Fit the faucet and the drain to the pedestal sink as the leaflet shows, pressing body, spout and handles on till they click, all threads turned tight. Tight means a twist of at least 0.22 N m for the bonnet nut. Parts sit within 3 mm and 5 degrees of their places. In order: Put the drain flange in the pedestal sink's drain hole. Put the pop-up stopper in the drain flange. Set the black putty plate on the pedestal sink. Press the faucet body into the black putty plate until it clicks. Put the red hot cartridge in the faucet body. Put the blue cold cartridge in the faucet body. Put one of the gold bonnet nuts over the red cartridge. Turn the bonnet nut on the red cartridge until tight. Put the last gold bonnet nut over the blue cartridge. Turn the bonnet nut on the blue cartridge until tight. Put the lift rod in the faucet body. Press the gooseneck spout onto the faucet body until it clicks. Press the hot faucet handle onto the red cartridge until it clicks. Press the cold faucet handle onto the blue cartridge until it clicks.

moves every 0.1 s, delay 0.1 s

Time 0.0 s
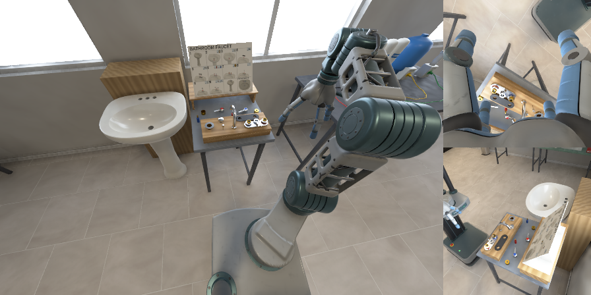C553 R588602367500600500400500497160t500407658i593500658m500593658r407500658e573546297 E499553

hold
R500497500
R500490500e500491500
R500484500e500482500
R500482500e500479500
R500486500e500484500
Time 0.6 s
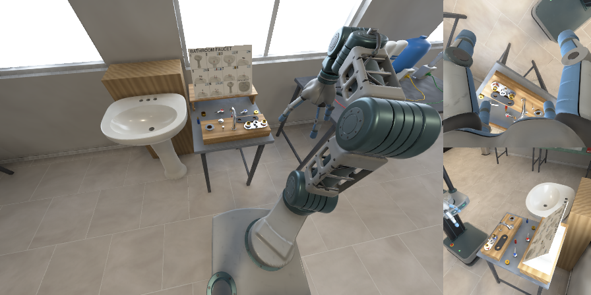C553 R588602367500600500400500497160t500407658i593500658m500593658r407500658e573547297 E499553

R500492500e500492500
R500498500
hold
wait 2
Rt500513501i497500500m500497500r503500500
Rt500531505i479500506m500479506r521500506
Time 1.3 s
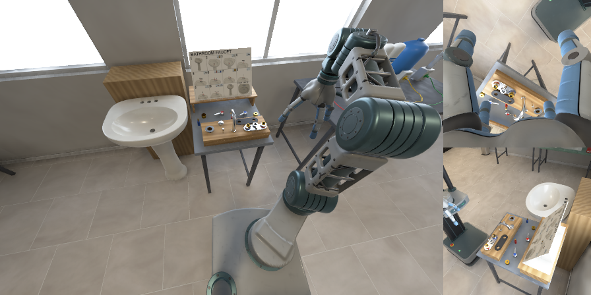C553 R588602367500600500400500497160t500407658i593500658m500593658r407500658e573546297 E499553

Rt500532504i478500506m500478506r522500506
Rt500530499i480500504m500480504r520500504
Rt500521495i487500501m500487501r513500501
Rt500513496i490500500m500490500r510500500
Ri490500499m500490499r510500499
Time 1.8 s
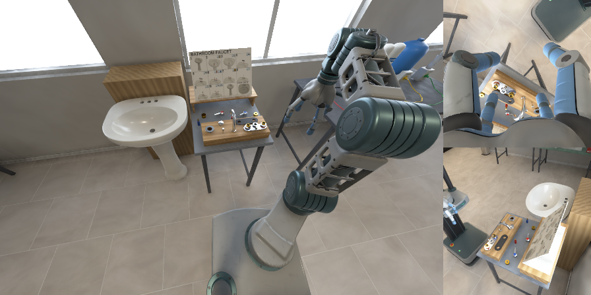C553 R588602367500600500400500497097t500452658i568500663m500568663r432500663e573546297 E499553

Ri491500499m500491499r509500499
Ri491500498m500491498r509500498
Ri491500498m500491498r509500498
Ri491500498m500491498r509500498
Ri492500497m500492497r508500497
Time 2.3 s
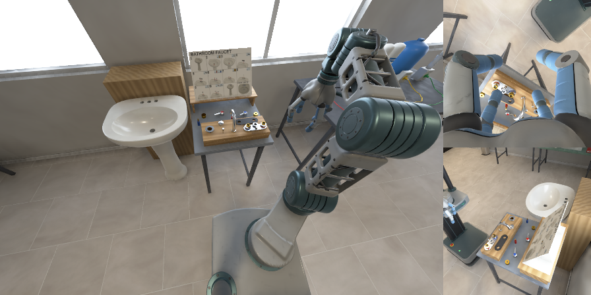C553 R588602367500600500400500497080t500455658i554500661m500554661r446500661e573546297 E499553

Ri492500497m500492497r508500497
B500500503
B500500510
B500500522
B500500534
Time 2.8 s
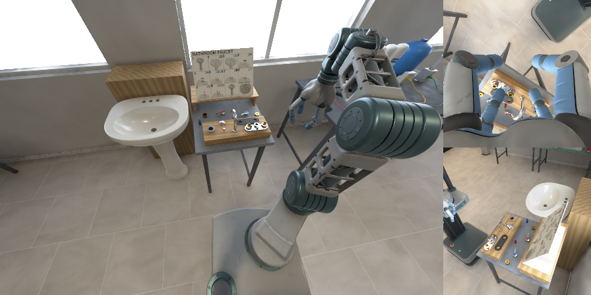C553 R588602367500600500400500497071t500455658i545500658m500545658r455500658e573546297 E499553

R499500500 B500500544
B500500552
R499500500 B500500559
B500500566
B500500572
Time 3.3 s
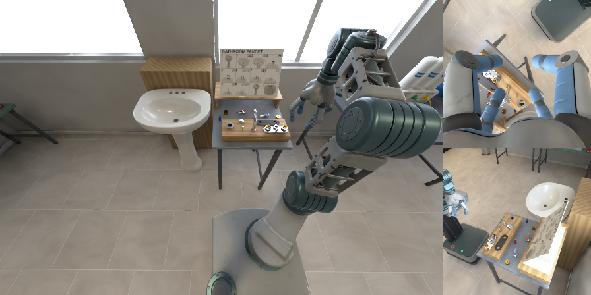C553 R588602367500600500400500497071t500455658i545500658m500545658r455500658e574546296 E499553

R499499500 B500500576
B500500577
B500500578
R500500500 B500500577
B500500574
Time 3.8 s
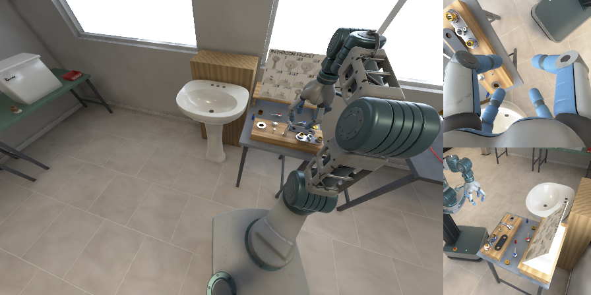C553 R588602367500600500400500497071t500455658i545500658m500545658r455500658e574546296 E499553

B500500569
B500500562
B500500555
R501500500 B500500546
B500500537
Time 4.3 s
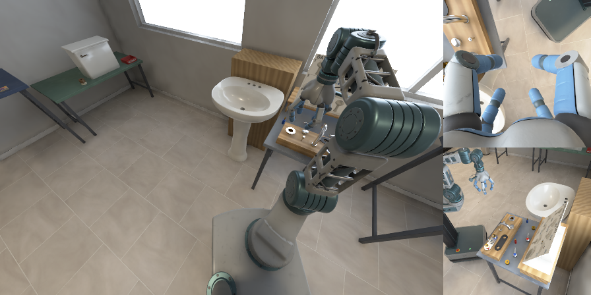C553 R588602367500600500400500497071t500455658i545500658m500545658r455500658e573546296 E499553

B500500526
B500500516
R501500499 B501500506
B506500506
R501500500 B515500513
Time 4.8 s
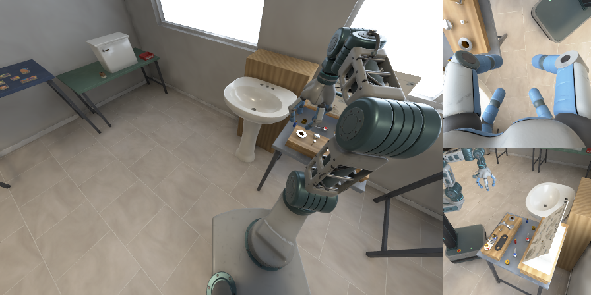C553 R588602367500600500400500497071t500455658i545500658m500545658r455500658e573546297 E499553

B526501524
R499501503 B535501534
B543502541
R499500501 B549502547
B556503552
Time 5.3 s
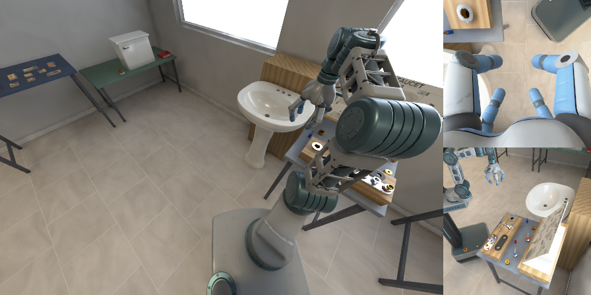C553 R588602367500600500400500497071t500455658i545500658m500545658r455500658e573546294 E499553

B561503556
B564504560
R499500500 B566504562
B567504562
B566504560
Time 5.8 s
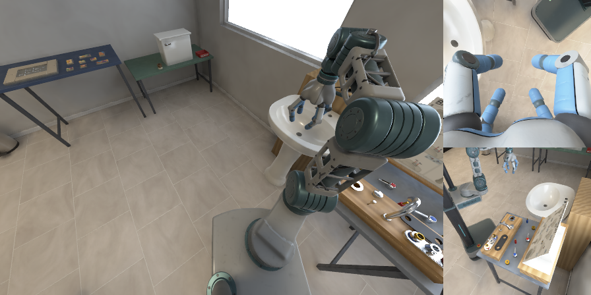C553 R588602367500600500400500497071t500455658i545500658m500545658r455500658e574546293 E499553

B564504560
B561503556
B556503551
B549502546
B542502539
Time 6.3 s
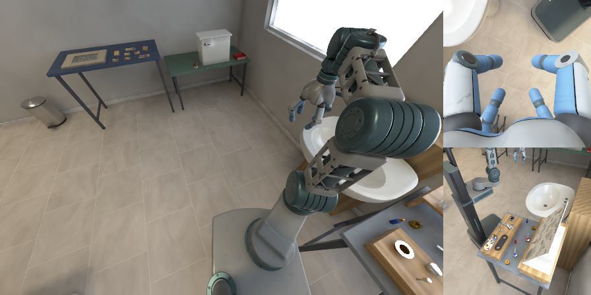C553 R588602367500600500400500497071t500455658i545500658m500545658r455500658e573546293 E499553

B534502531
R501500499 B525501523
B515501512
R502499498
hold
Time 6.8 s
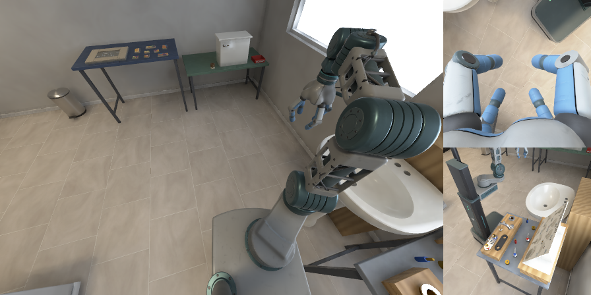C553 R588602367500600500400500497071t500455658i545500658m500545658r455500658e573546296 E499553

hold
hold
hold
hold
hold
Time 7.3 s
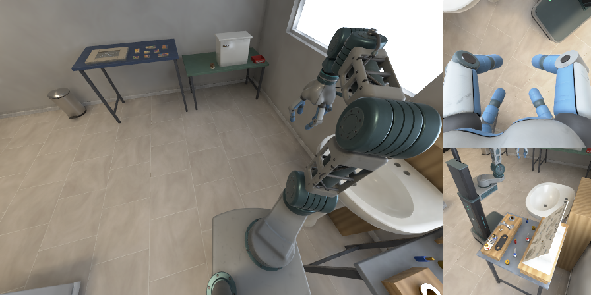C553 R588602367500600500400500497071t500455658i545500658m500545658r455500658e573546297 E499553

hold
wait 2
B500500499
B501500495
B502500489
B503500483
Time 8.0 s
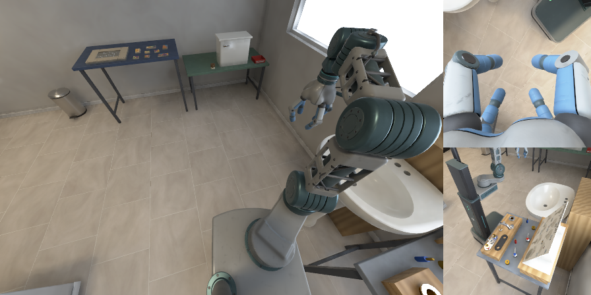C553 R588602367500600500400500497071t500455658i545500658m500545658r455500658e573546297 E499553

B504500477
B505500472
R501500500 B506500467
B507500463
B508500458
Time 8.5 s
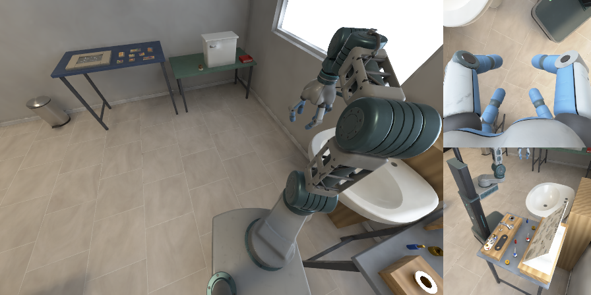C553 R588602367500600500400500497071t500455658i545500658m500545658r455500658e573546297 E499553

B509500453
B510500448
B510499444
B511499439
R501500499 B512499436
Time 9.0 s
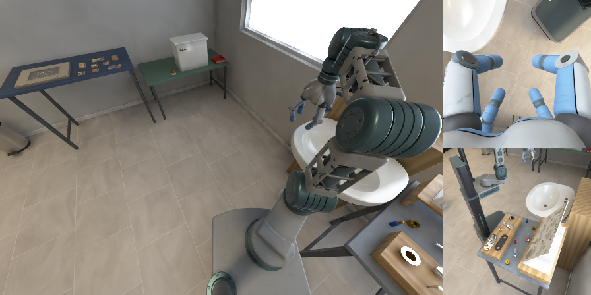C553 R589602367500600500400500497071t500455658i545500658m500545658r455500658e573546297 E499553

B513499432
B514499428
B514499425
B514499422
B515499420
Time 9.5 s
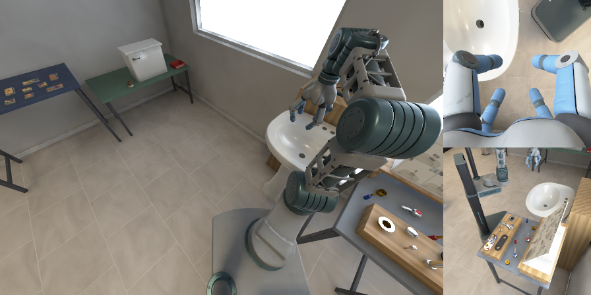C553 R589602366500600500400500497071t500455658i545500658m500545658r455500658e574546297 E499553

B516499418
B516499416
B516498414
B516498413
B516498413
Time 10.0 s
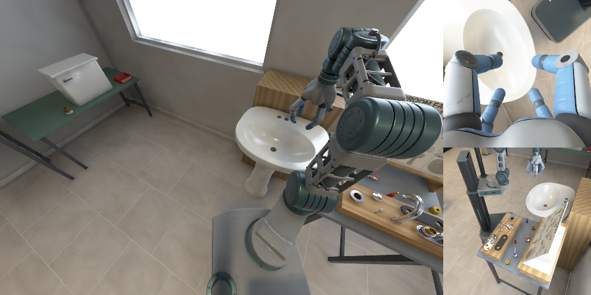C553 R589602367500600500400500497071t500455658i545500658m500545658r455500658e573546297 E499553

B516498413
B517498413
B517498414
B516498415
B516498416
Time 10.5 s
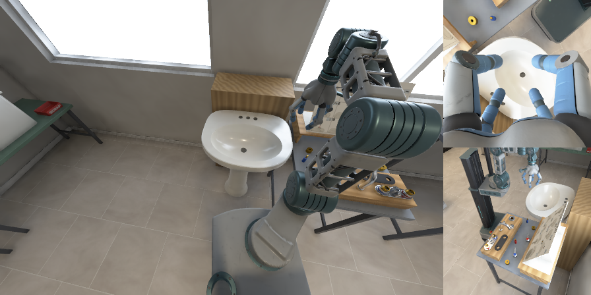C553 R589602367500600500400500497071t500455658i545500658m500545658r455500658e573546297 E499553

B516498417
B515498419
B515498422
B515498425
B514498428
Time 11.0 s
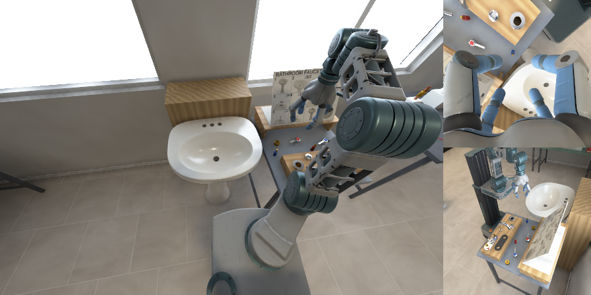C553 R589602367500600500400500497071t500455658i545500658m500545658r455500658e574546297 E499553

B513498431
B513498434
B512499437
B511499440
B510499443
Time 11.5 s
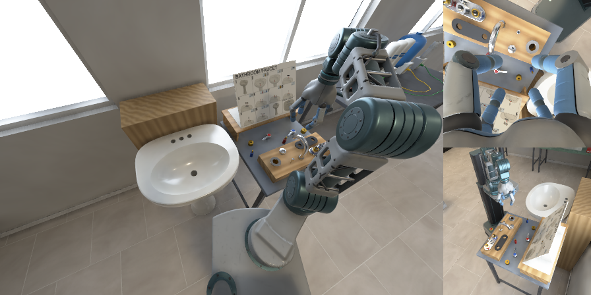C553 R589602366500600500400500497071t500455658i545500658m500545658r455500658e574546296 E499553

B510499447
B509499452
B508499457
R499500500 B507499461
B506499466
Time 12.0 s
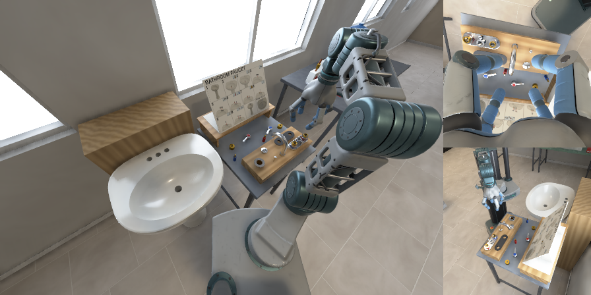C553 R589602367500600500400500497071t500455658i545500658m500545658r455500658e573546297 E499553

B505499471
B505499476
B504499480
B502499486
R499499500 B501499491
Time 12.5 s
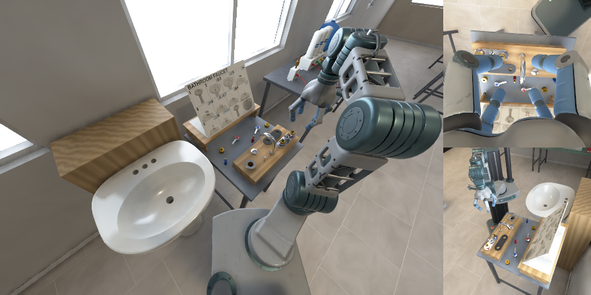C553 R589602367500600500400500497071t500455658i545500658m500545658r455500658e573546297 E499553

hold
hold
hold
hold
B500500500 E507501
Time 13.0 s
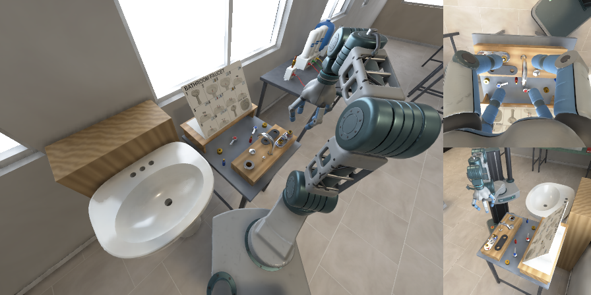C553 R588602367500600500400500497071t500455658i545500658m500545658r455500658e573546297 E499553

E523505
E538508
E538509
hold
hold
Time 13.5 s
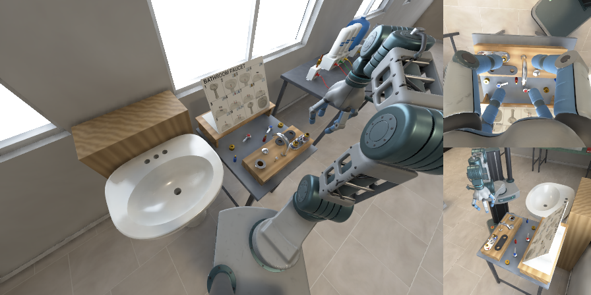C554 R606601354500600500401500511071t500455658i545500658m500545658r455500658e581546287 E507555

hold
hold
hold
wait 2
R488510498501502500500t500503499i496500499m500496499r504500499
R475521496501504499500t500507499i490500498m500490498r510500498
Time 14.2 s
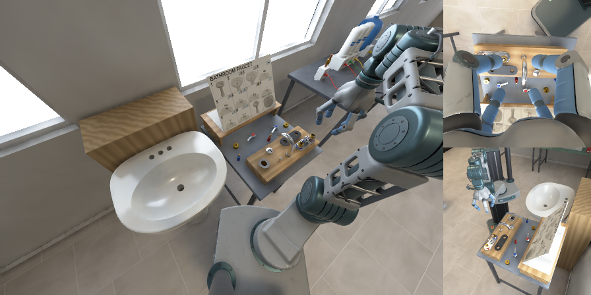C555 R609602352500600500401500514071t500455658i545500658m500545658r455500658e582545285 E508555

R463530494503506498500t500503499i495500499m500495499r505500499e491501477
R458535494504507498500t500499501i502500501m500502501r498500501
R456537493503508500500t500497501i505500501m500505501r495500501
R455538493501508501500
R455539494500507501500
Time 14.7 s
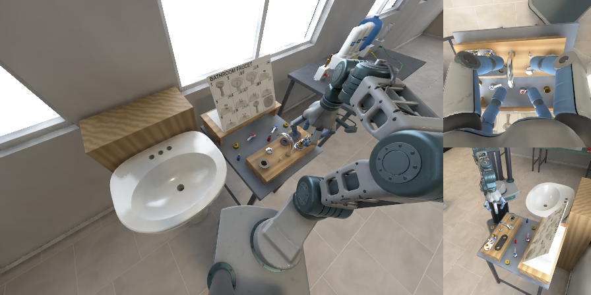C555 R589619349503600505403501526066t500457658i542500657m500542657r458500657e578546275 E508555

R456539494499507502500
R457540494498507502500
R459541494497507502500
R463541495497506502500e498497523
R470540495498505501500e502496527
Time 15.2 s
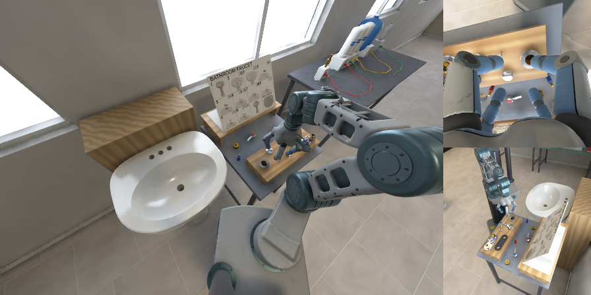C555 R566641345501600501408501538067t500457658i543500657m500543657r457500657e575546278 E508555

R481534496499503501500e502497525
R490526498500502501500e500498520
R496515500e500500511
hold
hold
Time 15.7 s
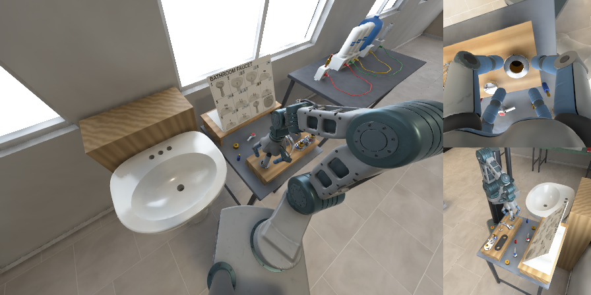C555 R558655344500600500410500543067t500457658i543500657m500543657r457500657e574545290 E508555

R500499500
hold
R501504500
R502512500
R502518500e501501516
R501521501e502502518
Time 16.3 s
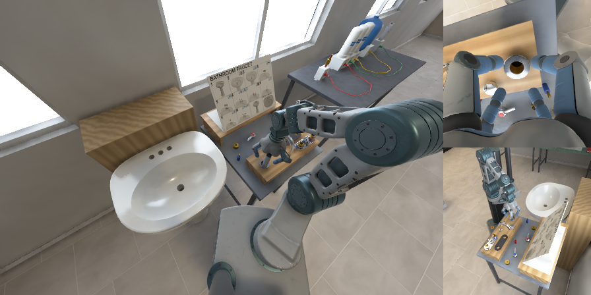C555 R559657344500600500409500542067t500457658i543500657m500543657r457500657e574545291 E508555

R501520500e501504517
R500518500e500504514
R500513500e499503510
R501506500
hold
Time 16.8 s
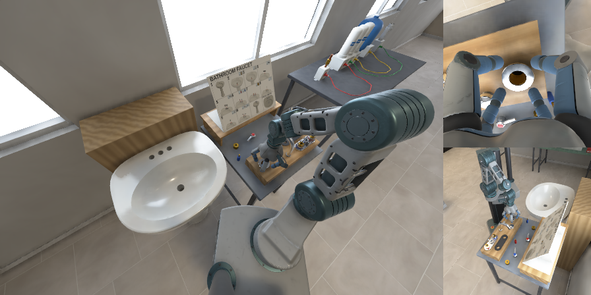C555 R559667345500600500409500543067t500457658i543500657m500543657r457500657e574547300 E508555

hold
Rt500506500i495500500m500495500r505500500
hold
Rt500506500i495500500m500495500r505500500
Rt500506500i495500500m500495500r505500500
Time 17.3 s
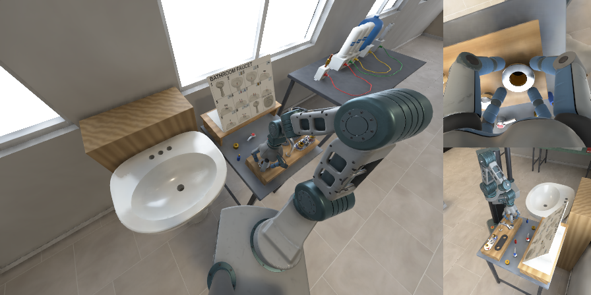C555 R559667345500600500409500542060t500461658i540500657m500540657r460500657e574547300 E508555

Rt500506500i495500500m500495500r505500500
Rt500506500i495500500m500495500r505500500
Rt500500499i501500500m500501500r505500500
Rt500502499i498500499m500498499r501500499
Rt500508497i489500496m500489496r509500497
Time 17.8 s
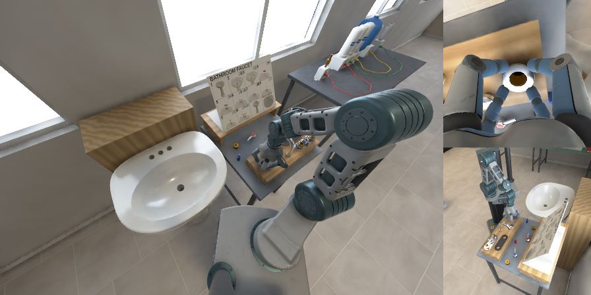C555 R559667345500600500409500542052t500466658i537500658m500537658r466500658e574547300 E508555

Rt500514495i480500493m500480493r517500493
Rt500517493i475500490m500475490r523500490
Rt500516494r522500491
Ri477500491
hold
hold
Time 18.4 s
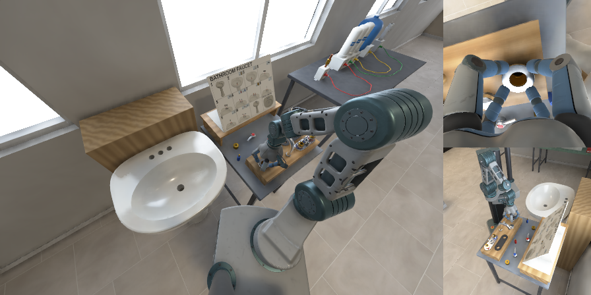C555 R559667345500600500409500542048t500469657i534500657m500536657r467500657e574547300 E508555

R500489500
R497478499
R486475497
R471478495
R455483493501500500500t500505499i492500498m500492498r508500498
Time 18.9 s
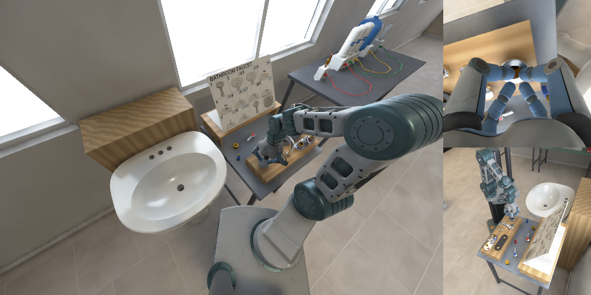C555 R555659344500600500409500542014t500483652i515500650m500515649r485500650e575546294 E508555

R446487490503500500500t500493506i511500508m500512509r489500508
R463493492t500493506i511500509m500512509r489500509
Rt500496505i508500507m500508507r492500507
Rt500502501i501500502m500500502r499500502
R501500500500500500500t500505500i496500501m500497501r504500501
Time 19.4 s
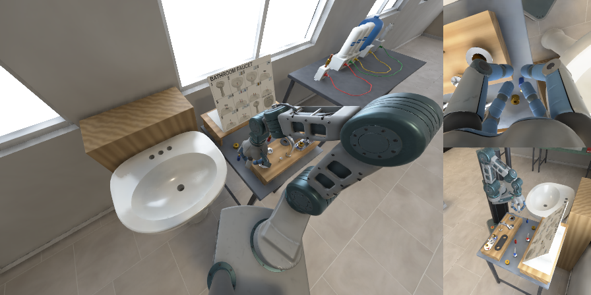C555 R538654341500600503409499543025t500478658i522500657m500523657r478500657e572545292 E508555

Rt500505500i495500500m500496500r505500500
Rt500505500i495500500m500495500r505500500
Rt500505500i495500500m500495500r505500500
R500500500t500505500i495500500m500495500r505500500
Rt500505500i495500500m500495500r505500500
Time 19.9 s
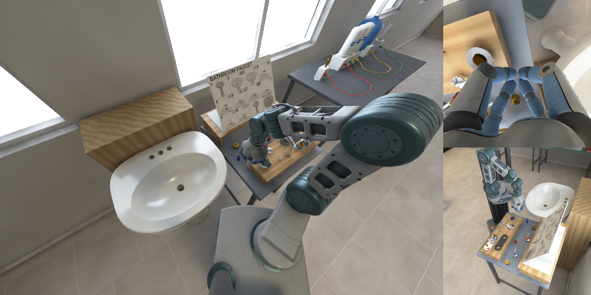C555 R538654341501600503409499542011t500486658i515500658m500517657r485500658e572545292 E508555

Rt500505500i495500500m500495500r505500500
Rt500506500i495500500m500495500r505500500
R506498501t500490500i509500500m500508500r491500500
R521492504499500500500t500477499i521500499m500521500r479500499
R535489507498500501500t500472499i530500499m500530500r470500499
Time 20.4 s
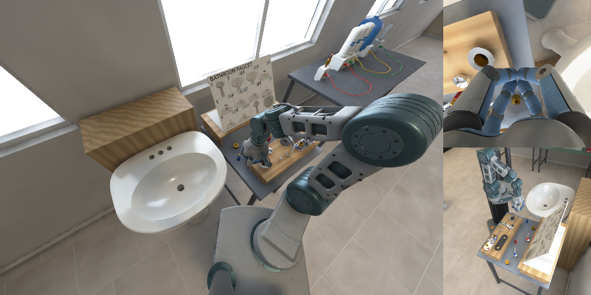C555 R540654341501600503409499542012t500485658i516500658m500516658r484500658e573545292 E508555

R544491508498500501500t500477499
R541499507m500514499
R528511505499500500500
R514516503t500498500
R505511501
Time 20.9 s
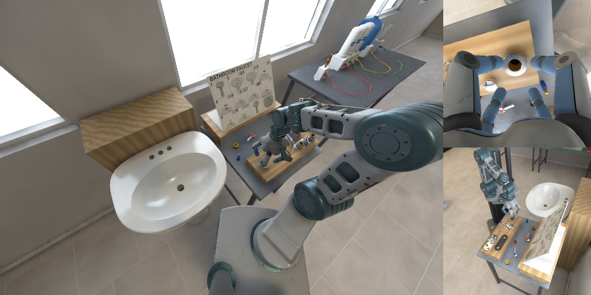C555 R558654344499600500409499542067t500457657i543500658m500543658r457500658e577545289 E508555

hold
hold
hold
hold
hold
R500508501
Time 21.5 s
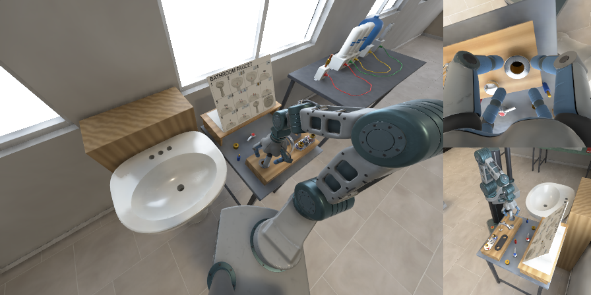C555 R559655344500600500409499542068t500457657i543500658m500544657r457500658e577546290 E508555

R500516501
R500521501e499504516
R500521500e500506516
R501519499e498506514
R500516500
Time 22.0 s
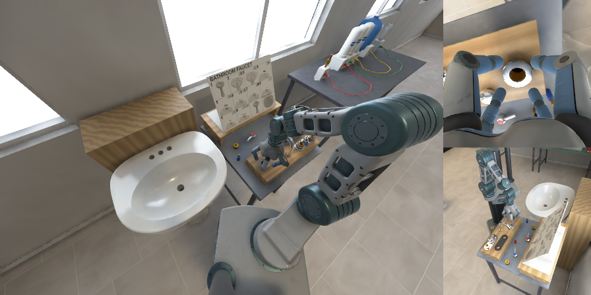C555 R559664345500600500409500542068t500457657i543500658m500544657r457500658e576547297 E508555

R499510501
hold
hold
hold
Rt500505500i494500500m500495500r506500500
hold
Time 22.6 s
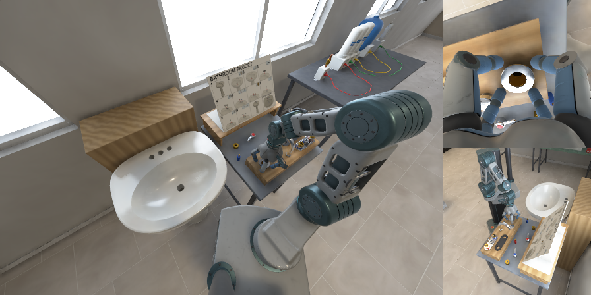C555 R559668345500600500409500542068t500457657i543500658m500544657r457500658e575548300 E508555

Rt500505500m500495500r506500500
Rt500505500i494500500m500495500r506500500
Rt500505500i495500500m500495500r506500500
Rt500505500i494500500m500495500r506500500
Rt500505500i499500500m500500501r501500500
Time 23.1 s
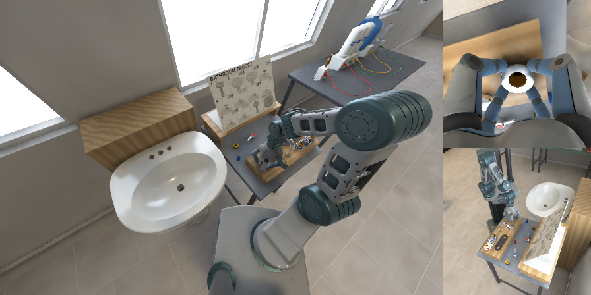C555 R559668345500600500409500542052t500465658i536500658m500536657r465500658e575548300 E508555

Rt500505498i490500496m500492497r509500496
Rt500510496i482500493m500483494r518500493
Rt500514493i475500489m500475489r525500489
hold
Rt500513495m500477491
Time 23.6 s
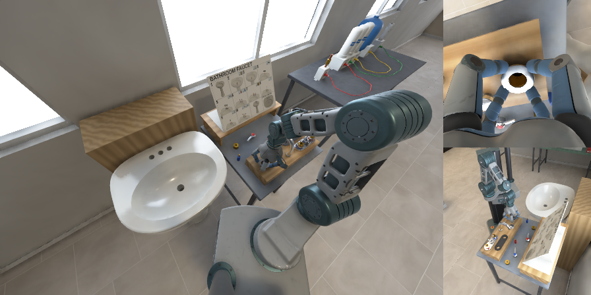C555 R559668345500600500409500542048t500468656i534500657m500535657r467500657e575548300 E508555

hold
hold
R500488500
R498477499
R486475497
R471479495
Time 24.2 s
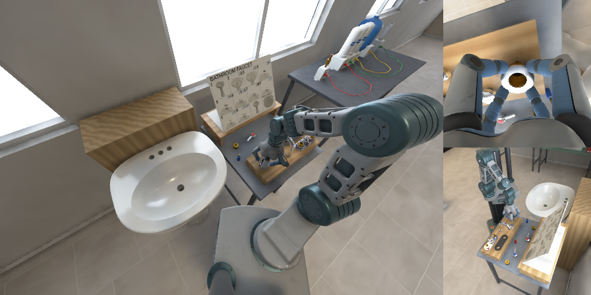C555 R558662344500600500410499543048t500468656i534500657m500535657r467500657e576547296 E508555

R455483493501500500500
R445485490502500500500
R440488488503500501500
R438490489503500501500
R438492489
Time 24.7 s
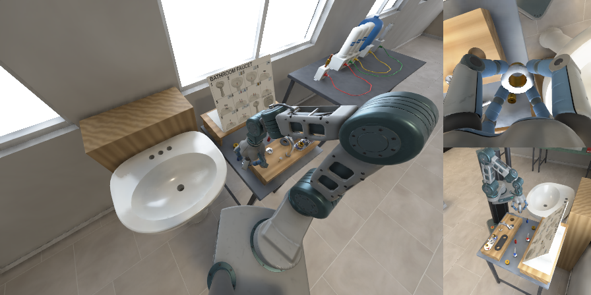C555 R532654340499600504410498543048t500468656i534500657m500535657r467500657e572546293 E508555

R438495489500500502500
R438498489
R438501488
R438505488499500501500
R438508489
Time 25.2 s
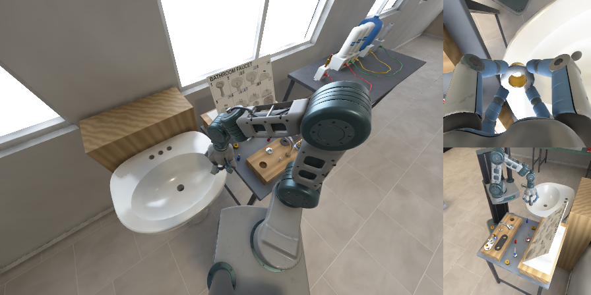C555 R499652333498600505410496543048t500468656i534500657m500535657r467500657e555547301 E508555

R439511490499500501500
R440513490498500500500
R441518489e447520510
R443523490499499500500e447523508
R448531490499499500500
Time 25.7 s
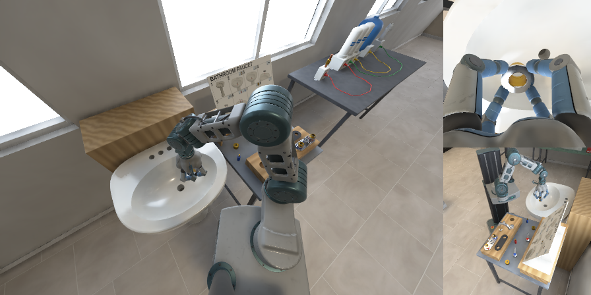C555 R467660328499600502410498543048t500468656i534500657m500535657r467500657e527553307 E508555

R453538492499500500500
R464546494
R476548496
R488542499500500501500
R495532500i476501490m500477490r524501490
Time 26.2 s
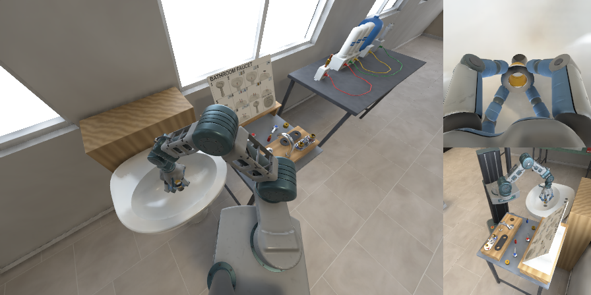C555 R447682324500600500410500543048t500468656i534500657m500535657r467500657e501567310 E508555

R500517501t500512496i476501490r524501490
Ri476501490r524501490
Ri476501490r524501490
Ri477501490r524501490
Ri477501490r524501490
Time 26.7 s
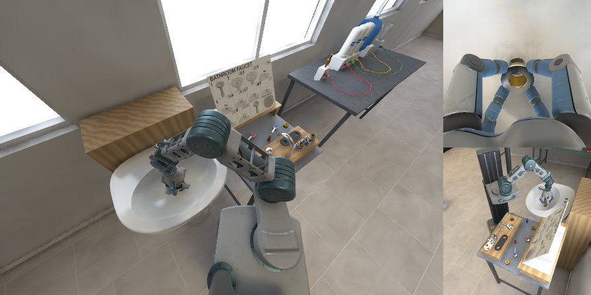C555 R447688324499600500410499543048t500467656i534500657m500534657r467500657e496572311 E508555

R501501500i476501490r524501490
R501503500i476501490r524501490
R500505500i476501490r524501490
R500506500i477501490r524501490
R500506500i477501490r524501490
R500505500i476502490r524502490
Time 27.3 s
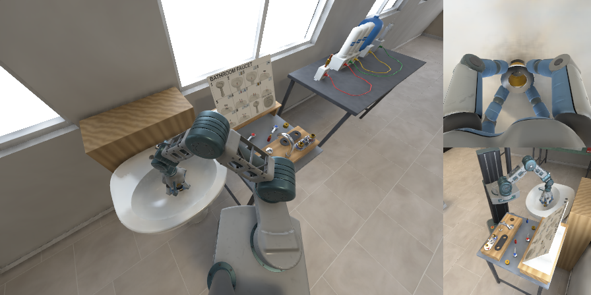C555 R447691324499600500410499543048t500467656i534500657m500534657r467500657e495573312 E508555

R500505500i476502490r524502490
R500505500i476502490r524502490
R500505500i477502490r524502490
R500505500i477502490r524502490
R500505500i476502491r524502490
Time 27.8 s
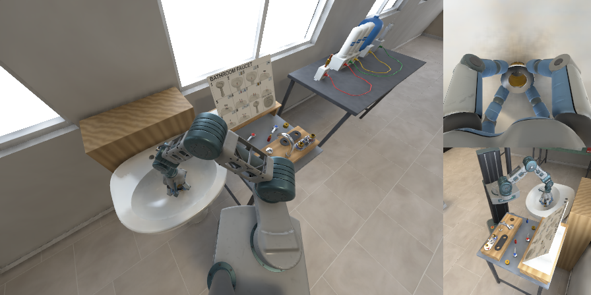C555 R447693324499600500410499543048t500467656i534500657m500534657r467500657e494575312 E508555

R501506500i476502490r524502490
R501506500i476502490r524502490
R500505500i476502490r524502490
R500504500i476502490r524502490
Ri476502490r524502490
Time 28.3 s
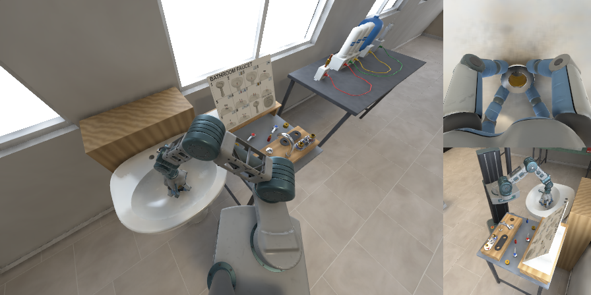C555 R447697324499600500410499543048t500467656i534500657m500534657r467500657e492577312 E508555

Ri476502490r524502490
R500500500i476502490r524502490
Ri476502490r524502490
Rt500511496i479502491m500479491r522502491
Rt500505499i490501497m500490497r510501497
Rt500499500i501500500m500501500r499500500
Rt500497500i503500500m500503500r497500500
Rt500496500i504500500m500504500r496500500
Rt500494500i506500500m500506500r493500500
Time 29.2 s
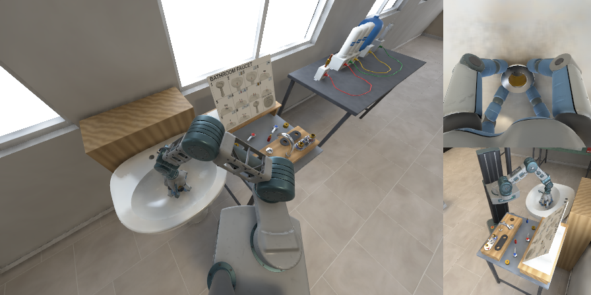C555 R447697324499600500410499543052t500465657i536500658m500537657r465500658e492577312 E508555

Rm500504500r495500500
Ri503500500
Rr497500500
Rt500499501
R500499500
Rr497500501
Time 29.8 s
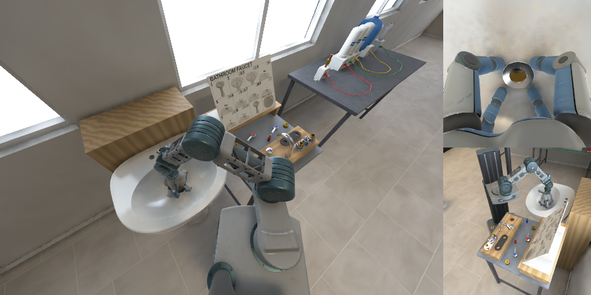C555 R447697324499600500410499543063t500459657i541500658m500541657r459500657e492577312 E508555

Rr499500500
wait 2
R501487500t500506500i495500500m500496501r505500500
R503472501
R509458503t500506500i495500500m500496500
R516452505501499500500t500504500i495500500m500494500r505500500
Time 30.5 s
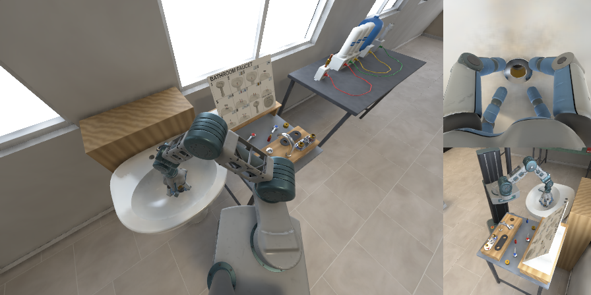C555 R447691324499600500410499543057t500463658i538500658m500539658r461500657e495573312 E508555

R527450508501498501500i496500500r505500500
R537453511502497502500t500508497i489500496m500489496r510500497
R545459515502497501500t500522490i468500484m500468484r531500485
R549464516501497500500t500499500i501500500m500500501r500500501
R552470517501497500500m500509504r492500504
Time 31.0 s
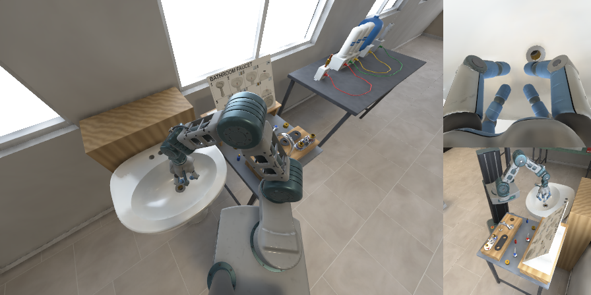C555 R462667329496600503408495539029t500476654i523500653m500523653r476500654e518557309 E508555

R555474518501497499500
R557477518500497498500i508500503
R556480519500497498500
R557482519500496498500i501500501
R558484519500496498500
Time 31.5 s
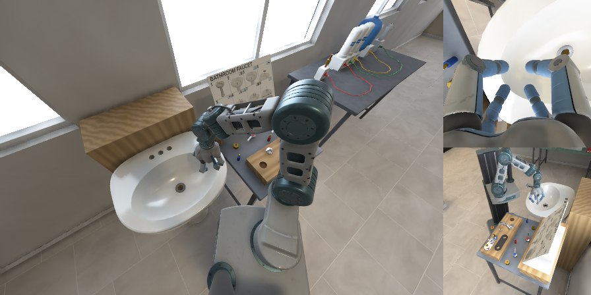C555 R494652339497600504406495533045t500468657i532500657m500532657r468500658e550548304 E508555

R558486519500497498500
R559489520499497498500
R559491520499497498500
R559493520499496499500
R559496519499496499500
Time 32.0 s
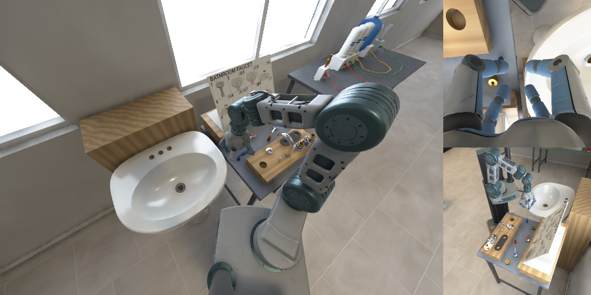C555 R525646350499600503404498527045t500468657i533500658m500532657r468500658e567546298 E508555

R559498519498497499500
R559501520498497499500
R559504520499496499500
R556509518500496499500e516506509
R549514516500497499500
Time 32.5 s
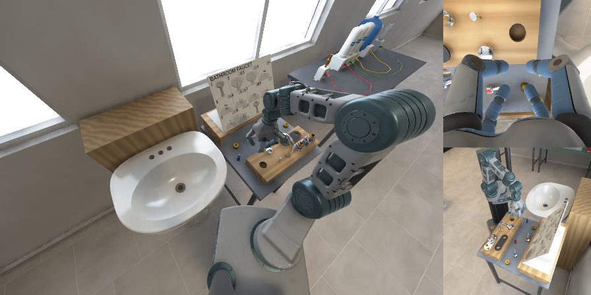C555 R557646360499600500402499520045t500468657i533500658m500532657r468500658e576547300 E508555

R534519511
R517521507
R506514503
hold
R500500499
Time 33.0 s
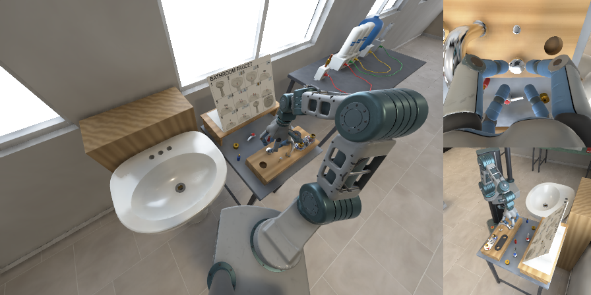C555 R569655364500600500402500518045t500468657i533500658m500532657r468500658e578550305 E508555

hold
hold
R499508500500499500500
R499516500
R500521500
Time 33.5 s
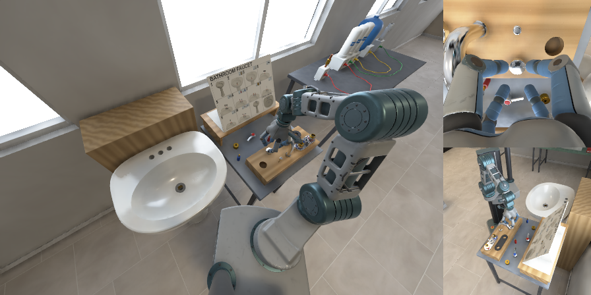C555 R569656364500600500402500518045t500468657i533500658m500532657r468500658e578550305 E508555

R500521500
R500520500
R500517500
R500510500
hold
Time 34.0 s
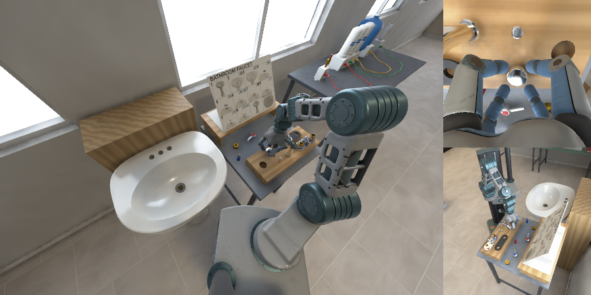C555 R569666364500600500402500517045t500468657i533500658m500532657r468500658e577553312 E508555

hold
hold
Rt500504500i495500500m500496500r505500500
hold
Rt500504500i495500500m500495500r505500500
Rt500504500i495500500m500495500r505500500
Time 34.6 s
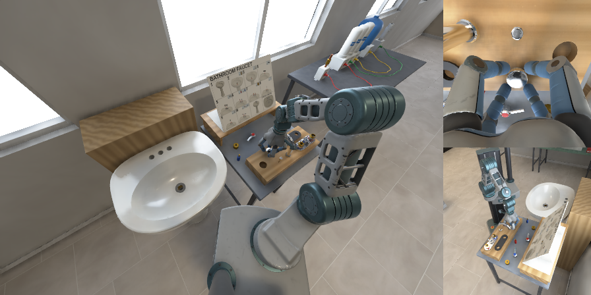C555 R569667364500600500402500517039t500471657i529500658m500529657r472500658e577553312 E508555

Rt500504500i495500500m500495500r505500500
Rt500504500i495500500m500495500r505500500
Rt500501500i498500499m500499499r502500499
Rt500506497i488500494m500489495r512500494
Rt500513493i478500488m500479489r522500488
Rt500517492i472500485m500473486r528500485
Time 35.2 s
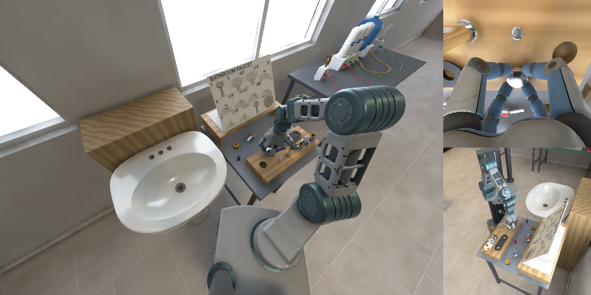C555 R569667364500600500402500517031t500475657i525500657m500525657r476500657e577553312 E508555

hold
Rt500515493i474500486
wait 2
R500489500
R498478499
R486475495
R471479491
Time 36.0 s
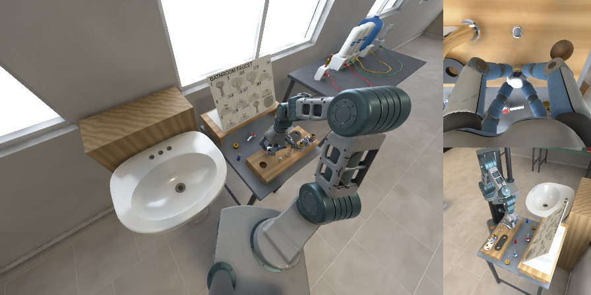C555 R569663364500600500402500517029t500476656i524500657m500524657r476500657e577551309 E508555

R456484486501500500500
R446487482502500500500
R442488480503500500500
R440490480503500501500
R440492480
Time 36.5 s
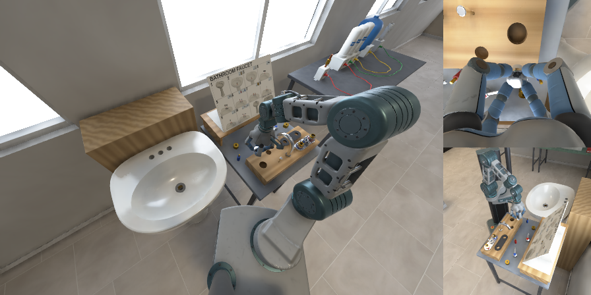C555 R546654356500600503402500517029t500476656i524500657m500524657r476500657e571547301 E508555

R440494481
R440496481500500501500
R440499480500500502500
R440501480499500502500
R440504481
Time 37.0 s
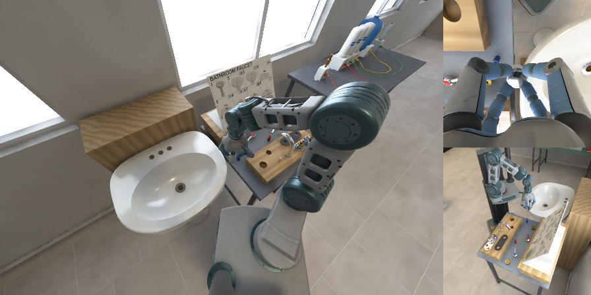C555 R514651346499600505402498518029t500476656i524500657m500524657r476500657e559547302 E508555

R440506481499499501500
R440509480499499501500
R441511480498500500500e456513510
R442514481e453514508
R444518482498500500500e451515507
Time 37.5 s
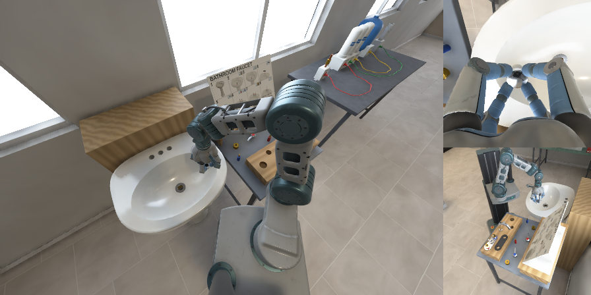C555 R482655335498600503402498518029t500476656i524500657m500524657r476500657e538551307 E508555

R443522482e449518505
R447530483499500500500
R454536485499500500500
R464544489
R474548492500500500500
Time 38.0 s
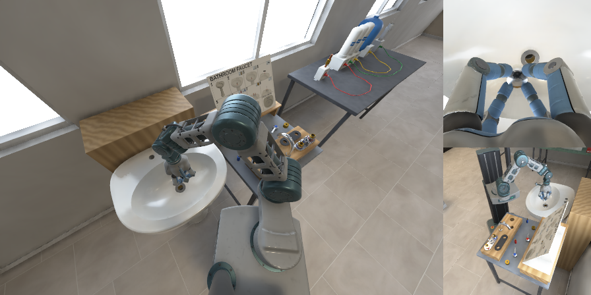C555 R454669326500600500402500518029t500476656i524500657m500524657r476500657e510561310 E508555

R487542496
R495531499
R500517501
hold
hold
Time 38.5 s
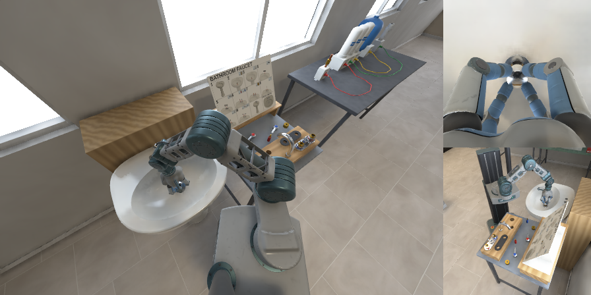C555 R446688323500600500402500518029t500476656i524500657m500524657r476500657e496572311 E508555

hold
hold
hold
R500502500
R500504501
R500506501
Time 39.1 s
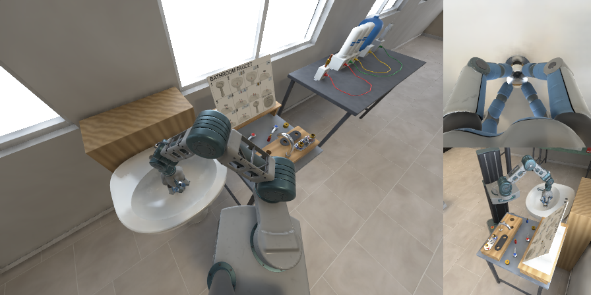C555 R446688324500600500402500518029t500476656i524500657m500524657r476500657e496572311 E508555

R500506500
R500505500
R500505500
R500506500
R500506500
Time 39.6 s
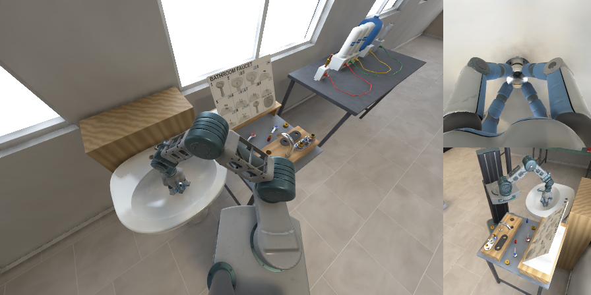C555 R446691324500600500402500518029t500476656i524500657m500524657r476500657e495574312 E508555

R500505500
R501505500
R501506500
R501507500
R500499500
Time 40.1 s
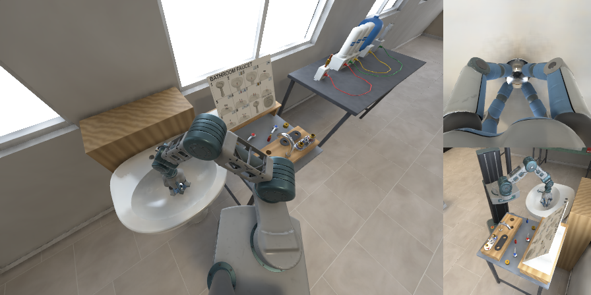C555 R446694324500600500402500518029t500476656i524500657m500524657r476500657e493575312 E508555

hold
hold
hold
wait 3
R501502500
R501504500
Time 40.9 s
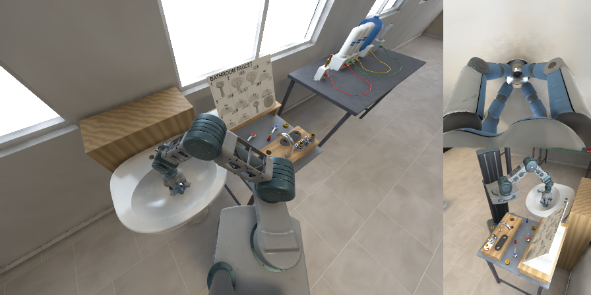C555 R446694324500600500402500518029t500476656i524500657m500524657r476500657e494575312 E508555

R500507500
R500500500
hold
hold
hold
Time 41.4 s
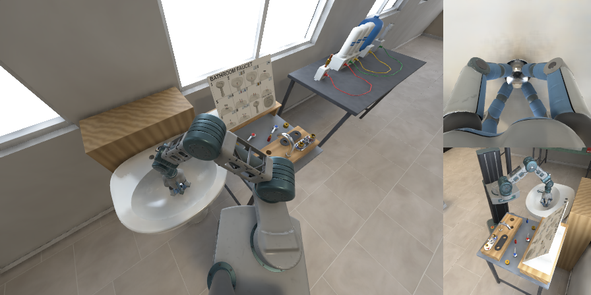C555 R446694324500600500402500518029t500476656i524500657m500524657r476500657e493576312 E508555

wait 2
R500501500
R500503500
R500506500
R500508500
R500509500
R501509500
R501509500
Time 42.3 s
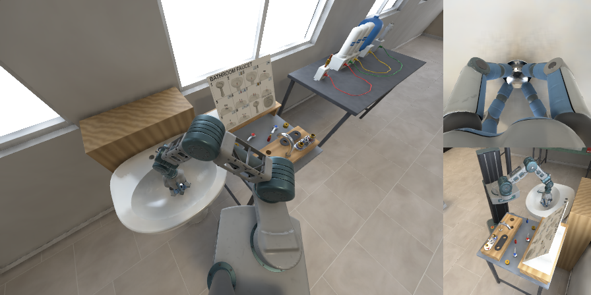C555 R446696324500600500402500518029t500476656i524500657m500524657r476500657e492577312 E508555

R501510500
R501510500
R501511500
R499501501500500500500
R500501500
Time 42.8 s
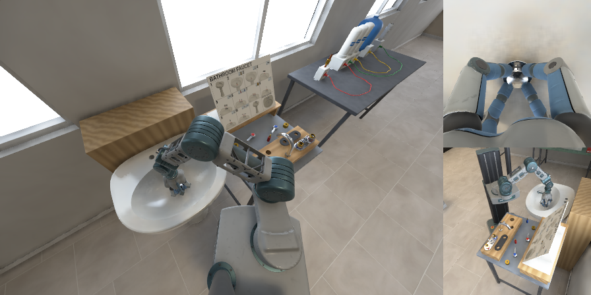C555 R446697324499600500402499518029t500476656i524500657m500524657r476500657e491577313 E508555

R500501500
hold
hold
hold
R501500499
R501499499
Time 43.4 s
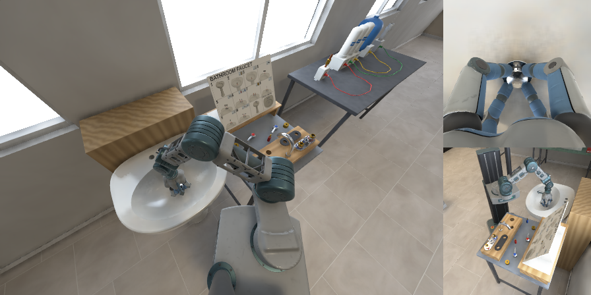C555 R446697324499600501402499518029t500476656i524500657m500524657r476500657e492577312 E508555

R501499500
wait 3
Rt500508497i486500494m500487494r514500494
Rt500501500i501500500m500501500r501500500
Rt500498500i502500500m500502500r498500500
Rt500496500i504500500m500504500r496500500
Rt500494500i505500500m500506500r493500500
Rt500493500i505500500
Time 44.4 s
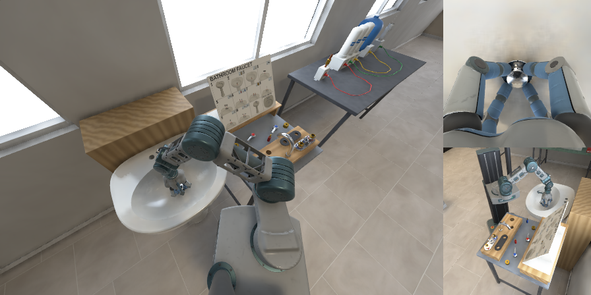C555 R446696324499600500402499518036t500473657i528500657m500528657r473500658e492577312 E508555

Rt500496501
hold
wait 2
R501494500
R501488499499500499500
R501486499
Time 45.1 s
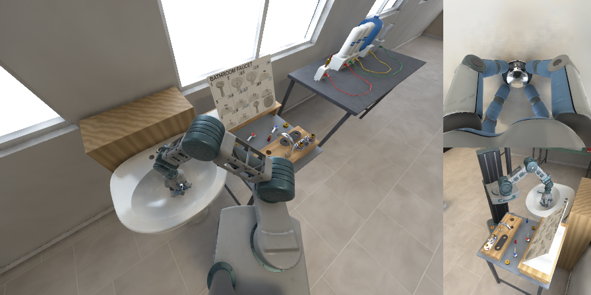C555 R447696324499600500402499518046t500467658i532500657m500532657r468500658e493576312 E508555

R501487500
R501492500
hold
hold
hold
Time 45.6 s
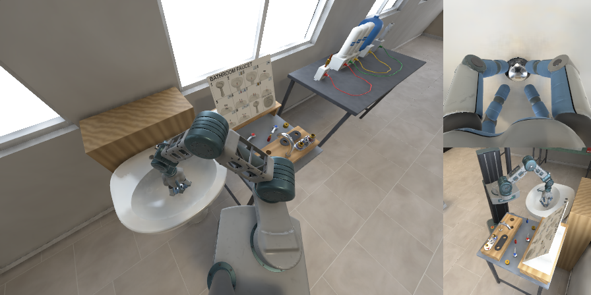C555 R447691324500600500402500518046t500467658i532500657m500532657r468500658e495573312 E508555

Rt500512500i489500500m500489500r513500500
Ri488500500
Rt500513500i488500500m500488500r513500500
Rt500506500i495500500m500495500r507500499
Rt500505500i495500500m500495500r505500500
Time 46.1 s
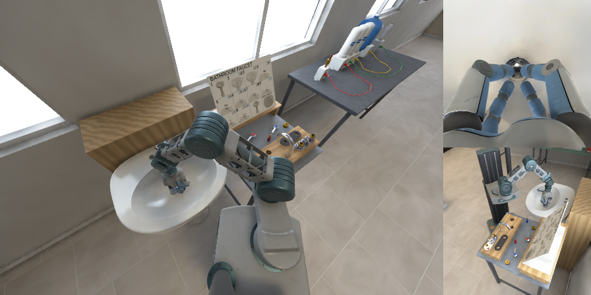C555 R447691324500600500402500518021t500481658i520500657m500521657r481500658e495573312 E508555

Rt500501499i499500499m500499499r502500499
Rt500506497i492500496m500492496r509500496
Rt500501500i497500500m500497500r501500500
Rt500506498i492500497m500492497r509500496
Rt500510495i485500492m500485492r515500491
Rt500515491i479500487m500479487r522500486
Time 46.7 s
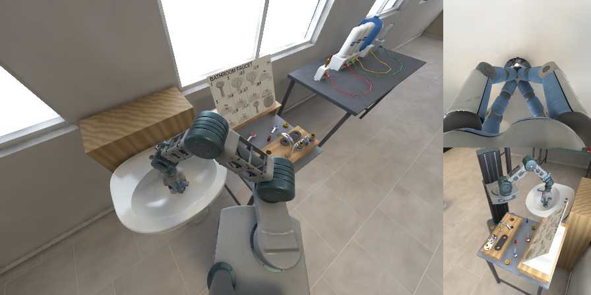C555 R447691324500600500402500518006t500488656i512500655m500513655r489500655e495573312 E508555

Rt500496502i504500503m500504503r495500503
hold
Rt500495502i505500503r494500503
R500502500t500498501r497500501
R500504500
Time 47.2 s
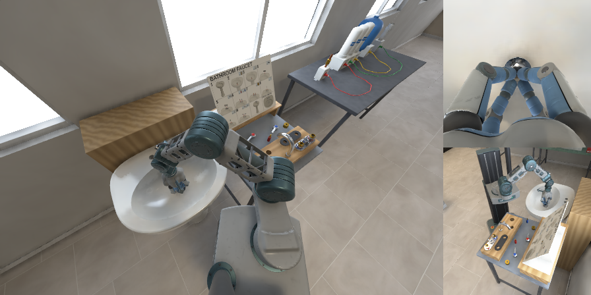C555 R447691324500600500402500518012t500484657i515500657m500515657r485500657e495573312 E508555

R500506500
R500506500
R500506500
R500506500
R501507500
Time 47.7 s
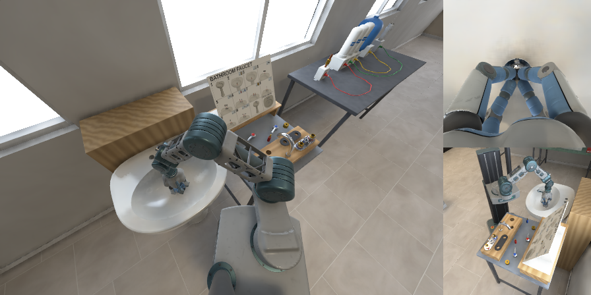C555 R446693324500600500402500518011t500484658i515500657m500514657r485500657e494575312 E508555

R501509499
R501510499
R502510500m500502501
R502512500t500501500i501500501m500503502
R499501501500500500500r499500501
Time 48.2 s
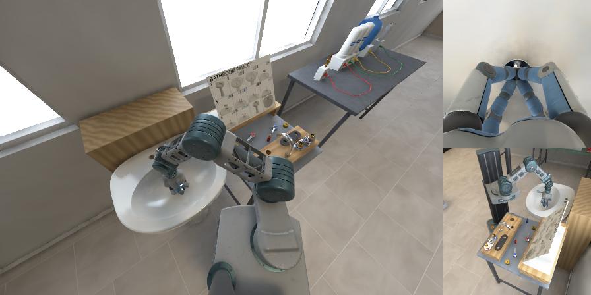C555 R446695324499600500402499518011t500484658i515500657m500514656r485500657e492576312 E508555

R500501500
R501501500t500502499m500503502
hold
R501502500499500499500t500501499m500502501
Rm500502501
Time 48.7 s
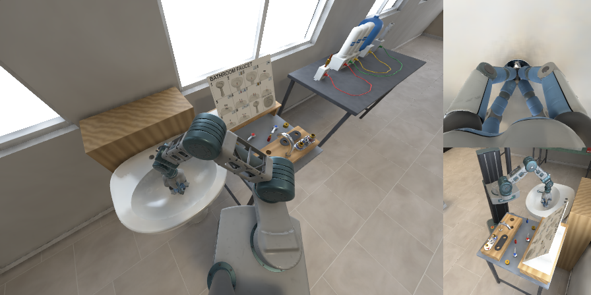C555 R446694324499600500402499518011t500485657i516500658m500516658r484500658e493575312 E508555

Rt500498500m500503501
R503492499500500499500t500486501i512500500m500517501r488500500
R505478500t500475501i524500500m500533500r476500500
R513464505500498500500t500466500i534500499m500537498r466500500
R526456511500496500500t500464499i538500499m500535498r462500499
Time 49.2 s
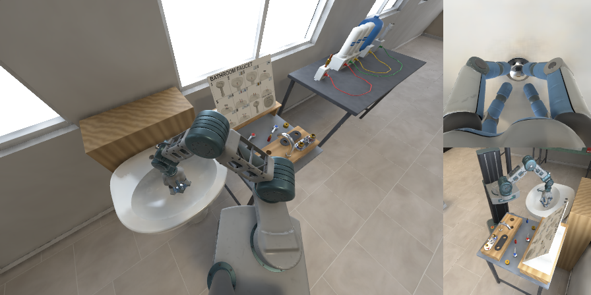C555 R448688324500600500402500517051t500467658i531500658m500537659r469500658e496572312 E508555

R537454516501494501500t500467499i535500499m500530499r465500499
R546458518501493501500m500519500r476500499
R551463520501493501500t500490500
R554467522502493500500
R555470523502492500500i502500500
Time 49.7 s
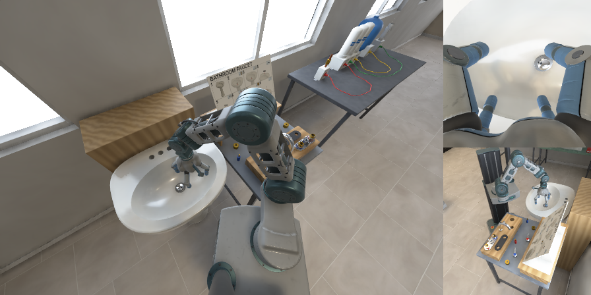C555 R470666333497600502400497506124t500428657i570500657m500571658r429500657e520557311 E508555

R556472522502492500500
R556473523501492499500
R556474523501492498500
R556475523501492498500
R557476523500492498500
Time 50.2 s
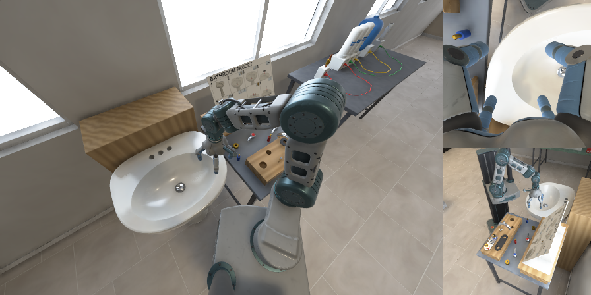C555 R502650346497600505401497489124t500428658i572500657m500571658r428500657e552548305 E508555

R558477524500492498500
R558479525500492498500
R558480524500492498500
R559481524500492498500
R559483525500492498500
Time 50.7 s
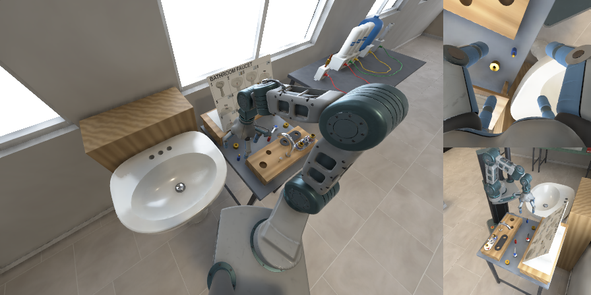C555 R530640358499600504403500476124t500428658i572500657m500571658r428500657e566546300 E508555

R559485525499492498500
R560487525499491498500
R560488525499491499500
R560489525499492499500
R561491525499492499500
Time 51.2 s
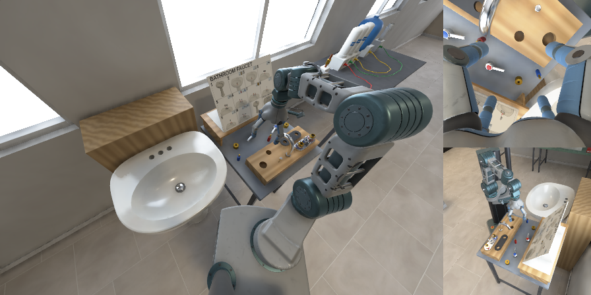C555 R562632371500600502408500461124t500428658i572500657m500571658r428500657e574547301 E508555

R561495525499491499500
R561501525499491499500
R558511524499492499500
R554523523500493500500e523519527
R544536518500494500500e522521524
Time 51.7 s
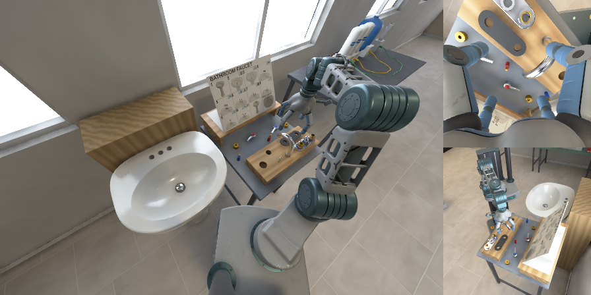C555 R593633384500600499415499447124t500428658i572500657m500571658r428500657e583552313 E508555

R532547513501495499500
R517548508501497499500
R506540504
R501525501
R498511500
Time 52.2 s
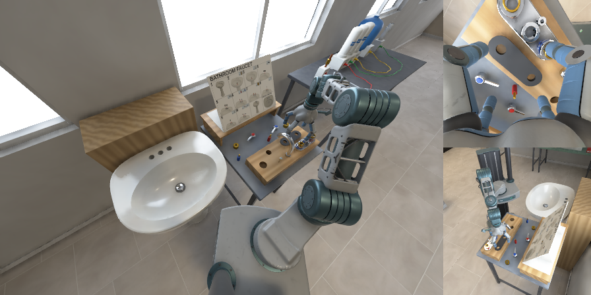C555 R606655389500600499419499442124t500428658i572500657m500571658r428500657e592562324 E508555

R498502500
hold
hold
Rt500486500i508500500m500509500r514500500
Rt500485501i512500500m500506502r524500501
Rt500485500i523500494m500506502r511500505
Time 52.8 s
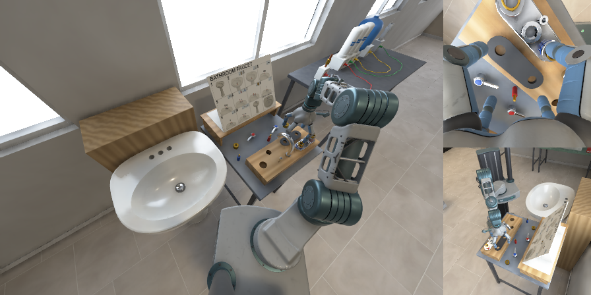C555 R606656389500600499419500442130t500425658i573500658m500573658r431500657e591562324 E508555

Rt500486498i526500491m500506501r526500497
Ri525500489m500509499r526500495
Rt500494498i518500492m500510499r526500495
Ri512500494m500510498r525500491
Ri509500496m500509498r523500490
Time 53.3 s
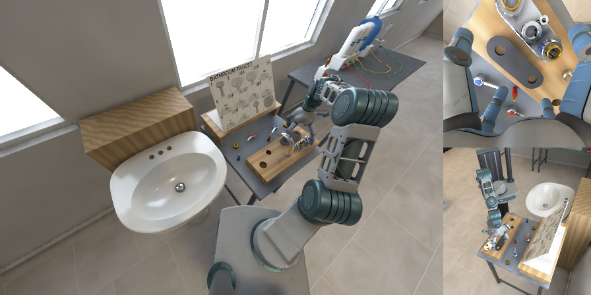C555 R606656389500600500419500442160t500403656i606500648m500586659r467500656e591562324 E508555

Ri508500496m500508498r523500488
Ri508500496m500506498r521500486
Ri508500495r519500485
Ri508500494r518500483
Ri506500495r516500482
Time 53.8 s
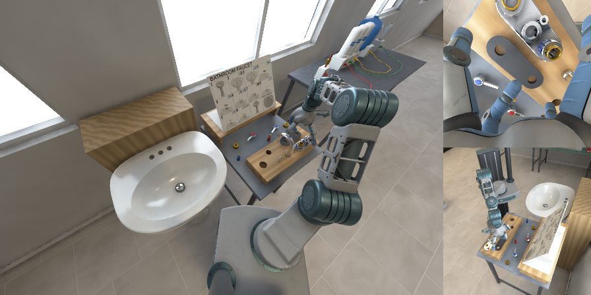C555 R606656389500600500419500442160t500403656i619500641m500597656r500500638e591562324 E508555

R500505500r508500490
R499513499r507500490
R500519498500501500500r507500489
R500522498r506500489
R500521499r506500489
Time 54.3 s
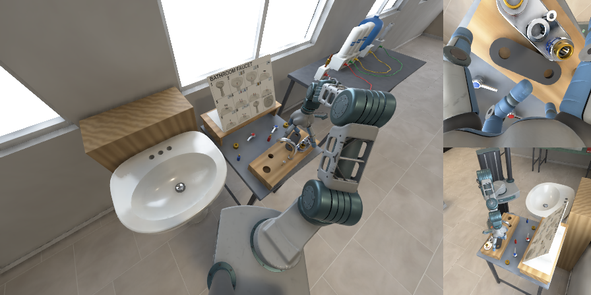C555 R605661388500600499418500442160t500403656i624500638m500597656r517500619e592564325 E508555

R500520500r505500489
R500514500r504500490
Rr502500492
R500501500r501500493
Rr500500495
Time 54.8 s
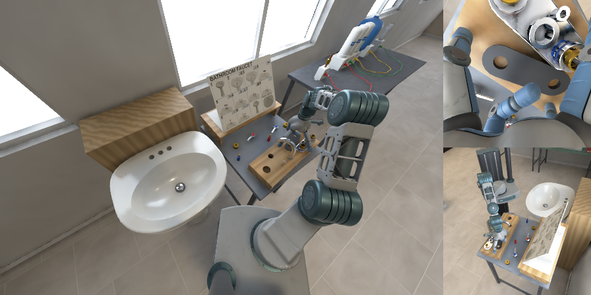C555 R605669388500600500418500443160t500403656i624500638m500597656r524500603e592566328 E508555

R500500500
R500498500
R500492500
R500486500
R500481500
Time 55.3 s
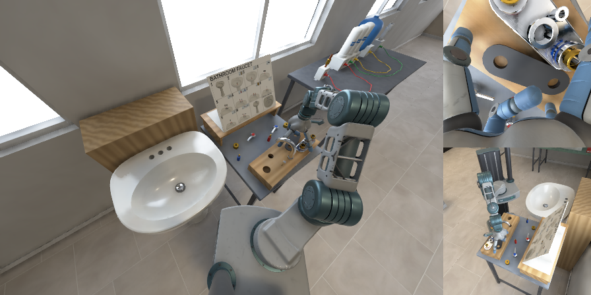C555 R606668388500600500418500443160t500403656i624500638m500597656r524500599e592566328 E508555

R500480500
R500480500
R500481500
R500488500
hold
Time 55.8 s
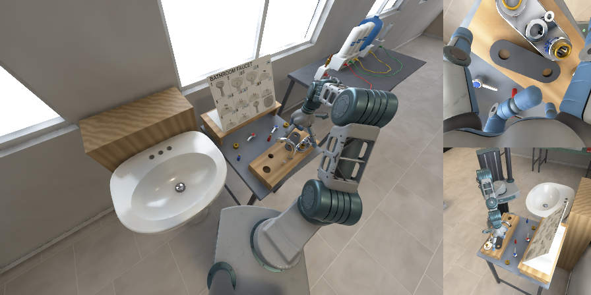C555 R606658388500600500418500443160t500403656i624500638m500597656r524500599e591562324 E508555

hold
R502506493500487500500
R503512486500475500500
R504518485500475501500
R503521489500482501500
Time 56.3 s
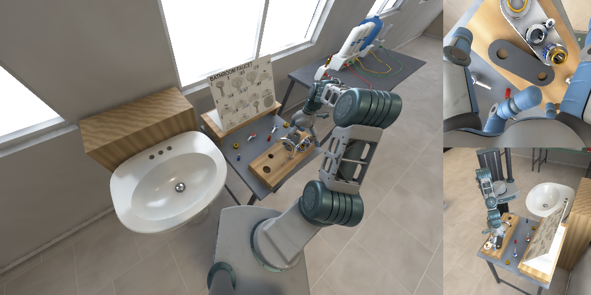C555 R606660385500600500433500426160t500403656i624500638m500597656r524500599e593562322 E508555

R501522495500490500500
R500520498
R500512500
R500504500
hold
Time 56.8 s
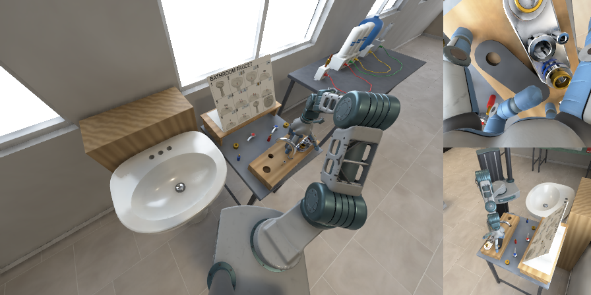C555 R607669382500600500443500418160t500403656i624500638m500597656r524500599e594564324 E508555

hold
hold
Rt500505501m500498500
hold
Rt500506500m500497500
Rt500507501m500496501
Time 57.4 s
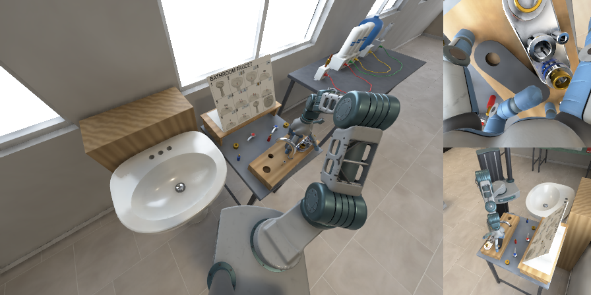C555 R607669382500600500443500418160t500407657i624500638m500596656r524500599e594564324 E508555

Rt500508501m500495501
Rt500507501m500495501
Rm500495501
Rm500495501
Rt500503500m500493501
Rt500504500
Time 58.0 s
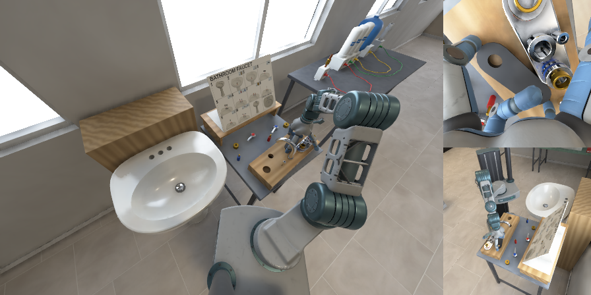C555 R607669382500600500443500418154t500416657i624500638m500589656r524500599e594564324 E508555

Rt500506500
Rt500507502
hold
Rt500506503
hold
hold
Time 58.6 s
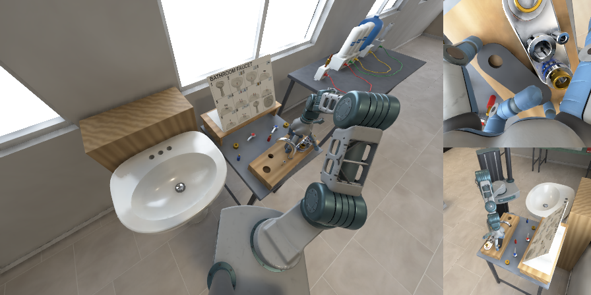C555 R607669382500600500443500418154t500418658i624500638m500591655r524500599e594564324 E508555

hold
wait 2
R500484502
R501466505
R501449507
R500440509
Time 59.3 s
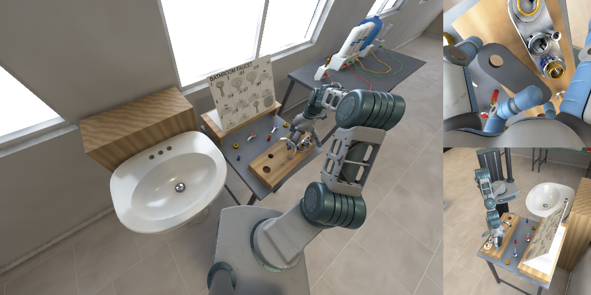C555 R607660384500600500443500418154t500418658i624500638m500591655r524500599e593562322 E508555

R498435509501500499500
R494435509502500499500
R485437506502501499500e491491491
R475441504
R461453500501502500500
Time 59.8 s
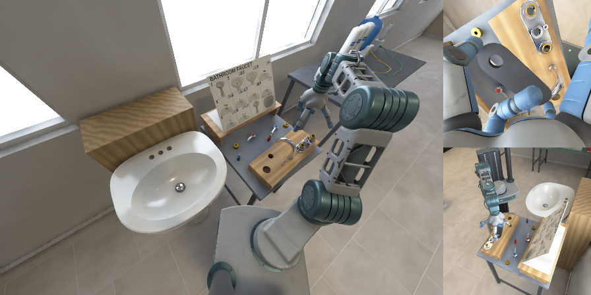C555 R603627388502600503442503419154t500418658i624500638m500591655r524500599e589556316 E508555

R449467497501503500500
R440483492501503500500
R437496489501503501500
R436506487500504501500
R437512487499504501500
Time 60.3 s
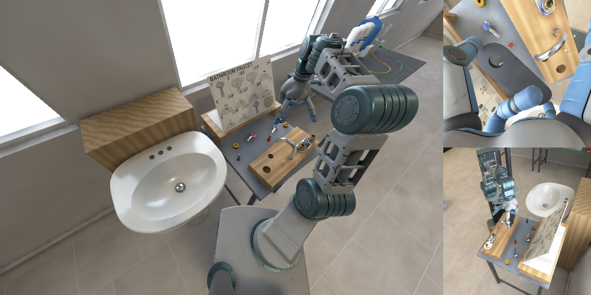C555 R575615384501600505437505422154t500418658i624500638m500591655r524500599e578550310 E508555

R436515487499503501500
R437516487500503502500
R437516486500503502500
R438516486500503502500
R437516486499503501500
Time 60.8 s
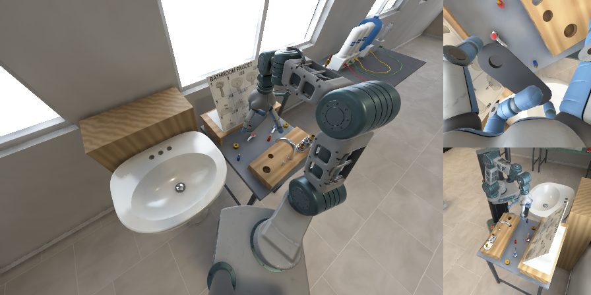C555 R541623377500600505432504426154t500418658i624500638m500591655r524500599e568549307 E508555

R438516486499504501500
R437515487499504501500
R438515486499503501500
R438516487499503501500
R437516487499504501500e466511514
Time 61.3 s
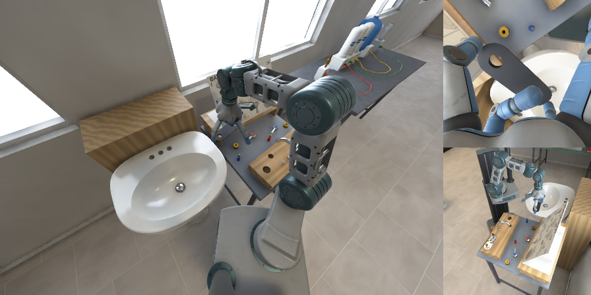C555 R508632369500600503428502431154t500418658i624500638m500591655r524500599e554550312 E508555

R437515487498504501500
R438516486498503500500
R437516487499503500500
R437516487499503500500
R439516486499504500500
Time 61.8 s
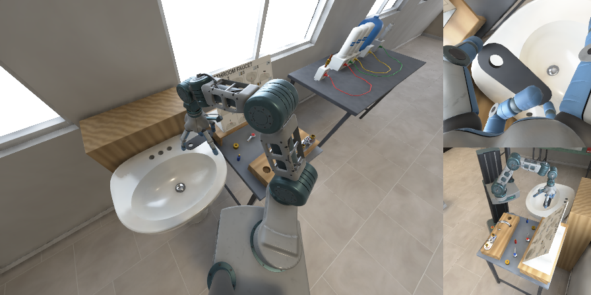C555 R474640362500600500423500436154t500418658i624500638m500591655r524500599e532556319 E508555

R439517486500504500500
R438518487500503501500
R439520487500503501500
R443524488500503500500
R449527489500503500500
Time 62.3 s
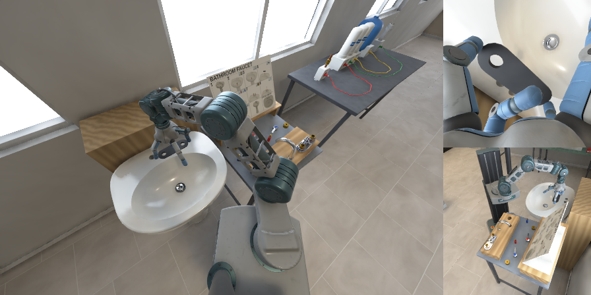C555 R439652354501600499419500442154t500418658i624500638m500591655r524500599e500569322 E508555

R464528492
R481525496501501501500
R494515500
hold
R500500500
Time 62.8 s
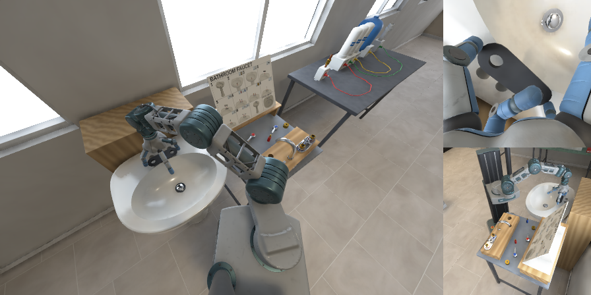C555 R428662352501600499417500444154t500418658i624500638m500591655r524500599e490577322 E508555

hold
hold
R496500508
R490501515
R487503518
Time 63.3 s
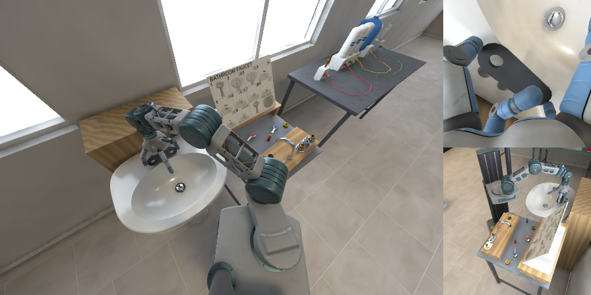C555 R427662354501600499417500444154t500418658i624500638m500591655r524500599e489577323 E508555

R487503518500501500500
R488505517500501501500
R489509516
R493514510
R496514505
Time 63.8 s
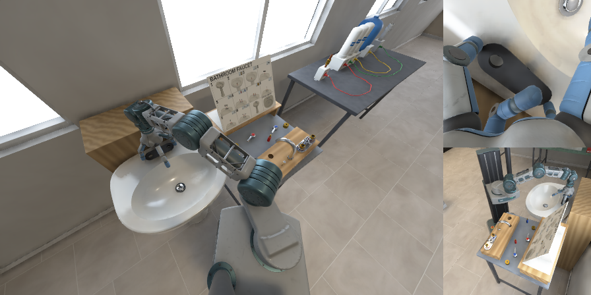C555 R421666363500600499417500444154t500418658i624500638m500591655r524500599e481587327 E508555

R499509501
hold
Rt500499498
Rt500498498
Rt500498497
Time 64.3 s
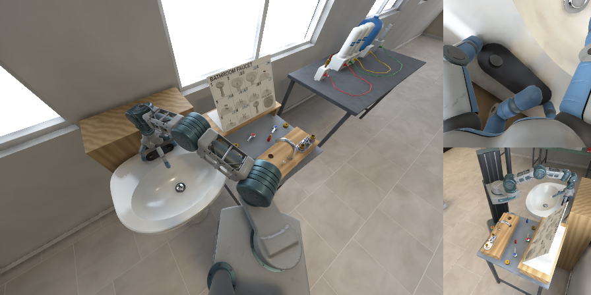C555 R420669363500600499417500444155t500416657i624500638m500590656r524500599e480588328 E508555

Rt500500499
Rt500496501m500505499
Rt500503504
Rt500503504
Rt500501503m500504499
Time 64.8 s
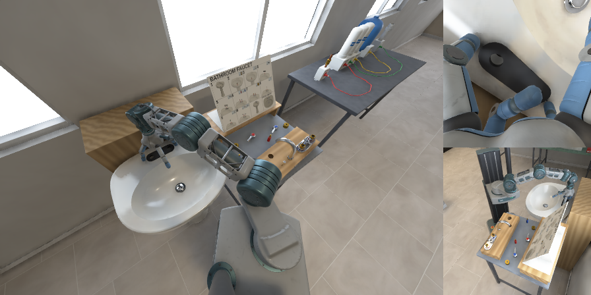C555 R420668364500600499417500444160t500414658i624500638m500593655r524500599e481588328 E508555

Rt500497501m500501499
Rt500491498m500501500
Rt500483493m500499500
Rt500477488
Rt500479488
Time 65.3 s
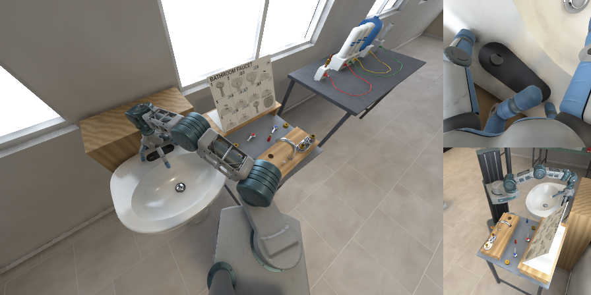C555 R420669363500600499417500444160t500402655i624500638m500595655r524500599e480588327 E508555

Rt500499499m500500501
Rt500511506m500497502
Rt500514508m500497503
Rm500498502
Rt500504502m500500501
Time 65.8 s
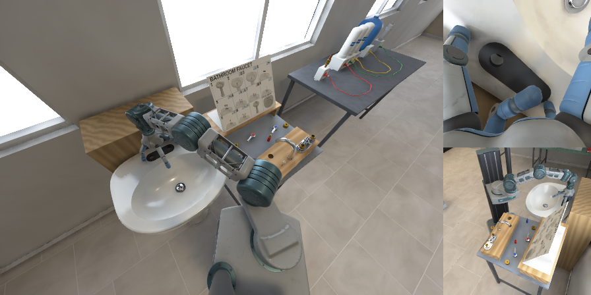C555 R420669363500600499417500444160t500401655i624500638m500592657r524500599e481588328 E508555

R501493500500501500500m500504499
R504482500500502499500m500506498
R515472501500508499500m500504499e516485499
R532469502500517500500e532472500
R548470504501525501500m500499500e544463499
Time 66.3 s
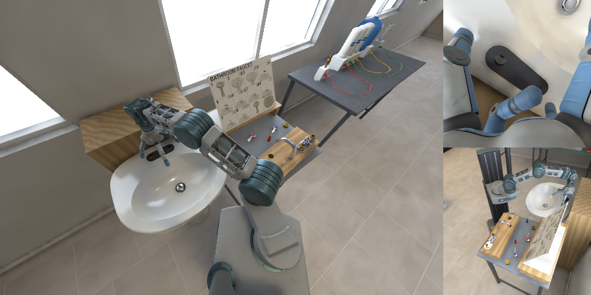C555 R425660364500600500413500451160t500404656i624500638m500597656r524500599e484584327 E508555

R556473504501530501500
R560477504500532501500
R562480504500533501500
R562482504501533501500
R562483504501533501500
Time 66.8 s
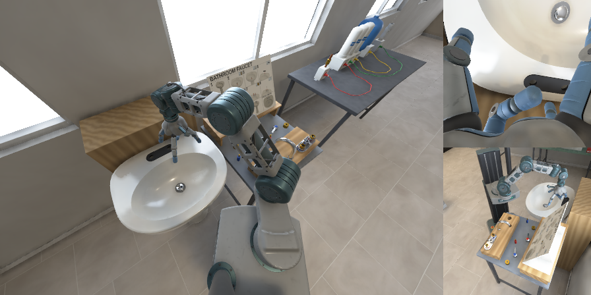C555 R454648366498600502400498505160t500404656i624500638m500596656r524500599e510565325 E508555

R562483504500533501500
R563483504499533501500
R562484504499533501500
R562485504499533500500
R562485505499533500500
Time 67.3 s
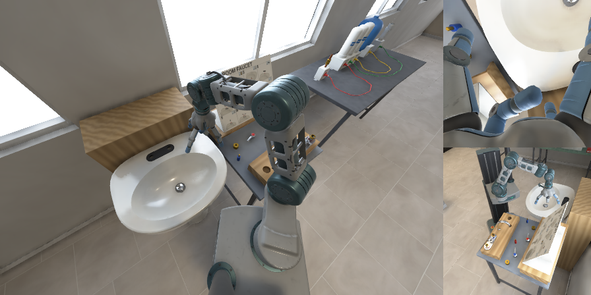C555 R487639368497600505421495561160t500404656i624500638m500596656r524500599e536553318 E508555

R562486505499534500500
R562488504499534500500
R562489504499534500500
R563490505499533500500
R563492505499533500500e530498488
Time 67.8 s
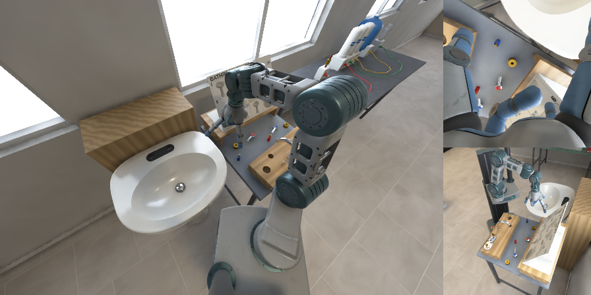C555 R520632371498600505472495596160t500404656i624500638m500596656r524500599e556548309 E508555

R563493505499534500500
R563494504499534500500
R563496504499534500500
R563497505498534500500
R563498505499534500500
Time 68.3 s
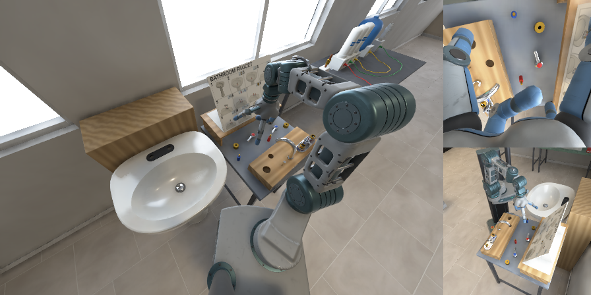C555 R553629373500600503534497594160t500404656i624500638m500596656r524500599e570547303 E508555

R563499505499534500500
R563499504499534500500
R563499505499534500500
R563502505499534500500
R563505504499534500500
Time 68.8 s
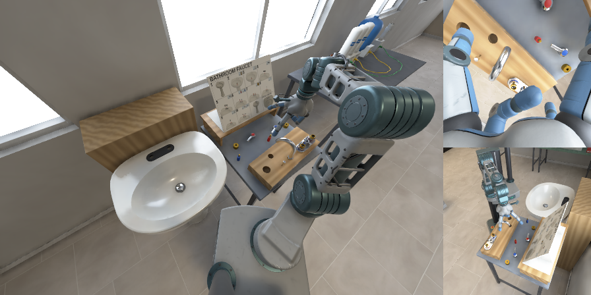C555 R587629376500600501583500556160t500404656i624500638m500596656r524500599e578548305 E508555

R562511504500533500500
R560518504500531499500e525511516
R551528504500527499500e525513517
R540538503500521499500
R526540502500514499500
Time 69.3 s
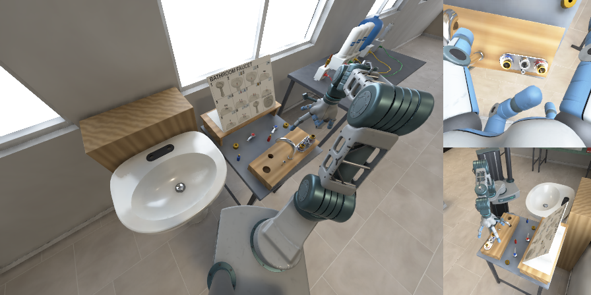C555 R619641378500600499600500499160t500404656i624500638m500596656r524500599e593555315 E508555

R512535501501507499500
R503524500
R499511500
hold
hold
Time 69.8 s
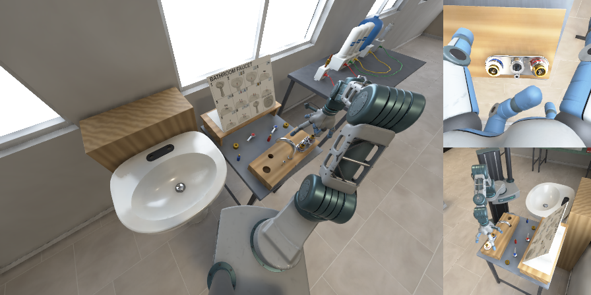C555 R623652378500600500600500493160t500404656i624500638m500596656r524500599e595557318 E508555

R499500500500500500500
Rt500505501i494500505m500493501r498500512
Rt500520504i480500515m500487504r494500518
Rt500543507i476500516m500472507r490500520
Rt500549504i475500515m500472506r488500520
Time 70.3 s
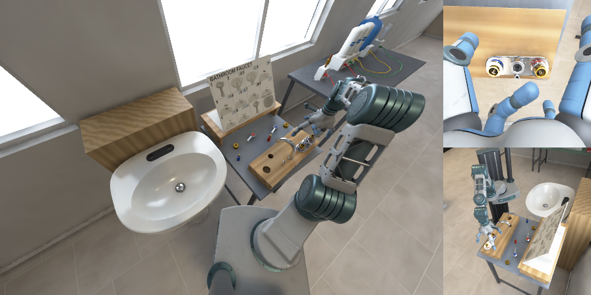C555 R622652378500600500600500493151t500417659i613500646m500587658r521500611e595557318 E508555

Rt500542497i474500512m500472504r486500519
Ri473500510m500472501r484500518
Rt500510496i472500508m500477499r482500517
Ri472500505m500483497r481500515
Ri473500503m500488497r479500514
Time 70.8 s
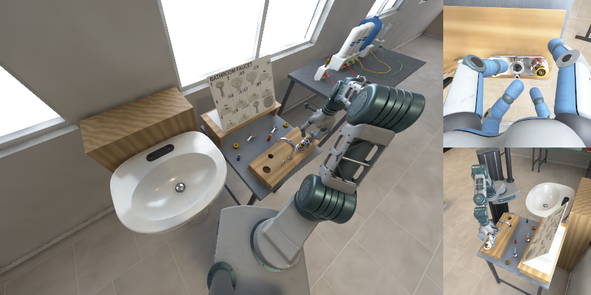C555 R622652378500600500600500493060t500467658i574500663m500546663r499500639e595557318 E508555

Ri479500500m500490496r478500512
Ri485500499m500492496r481500510
Ri489500498r486500507
Ri491500497r491500505
Ri492500497
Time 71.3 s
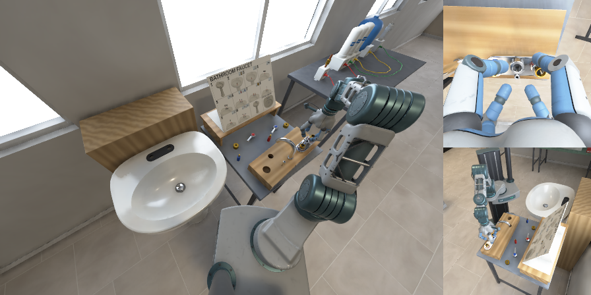C555 R622652378500600500600500493046t500468658i546500664m500533658r471500655e595557318 E508555

R500504500t500502500i486500494m500498500r499500502
R501512499500501500500
R501519499500502500500
R501521499
R501520500
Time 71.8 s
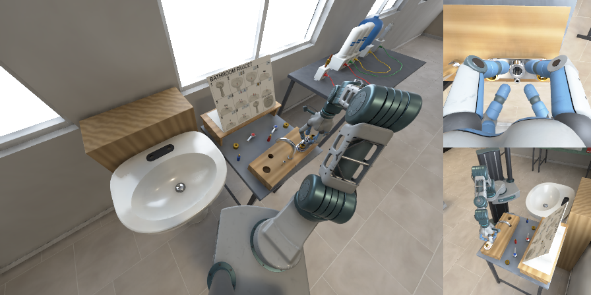C555 R623657378500600500600500491043t500469658i531500658m500531657r469500658e596558319 E508555

R500519500
R500514500
hold
hold
hold
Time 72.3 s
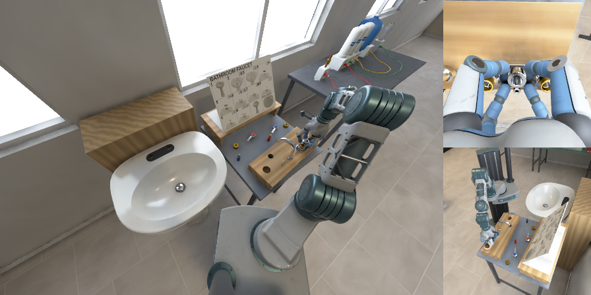C555 R623664378500600500600500491042t500469658i531500657m500531657r469500658e597561322 E508555

R500500500
Rt500505500i495500500m500495500r506500500
hold
Rt500505500i495500500m500495500r506500500
Rt500505500i495500500m500495500r506500500
Rt500505500i495500500m500495500r506500500
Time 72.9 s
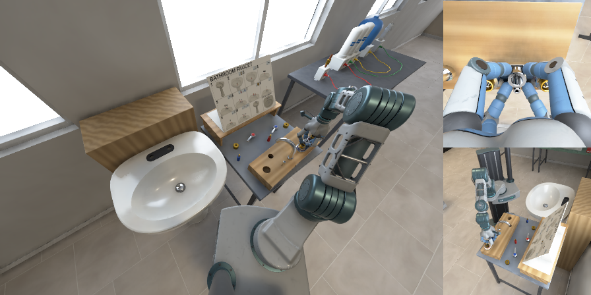C555 R623664378500600500600500491032t500475658i526500657m500526657r475500658e597561322 E508555

Rt500500499i499500500m500495500r503500500
Rt500506497i491500496m500492496r510500495
Rt500518491i474500486m500475486r527500485
Rt500529484i460500473m500462474r540500472
Rt500531481i456500468m500459469r543500467
Rr542500468
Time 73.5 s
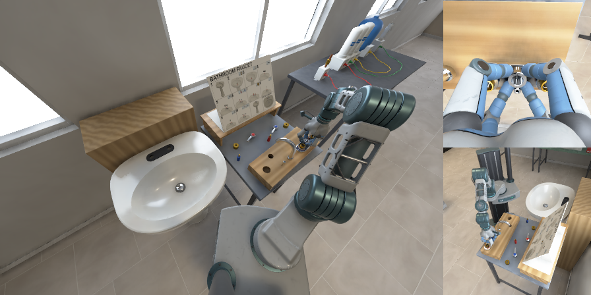C555 R623664378500600500600500491025t500477657i524500657m500522657r479500657e597561322 E508555

hold
Rt500529482
Rt500525486i462500475m500465477r536500476
Rt500521489i467500480m500470482r531500481
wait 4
R500498500
hold
hold
R499487500
R499476500
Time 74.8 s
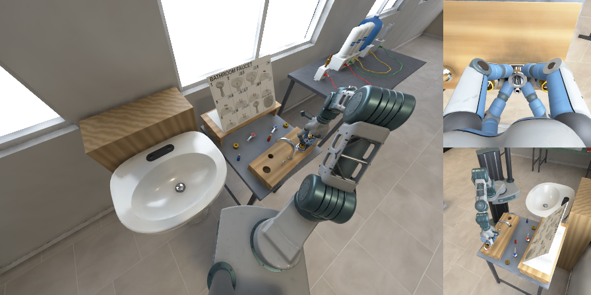C555 R623664377500600499600500491025t500478657i524500657m500522657r479500657e597561322 E508555

R500469500t500523488i465499478m501468480r533499479
R500467500t500525486i461499474m501464476r537499475
R499459500t500528484i458499470m501461472r540499471
R496451499500499500500t500529482i456499467m501459469r542499468
R490443499500496500500m501459470r541499469
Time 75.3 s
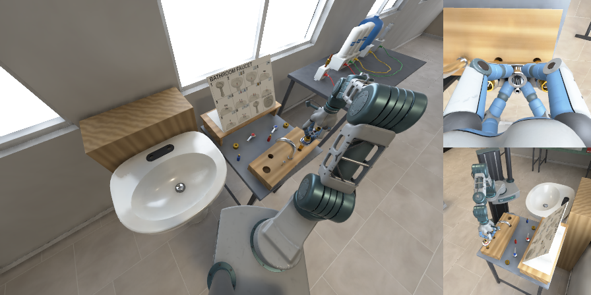C555 R622646378500600500600500491025t500478657i524500657m500521657r480500657e594556317 E508555

R482440499500492500500m501459470r541499469e488490483
R471443499501487499500m501459470r541499469
R461449497501483499500i456499467m501459470r541499469
R449460496501478499500i456499467m501459470r541499469
R441471496501475499500t500529483i456499467m501459470r541499469
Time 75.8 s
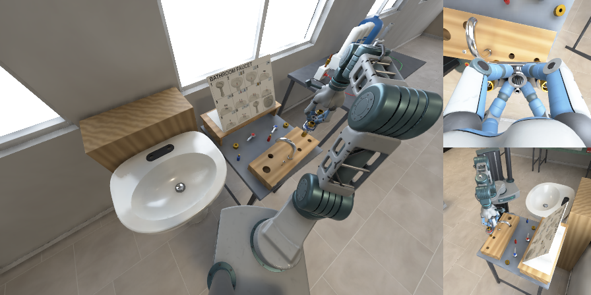C555 R608617377501600502599499513024t500478657i524500657m500521657r480500657e586550308 E508555

R438482495501473499500i456499467m502459470r541499469
R436490495501472499500i456499467m502459470r541499469
R435496495500472499500i456499467m502459470r541499469
R434498495500472500500i456499467m502459470r541499469
R435499495500472500500i456499467m502459470r541499469
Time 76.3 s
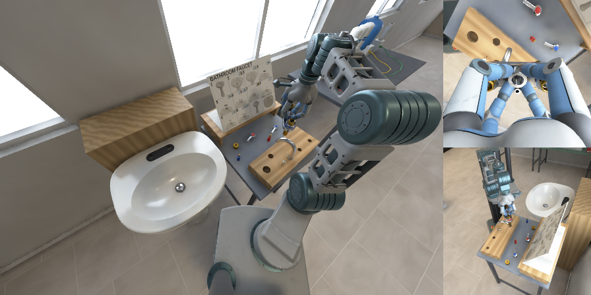C555 R575611374502600505581496559024t500478657i524500657m500521657r480500657e575546299 E508555

R436500495500472500500i456499467m502459470r541499469
R435500495499472500500i456499467m502459470r541499469
R435502495499472500500i456499467m502459470r541499469e486501509
R435503495500472500500i456499467m502459470r541499469
R436504495500472500500i456499467m502459470r541499469
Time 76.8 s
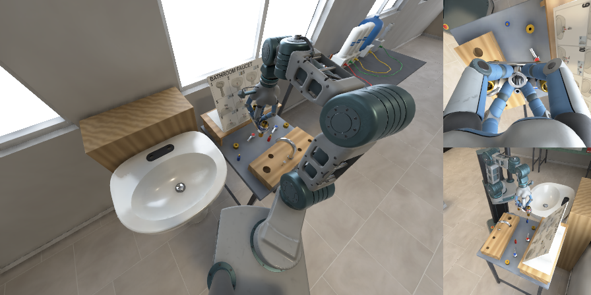C555 R541612371500600505541496591024t500478657i524500657m500521657r480500657e566546300 E508555

R435505495499472500500i456499467m502459470r541499469
R436507495499472500500i456499467m502459470r541499469
R437508495500472500500i456499466m502459469r541499469
R437509495500472500500t501528483i456499466m502459469r541499469
R436511495499472500500i456499466m502459469r541499469
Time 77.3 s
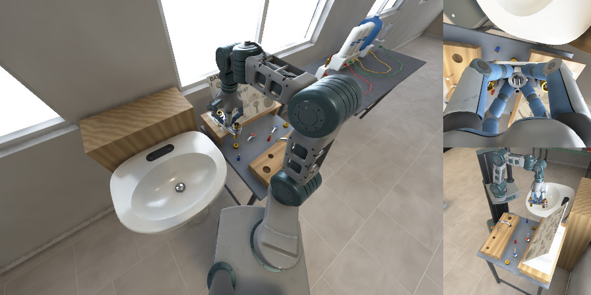C555 R507616369499600503490496599024t500478657i524500657m500521657r480500657e553547308 E508555

R436513495499473500500i456499467m503460470r541499469
R438514495499473500500i456499467m503460470r541499469
R438514495500473500500i456499467m503460470r541499469
R438514495500473500500t501528483i456499467m503460470r541499469
R437515495500473500500t501528483i456499467m503460470r541499469
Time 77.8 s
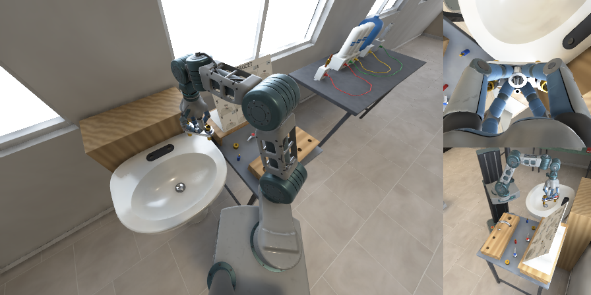C555 R473624366499600501443499582024t500478657i524500657m500521657r480500657e531552318 E508555

R438515495499473500500t501528483i456499466m503460469r541499469
R438516495500473500500t501528483i456499466m503460469r541499469
R439517495500473500500t501528483i456499467m503460470r541499470
R439520495500473501500t501528483i456499467m503460470r541499470
R443523496500475501500t501528483i456499467m503460470r541498470
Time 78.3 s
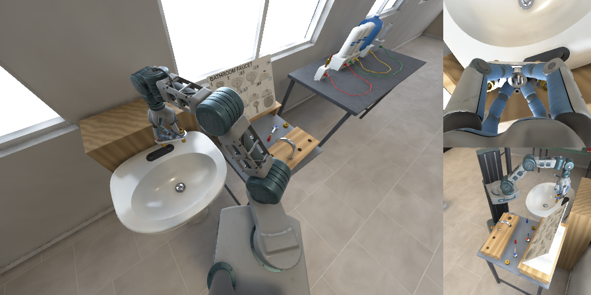C555 R440633363500600499410501545024t500478657i524500657m500521656r480500657e503564324 E508555

R450526496501478501500t501528483i456499467m503460470r540498470
R466526497501485500500t501528483i456499466m503460470r540498470
R481523499501492500500t501528483i456498466m503460470r540498470e483522500
R494513501t501528483i456498466m503460470r540498470e496512501
Rt501528483i456498466m503460470r540498470e501502500
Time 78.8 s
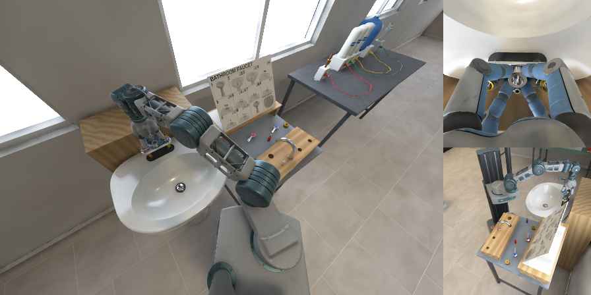C555 R421647361501600499401501517024t500478657i524500657m500521656r480500657e483580325 E508555

Rt501528483i456498466m503460470r540498470
Rt501528483i456498466m503460470r540498470
Rt501528483i456498466m503460470r540498470
Rt501528483i456498466m503460470r540498470
R500499500t501528483i456498466m503460470r540498470
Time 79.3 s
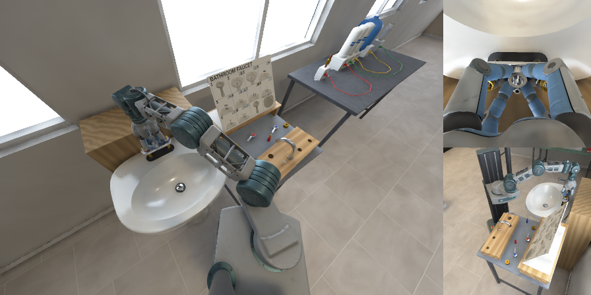C555 R421648362500600500401500517024t500478657i524500657m500521656r480500657e483581325 E508555

R501501499t501528483i456498466m503460470r540498470
R501503499t501528483i456498466m503460470r540498470
R501503499t501528483i456498466m503460470r540498470
R501504499t501528483i456498466m503460470r540498470
R501504499t501528483i456498466m503460470r540498470
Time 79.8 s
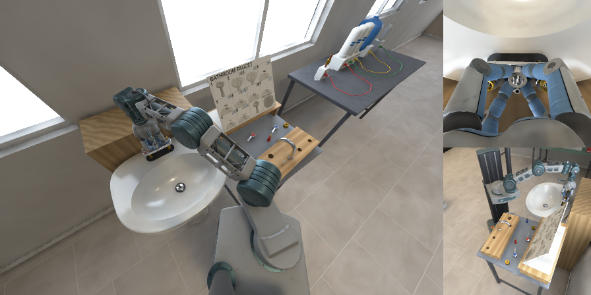C555 R421649361500600500401500517024t500478657i524500657m500521656r480500657e483581325 E508555

R501504500t501528483i456498465m503460470r540498470
R500504500i456498466m503460471r540498471
R500506500t501528484i455498466m503460470r539498471
R501508500t501528484i455498466m504460470r539498471
R501511500t501527484i455498465m504460470r539498471
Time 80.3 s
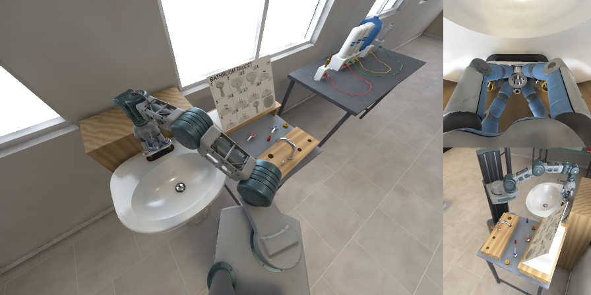C555 R420651361500600500401500517024t500478656i524500657m500521656r480500657e482582325 E508555

R501513501t501527484i455498465m504460470r539498471
R500499501500500500500t500529482i457500468r541500468
hold
R500500501
hold
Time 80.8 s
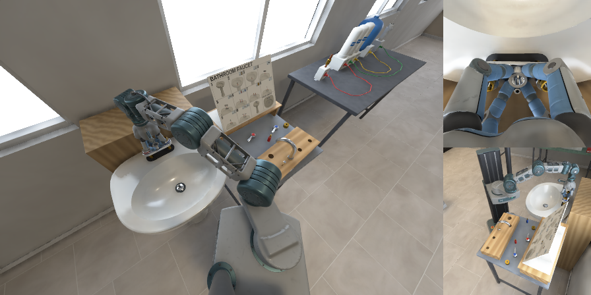C555 R421651361500600500402500517024t500478656i524500657m500521656r480500656e483581325 E508555

hold
hold
hold
R502499500499499500500
R502498500
R501498501500500500500
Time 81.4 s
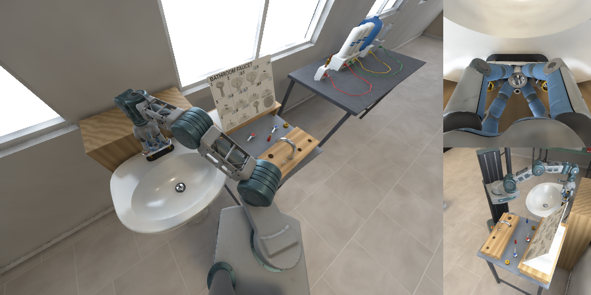C555 R421651361500600500401500517024t500478656i524500657m500521656r480500656e483581325 E508555

R499498500501500500500
R499500500
R500503500501499500500
R501505500
R500505500
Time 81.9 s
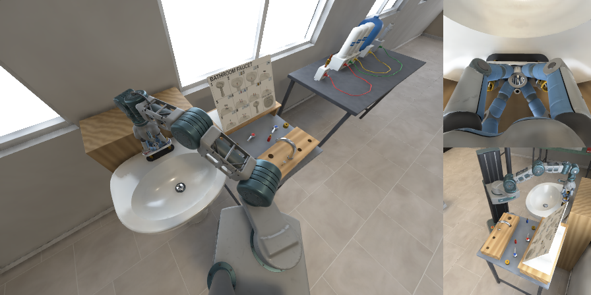C555 R421651361500600501401500516024t500478656i524500657m500521656r480500657e483581325 E508555

R500504500
R501504500
R501505500
R501504499
R501504499
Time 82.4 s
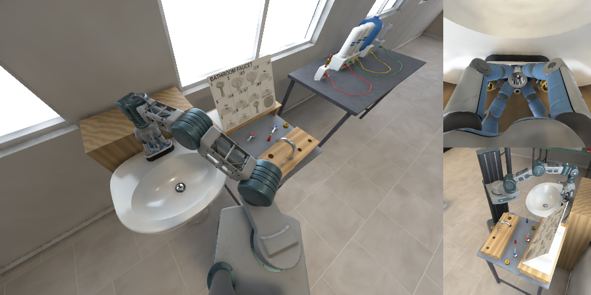C555 R421655361500600501401500516024t500478656i524500657m500521656r480500656e483582325 E508555

R501504500
R501504500
R501504500
R501504500
R501505500
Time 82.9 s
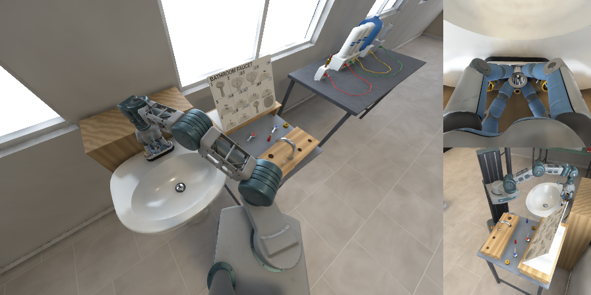C555 R421658361500600501401500515024t500478656i524500657m500521656r480500656e483583325 E508555

R501505500
R501504500
R501504499
R501504499
R501504499
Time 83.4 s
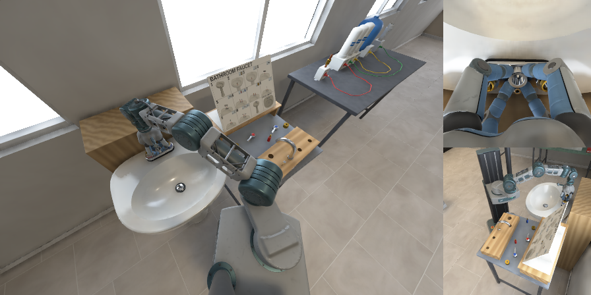C555 R421661361500600501401500516024t500478656i524500657m500521656r480500656e482584325 E508555

R501504500
R501505499
R501507498
R501509498
R501512498
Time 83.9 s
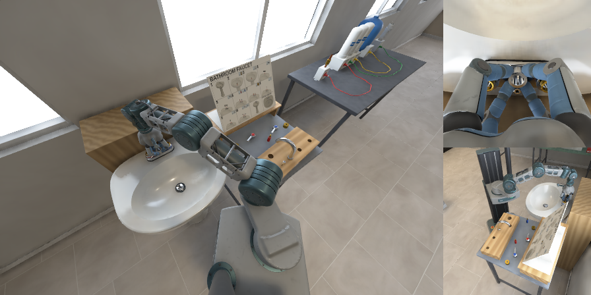C555 R420662362499600501401499516024t500478656i524500657m500521656r480500657e482585326 E508555

R501514499
R500499500500500500500
R501499499500500499500
hold
hold
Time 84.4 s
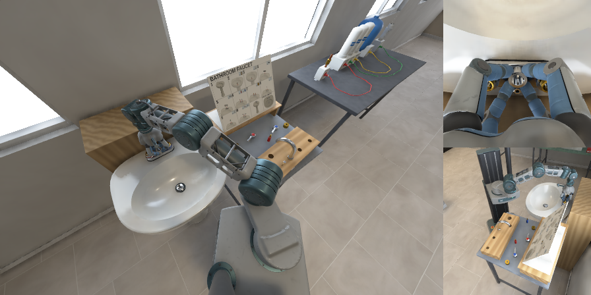C555 R420662362499600501401499516024t500478656i524500657m500521656r480500657e483584326 E508555

hold
hold
R500498500500500500500
hold
hold
hold
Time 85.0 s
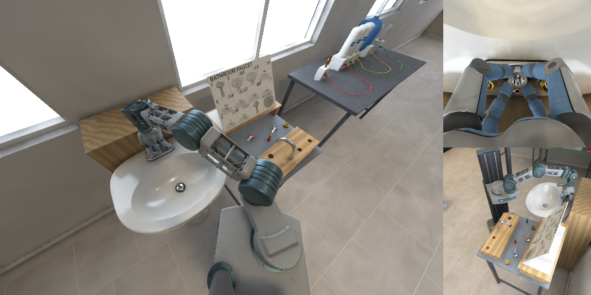C555 R420662362499600500401499516024t500478656i524500657m500521656r480500657e482585326 E508555

R501500500t500525486i462500475m500464476r536500475
Rt500511495i482500492m500484492r517500492
Rt500499500i501500500m500501500r499500500
Rt500497500i503500500m500503500r497500500
R500500499t500496500i504500500m500504500r496500500
Rt500494500i505500500m500506500r492500500
Rm500506500r492500500
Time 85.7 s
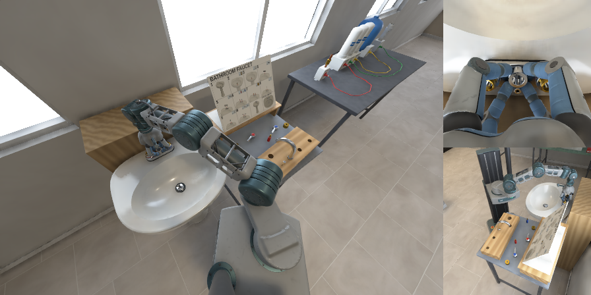C555 R420662362499600501401499516032t500474657i528500657m500525657r476500657e482585326 E508555

Ri502500500r495500500
hold
R501499500
R501499499500500499500
hold
R500500499
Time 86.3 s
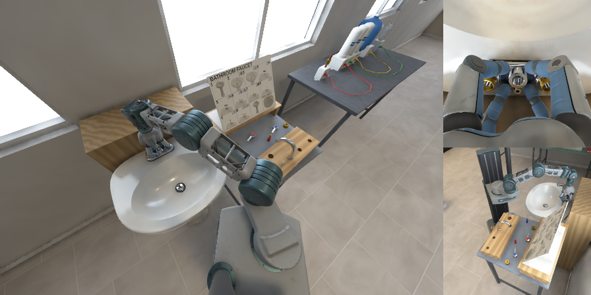C555 R420662362500600501401500516042t500470657i531500657m500531657r470500657e482584326 E508555

hold
hold
hold
hold
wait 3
R502488500t500508500i490500500m500492500r509500500
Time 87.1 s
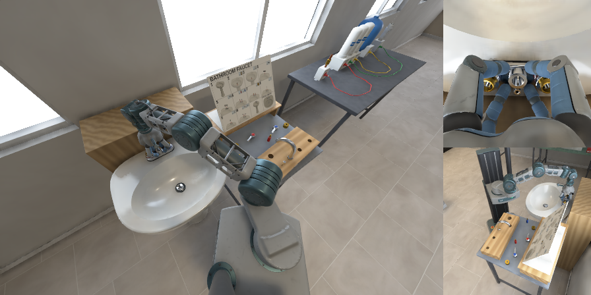C555 R421662361500600501401500516042t500470657i531500657m500531657r470500657e482584326 E508555

R507476501t500510500i489500500m500489500r510500500
R522470504t500503499i494500498m500495498r506500498
R539472508t500516492i474500486m500474487r526500486
R553476511501500501500t500504499i492500497m500494498r507500497
R559480512t500517492i474500485m500475486r525500486
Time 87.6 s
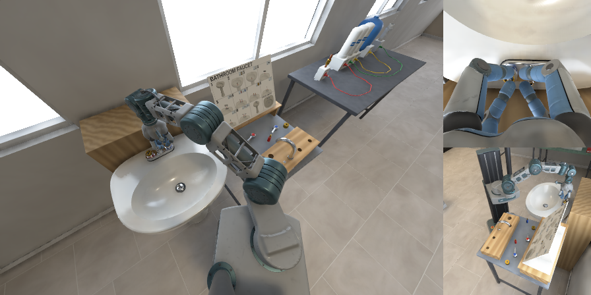C555 R435649364499600502401499516008t500485653i510500651m500512652r490500651e496572325 E508555

R562484512501500501500t500524483i465500470m500465470r534500471
R562486512501500501500t500497502i502500502m500501502r497500502
R563488512501500500500t500492505i509500505m500507504r491500505
R563490513t500490505i511500506m500510505r489500506
R563492513500501499500t500501500i498500500m500497499r502500500
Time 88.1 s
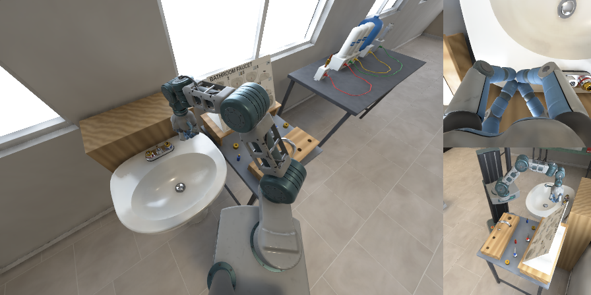C555 R465642370498600504401497516013t500483655i513500654m500515654r487500654e518561324 E508555

R564494513t500503499i496500499m500496499r503500499
R564495513500500499500t500513494i482500490m500481490r518500490e542492495
R563497513500500499500t500496502i506500503m500505503r494500503e540495495
R563498513t500494503i510500504m500508504r490500504
R564500513499500498500
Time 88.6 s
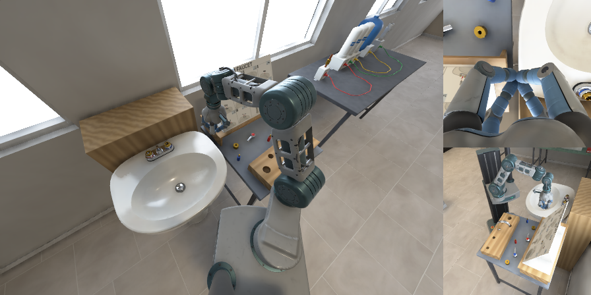C555 R498640377499600505401498517011t500484655i512500654m500514655r488500654e541555321 E508555

R564502514i505500502
R563505514499501499500r498500501
R563506513499501499500
R563507513498500499500
R563509513498500499500
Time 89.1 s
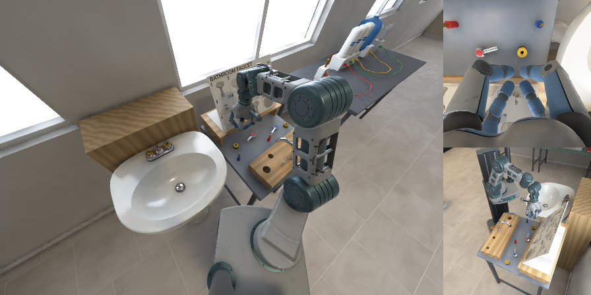C555 R532642385500600503401500517020t500480657i519500657m500519657r480500657e558554320 E508555

R563510514
R562512513499501499500
R561515513
R558519512
R552522511500500500500
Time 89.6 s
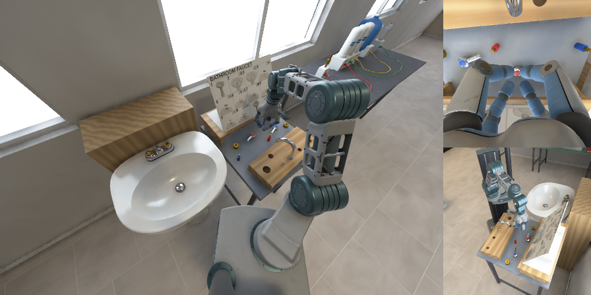C555 R568650392501600500402501518020t500480657i519500657m500519657r480500657e573558325 E508555

R537524507
R520523504
R507514501
R502505500
hold
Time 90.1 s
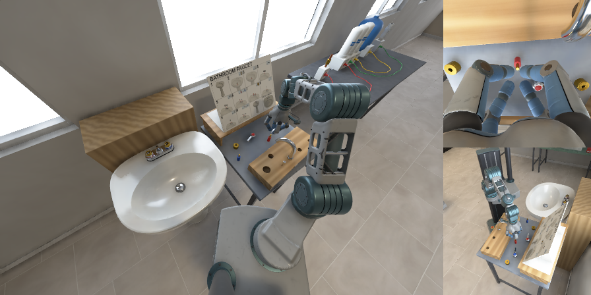C555 R579658394501600500402501518020t500480657i519500657m500519657r480500657e578562329 E508555

R499500500
hold
hold
R499509502
R498518503
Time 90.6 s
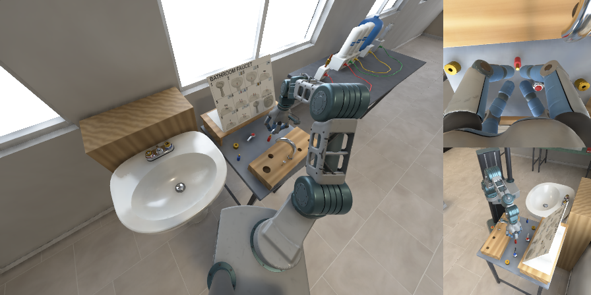C555 R579659394501600501402501518020t500480657i519500657m500519657r480500657e578562329 E508555

R498523503499500501500e502512509
R499523501e503512508
R500521500
R499519500
R499511500
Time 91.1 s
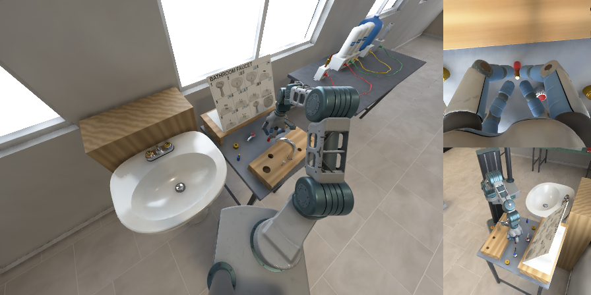C555 R578670395500600499402500518020t500480657i519500657m500519657r480500657e578567334 E508555

R501504500
hold
hold
hold
Rt500504500i495500500m500495500r504500500
hold
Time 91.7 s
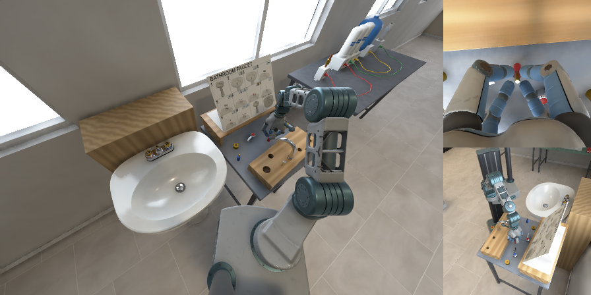C555 R578672395500600500402500518020t500480657i519500657m500519657r480500657e578568335 E508555

Rt500504500i495500500m500495500r504500500
Rt500504500i495500500m500495500r505500500
Rt500504500i495500500m500495500
Rt500504500i495500500m500495500r505500500
Rt500500501i499500500m500499500r505500500
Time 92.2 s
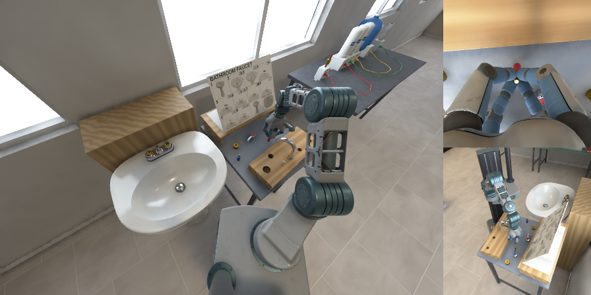C555 R578672395500600500402500518006t500487658i512500658m500512658r486500658e578568335 E508555

Rt500505497i491500495m500491495r508500496
Rt500511494i482500489m500482489r516500490
Rt500513492i478500486m500479487r520500487
Rt500509494i483500490m500484490r515500490
Rt500509495r515500491
hold
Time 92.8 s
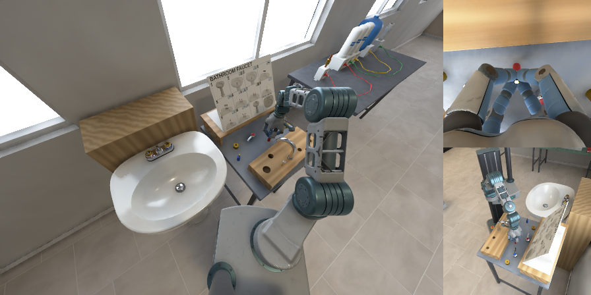C555 R578672395500600500402500518003t500488656i511500657m500511657r488500657e578568335 E508555

hold
R493486498
R483473496i483500489m500483490r516500490
R467468492501500500500t500511494i481500488m500482489r518500489
R454470489501500499500
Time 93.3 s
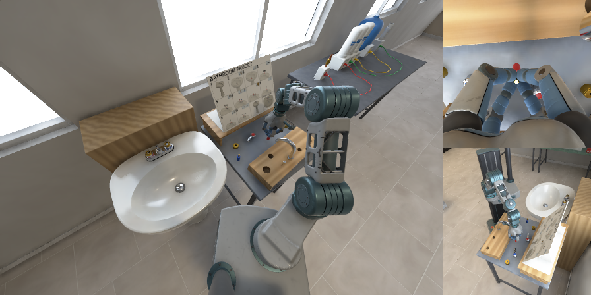C555 R575667395500600500402500518003t500488656i511500657m500511657r488500657e577565332 E508555

R446473488502500499500m500481489
R443476486502500500500t500513493i478500486m500479487r521500487
R443478486502500501500t500513492i477500485m500478485r522500486
R442479486502499501500
R441481486m500478486
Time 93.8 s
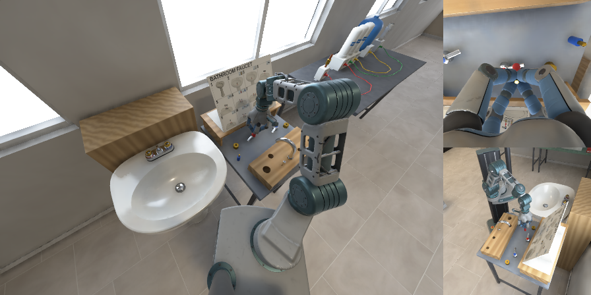C555 R548653388501600504402500518003t500488656i510500657m500510657r488500657e565556323 E508555

R441482486500500501500t500513493
R441483486
R441483486
R440484486500500501500
R440487486e474504501
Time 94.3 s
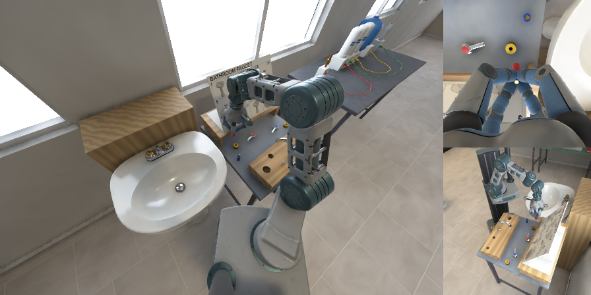C555 R516643380500600505402499518003t500488656i510500657m500510657r488500657e552553319 E508555

R440488486499500501500
R440489486
R438491486499499501500
R438493485499499501500
R440494486499500501500
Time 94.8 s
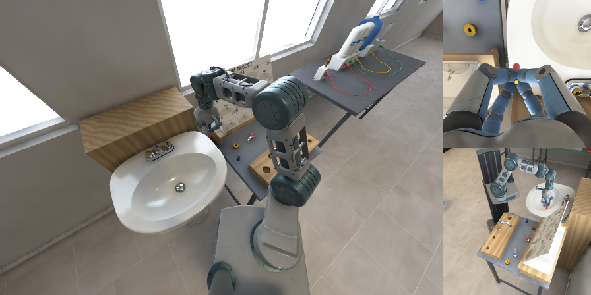C555 R484637373499600504402498517003t500488656i510500657m500510657r488500657e535556321 E508555

R439495486499500500500
R438496486499500500500
R438498485499500500500
R439499485499500500500
R439500485
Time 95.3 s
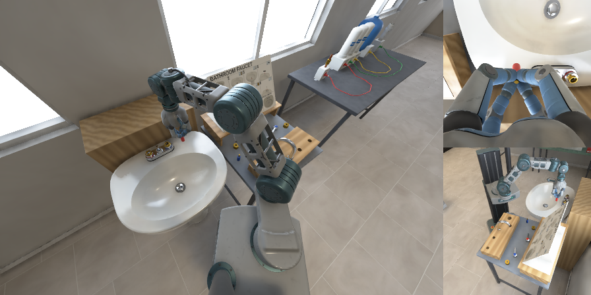C555 R451634365499600502402498517003t500488656i510500657m500510657r488500657e511562323 E508555

R439502486500500500500
R439504486500500500500
R442508486
R447513487
R463518491
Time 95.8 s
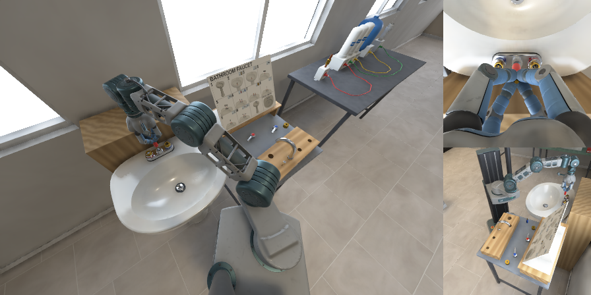C555 R420636357500600500402500518003t500488656i510500657m500510657r488500657e483576322 E508555

R480520495500500501500
R493513499
R499504501e497521502
Re497520500
hold
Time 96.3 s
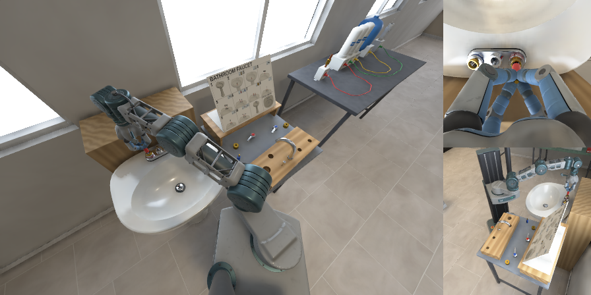C555 R409643355499600500402499518003t500488656i510500657m500510657r488500657e472587321 E508555

hold
hold
hold
R501502501
R501504501
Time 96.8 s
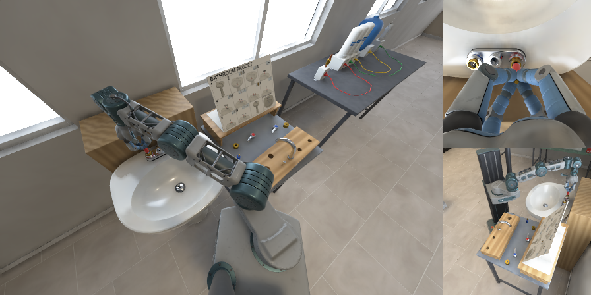C555 R409643355499600500402499518003t500488656i510500657m500510657r488500657e472589320 E508555

R500505501
R500505500
R500506500
R501506500
R500506500
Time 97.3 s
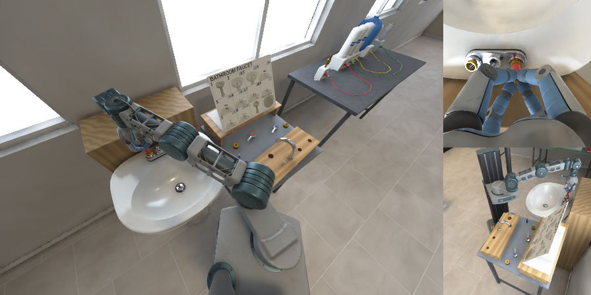C555 R409646355499600500402499518003t500488656i510500657m500510657r488500657e472591321 E508555

R500508499
R500510500
R500510500
R501510500
R501512500
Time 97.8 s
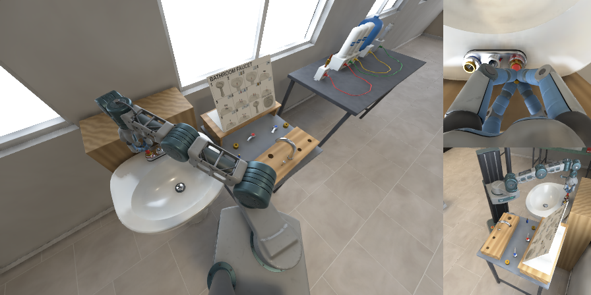C555 R408648355498600501402498518003t500489656i510500657m500510657r489500656e472594321 E508555

R500514501
R500514500
R500514500
R501514500
R501514501
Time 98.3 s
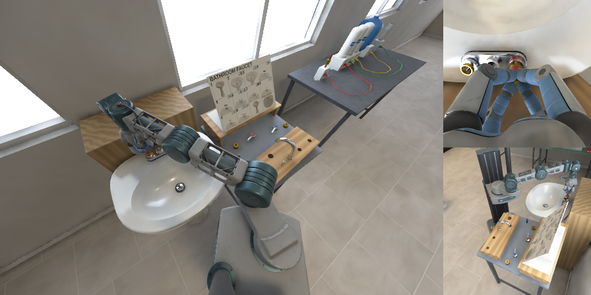C555 R408651355498600501402498517003t500489656i510500657m500510657r489500656e472597322 E508555

R500514500
R500514500
R500514500
R501514500
R500501500
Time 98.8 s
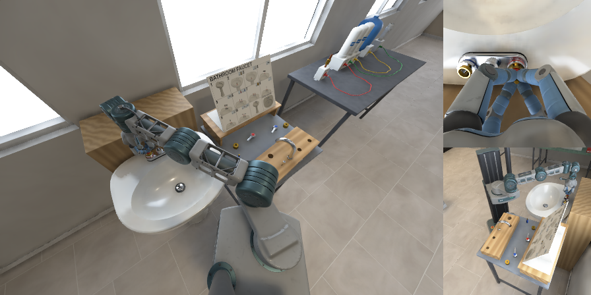C555 R408653355498600501402498517003t500489656i510500657m500510657r489500656e472599322 E508555

R500500500499500499500
hold
hold
hold
hold
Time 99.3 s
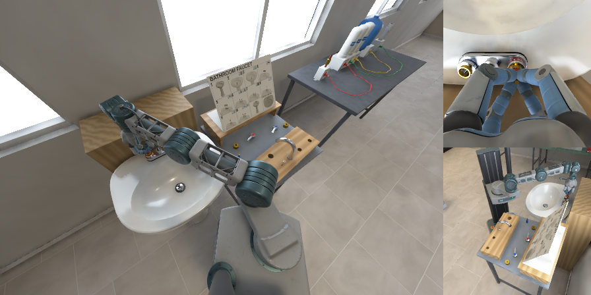C555 R409652355498600500402498518003t500488656i510500657m500510657r489500656e473599322 E508555

R500500500
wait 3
Rt500508496i486500492m500486492r513500493
Rt500501499i498500499m500498499r502500499
Rt500498500i502500500m500502500r498500500
Rt500496500i504500500m500504500r496500500
Rt500496500i504500500m500504500r496500500
hold
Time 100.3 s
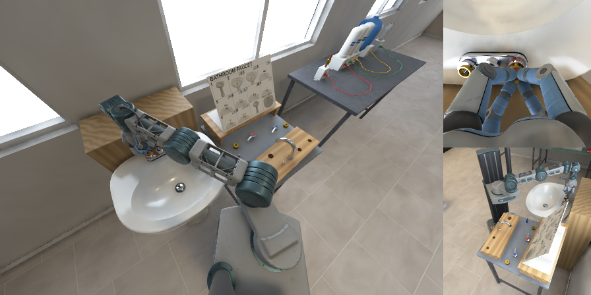C555 R409652355498600500402498518008t500486656i513500657m500513657r486500657e472599322 E508555

Ri504500500m500504500r497500500
Rt500498501i504500500m500504500
Rt500498501r498500500
Rt500498501r498500501
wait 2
R503489500
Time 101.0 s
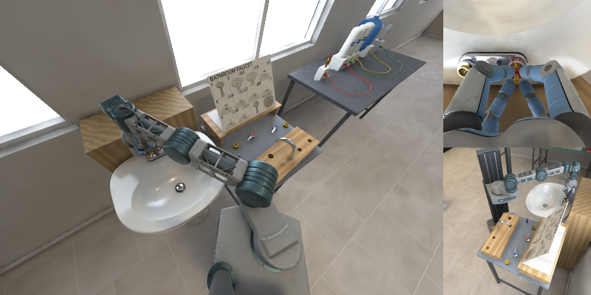C555 R409653355498600500402498518019t500481657i519500657m500519657r481500657e472599322 E508555

R510479500
R526477501501500500500
R543483502
R557489503501500501500
R562495502501500502500
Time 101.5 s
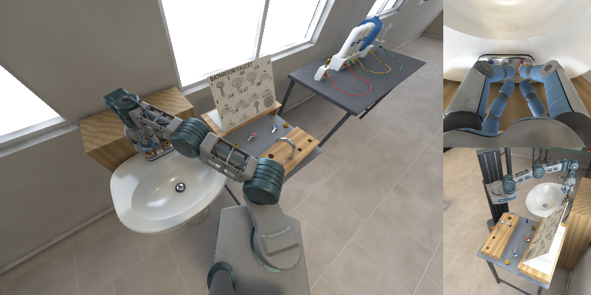C555 R422644356498600502402498517019t500481657i519500657m500519657r480500658e490587323 E508555

R564499502501500501500
R564501502501500500500
R563503502
R563504502e555499487
R563504503e551498486
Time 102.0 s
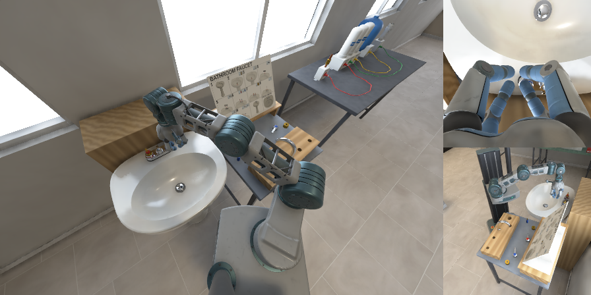C555 R452644357496600504402496517019t500481657i519500657m500519657r480500658e517583319 E508555

R563505503e549492484
R564504503499500498500e544489482
R564504503498500498500
R563505503498501498500
R564506503498501498500
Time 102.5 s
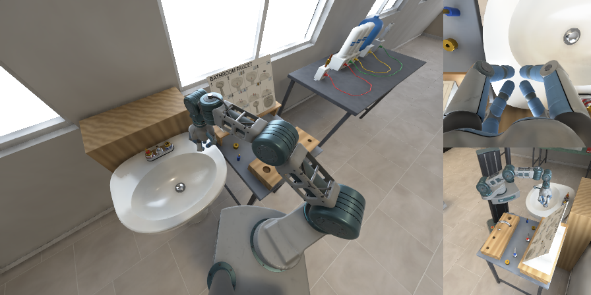C555 R485647358498600504402497517019t500481657i519500657m500519657r480500658e542579310 E508555

R563507503498500498500
R562509503498500499500e532479491
R559514503498500499500e529481493
R553518503
R537521502
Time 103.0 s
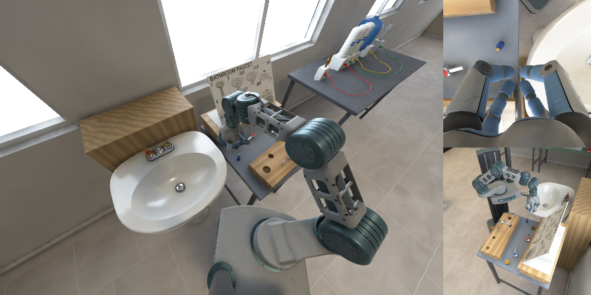C555 R517652360499600501402499517019t500481657i519500657m500519657r480500658e559569303 E508555

R520521500
R507514500
R502505500
hold
hold
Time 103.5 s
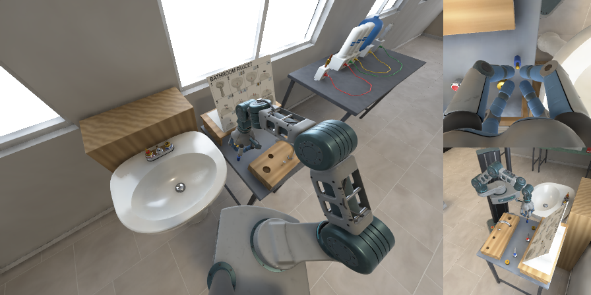C555 R528660360500600500402500517019t500481657i519500657m500519657r480500658e563570302 E508555

hold
R499508500
R499516500
R500521500
R500522500
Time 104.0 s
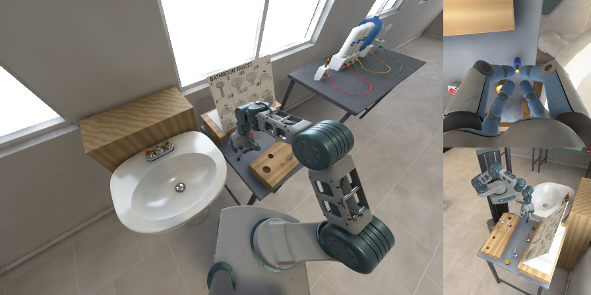C555 R528664360500600500402500517019t500481657i519500657m500519657r480500658e563571303 E508555

R500520500
R500517500
R500510500
hold
hold
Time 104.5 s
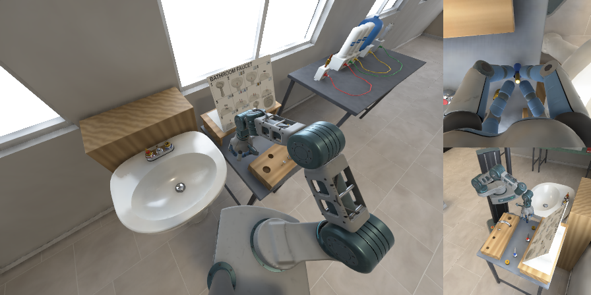C555 R528672360500600500402500518019t500481657i519500657m500519657r480500658e561574305 E508555

hold
Rt500505500i495500500m500496500r505500500
hold
Rt500505500i495500500m500496500r506500500
Rt500505500i495500500m500496500r506500500
Rt500505500i495500500m500496500r506500500
Rt500505500i495500500m500496500r506500500
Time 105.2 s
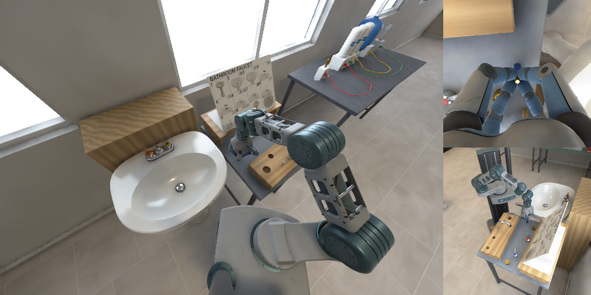C555 R528672360500600500402500518009t500487658i514500657m500515657r487500658e561574305 E508555

Rt500503498i496500497m500497498r505500497
Rt500509495i487500492m500487493r514500492
Rt500514491i478500486m500479487r522500485
Rt500515491i476500485m500477486r524500484
hold
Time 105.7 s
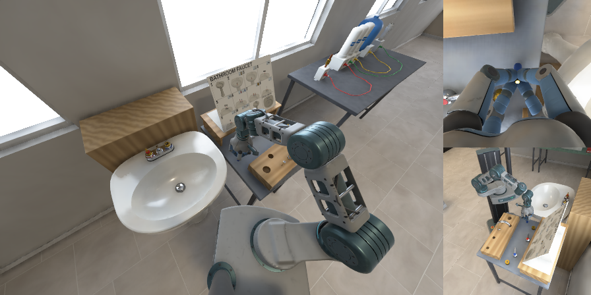C555 R528672360500600500402500518003t500490657i512500657m500512657r489500658e561574305 E508555

hold
R498485499
R493469498
R481459496501500501500
R467459494503500501500
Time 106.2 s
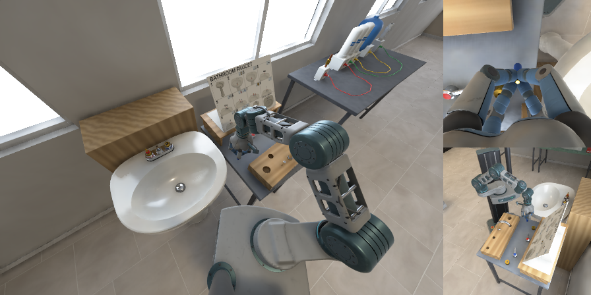C555 R527666360500600500402500518003t500490657i511500657m500512657r489500657e562572304 E508555

R455465492503500501500e486486497
R447473490502500501500e481491503
R442480492501500501500
R440482494
R439484499
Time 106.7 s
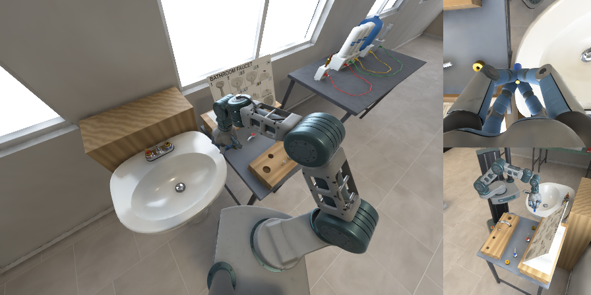C555 R503649356498600504402497518003t500490657i511500657m500512657r489500657e554566303 E508555

R439486504
R440487508499500500500e458518525
R440487510e453520526
R440487513499500500500
R439488516499500499500
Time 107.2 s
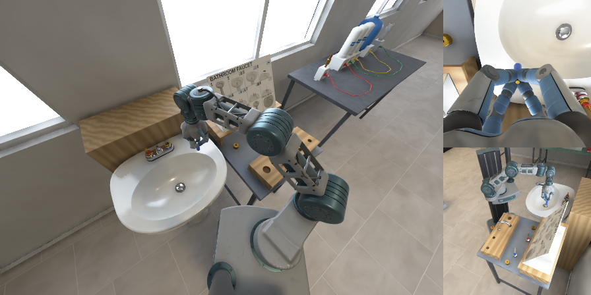C555 R468641358498600503402498518003t500490657i511500657m500512657r489500657e527576318 E508555

R439490518
R439493517500499499500
R444498516
R449505514
R465514509
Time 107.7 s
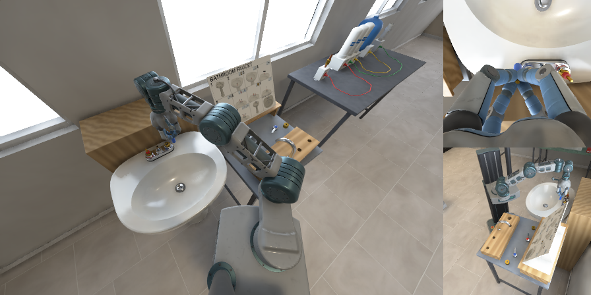C555 R440637367500600501402500518003t500490657i511500657m500512657r489500657e500579327 E508555

R481518505
R495513503
hold
R500501500
hold
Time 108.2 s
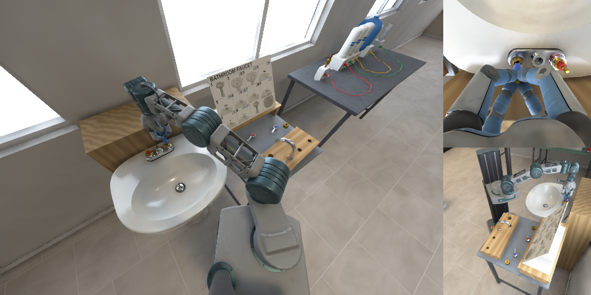C555 R430643369500600502402500518003t500490657i511500657m500512657r489500657e489583328 E508555

hold
R500501500
R500503500
R500505501
R501505501499500501500
R500505500e500515504
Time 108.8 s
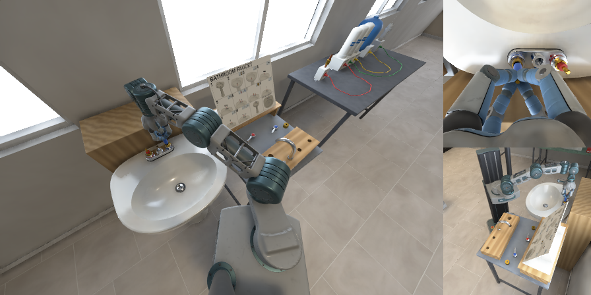C555 R430644370500600502402500517003t500490657i511500657m500512657r489500657e490584328 E508555

R501506500e498509501
R499506499500500500500e498506500
R500505500e499505501
R501506500
R500509500
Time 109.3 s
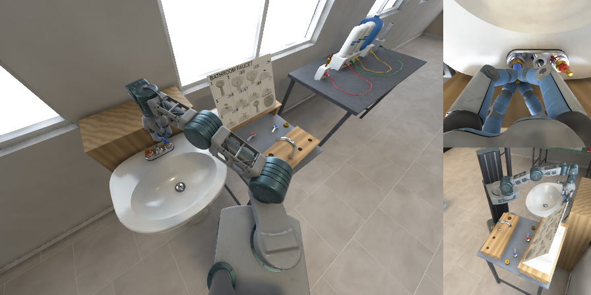C555 R430646370499600501402499518003t500490657i511500657m500512657r490500657e490589329 E508555

R500510500t500513492m501478486r523501485
R500509500
R501511500
R500513501
R500513501
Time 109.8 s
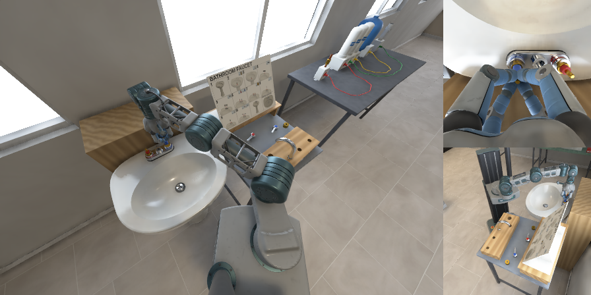C555 R430648370499600502402499518003t500490656i511500657m500512656r490500657e490592330 E508555

R500512500
R500512500
R500512500
R500513500
R501513500
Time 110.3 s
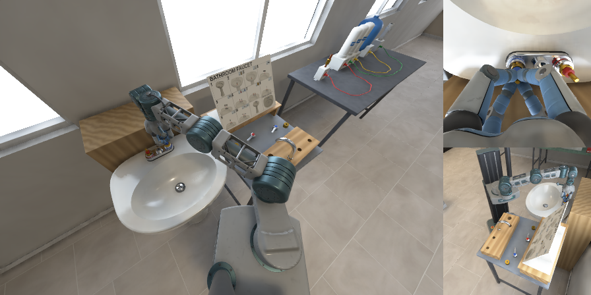C555 R430651370499600502402498518003t500490656i511500657m500512656r490500657e490594330 E508555

R501513500
R500513500
R500515500t500514492
R500500500
hold
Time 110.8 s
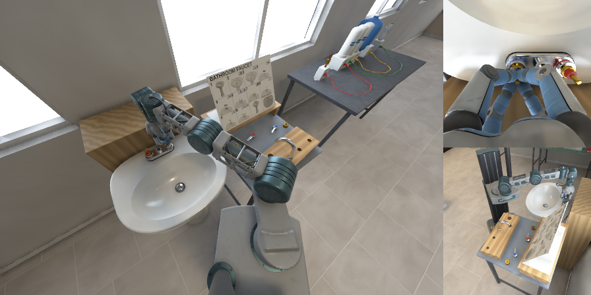C555 R429653370498600502402498518002t500490656i511500657m500512656r490500657e490597331 E508555

R500502500500500500500
R500501500
hold
hold
R500501500t500507496i488500493m500489494r512500493
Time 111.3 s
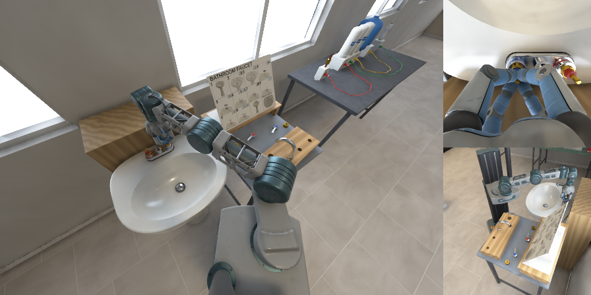C555 R430652370499600501402499518003t500490656i511500657m500512656r489500657e491595330 E508555

R500501500500500499500t500501500i501500500m500501500r501500500
Rt500498500i502500500m500502500r498500500
Rt500496500i504500500m500504500r496500500
Rt500493500i506500500m500506500r493500500
R501501500t500493500i506500500m500507500r493500499
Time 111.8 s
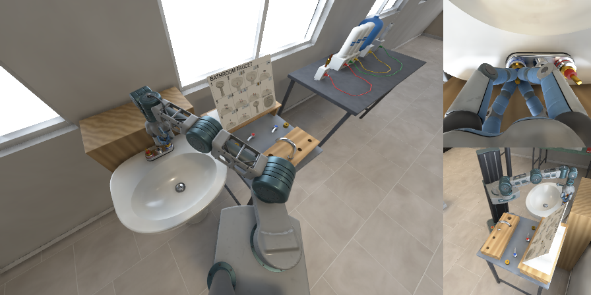C555 R430652370500600501402499518010t500487657i515500657m500515657r486500658e490594330 E508555

Rm500503500
Ri502500500r498500500
hold
Rt500500501m500500501
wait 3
R502488499t500494500i506500500m500505500r494500500
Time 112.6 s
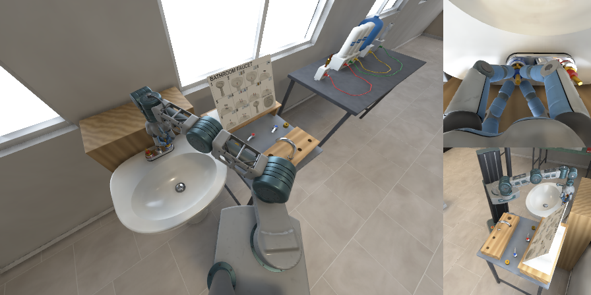C555 R430653370500600501402499518020t500481658i520500657m500520658r480500657e490594330 E508555

R507477498t500488500i512500500m500512500r488500500
R522477496501500501500
R539485495501500502500
R553493494502500503500
R559499491503500503500
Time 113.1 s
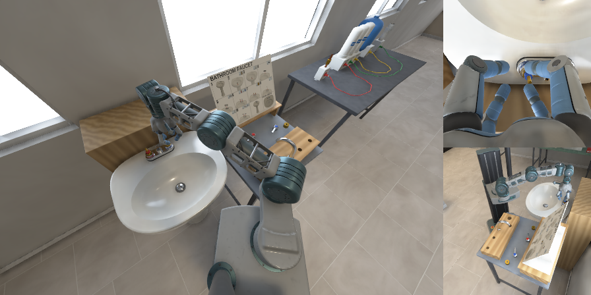C555 R442644368497600503402497518043t500469658i531500657m500531658r469500657e500587328 E508555

R561505489
R562507491e556503479
R562510495500500500500e551503478
R562511498e547498479
R562510502501500499500e542493478
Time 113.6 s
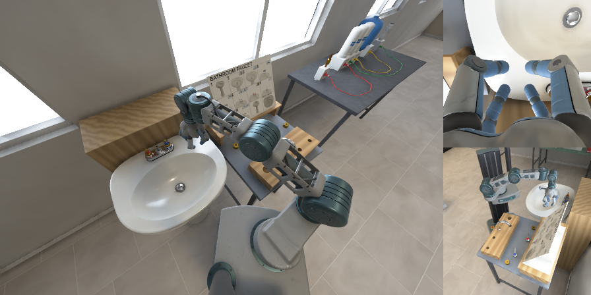C555 R477648365495600507402494518044t500469658i531500657m500532658r468500658e536584315 E508555

R562510506501500500500
R561511511502500501500
R561512516502500501500
R558513520502500502500e531491496
R556515522502501502500
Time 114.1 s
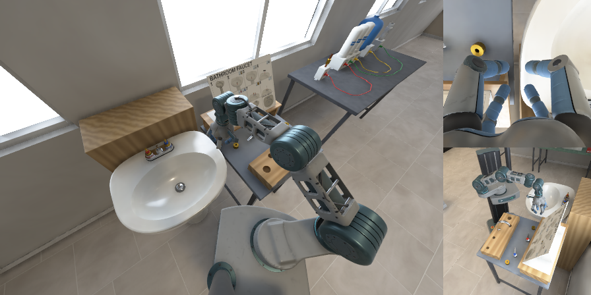C555 R506653370494599511402492517044t500469658i531500657m500532658r468500658e552580307 E508555

R551519523
R543525521501500501500
R527527516
R514524509
R503515504
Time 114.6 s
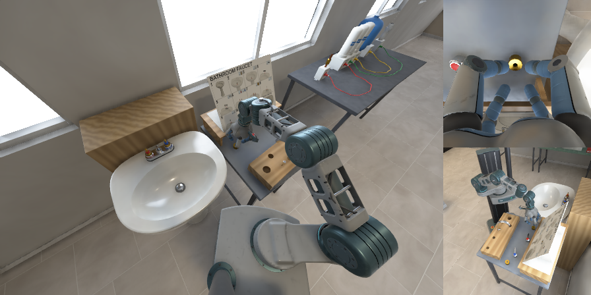C555 R527666380491599512402489517044t500469658i531500657m500532658r468500658e564582309 E508555

hold
R500500500
hold
hold
R499508502
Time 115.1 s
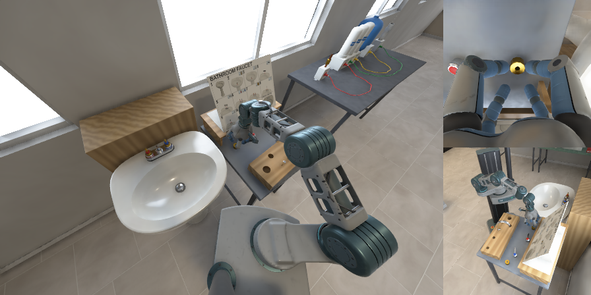C555 R527668381491599513402489517044t500469658i531500657m500532658r468500658e564584310 E508555

R498516503
R498521503e497513505
R498521503e498514503
R498519502
R498516502
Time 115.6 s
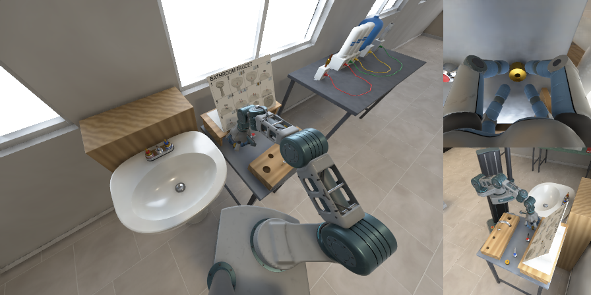C555 R526677382491599513402489517044t500469658i531500657m500532658r468500658e563588313 E508555

R499509501
R500503500
hold
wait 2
Rt500506500i496500500m500494500r505500500
hold
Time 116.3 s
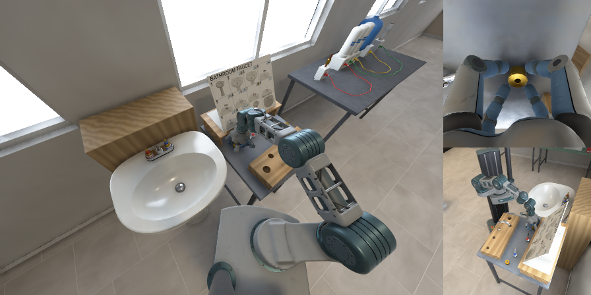C555 R526680382491599513402489517044t500469658i531500657m500532658r468500658e562590314 E508555

Rt500506500i496500500m500494500r505500500
Rt500506500i496500500m500494500r505500500
Rt500506500i496500500m500494500r505500500
Rt500501499i496500500m500499499r505500500
Ri498500500r500500499
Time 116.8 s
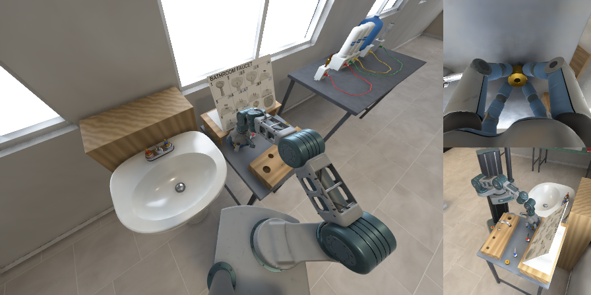C555 R526680382491599513402489517030t500476659i526500657m500526659r475500658e562590314 E508555

Rt500507497i494500498m500490496r507500497
Rt500512496i488500495m500483494r513500494
Rt500514494i483500492m500479491r518500492
hold
Rr516500492
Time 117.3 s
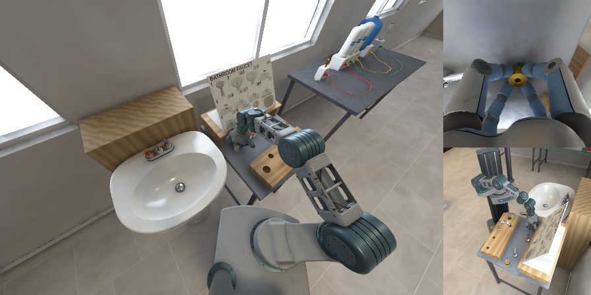C555 R526680382491599513402489517028t500478658i524500657m500524658r477500657e562590314 E508555

Rt500512495
hold
hold
R498485497
R495469494
R485458488501500499500
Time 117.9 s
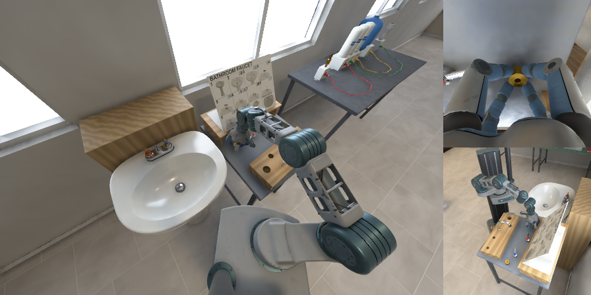C555 R525674381491599513402489517027t500478658i524500657m500524658r477500657e562587312 E508555

R474455483501500498500e488480483
R463457479500500497500
R457461477e481479491
R452466477e480480495
R451470477e480482497
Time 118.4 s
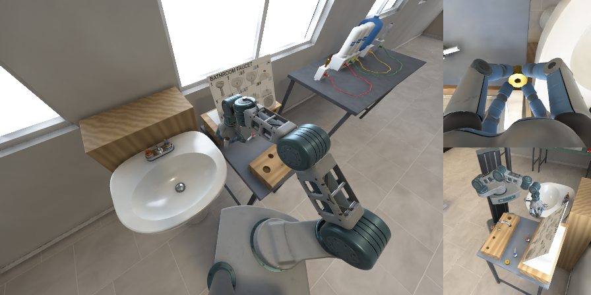C555 R509655372494599514402492517027t500478658i524500657m500524658r477500657e556578306 E508555

R449473477499500501500
R447475479499500502500
R445478482
R443481484499500502500
R441484487
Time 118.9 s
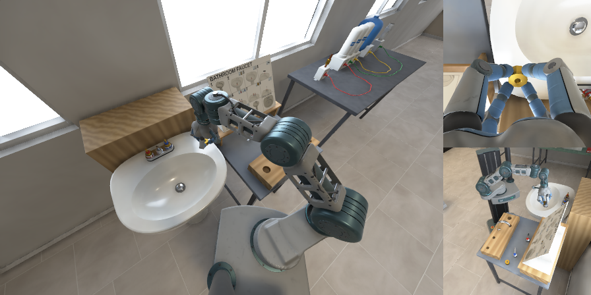C555 R481641360492599513402490517027t500478658i524500657m500524658r477500657e544573307 E508555

R441487490
R439489492500500501500
R438492494
R437495496501499501500
R436497497
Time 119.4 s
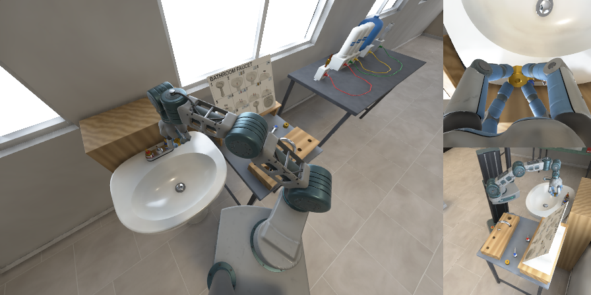C555 R449635356491599511402489518027t500478658i524500657m500524658r477500657e521576314 E508555

R436499497
R437502498502500500500
R441507499
R447512498
R464517499
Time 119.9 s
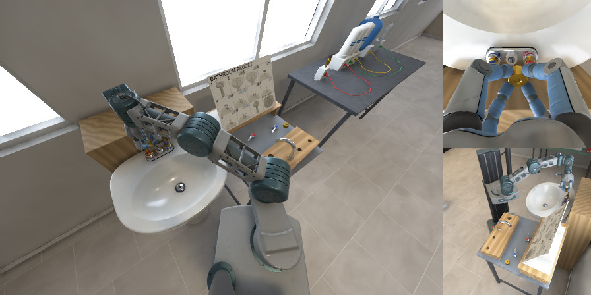C555 R417637355491599512402489517027t500478658i524500657m500524658r477500657e489578317 E508555

R480520500i483500492m501480491r515500493
R493513501e495516500
Re500508500
R500500500t500510496i486500493m501483492r513501494
Rt500508497i488501494m501485494r510501496
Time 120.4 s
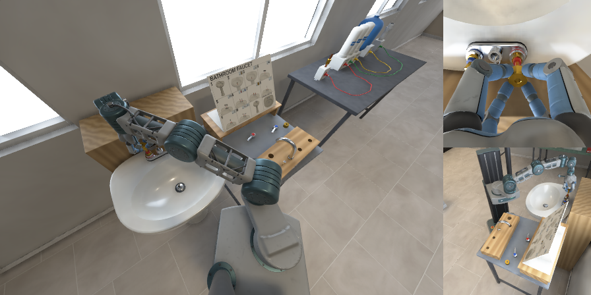C555 R409643355490599513402488517027t500478658i524500657m500524658r477500657e479585316 E508555

Rm501485494
Rm501485494
R500500499m501485493
R500502499
R501504499
R501505499
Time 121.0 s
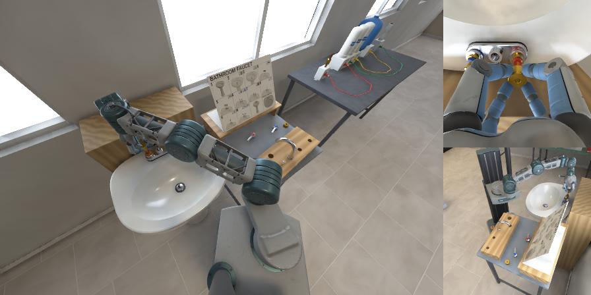C555 R409643355490599513402488517028t500477658i524500657m500524658r477500657e479585316 E508555

R500505500
R500505500
R500506500
R501506500
R501505500
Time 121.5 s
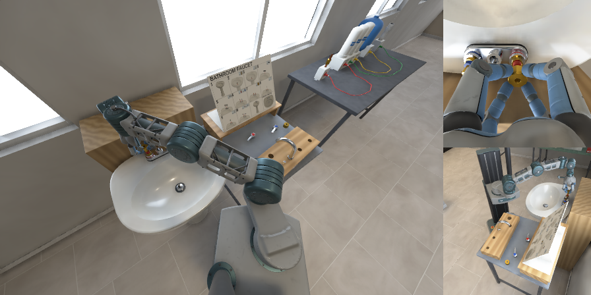C555 R409646355490599513402488517028t500477658i524500657m500524658r477500657e480587316 E508555

R500505500
R500505500
R500506500
R500506500
R500505500
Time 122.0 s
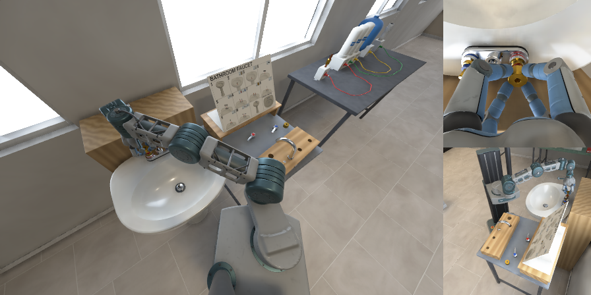C555 R410649355490599513402488517028t500477658i524500657m500524658r477500657e480589317 E508555

R500505500
R501506500
R501506500
R500506499
R500505500
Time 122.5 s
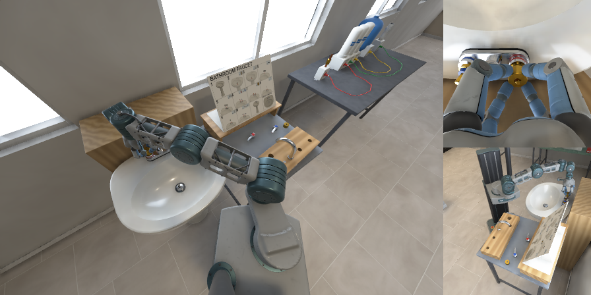C555 R410653355490599513402488517028t500477658i524500657m500524658r477500657e480591317 E508555

R500504500
R500500500t500510496i487500494m501484493r513500494
Rm501484493
R500500500m501484493
Rm501484493
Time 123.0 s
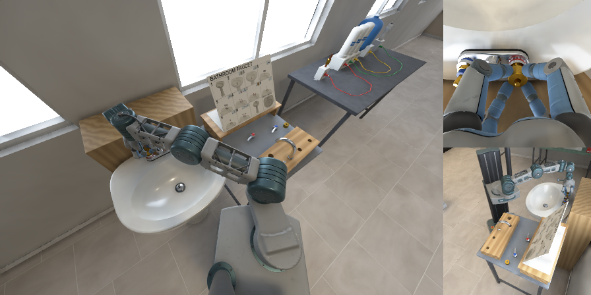C555 R409653355490599513402488517028t500478658i524500657m500524658r477500657e481592317 E508555

hold
hold
R500501500i490500496m500485494r511500495
R500503500
R500505500i489500495r512500494
R501506500t500511495i487500494m500483492r514500494
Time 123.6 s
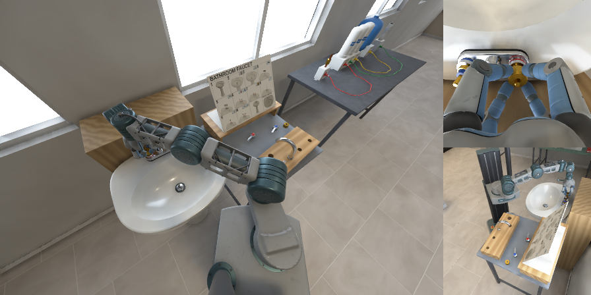C555 R409653355490599513402488517028t500478658i524500657m500524658r477500657e480592317 E508555

Rt500512494i485500493m500481491r515500493
R500500500500500500500t500513495i484500493m500480491r516500493
Rt500513495
hold
hold
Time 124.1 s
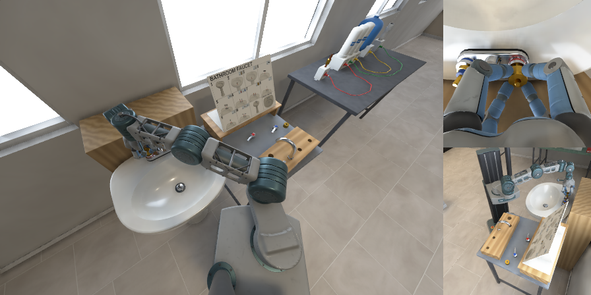C555 R409653355490599514402487517027t500478658i524500657m500524658r477500657e481592317 E508555

hold
Rt500507497i491500496m500489495r509500496
Rt500501500i499500500m500499500r501500500
Rt500498500i502500500m500502500r498500500
Rt500496500i504500500m500504500r496500500
Rt500496499i504500499m500504499r496500499
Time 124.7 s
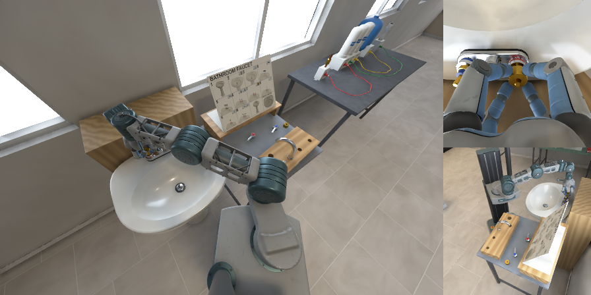C555 R409653355490599514402488517032t500476658i526500657m500527659r475500657e481592317 E508555

Rt500497500r497500500
Rt500497500i499500500m500501500r499500500
Ri499500501
R499500501499490498500m500499500r499500501
R499501501498468493500
R499501501498450490500i501500500
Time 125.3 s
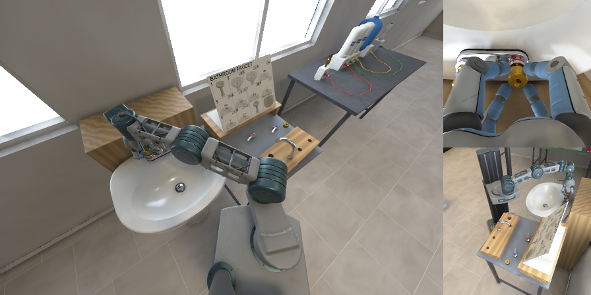C555 R409654355490599513401489512039t500471658i528500657m500529658r472500657e480592318 E508555

R499501500499444491500
R499501500500443494500e493495503
R500501501501443496500
R500501501501443496500
R500500500501443496500
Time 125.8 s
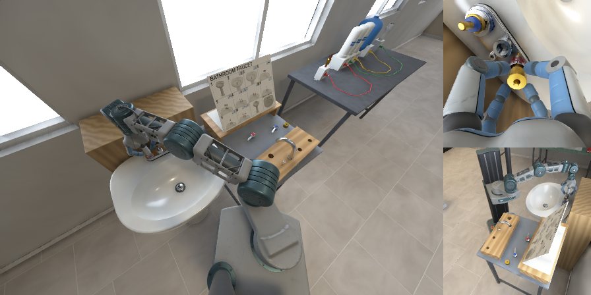C555 R409654355496600505435502424039t500471658i529500657m500529658r471500658e476588320 E508555

R499499499500443496500
R500500500499443497500e496504504
R500500501499453498500
R501500501499475499500
hold
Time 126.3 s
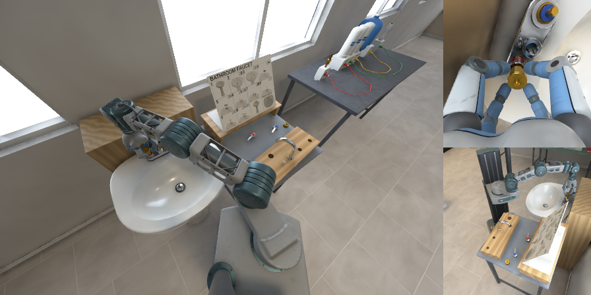C555 R409655355498600502528503404039t500471658i529500657m500529658r471500658e474587321 E508555

hold
hold
Rt500506500i495500500m500494500r506500500
hold
Rt500506500i495500500m500494500r506500500
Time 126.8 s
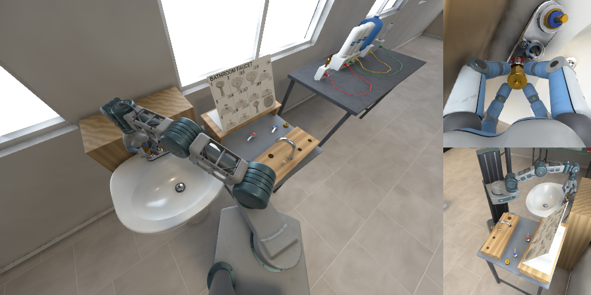C555 R409654355498600502534502406033t500474658i527500657m500526658r474500658e474588321 E508555

Rt500501499i495500500m500499499r502500499
R500501500t500504498i495500498m500493497r507500497
Rt500508496i489500495m500487494r513500494
R500502500t500511495i485500492m500482492r517500492
hold
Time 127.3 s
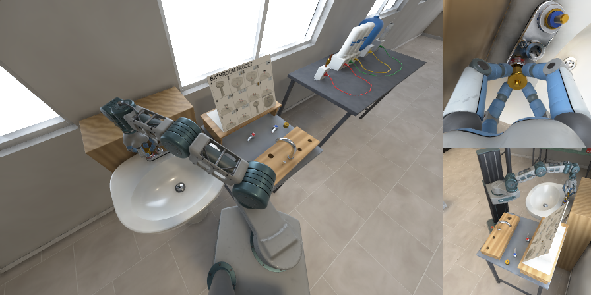C555 R409655355498600502534502406028t500477657i524500657m500524658r476500658e474588321 E508555

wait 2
R500502500
hold
R500501500500502500500
R500501500500520500500
R500501500500542500500
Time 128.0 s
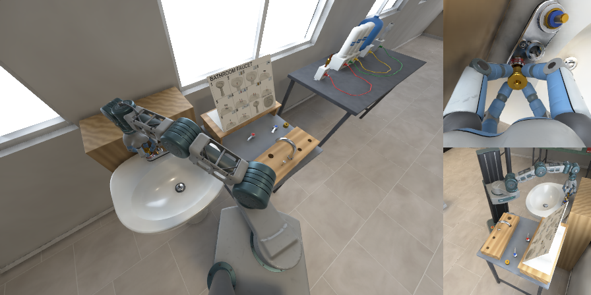C555 R409655355498600502530502404028t500477657i524500657m500524658r477500657e474588321 E508555

R500500500500554501500
R500500499499556501500
R500500499499556501500
R500501499499556501500
R500501499500557501500
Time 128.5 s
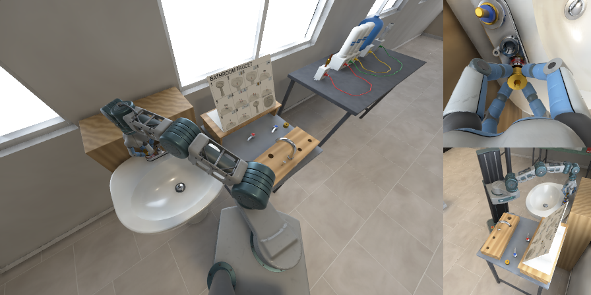C555 R409656355499600502438501422028t500477657i524500657m500524658r477500657e474588320 E508555

R500500499500556502500
R500501499499556502500
R500501499499556501500
R500502499499557501500
R500502499499557501500
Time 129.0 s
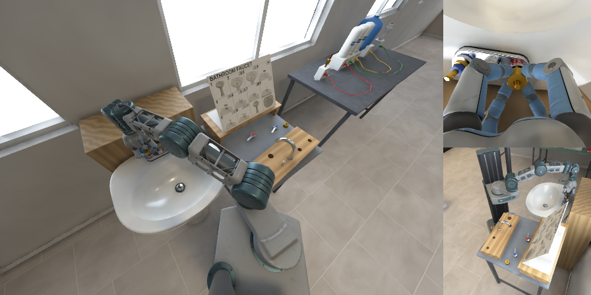C555 R409656355499600503401498513028t500477657i523500657m500523657r477500657e474587320 E508555

R500501499499556501500
R500501499499556501500
R500502499499556502500
R500502499499556502500
R500501499499557501500
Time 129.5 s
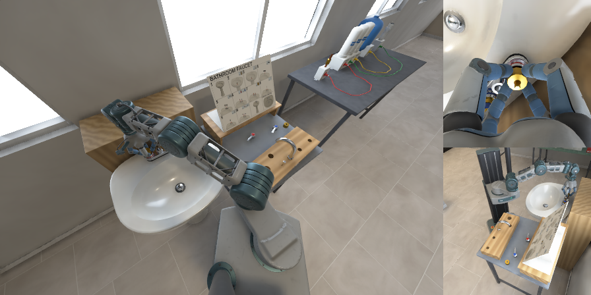C555 R409656355498600503460497592028t500477657i524500657m500524658r477500657e473585320 E508555

R499501499499557501500
R500501499499556502500
R500502499499556502500
R500501499499556501500
R500501499499556501500
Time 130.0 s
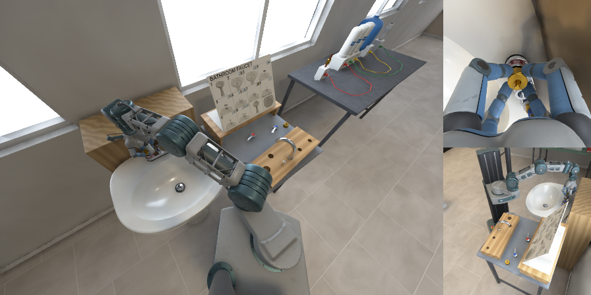C555 R409656355499600502558499581028t500477657i524500657m500524658r477500657e473584320 E508555

R500501499500557501500
R500501499500557501500
R500501499499556502500
R500501499499554502500
R500501499500536501500
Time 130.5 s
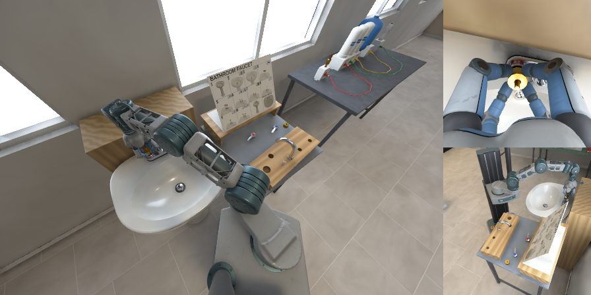C555 R409656355498600502600502492028t500477657i524500657m500523657r477500657e472582319 E508555

hold
R500501499500502500500
R500501499500500500500
hold
R500500500t500505498i491500496m500491496r508500496
Rt500501500i499500500m500499500r501500500
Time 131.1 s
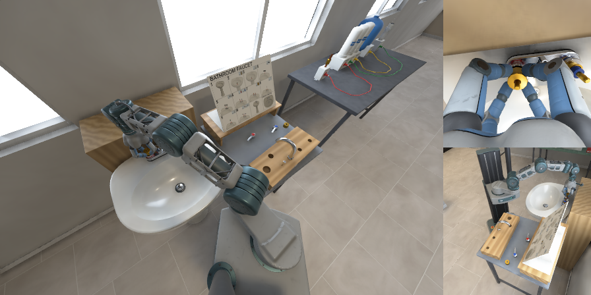C555 R409656355499600502595502470029t500476657i525500657m500524658r476500657e472581318 E508555

Rt500498500i502500500m500502500r498500500
Rt500496500i504500500m500503500r497500500
hold
Rr498500500
Ri499500500
Ri499500500m500501500r498500500
R501499500501490500500i500500501
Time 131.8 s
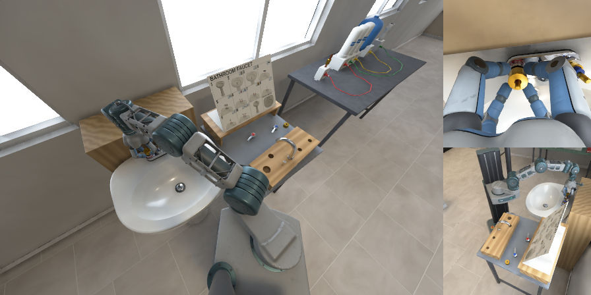C555 R409656355499600502596502471036t500472657i528500657m500527658r473500657e472581318 E508555

R501499499502468500500t500499500i501500500m500501500
R501499499503451500500
R500498500504445500500
R500497500504444499500
R500497500503443498500
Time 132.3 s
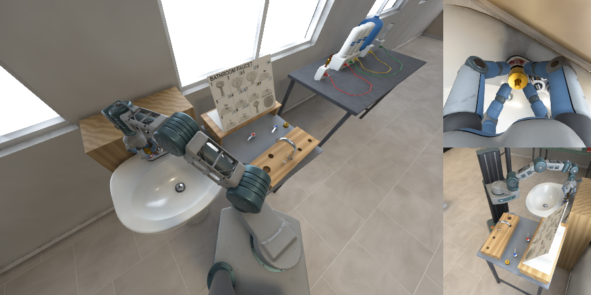C555 R409656355496600505592501540038t500472657i528500657m500528658r472500657e474579318 E508555

R500498500502443497500
R500499500502444496500
R500500499502444496500
R500500499502444497500
R501500500502444497500
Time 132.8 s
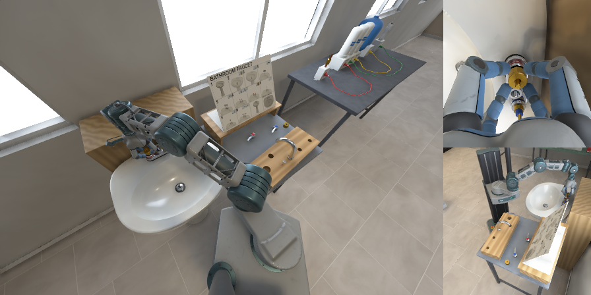C555 R409655355496600506503494600038t500471657i528500657m500528658r472500657e474579318 E508555

R501499501502444497500
R500500500502443497500
R500500500502443497500
R500500500502444497500
R500499500502444497500
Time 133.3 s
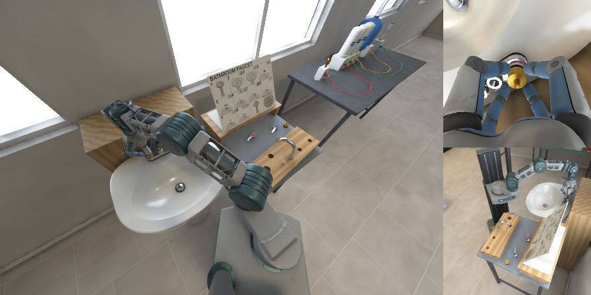C555 R409655355496600505422493562038t500471657i528500657m500528658r472500657e475580318 E508555

R500500500503444497500
R500500500503444497500
R500500500502444496500
R500499500502444496500
R500500499502444497500
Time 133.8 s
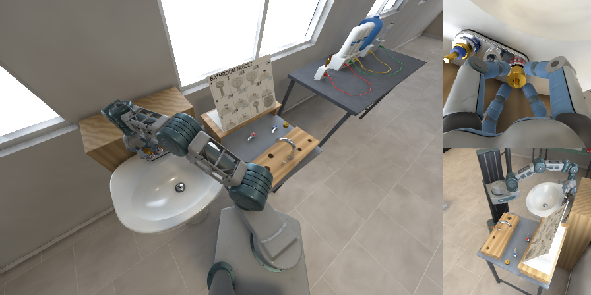C555 R409655355496600505406498465038t500471657i528500657m500528658r472500657e475580318 E508555

R501500499502444497500
R501500500502443497500
R500500500501443496500
R500500500500444496500
R499500500499444496500
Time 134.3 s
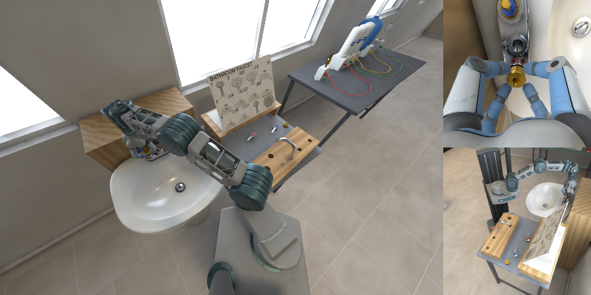C555 R409655355497600504482504402038t500471657i528500657m500528658r472500657e474581318 E508555

R500500501499454497500
R500500501499476499500
R500499500500493500500
hold
R500500499
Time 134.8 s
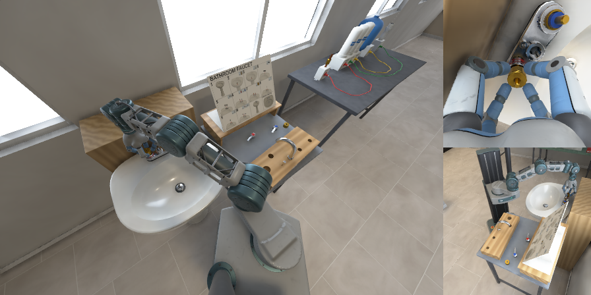C555 R409655355499600502534502406038t500471657i528500657m500528658r472500657e473584319 E508555

Rt500504500i496500500m500495500r504500500
Rm500494500r505500500
Rt500504500i496500500
Rt500499500i498500500m500494500r505500500
Rt500501500i499500500m500498499r501500500
Rt500505498i493500497m500493496r506500497
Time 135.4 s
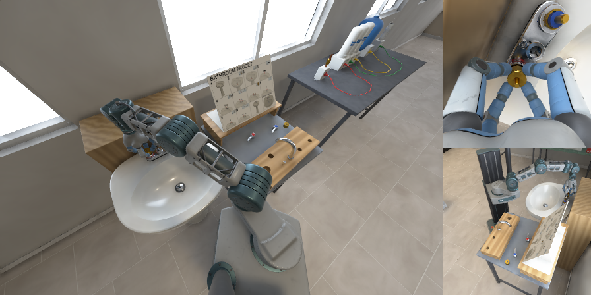C555 R409655355499600502534503406031t500473658i526500658m500523658r476500658e473583319 E508555

R500501500t500509497i488500495m500488494r511500495
Rm500489495r510500495
R500501500
Ri490500496
Rt500507497i489500495m500488495r510500496
Rt500508496i487500494m500487494r511500495
R500501500500502500500t500509496i486500494m500485493r513500494
R500500500500521501500t500510496i485500494r514500494
R500500500499542501500
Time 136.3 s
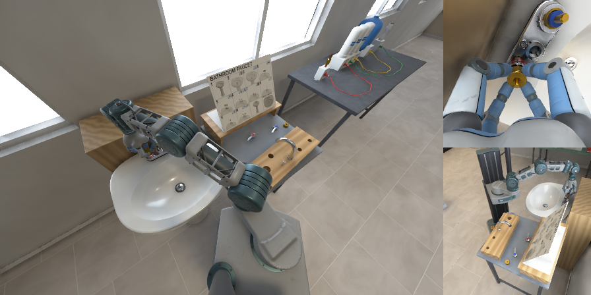C555 R409655355499600502523503403028t500476657i524500657m500522657r477500657e473583319 E508555

R500501500499554501500
R500501500499556501500
R501501500499556501500
R501501500499556501500
R501501499499557501500
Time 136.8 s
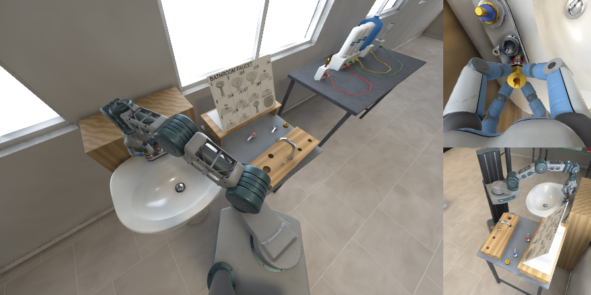C555 R409655355499600502438501422028t500476657i524500657m500522657r477500657e472582319 E508555

R501501499499557501500
R501500499499556501500
R501500499499556501500
R501501499499557501500
R501501498499557501500
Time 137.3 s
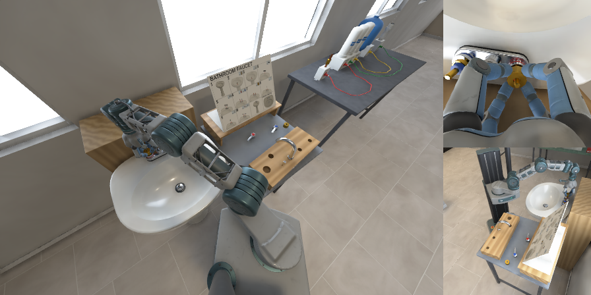C555 R409655355498600502401498513028t500476657i524500657m500522657r477500657e472580318 E508555

R500501498499556501500
R500500498499556501500
R500500498499556501500
R500501498500556501500
R500501498500556501500
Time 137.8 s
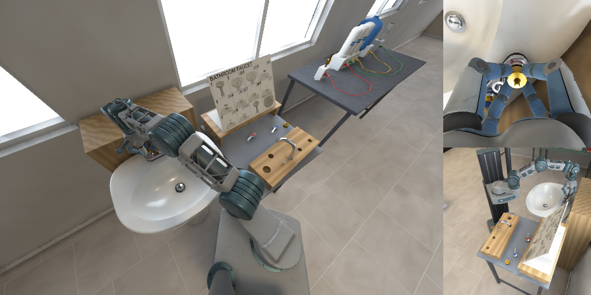C555 R409655355499600502460498592027t500476657i524500657m500523657r477500657e470579316 E508555

R500500498499556501500
R499501498499556502500
R499501498500557501500
R499500498500556501500
R499500499499556501500
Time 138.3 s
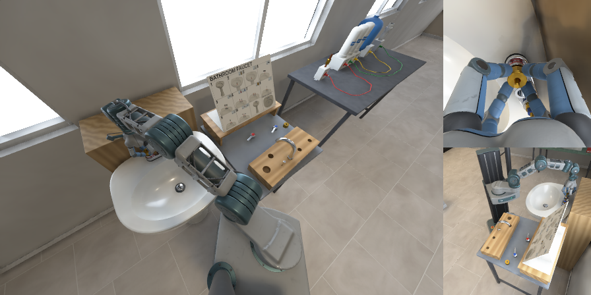C555 R409655355499600502559499581027t500476657i524500657m500523657r477500657e469578315 E508555

R499500499500556502500
R499500499500557501500
R499500499500557501500
R499501499499554501500
R499501499500535501500
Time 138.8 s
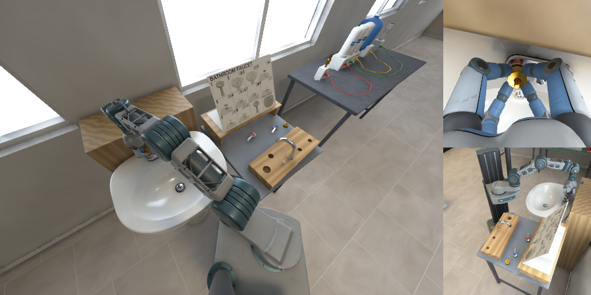C555 R409655355499600502600501492028t500476657i524500657m500523657r478500657e468578313 E508555

R499500500500514501500
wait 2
R500500500500500500500t500507497i488500494m500487494r511500495
Rt500503499i495500498m500495498r504500498
Rt500499500i501500500m500501500r499500500
Rt500497500i503500500m500503500r497500500
Rt500497500i503500500m500503500r497500500
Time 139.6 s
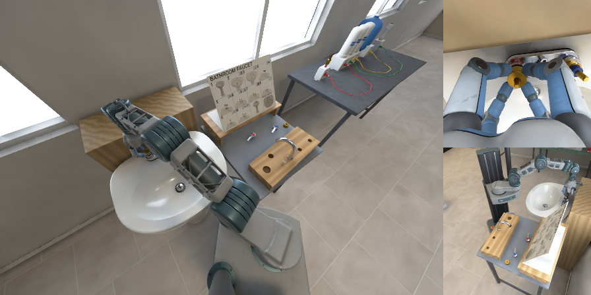C555 R409655355499600502595502470030t500474657i526500658m500524658r476500657e467578312 E508555

hold
R500500500500497500500t500500499
R500500500502479500500t500500501m500502500r498500500
R500499500503458500500t500499500m500502500
R500499500504446500500
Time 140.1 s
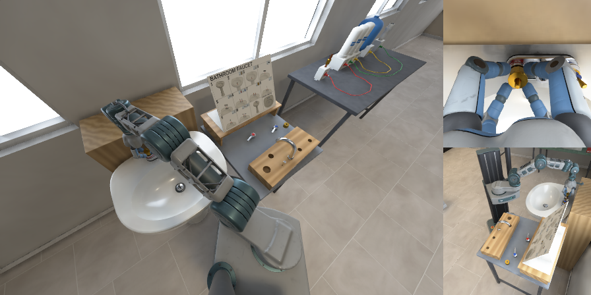C555 R409656355498600503599502490036t500472657i528500657m500527658r473500657e468577312 E508555

R501499499504444499500r499500500
R501499499503444498500
R500498500502444497500
R500499501502443497500
R500500500502443497500
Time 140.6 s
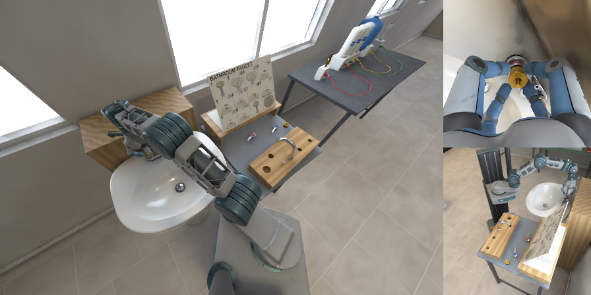C555 R409655355497600506560498580038t500471657i528500657m500528658r472500657e470575312 E508555

R500500500502444497500
R500499500502444497500
R501499500502444497500
R501500500502444497500
R500500500502444497500
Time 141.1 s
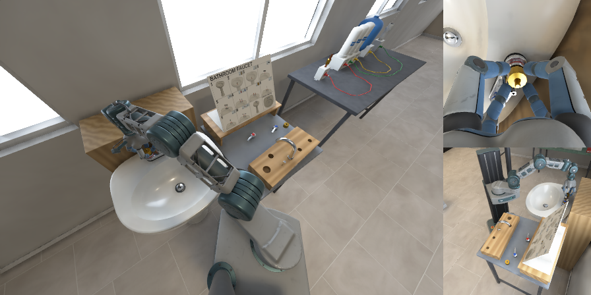C555 R409655355496600506463493592038t500471657i528500657m500528658r472500657e472575314 E508555

R500500500502444497500
R500500500502443496500
R500500500502444496500
R500500499502444497500
R501500500502444497500
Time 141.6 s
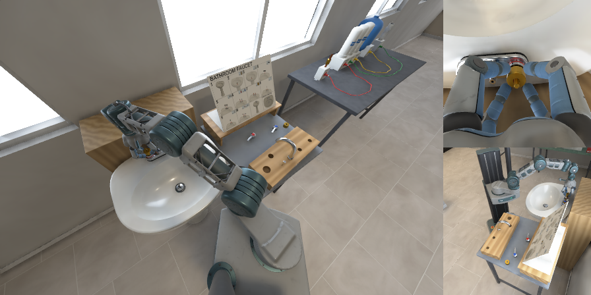C555 R409655355496600506400496505038t500471657i528500657m500528658r472500657e473576316 E508555

R501500500502444497500
R500500500502444497500
R500500500502444497500
R500499500502443497500
R500500500502443496500
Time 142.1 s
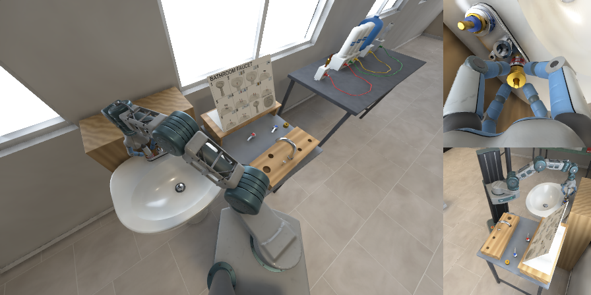C555 R409655355496600505436501423038t500471657i528500657m500528658r472500657e473577317 E508555

R500500500501444496500
R500500500499444496500
R500500501499446497500
R500500501499464498500
hold
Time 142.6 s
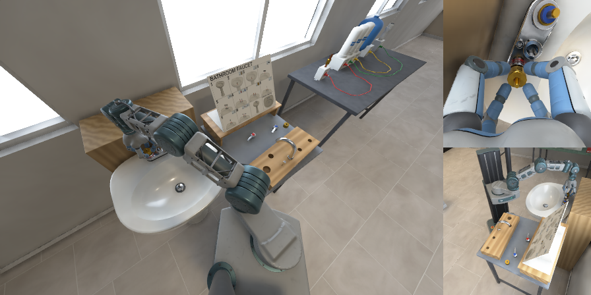C555 R409655355498600503529503404038t500471657i528500657m500528658r472500657e473581318 E508555

R500500500500498500500
hold
hold
Rt500504501i495500500m500495500r504500500
hold
Rt500504500i495500500m500495500r504500500
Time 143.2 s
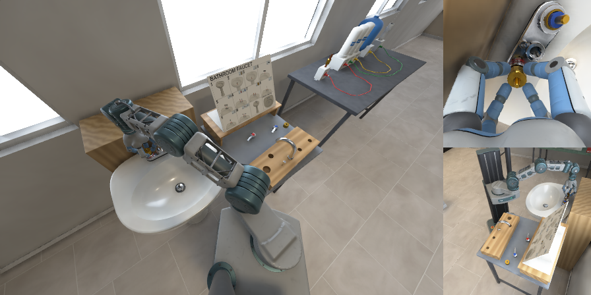C555 R409655355499600502534503406034t500473658i526500658m500526658r473500657e472582319 E508555

Rt500501500i500500499r504500501
Rt500503499i496500498m500496498r503500499
Rt500507497i490500496m500490496r508500496
R500501500t500509496i487500495m500488494r510500494
R500501500t500508497r510500495
R500501499m500489495
hold
R500501500m500489495r510500496
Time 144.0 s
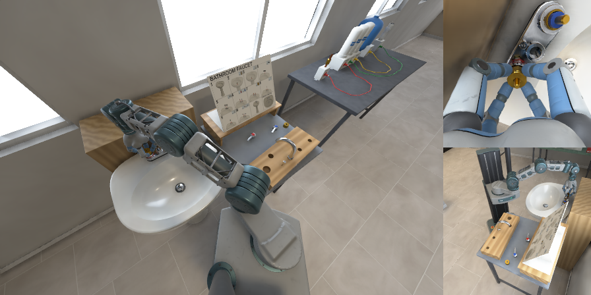C555 R409655355499600502534503406028t500476657i524500657m500523657r476500657e472582319 E508555

Rt500509496i487500494m500487494r512500495
R500501500500510500500i485500494m500485494r513500494
R500501500499532501500t500510496i485500493m500485493r514500494
R500501499499549501500
R500501499499556501500
R500501499499556501500
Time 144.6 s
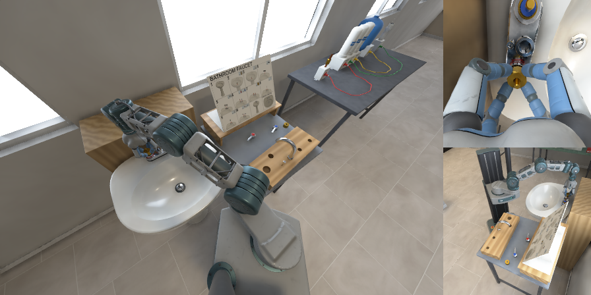C555 R409655355499600502484502401028t500476657i523500657m500523657r476500657e472581318 E508555

R500500499499556501500
R500501500499557501500
R500501499499557501500
R500500499499556501500
R500500499499556501500
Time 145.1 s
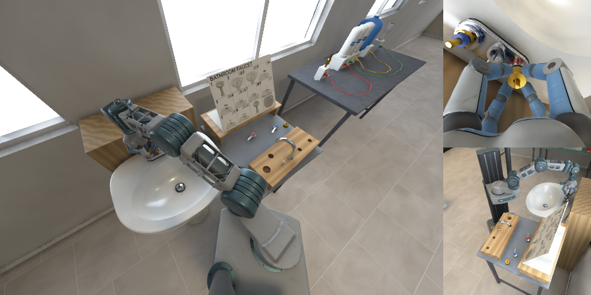C555 R409656355499600502407499463028t500476657i523500657m500523657r476500657e471580317 E508555

R500501499500557501500
R500501499500557501500
R500500499499556501500
R500500499499556502500
R500501499499556502500
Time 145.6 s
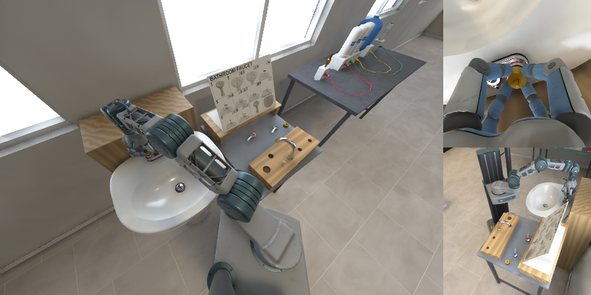C555 R409656355499600502420498560028t500476657i523500657m500523657r476500657e469579315 E508555

R500501499499556501500
R500500499499557501500
R500500499500557501500
R500501499500556501500
R500500499499556502500
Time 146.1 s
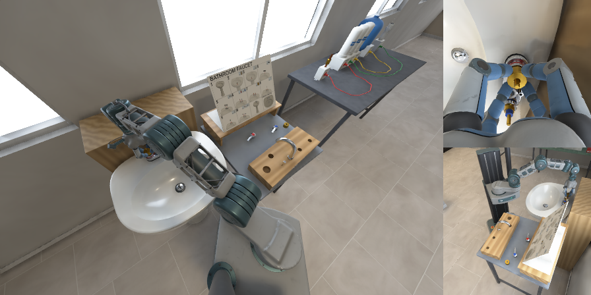C555 R409656355499600502511498599028t500477657i523500657m500523657r476500657e468578314 E508555

R500500499499556502500
R500500499499557501500
R500501499500557501500
R500501499500556501500
R500500499500556501500
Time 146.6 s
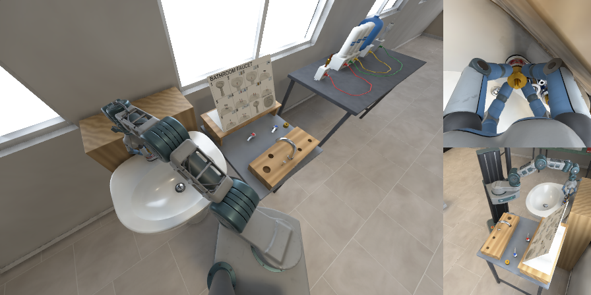C555 R409656355499600502595501532028t500477657i524500657m500523657r477500657e467578312 E508555

R500500499499556501500
R500500499499546501500
R500500499500525501500
hold
hold
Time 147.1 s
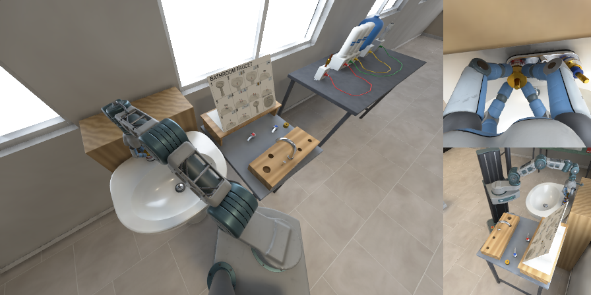C555 R409656355498600502595502470028t500476657i524500657m500523657r477500657e466578310 E508555

R500500500500500500500t500507497i488501495m500487494r511501495
Rt500503499i496500498m500495498r504500498
Rt500499500i501500500m500501500r499500500
Rt500497500i503500500m500503500r497500500
Rt500497500i503500500m500503500r497500500
hold
R500499500500497500500r499500500
R500499500501479500500t500499500m500501500
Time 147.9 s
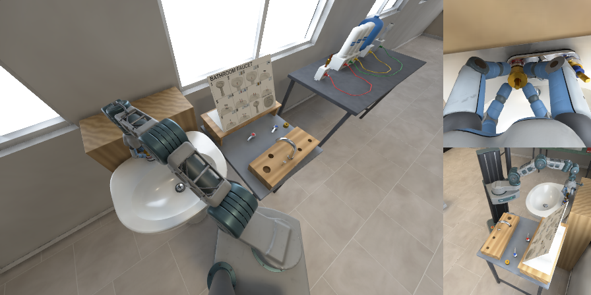C555 R409656355498600502595502470035t500473657i527500657m500527657r473500657e466578310 E508555

R500499500503458500500m500501500r499500500
R501499499504446500500m500501500
R501499499504444499500
R500499500503443498500i501500500
R500499500502444497500
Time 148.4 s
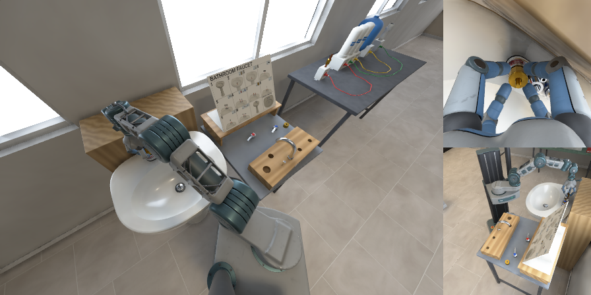C555 R409656355496600506581500558037t500472657i528500657m500528657r472500657e468575310 E508555

R501500500502444497500
R501500500502444497500
R500500500502444497500r499500501
R500499500502444497500
R500499500502443497500
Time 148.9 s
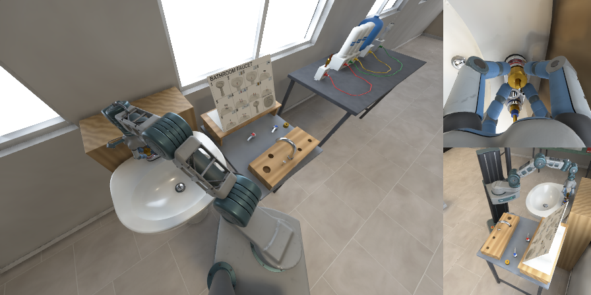C555 R409656355496600506503494600037t500472657i529500657m500528657r472500657e470574312 E508555

R500500500502443497500
R500500500502444497500
R500500500502444496500
R501500500502444496500
R500500500502444497500
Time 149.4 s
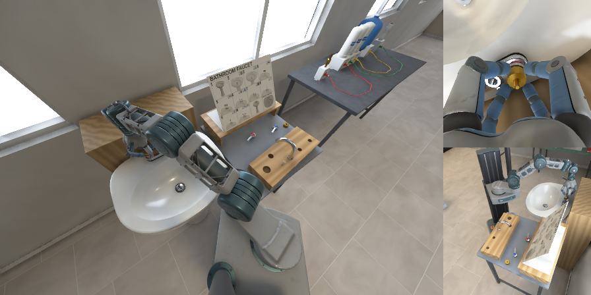C555 R409655355496600506416494553037t500472657i529500657m500528657r471500658e471575314 E508555

R500500500502444497500
R500500500502444497500
R500500499502444497500
R500500500502444497500
R501499500502443497500
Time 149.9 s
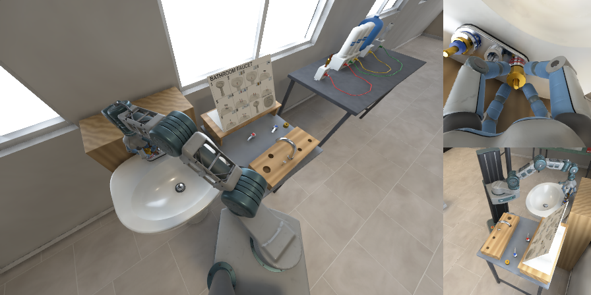C555 R409656355496600506410499455037t500472657i529500657m500528657r471500658e472576315 E508555

R500500500502443497500
R500500500501444496500
R500500500500444496500
R500500500500444496500
R500500501499446497500
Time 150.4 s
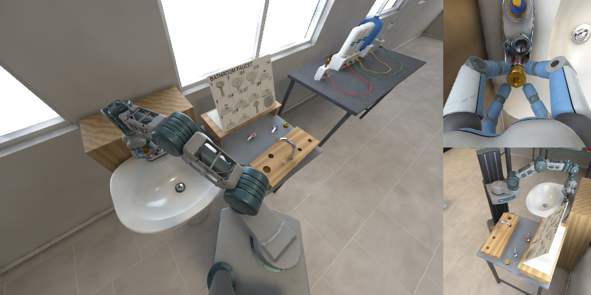C555 R409655355498600504492504400037t500472657i529500657m500528657r471500658e473579317 E508555

R500500500499464498500
hold
hold
hold
R500500501500500500500
hold
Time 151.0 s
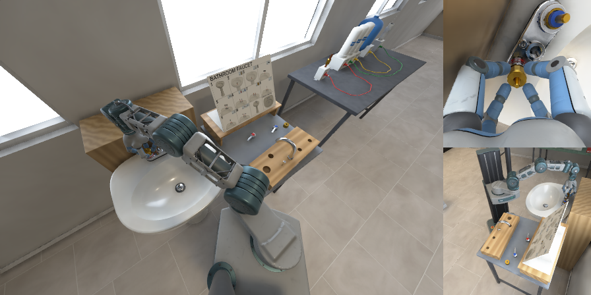C555 R409656355499600502534502406037t500472657i529500657m500528657r471500658e472581318 E508555

hold
Rt500505500i495500500m500495500r506500500
hold
Rt500505500m500495500r506500500
Rt500499500i501500500m500500499
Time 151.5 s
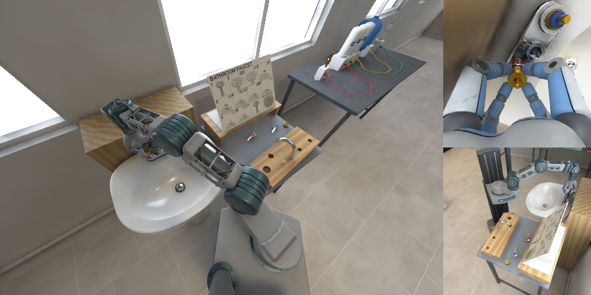C555 R409656355499600502534502406031t500475658i526500658m500525658r475500658e472581318 E508555

Rt500508496i489500495m500488495r512500494
Rt500516492i476500488m500476488r524500487
Rt500518491i474500486m500474486r525500485
Rt500515493i477500488m500478489r522500488
R501499500500510501500
R501499500500531501500
R501499500499548501500
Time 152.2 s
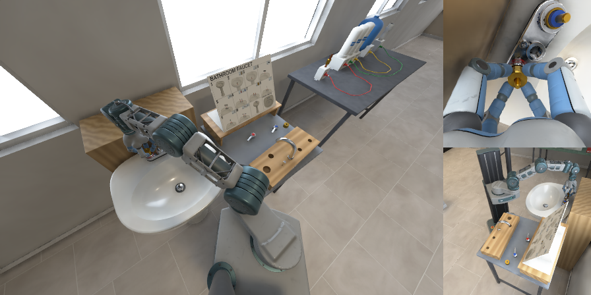C555 R409656355499600502529502404028t500476657i525500657m500523657r478500657e472581318 E508555

R501499499499554501500t500517492i474500487m500475487r525500487
R501499499499555501500t500519490i471500484m500472484r528500484
R501499499500555501500t500521489i468500482m501470482r531500481
R501499499500555501500i469500482
R501498499499555501500
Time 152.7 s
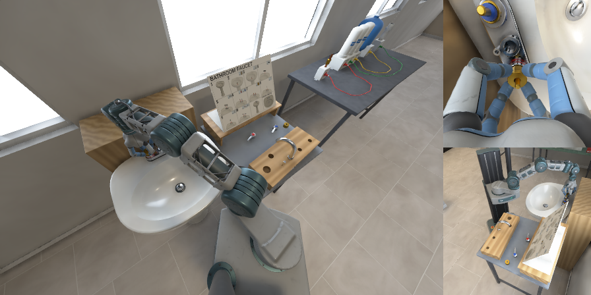C555 R409656355499600502440501420027t500476657i524500657m500523657r478500657e471580317 E508555

R501498499499555501500m501470482
R500498498499555501500
R500498498500555501500
R500498498500554501500
R500498498500554502500
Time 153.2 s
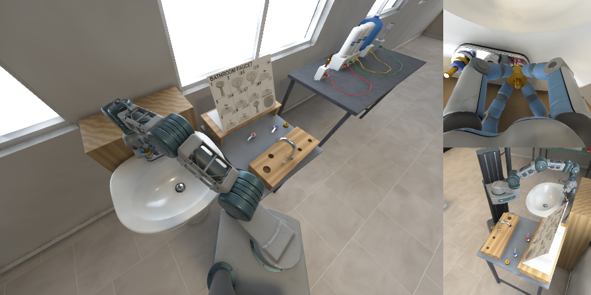C555 R409656355499600502400499508027t500477656i524500657m500523657r478500657e470579316 E508555

R500498498499555502500
R500498498499555502500
R499498498500555501500e495498492
R499498498500548501500
R499498498500534501500
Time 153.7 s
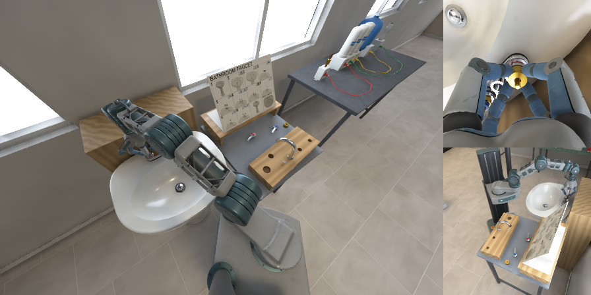C555 R409656355499600502461498592027t500477656i524500657m500523657r478500657e468578313 E508555

R499498499500523501500t500520490m501469481
R499498499500519501500
R499498499500518501500
R499498499500518501500
R499498499500518501500m501469481
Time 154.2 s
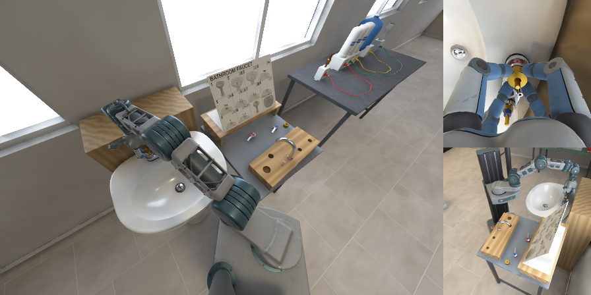C555 R409656355499600502503498600027t500477656i524500657m500523657r478500657e468578313 E508555

R499498499500518501500m501469481
R499498499500519501500i468500481m501469481
R499498499500519501500m501469481
R499498499501518501500m501469481
R499498499501518500500m501469481
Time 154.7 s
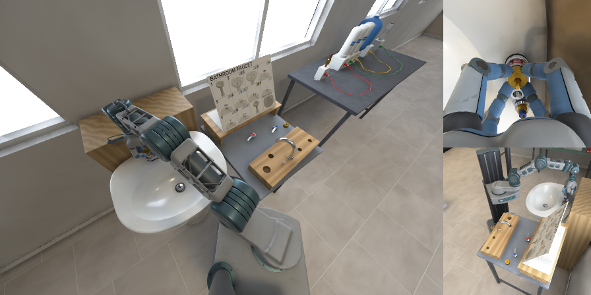C555 R409656355499600502534499594027t500477656i524500657m500523657r478500657e467578312 E508555

R498498499500518500500m502469481
R499498499500519501500m502469481
R499498499500519501500m502469481
R499498499500518501500m502469481
R499498500500518501500m502469482
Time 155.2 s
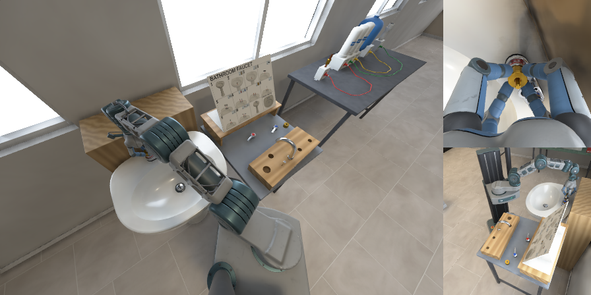C555 R409656355499600502563499577027t500477656i524500657m500523657r478500657e467578311 E508555

R499498500500519501500m502469482
R499498500500519501500m502469481
R499498500500519501500m502469481
R499498500500519501500t500519491m502469481
R499498500500519500500m502469481
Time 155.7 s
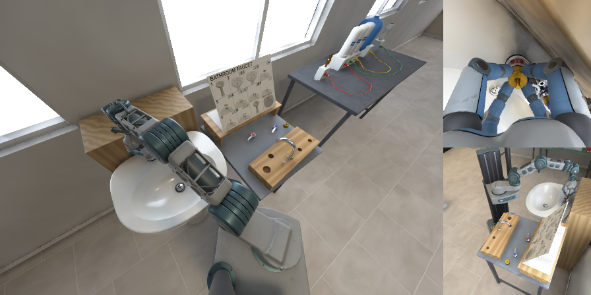C555 R409656355499600502586500552027t500477656i524500657m500523657r478500657e466578311 E508555

R500498500501516500500m502469481
R500498499501512501500m502469481
R500500500500496500500m502469481
Rm502469481
Rm502469481
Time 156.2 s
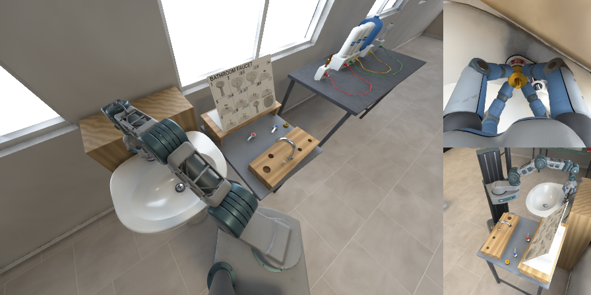C555 R409656355499600502594500535027t500477656i524500657m500523657r478500657e466579311 E508555

Rm502469481
Rm502469481
R500500500500501500500t500521489i465500478m502465478r534500478
R500500500500505500500t500522488i464500476m502464476r535500477
R500500500500508500500m502464476
R500499500500509500500m502464476
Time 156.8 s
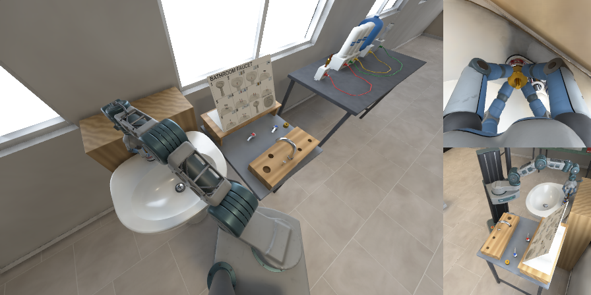C555 R409656355499600502594500535026t500477656i524500657m500523657r478500657e466579311 E508555

R500499500500510500500m502464476
R500500500500510501500m502464476
R500499500500510501500m502464476
R500499500500511500500m502464476
R500500500500509500500m502464476
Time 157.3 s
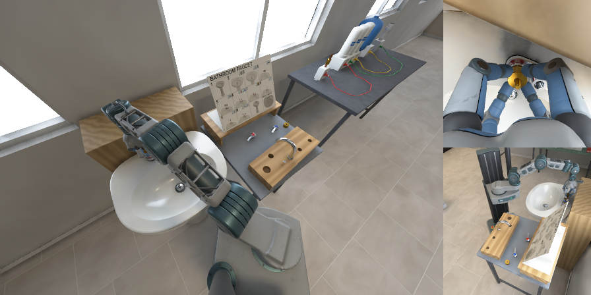C555 R409656355499600502598501519026t500478656i523500656m500523657r478500657e466579311 E508555

R500499500500506500500m502464476
Rt501521489m502464476
Rm502464476
Rm502464476
Rm503464476
Rm503464476
Rm503464476
Rm503464476
Rm503464476
Rm503464476
Rm503464476
Rm503464476
Rm503464476
R500499500500504501500m503464476
R500499500500507501500m503464476
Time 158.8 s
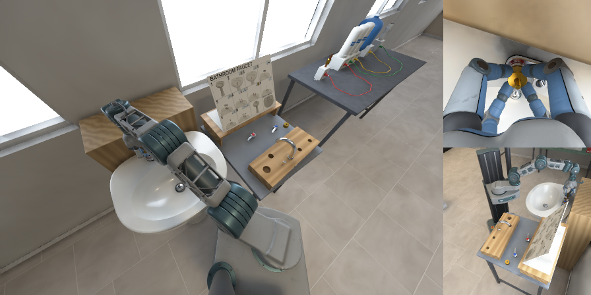C555 R409656355500600502599500512026t500478656i523500656m500523657r478500657e466579311 E508555

R500499500500509500500m503464476
R500499499500509500500m503464476
R500499499500507500500m503464476
Rm503464476
Rm503464476
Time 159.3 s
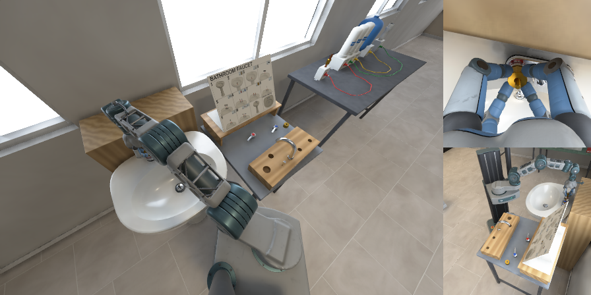C555 R409656355499600501600501501026t500478656i523500656m500523657r478500657e466579310 E508555

Rm503464476
Rm503464476
Rt500513494i477500488m502477487r523500488
Rt500502499i496500498m500496498r504500498
Rt500498500i502500500m500502500r498500500
Rt500497500i503500500m500503500r497500500
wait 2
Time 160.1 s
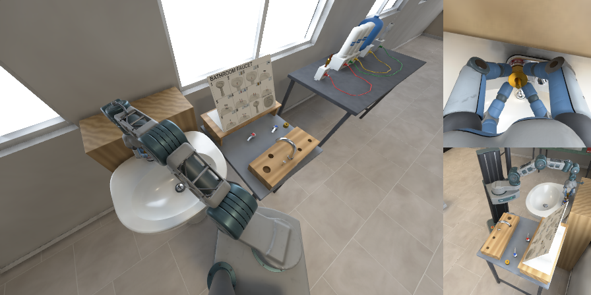C555 R409656355499600501600501500032t500475656i527500657m500526657r476500657e466579310 E508555

R500499500501501501500r499500500
R500498500503501502500
R501498500503500502500
hold
R501500500501500501500m500501500r499500500
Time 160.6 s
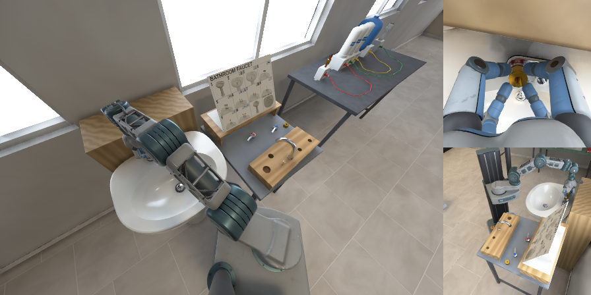C555 R409655355497600505600503499034t500474656i527500657m500527657r474500657e466577309 E508555

Rt500499500i501500500r497500500
Rt500498501m500502500
Rt500498501
Rt500498501i501500501
hold
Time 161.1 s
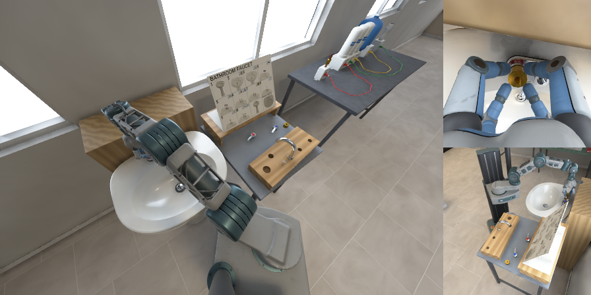C555 R409655355496600505600504499038t500472657i528500657m500529657r472500657e467576308 E508555

R500501500
hold
hold
R501499500
hold
Rt500497500i503500500m500503500r497500500
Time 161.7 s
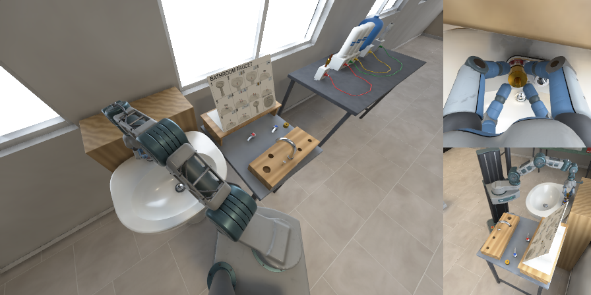C555 R409655355496600505600504499038t500471657i529500658m500529657r472500657e467576308 E508555

R502489500499499500500
R505476500498498501500
R517469502498494501500
R532470505500488500500
R547477508501482499500
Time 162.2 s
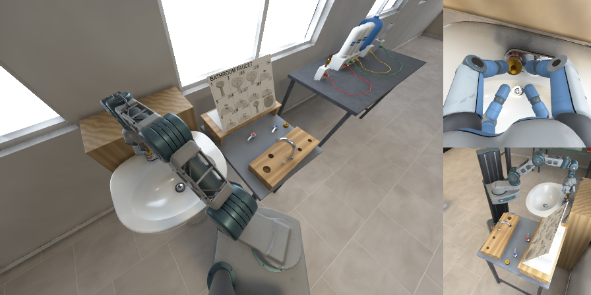C555 R414646356495600503600505505044t500468657i532500658m500531657r469500657e471571308 E508555

R558485510500477499500
R564493512500475498500
R565499513501474498500e534479495
R564503512501474498500
R563505511501474498500
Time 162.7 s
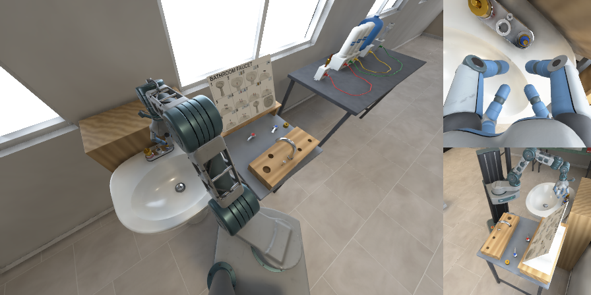C555 R445641361496600504588502547044t500468657i532500658m500532657r469500657e489556305 E508555

R564505513501474497500
R564505513501474497500
R564506513501474497500
R564506514501474498500
R563506515500474498500
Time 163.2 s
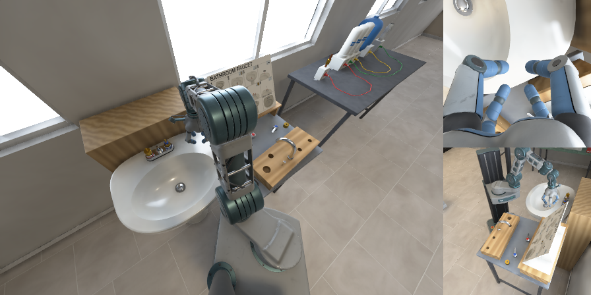C555 R479644368497600505557498582044t500468657i532500658m500532657r469500657e506550305 E508555

R563506515500474498500
R562506517501474498500
R562505519501474497500
R561505520500474497500
R560506522500474497500
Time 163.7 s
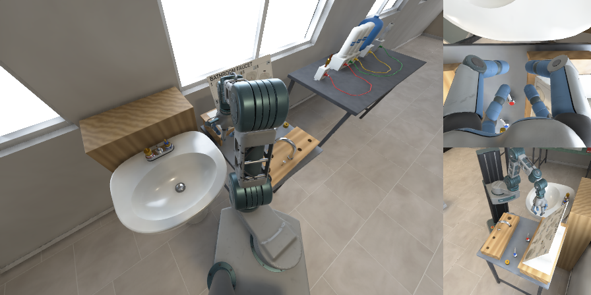C555 R512647377499600505513495599044t500468657i532500658m500532657r469500657e521548310 E508555

R560506524500474498500
R560506525500474498500
R559506526500475497500
R559506527500475497500
R558506528500474498500e529512527
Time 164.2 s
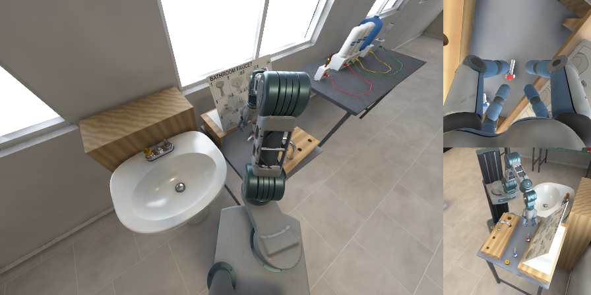C555 R546651392501600504462497592044t500468657i532500658m500532657r469500657e540552326 E508555

R558506529500474498500
R557506529500475498500
R557506530500475498500
R558506530500474499500
R557507530500474499500
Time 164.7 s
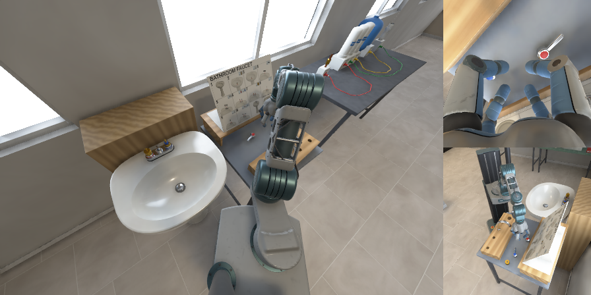C555 R574654406502600503427499569044t500468657i532500658m500532657r469500657e554559338 E508555

R557508529500475499500
R556510529500475499500
R553514528500476499500
R550518526501479499500
R537521520501484498500
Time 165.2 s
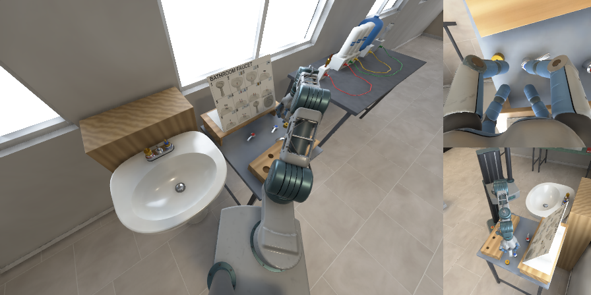C555 R603659421502600502405501530044t500468657i532500658m500532657r469500657e576579352 E508555

R523523513500490496500
R509517507
R502507504500499498500
hold
hold
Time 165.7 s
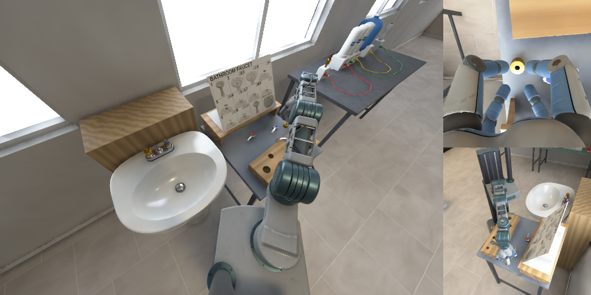C555 R612667425505600502402504518044t500468657i532500658m500532657r469500657e582597357 E508555

hold
hold
R500509500
R500518500
R500523501
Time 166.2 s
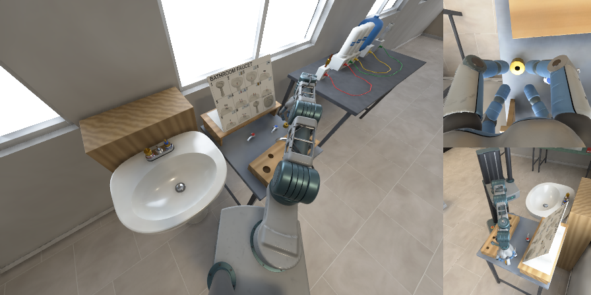C555 R612670425505600502402505518044t500468657i532500658m500532657r469500657e582598358 E508555

R501522501
R501521501
R501518500
R501510501
R501503500
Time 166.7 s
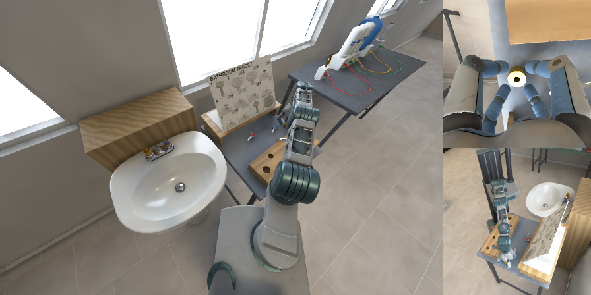C555 R612680426505600502402505518044t500468657i532500658m500532657r469500657e583603358 E508555

R500500500
hold
hold
Rt500505500i494500500m500496500r504500500
hold
Rt500505500i494500499m500496500r504500500
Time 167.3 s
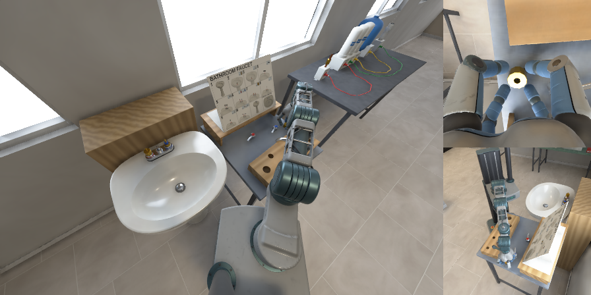C555 R612681426505600502402505518042t500469657i531500658m500531657r469500657e583604358 E508555

Rt500505500i494500499m500496500r504500500
Rt500505500i495500500m500496500r504500500
Rt500505500i495500500m500496500r504500500
Rt500502499i497500499m500498499r503500499
Rt500506497i491500495m500491496r509500496
Rt500510495i485500492m500485493r515500493
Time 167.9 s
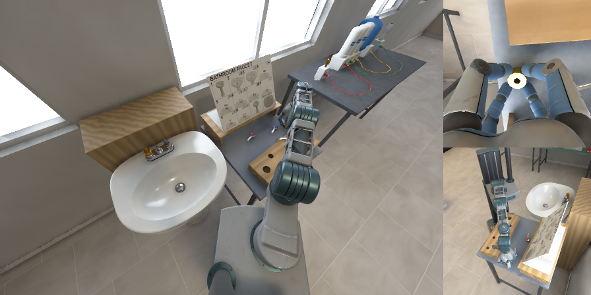C555 R612680426505600502402505518031t500476658i524500658m500526658r474500658e583604358 E508555

Rt500511495i484500492m500483492r517500492
Rt500510495
Rm500484493
hold
Rt500509496
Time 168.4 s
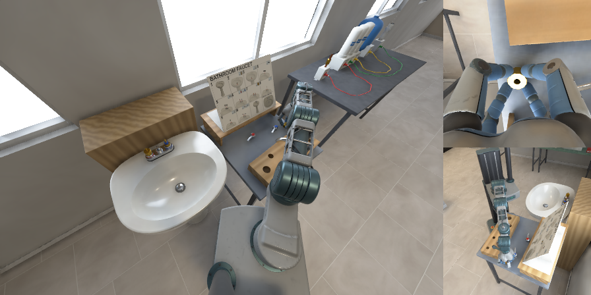C555 R612681426505600502402505518028t500478657i523500657m500525657r475500657e583604358 E508555

hold
R499498499500500501500
R493486497501500502500
R485473493501500503500
R469467485
R456468478
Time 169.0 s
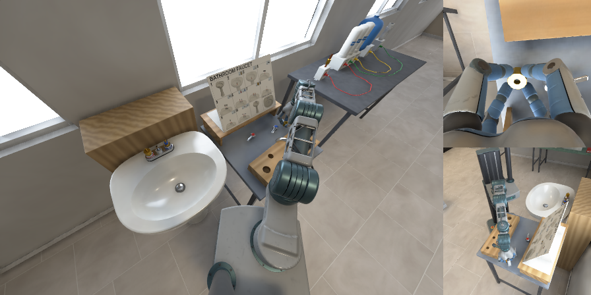C555 R609675424503600503402502518028t500478657i523500657m500525657r475500657e582595356 E508555

R447471474
R445475472500500501500
R445478472500500501500
R444479472
R443480473
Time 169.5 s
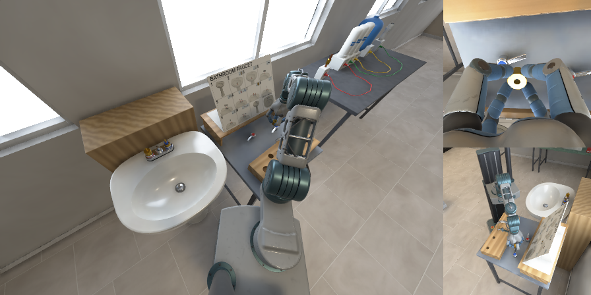C555 R583661412502600505402501518028t500478657i523500657m500525657r475500657e566566345 E508555

R444480473499500501500
R444481473
R443481473
R442482474499499501500
R442483475
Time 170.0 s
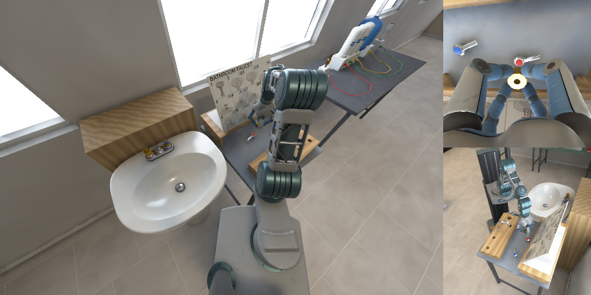C555 R554650398501600505402500518028t500478657i523500657m500525657r475500657e549553330 E508555

R441484477499500501500
R440485479499500501500
R439487481498500501500t500508496i485501492r516501492
R439488482i485501492r516501492
R438490484498500501500i485501493r516501492
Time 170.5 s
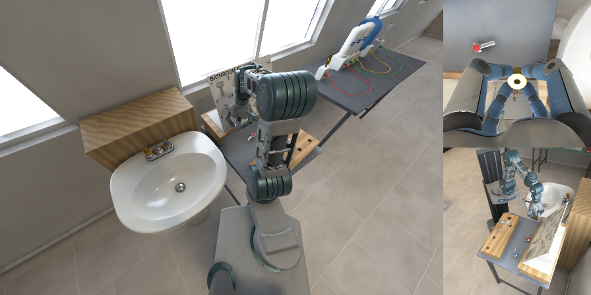C555 R519641385500600504402499518028t500478656i522500657m500525657r475500657e533549317 E508555

R437491486i485501493r516501492
R437493488498500500500t500508497i485501494r516501493
R437494489498500500500i485502494r516502493
R436495490498500500500i485502493r516502493
R436495491i485502493r516502493
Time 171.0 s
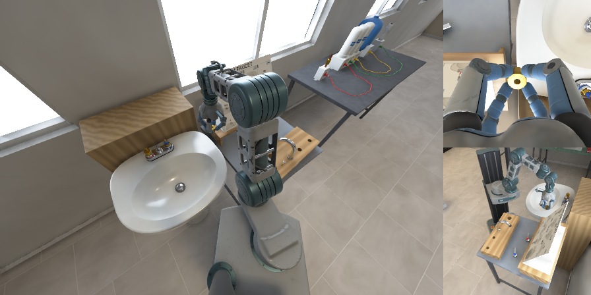C555 R489637378500600501402500518029t500477657i523500657m500525657r475500657e521550316 E508555

R435496491499499500500i485502493r516502493
R436497491499500499500i485502493r516502493
R436499491499500499500i485502493r516502493
R436502491i485502493r516502493
R439506491i485502493r516502493
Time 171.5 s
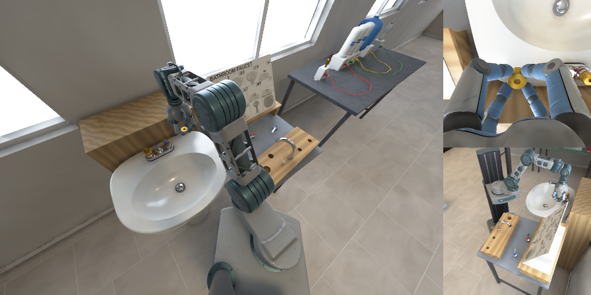C555 R455636373502600499402502518029t500477657i523500657m500525657r475500657e500558320 E508555

R445510492i485502492m499484492r516502492
R461516495502500499500i485502492m499484492r516502492
R478519497504500497500i485502493r516502493
R491513499i485502493m499484493r516502493
R498504500i485502493m499484493r516502493
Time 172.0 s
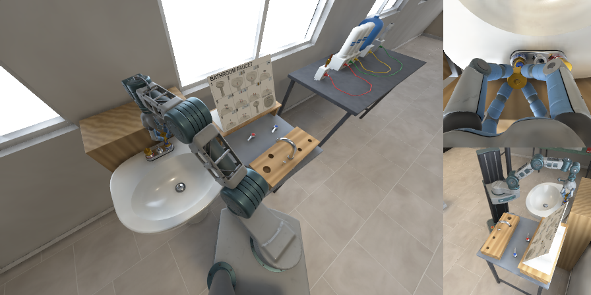C555 R430643369505600501402505518028t500477657i522500657m500525657r475500657e480571320 E508555

Ri485502493m499484493r516502493
Ri485502493m499484493r516502493
Ri485502493m499484493r516502493
R501501500i485502493m499484493r516502493
R502502500i485502493m499484493r516502493
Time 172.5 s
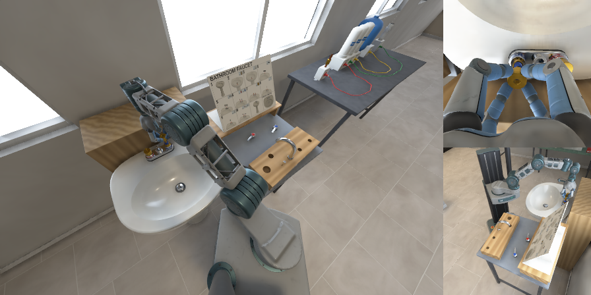C555 R430643369505600502402504518028t500477657i522500657m500525657r475500657e480571320 E508555

R502504500i485502493m499484493r516502493
R501505500i485502493m499484493r516502493
R501505500i485502493m499484492r517502492
R501505500i485502493m499484493r517502492
R500505500i485502493m499484493r516502492
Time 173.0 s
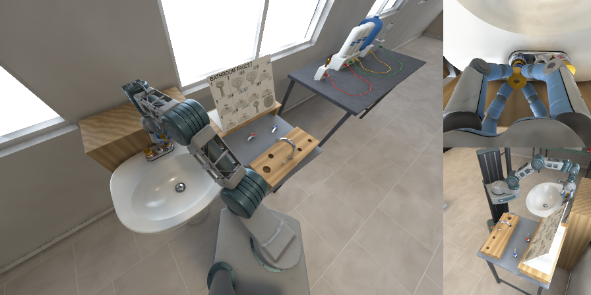C555 R430646369505600502402504518028t500477657i522500657m500525657r475500657e481571321 E508555

R500506500i485502493m499484493r516502493
R500506500i485502493m499484493r516502493
R501505500i485502493m499484493r516502493
R501505500i485502493m499484492r517502492
R500505500i485502493m499484492r517502492
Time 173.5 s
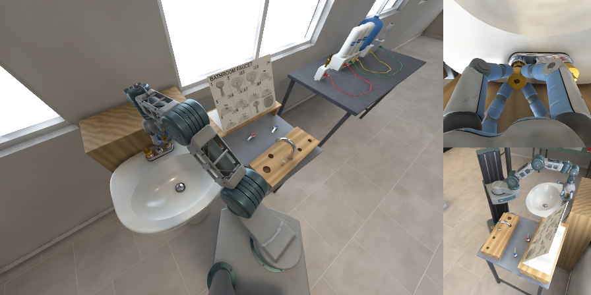C555 R430649369505600502402504518028t500477657i522500657m500525657r475500657e481571321 E508555

R500506500i485502493m499484492r517502492
R500506500i485502493m499484493r517502492
R500505500i485502493m499484493r517502492
R501506500i485502493m499484493r517502492
R501506500i485502493m499484492r517502492
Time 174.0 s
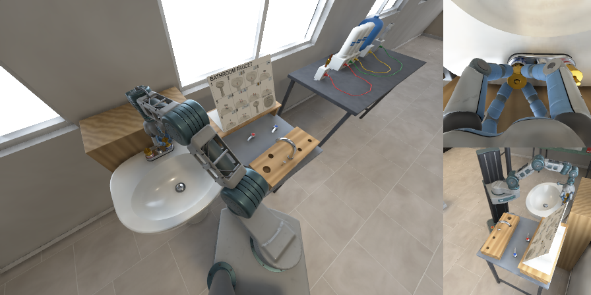C555 R430652369505600502402504518028t500477657i522500657m500525657r475500657e480572322 E508555

R501506500i485502493m499484492r517502492
R501506500i485502493m499483492r517502492
R501504500i485502493m499483492r517502492
R500499500i485502493m499484493r516502492
Ri485502493m499484493r516502492
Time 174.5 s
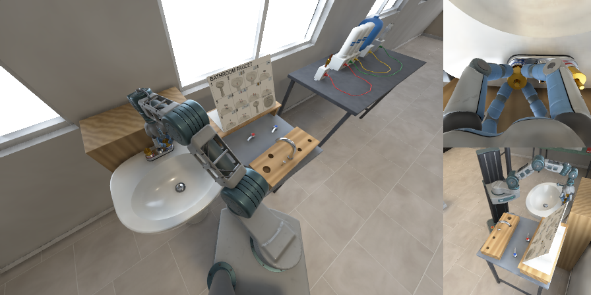C555 R430654369504600502402504518028t500477657i522500657m500525656r475500657e480572322 E508555

R500500500i485502493m499484493r517502492
Ri485502493m499484492r517502492
Ri485502493m499483492r517502492
Ri485502493m499483492r517502492
R501501500t500510496m500485494r515500493
R501503500
R501505500
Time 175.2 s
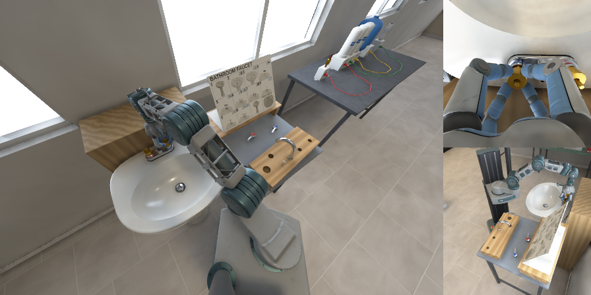C555 R430654369504600502402504518028t500478657i522500657m500525656r475500657e480572322 E508555

hold
R501502500
hold
hold
R500500500500500500500
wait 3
Rt500507497i489500495m500488495r512500495
Rt500502499i496500498m500496498r504500498
Rt500499500i501500500m500501500r499500500
Rt500497500i503500500m500503500r497500500
hold
hold
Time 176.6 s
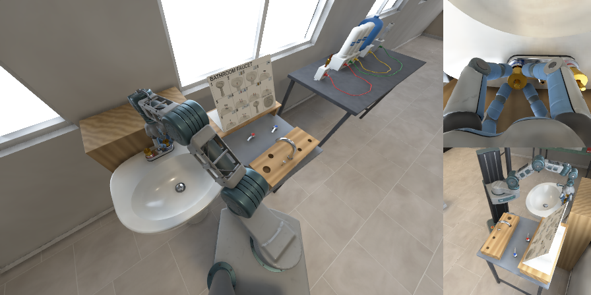C555 R430655369504600502402504518033t500476657i525500657m500528657r473500657e480572322 E508555

R500500500500496500500t500498500i501500500r501500500
R501500500500478502500t500498500i502500500m500499500r501500500
R502500500500459504500t500498501r500500501
R502499500501449504500
R501498500502447503500
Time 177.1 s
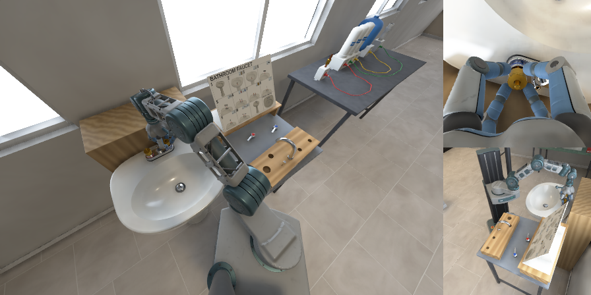C555 R431655369500600503402501478036t500473657i527500657m500528657r472500657e483571322 E508555

R501498500503447501500t500499500i501500501
R501498501502447499500
R500499501501447497500m500500501
R500500500500447496500
R500500500499447497500
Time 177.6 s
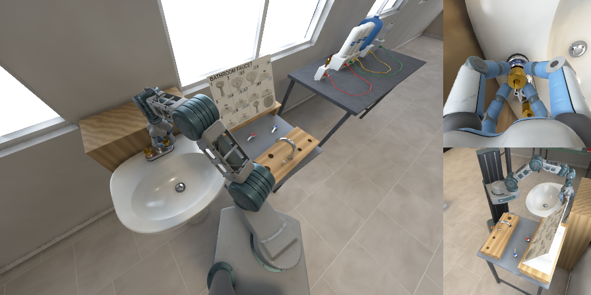C555 R431654370497600504463503407037t500472658i528500658m500528657r472500658e487569324 E508555

R500499501498450498500
R500500501499468498500
R500500500500488499500
hold
hold
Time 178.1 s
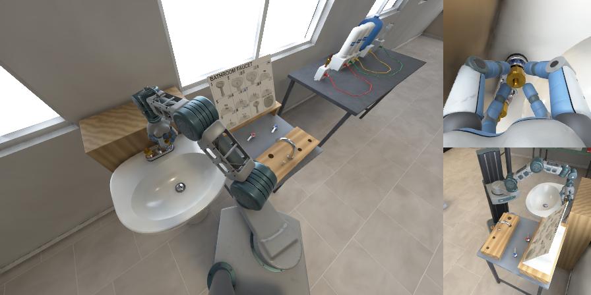C555 R431654370499600501520502402037t500472657i528500658m500528658r472500658e487572326 E508555

hold
Rt500505500i494500500m500494500r506500500
hold
Rt500505500i494500500m500494500r501500500
Rt500500499i494500500m500499499r500500499
R501501500t500503499i497500499m500495498r506500498
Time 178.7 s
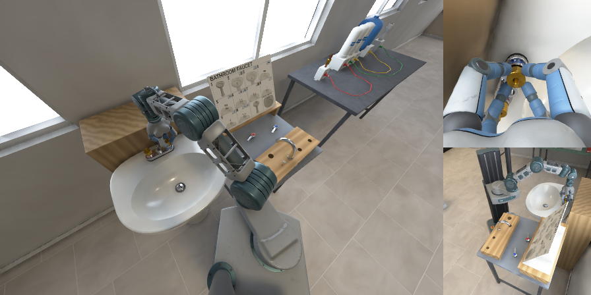C555 R431654370499600501520502402031t500475658i523500658m500524659r473500659e487572326 E508555

R500502500t500507497i493500496m500490495r513500495
Rt500509497i490500494m500486494r516500494
Ri489500494
R501501500t500509496i487500494m500485493r516500493
Rt500510496i486500494m500484493r518500493
Rt500511495i486500493m500483492r518500492
hold
R501501500500512500500
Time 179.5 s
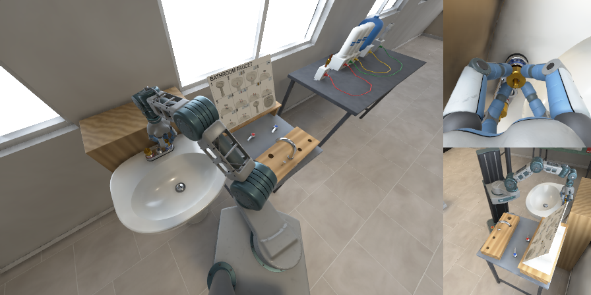C555 R430655370499600501520502402028t500476657i522500657m500523657r475500658e487572326 E508555

R501501500500534500500t500510496
R501501500499550501500
R501501500499556501500
R501501500499557500500
R501501501499557500500
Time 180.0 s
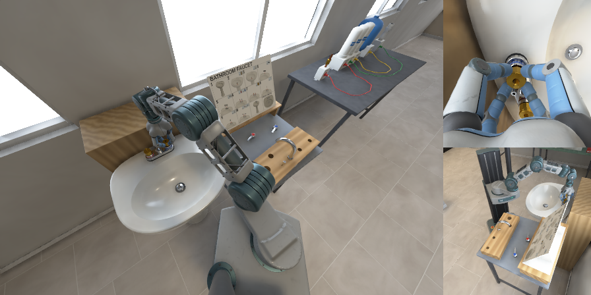C555 R430655370498600501451500413028t500476657i521500657m500523658r475500658e486571325 E508555

R501501501499557500500
R501501501499557501500
R502501501500557501500
R502501501499557500500
R502501501499557500500
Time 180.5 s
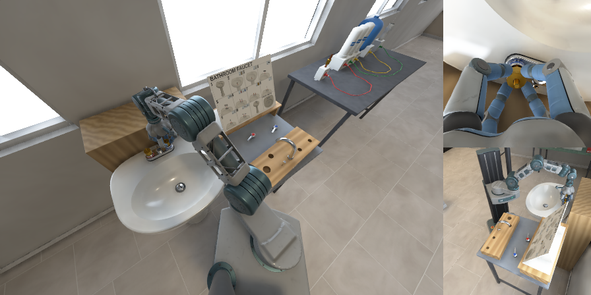C555 R430655369498600502400498497028t500476657i522500657m500524658r475500658e484570323 E508555

R503501501499557500500
R503501501499557501500
R503501501499557501500
R503501501499557501500
R503501500499557500500
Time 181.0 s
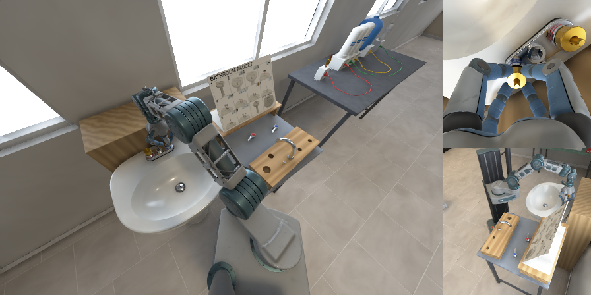C555 R430655370498600502454498589028t500477657i523500657m500524658r476500658e482570322 E508555

R503501500499557500500
R503501500499557500500
R503501500499557501500
R503501500499557501500
R503501500499557500500
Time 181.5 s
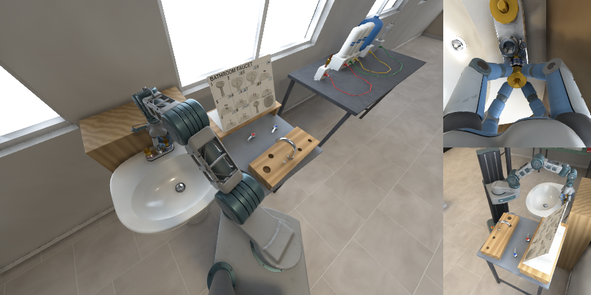C555 R430655370498600501551500586028t500476657i523500657m500523657r476500657e481570320 E508555

R503501500499557500500
R503501500499557500500i484501493r515501494
R503501500499557501500
R503501499499557501500
R502501499499557500500
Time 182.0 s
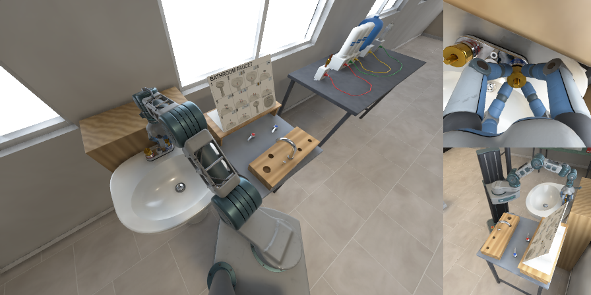C555 R430655370498600501600502501028t500476657i523500657m500523657r476500658e479570318 E508555

R502501499499544500500
R502501499500523500500
hold
hold
R500500500500500500500t500508497i488500495m500488495r512500495
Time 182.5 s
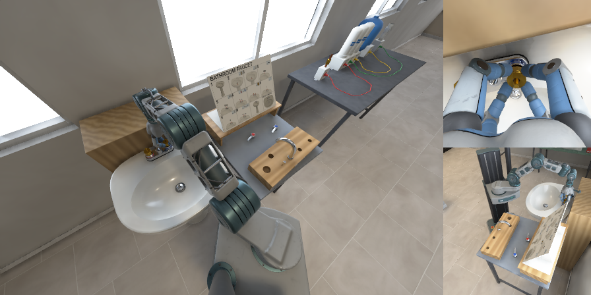C555 R430655370498600502592502461028t500476657i523500657m500523657r476500658e478571317 E508555

Rt500503499i496500498m500496498r504500498
Rt500499500i501500500m500501500r499500500
Rt500497500i503500500m500503500r497500500
Rt500496500i503500500m500503500r497500500
hold
Rt500499500i502500500m500502500r498500500
R500499500m500502500
R500499500500496500500
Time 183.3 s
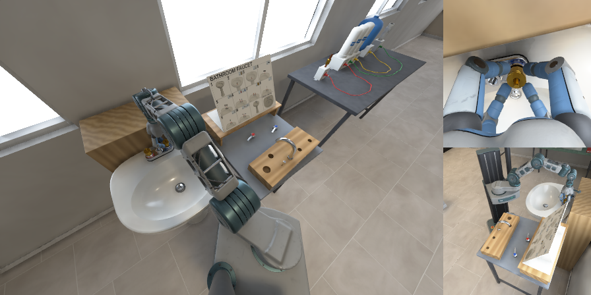C555 R430655370498600502592502461037t500471658i527500657m500527658r472500658e478571317 E508555

R501500500501477500500i501500500
R502501499503457500500
R502500499504447500500
R501499499504444499500
R501499500503444499500
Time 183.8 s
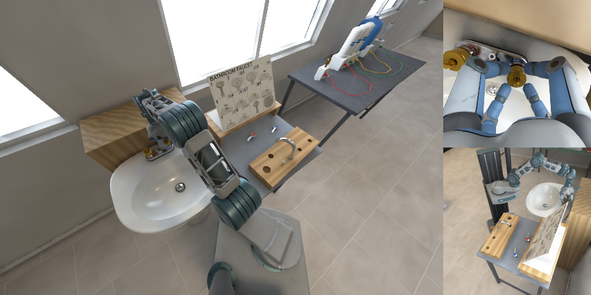C555 R431655370497600505595502532038t500472658i528500657m500528658r471500658e480568317 E508555

R500499500502444498500
R500499500502444497500
R500500500502444497500
R500500500502445498500
R501500500502445498500
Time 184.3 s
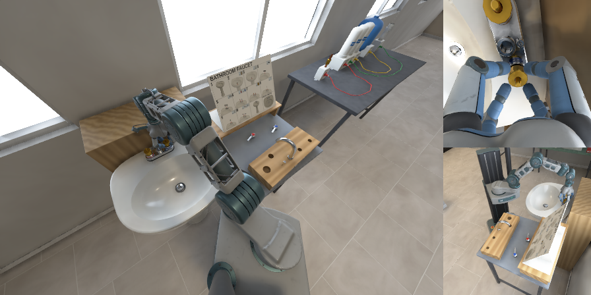C555 R431655370496600505522496597038t500472658i528500657m500528658r471500658e483567319 E508555

R500500500502444497500
R500500500502444497500
R500500500502444497500
R501499500502444497500
R500499500502444497500
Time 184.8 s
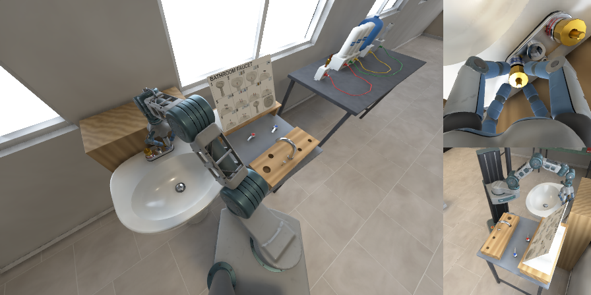C555 R430655370496600505436493576038t500472658i528500657m500528658r471500658e484567320 E508555

R500500500502445497500
R500500500502445497500
R500500500502444497500
R500500500502444497500
R501500500502445498500
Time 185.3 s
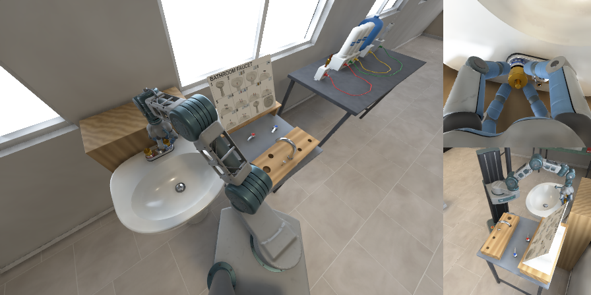C555 R431655370496600505401497485038t500472658i528500657m500529658r471500658e486568322 E508555

R500500500502445498500
R500500500502444497500
R500500500501444497500
R500500500500444496500
R500499501499444497500
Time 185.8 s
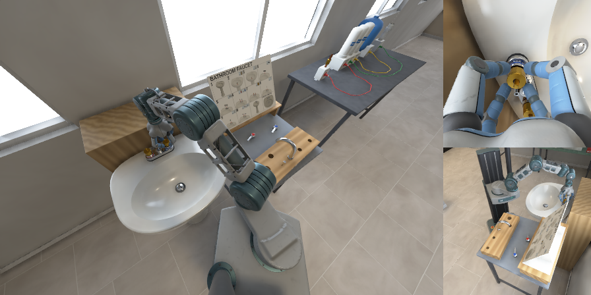C555 R431655370497600504461502408038t500472658i528500657m500529658r471500658e488570324 E508555

R500500500499448497500
R501500500499467498500
R500500500
R500500500500498500500
hold
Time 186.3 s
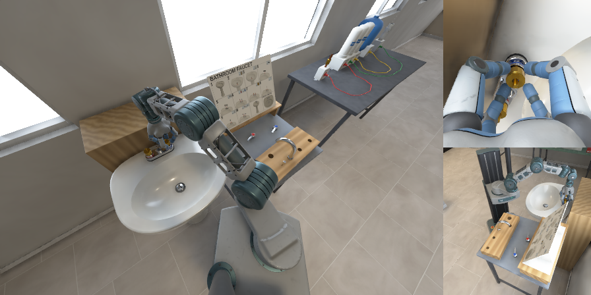C555 R431655370499600501520501402038t500472658i528500657m500529658r471500658e487573326 E508555

hold
Rt500505500i495500500m500494500r506500500
hold
Rt500505500i495500500r502500499
Rt500500499i495500500m500499500
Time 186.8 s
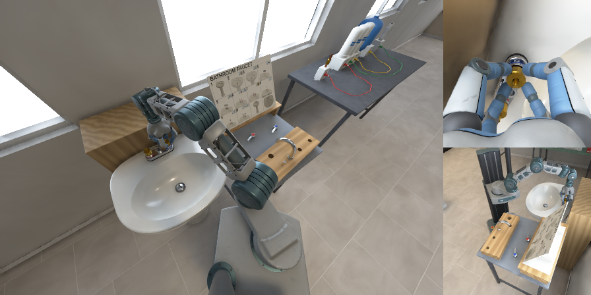C555 R430655370499600502520502402031t500475658i525500657m500525658r473500659e487573326 E508555

Rt500500499i495500500
Rt500503499i499500500m500497499r504500499
R500501500t500507498i495500497m500491496r510500497
Rt500510497i490500495m500486494r515500495
Rt500510496i487500493m500485493r516500493
hold
R500500500500512500500t500510496m500485493
R500500500499534501500r516500493
R500500500499550501500i487500494m500484493
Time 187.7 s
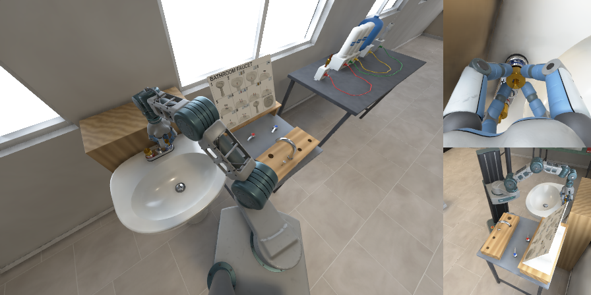C555 R430655370499600501507502400028t500476657i521500657m500523657r474500658e487572326 E508555

R500501500499555500500r517500493
R500501501500556500500t500510496
R501501501500556501500
R501501501499556501500
R501501501499556501500
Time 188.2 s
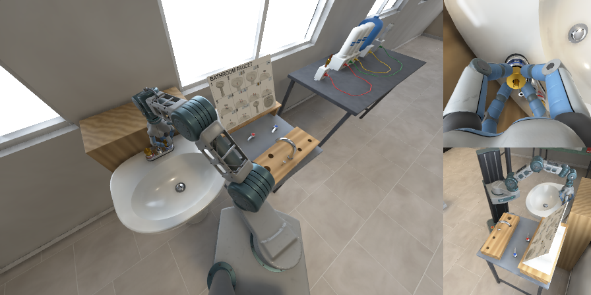C555 R430655370499600502426500432028t500477657i521500657m500524658r474500658e486571325 E508555

R501500501499557500500
R502501502499557500500
R502501502499556501500
R503501501499556501500
R503501501499556501500
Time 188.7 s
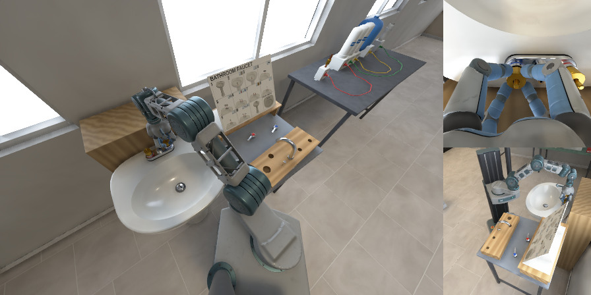C555 R430655369499600502404498527028t500477657i522500657m500524658r474500658e484570323 E508555

R503501501499557500500
R503501501499557500500
R503501501499556501500i485500493m499483492
R503501501499556501500
R503501500499556500500m500482491r514501493
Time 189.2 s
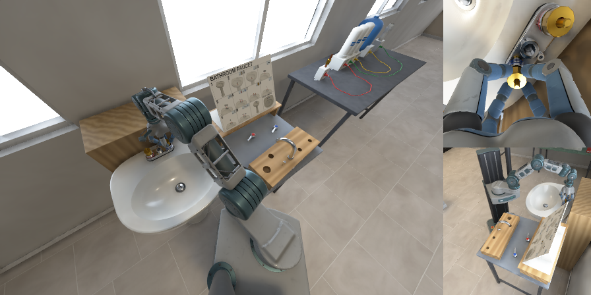C555 R430655370498600502473498596028t500477657i522500657m500524658r476500657e482570322 E508555

R503501500499556500500
R504501500499556501500
R504501500499557501500
R503501500499557500500
R503501499499556500500
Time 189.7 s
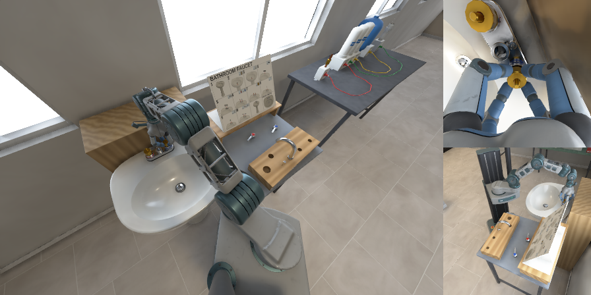C555 R430655370498600501568500573028t500477657i523500657m500523657r476500657e481570320 E508555

R503501499499556500500
R503501499499556500500
R503501499499556500500
R502501499499544500500i484501492m500484493r514501494
R502501499499522500500
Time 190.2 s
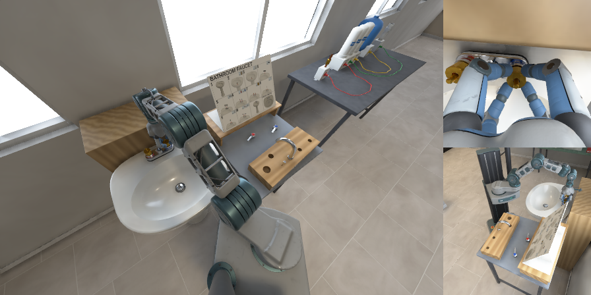C555 R430655370498600502598502480028t500476657i522500657m500523657r475500657e479571318 E508555

hold
hold
R500500500500500500500t500508497i488501495m501488495r511501496
Rt500503499i496500499m500496499r504500499
Rt500499500i501500500m500501500r499500500
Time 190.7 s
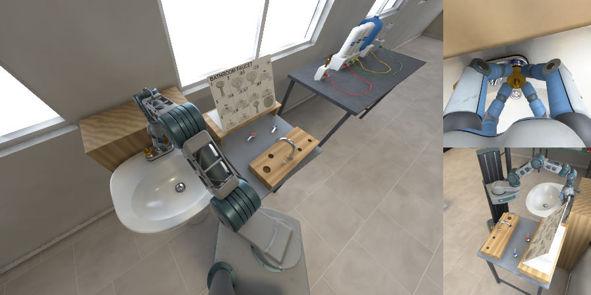C555 R430655370498600501592502461028t500476657i522500657m500523658r475500657e479571318 E508555

Rt500497500i503500500m500503500r497500500
Rt500496499i504500499m500503499r496500499
Rt500497500
Rm500502500r500500499
Ri502500500r501500500
R501499500500496500500
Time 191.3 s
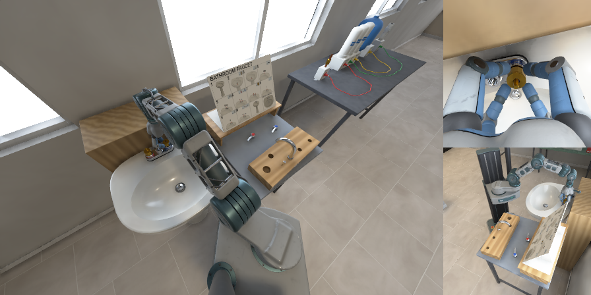C555 R430656370498600501592502461037t500472658i527500657m500527657r471500657e479571318 E508555

R501500499501477500500i501500501m500501500r500500501
R501500498503457500500
R501500499504446500500
R502499500504444499500
R501499500503444499500
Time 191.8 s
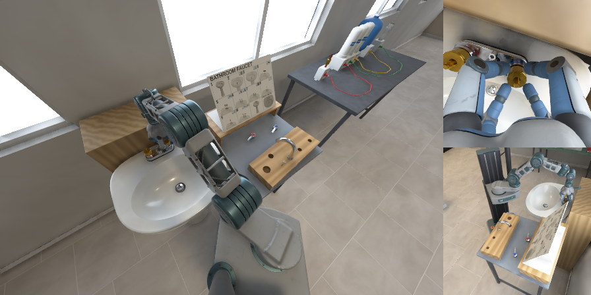C555 R430656370497600504597502522038t500471658i528500658m500528657r471500658e480569318 E508555

R500499500502444498500
R500499500502444497500
R500500500502445497500
R500500500502445498500
R501500500502444498500
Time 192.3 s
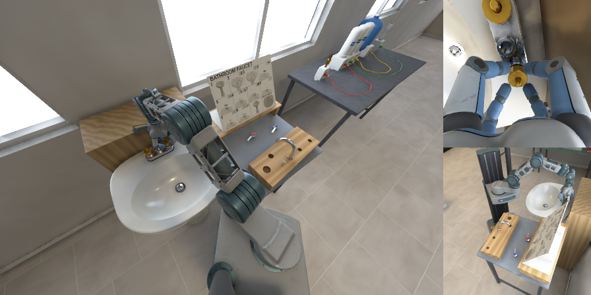C555 R431655370496600505532496595038t500471658i528500658m500528657r471500658e482567319 E508555

R501499500502444497500
R500500500502444497500
R500500500502444497500
R500500500502445497500
R500500500502445497500
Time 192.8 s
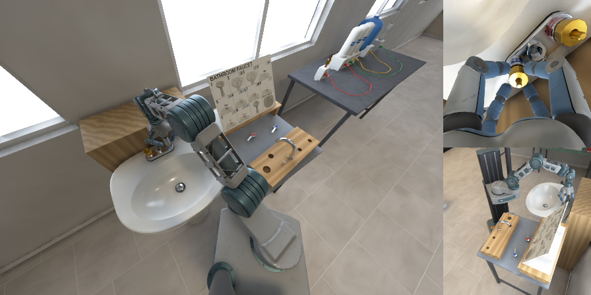C555 R431655370496600505436494576038t500471658i528500658m500528657r471500658e484568321 E508555

R500500500502444497500
R501499500502444497500
R501499500502444497500
R500500500502445498500
R500500500502445498500
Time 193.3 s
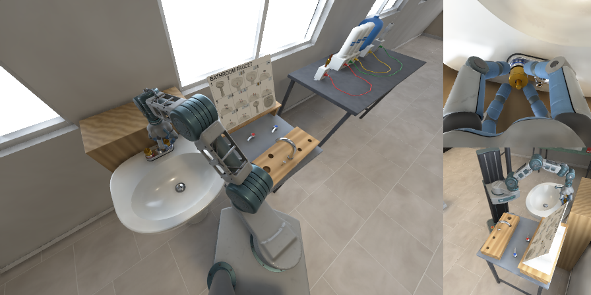C555 R431655370496600505401497485038t500471658i528500658m500529657r471500658e486568323 E508555

R500500500502444497500
R500500500502444497500
R500500500501444497500
R500500500500444497500
R500500500499444497500
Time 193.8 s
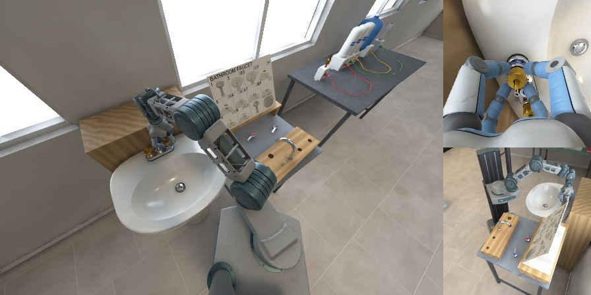C555 R431655370497600504461502408038t500471658i528500658m500529657r471500658e488570324 E508555

R500500500499448497500
R500499500499467498500
R500500500
hold
hold
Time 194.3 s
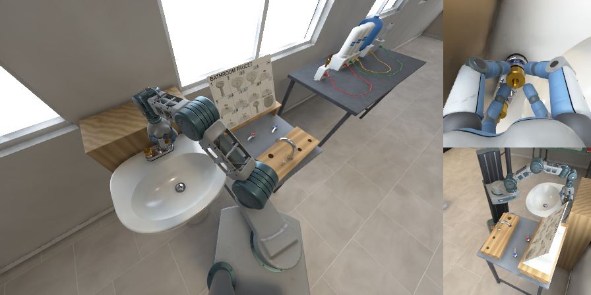C555 R431655370499600501520501402038t500471658i528500658m500529657r471500658e487573327 E508555

hold
Rt500506500i494500500m500495500r506500500
hold
Rt500506500i494500500m500495500r501500500
R501500500t500500499i494500499m500495500r500500499
Rt500504499i496500499m500497499r506500498
Rt500508497i492500496m500492496r513500495
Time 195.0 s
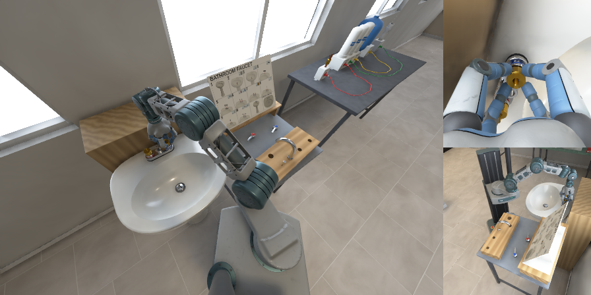C555 R431655370499600501519501402031t500475658i522500658m500524658r472500658e487573327 E508555

R500501500t500510496i490500495m500489495r516500494
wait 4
Ri489500495m499488495r516500494
R501501500500512500500t500510496i487500494m499486494r517500493
R501501500500533500500t500511495i486500493m499485493r519500492
R501500500500549500500m499485493
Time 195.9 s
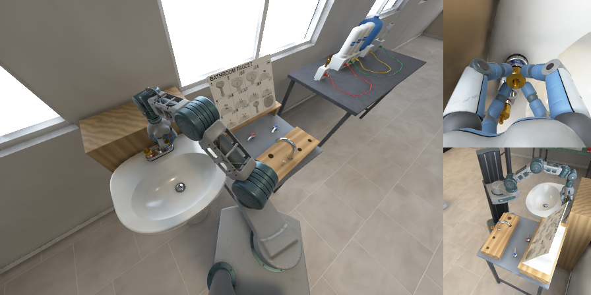C555 R430655370499600501507501400028t500477658i521500657m500524657r474500658e487573327 E508555

R501500500499555501500m499485492r518500492
R500501500499556501500m499485492
R501501501499557501500
R501500501499557500500m499484493
R501500501499556500500m499485493
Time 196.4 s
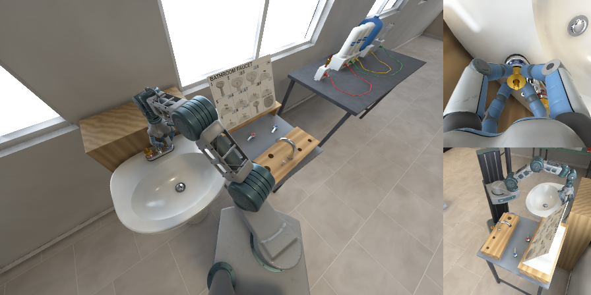C555 R430656370498600501420499441028t500477657i521500657m500524657r474500658e486571325 E508555

R501501501499556500500m499484493
R501501501500556501500m499484493
R502500501500556501500m499484492
R502500502499556501500m499484492
R502501502499557500500m498484493
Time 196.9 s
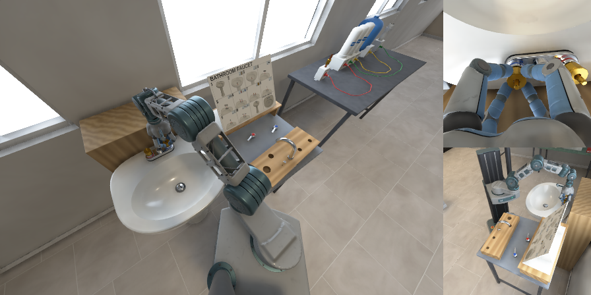C555 R430656369498600502407498537028t500477657i522500657m500524657r475500658e484570323 E508555

R503501501499557500500m498484492
R503501501499556501500t500509496m498484493
R503501501499556501500m498484493
R503501501499556501500m498483492
R503501501499556500500i484501493m499483492r515501493
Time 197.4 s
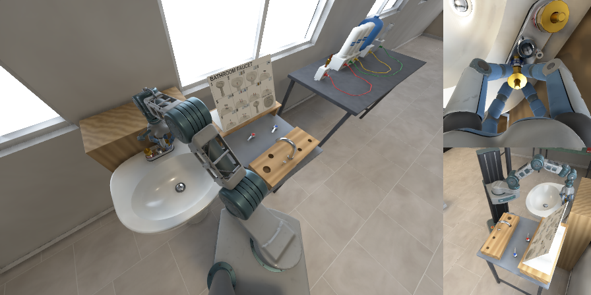C555 R430656370498600501483498599028t500477657i523500657m500524657r476500657e482570322 E508555

R503501500499556500500m499484492r515501493
R503501500499557500500m499484492r515501493
R503501500499557501500m499484492r515501493
R503501500499556501500i484501492m499484493r515501493
R503501500499556500500
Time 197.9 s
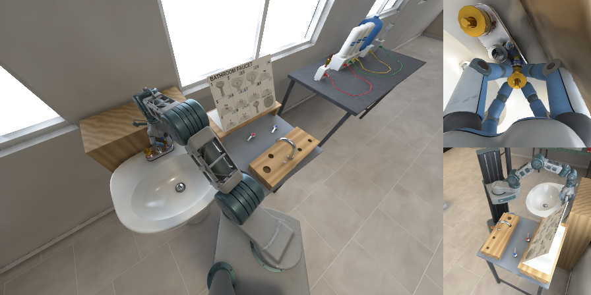C555 R430656370498600501575501566028t500477657i523500657m500523657r476500657e481570320 E508555

R503501500499556500500
R503501499499556500500
R503501499499556500500
R502501499499544500500
R502501499500522500500
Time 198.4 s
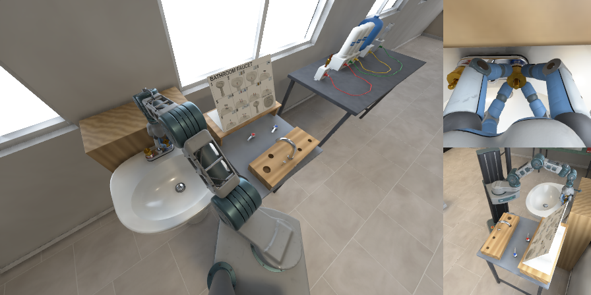C555 R430656370498600501596502472028t500476657i523500657m500523657r476500657e479571319 E508555

R502500499500506500500
hold
hold
R501499500500500500500t500508497i488500495m500489495r512500495
Rt500503499i496500498m500496498r504500498
Rt500499500i501500500m500501500r499500500
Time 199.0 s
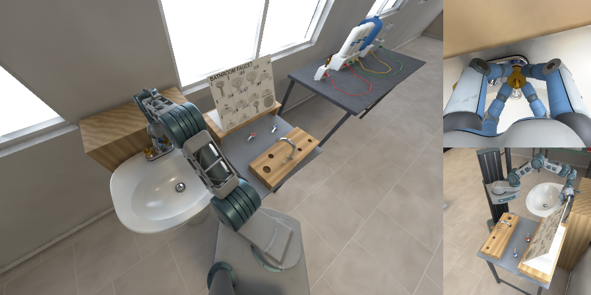C555 R430656370498600502592502460028t500476657i523500657m500523657r476500657e479571318 E508555

Rt500497500i503500500m500503500r497500500
Rt500497500i503500500m500503500r497500500
R500500500
Rm500501500
Ri502500500
R500500500500496500500m500501500
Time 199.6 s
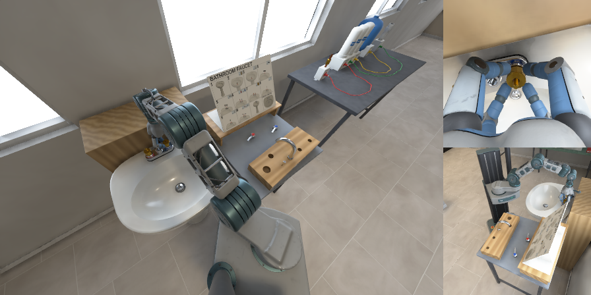C555 R430656370498600501592502461035t500472658i527500657m500527657r472500658e479571318 E508555

R501500499501477500500t500499500
R501500499503456500500i501500500m500501501
R501499499504446500500m500501501
R501499500504444500500
R501499500503444499500
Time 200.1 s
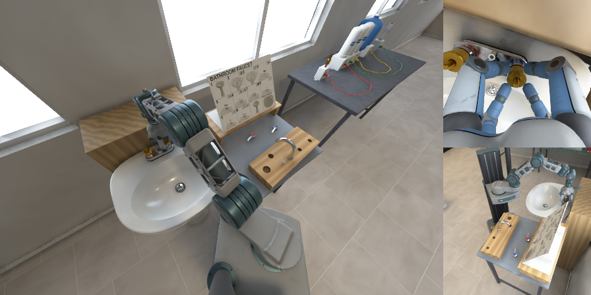C555 R431656370497600504597502522038t500471658i528500657m500528658r472500658e480569318 E508555

R501499500502444498500
R500499500502445497500
R500500500502445497500
R500500500502444497500
R500500500502444497500
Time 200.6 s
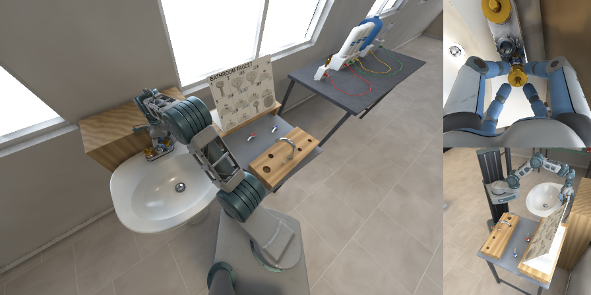C555 R431656370496600505532496595038t500471658i528500657m500528658r472500658e483568319 E508555

R500500500502444498500
R501500500502444498500
R501499500502445497500
R500499500502445497500
R500500500502444497500
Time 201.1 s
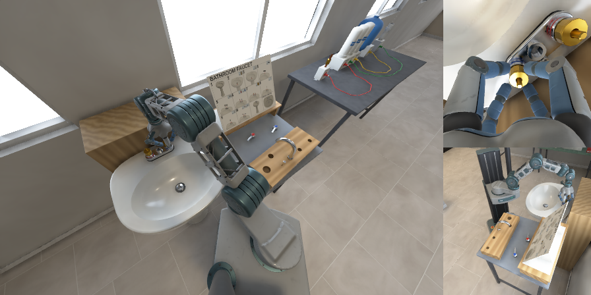C555 R431655370496600505429494570038t500471658i528500657m500528658r472500658e485568322 E508555

R501500500502444497500
R500500500502445497500
R500500500502445497500
R500500500502444497500
R500500500502444498500
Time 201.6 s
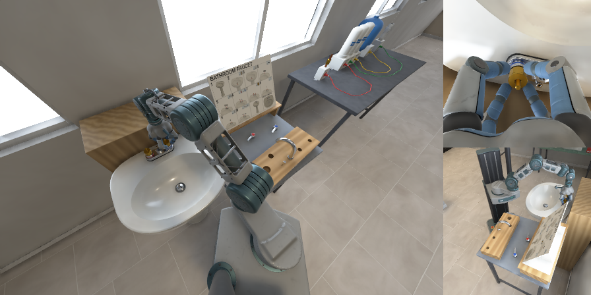C555 R431655370496600505401497486038t500471658i528500657m500529658r472500658e486569323 E508555

R500500499502444498500
R501500500502444497500
R500500500501444497500
R500500500500445497500
R500500501499445497500
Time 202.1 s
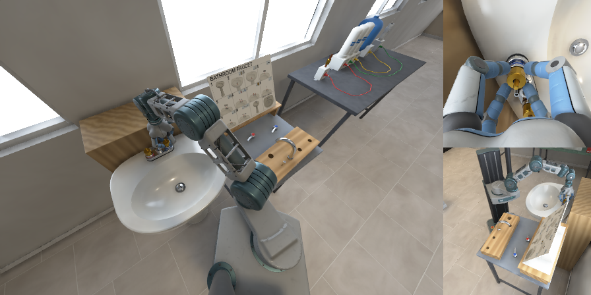C555 R431656370497600504461502408038t500471658i528500657m500529658r471500658e488570325 E508555

R500499500499448497500
R500499500499467498500
R500500500500487499500
hold
hold
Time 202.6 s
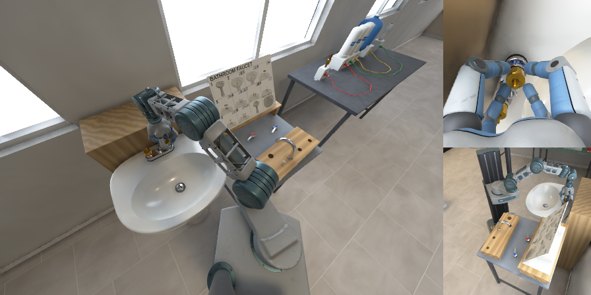C555 R431655370499600501520502402038t500471658i528500657m500529658r471500658e487573327 E508555

hold
Rt500505500i495500500m500494500r506500500
hold
Rt500505500i495500500m500494500r501500500
Rt500500499i495500500m500499500
Rt500500499i495500500m500499499
Rt500503499i499500499m500496498r504500498
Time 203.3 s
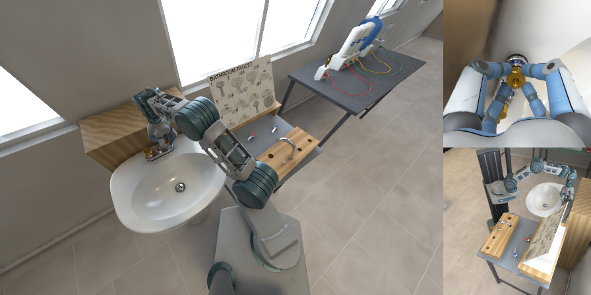C555 R431655370499600501520502402032t500474658i522500658m500525658r472500658e487573326 E508555

Rt500511496i488500494m500484493r517500493
Rt500518492i478500487m500474487r527500487
Rt500520490i473500484m500470483r530500484
Ri474500485
R501499500500511501500i474500485
R501499500500532501500m500470483r530500484
R501499500499547500500t500520490i473500484m500469482r531500483
R501499500499552500500t500522489i470500482m500467480r533500481
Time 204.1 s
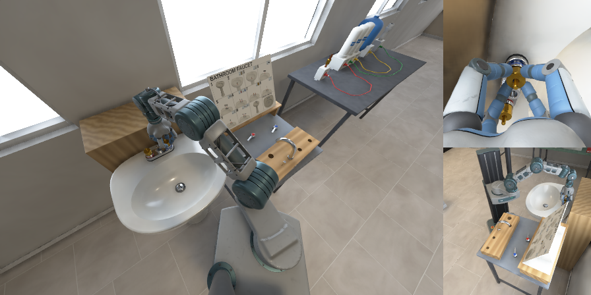C555 R430656370498600502499502400027t500476657i521500657m500523658r475500657e487573326 E508555

R501499501500552501500
R501499501500552501500
R501499501499552501500t500521489
R501499501499552500500
R501499501499552500500e494497495
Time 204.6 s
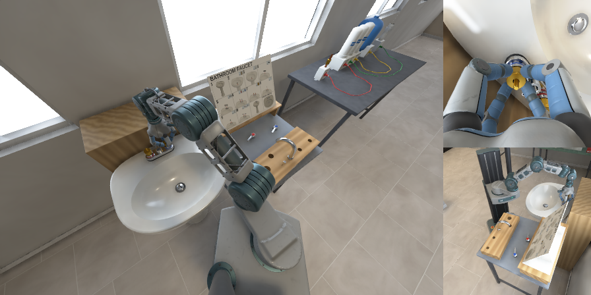C555 R430656369498600501419499442027t500477657i521500657m500523658r475500657e486571325 E508555

R502499501499553501500
R502498501500553501500
R502498501500552500500
R503499501499552500500
R503498501499553501500
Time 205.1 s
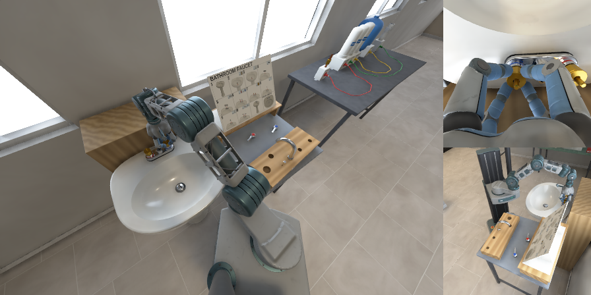C555 R430656369499600502409498541027t500477657i521500657m500523658r475500657e483570323 E508555

R503498501499546501500
R504498501499532500500
R504498501500522500500
R504498500500520500500
R504498500500520500500
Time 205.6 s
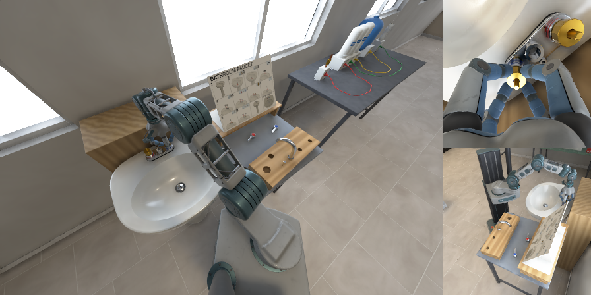C555 R430656369499600501448498586027t500477657i521500657m500523658r476500657e482570322 E508555

R504498500499519500500i469500480m500466479
R504498500499518500500
R504498500500519500500
R504498500500519500500
R504498500500519500500
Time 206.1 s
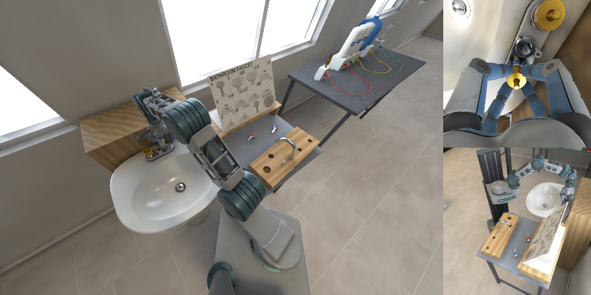C555 R430656370498600501481498598027t500477657i522500657m500523658r476500657e482570321 E508555

R504498500499519500500
R504498500500519500500
R504498500500519500500
R504498500500519500500
R504498500499519500500t500520490i468501480r531501482
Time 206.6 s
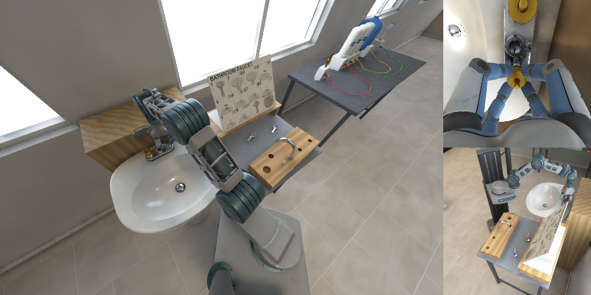C555 R430656370498600502515499599027t500477657i522500657m500523658r476500657e481570320 E508555

R503498499499519500500
R503498499500519500500
R503498499500519500500
R503498499500517500500
R503498499499512500500
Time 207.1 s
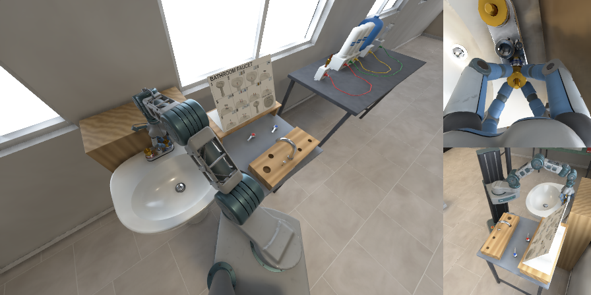C555 R430656370498600502550499587027t500477657i522500657m500523658r476500657e481570320 E508555

R501499500500495500500
hold
hold
hold
hold
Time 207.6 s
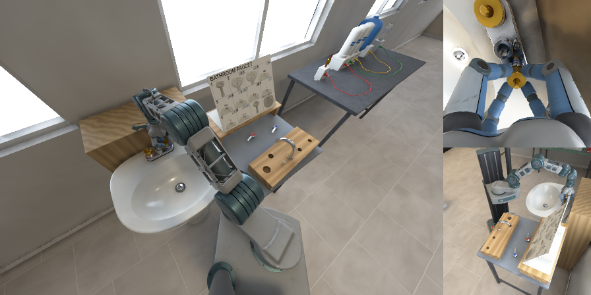C555 R430656370498600502549499587027t500477657i522500657m500523658r476500657e480570320 E508555

R501499500500503500500t500522489i465501477m501464477r533501481
R501499499500507500500t500523488i463501475m501462475r534501479
R501499500500509500500i463501474m501462474r535501478
R501499500500510500500i463501474m501462474r535501478
R501499500500510500500i463501474m501462474r535501478
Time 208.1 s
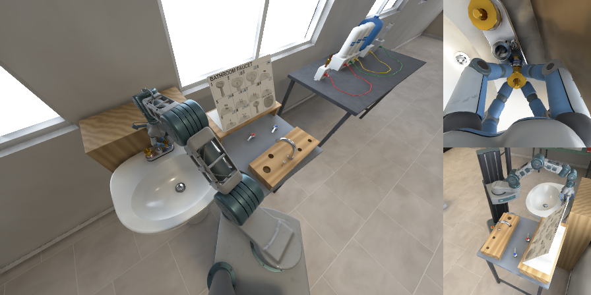C555 R430656370498600502557499582027t500477657i522500657m500523657r476500657e480570320 E508555

R501499499500510501500t500524488i463501474m502462474r535501478
R501499499500511501500i463501474m502462474r535501478
R501499499500510500500i463501474m502462474r535501478
R501499499500507500500i463501474m502462474r535501478
Ri463501474m502462474r535501478
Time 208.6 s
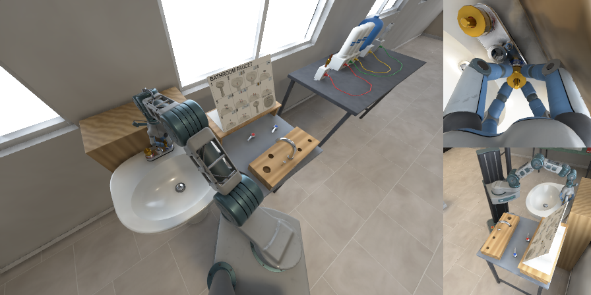C555 R430656370498600502569500573027t500477657i522500657m500522657r476500657e480570319 E508555

Ri463501474m502462474r535501478
Ri463501474m502462474r535501478
Ri463501474m502462474r535501478
Rt500512494i480501489m501479489r519501491
Rt500499500i499500500m500500499r499500500
Rt500498500i502500500m500502500r498500500
Rt500496500i504500500m500504500r496500500
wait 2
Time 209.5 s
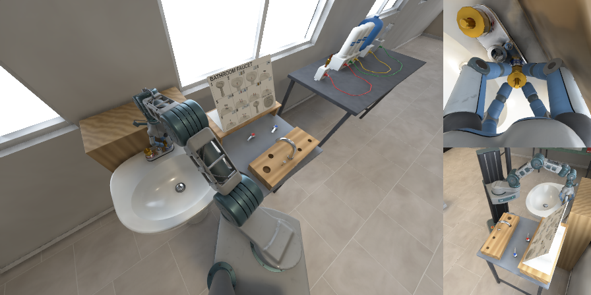C555 R430656370498600502570500571033t500474657i525500658m500526658r474500657e480570319 E508555

hold
Rm500501500
R500499500501500500500
R500498500503500502500i502500500m500502500
R500498499503500502500
R501499499502500501500
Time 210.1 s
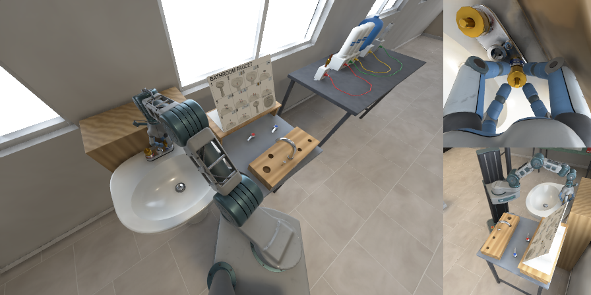C555 R430656370497600504570499571037t500472657i527500657m500528658r471500657e481569318 E508555

Rt500499500
hold
hold
R502487498t500504500i495500500m500494500r505500500
R507474496500498500500
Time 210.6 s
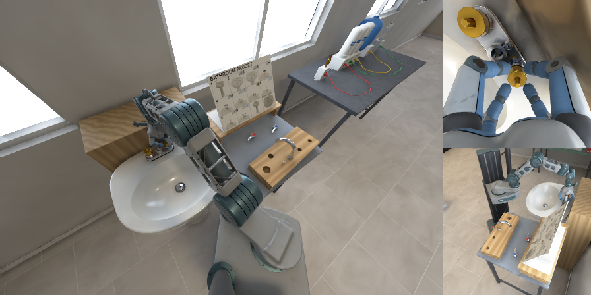C555 R430654369496600506570499571037t500472657i528500657m500528658r472500657e482567317 E508555

R520468493500492500500t500504500i495500500r505500500
R534469490500485499500t500504500i496500500m500496500r504500500
R548475489500479498500t500509497i486500494m500486494r514500494
R556483488500474498500t500503500i498500500m500498500r502500500
R561490488500472498500t500509496i485500493m500485493r515500493
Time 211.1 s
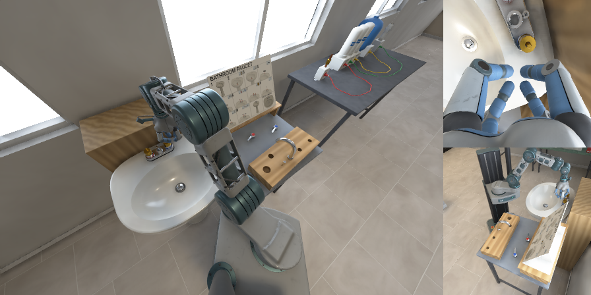C555 R446640365496600506551497586017t500480656i517500655m500517655r483500655e493556311 E508555

R562494489500471498500t500498502i505500503m500505503r495500503
R563498490500470497500t500497502
R563500490500470497500
R563501490500470497500m500504501
R563501490500470497500i502500500m500502500r498500500
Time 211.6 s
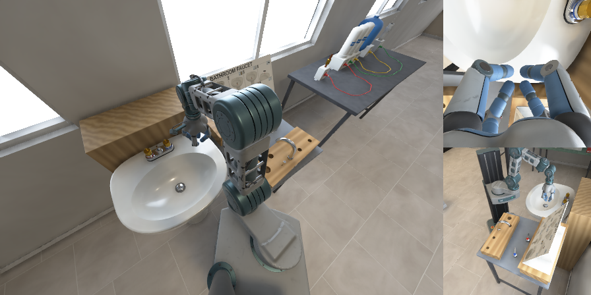C555 R478638360496600505500495600022t500479658i520500657m500520658r480500657e515547301 E508555

R562502490500470497500e532497480
R562502491500470497500
R562501491500470497500
R563501491500470497500
R563501490499471497500
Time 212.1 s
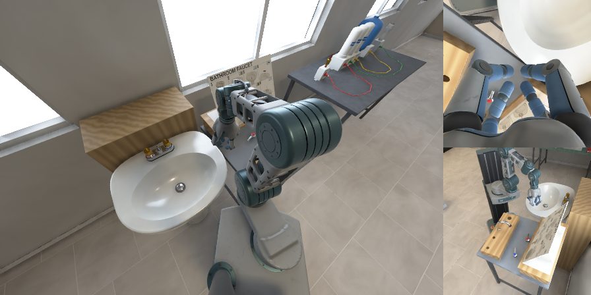C555 R514639354498600505443495582024t500479658i522500657m500521658r478500657e536546288 E508555

R562501490499471497500
R562502490498470498500
R562502491498470498500
R562502491498470498500
R561502490499471498500
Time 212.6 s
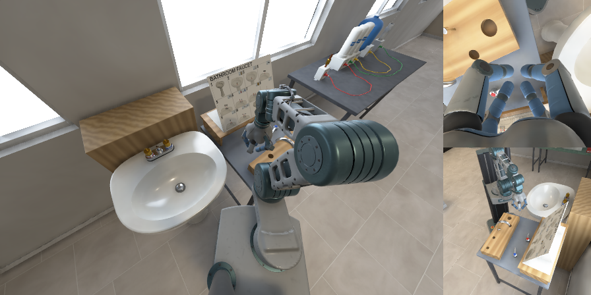C555 R547640349499600502409498541024t500479658i522500657m500521658r478500657e551548281 E508555

R561504490499471499500
R560507491499471499500
R557511492499472499500
R551515492499475499500
R536519494500482499500
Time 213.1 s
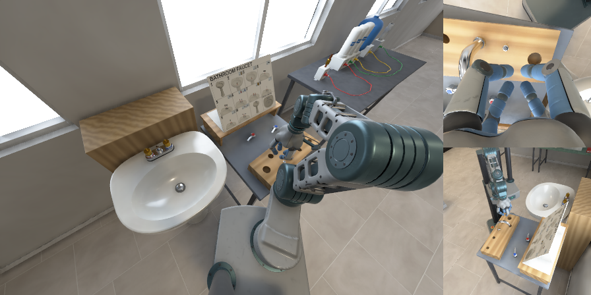C555 R575644345499600500400499496024t500479658i522500657m500521658r478500657e561547281 E508555

R519520497500490500500
R507513499
R501505499500499499500
R500500499
hold
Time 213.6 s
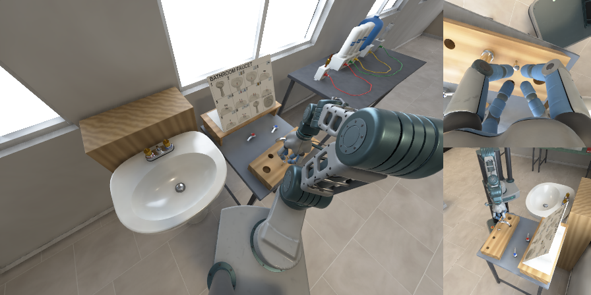C555 R583651343500600500402500483024t500479658i522500657m500521658r478500657e567546286 E508555

hold
hold
R500508501
R501516502
R501521502e511499515
R501521500e518499514
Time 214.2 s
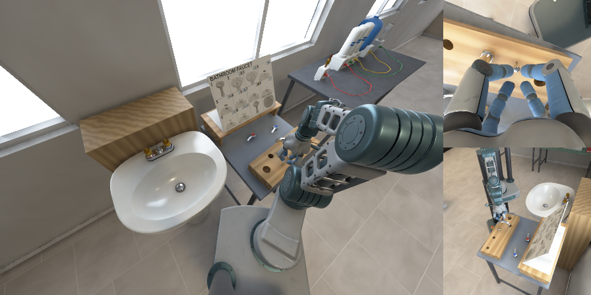C555 R583654344500600500402500483024t500479658i522500657m500521658r478500657e568546288 E508555

R501520499e518500512
R500517499e513501511
R499510500e507501506
Re502499502
hold
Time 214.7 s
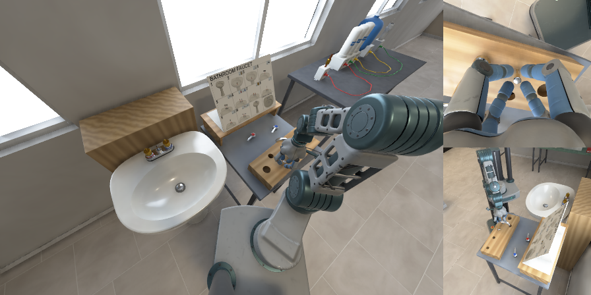C555 R583663344500600499401500483024t500479658i522500657m500521658r478500657e575546295 E508555

hold
hold
Rt500505500i495500500m500495500r505500500
hold
Rt500506500m500495500
Rt500506500i495500500m500495500r505500500
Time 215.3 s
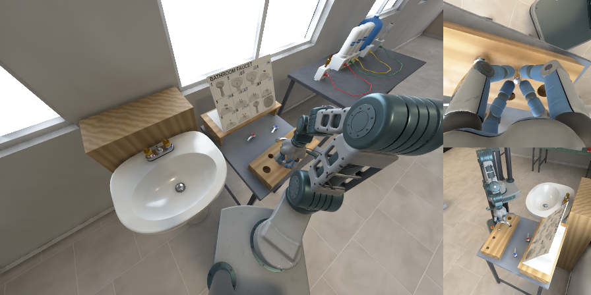C555 R583663344500600500401500483017t500482658i519500657m500518658r482500657e575546295 E508555

Rt500506500i495500500m500495500r505500500
Rt500501500i495500500m500499500r505500500
Rt500503498i498500499m500497498r501500499
Rt500506497i494500497m500492496r506500497
Rt500509496i490500494m500487494r510500494
Rt500510495i488500493m500486493r512500493
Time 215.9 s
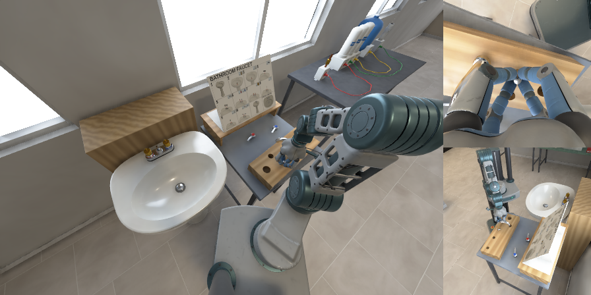C555 R583663344500600500401500483009t500487658i515500658m500515658r486500657e575546295 E508555

Rm500486493
Rr511500494
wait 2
R500488500
R500477500e504499477
R500471500e507500474
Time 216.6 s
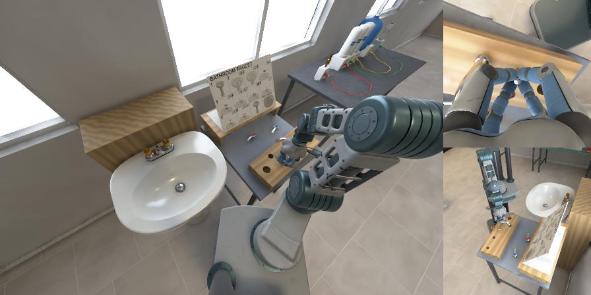C555 R583658344500600500401500483008t500488658i514500657m500515658r486500657e576545290 E508555

R499471500e506500477
R489472502500501500500
R476473503
R459475506501502500500
R446477508501503500500
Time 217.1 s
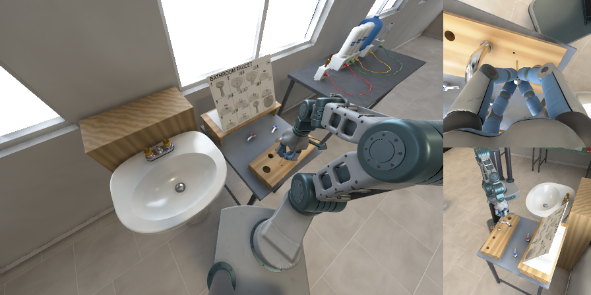C555 R576645345500600501401501484008t500488658i514500657m500515658r486500657e575546281 E508555

R439478508502504500500
R438479508502504501500
R438480508502504502500
R438481509502504502500
R438482509501503501500
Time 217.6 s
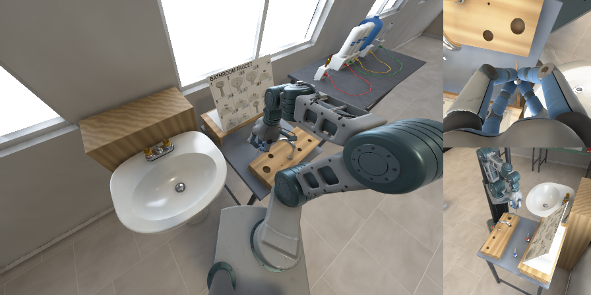C555 R544633349500600505400500491008t500488658i514500657m500515658r486500657e570547281 E508555

R437483509500503501500
R437485509499504502500
R437486509499504502500
R436487509500504502500
R436489509500503501500
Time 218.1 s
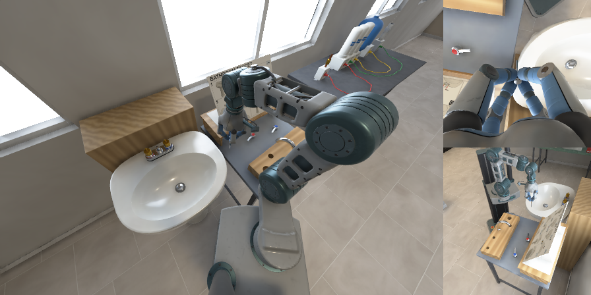C555 R511625354499600504400499498008t500488658i514500657m500515658r486500657e556546293 E508555

R436491509500503501500
R436493509499504501500
R435494509499504501500
R435495509499504500500
R435497509499504500500
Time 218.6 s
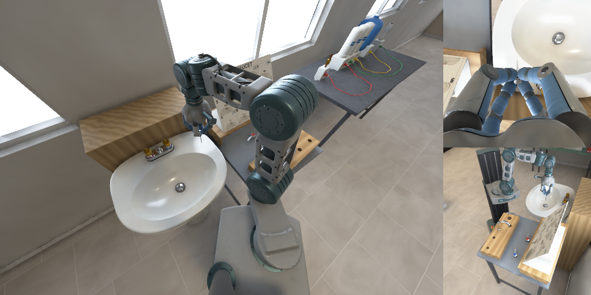C555 R476620358498600503400498505008t500488658i514500657m500515658r486500657e533547306 E508555

R435499509499504500500
R435501509499504500500
R435503509500503500500
R435507509500503500500
R436511509500504500500t500508496i489501494r510501495
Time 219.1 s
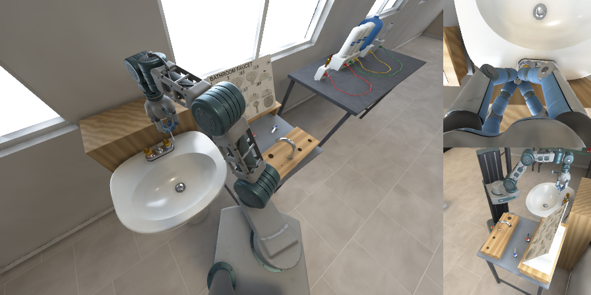C555 R442621363500600500401500512008t500488658i514500657m500515658r486500657e502557317 E508555

R443520509500504501500i489501494m500486492r510501495
R452527507501503501500i489501494r510501495
R469530505i489501494r511501495
R485527503i489501494m500486493r511501495
R496516503i489501494r511501494
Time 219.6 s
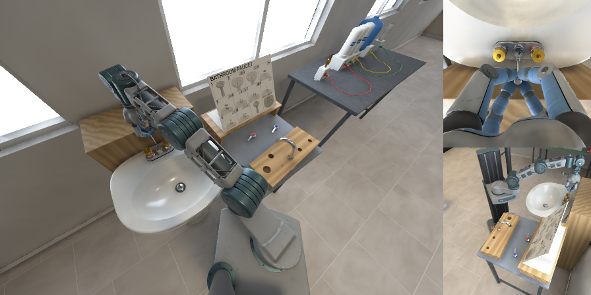C555 R418633365501600500402501517008t500488658i514500657m500515657r486500657e476580323 E508555

Ri489501494r511501494
Ri489501494r511501494
Ri489501494r510501494
Ri489501494r510501494
Ri489501494r510501495
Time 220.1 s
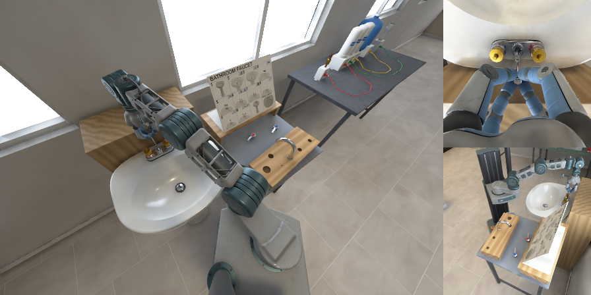C555 R417636366500600500401500517008t500488658i514500657m500515658r486500657e475580324 E508555

R500500500i489501494r511501495
R500502501i489501494r511501495
R500504501499500501500i489502495r511502495e497518505
R501505501i489502494r511502494e498520505
R501507499i489502494r511502494e498511502
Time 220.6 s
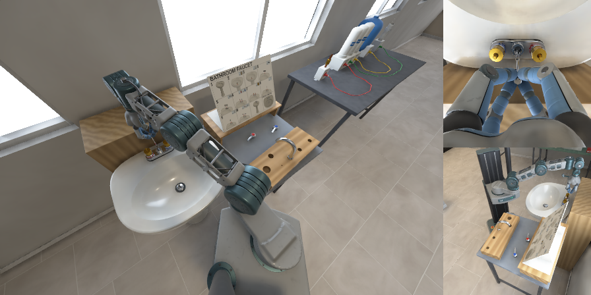C555 R417637366499600499401499517008t500488658i514500657m500515658r487500657e475583324 E508555

R501506499i489502494r511502494
R499506498500500500500i489502494r510502494
R501506501i489502494r510502494
R501500500i489502494r510502495
R500499500i489502495r511502495
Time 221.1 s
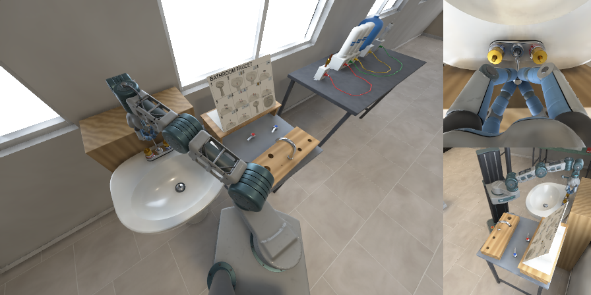C555 R417639366498600499402499518008t500488658i514500657m500515658r486500657e474587325 E508555

R499500500i489502495r511502495
Ri489502495r511502495
Ri489502494r511502495
Ri489502494r511502494
Ri489502494r511502494
R501498500i489502494r511502494
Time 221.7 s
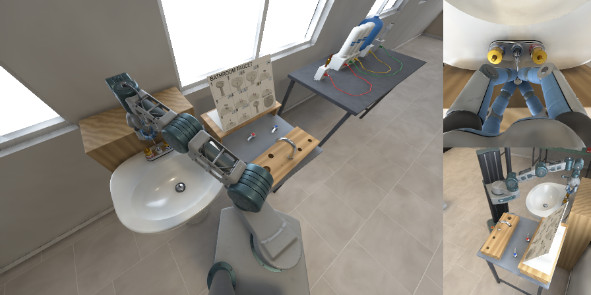C555 R417639366499600499402499517008t500488658i514500657m500515658r487500657e475587325 E508555

R501497501i489502494r511502494
R500498501i489502494r511502494
R499500501i489502494r511502494
Ri489502494r511502494
R500501500i489502494r511502494
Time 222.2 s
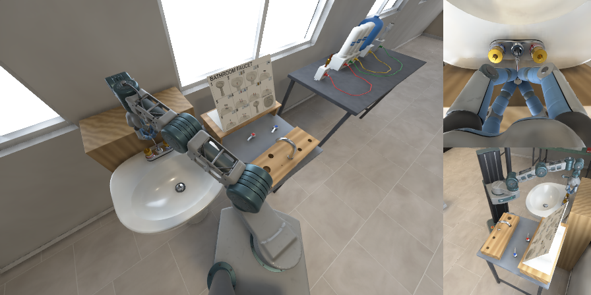C555 R417638367499600499402499517008t500488658i514500657m500515658r487500657e474586325 E508555

R501503501i489502494r511502494
R501505501i489502494r511502494
R500506500i489502494r511502494
R500506499i489502494r511502494
R501505499i489502494r511502494
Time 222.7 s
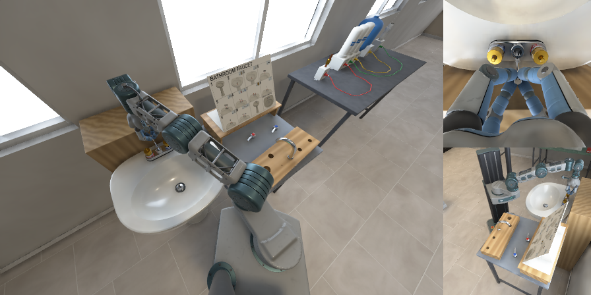C555 R417640367499600499402499518008t500488658i514500657m500515658r487500657e474588325 E508555

R501505499i488502494r511502494
R501506500i488502494r511502494
R501506500i489502494r511502494
Ri489502494r511502494
Ri488502494r511502494
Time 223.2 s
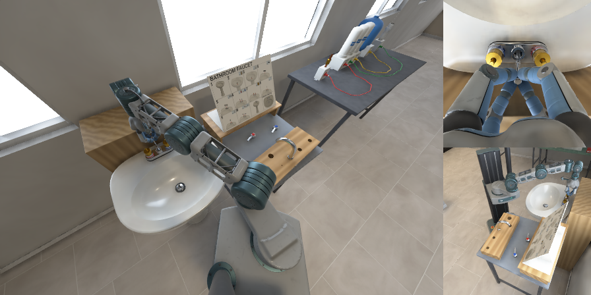C555 R418643367499600499402499517008t500488658i514500657m500515658r487500657e475591326 E508555

Ri488502494r511502494
Ri488502494r511502494
Ri488502494r511502494
R500500500t500505498i493501497m500491496r506501497
Rt500501499i499500499m500498499r501500499
Rt500498500i502500500m500502500r498500500
Rt500496500i504500500m500504500r496500500
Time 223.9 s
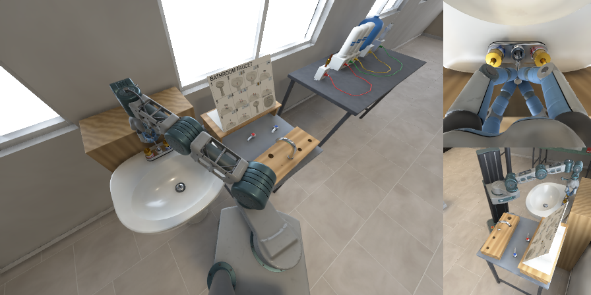C555 R418643367499600499402499517010t500487658i515500657m500516658r485500657e475591326 E508555

Rt500492500i507500500m500507500r493500500
Rt500492500
Rt500495500i503500500m500503500
Rt500499500r499500500
hold
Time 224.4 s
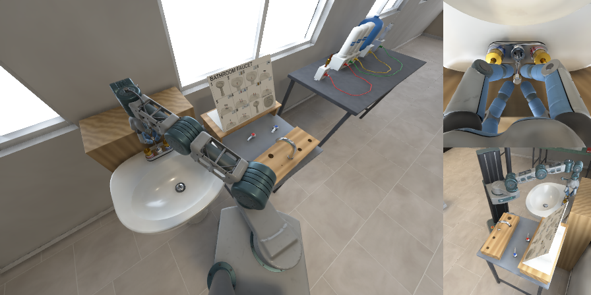C555 R418643367499600499402499517025t500478658i521500657m500522658r479500657e475591326 E508555

hold
hold
R502488500501501499500t500496499i504500500m500504499r495500500
R507476500t500485499i515500500m500514499r485500500
R522471499501505500500t500486500
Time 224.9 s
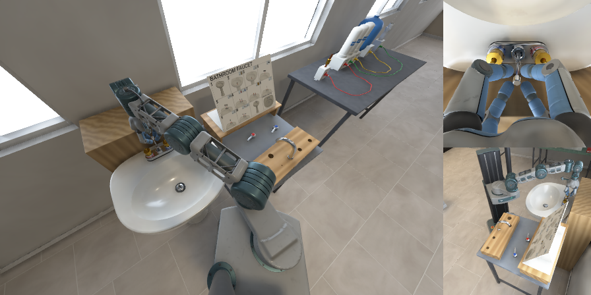C555 R418642367499600499402500518026t500478658i522500657m500523658r478500657e475588325 E508555

R539476500501509500500m500510500
R551482501501511501500e548481501
R552487498501511501500e550492500
R555491497501511501500e552495497
R561493498501513501500
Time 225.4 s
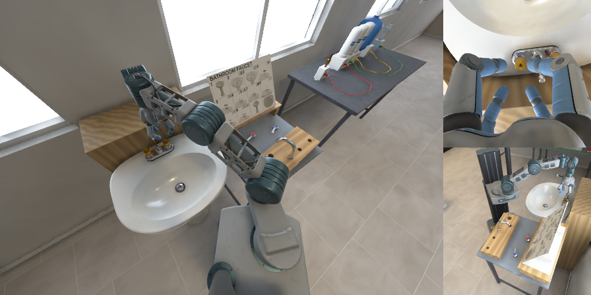C555 R437631366498600502405498532053t500464657i536500657m500536657r464500657e494575324 E508555

R566495498501514501500
R568496497500515501500
R567496497499515500500
R567496498499515500500
R567497498499515499500
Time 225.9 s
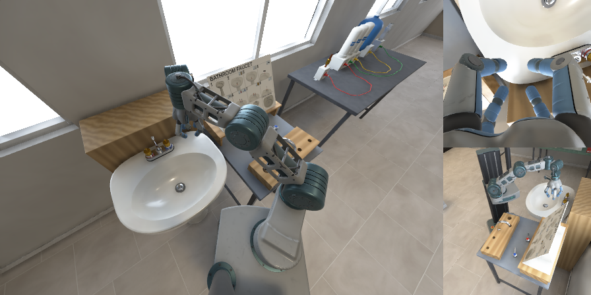C555 R471628366496600505417494555053t500464657i536500657m500536657r464500657e524574318 E508555

R567497498499515499500
R567497498499514499500
R567497499499514499500e532496486
R567497499499515499500e531495486
R566498499498515499500e532495486
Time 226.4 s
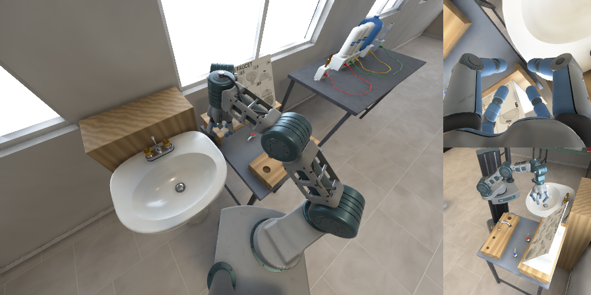C555 R506626365498600505434495575053t500464657i536500657m500536657r464500657e545572309 E508555

R568497498498515499500e531492488
R568497498498515499500e529493490
R566498499498514499500e529492491
R567497499498514499500e529494492
R567498499498515499500e529494493
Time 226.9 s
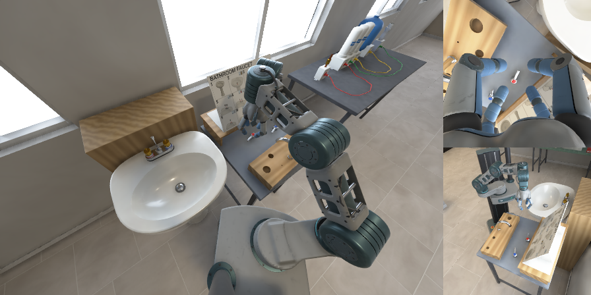C555 R541624364499600503456497590053t500464657i536500657m500536657r464500657e562569302 E508555

R567500499498515500500
R565503499498515500500
R563508498499514500500
R552514498499511499500
R534519499500507499500
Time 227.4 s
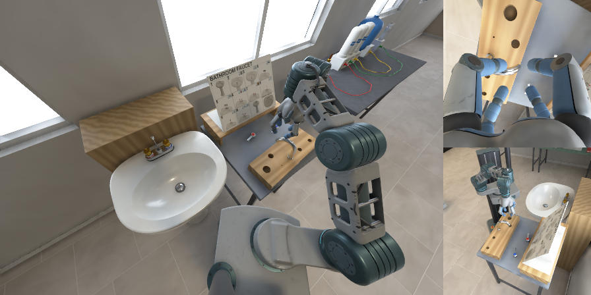C555 R576625363499600500482500598053t500464657i536500657m500536657r464500657e576569300 E508555

R516518500500504499500
R505511500
hold
hold
hold
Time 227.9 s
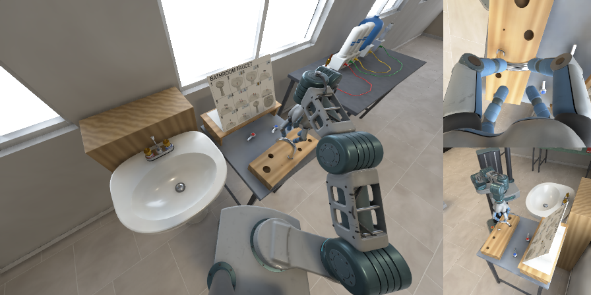C555 R586631363500600500489500599053t500464657i536500657m500536657r464500657e579575300 E508555

hold
hold
R499499500
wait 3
R501508500
R501517500
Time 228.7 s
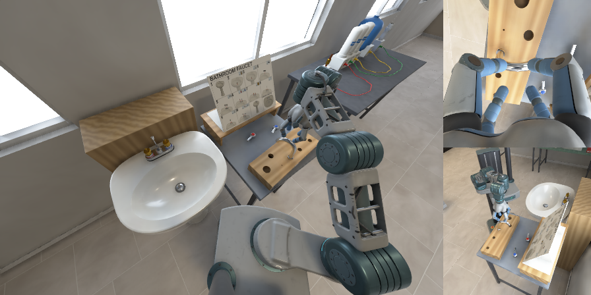C555 R586631363500600500489500599053t500464657i536500657m500536657r464500657e579575300 E508555

R501522500
R501522500
R501520499
R500517499
R500510500
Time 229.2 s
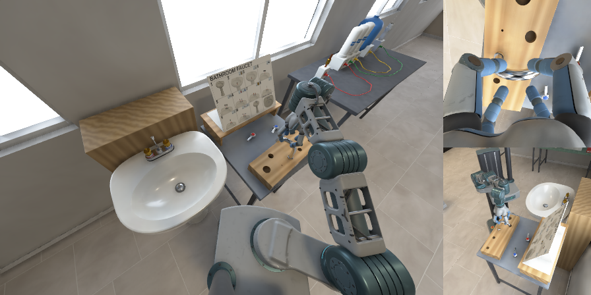C555 R586641363500600500489500599053t500464657i536500657m500536657r464500657e578585300 E508555

hold
hold
hold
R500500500500499501500t500505500i495500500m500496500r505500500
hold
R500500500500500500500t500505500i495500500m500495500
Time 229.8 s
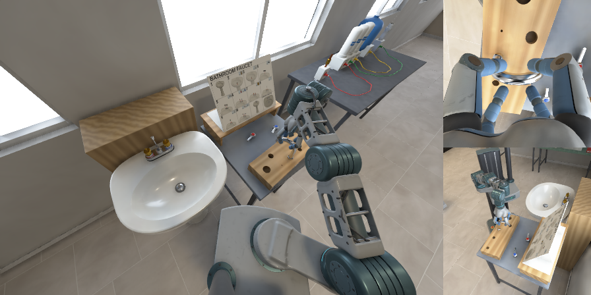C555 R586644363500600500489500599052t500465658i536500657m500536657r465500657e578588301 E508555

Rt500505500i495500500m500496500r505500500
Rt500505500i495500500m500496500r505500500
Rt500505500i495500500m500496500r505500500
Rt500505500i495500500m500496500r505500500
Rt500503500i495500500m500496500r505500500
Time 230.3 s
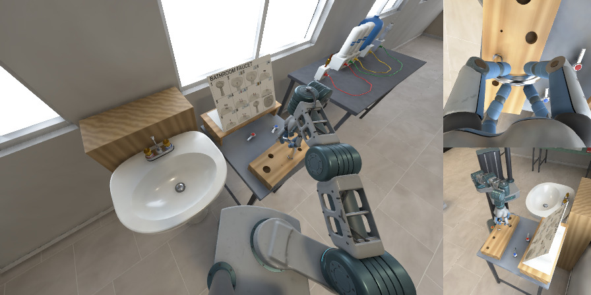C555 R586644363500600500489500599037t500473658i528500657m500529657r472500657e578588301 E508555

Rt500500499i495500500m500495500r499500500
Rt500507497i491500496m500491496r510500496
Rt500519490i474500485m500474486r528500485
Rt500528484i461500473m500461474r542500473
Rt500529483i459500470m500458471r543500469
Rm500459471
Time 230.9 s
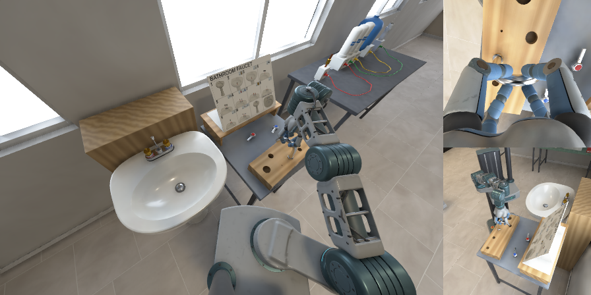C555 R586644363500600500489500599027t500478656i522500656m500524656r476500657e578588301 E508555

hold
Rt500527484
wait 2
R500488500
R498477500500499500500
R486475499500493500500
R472479497500485500500
R454483496501477500500
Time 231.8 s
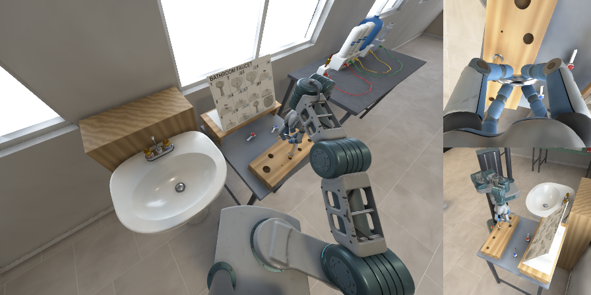C555 R582636363500600500482500598027t500478656i522500656m500524656r476500657e577581300 E508555

R443486495502471499500
R437489494503467499500
R436490494503466500500
R437491494502467500500
R437491495501467500500
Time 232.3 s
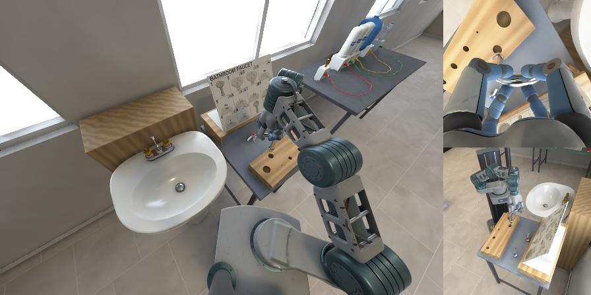C555 R548629360500600504428497570027t500478656i522500656m500524656r476500657e563575293 E508555

R436492495501467499500
R436492495501467500500
R436492494500467500500
R437491495500467500500
R437492495500466499500
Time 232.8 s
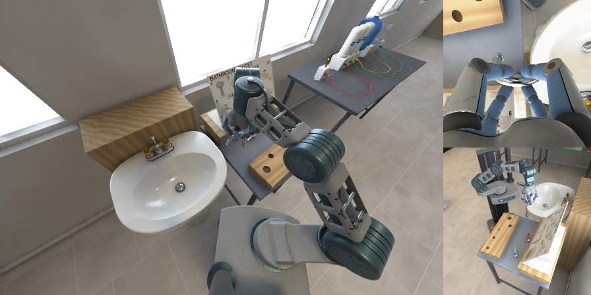C555 R518626357499600504402498521027t500478656i522500656m500524656r476500657e555571296 E508555

R436492495500466499500
R435491495499467499500
R435491495498467499500
R435492495498467499500
R435492494498466499500
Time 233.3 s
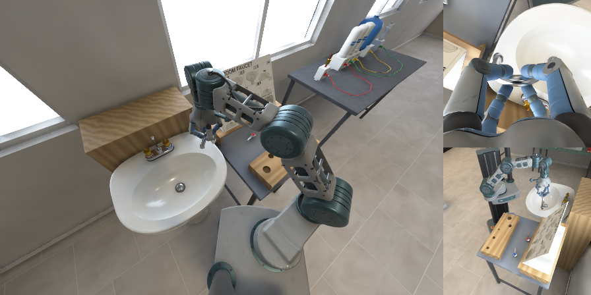C555 R484622354500600501408500461027t500478656i522500656m500524656r476500657e541565308 E508555

R434492494498466499500
R434493494497466499500e444497515
R434494494498467499500e440500512
R435497493498467500500e438510509
R439502494498468501500t500526485m499460471r542500469
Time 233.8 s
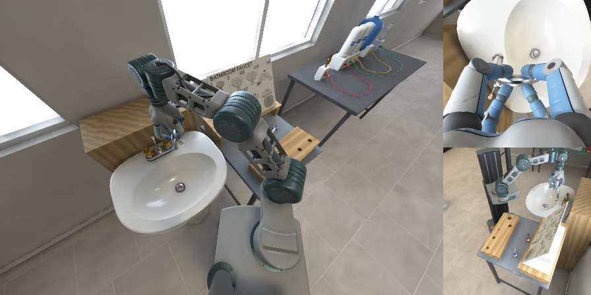C555 R450618351503600497448499415027t500478656i522500656m500524656r476500657e514563318 E508555

R445507495499471501500m499460471
R461514497500480501500m499460471
R477518498500489501500m499460471
R492512500500496501500m499460471
R499504500m499460471
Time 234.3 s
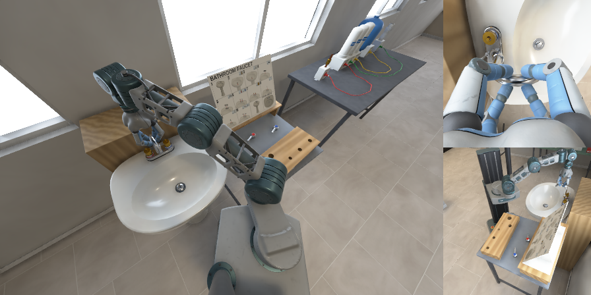C555 R429624349504600496483496401027t500478656i522500656m500524656r476500657e490574320 E508555

Rm499460471
Rm499460471
Rm498460471
Rm498460471
R500499500m498460471
R499500502501500500500m498460471
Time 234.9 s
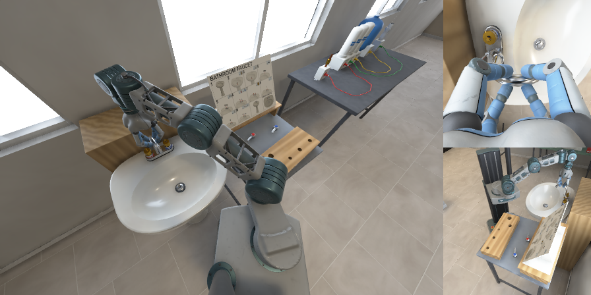C555 R429625349504600496484497401027t500478656i522500656m500524656r476500657e490575320 E508555

R497500504m498460471
R497500505m498460471
R497500504m498460471
R497500504t500526486m498460471
R498502503m498460471
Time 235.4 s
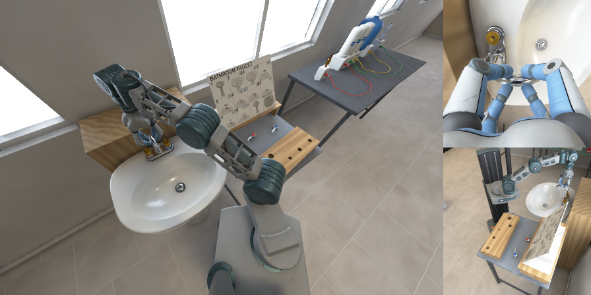C555 R428625351504600497484497401027t500478656i522500656m500524656r476500657e488575321 E508555

R500505501m498460471
R501506500m498460471
R501505500m498460471
R500505499m498460471
R500505500m498460471
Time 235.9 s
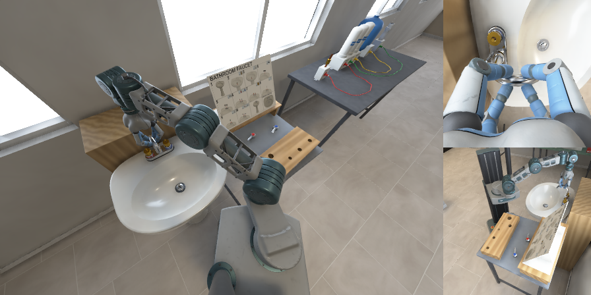C555 R427628352504600497484497401027t500478656i522500656m500524656r476500657e488576321 E508555

R501505500m498460471
R500507501m498460471
R499509501m498460471
R500509501m498460471
R501505499m498460471
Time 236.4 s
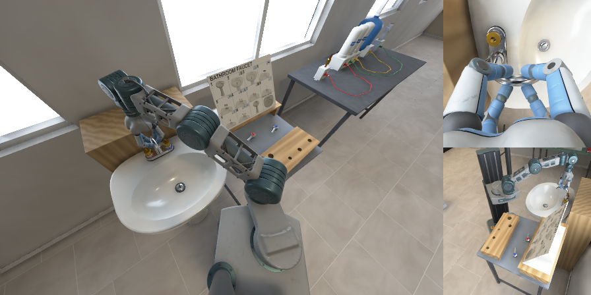C555 R427631352503600497484498401027t500478656i522500656m500524656r476500657e488577321 E508555

R501504499m498460471
R500505500i460499470m498460471r543499468
R500506500i460499470m498460471r543499468
R501507500m498460471r542499469
R500509501i460499470m498459471r542499469
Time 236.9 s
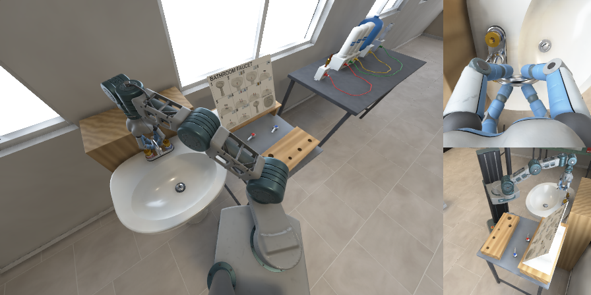C555 R427633352503600497484498401027t500478656i522500656m500524656r476500657e488579321 E508555

R500511501i460499470m498459471r542499469
R499513501t499525486i460499470m498459471r542499469
R499501501500500500500t500528483i460500471m500460472r541500471
R500501499499500498500
hold
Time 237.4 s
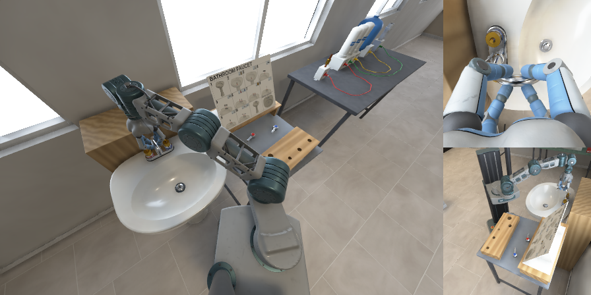C555 R427633352502600498484498401027t500478656i522500656m500524656r476500656e489579321 E508555

hold
R501502499500500500500
hold
R500499500500500500500
hold
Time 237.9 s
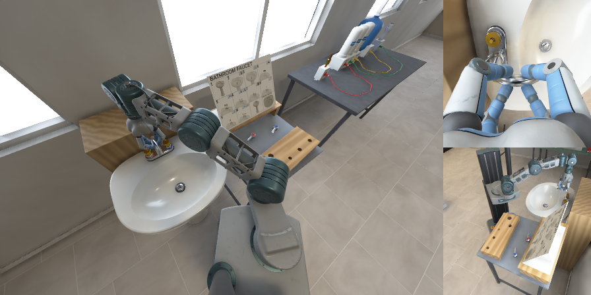C555 R427633352503600497484498401027t500478656i522500656m500524656r476500656e489579321 E508555

hold
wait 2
R501501498t500515493i478500488m500478489r523500488
Rt500499500i499500500m500499500r499500500
Rt500498500i502500500m500502500r498500500
Rt500496500i504500500m500504500r496500500
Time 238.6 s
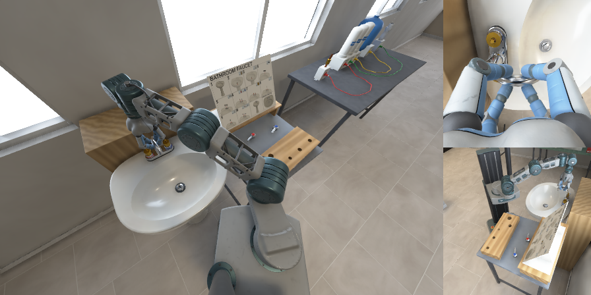C555 R427632352503600497483497401030t500476656i523500657m500525657r474500657e488579321 E508555

Rt500492500i509500500m500508500r493500500
Rt500490500i510500500m500510500r492500500
Rt500492501i509500501m500507501
Rt500497501i504500501m500502501r497500500
hold
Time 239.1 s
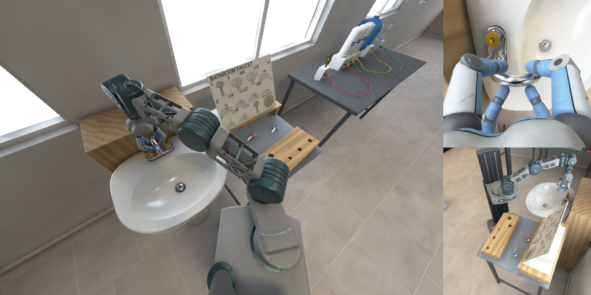C555 R427633352503600497484498401050t500466657i534500657m500535657r466500657e488579321 E508555

R500500500500500499500
Ri499500500
hold
hold
hold
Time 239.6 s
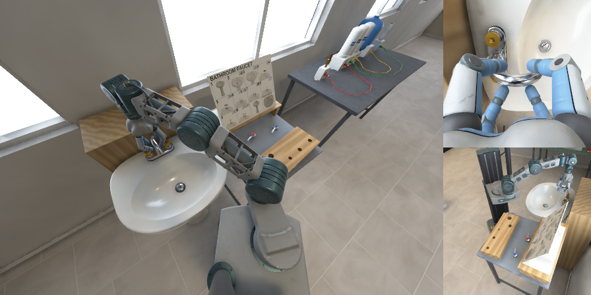C555 R427633352504600497484498401050t500465657i535500658m500535658r465500657e488578321 E508555

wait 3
R501500500
hold
hold
R501500499
hold
hold
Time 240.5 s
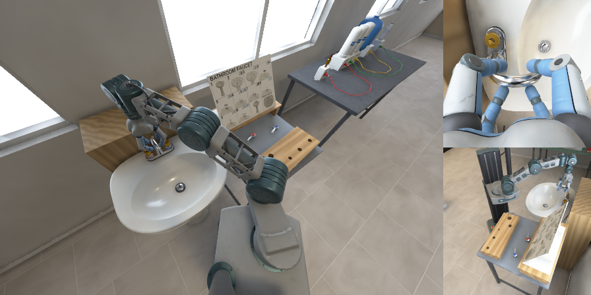C555 R428633352504600497483498401050t500465657i534500658m500535658r465500657e489578321 E508555

R500488501t500504500i496500500m500496500r504500500
R502476502500502500500t500510496i484500494m500484494r515500495
R513474505500510500500t500503500i497500500m500497500r504500500
R526479510501519500500t500510496i484500493m500484493r515500494
R541486516503528501500t500520491i471500484m500471484r528500484
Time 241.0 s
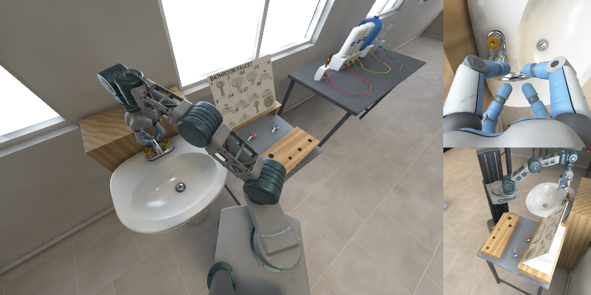C555 R433624354503600497470498405033t500473656i525500655m500525655r475500655e493571321 E508555

R550492518504533503500t500497501i506500502m500506502r495500502e553468497
R554498518504536504500t500489505i516500507e555471495
R554502518503536504500e553475495
R554505519502536503500e549481496
R554506519502536503500
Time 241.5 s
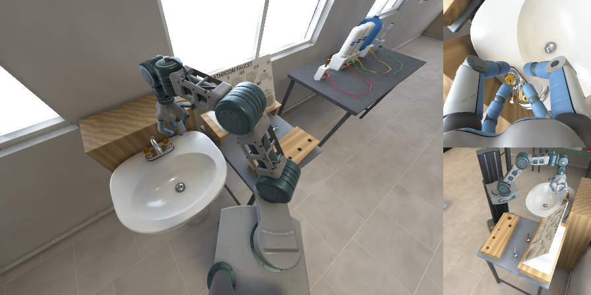C555 R457623363497600503423500436040t500470657i529500657m500529657r472500656e515559320 E508555

R554508518501537502500m500501501
R554510518499537501500
R553512519498537501500
R554513520499537501500
R554514519500536502500
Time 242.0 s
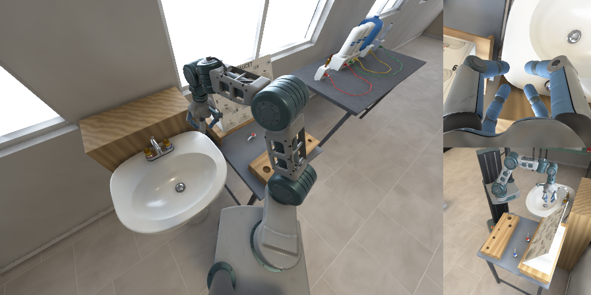C555 R485628373497600505400497499042t500470657i530500657m500531658r470500657e536554319 E508555

R554517518500536503500
R554519519501536505500
R554520519501536506500
R554521518501536507500
R553523518501536509500
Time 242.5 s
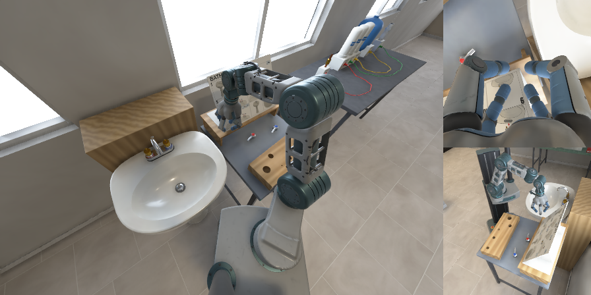C555 R514638383493599509421489561042t500470657i530500657m500531658r470500657e552552318 E508555

R553525518501536510500
R554527518500535510500
R553529519499535510500
R551531519498535510500
R547533519497532509500
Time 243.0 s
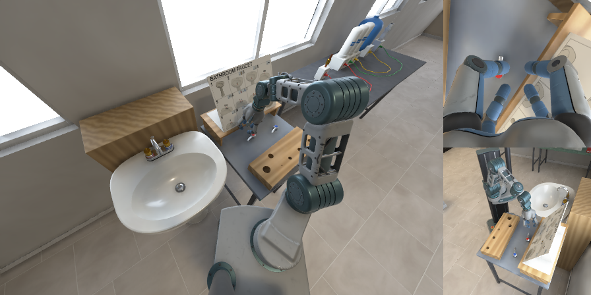C555 R542652393484597516477481595042t500470657i530500657m500531658r470500657e566554321 E508555

R541535518497528508500e522519521
R527532514498520505500
R513527509498511502500
R502515504
R499506502500501500500
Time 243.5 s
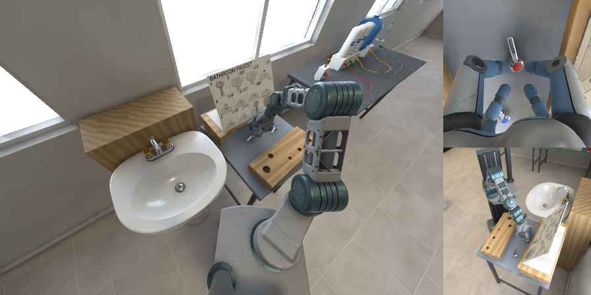C555 R556668400481597517516485598042t500470657i530500657m500531658r470500657e575562331 E508555

R500500500501500500500
hold
hold
hold
R498507500499501497500
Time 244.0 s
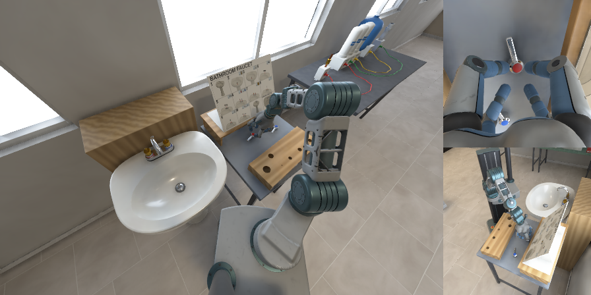C555 R556669401481596518516485597042t500470657i530500657m500531658r470500657e575562332 E508555

R496515501499502494500
R494520503499502495500
R496521503499501497500
R498519503
R498516503
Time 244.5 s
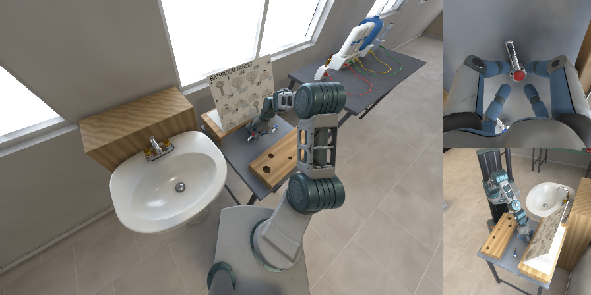C555 R555677402488598517517486597042t500470657i530500657m500531658r470500657e570566336 E508555

R498509502
R500503500
hold
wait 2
Rt500505500i495500500m500494500r504500501
hold
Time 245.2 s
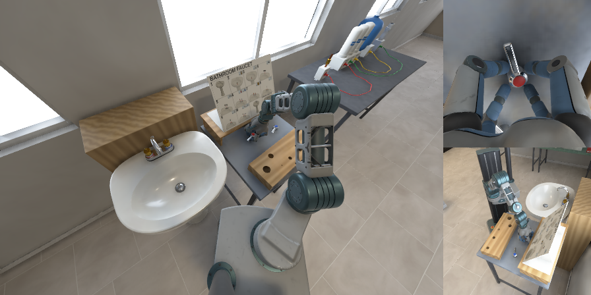C555 R554680402488598517517485597042t500470657i530500657m500531658r470500657e569568339 E508555

Rt500505500i495500500m500494500r504500500
Rt500505500i495500500m500494500r506500500
Rt500503500i499500500m500494500r506500500
Rt500499500m500500499r505500500
Rt500503499i496500499m500496498r502500499
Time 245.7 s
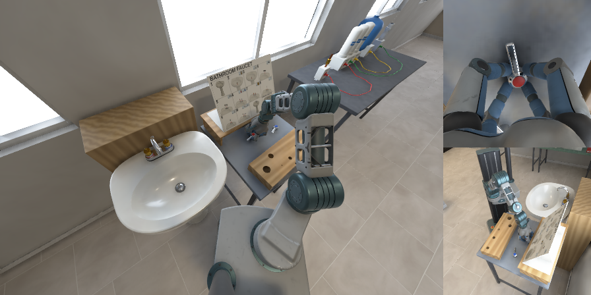C555 R554680402488598517517485597030t500475658i526500658m500524659r476500658e569568339 E508555

Rt500506497i490500496m500491496r506500496
Rt500508497i488500496m500489496r508500496
hold
Ri489500496m500489496
Ri489500495
Rr508500496
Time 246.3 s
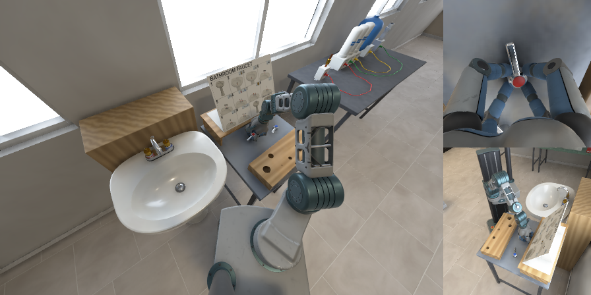C555 R554680402488598517517485597028t500476657i525500658m500523658r477500657e569568339 E508555

Rm500489495r509500496
hold
R500500499500501500500t500507497i488500495m501488495
R503498494500504500500m501488495
R506497489499506500500m501488495
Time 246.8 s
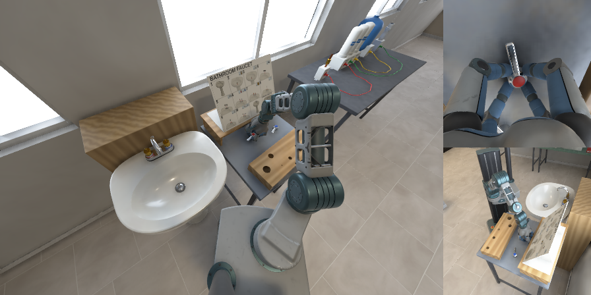C555 R554680402488598517519485597028t500476657i525500658m500523658r478500657e570567338 E508555

R508498487499507501500i487500494r510500496
R508501488499507501500t500508497m501487494
R505501492m501487494
R502500497499502500500i486500494m501486494r511500495
Rm501486494
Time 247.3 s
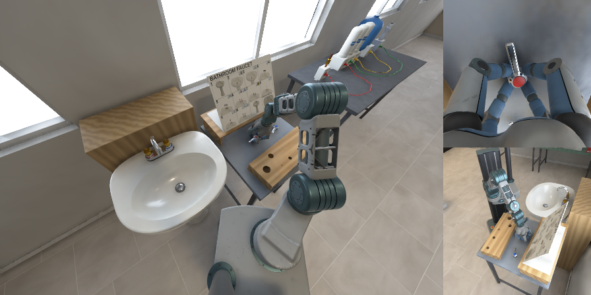C555 R558680397489598517528487595028t500476657i525500658m500523658r478500657e571565335 E508555

Rm501486494
hold
Rt500504498i493500497m501493497r505500498
Rt500501500i499500500m500501500r499500500
Rt500498500i502500500m500502500r498500500
Rt500496500i504500500m500504500r496500500
Rt500489500i510500500m500511500r489500500
Rt500483500i516500499m500516499r484500500
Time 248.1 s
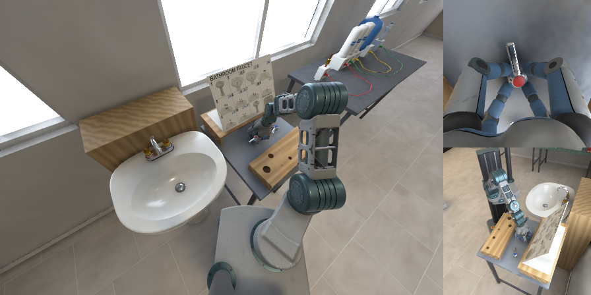C555 R558680397489598516529487595035t500473657i528500658m500527658r474500657e571565336 E508555

Rt500488500i512500499
hold
Ri502500500m500503500
hold
hold
hold
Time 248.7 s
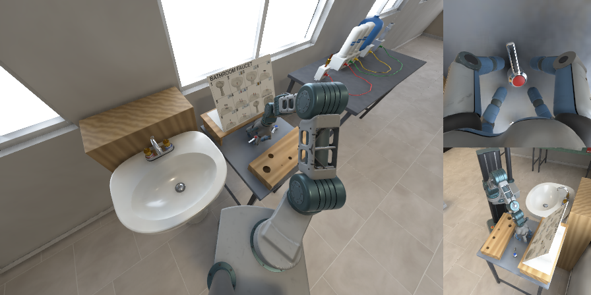C555 R558680397489598516529487595063t500459657i541500657m500542657r459500657e571565336 E508555

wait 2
R498500499499498499500
R496500498497495497500
R495500497495493495500
R494500496494492494500
R493499496493491494500
R493499496493491495500
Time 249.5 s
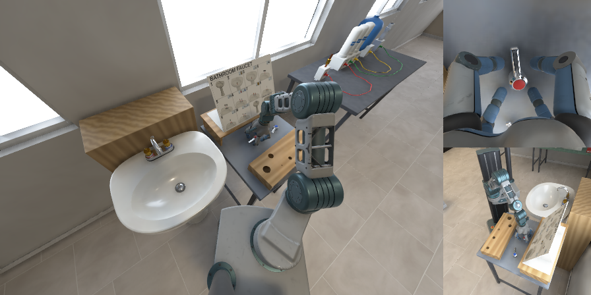C555 R556680395494599510520492598063t500459657i541500657m500542657r459500657e568566337 E508555

R494500497494492496500
R497500498496495497500
R498500499498497498500
R499500500499499499500
hold
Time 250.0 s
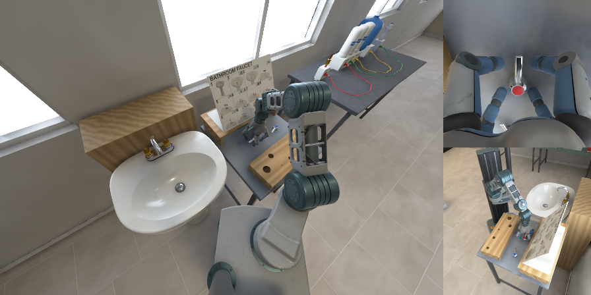C555 R554680394500600500507500600063t500459657i541500657m500542657r459500657e563567340 E508555

hold
Rt500505500i495500500m500495500r504500500
hold
Rt500505500i495500500m500495500r504500500
Rt500505500i495500500m500495500r504500500
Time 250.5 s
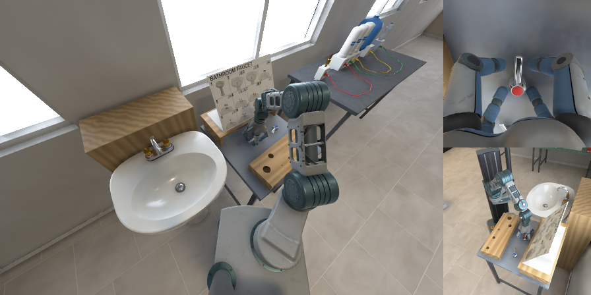C555 R553680394500600500507500600055t500463657i538500657m500538657r462500657e563568340 E508555

Rt500505500i495500500m500495500r504500500
Rt500505500i495500500m500495500r504500500
Rt500505500i495500500m500499500r504500500
Rt500505500i495500500m500501500r499500500
Rt500505500i495500500
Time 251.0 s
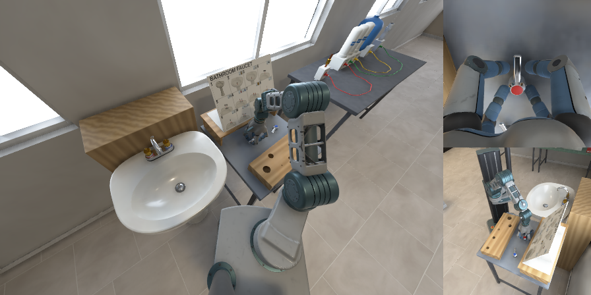C555 R553680394500600500507500600044t500471657i531500657m500534658r466500658e563568340 E508555

Rt500505500i495500500
Rt500505500i495500500
Rt500505500i495500500
Rt500505500i495500500
Rt500505500i495500500
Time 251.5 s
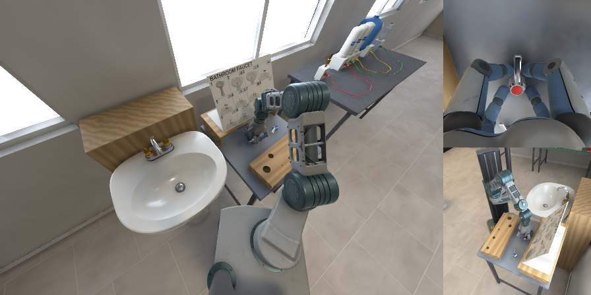C555 R553680394500600500507500600037t500479658i523500657m500535658r465500657e563568340 E508555

Rt500505500i495500500
Rt500504498i493500497m500492498r507500498
Rt500513492i479500488m500477490r522500491
Rt500521486i467500478m500464482r534500483
Rt500523485i465500476m500463480r536500481
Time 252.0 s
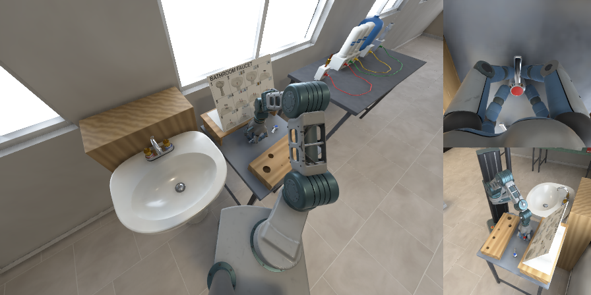C555 R553680394500600500507500600030t500483656i519500657m500532657r468500656e563568340 E508555

hold
Rt500521487i467500477r534500482
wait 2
R495485497
R487470493
R473461486501500500500
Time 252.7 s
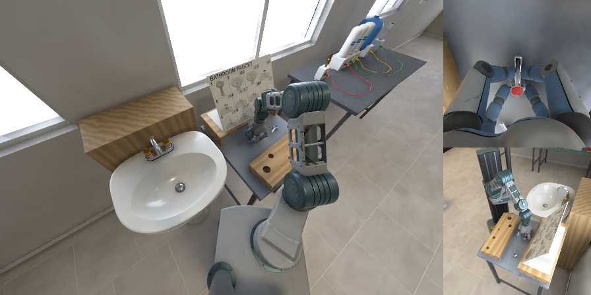C555 R553678393500600500508500600028t500484656i518500656m500531657r469500656e563566339 E508555

R462460481501501500500
R455462478502501500500
R453464476502501500500
R451466475502501501500
R450467475
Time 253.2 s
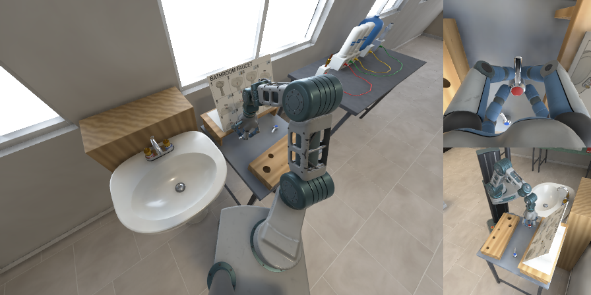C555 R533658384500600504509496600028t500484656i518500656m500531657r469500656e556555324 E508555

R449468475500501501500
R449469475
R447470477e486497489
R446472479500501501500
R446474481
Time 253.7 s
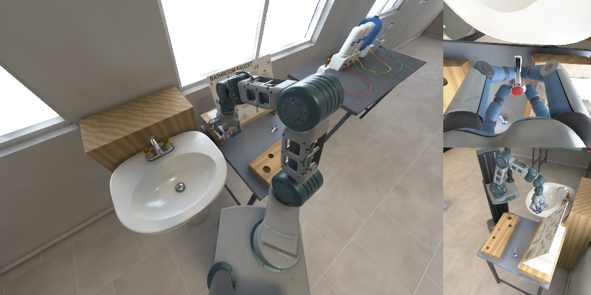C555 R506641370499600505510495599028t500484656i518500656m500531657r469500656e548550314 E508555

R443475482499500501500
R441476483499500501500
R442478485499501501500t500520488m501464480
R441480487
R439482489499501500500
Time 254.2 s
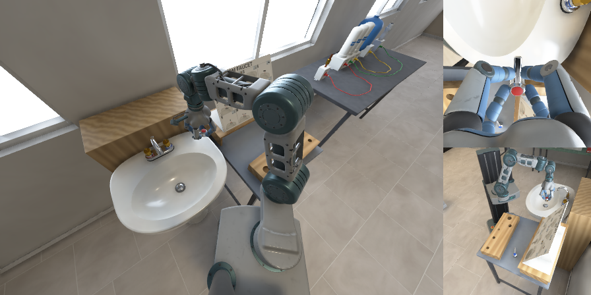C555 R476628361497600504512496599028t500484656i518500656m500531657r469500656e533551314 E508555

R438484491i467499477m501464480r534499481
R437486492499501500500i467499477m501464480r534499481
R437487493i467499477m501464480r534499482
R438490494499500500500i467499477m501464480r534499482
R445495495i467499477m501464480r534499482e442517497
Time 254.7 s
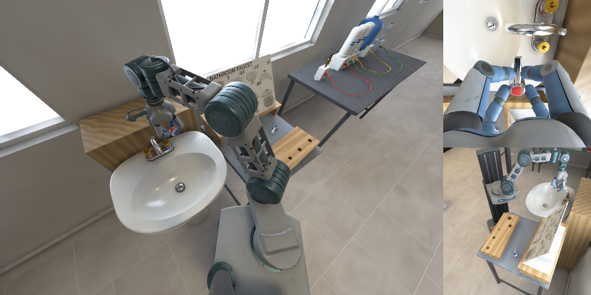C555 R443619356498600502514498599028t500484656i518500656m500531657r469500656e506558317 E508555

R454500497500501500500i467499477m502464480r534499481e447510488
R457502496i467499477m502464480r534499481e452514490
R456513495i467499477m502464479r534499481
R454526497500501500500i467499477m502464479r534499481
R460538497i467499477m502464479r534499481
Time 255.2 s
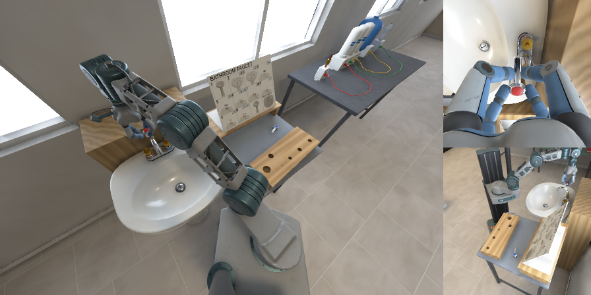C555 R417620353498600501515499599028t500484656i518500656m500531657r469500656e478569315 E508555

R471546498i467499477m502464480r534499481
R486542500i467499477m502464480r534499481e491509497
R495533501i467499477m502464480r534499481e498498497
R498519500i467499477m502464480r534499481e501496498
Ri467499477m502464480r534499481e502497500
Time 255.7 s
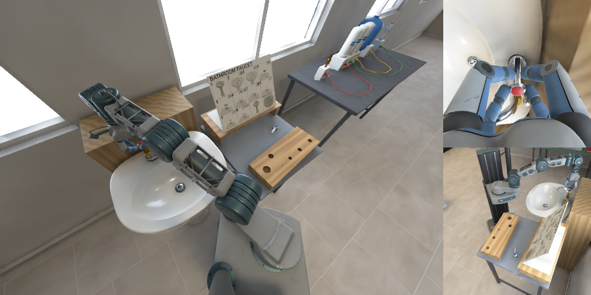C555 R404641352499600501515500599028t500484656i518500656m500531657r469500656e466581314 E508555

R501500501i467499477m502464479r534499481
Ri467499477m502464479r534499481
Ri467499477m502464479r534499481
R501500501i467499477m502464479r534499481
R500502501501500500500i467499477m502464479r534499481
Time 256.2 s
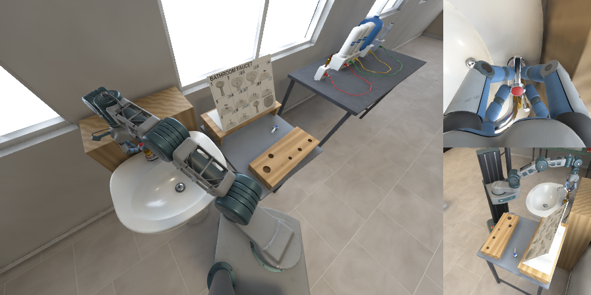C555 R404643352498600501515499599028t500484656i518500656m500531657r469500656e467580314 E508555

R500505500i467499477m502464479r534499481
R500506499i467499477m502464479r534498481
R501505500i467499477m502464480r534498481
R500505500i467499477m502464480r534498481
R500505500t501520489i467498477m502464480r534498481
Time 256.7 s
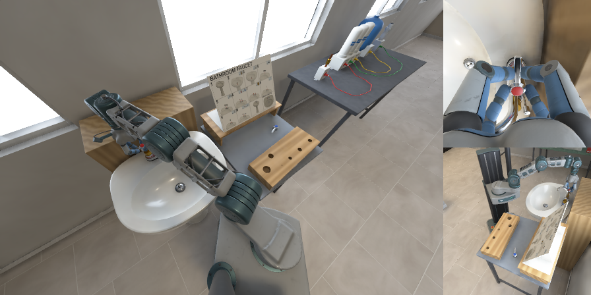C555 R404645352499600502515499599028t500484656i518500656m500531657r469500656e467580313 E508555

R500506500t501520489i467498477m503464480r534498482
R500508500i467498477m503464480r534498482
R500510500t501520488i467498476m503464479r534498481
R500512500i467498477m503464480r534498482
R500515500t500522486
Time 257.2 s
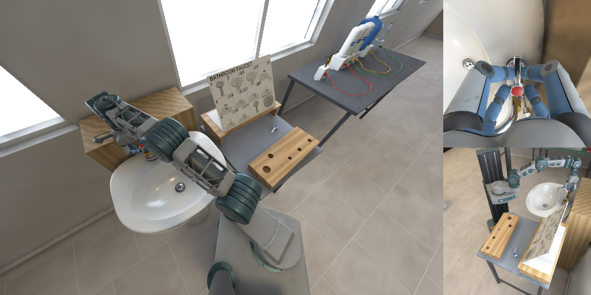C555 R404646352498600503515498599028t500484656i518500656m500531656r469500656e466580313 E508555

R500517501
R499501501500500500500
R500497502499500500500
hold
hold
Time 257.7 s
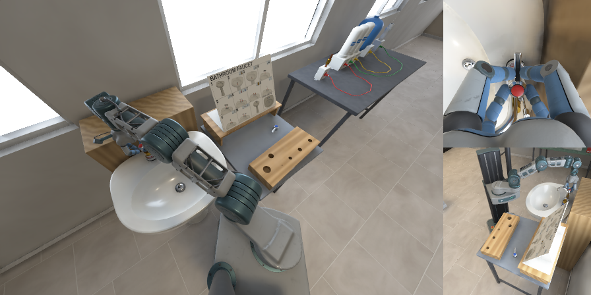C555 R404646352499600502515498599027t500484655i518500656m500530656r471500655e466580313 E508555

hold
hold
Rt500520488i469500478m500467482r530500484
R501499500t500515492i476500485m500475488r522500490
R501498500t500514492i477500486m500476489r522500491
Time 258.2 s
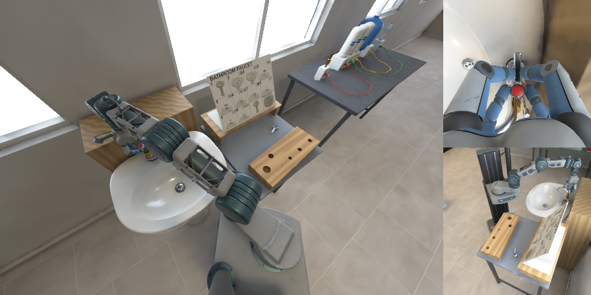C555 R404646352498600502515498599027t500484655i518500656m500530656r471500655e467581313 E508555

R501498500499500502500i476500486
R501499500498500504500t500515492
R502501500498500503500t500517490i473500483m501472486r526500487
R501504500t500520489i470500480m501468484r529500485
R500506499t500516491i475500485m501474488r524500489
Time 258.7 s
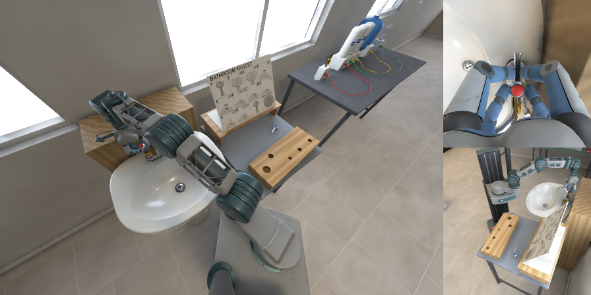C555 R404646352495600500515501599028t500484656i518500656m500531656r470500656e469578315 E508555

R500506500t500515492i476500486m501476489r522500490
R501507500t500516491i475500484m501474488r524500489
R500509500t500518489i471500481m501470485r527499486
R500511500t500521487i468499478m501467482r530499484
R500513500i467499477m501465481r532499483
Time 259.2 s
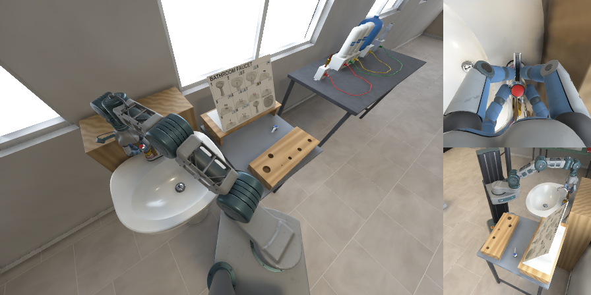C555 R404647353495600501515500599027t500484655i518500656m500530656r471500655e469578316 E508555

R501515500r532500483
R501517500
R499501501500500500500
R500500501499500500500
hold
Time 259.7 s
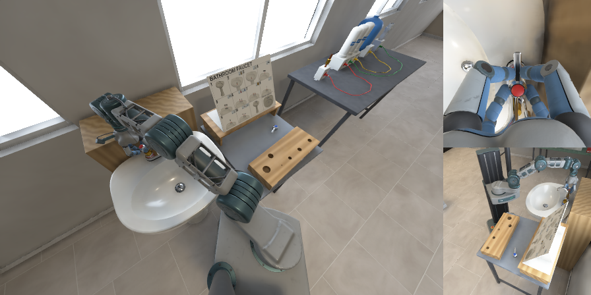C555 R404647352496600501515499599027t500484655i518500656m500530656r471500655e469578315 E508555

R501502501
hold
hold
hold
R501504501499500501500
R501506501
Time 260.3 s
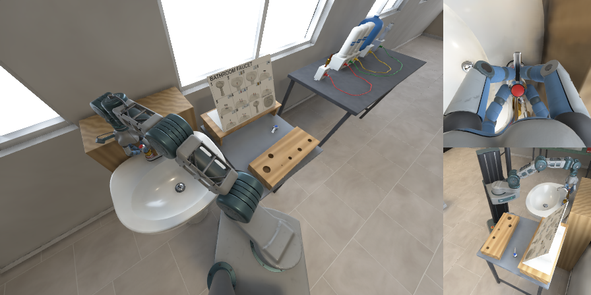C555 R404647352495600501515500599027t500484655i518500656m500530656r471500655e469578315 E508555

R501508501
R501511501
R501513501
R501515501
R500517501
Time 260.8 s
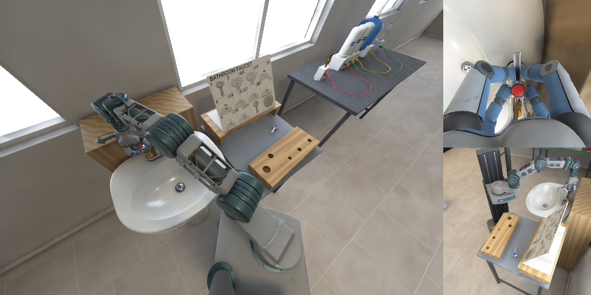C555 R404648352494600501515500599027t500484655i518500656m500530656r471500655e469578316 E508555

R500519501
R500520501
R500521501
R500522501
hold
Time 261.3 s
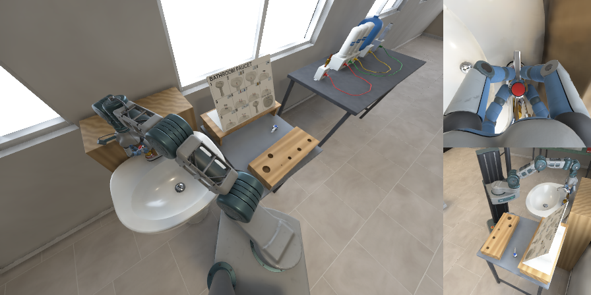C555 R404650353495600501515499599027t500484655i518500656m500530656r471500654e468579316 E508555

hold
R500520501
R500522501
R500524501
R499526500
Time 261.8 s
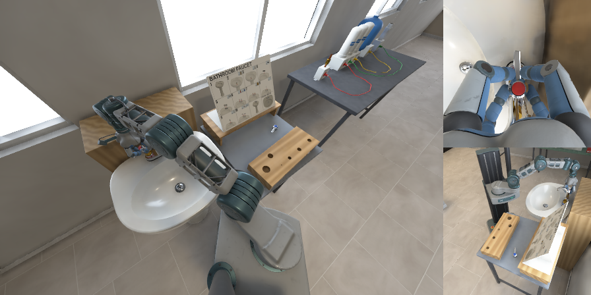C555 R404650353494600502515499599027t500484655i518500656m500530656r471500654e468579316 E508555

R499526500
R499515499t500515492i477500484m500485492r514500493
R500514498m500490497r509500497
R500517498m500490496
R500520498i476500483
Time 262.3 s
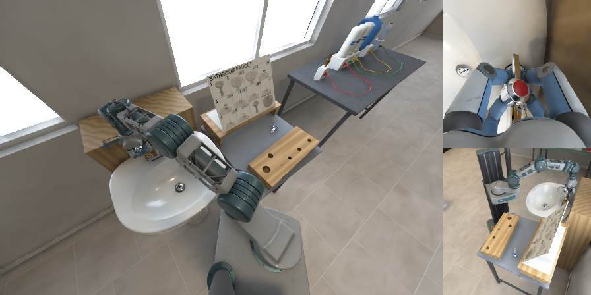C555 R404655353494600501515500599000t500491652i509500652m500509645r491500645e469579316 E508555

R500522498r509500496
R500525497
R500527497
R500527497498499498500
hold
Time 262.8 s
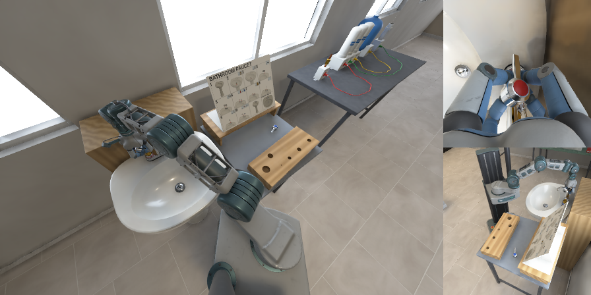C555 R403655354493600502516499599000t500491653i509500652m500509645r491500645e468579317 E508555

R497502502500500500500
hold
Rt500516490i475500482m500488495r511500496
Ri474500481m500487494r512500494
Rt500517490r512500494
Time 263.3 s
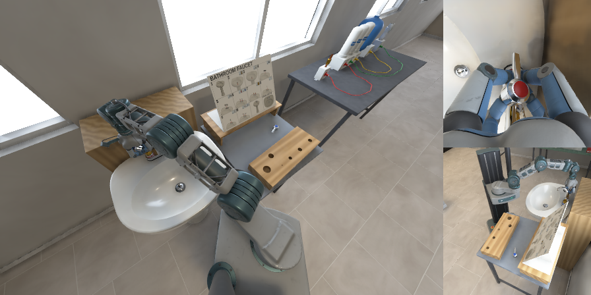C555 R403654353493600502515499599000t500491653i509500653m500509647r490500647e469579316 E508555

R501505501m500487493
R501503501i473500480r513500493
R502500501t500518489m500486492
R502496501499500500500
R502491501i472500479r514500492
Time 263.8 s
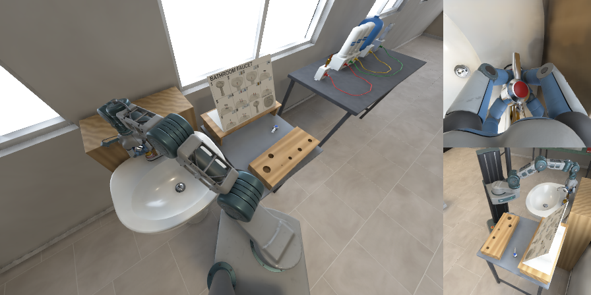C555 R404654353493600502515499599000t500491654i509500654m500509648r490500648e470578316 E508555

R501487500t500519488m500485491
R501487500499500500500
R501488499499500500500t500515491i478500485m500491496r508500496
R501488500t500510495i485500491m500498500r501500500
R501488499m500498500r501500500
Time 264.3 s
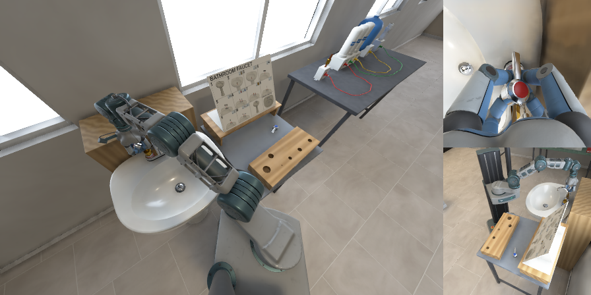C555 R404648353493600501515500599000t500491654i509500654m500510649r490500649e471577316 E508555

R501489500499500500500t500508496i488500493m500500501r499500501
R501492500t500510495i484500491m500496499r503500500
Rt500513493i481500488m500493496r506500497
Rt500515490i477500485m500489493r510500494
Rt500517489i474500482m500486491r513500492
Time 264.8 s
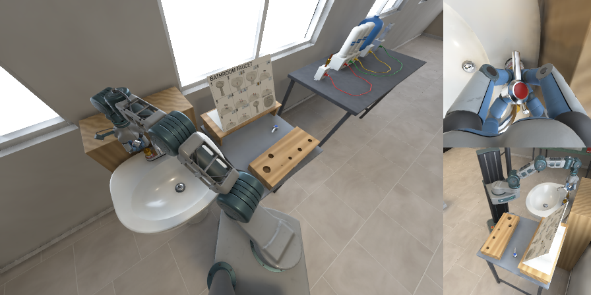C555 R405644353493600500515501599001t500491655i510500655m500511651r489500650e471577316 E508555

Rt500519487i472500479m500483489r515500490
R500499500t500520486i471500477m500482488r516500489
R501492500501500500500t500521486i470500477m500482488r517500489
R502485500
R504476500502501499500
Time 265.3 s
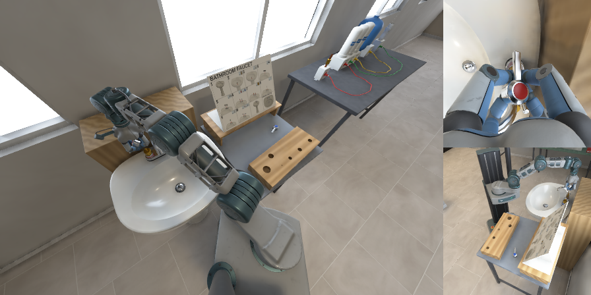C555 R405643353493600500515501599000t500492655i509500654m500510650r490500649e471576316 E508555

R508471501502501498500
R514467502501501498500
R521464504501502499500
R530468507500503499500
R536475506499503499500
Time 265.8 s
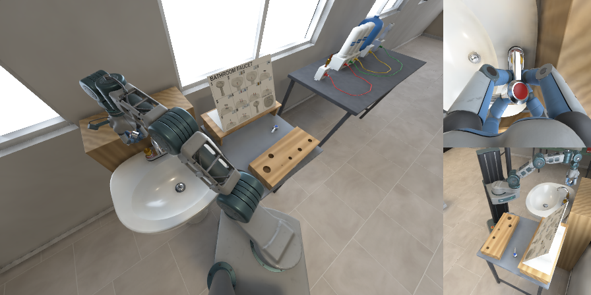C555 R411627354494600503517498598000t500492655i509500654m500510650r490500649e475571314 E508555

R541484508499503499500
R545490508500504499500
R546497507500504499500
R546501507500504499500
R546505509499504499500
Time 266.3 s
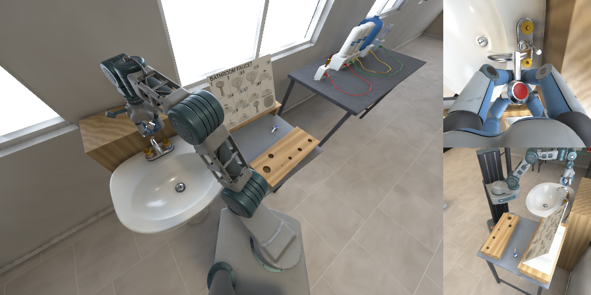C555 R432620358496600503524498597000t500492655i509500654m500510650r491500649e492557312 E508555

R545507508499504499500
R545509508500504499500t500520487
R544510508500504499500
R544511508500504499500
R544512508500503500500
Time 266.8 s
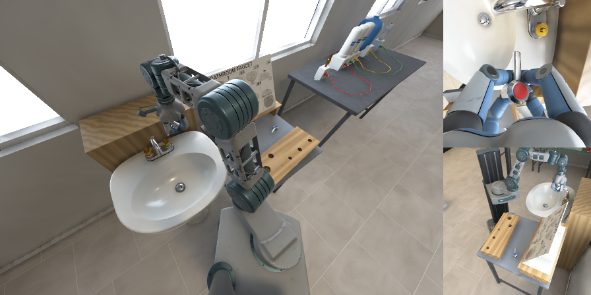C555 R456624363497600503531498595000t500491655i509500654m500510650r491500649e508550310 E508555

R544513507500503500500
R544514507500504499500
R543515508500504499500
R542516508499504499500
R542517507499504499500
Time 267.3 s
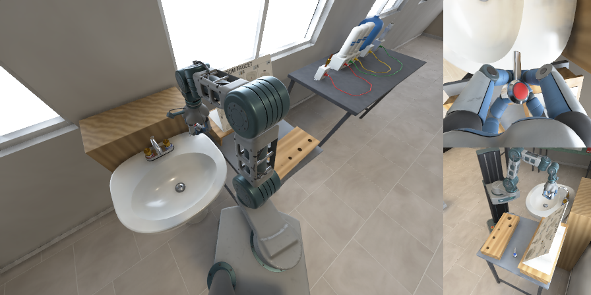C555 R479631367498600503537498593000t500491655i509500654m500510650r491500649e522548308 E508555

R542518507499504499500
R542518507499503499500
R541519508499503499500
R540520507500503499500
R540521507500504499500
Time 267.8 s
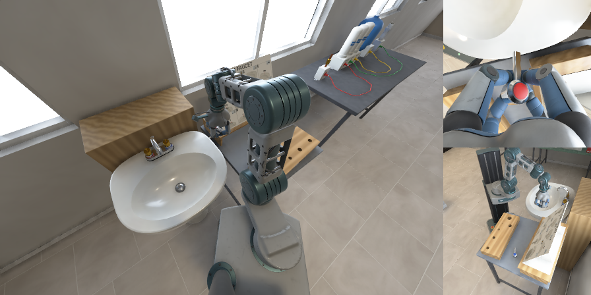C555 R501641371499600501543499590000t500491655i509500654m500510650r491500649e530547310 E508555

R540522507499504500500
R540523507499503500500
R538525507499503499500
R537526506499503499500
R535529506500503500500
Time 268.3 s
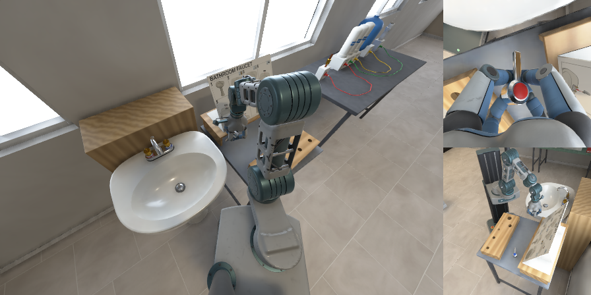C555 R522653374500600500548500588000t500491655i509500654m500510650r491500649e537548316 E508555

R533531505500503500500
R528533504500503500500
R523533504500502500500
R516531503
R510527501
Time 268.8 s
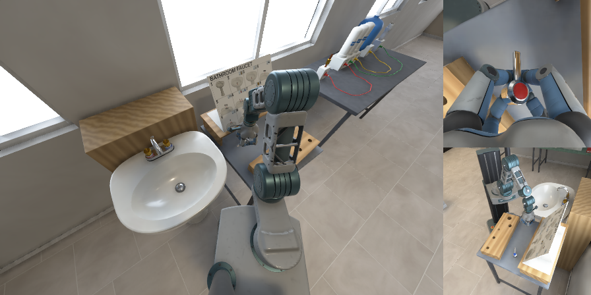C555 R538670377500600499553501585000t500491655i509500654m500510650r491500649e544553328 E508555

R505522500
R502516500500501500500
R501508500
R500502500
hold
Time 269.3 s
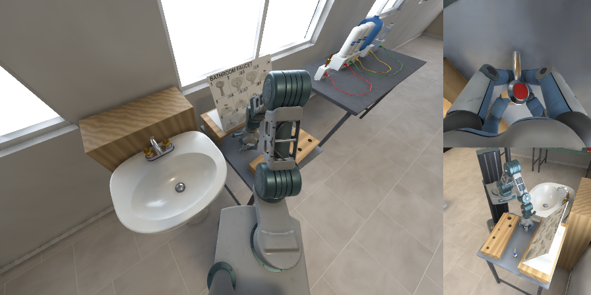C555 R541681377500600499553501585000t500491655i509500654m500510650r491500649e545557336 E508555

hold
R500500500t500511494i483500490m500491495r509500495
R501500500t500499500i499500500m500501500r499500500
R502501501t500498500i502500500m500502500r498500500
R503501501t500496499i504500499m500504500r496500500
Rt500487500i513500500m500512502r488500503
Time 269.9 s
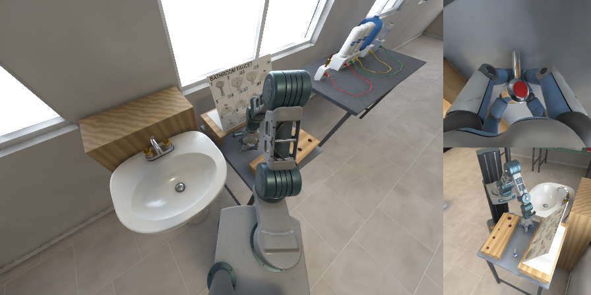C555 R542681378500600499553501585005t500488656i512500656m500512651r488500650e545558336 E508555

R502500500t500475501i525500501m500527505r473500506
R502501500t500477502i523500502m500526506r473500506
R502501501i516500501m500519504r478500504
R502501501t500494501m500508502r489500502
R502501500m500500501r498500501
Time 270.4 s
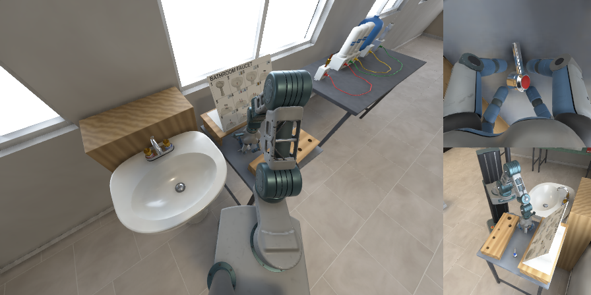C555 R543681378500600499553501585057t500463657i536500657m500539656r460500656e545558337 E508555

R502500500r504500501
R502500500i501500501
R502500501m500500501r503500500
R503500501r501500500
hold
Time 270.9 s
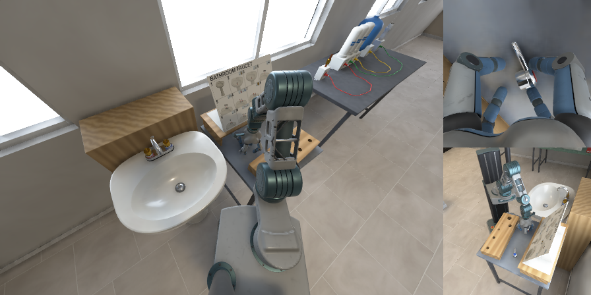C555 R543682378500600499553501585059t500461658i539500658m500539657r461500658e546558337 E508555

R502500500
hold
hold
hold
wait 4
R500498503501495500500
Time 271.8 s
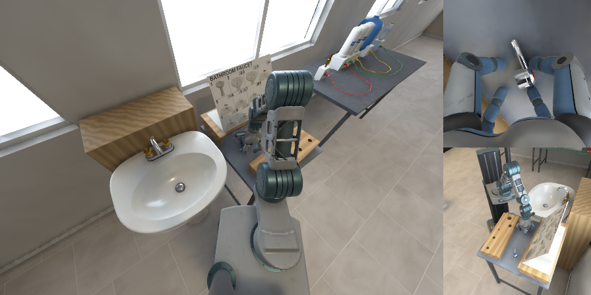C555 R544682378500600499553501585060t500461658i540500658m500540658r461500657e547558337 E508555

R500497506501490500500
R503496508500488500500
R506497509500487500500
R509498510500487500500
R509498508500489500500
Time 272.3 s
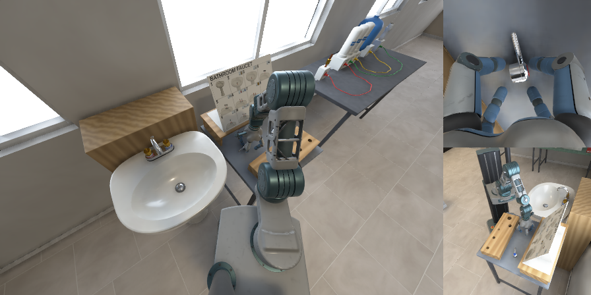C555 R546680382500600500536500593060t500461658i540500658m500540658r461500657e548558338 E508555

R506498504500493500500
R504497499500496500500
R503496497
R502495496
R501494495
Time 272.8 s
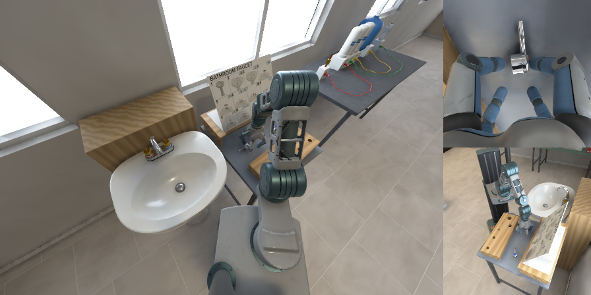C555 R549679383500600499527500596060t500461658i540500658m500540658r461500657e550558337 E508555

R502494495
R503494494
R503495494
R502495493
R502496493
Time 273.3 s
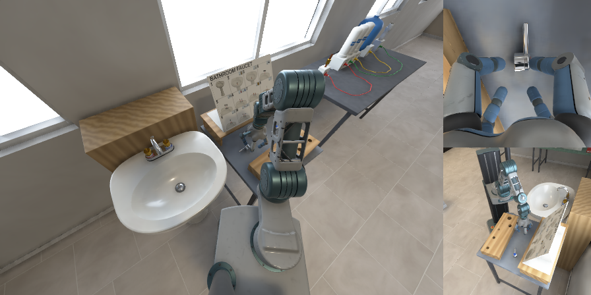C555 R550676380500600500527500596060t500461658i540500658m500540658r461500657e551556334 E508555

R503497493
R503498494
R502498494
R502499494
R502499496
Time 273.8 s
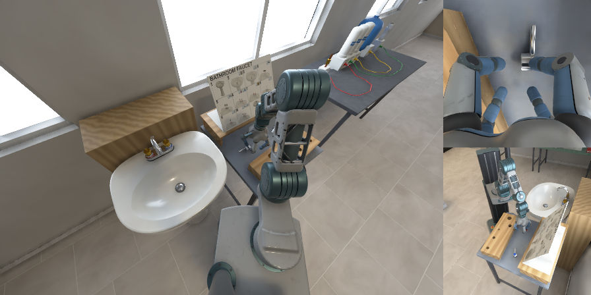C555 R551674376500600500527500596060t500461658i540500658m500540658r461500657e552554331 E508555

R502499496
hold
hold
hold
Rt500504500i508500500m500495500r511500500
Rr511500503
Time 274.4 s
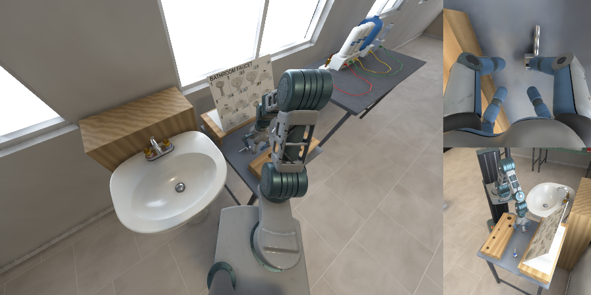C555 R552674375500600499527500596060t500461658i540500658m500540658r461500657e552553329 E508555

Rr524500491
Rr524500490
Rt500501500r524500489
Rr522500486
Rr520500485
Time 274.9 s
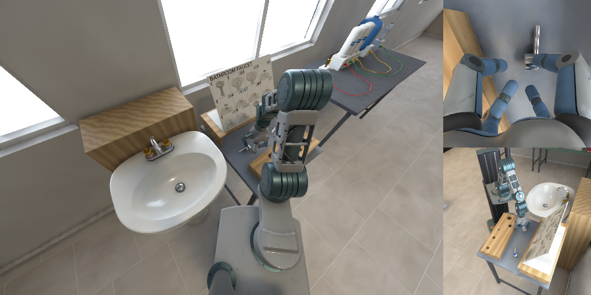C555 R552674375500600499527500596051t500465658i548500658m500535658r492500649e552553330 E508555

Rm500500499r519500483
Rr517500482
Rr515500481
Rr512500482
Rr507500485
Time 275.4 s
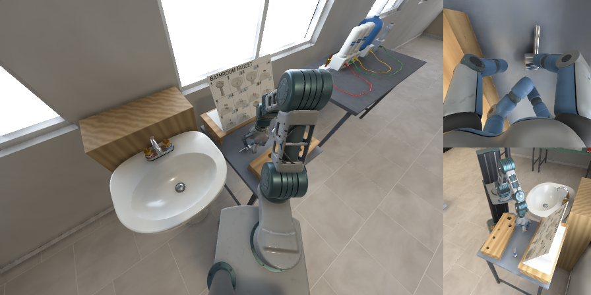C555 R552674375500600499527500596050t500465658i548500658m500535657r520500622e552553330 E508555

Rr503500488
R500497501500495500500r501500496
R499490501500488500500r500500497
R498487502500479500500r500500497
R497489503500470500500
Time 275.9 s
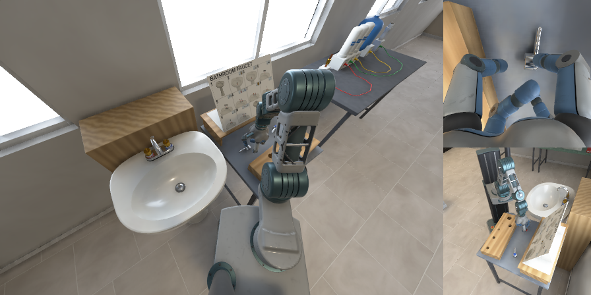C555 R551672375500600500516500599050t500465658i548500658m500535657r524500610e552553328 E508555

R496493504499464500500r500500497
R496496504499463500500r500500497
R496497504500463501500r500500497
R496497504499463501500r500500497
R496498504498463501500r500500497
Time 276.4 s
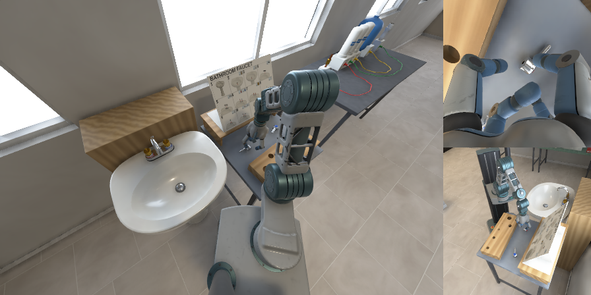C555 R549668377500600499453501588050t500465658i548500658m500535657r524500605e553552327 E508555

R496499504498463501500r500500497
R497499504497463501500r500500497
R497499503496464501500r500500497
R496500504495464502500r500500497
R496501504494464503500r500500497
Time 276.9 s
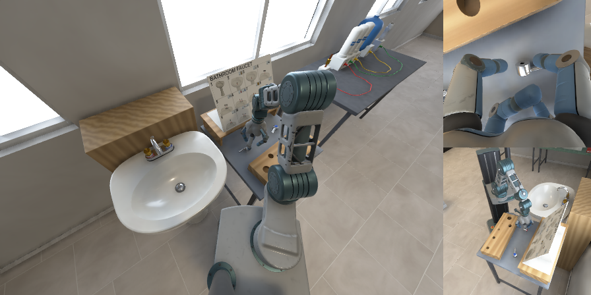C555 R547668379501600493408503539050t500465658i548500658m500535657r524500601e554554330 E508555

R497501505492464503500
R496502505491464504500
R496503505489465505500
R497505505487467507500
R497505505486471507500
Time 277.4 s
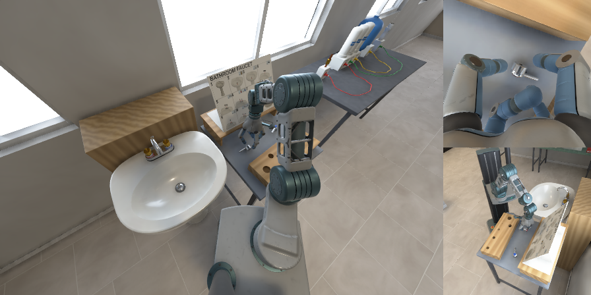C555 R545669381502597477403497475050t500465658i548500658m500535657r524500599e554561338 E508555

R497505504486476506500
R497504502490484504500
R499502501495493502500
hold
hold
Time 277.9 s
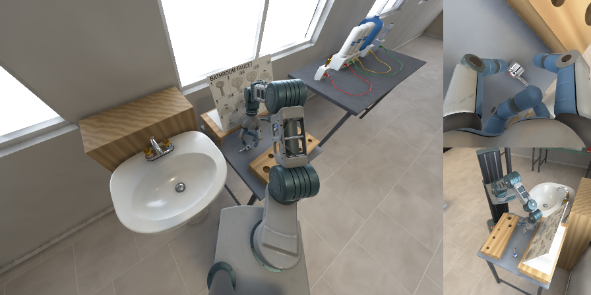C555 R544670382504592461416482449050t500465658i548500658m500535657r524500599e552571348 E508555

hold
Ri494500500
Ri497500501
Ri492500499
Ri492500499
Ri492500499
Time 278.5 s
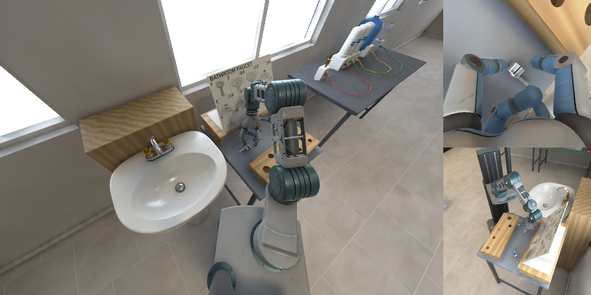C555 R544670382504592462416483449050t500465658i540500658m500535657r524500599e552571348 E508555

Ri492500498
Ri492500498
Ri492500498
Ri493500498
Ri493500498
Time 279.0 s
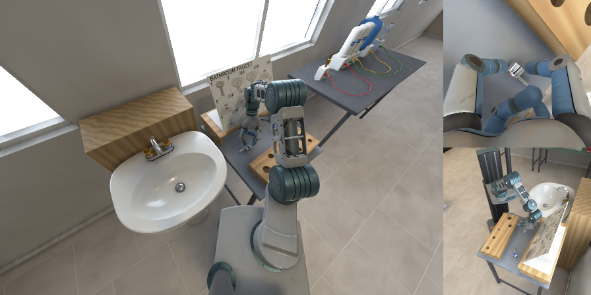C555 R544670382504592462416483449050t500465658i530500656m500535657r524500599e552571348 E508555

Ri493500498
Ri493500497
Ri493500497
Ri493500497
Ri493500497
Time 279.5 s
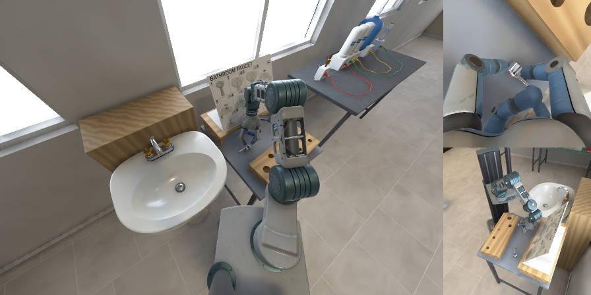C555 R544670382504592462416483449050t500465658i519500652m500535657r524500599e552571348 E508555

Ri493500497
Ri493500497
Ri493500496
Ri493500496
Ri494500496
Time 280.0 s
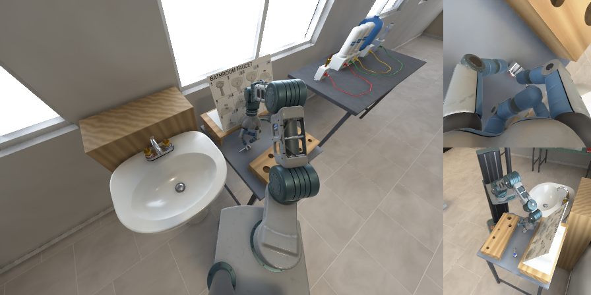C555 R544670382504592462416483449050t500465658i510500647m500535657r524500599e552571348 E508555

Ri494500496
Ri494500496
Ri494500496
Ri494500496
Ri494500495
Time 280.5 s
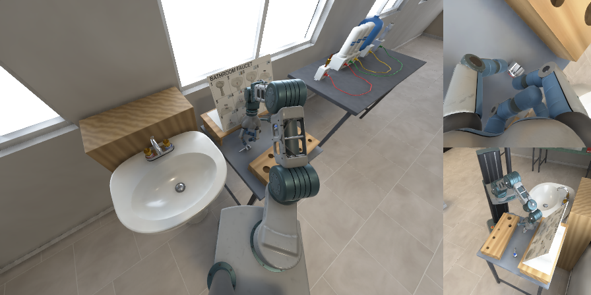C555 R544670382504592462416483449050t500465658i501500642m500535657r524500599e552571348 E508555

Ri494500495
Ri494500495
Ri495500495
Ri495500496
Ri495500496
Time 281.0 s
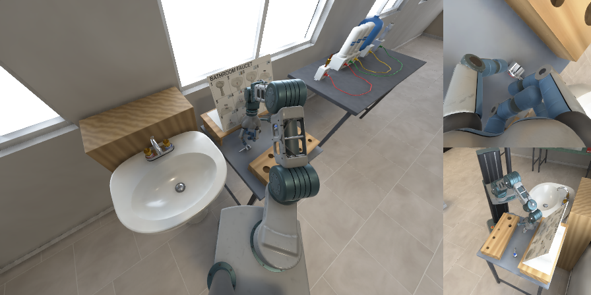C555 R544670382504592462416483449050t500465658i493500635m500535657r524500599e552571348 E508555

Ri496500497
Ri496500496
R500504499i496500496
R500511496i496500496
R501516493i496500497
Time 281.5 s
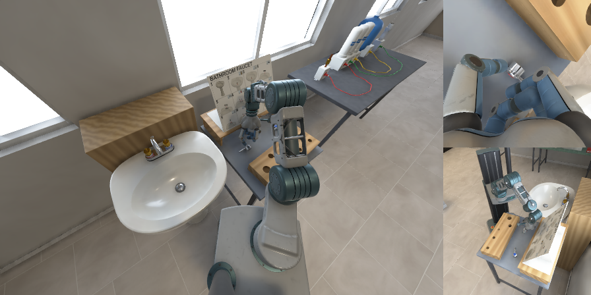C555 R544672382504592462416483449050t500465658i488500630m500535657r524500598e552571348 E508555

R501517493i496500497r500500501
R501516493i496500497
R500515493i496500496
R500511495i496500496
R500505498
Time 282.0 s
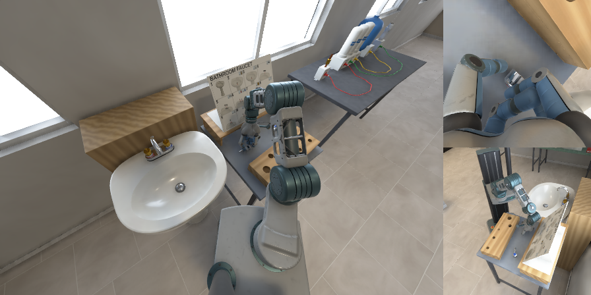C555 R545680378504592461416482449050t500465658i486500629m500535657r523500597e552573349 E508555

hold
Rt500499500i496500496
hold
Rt500497500m500497501
Rt500504502
Rm500497501
Rt500504501m500497500
R500501499m500497500
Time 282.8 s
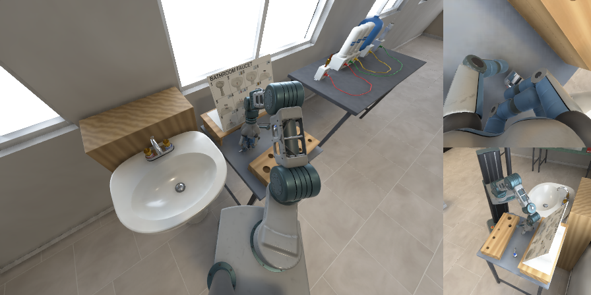C555 R545680378504592462416483449045t500468659i485500629m500532658r523500597e552573350 E508555

Rm500497501
Rm500497500
Rm500497500
R500501500m500497500
Rm500497500
Rm500497500
Rm500497500
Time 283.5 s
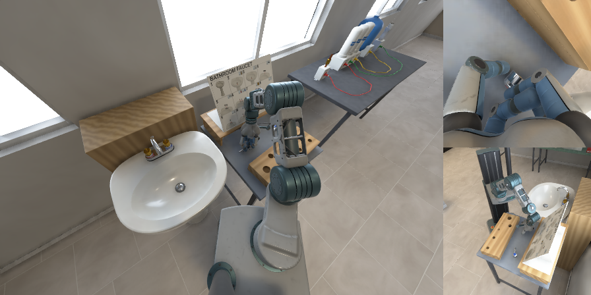C555 R545681378504592462416483449037t500470658i485500629m500526658r523500597e552573350 E508555

Rm500497500
Rm500497500
Rm500497500
Rm500497500
Rm500497500
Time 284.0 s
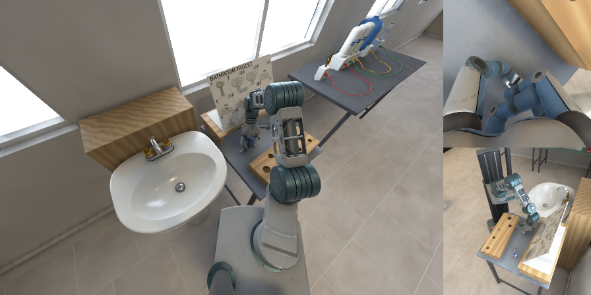C555 R545681378505592462416483449033t500470658i485500629m500522659r523500597e552573350 E508555

Rm500497500
Rm500497500
Rm500497500
Rm500497500
Rm500497500
Rm500497500
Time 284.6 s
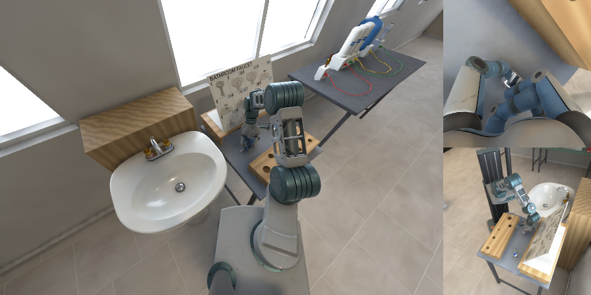C555 R545681378505592462416483449029t500470658i485500629m500518659r523500597e552573350 E508555

Rm500497500
R500500500m500497500
Rm500497500
R500500500m500497500
Rm500496499
Rm500496499
hold
Rt500504499m500499499
Rt500504501m500493496
R500500500
hold
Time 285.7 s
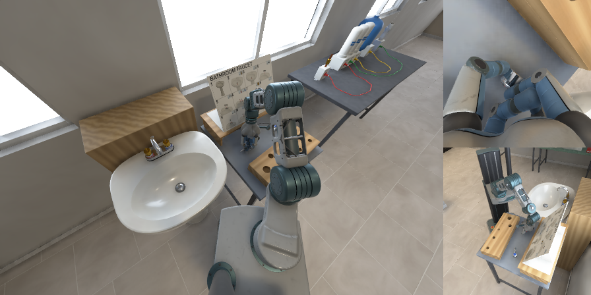C555 R545680378504592462416483449027t500470660i485500629m500516660r523500597e552573350 E508555

hold
hold
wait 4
R500495502
R500488504
R500482504m500495498
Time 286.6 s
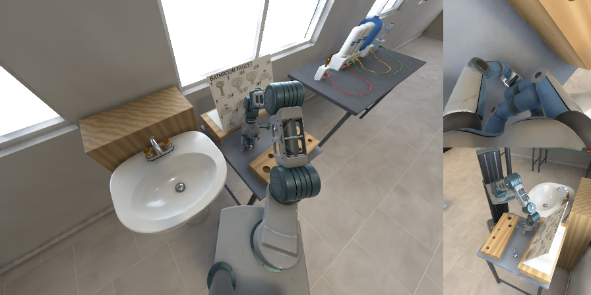C555 R545680378505592462416483449027t500470661i485500629m500515659r523500597e552573349 E508555

R500480503
R500480503m500495499
R500481503
R500481502
R500481502m500492496
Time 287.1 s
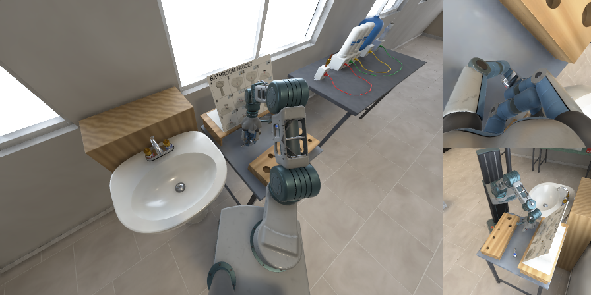C555 R545670380504592462416483449027t500470661i485500629m500516660r523500597e552569347 E508555

R500481502
R500483501
R500490501
R500496500
hold
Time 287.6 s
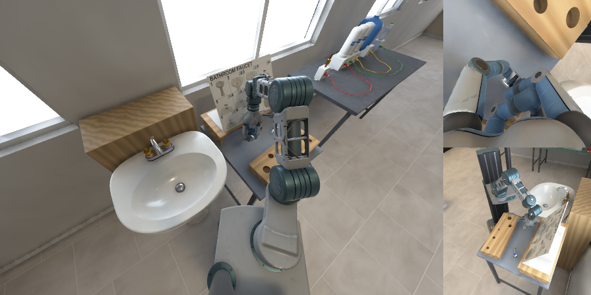C555 R545661381504592462416483449027t500469661i485500628m500515659r523500597e553566344 E508555

hold
R502499496508502500500
R504499492516504499500
R507497485521508497500
R509498482523511496500
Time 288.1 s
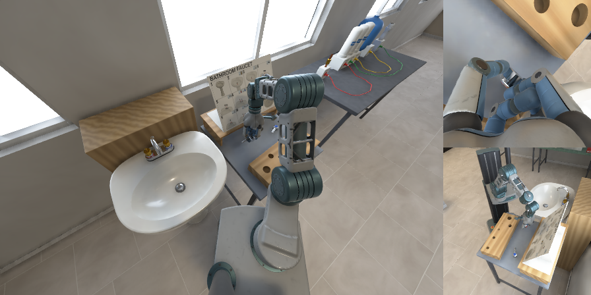C555 R546661378504598479413494452027t500469661i485500628m500515659r523500597e555557333 E508555

R511498479523513496500
R512498477522515496500
R513499476522515497500
R512500477521515498500
R511501480518513500500e513493464
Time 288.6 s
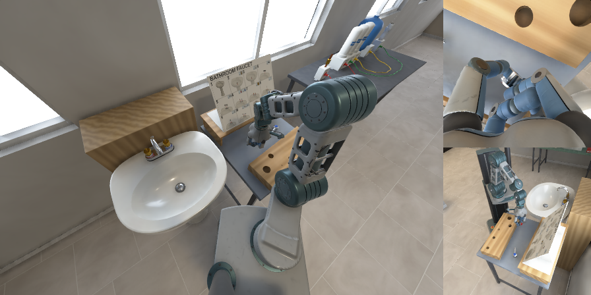C555 R552660369509598515404513475027t500469661i485500628m500515659r523500597e560548311 E508555

R509501483514510500500e518497475
R508501485512509500500e521500482
R508500485513509501500e521501483
R508501484514509502500e518503481
R508501483515509503500e510504480
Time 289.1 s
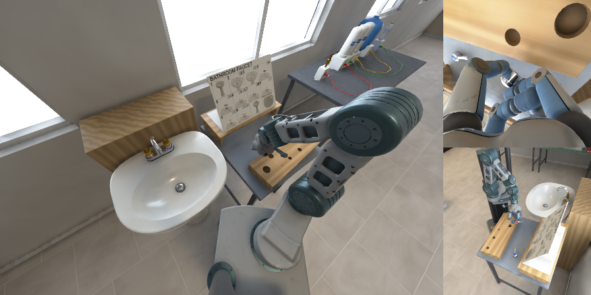C555 R557661361514590541401515500027t500469661i485500628m500515659r523500597e571547295 E508555

R508503481516510504500e502506478
R509504479519511504500e492509476
R509508479519510505500e482514478
R507513482516508505500e475519484
R504513488511505504500e476517492
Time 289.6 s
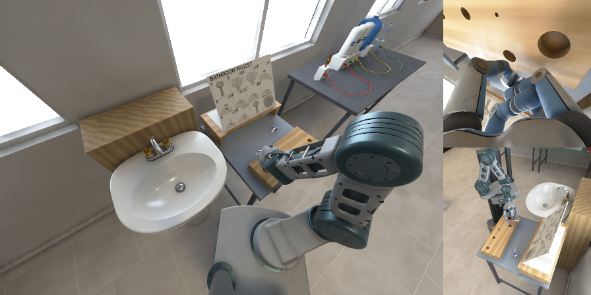C555 R562663352517576563402505520027t500469661i485500628m500515659r523500597e568550286 E508555

R502507494e487511497
hold
R500500500500500500500
hold
hold
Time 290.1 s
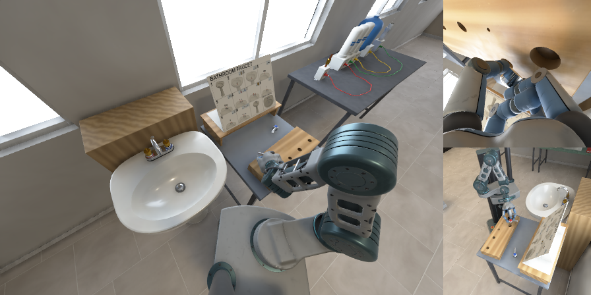C555 R563666350517571568403501524027t500469661i485500628m500515659r523500597e562555284 E508555

hold
R500502500498500500500
R499503500496500500500
R499505501e503501500
R500505500498500500500e501504499
R501504499
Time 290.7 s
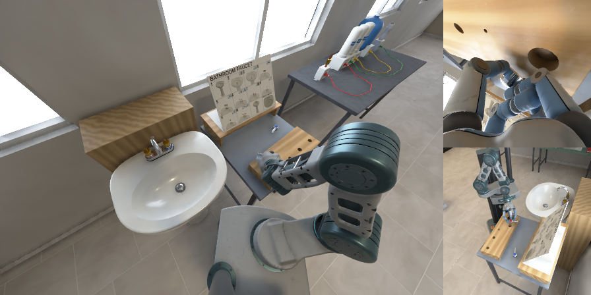C555 R563667350517574565403502524027t500469661i485500628m500515659r523500597e562555284 E508555

R500502500
hold
hold
hold
Rt500496499m500503500
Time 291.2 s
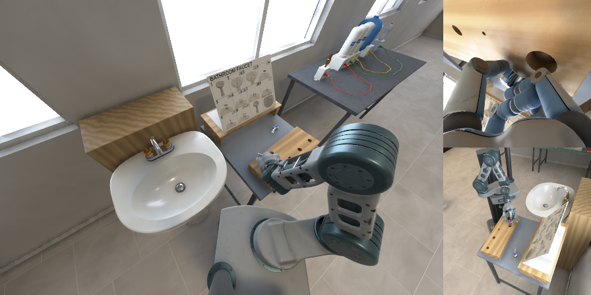C555 R563668350517574565403502523027t500469661i485500628m500515659r523500597e562555284 E508555

hold
Rt500496498m500503500
Rt500494499m500503500
Rt500493500m500503500
Rt500498500m500503500
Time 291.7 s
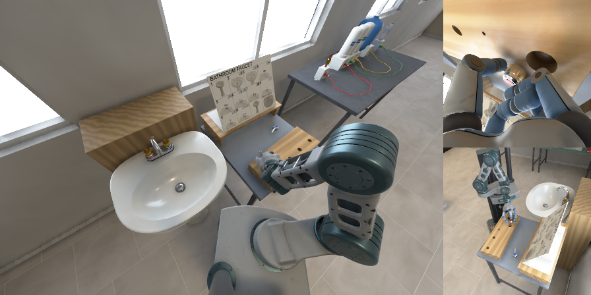C555 R563668350517574565403502523037t500462659i485500628m500518659r523500597e562555284 E508555

Rt500502499m500503500
Rt500504499m500503500
Rt500503499m500503500
Rt500502499m500503499
Rm500503499
Rm500503500
Rt500501500m500503500
R499496497m500503500
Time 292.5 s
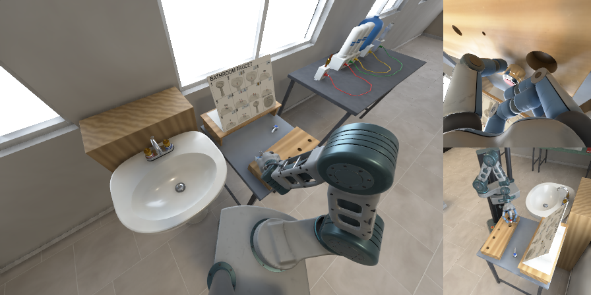C555 R563668350517574565403502523041t500465658i485500628m500525659r523500597e562555284 E508555

R498489492m500503500
R498488491m500503500
R499494495m500503500
Rm500503500
Rm500503500
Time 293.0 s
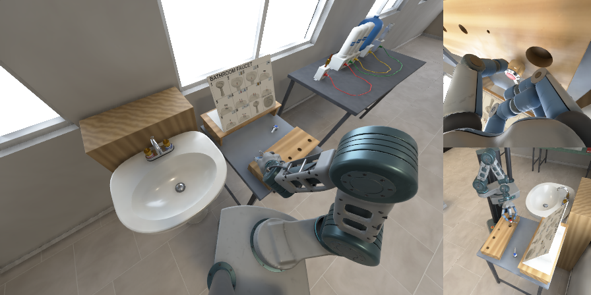C555 R562664347517574565403502523045t500466658i485500628m500529659r523500597e565553280 E508555

Rm500503500
Rm500503500
Rm500503499
R500499500499500500500m500503499
R500495501493500502500m500502499
R500489504487500503500
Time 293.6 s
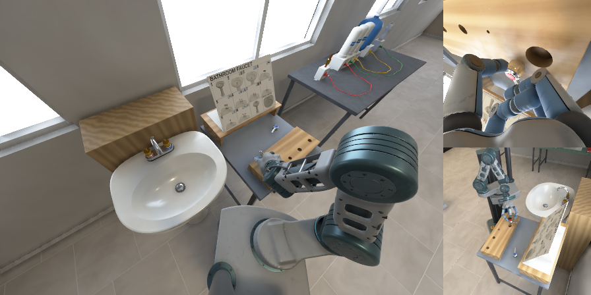C555 R562664347517575564403502523050t500466658i485500628m500534658r523500597e565553280 E508555

R500486507482499504500
R500486509479498505500
R500486511477498505500
R500488512477497505500
R500490512477496505500
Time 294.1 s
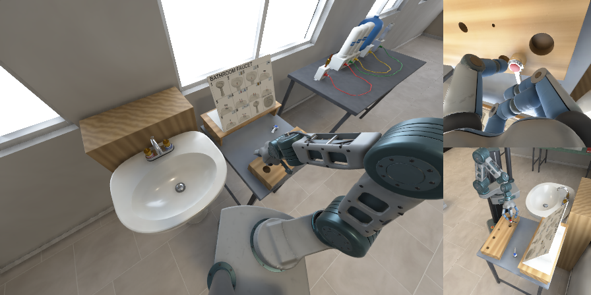C555 R562658350510592537402502521051t500466658i485500628m500535658r523500597e579548281 E508555

R501491512478497505500
R501492512480497505500
R501495510484497504500
R501497506491498502500
hold
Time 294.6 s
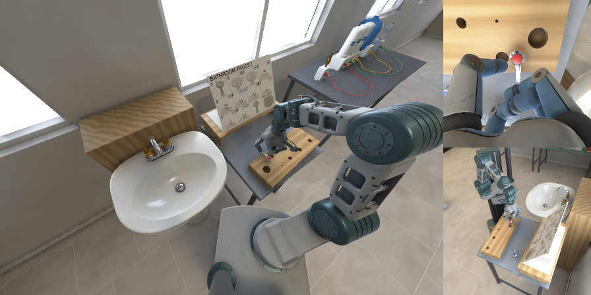C555 R562654355501600502401501514051t500466658i485500628m500535658r523500597e580551295 E508555

hold
R500500499500501500500
hold
R500500500
Rt500493500i505500506m500504500
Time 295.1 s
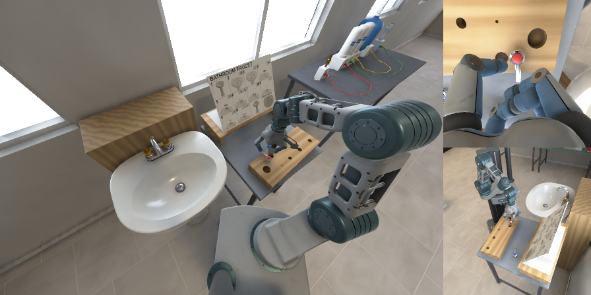C555 R562654355500600499401500514051t500466658i485500628m500535658r523500597e580551297 E508555

hold
Rt500493500i505500506m500504500
Ri505500506m500504500
Ri505500506m500504500
Ri506500505
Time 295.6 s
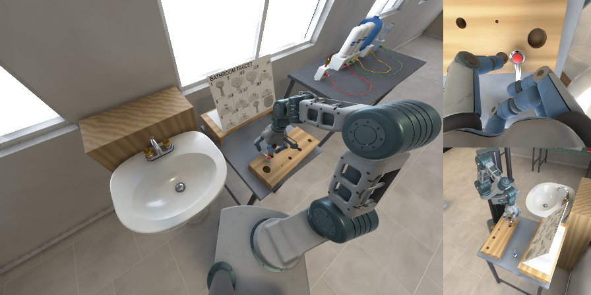C555 R562654355500600499401500514064t500457658i492500637m500540658r524500598e580551297 E508555

Ri506500505
Ri506500505
Ri506500505
Ri506500505
Ri506500505
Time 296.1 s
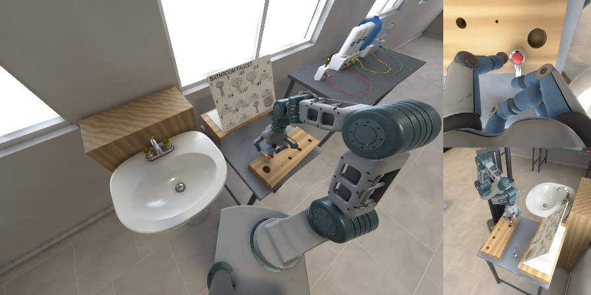C555 R562654355500600499401500514067t500457658i500500644m500543658r524500598e580551297 E508555

Ri507500505
Ri507500504
Ri500500501r498500506
Ri507500504
Rr498500506
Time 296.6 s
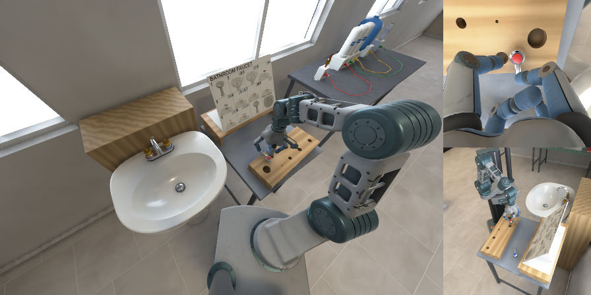C555 R562654355500600499401500514067t500457658i508500650m500543658r523500602e580551297 E508555

Rr498500507
Ri505500502r497500507
Ri505500501r497500506
Ri505500501r497500506
Ri505500501r497500506
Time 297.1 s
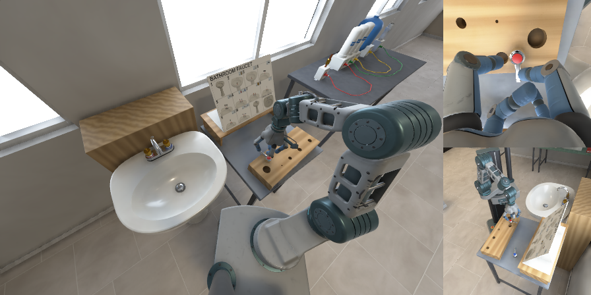C555 R562654355500600499401500514067t500457658i516500653m500543658r519500610e580551297 E508555

Ri505500501r497500506
Ri505500502r497500506
Ri505500502r496500506
Ri505500501r496500506
Ri505500501r496500506
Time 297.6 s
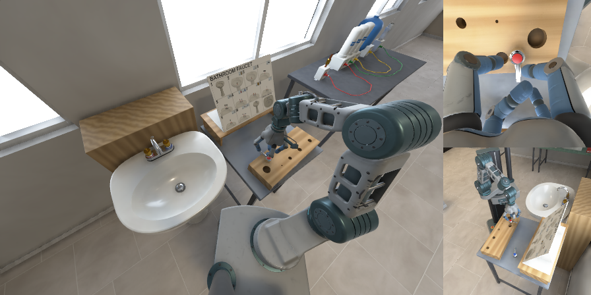C555 R562654355500600499401500514067t500457658i523500656m500543658r515500619e580551297 E508555

Ri504500501r496500506
Ri505500501r496500506
Ri505500501r496500506
Rr495500506
Ri505500500r495500505
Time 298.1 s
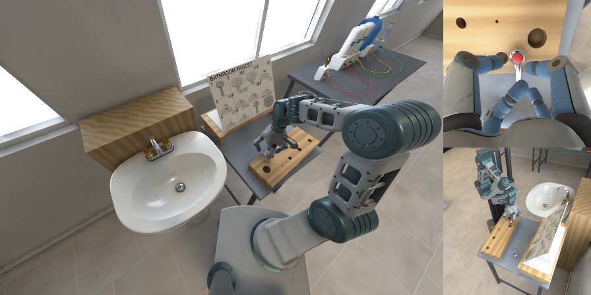C555 R562654355500600499401500514067t500457658i530500657m500543658r509500628e580551297 E508555

Rr495500505
Ri505500500r495500505
Ri505500501r495500505
Ri506500501r495500505
Ri505500501r494500505
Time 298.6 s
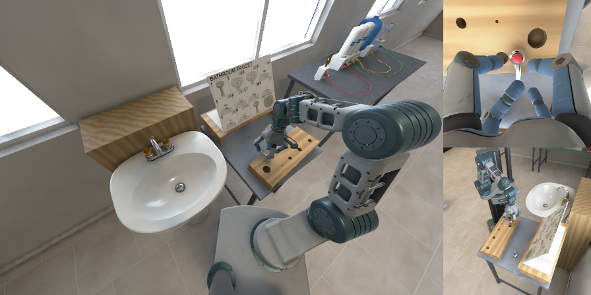C555 R562654355500600499401500514067t500457658i537500657m500543658r502500635e580551297 E508555

Ri505500500r494500505
Ri504500500r494500505
Rr494500505
Rr494500505
Rr494500504
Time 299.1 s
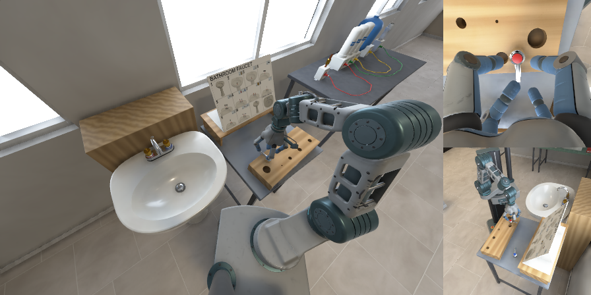C555 R562654355500600499401500514067t500457658i543500658m500543658r493500643e580551297 E508555

Rr494500504
Rr493500504
Rr493500504
Rr493500504
Rr493500504
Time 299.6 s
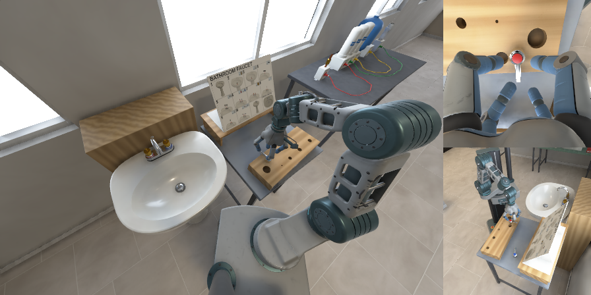C555 R562654355500600499401500514067t500457658i543500658m500543658r484500649e580551297 E508555

Rr493500503
Rr493500503
Rr493500503
Rr493500503
Rr493500503
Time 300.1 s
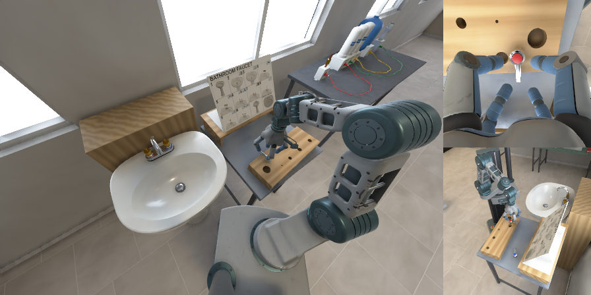C555 R562654355500600499401500514067t500457658i543500658m500543658r474500653e580551297 E508555

Rr493500503
Rr492500502
Rr493500502
Rr494500501
Rr494500501
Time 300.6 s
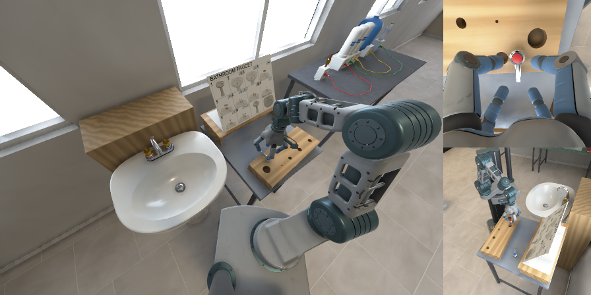C555 R562654355500600499401500514067t500457658i543500658m500543658r463500657e580551297 E508555

Rr495500501
Rr496500500
hold
hold
Rr499500500
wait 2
R500508500500498500500t500503499i496500499m500496499r504500499
R499517499500496500500t500508498i489500497m500489497r511500497
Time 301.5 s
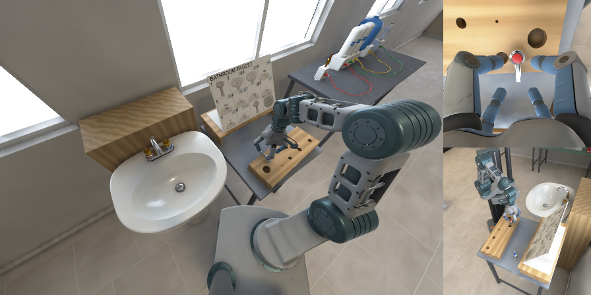C555 R562654356500600499401500514066t500457658i543500658m500543658r457500657e579551298 E508555

R499522499500496500500t500503499i495500499m500495499r505500499
R500522499500497500500t500499501i502500501m500502501r498500501
R500520499
R500516500i504500501m500504501
R500509500t500499500
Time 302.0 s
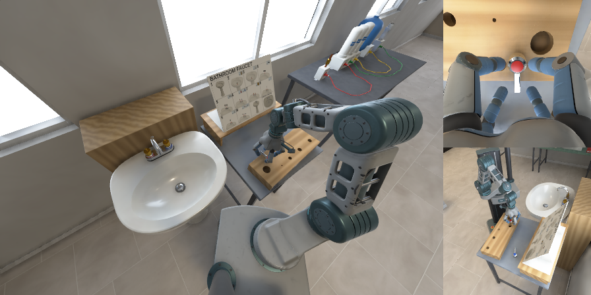C555 R562664355500600499400501509060t500460657i539500657m500539657r461500657e578554302 E508555

hold
hold
hold
R500501500t500505500i495500500m500495500r505500500
hold
R500500500t500505500i495500500m500495500r505500500
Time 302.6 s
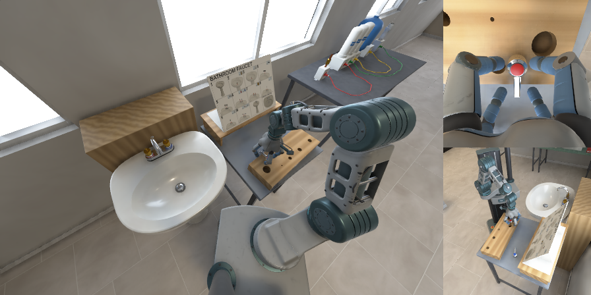C555 R562666355500600499400500509061t500460658i540500658m500540658r460500658e578554303 E508555

Rt500505500i495500500m500495500r505500500
Rt500505500i495500500m500495500r505500500
Rt500505500i495500500m500495500r505500500
Rt500499500i500500499m500495500r505500500
Rm500495500r505500500
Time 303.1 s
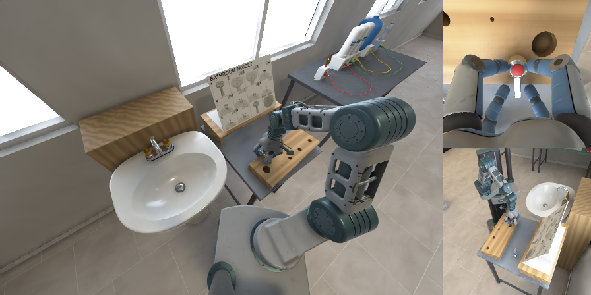C555 R562666355500600499400500509046t500467658i534500658m500532658r468500657e578554303 E508555

Ri500500499m500495500r505500500
Rm500495500r505500500
Ri500500501m500495500r505500500
Rm500495500r505500500
Rm500495500r505500500
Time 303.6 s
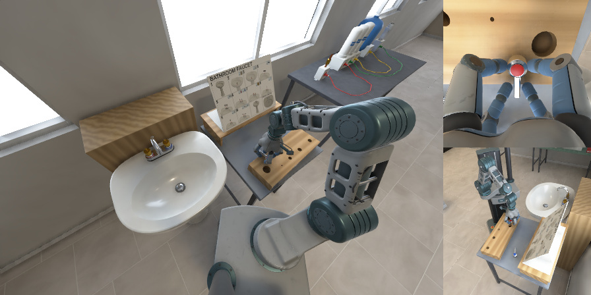C555 R562666355500600499400501509041t500465658i535500657m500525658r475500657e578554303 E508555

Rm500495500r505500500
Ri500500499m500495500r505500500
Rt500502499i497500499m500498499r501500499
Rt500511496i482500494m500485492r514500492
Rt500520492i469500486m500472483r528500483
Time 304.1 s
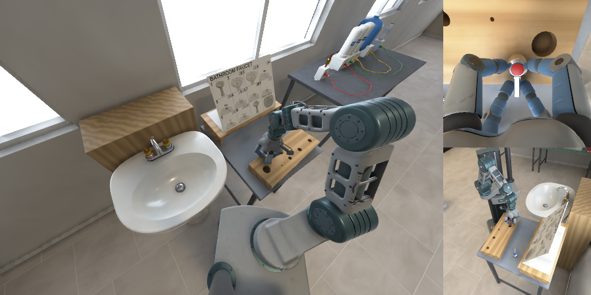C555 R562666355500600499400500509036t500465658i536500658m500520658r480500658e578554303 E508555

Rt500526488i461500479m500464475r536500475
Rr534500476
Rt500523489m500466476r533500477
hold
hold
R500484500
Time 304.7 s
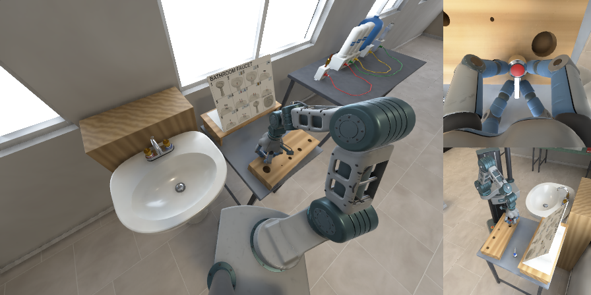C555 R562666355500600499400500509029t500469656i532500657m500517656r483500656e578554303 E508555

R498468500
R486464499501496500500
R472469498501492500500
R459474497501489500500
R452478495501487500500
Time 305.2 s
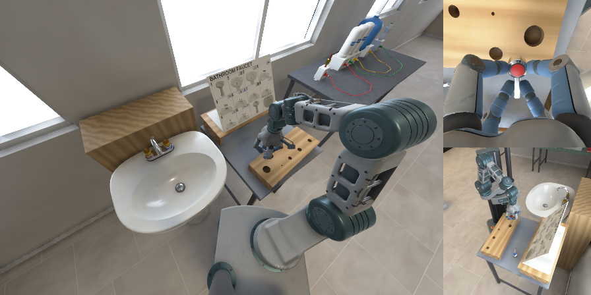C555 R554652355500600501400500501029t500469656i532500657m500517656r483500656e576550296 E508555

R449481495502486500500
R448483495502485501500
R447485495501485501500
R447486495501485501500e481504507
R447487495501485501500
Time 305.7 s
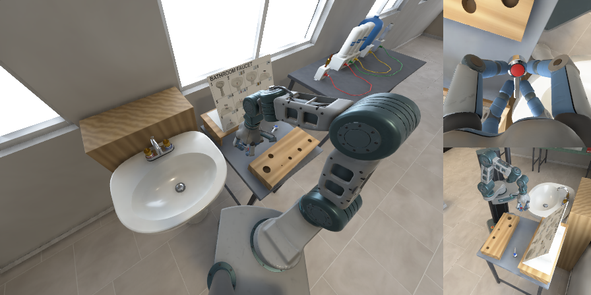C555 R530643352499600503402500478029t500469656i532500657m500517656r483500656e570549297 E508555

R448487494500486500500i462501478
R447487495500486500500
R446487495500485501500
R447486495500485501500
R447486495500485500500i462501478r532501478
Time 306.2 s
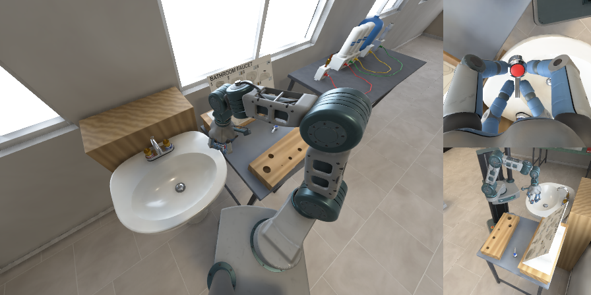C555 R501636349498600504412500453029t500469656i532500657m500517656r483500656e557551303 E508555

R447487495500485500500
R447487495500485500500
R447486495499485500500
R447487495499486500500e458513513
R447488495499486499500e457516511
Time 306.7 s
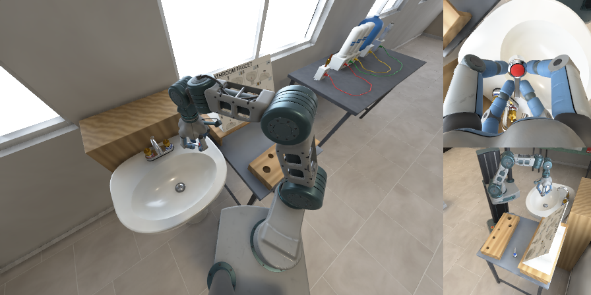C555 R473628346498600502428500430029t500469656i532500657m500517656r483500656e537555310 E508555

R447488494499485499500
R446489495499485499500i462501478m499467477r532501479
R446490495499485500500i462501478m499467477r532501479
R451492496499486500500i462501478m499467477r532501479
R456494497500487500500i462501478m499467477r532501479
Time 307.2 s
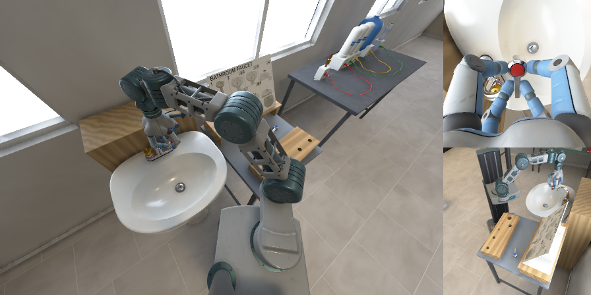C555 R445622344500600500450499414029t500469656i532500657m500517656r483500656e512562316 E508555

R460496496500489499500i462501478m499467477r532501479
R466499497499490499500i462501478m499467477r532501479
R470501498499491500500i462501478m499467477r532501479
R471501499500492500500i462501478m499467477r532501479
R472507502500492500500i462501478m499467477r532501479
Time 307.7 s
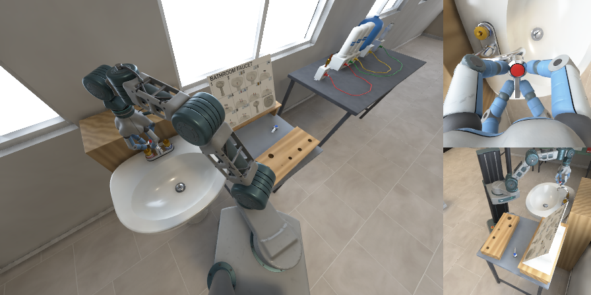C555 R425622342501600498469498405029t500469656i532500657m500517656r483500656e490561313 E508555

R469518507500492500500i462502478m499467477r532502479e460520493
R468528513500492500500i462502478m499467477r532502479e457527493
R471535518500494500500i462502478m499467477r532502479e464536500
R476536522501497500500i462502478m499467477r532502479e472544513
R482530523502499499500i461502477m499467477r532502479e482554525
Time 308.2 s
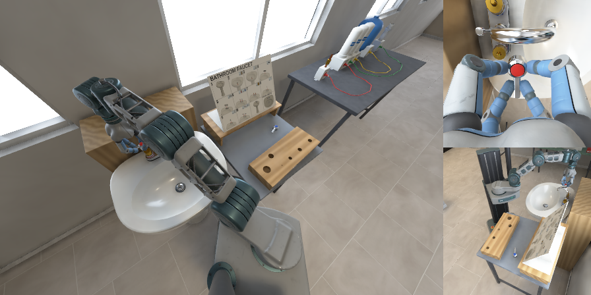C555 R410633346502600497483498402029t500469656i532500657m500517656r483500656e470572310 E508555

R487522517502500499500i461502477m499467477r532502479e488553523
R495512509i461502477m498467477r532502479e495533514
R499504502501500500500i461502477m498467477r532502479e500511505
R500499500i461502477m498467477r532502479
Ri461502477m498467477r532502479
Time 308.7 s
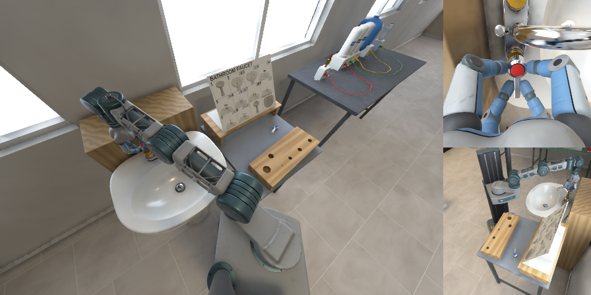C555 R405644352504600499484500401029t500469656i532500657m500517656r483500656e464591318 E508555

Ri461502477m498467477r532502479
Ri461502477m498467477r532502479
R500500501500500501500i461502477m498467477r531502479
R499502502i461502477m498467477r531502479
R500503501500500501500i461502477m498467477r531502479
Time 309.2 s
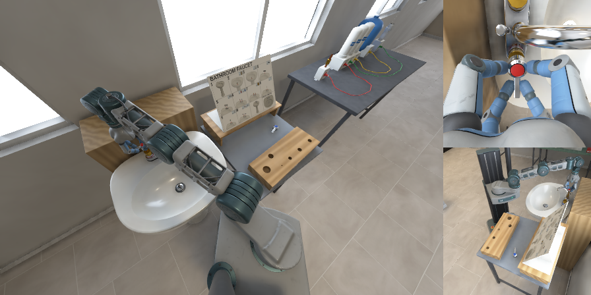C555 R405644352503600500484500401029t500469656i532500657m500517656r483500656e464591318 E508555

R499505500i461502477m498467477r531502479
R500505500i461502477m498467477r531502479
R500506500i461502477m498467477r531502479
R501505500i461502477m498467477r531502479
R501505500i461502477m498467477r531502479
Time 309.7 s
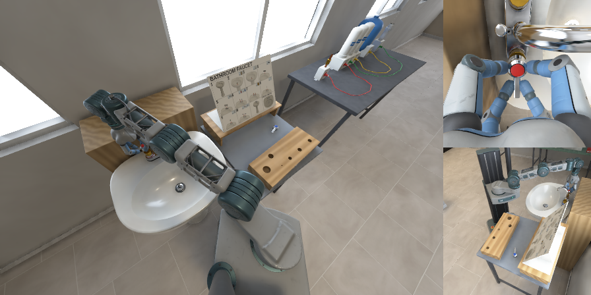C555 R404646353503600500484500401029t500469656i532500657m500517656r483500656e465592319 E508555

Ri461502477m498467477r531502479
R500500500i461502477m498467477r531502479
Ri461502477m498467477r531502479
Ri461502477m498467477r531502479
R500500500i461502477m498467477r531502479
R500502500i461502476m498467477r531502479
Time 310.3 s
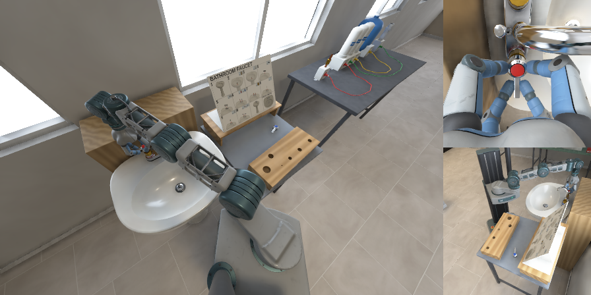C555 R404647353503600500484500401029t500469656i532500657m500517656r483500656e466593320 E508555

R500505500t500522490i461502476m498467477r531502479
R500506500i461502476m498467477r531502479
R500505500i461502477m498467477r531502479
R500505500i461502477m498467477r531502479
R500506500i461502477m498467477r531502479
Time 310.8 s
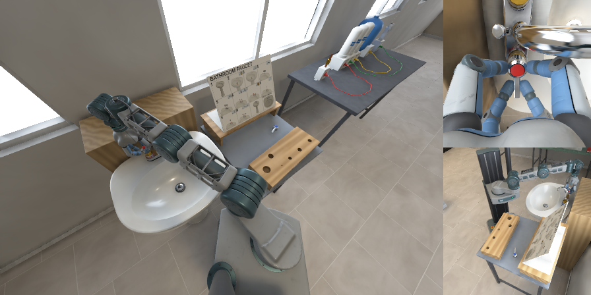C555 R404650353503600500484500401029t500469656i532500657m500517656r483500656e466595321 E508555

R500508500i461502477m498467477r531502479
R500510501i461502477m498467477r531503479
R500512501i461502477m498467477r531503479
R500514501i461503477m498467477r531503479
R500516501t500523489i463500480m500467476r533500477
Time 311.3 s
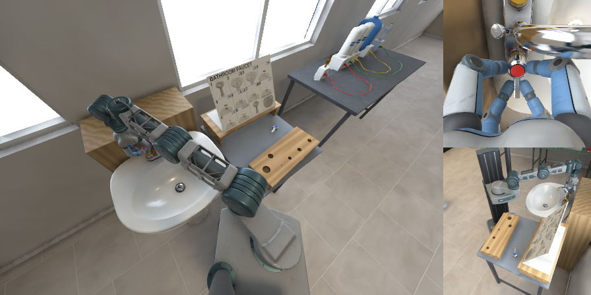C555 R404650353502600501484501401029t500469656i532500657m500517656r483500656e466597322 E508555

R499501501500500500500
R499501501499500500500
hold
R500502501
hold
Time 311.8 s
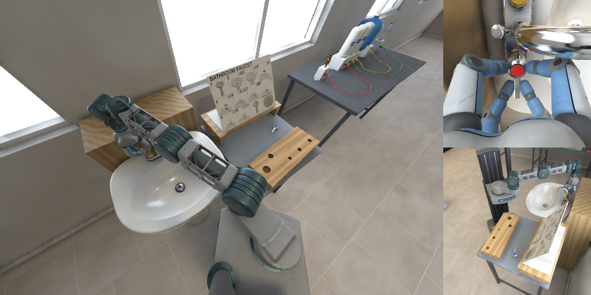C555 R404650353502600500484501401029t500469656i532500657m500517656r483500656e466596321 E508555

hold
R500500500
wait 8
Rt500515494i475500488m500477486r523500486
Rt500504499i494500498m500494497r506500497
Rt500499500i502500500m500502500r498500500
R500500500t500497500i503500500m500503500r497500500
Rt500494500i506500500m500509500r491500500
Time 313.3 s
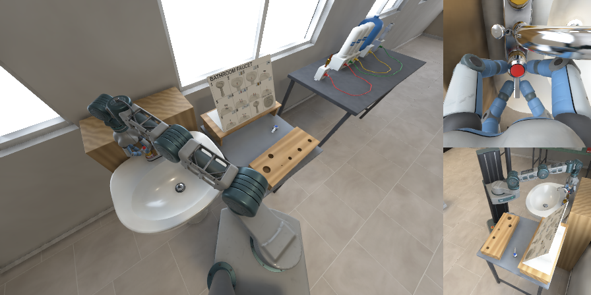C555 R404650352502600500484501401032t500467656i533500657m500519657r481500656e467595321 E508555

Rt500490500i508500500m500520500r480500500
Rt500491501i507500500m500520500r479500500
Rt500498501i501500500m500512500r488500500
Rt500504501i497500501m500504501r497500501
Rm500500501
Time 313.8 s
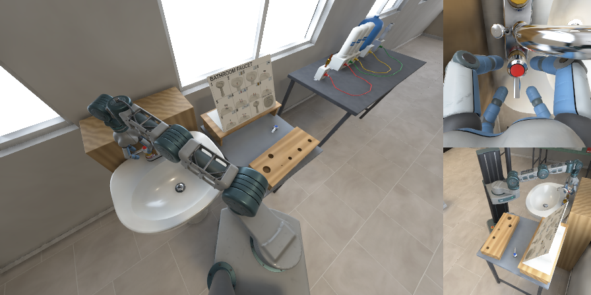C555 R404650352502600500484500401063t500457657i542500657m500539657r461500657e467595321 E508555

Ri498500500
hold
hold
R499494499499500500500t500497500i503500500m500502500r497500500
R497488499498500500500e489474480
R498484495e489472475
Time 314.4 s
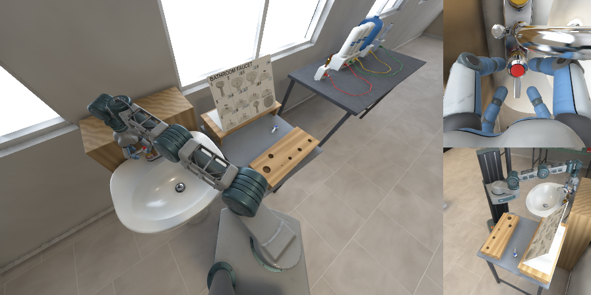C555 R404649352502600500484500401059t500461657i539500657m500539658r461500658e466593320 E508555

R498481493r499500500e489490476
R498478496e487508482
R501473492499504501500e493497484
R510461486500512501500e508470484
R525453488501521500500
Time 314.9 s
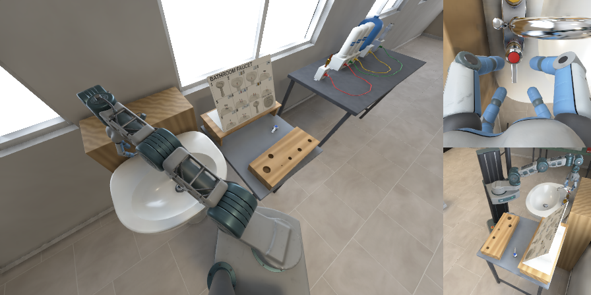C555 R404639349501600498482498402063t500459657i541500657m500541658r459500658e461586309 E508555

R534451491501529501500
R537460495501535501500
R542473502501539501500
R546485507501541501500
R546494509500542501500
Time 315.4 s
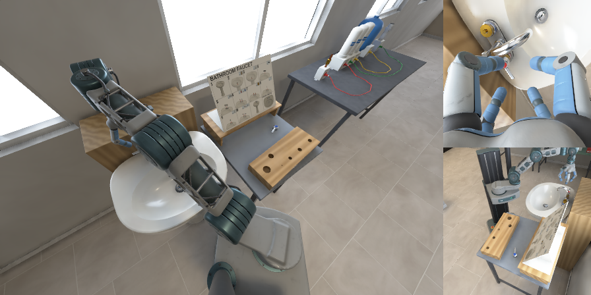C555 R420617347498600500434498425063t500459657i541500657m500541658r459500658e473564299 E508555

R545500510500542500500
R546504512500541500500
R546506513499541500500
R545507513499542500500
R545508515499542499500
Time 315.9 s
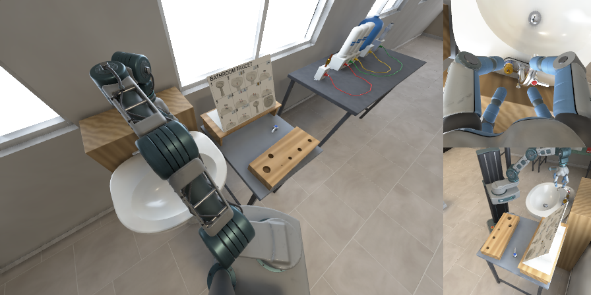C555 R444615353495600502401495491063t500459657i541500657m500541658r459500658e477563294 E508555

R546510516498542499500
R545511516498542500500
R545511516499541500500e513509510
R545510515499541500500e516509506
R545509515499541500500e517508508
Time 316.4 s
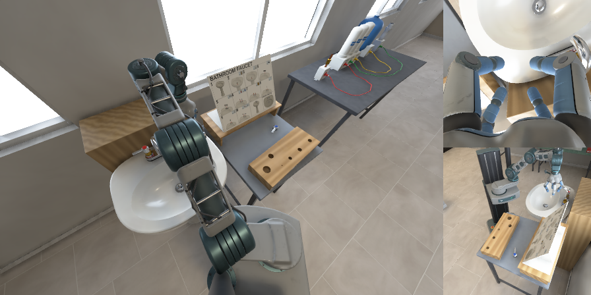C555 R468620361496600503422495563063t500459657i541500657m500541658r459500658e483567299 E508555

R545509516499541501500e518508510
R545509516499541501500e518508513
R544509515499541500500e517508515
R545509516499541500500e518508516
R544509516499541501500e519510517
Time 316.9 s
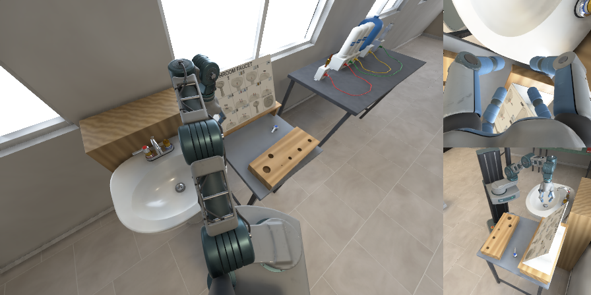C555 R491624369497600503487496599063t500459657i541500657m500541658r459500658e492571306 E508555

R545509515499541501500e520509517
R545509515499541500500e520508517
R545509516499541500500e520507521
R544509516500541500500e520509520
R545509516500541500500e521509521
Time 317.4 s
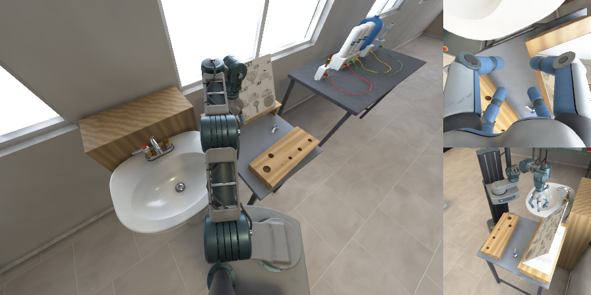C555 R517630378499600502564499576063t500459657i541500657m500541658r459500658e505576317 E508555

R545509515499541500500e523507522
R545508516499541500500e524507522
R544509516500541500500
R544508515500541500500
R545509515500541501500e528508526
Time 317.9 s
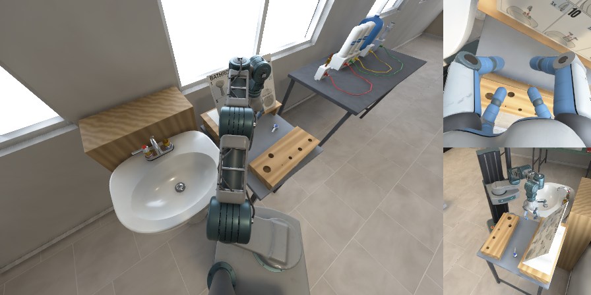C555 R538633386500600501598500519063t500459657i541500657m500541658r459500658e515578327 E508555

R545510516499541501500e529509522
R545511517499541500500
R544512517500541499500
R545515519500541499500
R546516520500541500500e536517526
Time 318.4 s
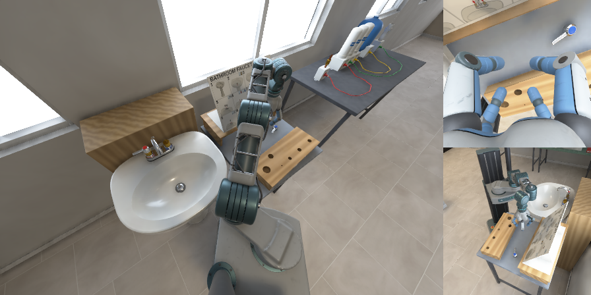C555 R562640394500600499584500446063t500459657i541500657m500541658r459500658e531584341 E508555

R546521523500540500500e538521526
R544527526500537500500e539529527
R537535529501530499500
R527542529501519499500
R515543526501510500500
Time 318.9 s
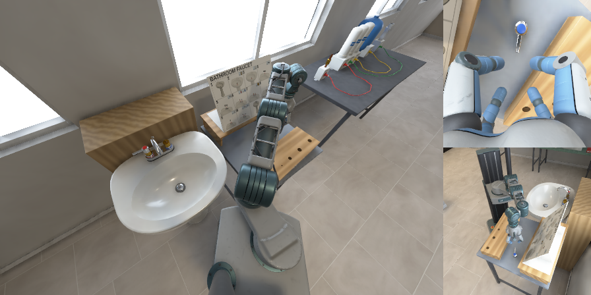C555 R585653407500600498530498405063t500459657i541500657m500541658r459500658e551596356 E508555

R508536520501504500500
R504525512501501500500
R501512505
R499503502
hold
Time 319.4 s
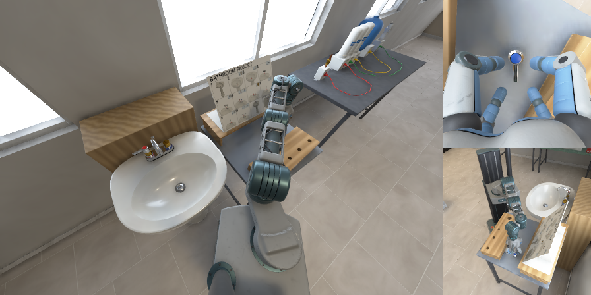C555 R590669415500600498520498402063t500459657i541500657m500541658r459500658e558612361 E508555

R499499500501500500500
hold
hold
R500508500
R500515499500501500500
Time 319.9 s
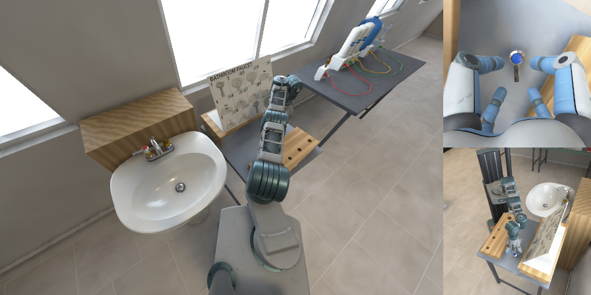C555 R590669415500600499520499402063t500459657i541500657m500541658r459500658e558612361 E508555

R500516499
R500512499
R502510501e496509491
R501510500e493507480
R498511498e495507477
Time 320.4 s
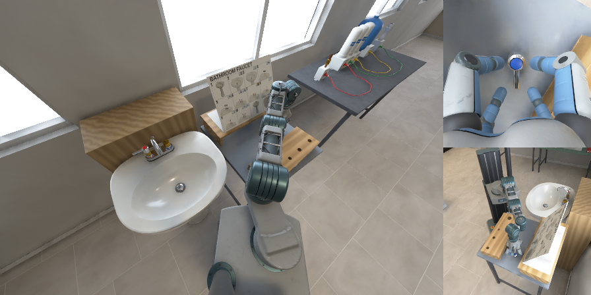C555 R591676415500600498520498402063t500459657i541500657m500541658r459500658e556619357 E508555

R498513498
R500511499e502507489
hold
hold
hold
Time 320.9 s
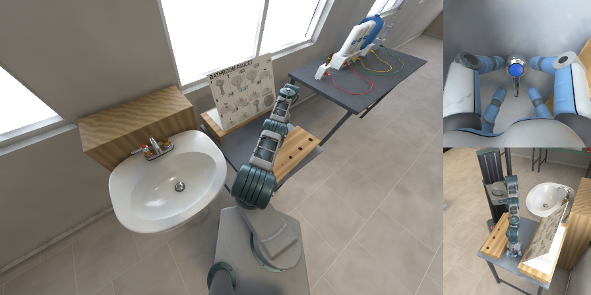C555 R590678415500600498520498402063t500459657i541500657m500541658r459500658e557617352 E508555

hold
hold
Rt500504500i496500500m500496500r504500500
Rt500505500i495500500m500494500r505500500
Rt500505500i495500500r505500500
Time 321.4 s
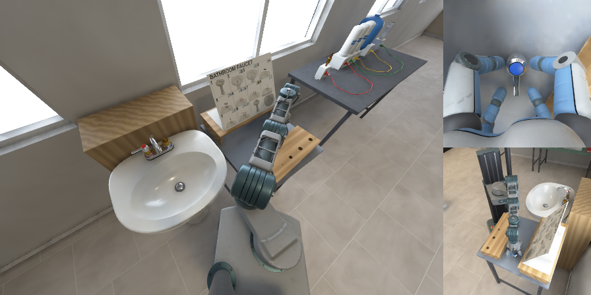C555 R590678415500600499520499402062t500460657i540500657m500540658r460500658e557618352 E508555

R500500500t500505500i495500500m500494500r505500500
Rt500505500i495500500m500494500r505500500
Rt500505500i495500500m500494500r505500500
Rt500499500i501500500m500494500r505500500
Ri501500500m500494500r505500500
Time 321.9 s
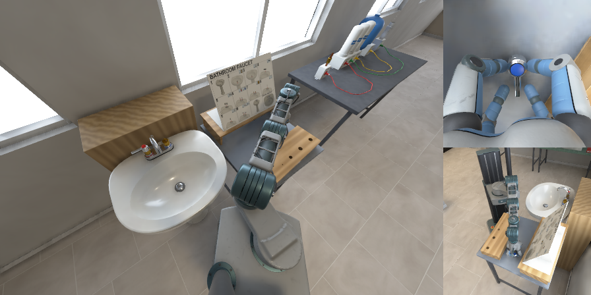C555 R590678415500600499520499402046t500467658i534500658m500531658r467500658e557619352 E508555

Rm500494500r505500500
Rm500494500r505500500
Rm500494500r505500500
Rm500494500r505500500
Rm500494500r505500500
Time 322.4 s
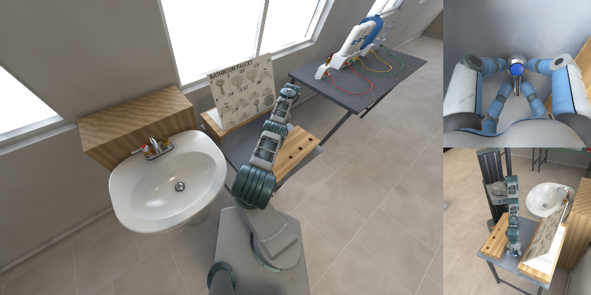C555 R590678415500600499520499402039t500465658i536500658m500522658r475500658e557619352 E508555

Rm500494500r505500500
Rm500499500r506500500
Rt500509497i487500495m500488493r511500494
Rt500519493i472500488m500474484r524500485
Rt500526488i461500479m500463473r536500474
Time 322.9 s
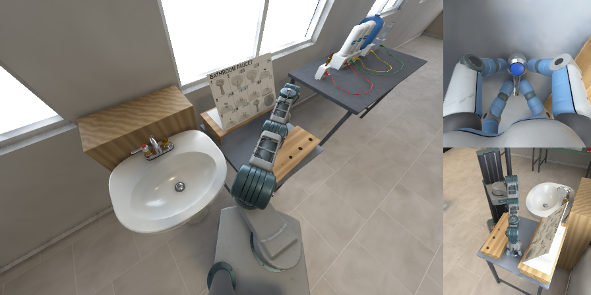C555 R590678415500600499520499402031t500467657i534500657m500517657r480500657e557619352 E508555

Rr535500476
Rm500465475
Rr533500477
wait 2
R499487500
R496473498500498500500
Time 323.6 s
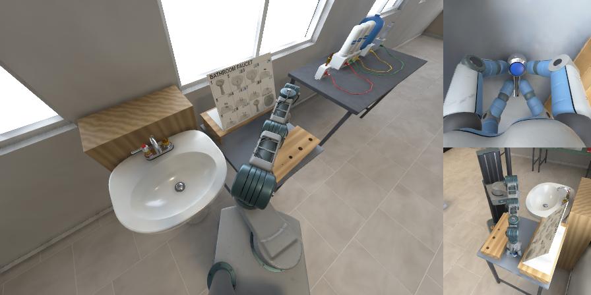C555 R590678415500600499520499402028t500469656i531500657m500516657r482500656e557619352 E508555

R486461493501492500500
R473458488501486499500
R461460483501480499500
R454464478502476499500
R451470476502473500500i464501480m499466476e471472461
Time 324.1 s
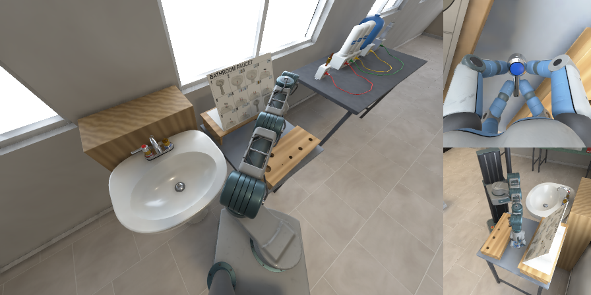C555 R578658409501600501542501409028t500469656i531500657m500516657r482500656e547602346 E508555

R448474475502472500500e474468459
R447476473501472500500e471474463
R445480474500471500500
R445481475500470500500
R446481476500470500500
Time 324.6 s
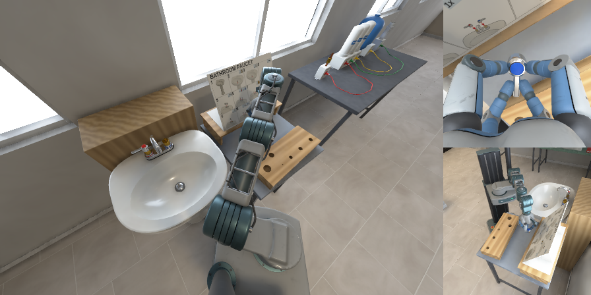C555 R550645396501600505581502442028t500469656i531500657m500516657r482500656e531590326 E508555

R444483477499470500500i464501480m499466476r533501478
R443485479499470499500
R442486481499470500500
R441487482499470500500
R440489484499469500500i464501480m499466476r532501478
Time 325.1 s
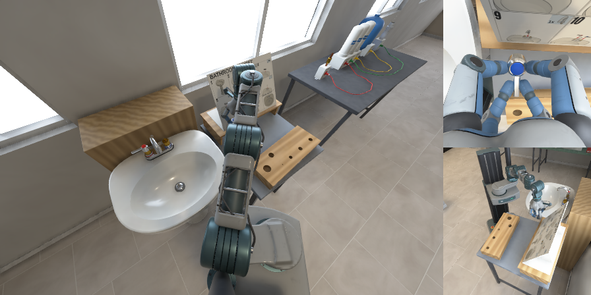C555 R520636385499600504600501493028t500469656i531500657m500516657r482500656e518582313 E508555

R440491485498469500500i464501479m499466476r532501478
R439492487498469500500i464501479m499466476r532501478
R439494490498470501500i464501479m499466476r532501478
R438496492499469501500i464501480m498466476r532501478
R439497494499469501500i464502480m498466476r532501478
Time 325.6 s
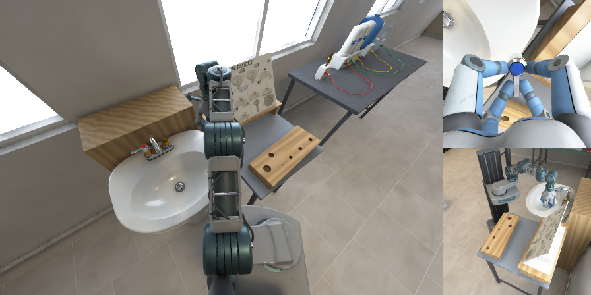C555 R488632378498600501588501548028t500469656i531500656m500516657r482500656e505575309 E508555

R439498494499470501500i464502480m498466476r532502478
R439500495499470501500i464502480m498466476r532502478e477494517
R438502495499469501500i464502479m498466476r532502478
R439504496499470501500i464502479m498466476r532502478
R442508495500472501500i464502479m498466476r532502478
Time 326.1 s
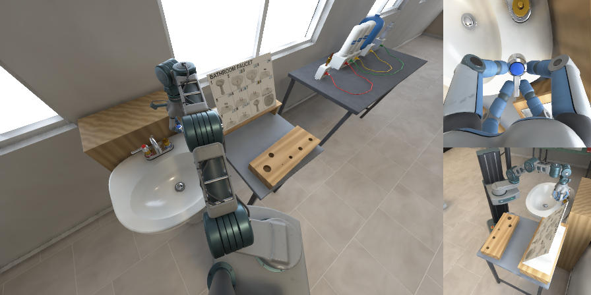C555 R452632374498600498543503590028t500469656i531500656m500516657r482500656e489573317 E508555

R448513496500474502500i464502479m498467476r532502478
R463518497500482502500i464502479m498467476r532502478
R480520499500490501500i464502480m498467477r532502479
R492513499501496501500i464502480m498467477r532502479
Ri464502480m498467477r532502479
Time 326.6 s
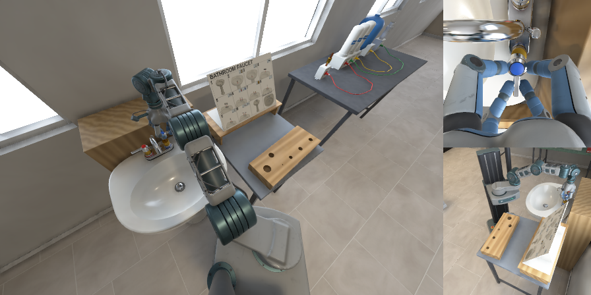C555 R435640373498600497515503599028t500469656i531500656m500516657r482500656e480581322 E508555

R500500500i464502480m498467477r532502479
Ri464502480m498467477r532502479
Ri464502480m498467477r532502479
Ri464502480m498467477r532502479
Ri464502480m498467477r532502479
R499502501500500499500i464502480m497467477r532502479
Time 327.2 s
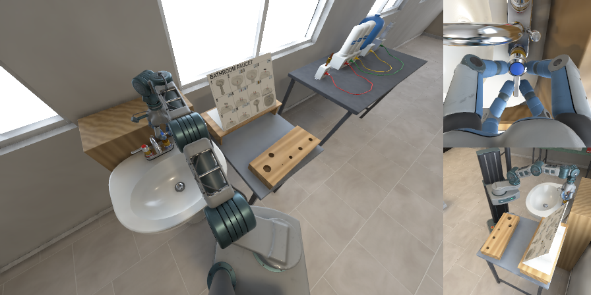C555 R435641373498600498516502599028t500469656i531500656m500516657r482500656e480581321 E508555

R498504502501500498500i464502480m497467477r532502479
R499505501i464502480m497467477r532502479
R500505499i464502480m497467477r532502479
R501505500i464502480m497467477r532502479
R500506500i464502480m497467477r532502479
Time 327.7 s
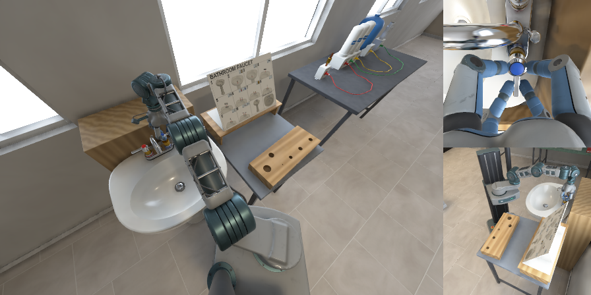C555 R434643373499600499516501599028t500469656i531500656m500516657r482500656e479585321 E508555

R500506500i464502480m497467477r532502479
Ri464502480m497467477r532502479
Ri464502480m497467477r532502479
Ri464502480m497467477r532502479
Ri464502480m497467477r532502479
Ri464502480m497467477r532502479
R500501500i464502480m497467477r532502479
R500504500i464502480m497467477r532502479
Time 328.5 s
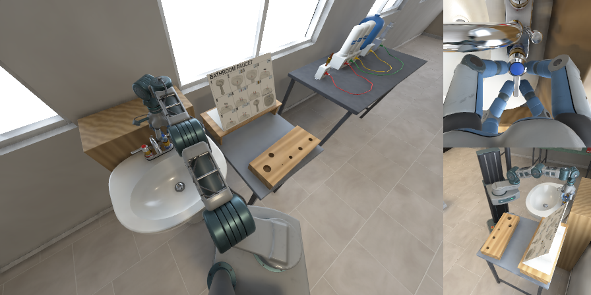C555 R435645373499600499516501599028t500469656i531500656m500516657r482500656e478587321 E508555

R500505500i465503480m497467477r532502479
R500506500i465503480m497467477r532503479
R500506499i465503480m497467477r532503479
R500506499i465503480m497467477r532503479
R499506499i465503480m497467477r531503480
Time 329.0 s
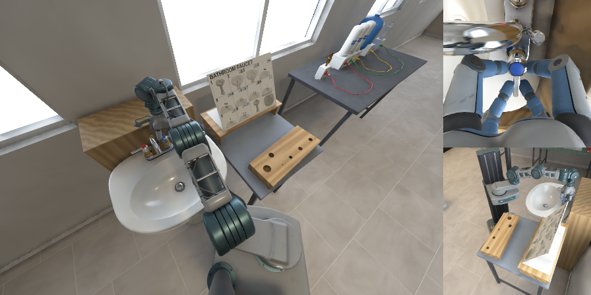C555 R435647373499600499516501599028t500469656i531500656m500516657r482500656e478590321 E508555

R499508499i465503480m497467477r531503480
R499511500i465503480m497467477r531503480
R499513499i465503480m497467477r531503480
R499515499m500466475r533500477
R499516499
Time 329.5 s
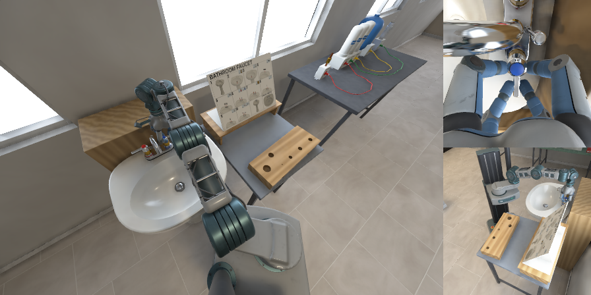C555 R434648374498600500516500599028t500469656i531500656m500516656r482500656e478591321 E508555

R499501501500500499500
R499500500499500499500
hold
hold
hold
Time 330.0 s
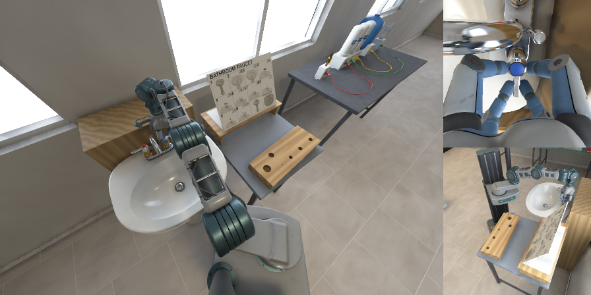C555 R435647373499600499516501599028t500469656i531500656m500515656r482500656e478590321 E508555

hold
R500500500500500500500
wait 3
Rt500518492i471500486m500472482r527500483
Rt500507498i488500496m500489495r511500495
Rt500499500i501500500m500501500r499500500
Rt500497500i503500500m500503500r497500500
Rt500496500i504500500m500504500r496500500
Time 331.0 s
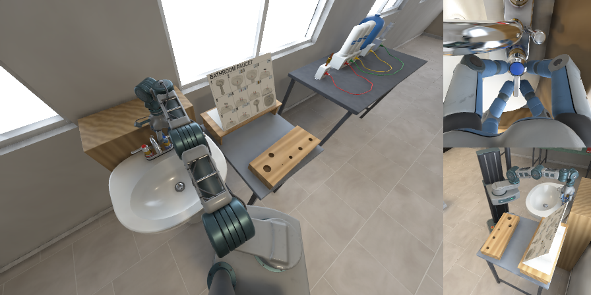C555 R435647373499600500516500599030t500467656i532500657m500517657r480500657e478591321 E508555

Rt500491500i509500500m500520500r482500500
Rt500490501i510500500m500524499r479500500
Rt500494501i506500500m500517500r485500500
Rt500502500i498500500m500506500r495500500
Rt500505501i496500501
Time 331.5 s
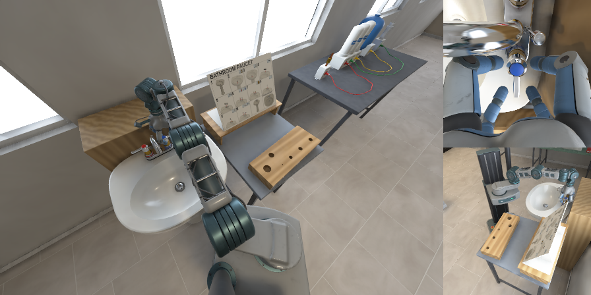C555 R435648373499600499516501599064t500456657i543500657m500539657r460500657e478590321 E508555

hold
Rt500502500
Ri499500500r501500501
hold
R501495501t500489500i511500500m500511501r490500501
R503486501t500479500i521500500m500521500r479500500
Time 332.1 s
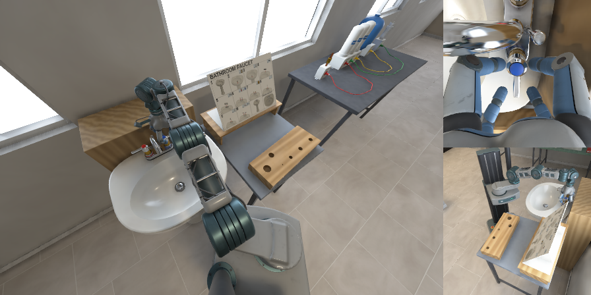C555 R435648373499600499516501599058t500462657i539500658m500539657r461500657e478590321 E508555

R505473502499497500500m500519500
R507460501499493500500
R510455499500486500500
R511459492500477500500
R509467486500470500500
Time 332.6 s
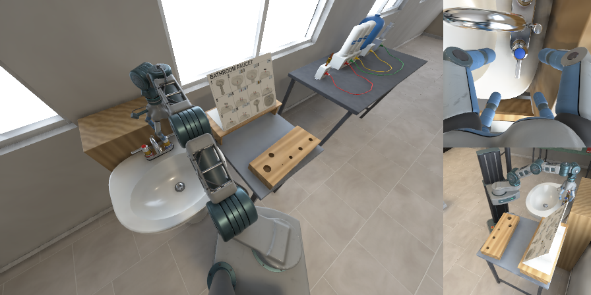C555 R438632374499600499505501600099t500441657i559500658m500559657r441500658e483575322 E508555

R508477483500467500500
R506486481500466500500
R504492479500465500500
R504495479499466500500
R505496478499466500500
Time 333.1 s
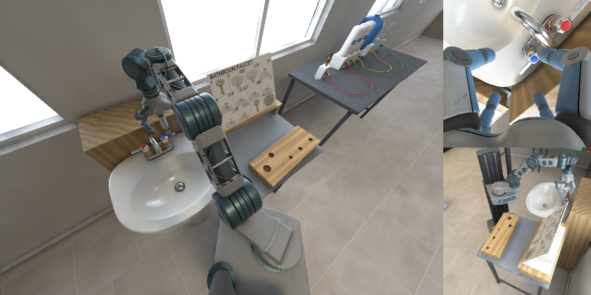C555 R441620365500600500448500585099t500441657i559500658m500559657r441500657e489564319 E508555

R505494476499466500500
R504492473499466500500
R505487469500467499500
R507481465500471499500
R506478464499478500500
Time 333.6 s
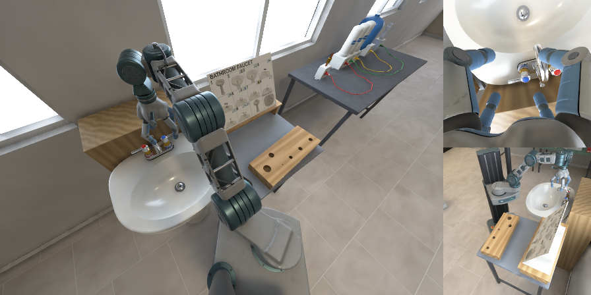C555 R443615352500600500408500539100t500441657i559500658m500559657r441500657e491559313 E508555

R505480471499488500500
R504486482499495499500
R502494491
hold
hold
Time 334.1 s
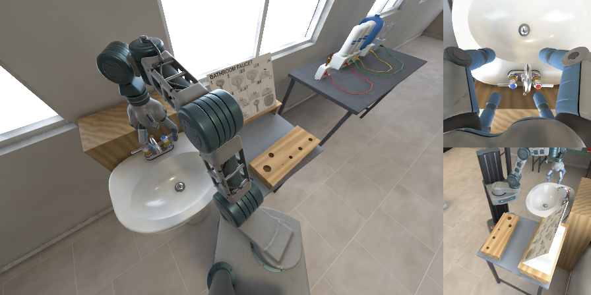C555 R445607340501600500402501518100t500441657i559500658m500559657r441500657e499550301 E508555

hold
R500499500
hold
hold
hold
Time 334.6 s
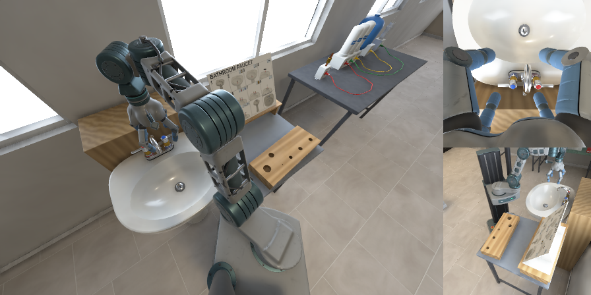C555 R446607340501600499402501518100t500441657i559500658m500559657r441500657e499550301 E508555

hold
hold
hold
hold
hold
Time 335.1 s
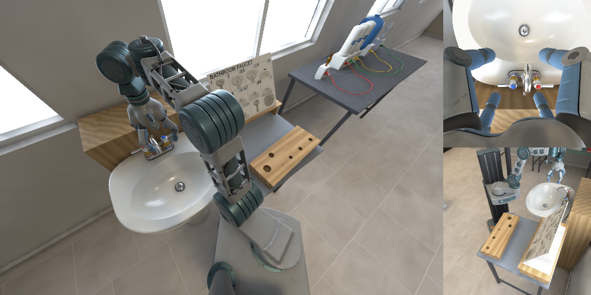C555 R446607340501600500402501518100t500441657i559500658m500559657r441500657e499550301 E508555

hold
hold
hold
hold
hold
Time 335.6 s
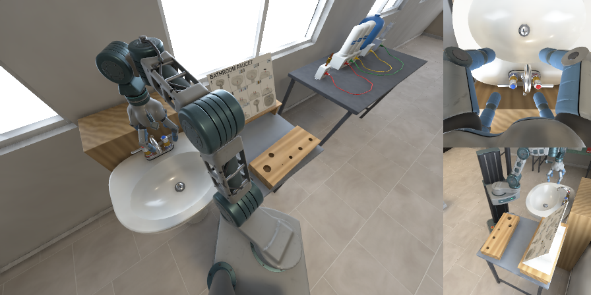C555 R445607340501600500402501518100t500441657i559500658m500559657r441500657e499550301 E508555

done
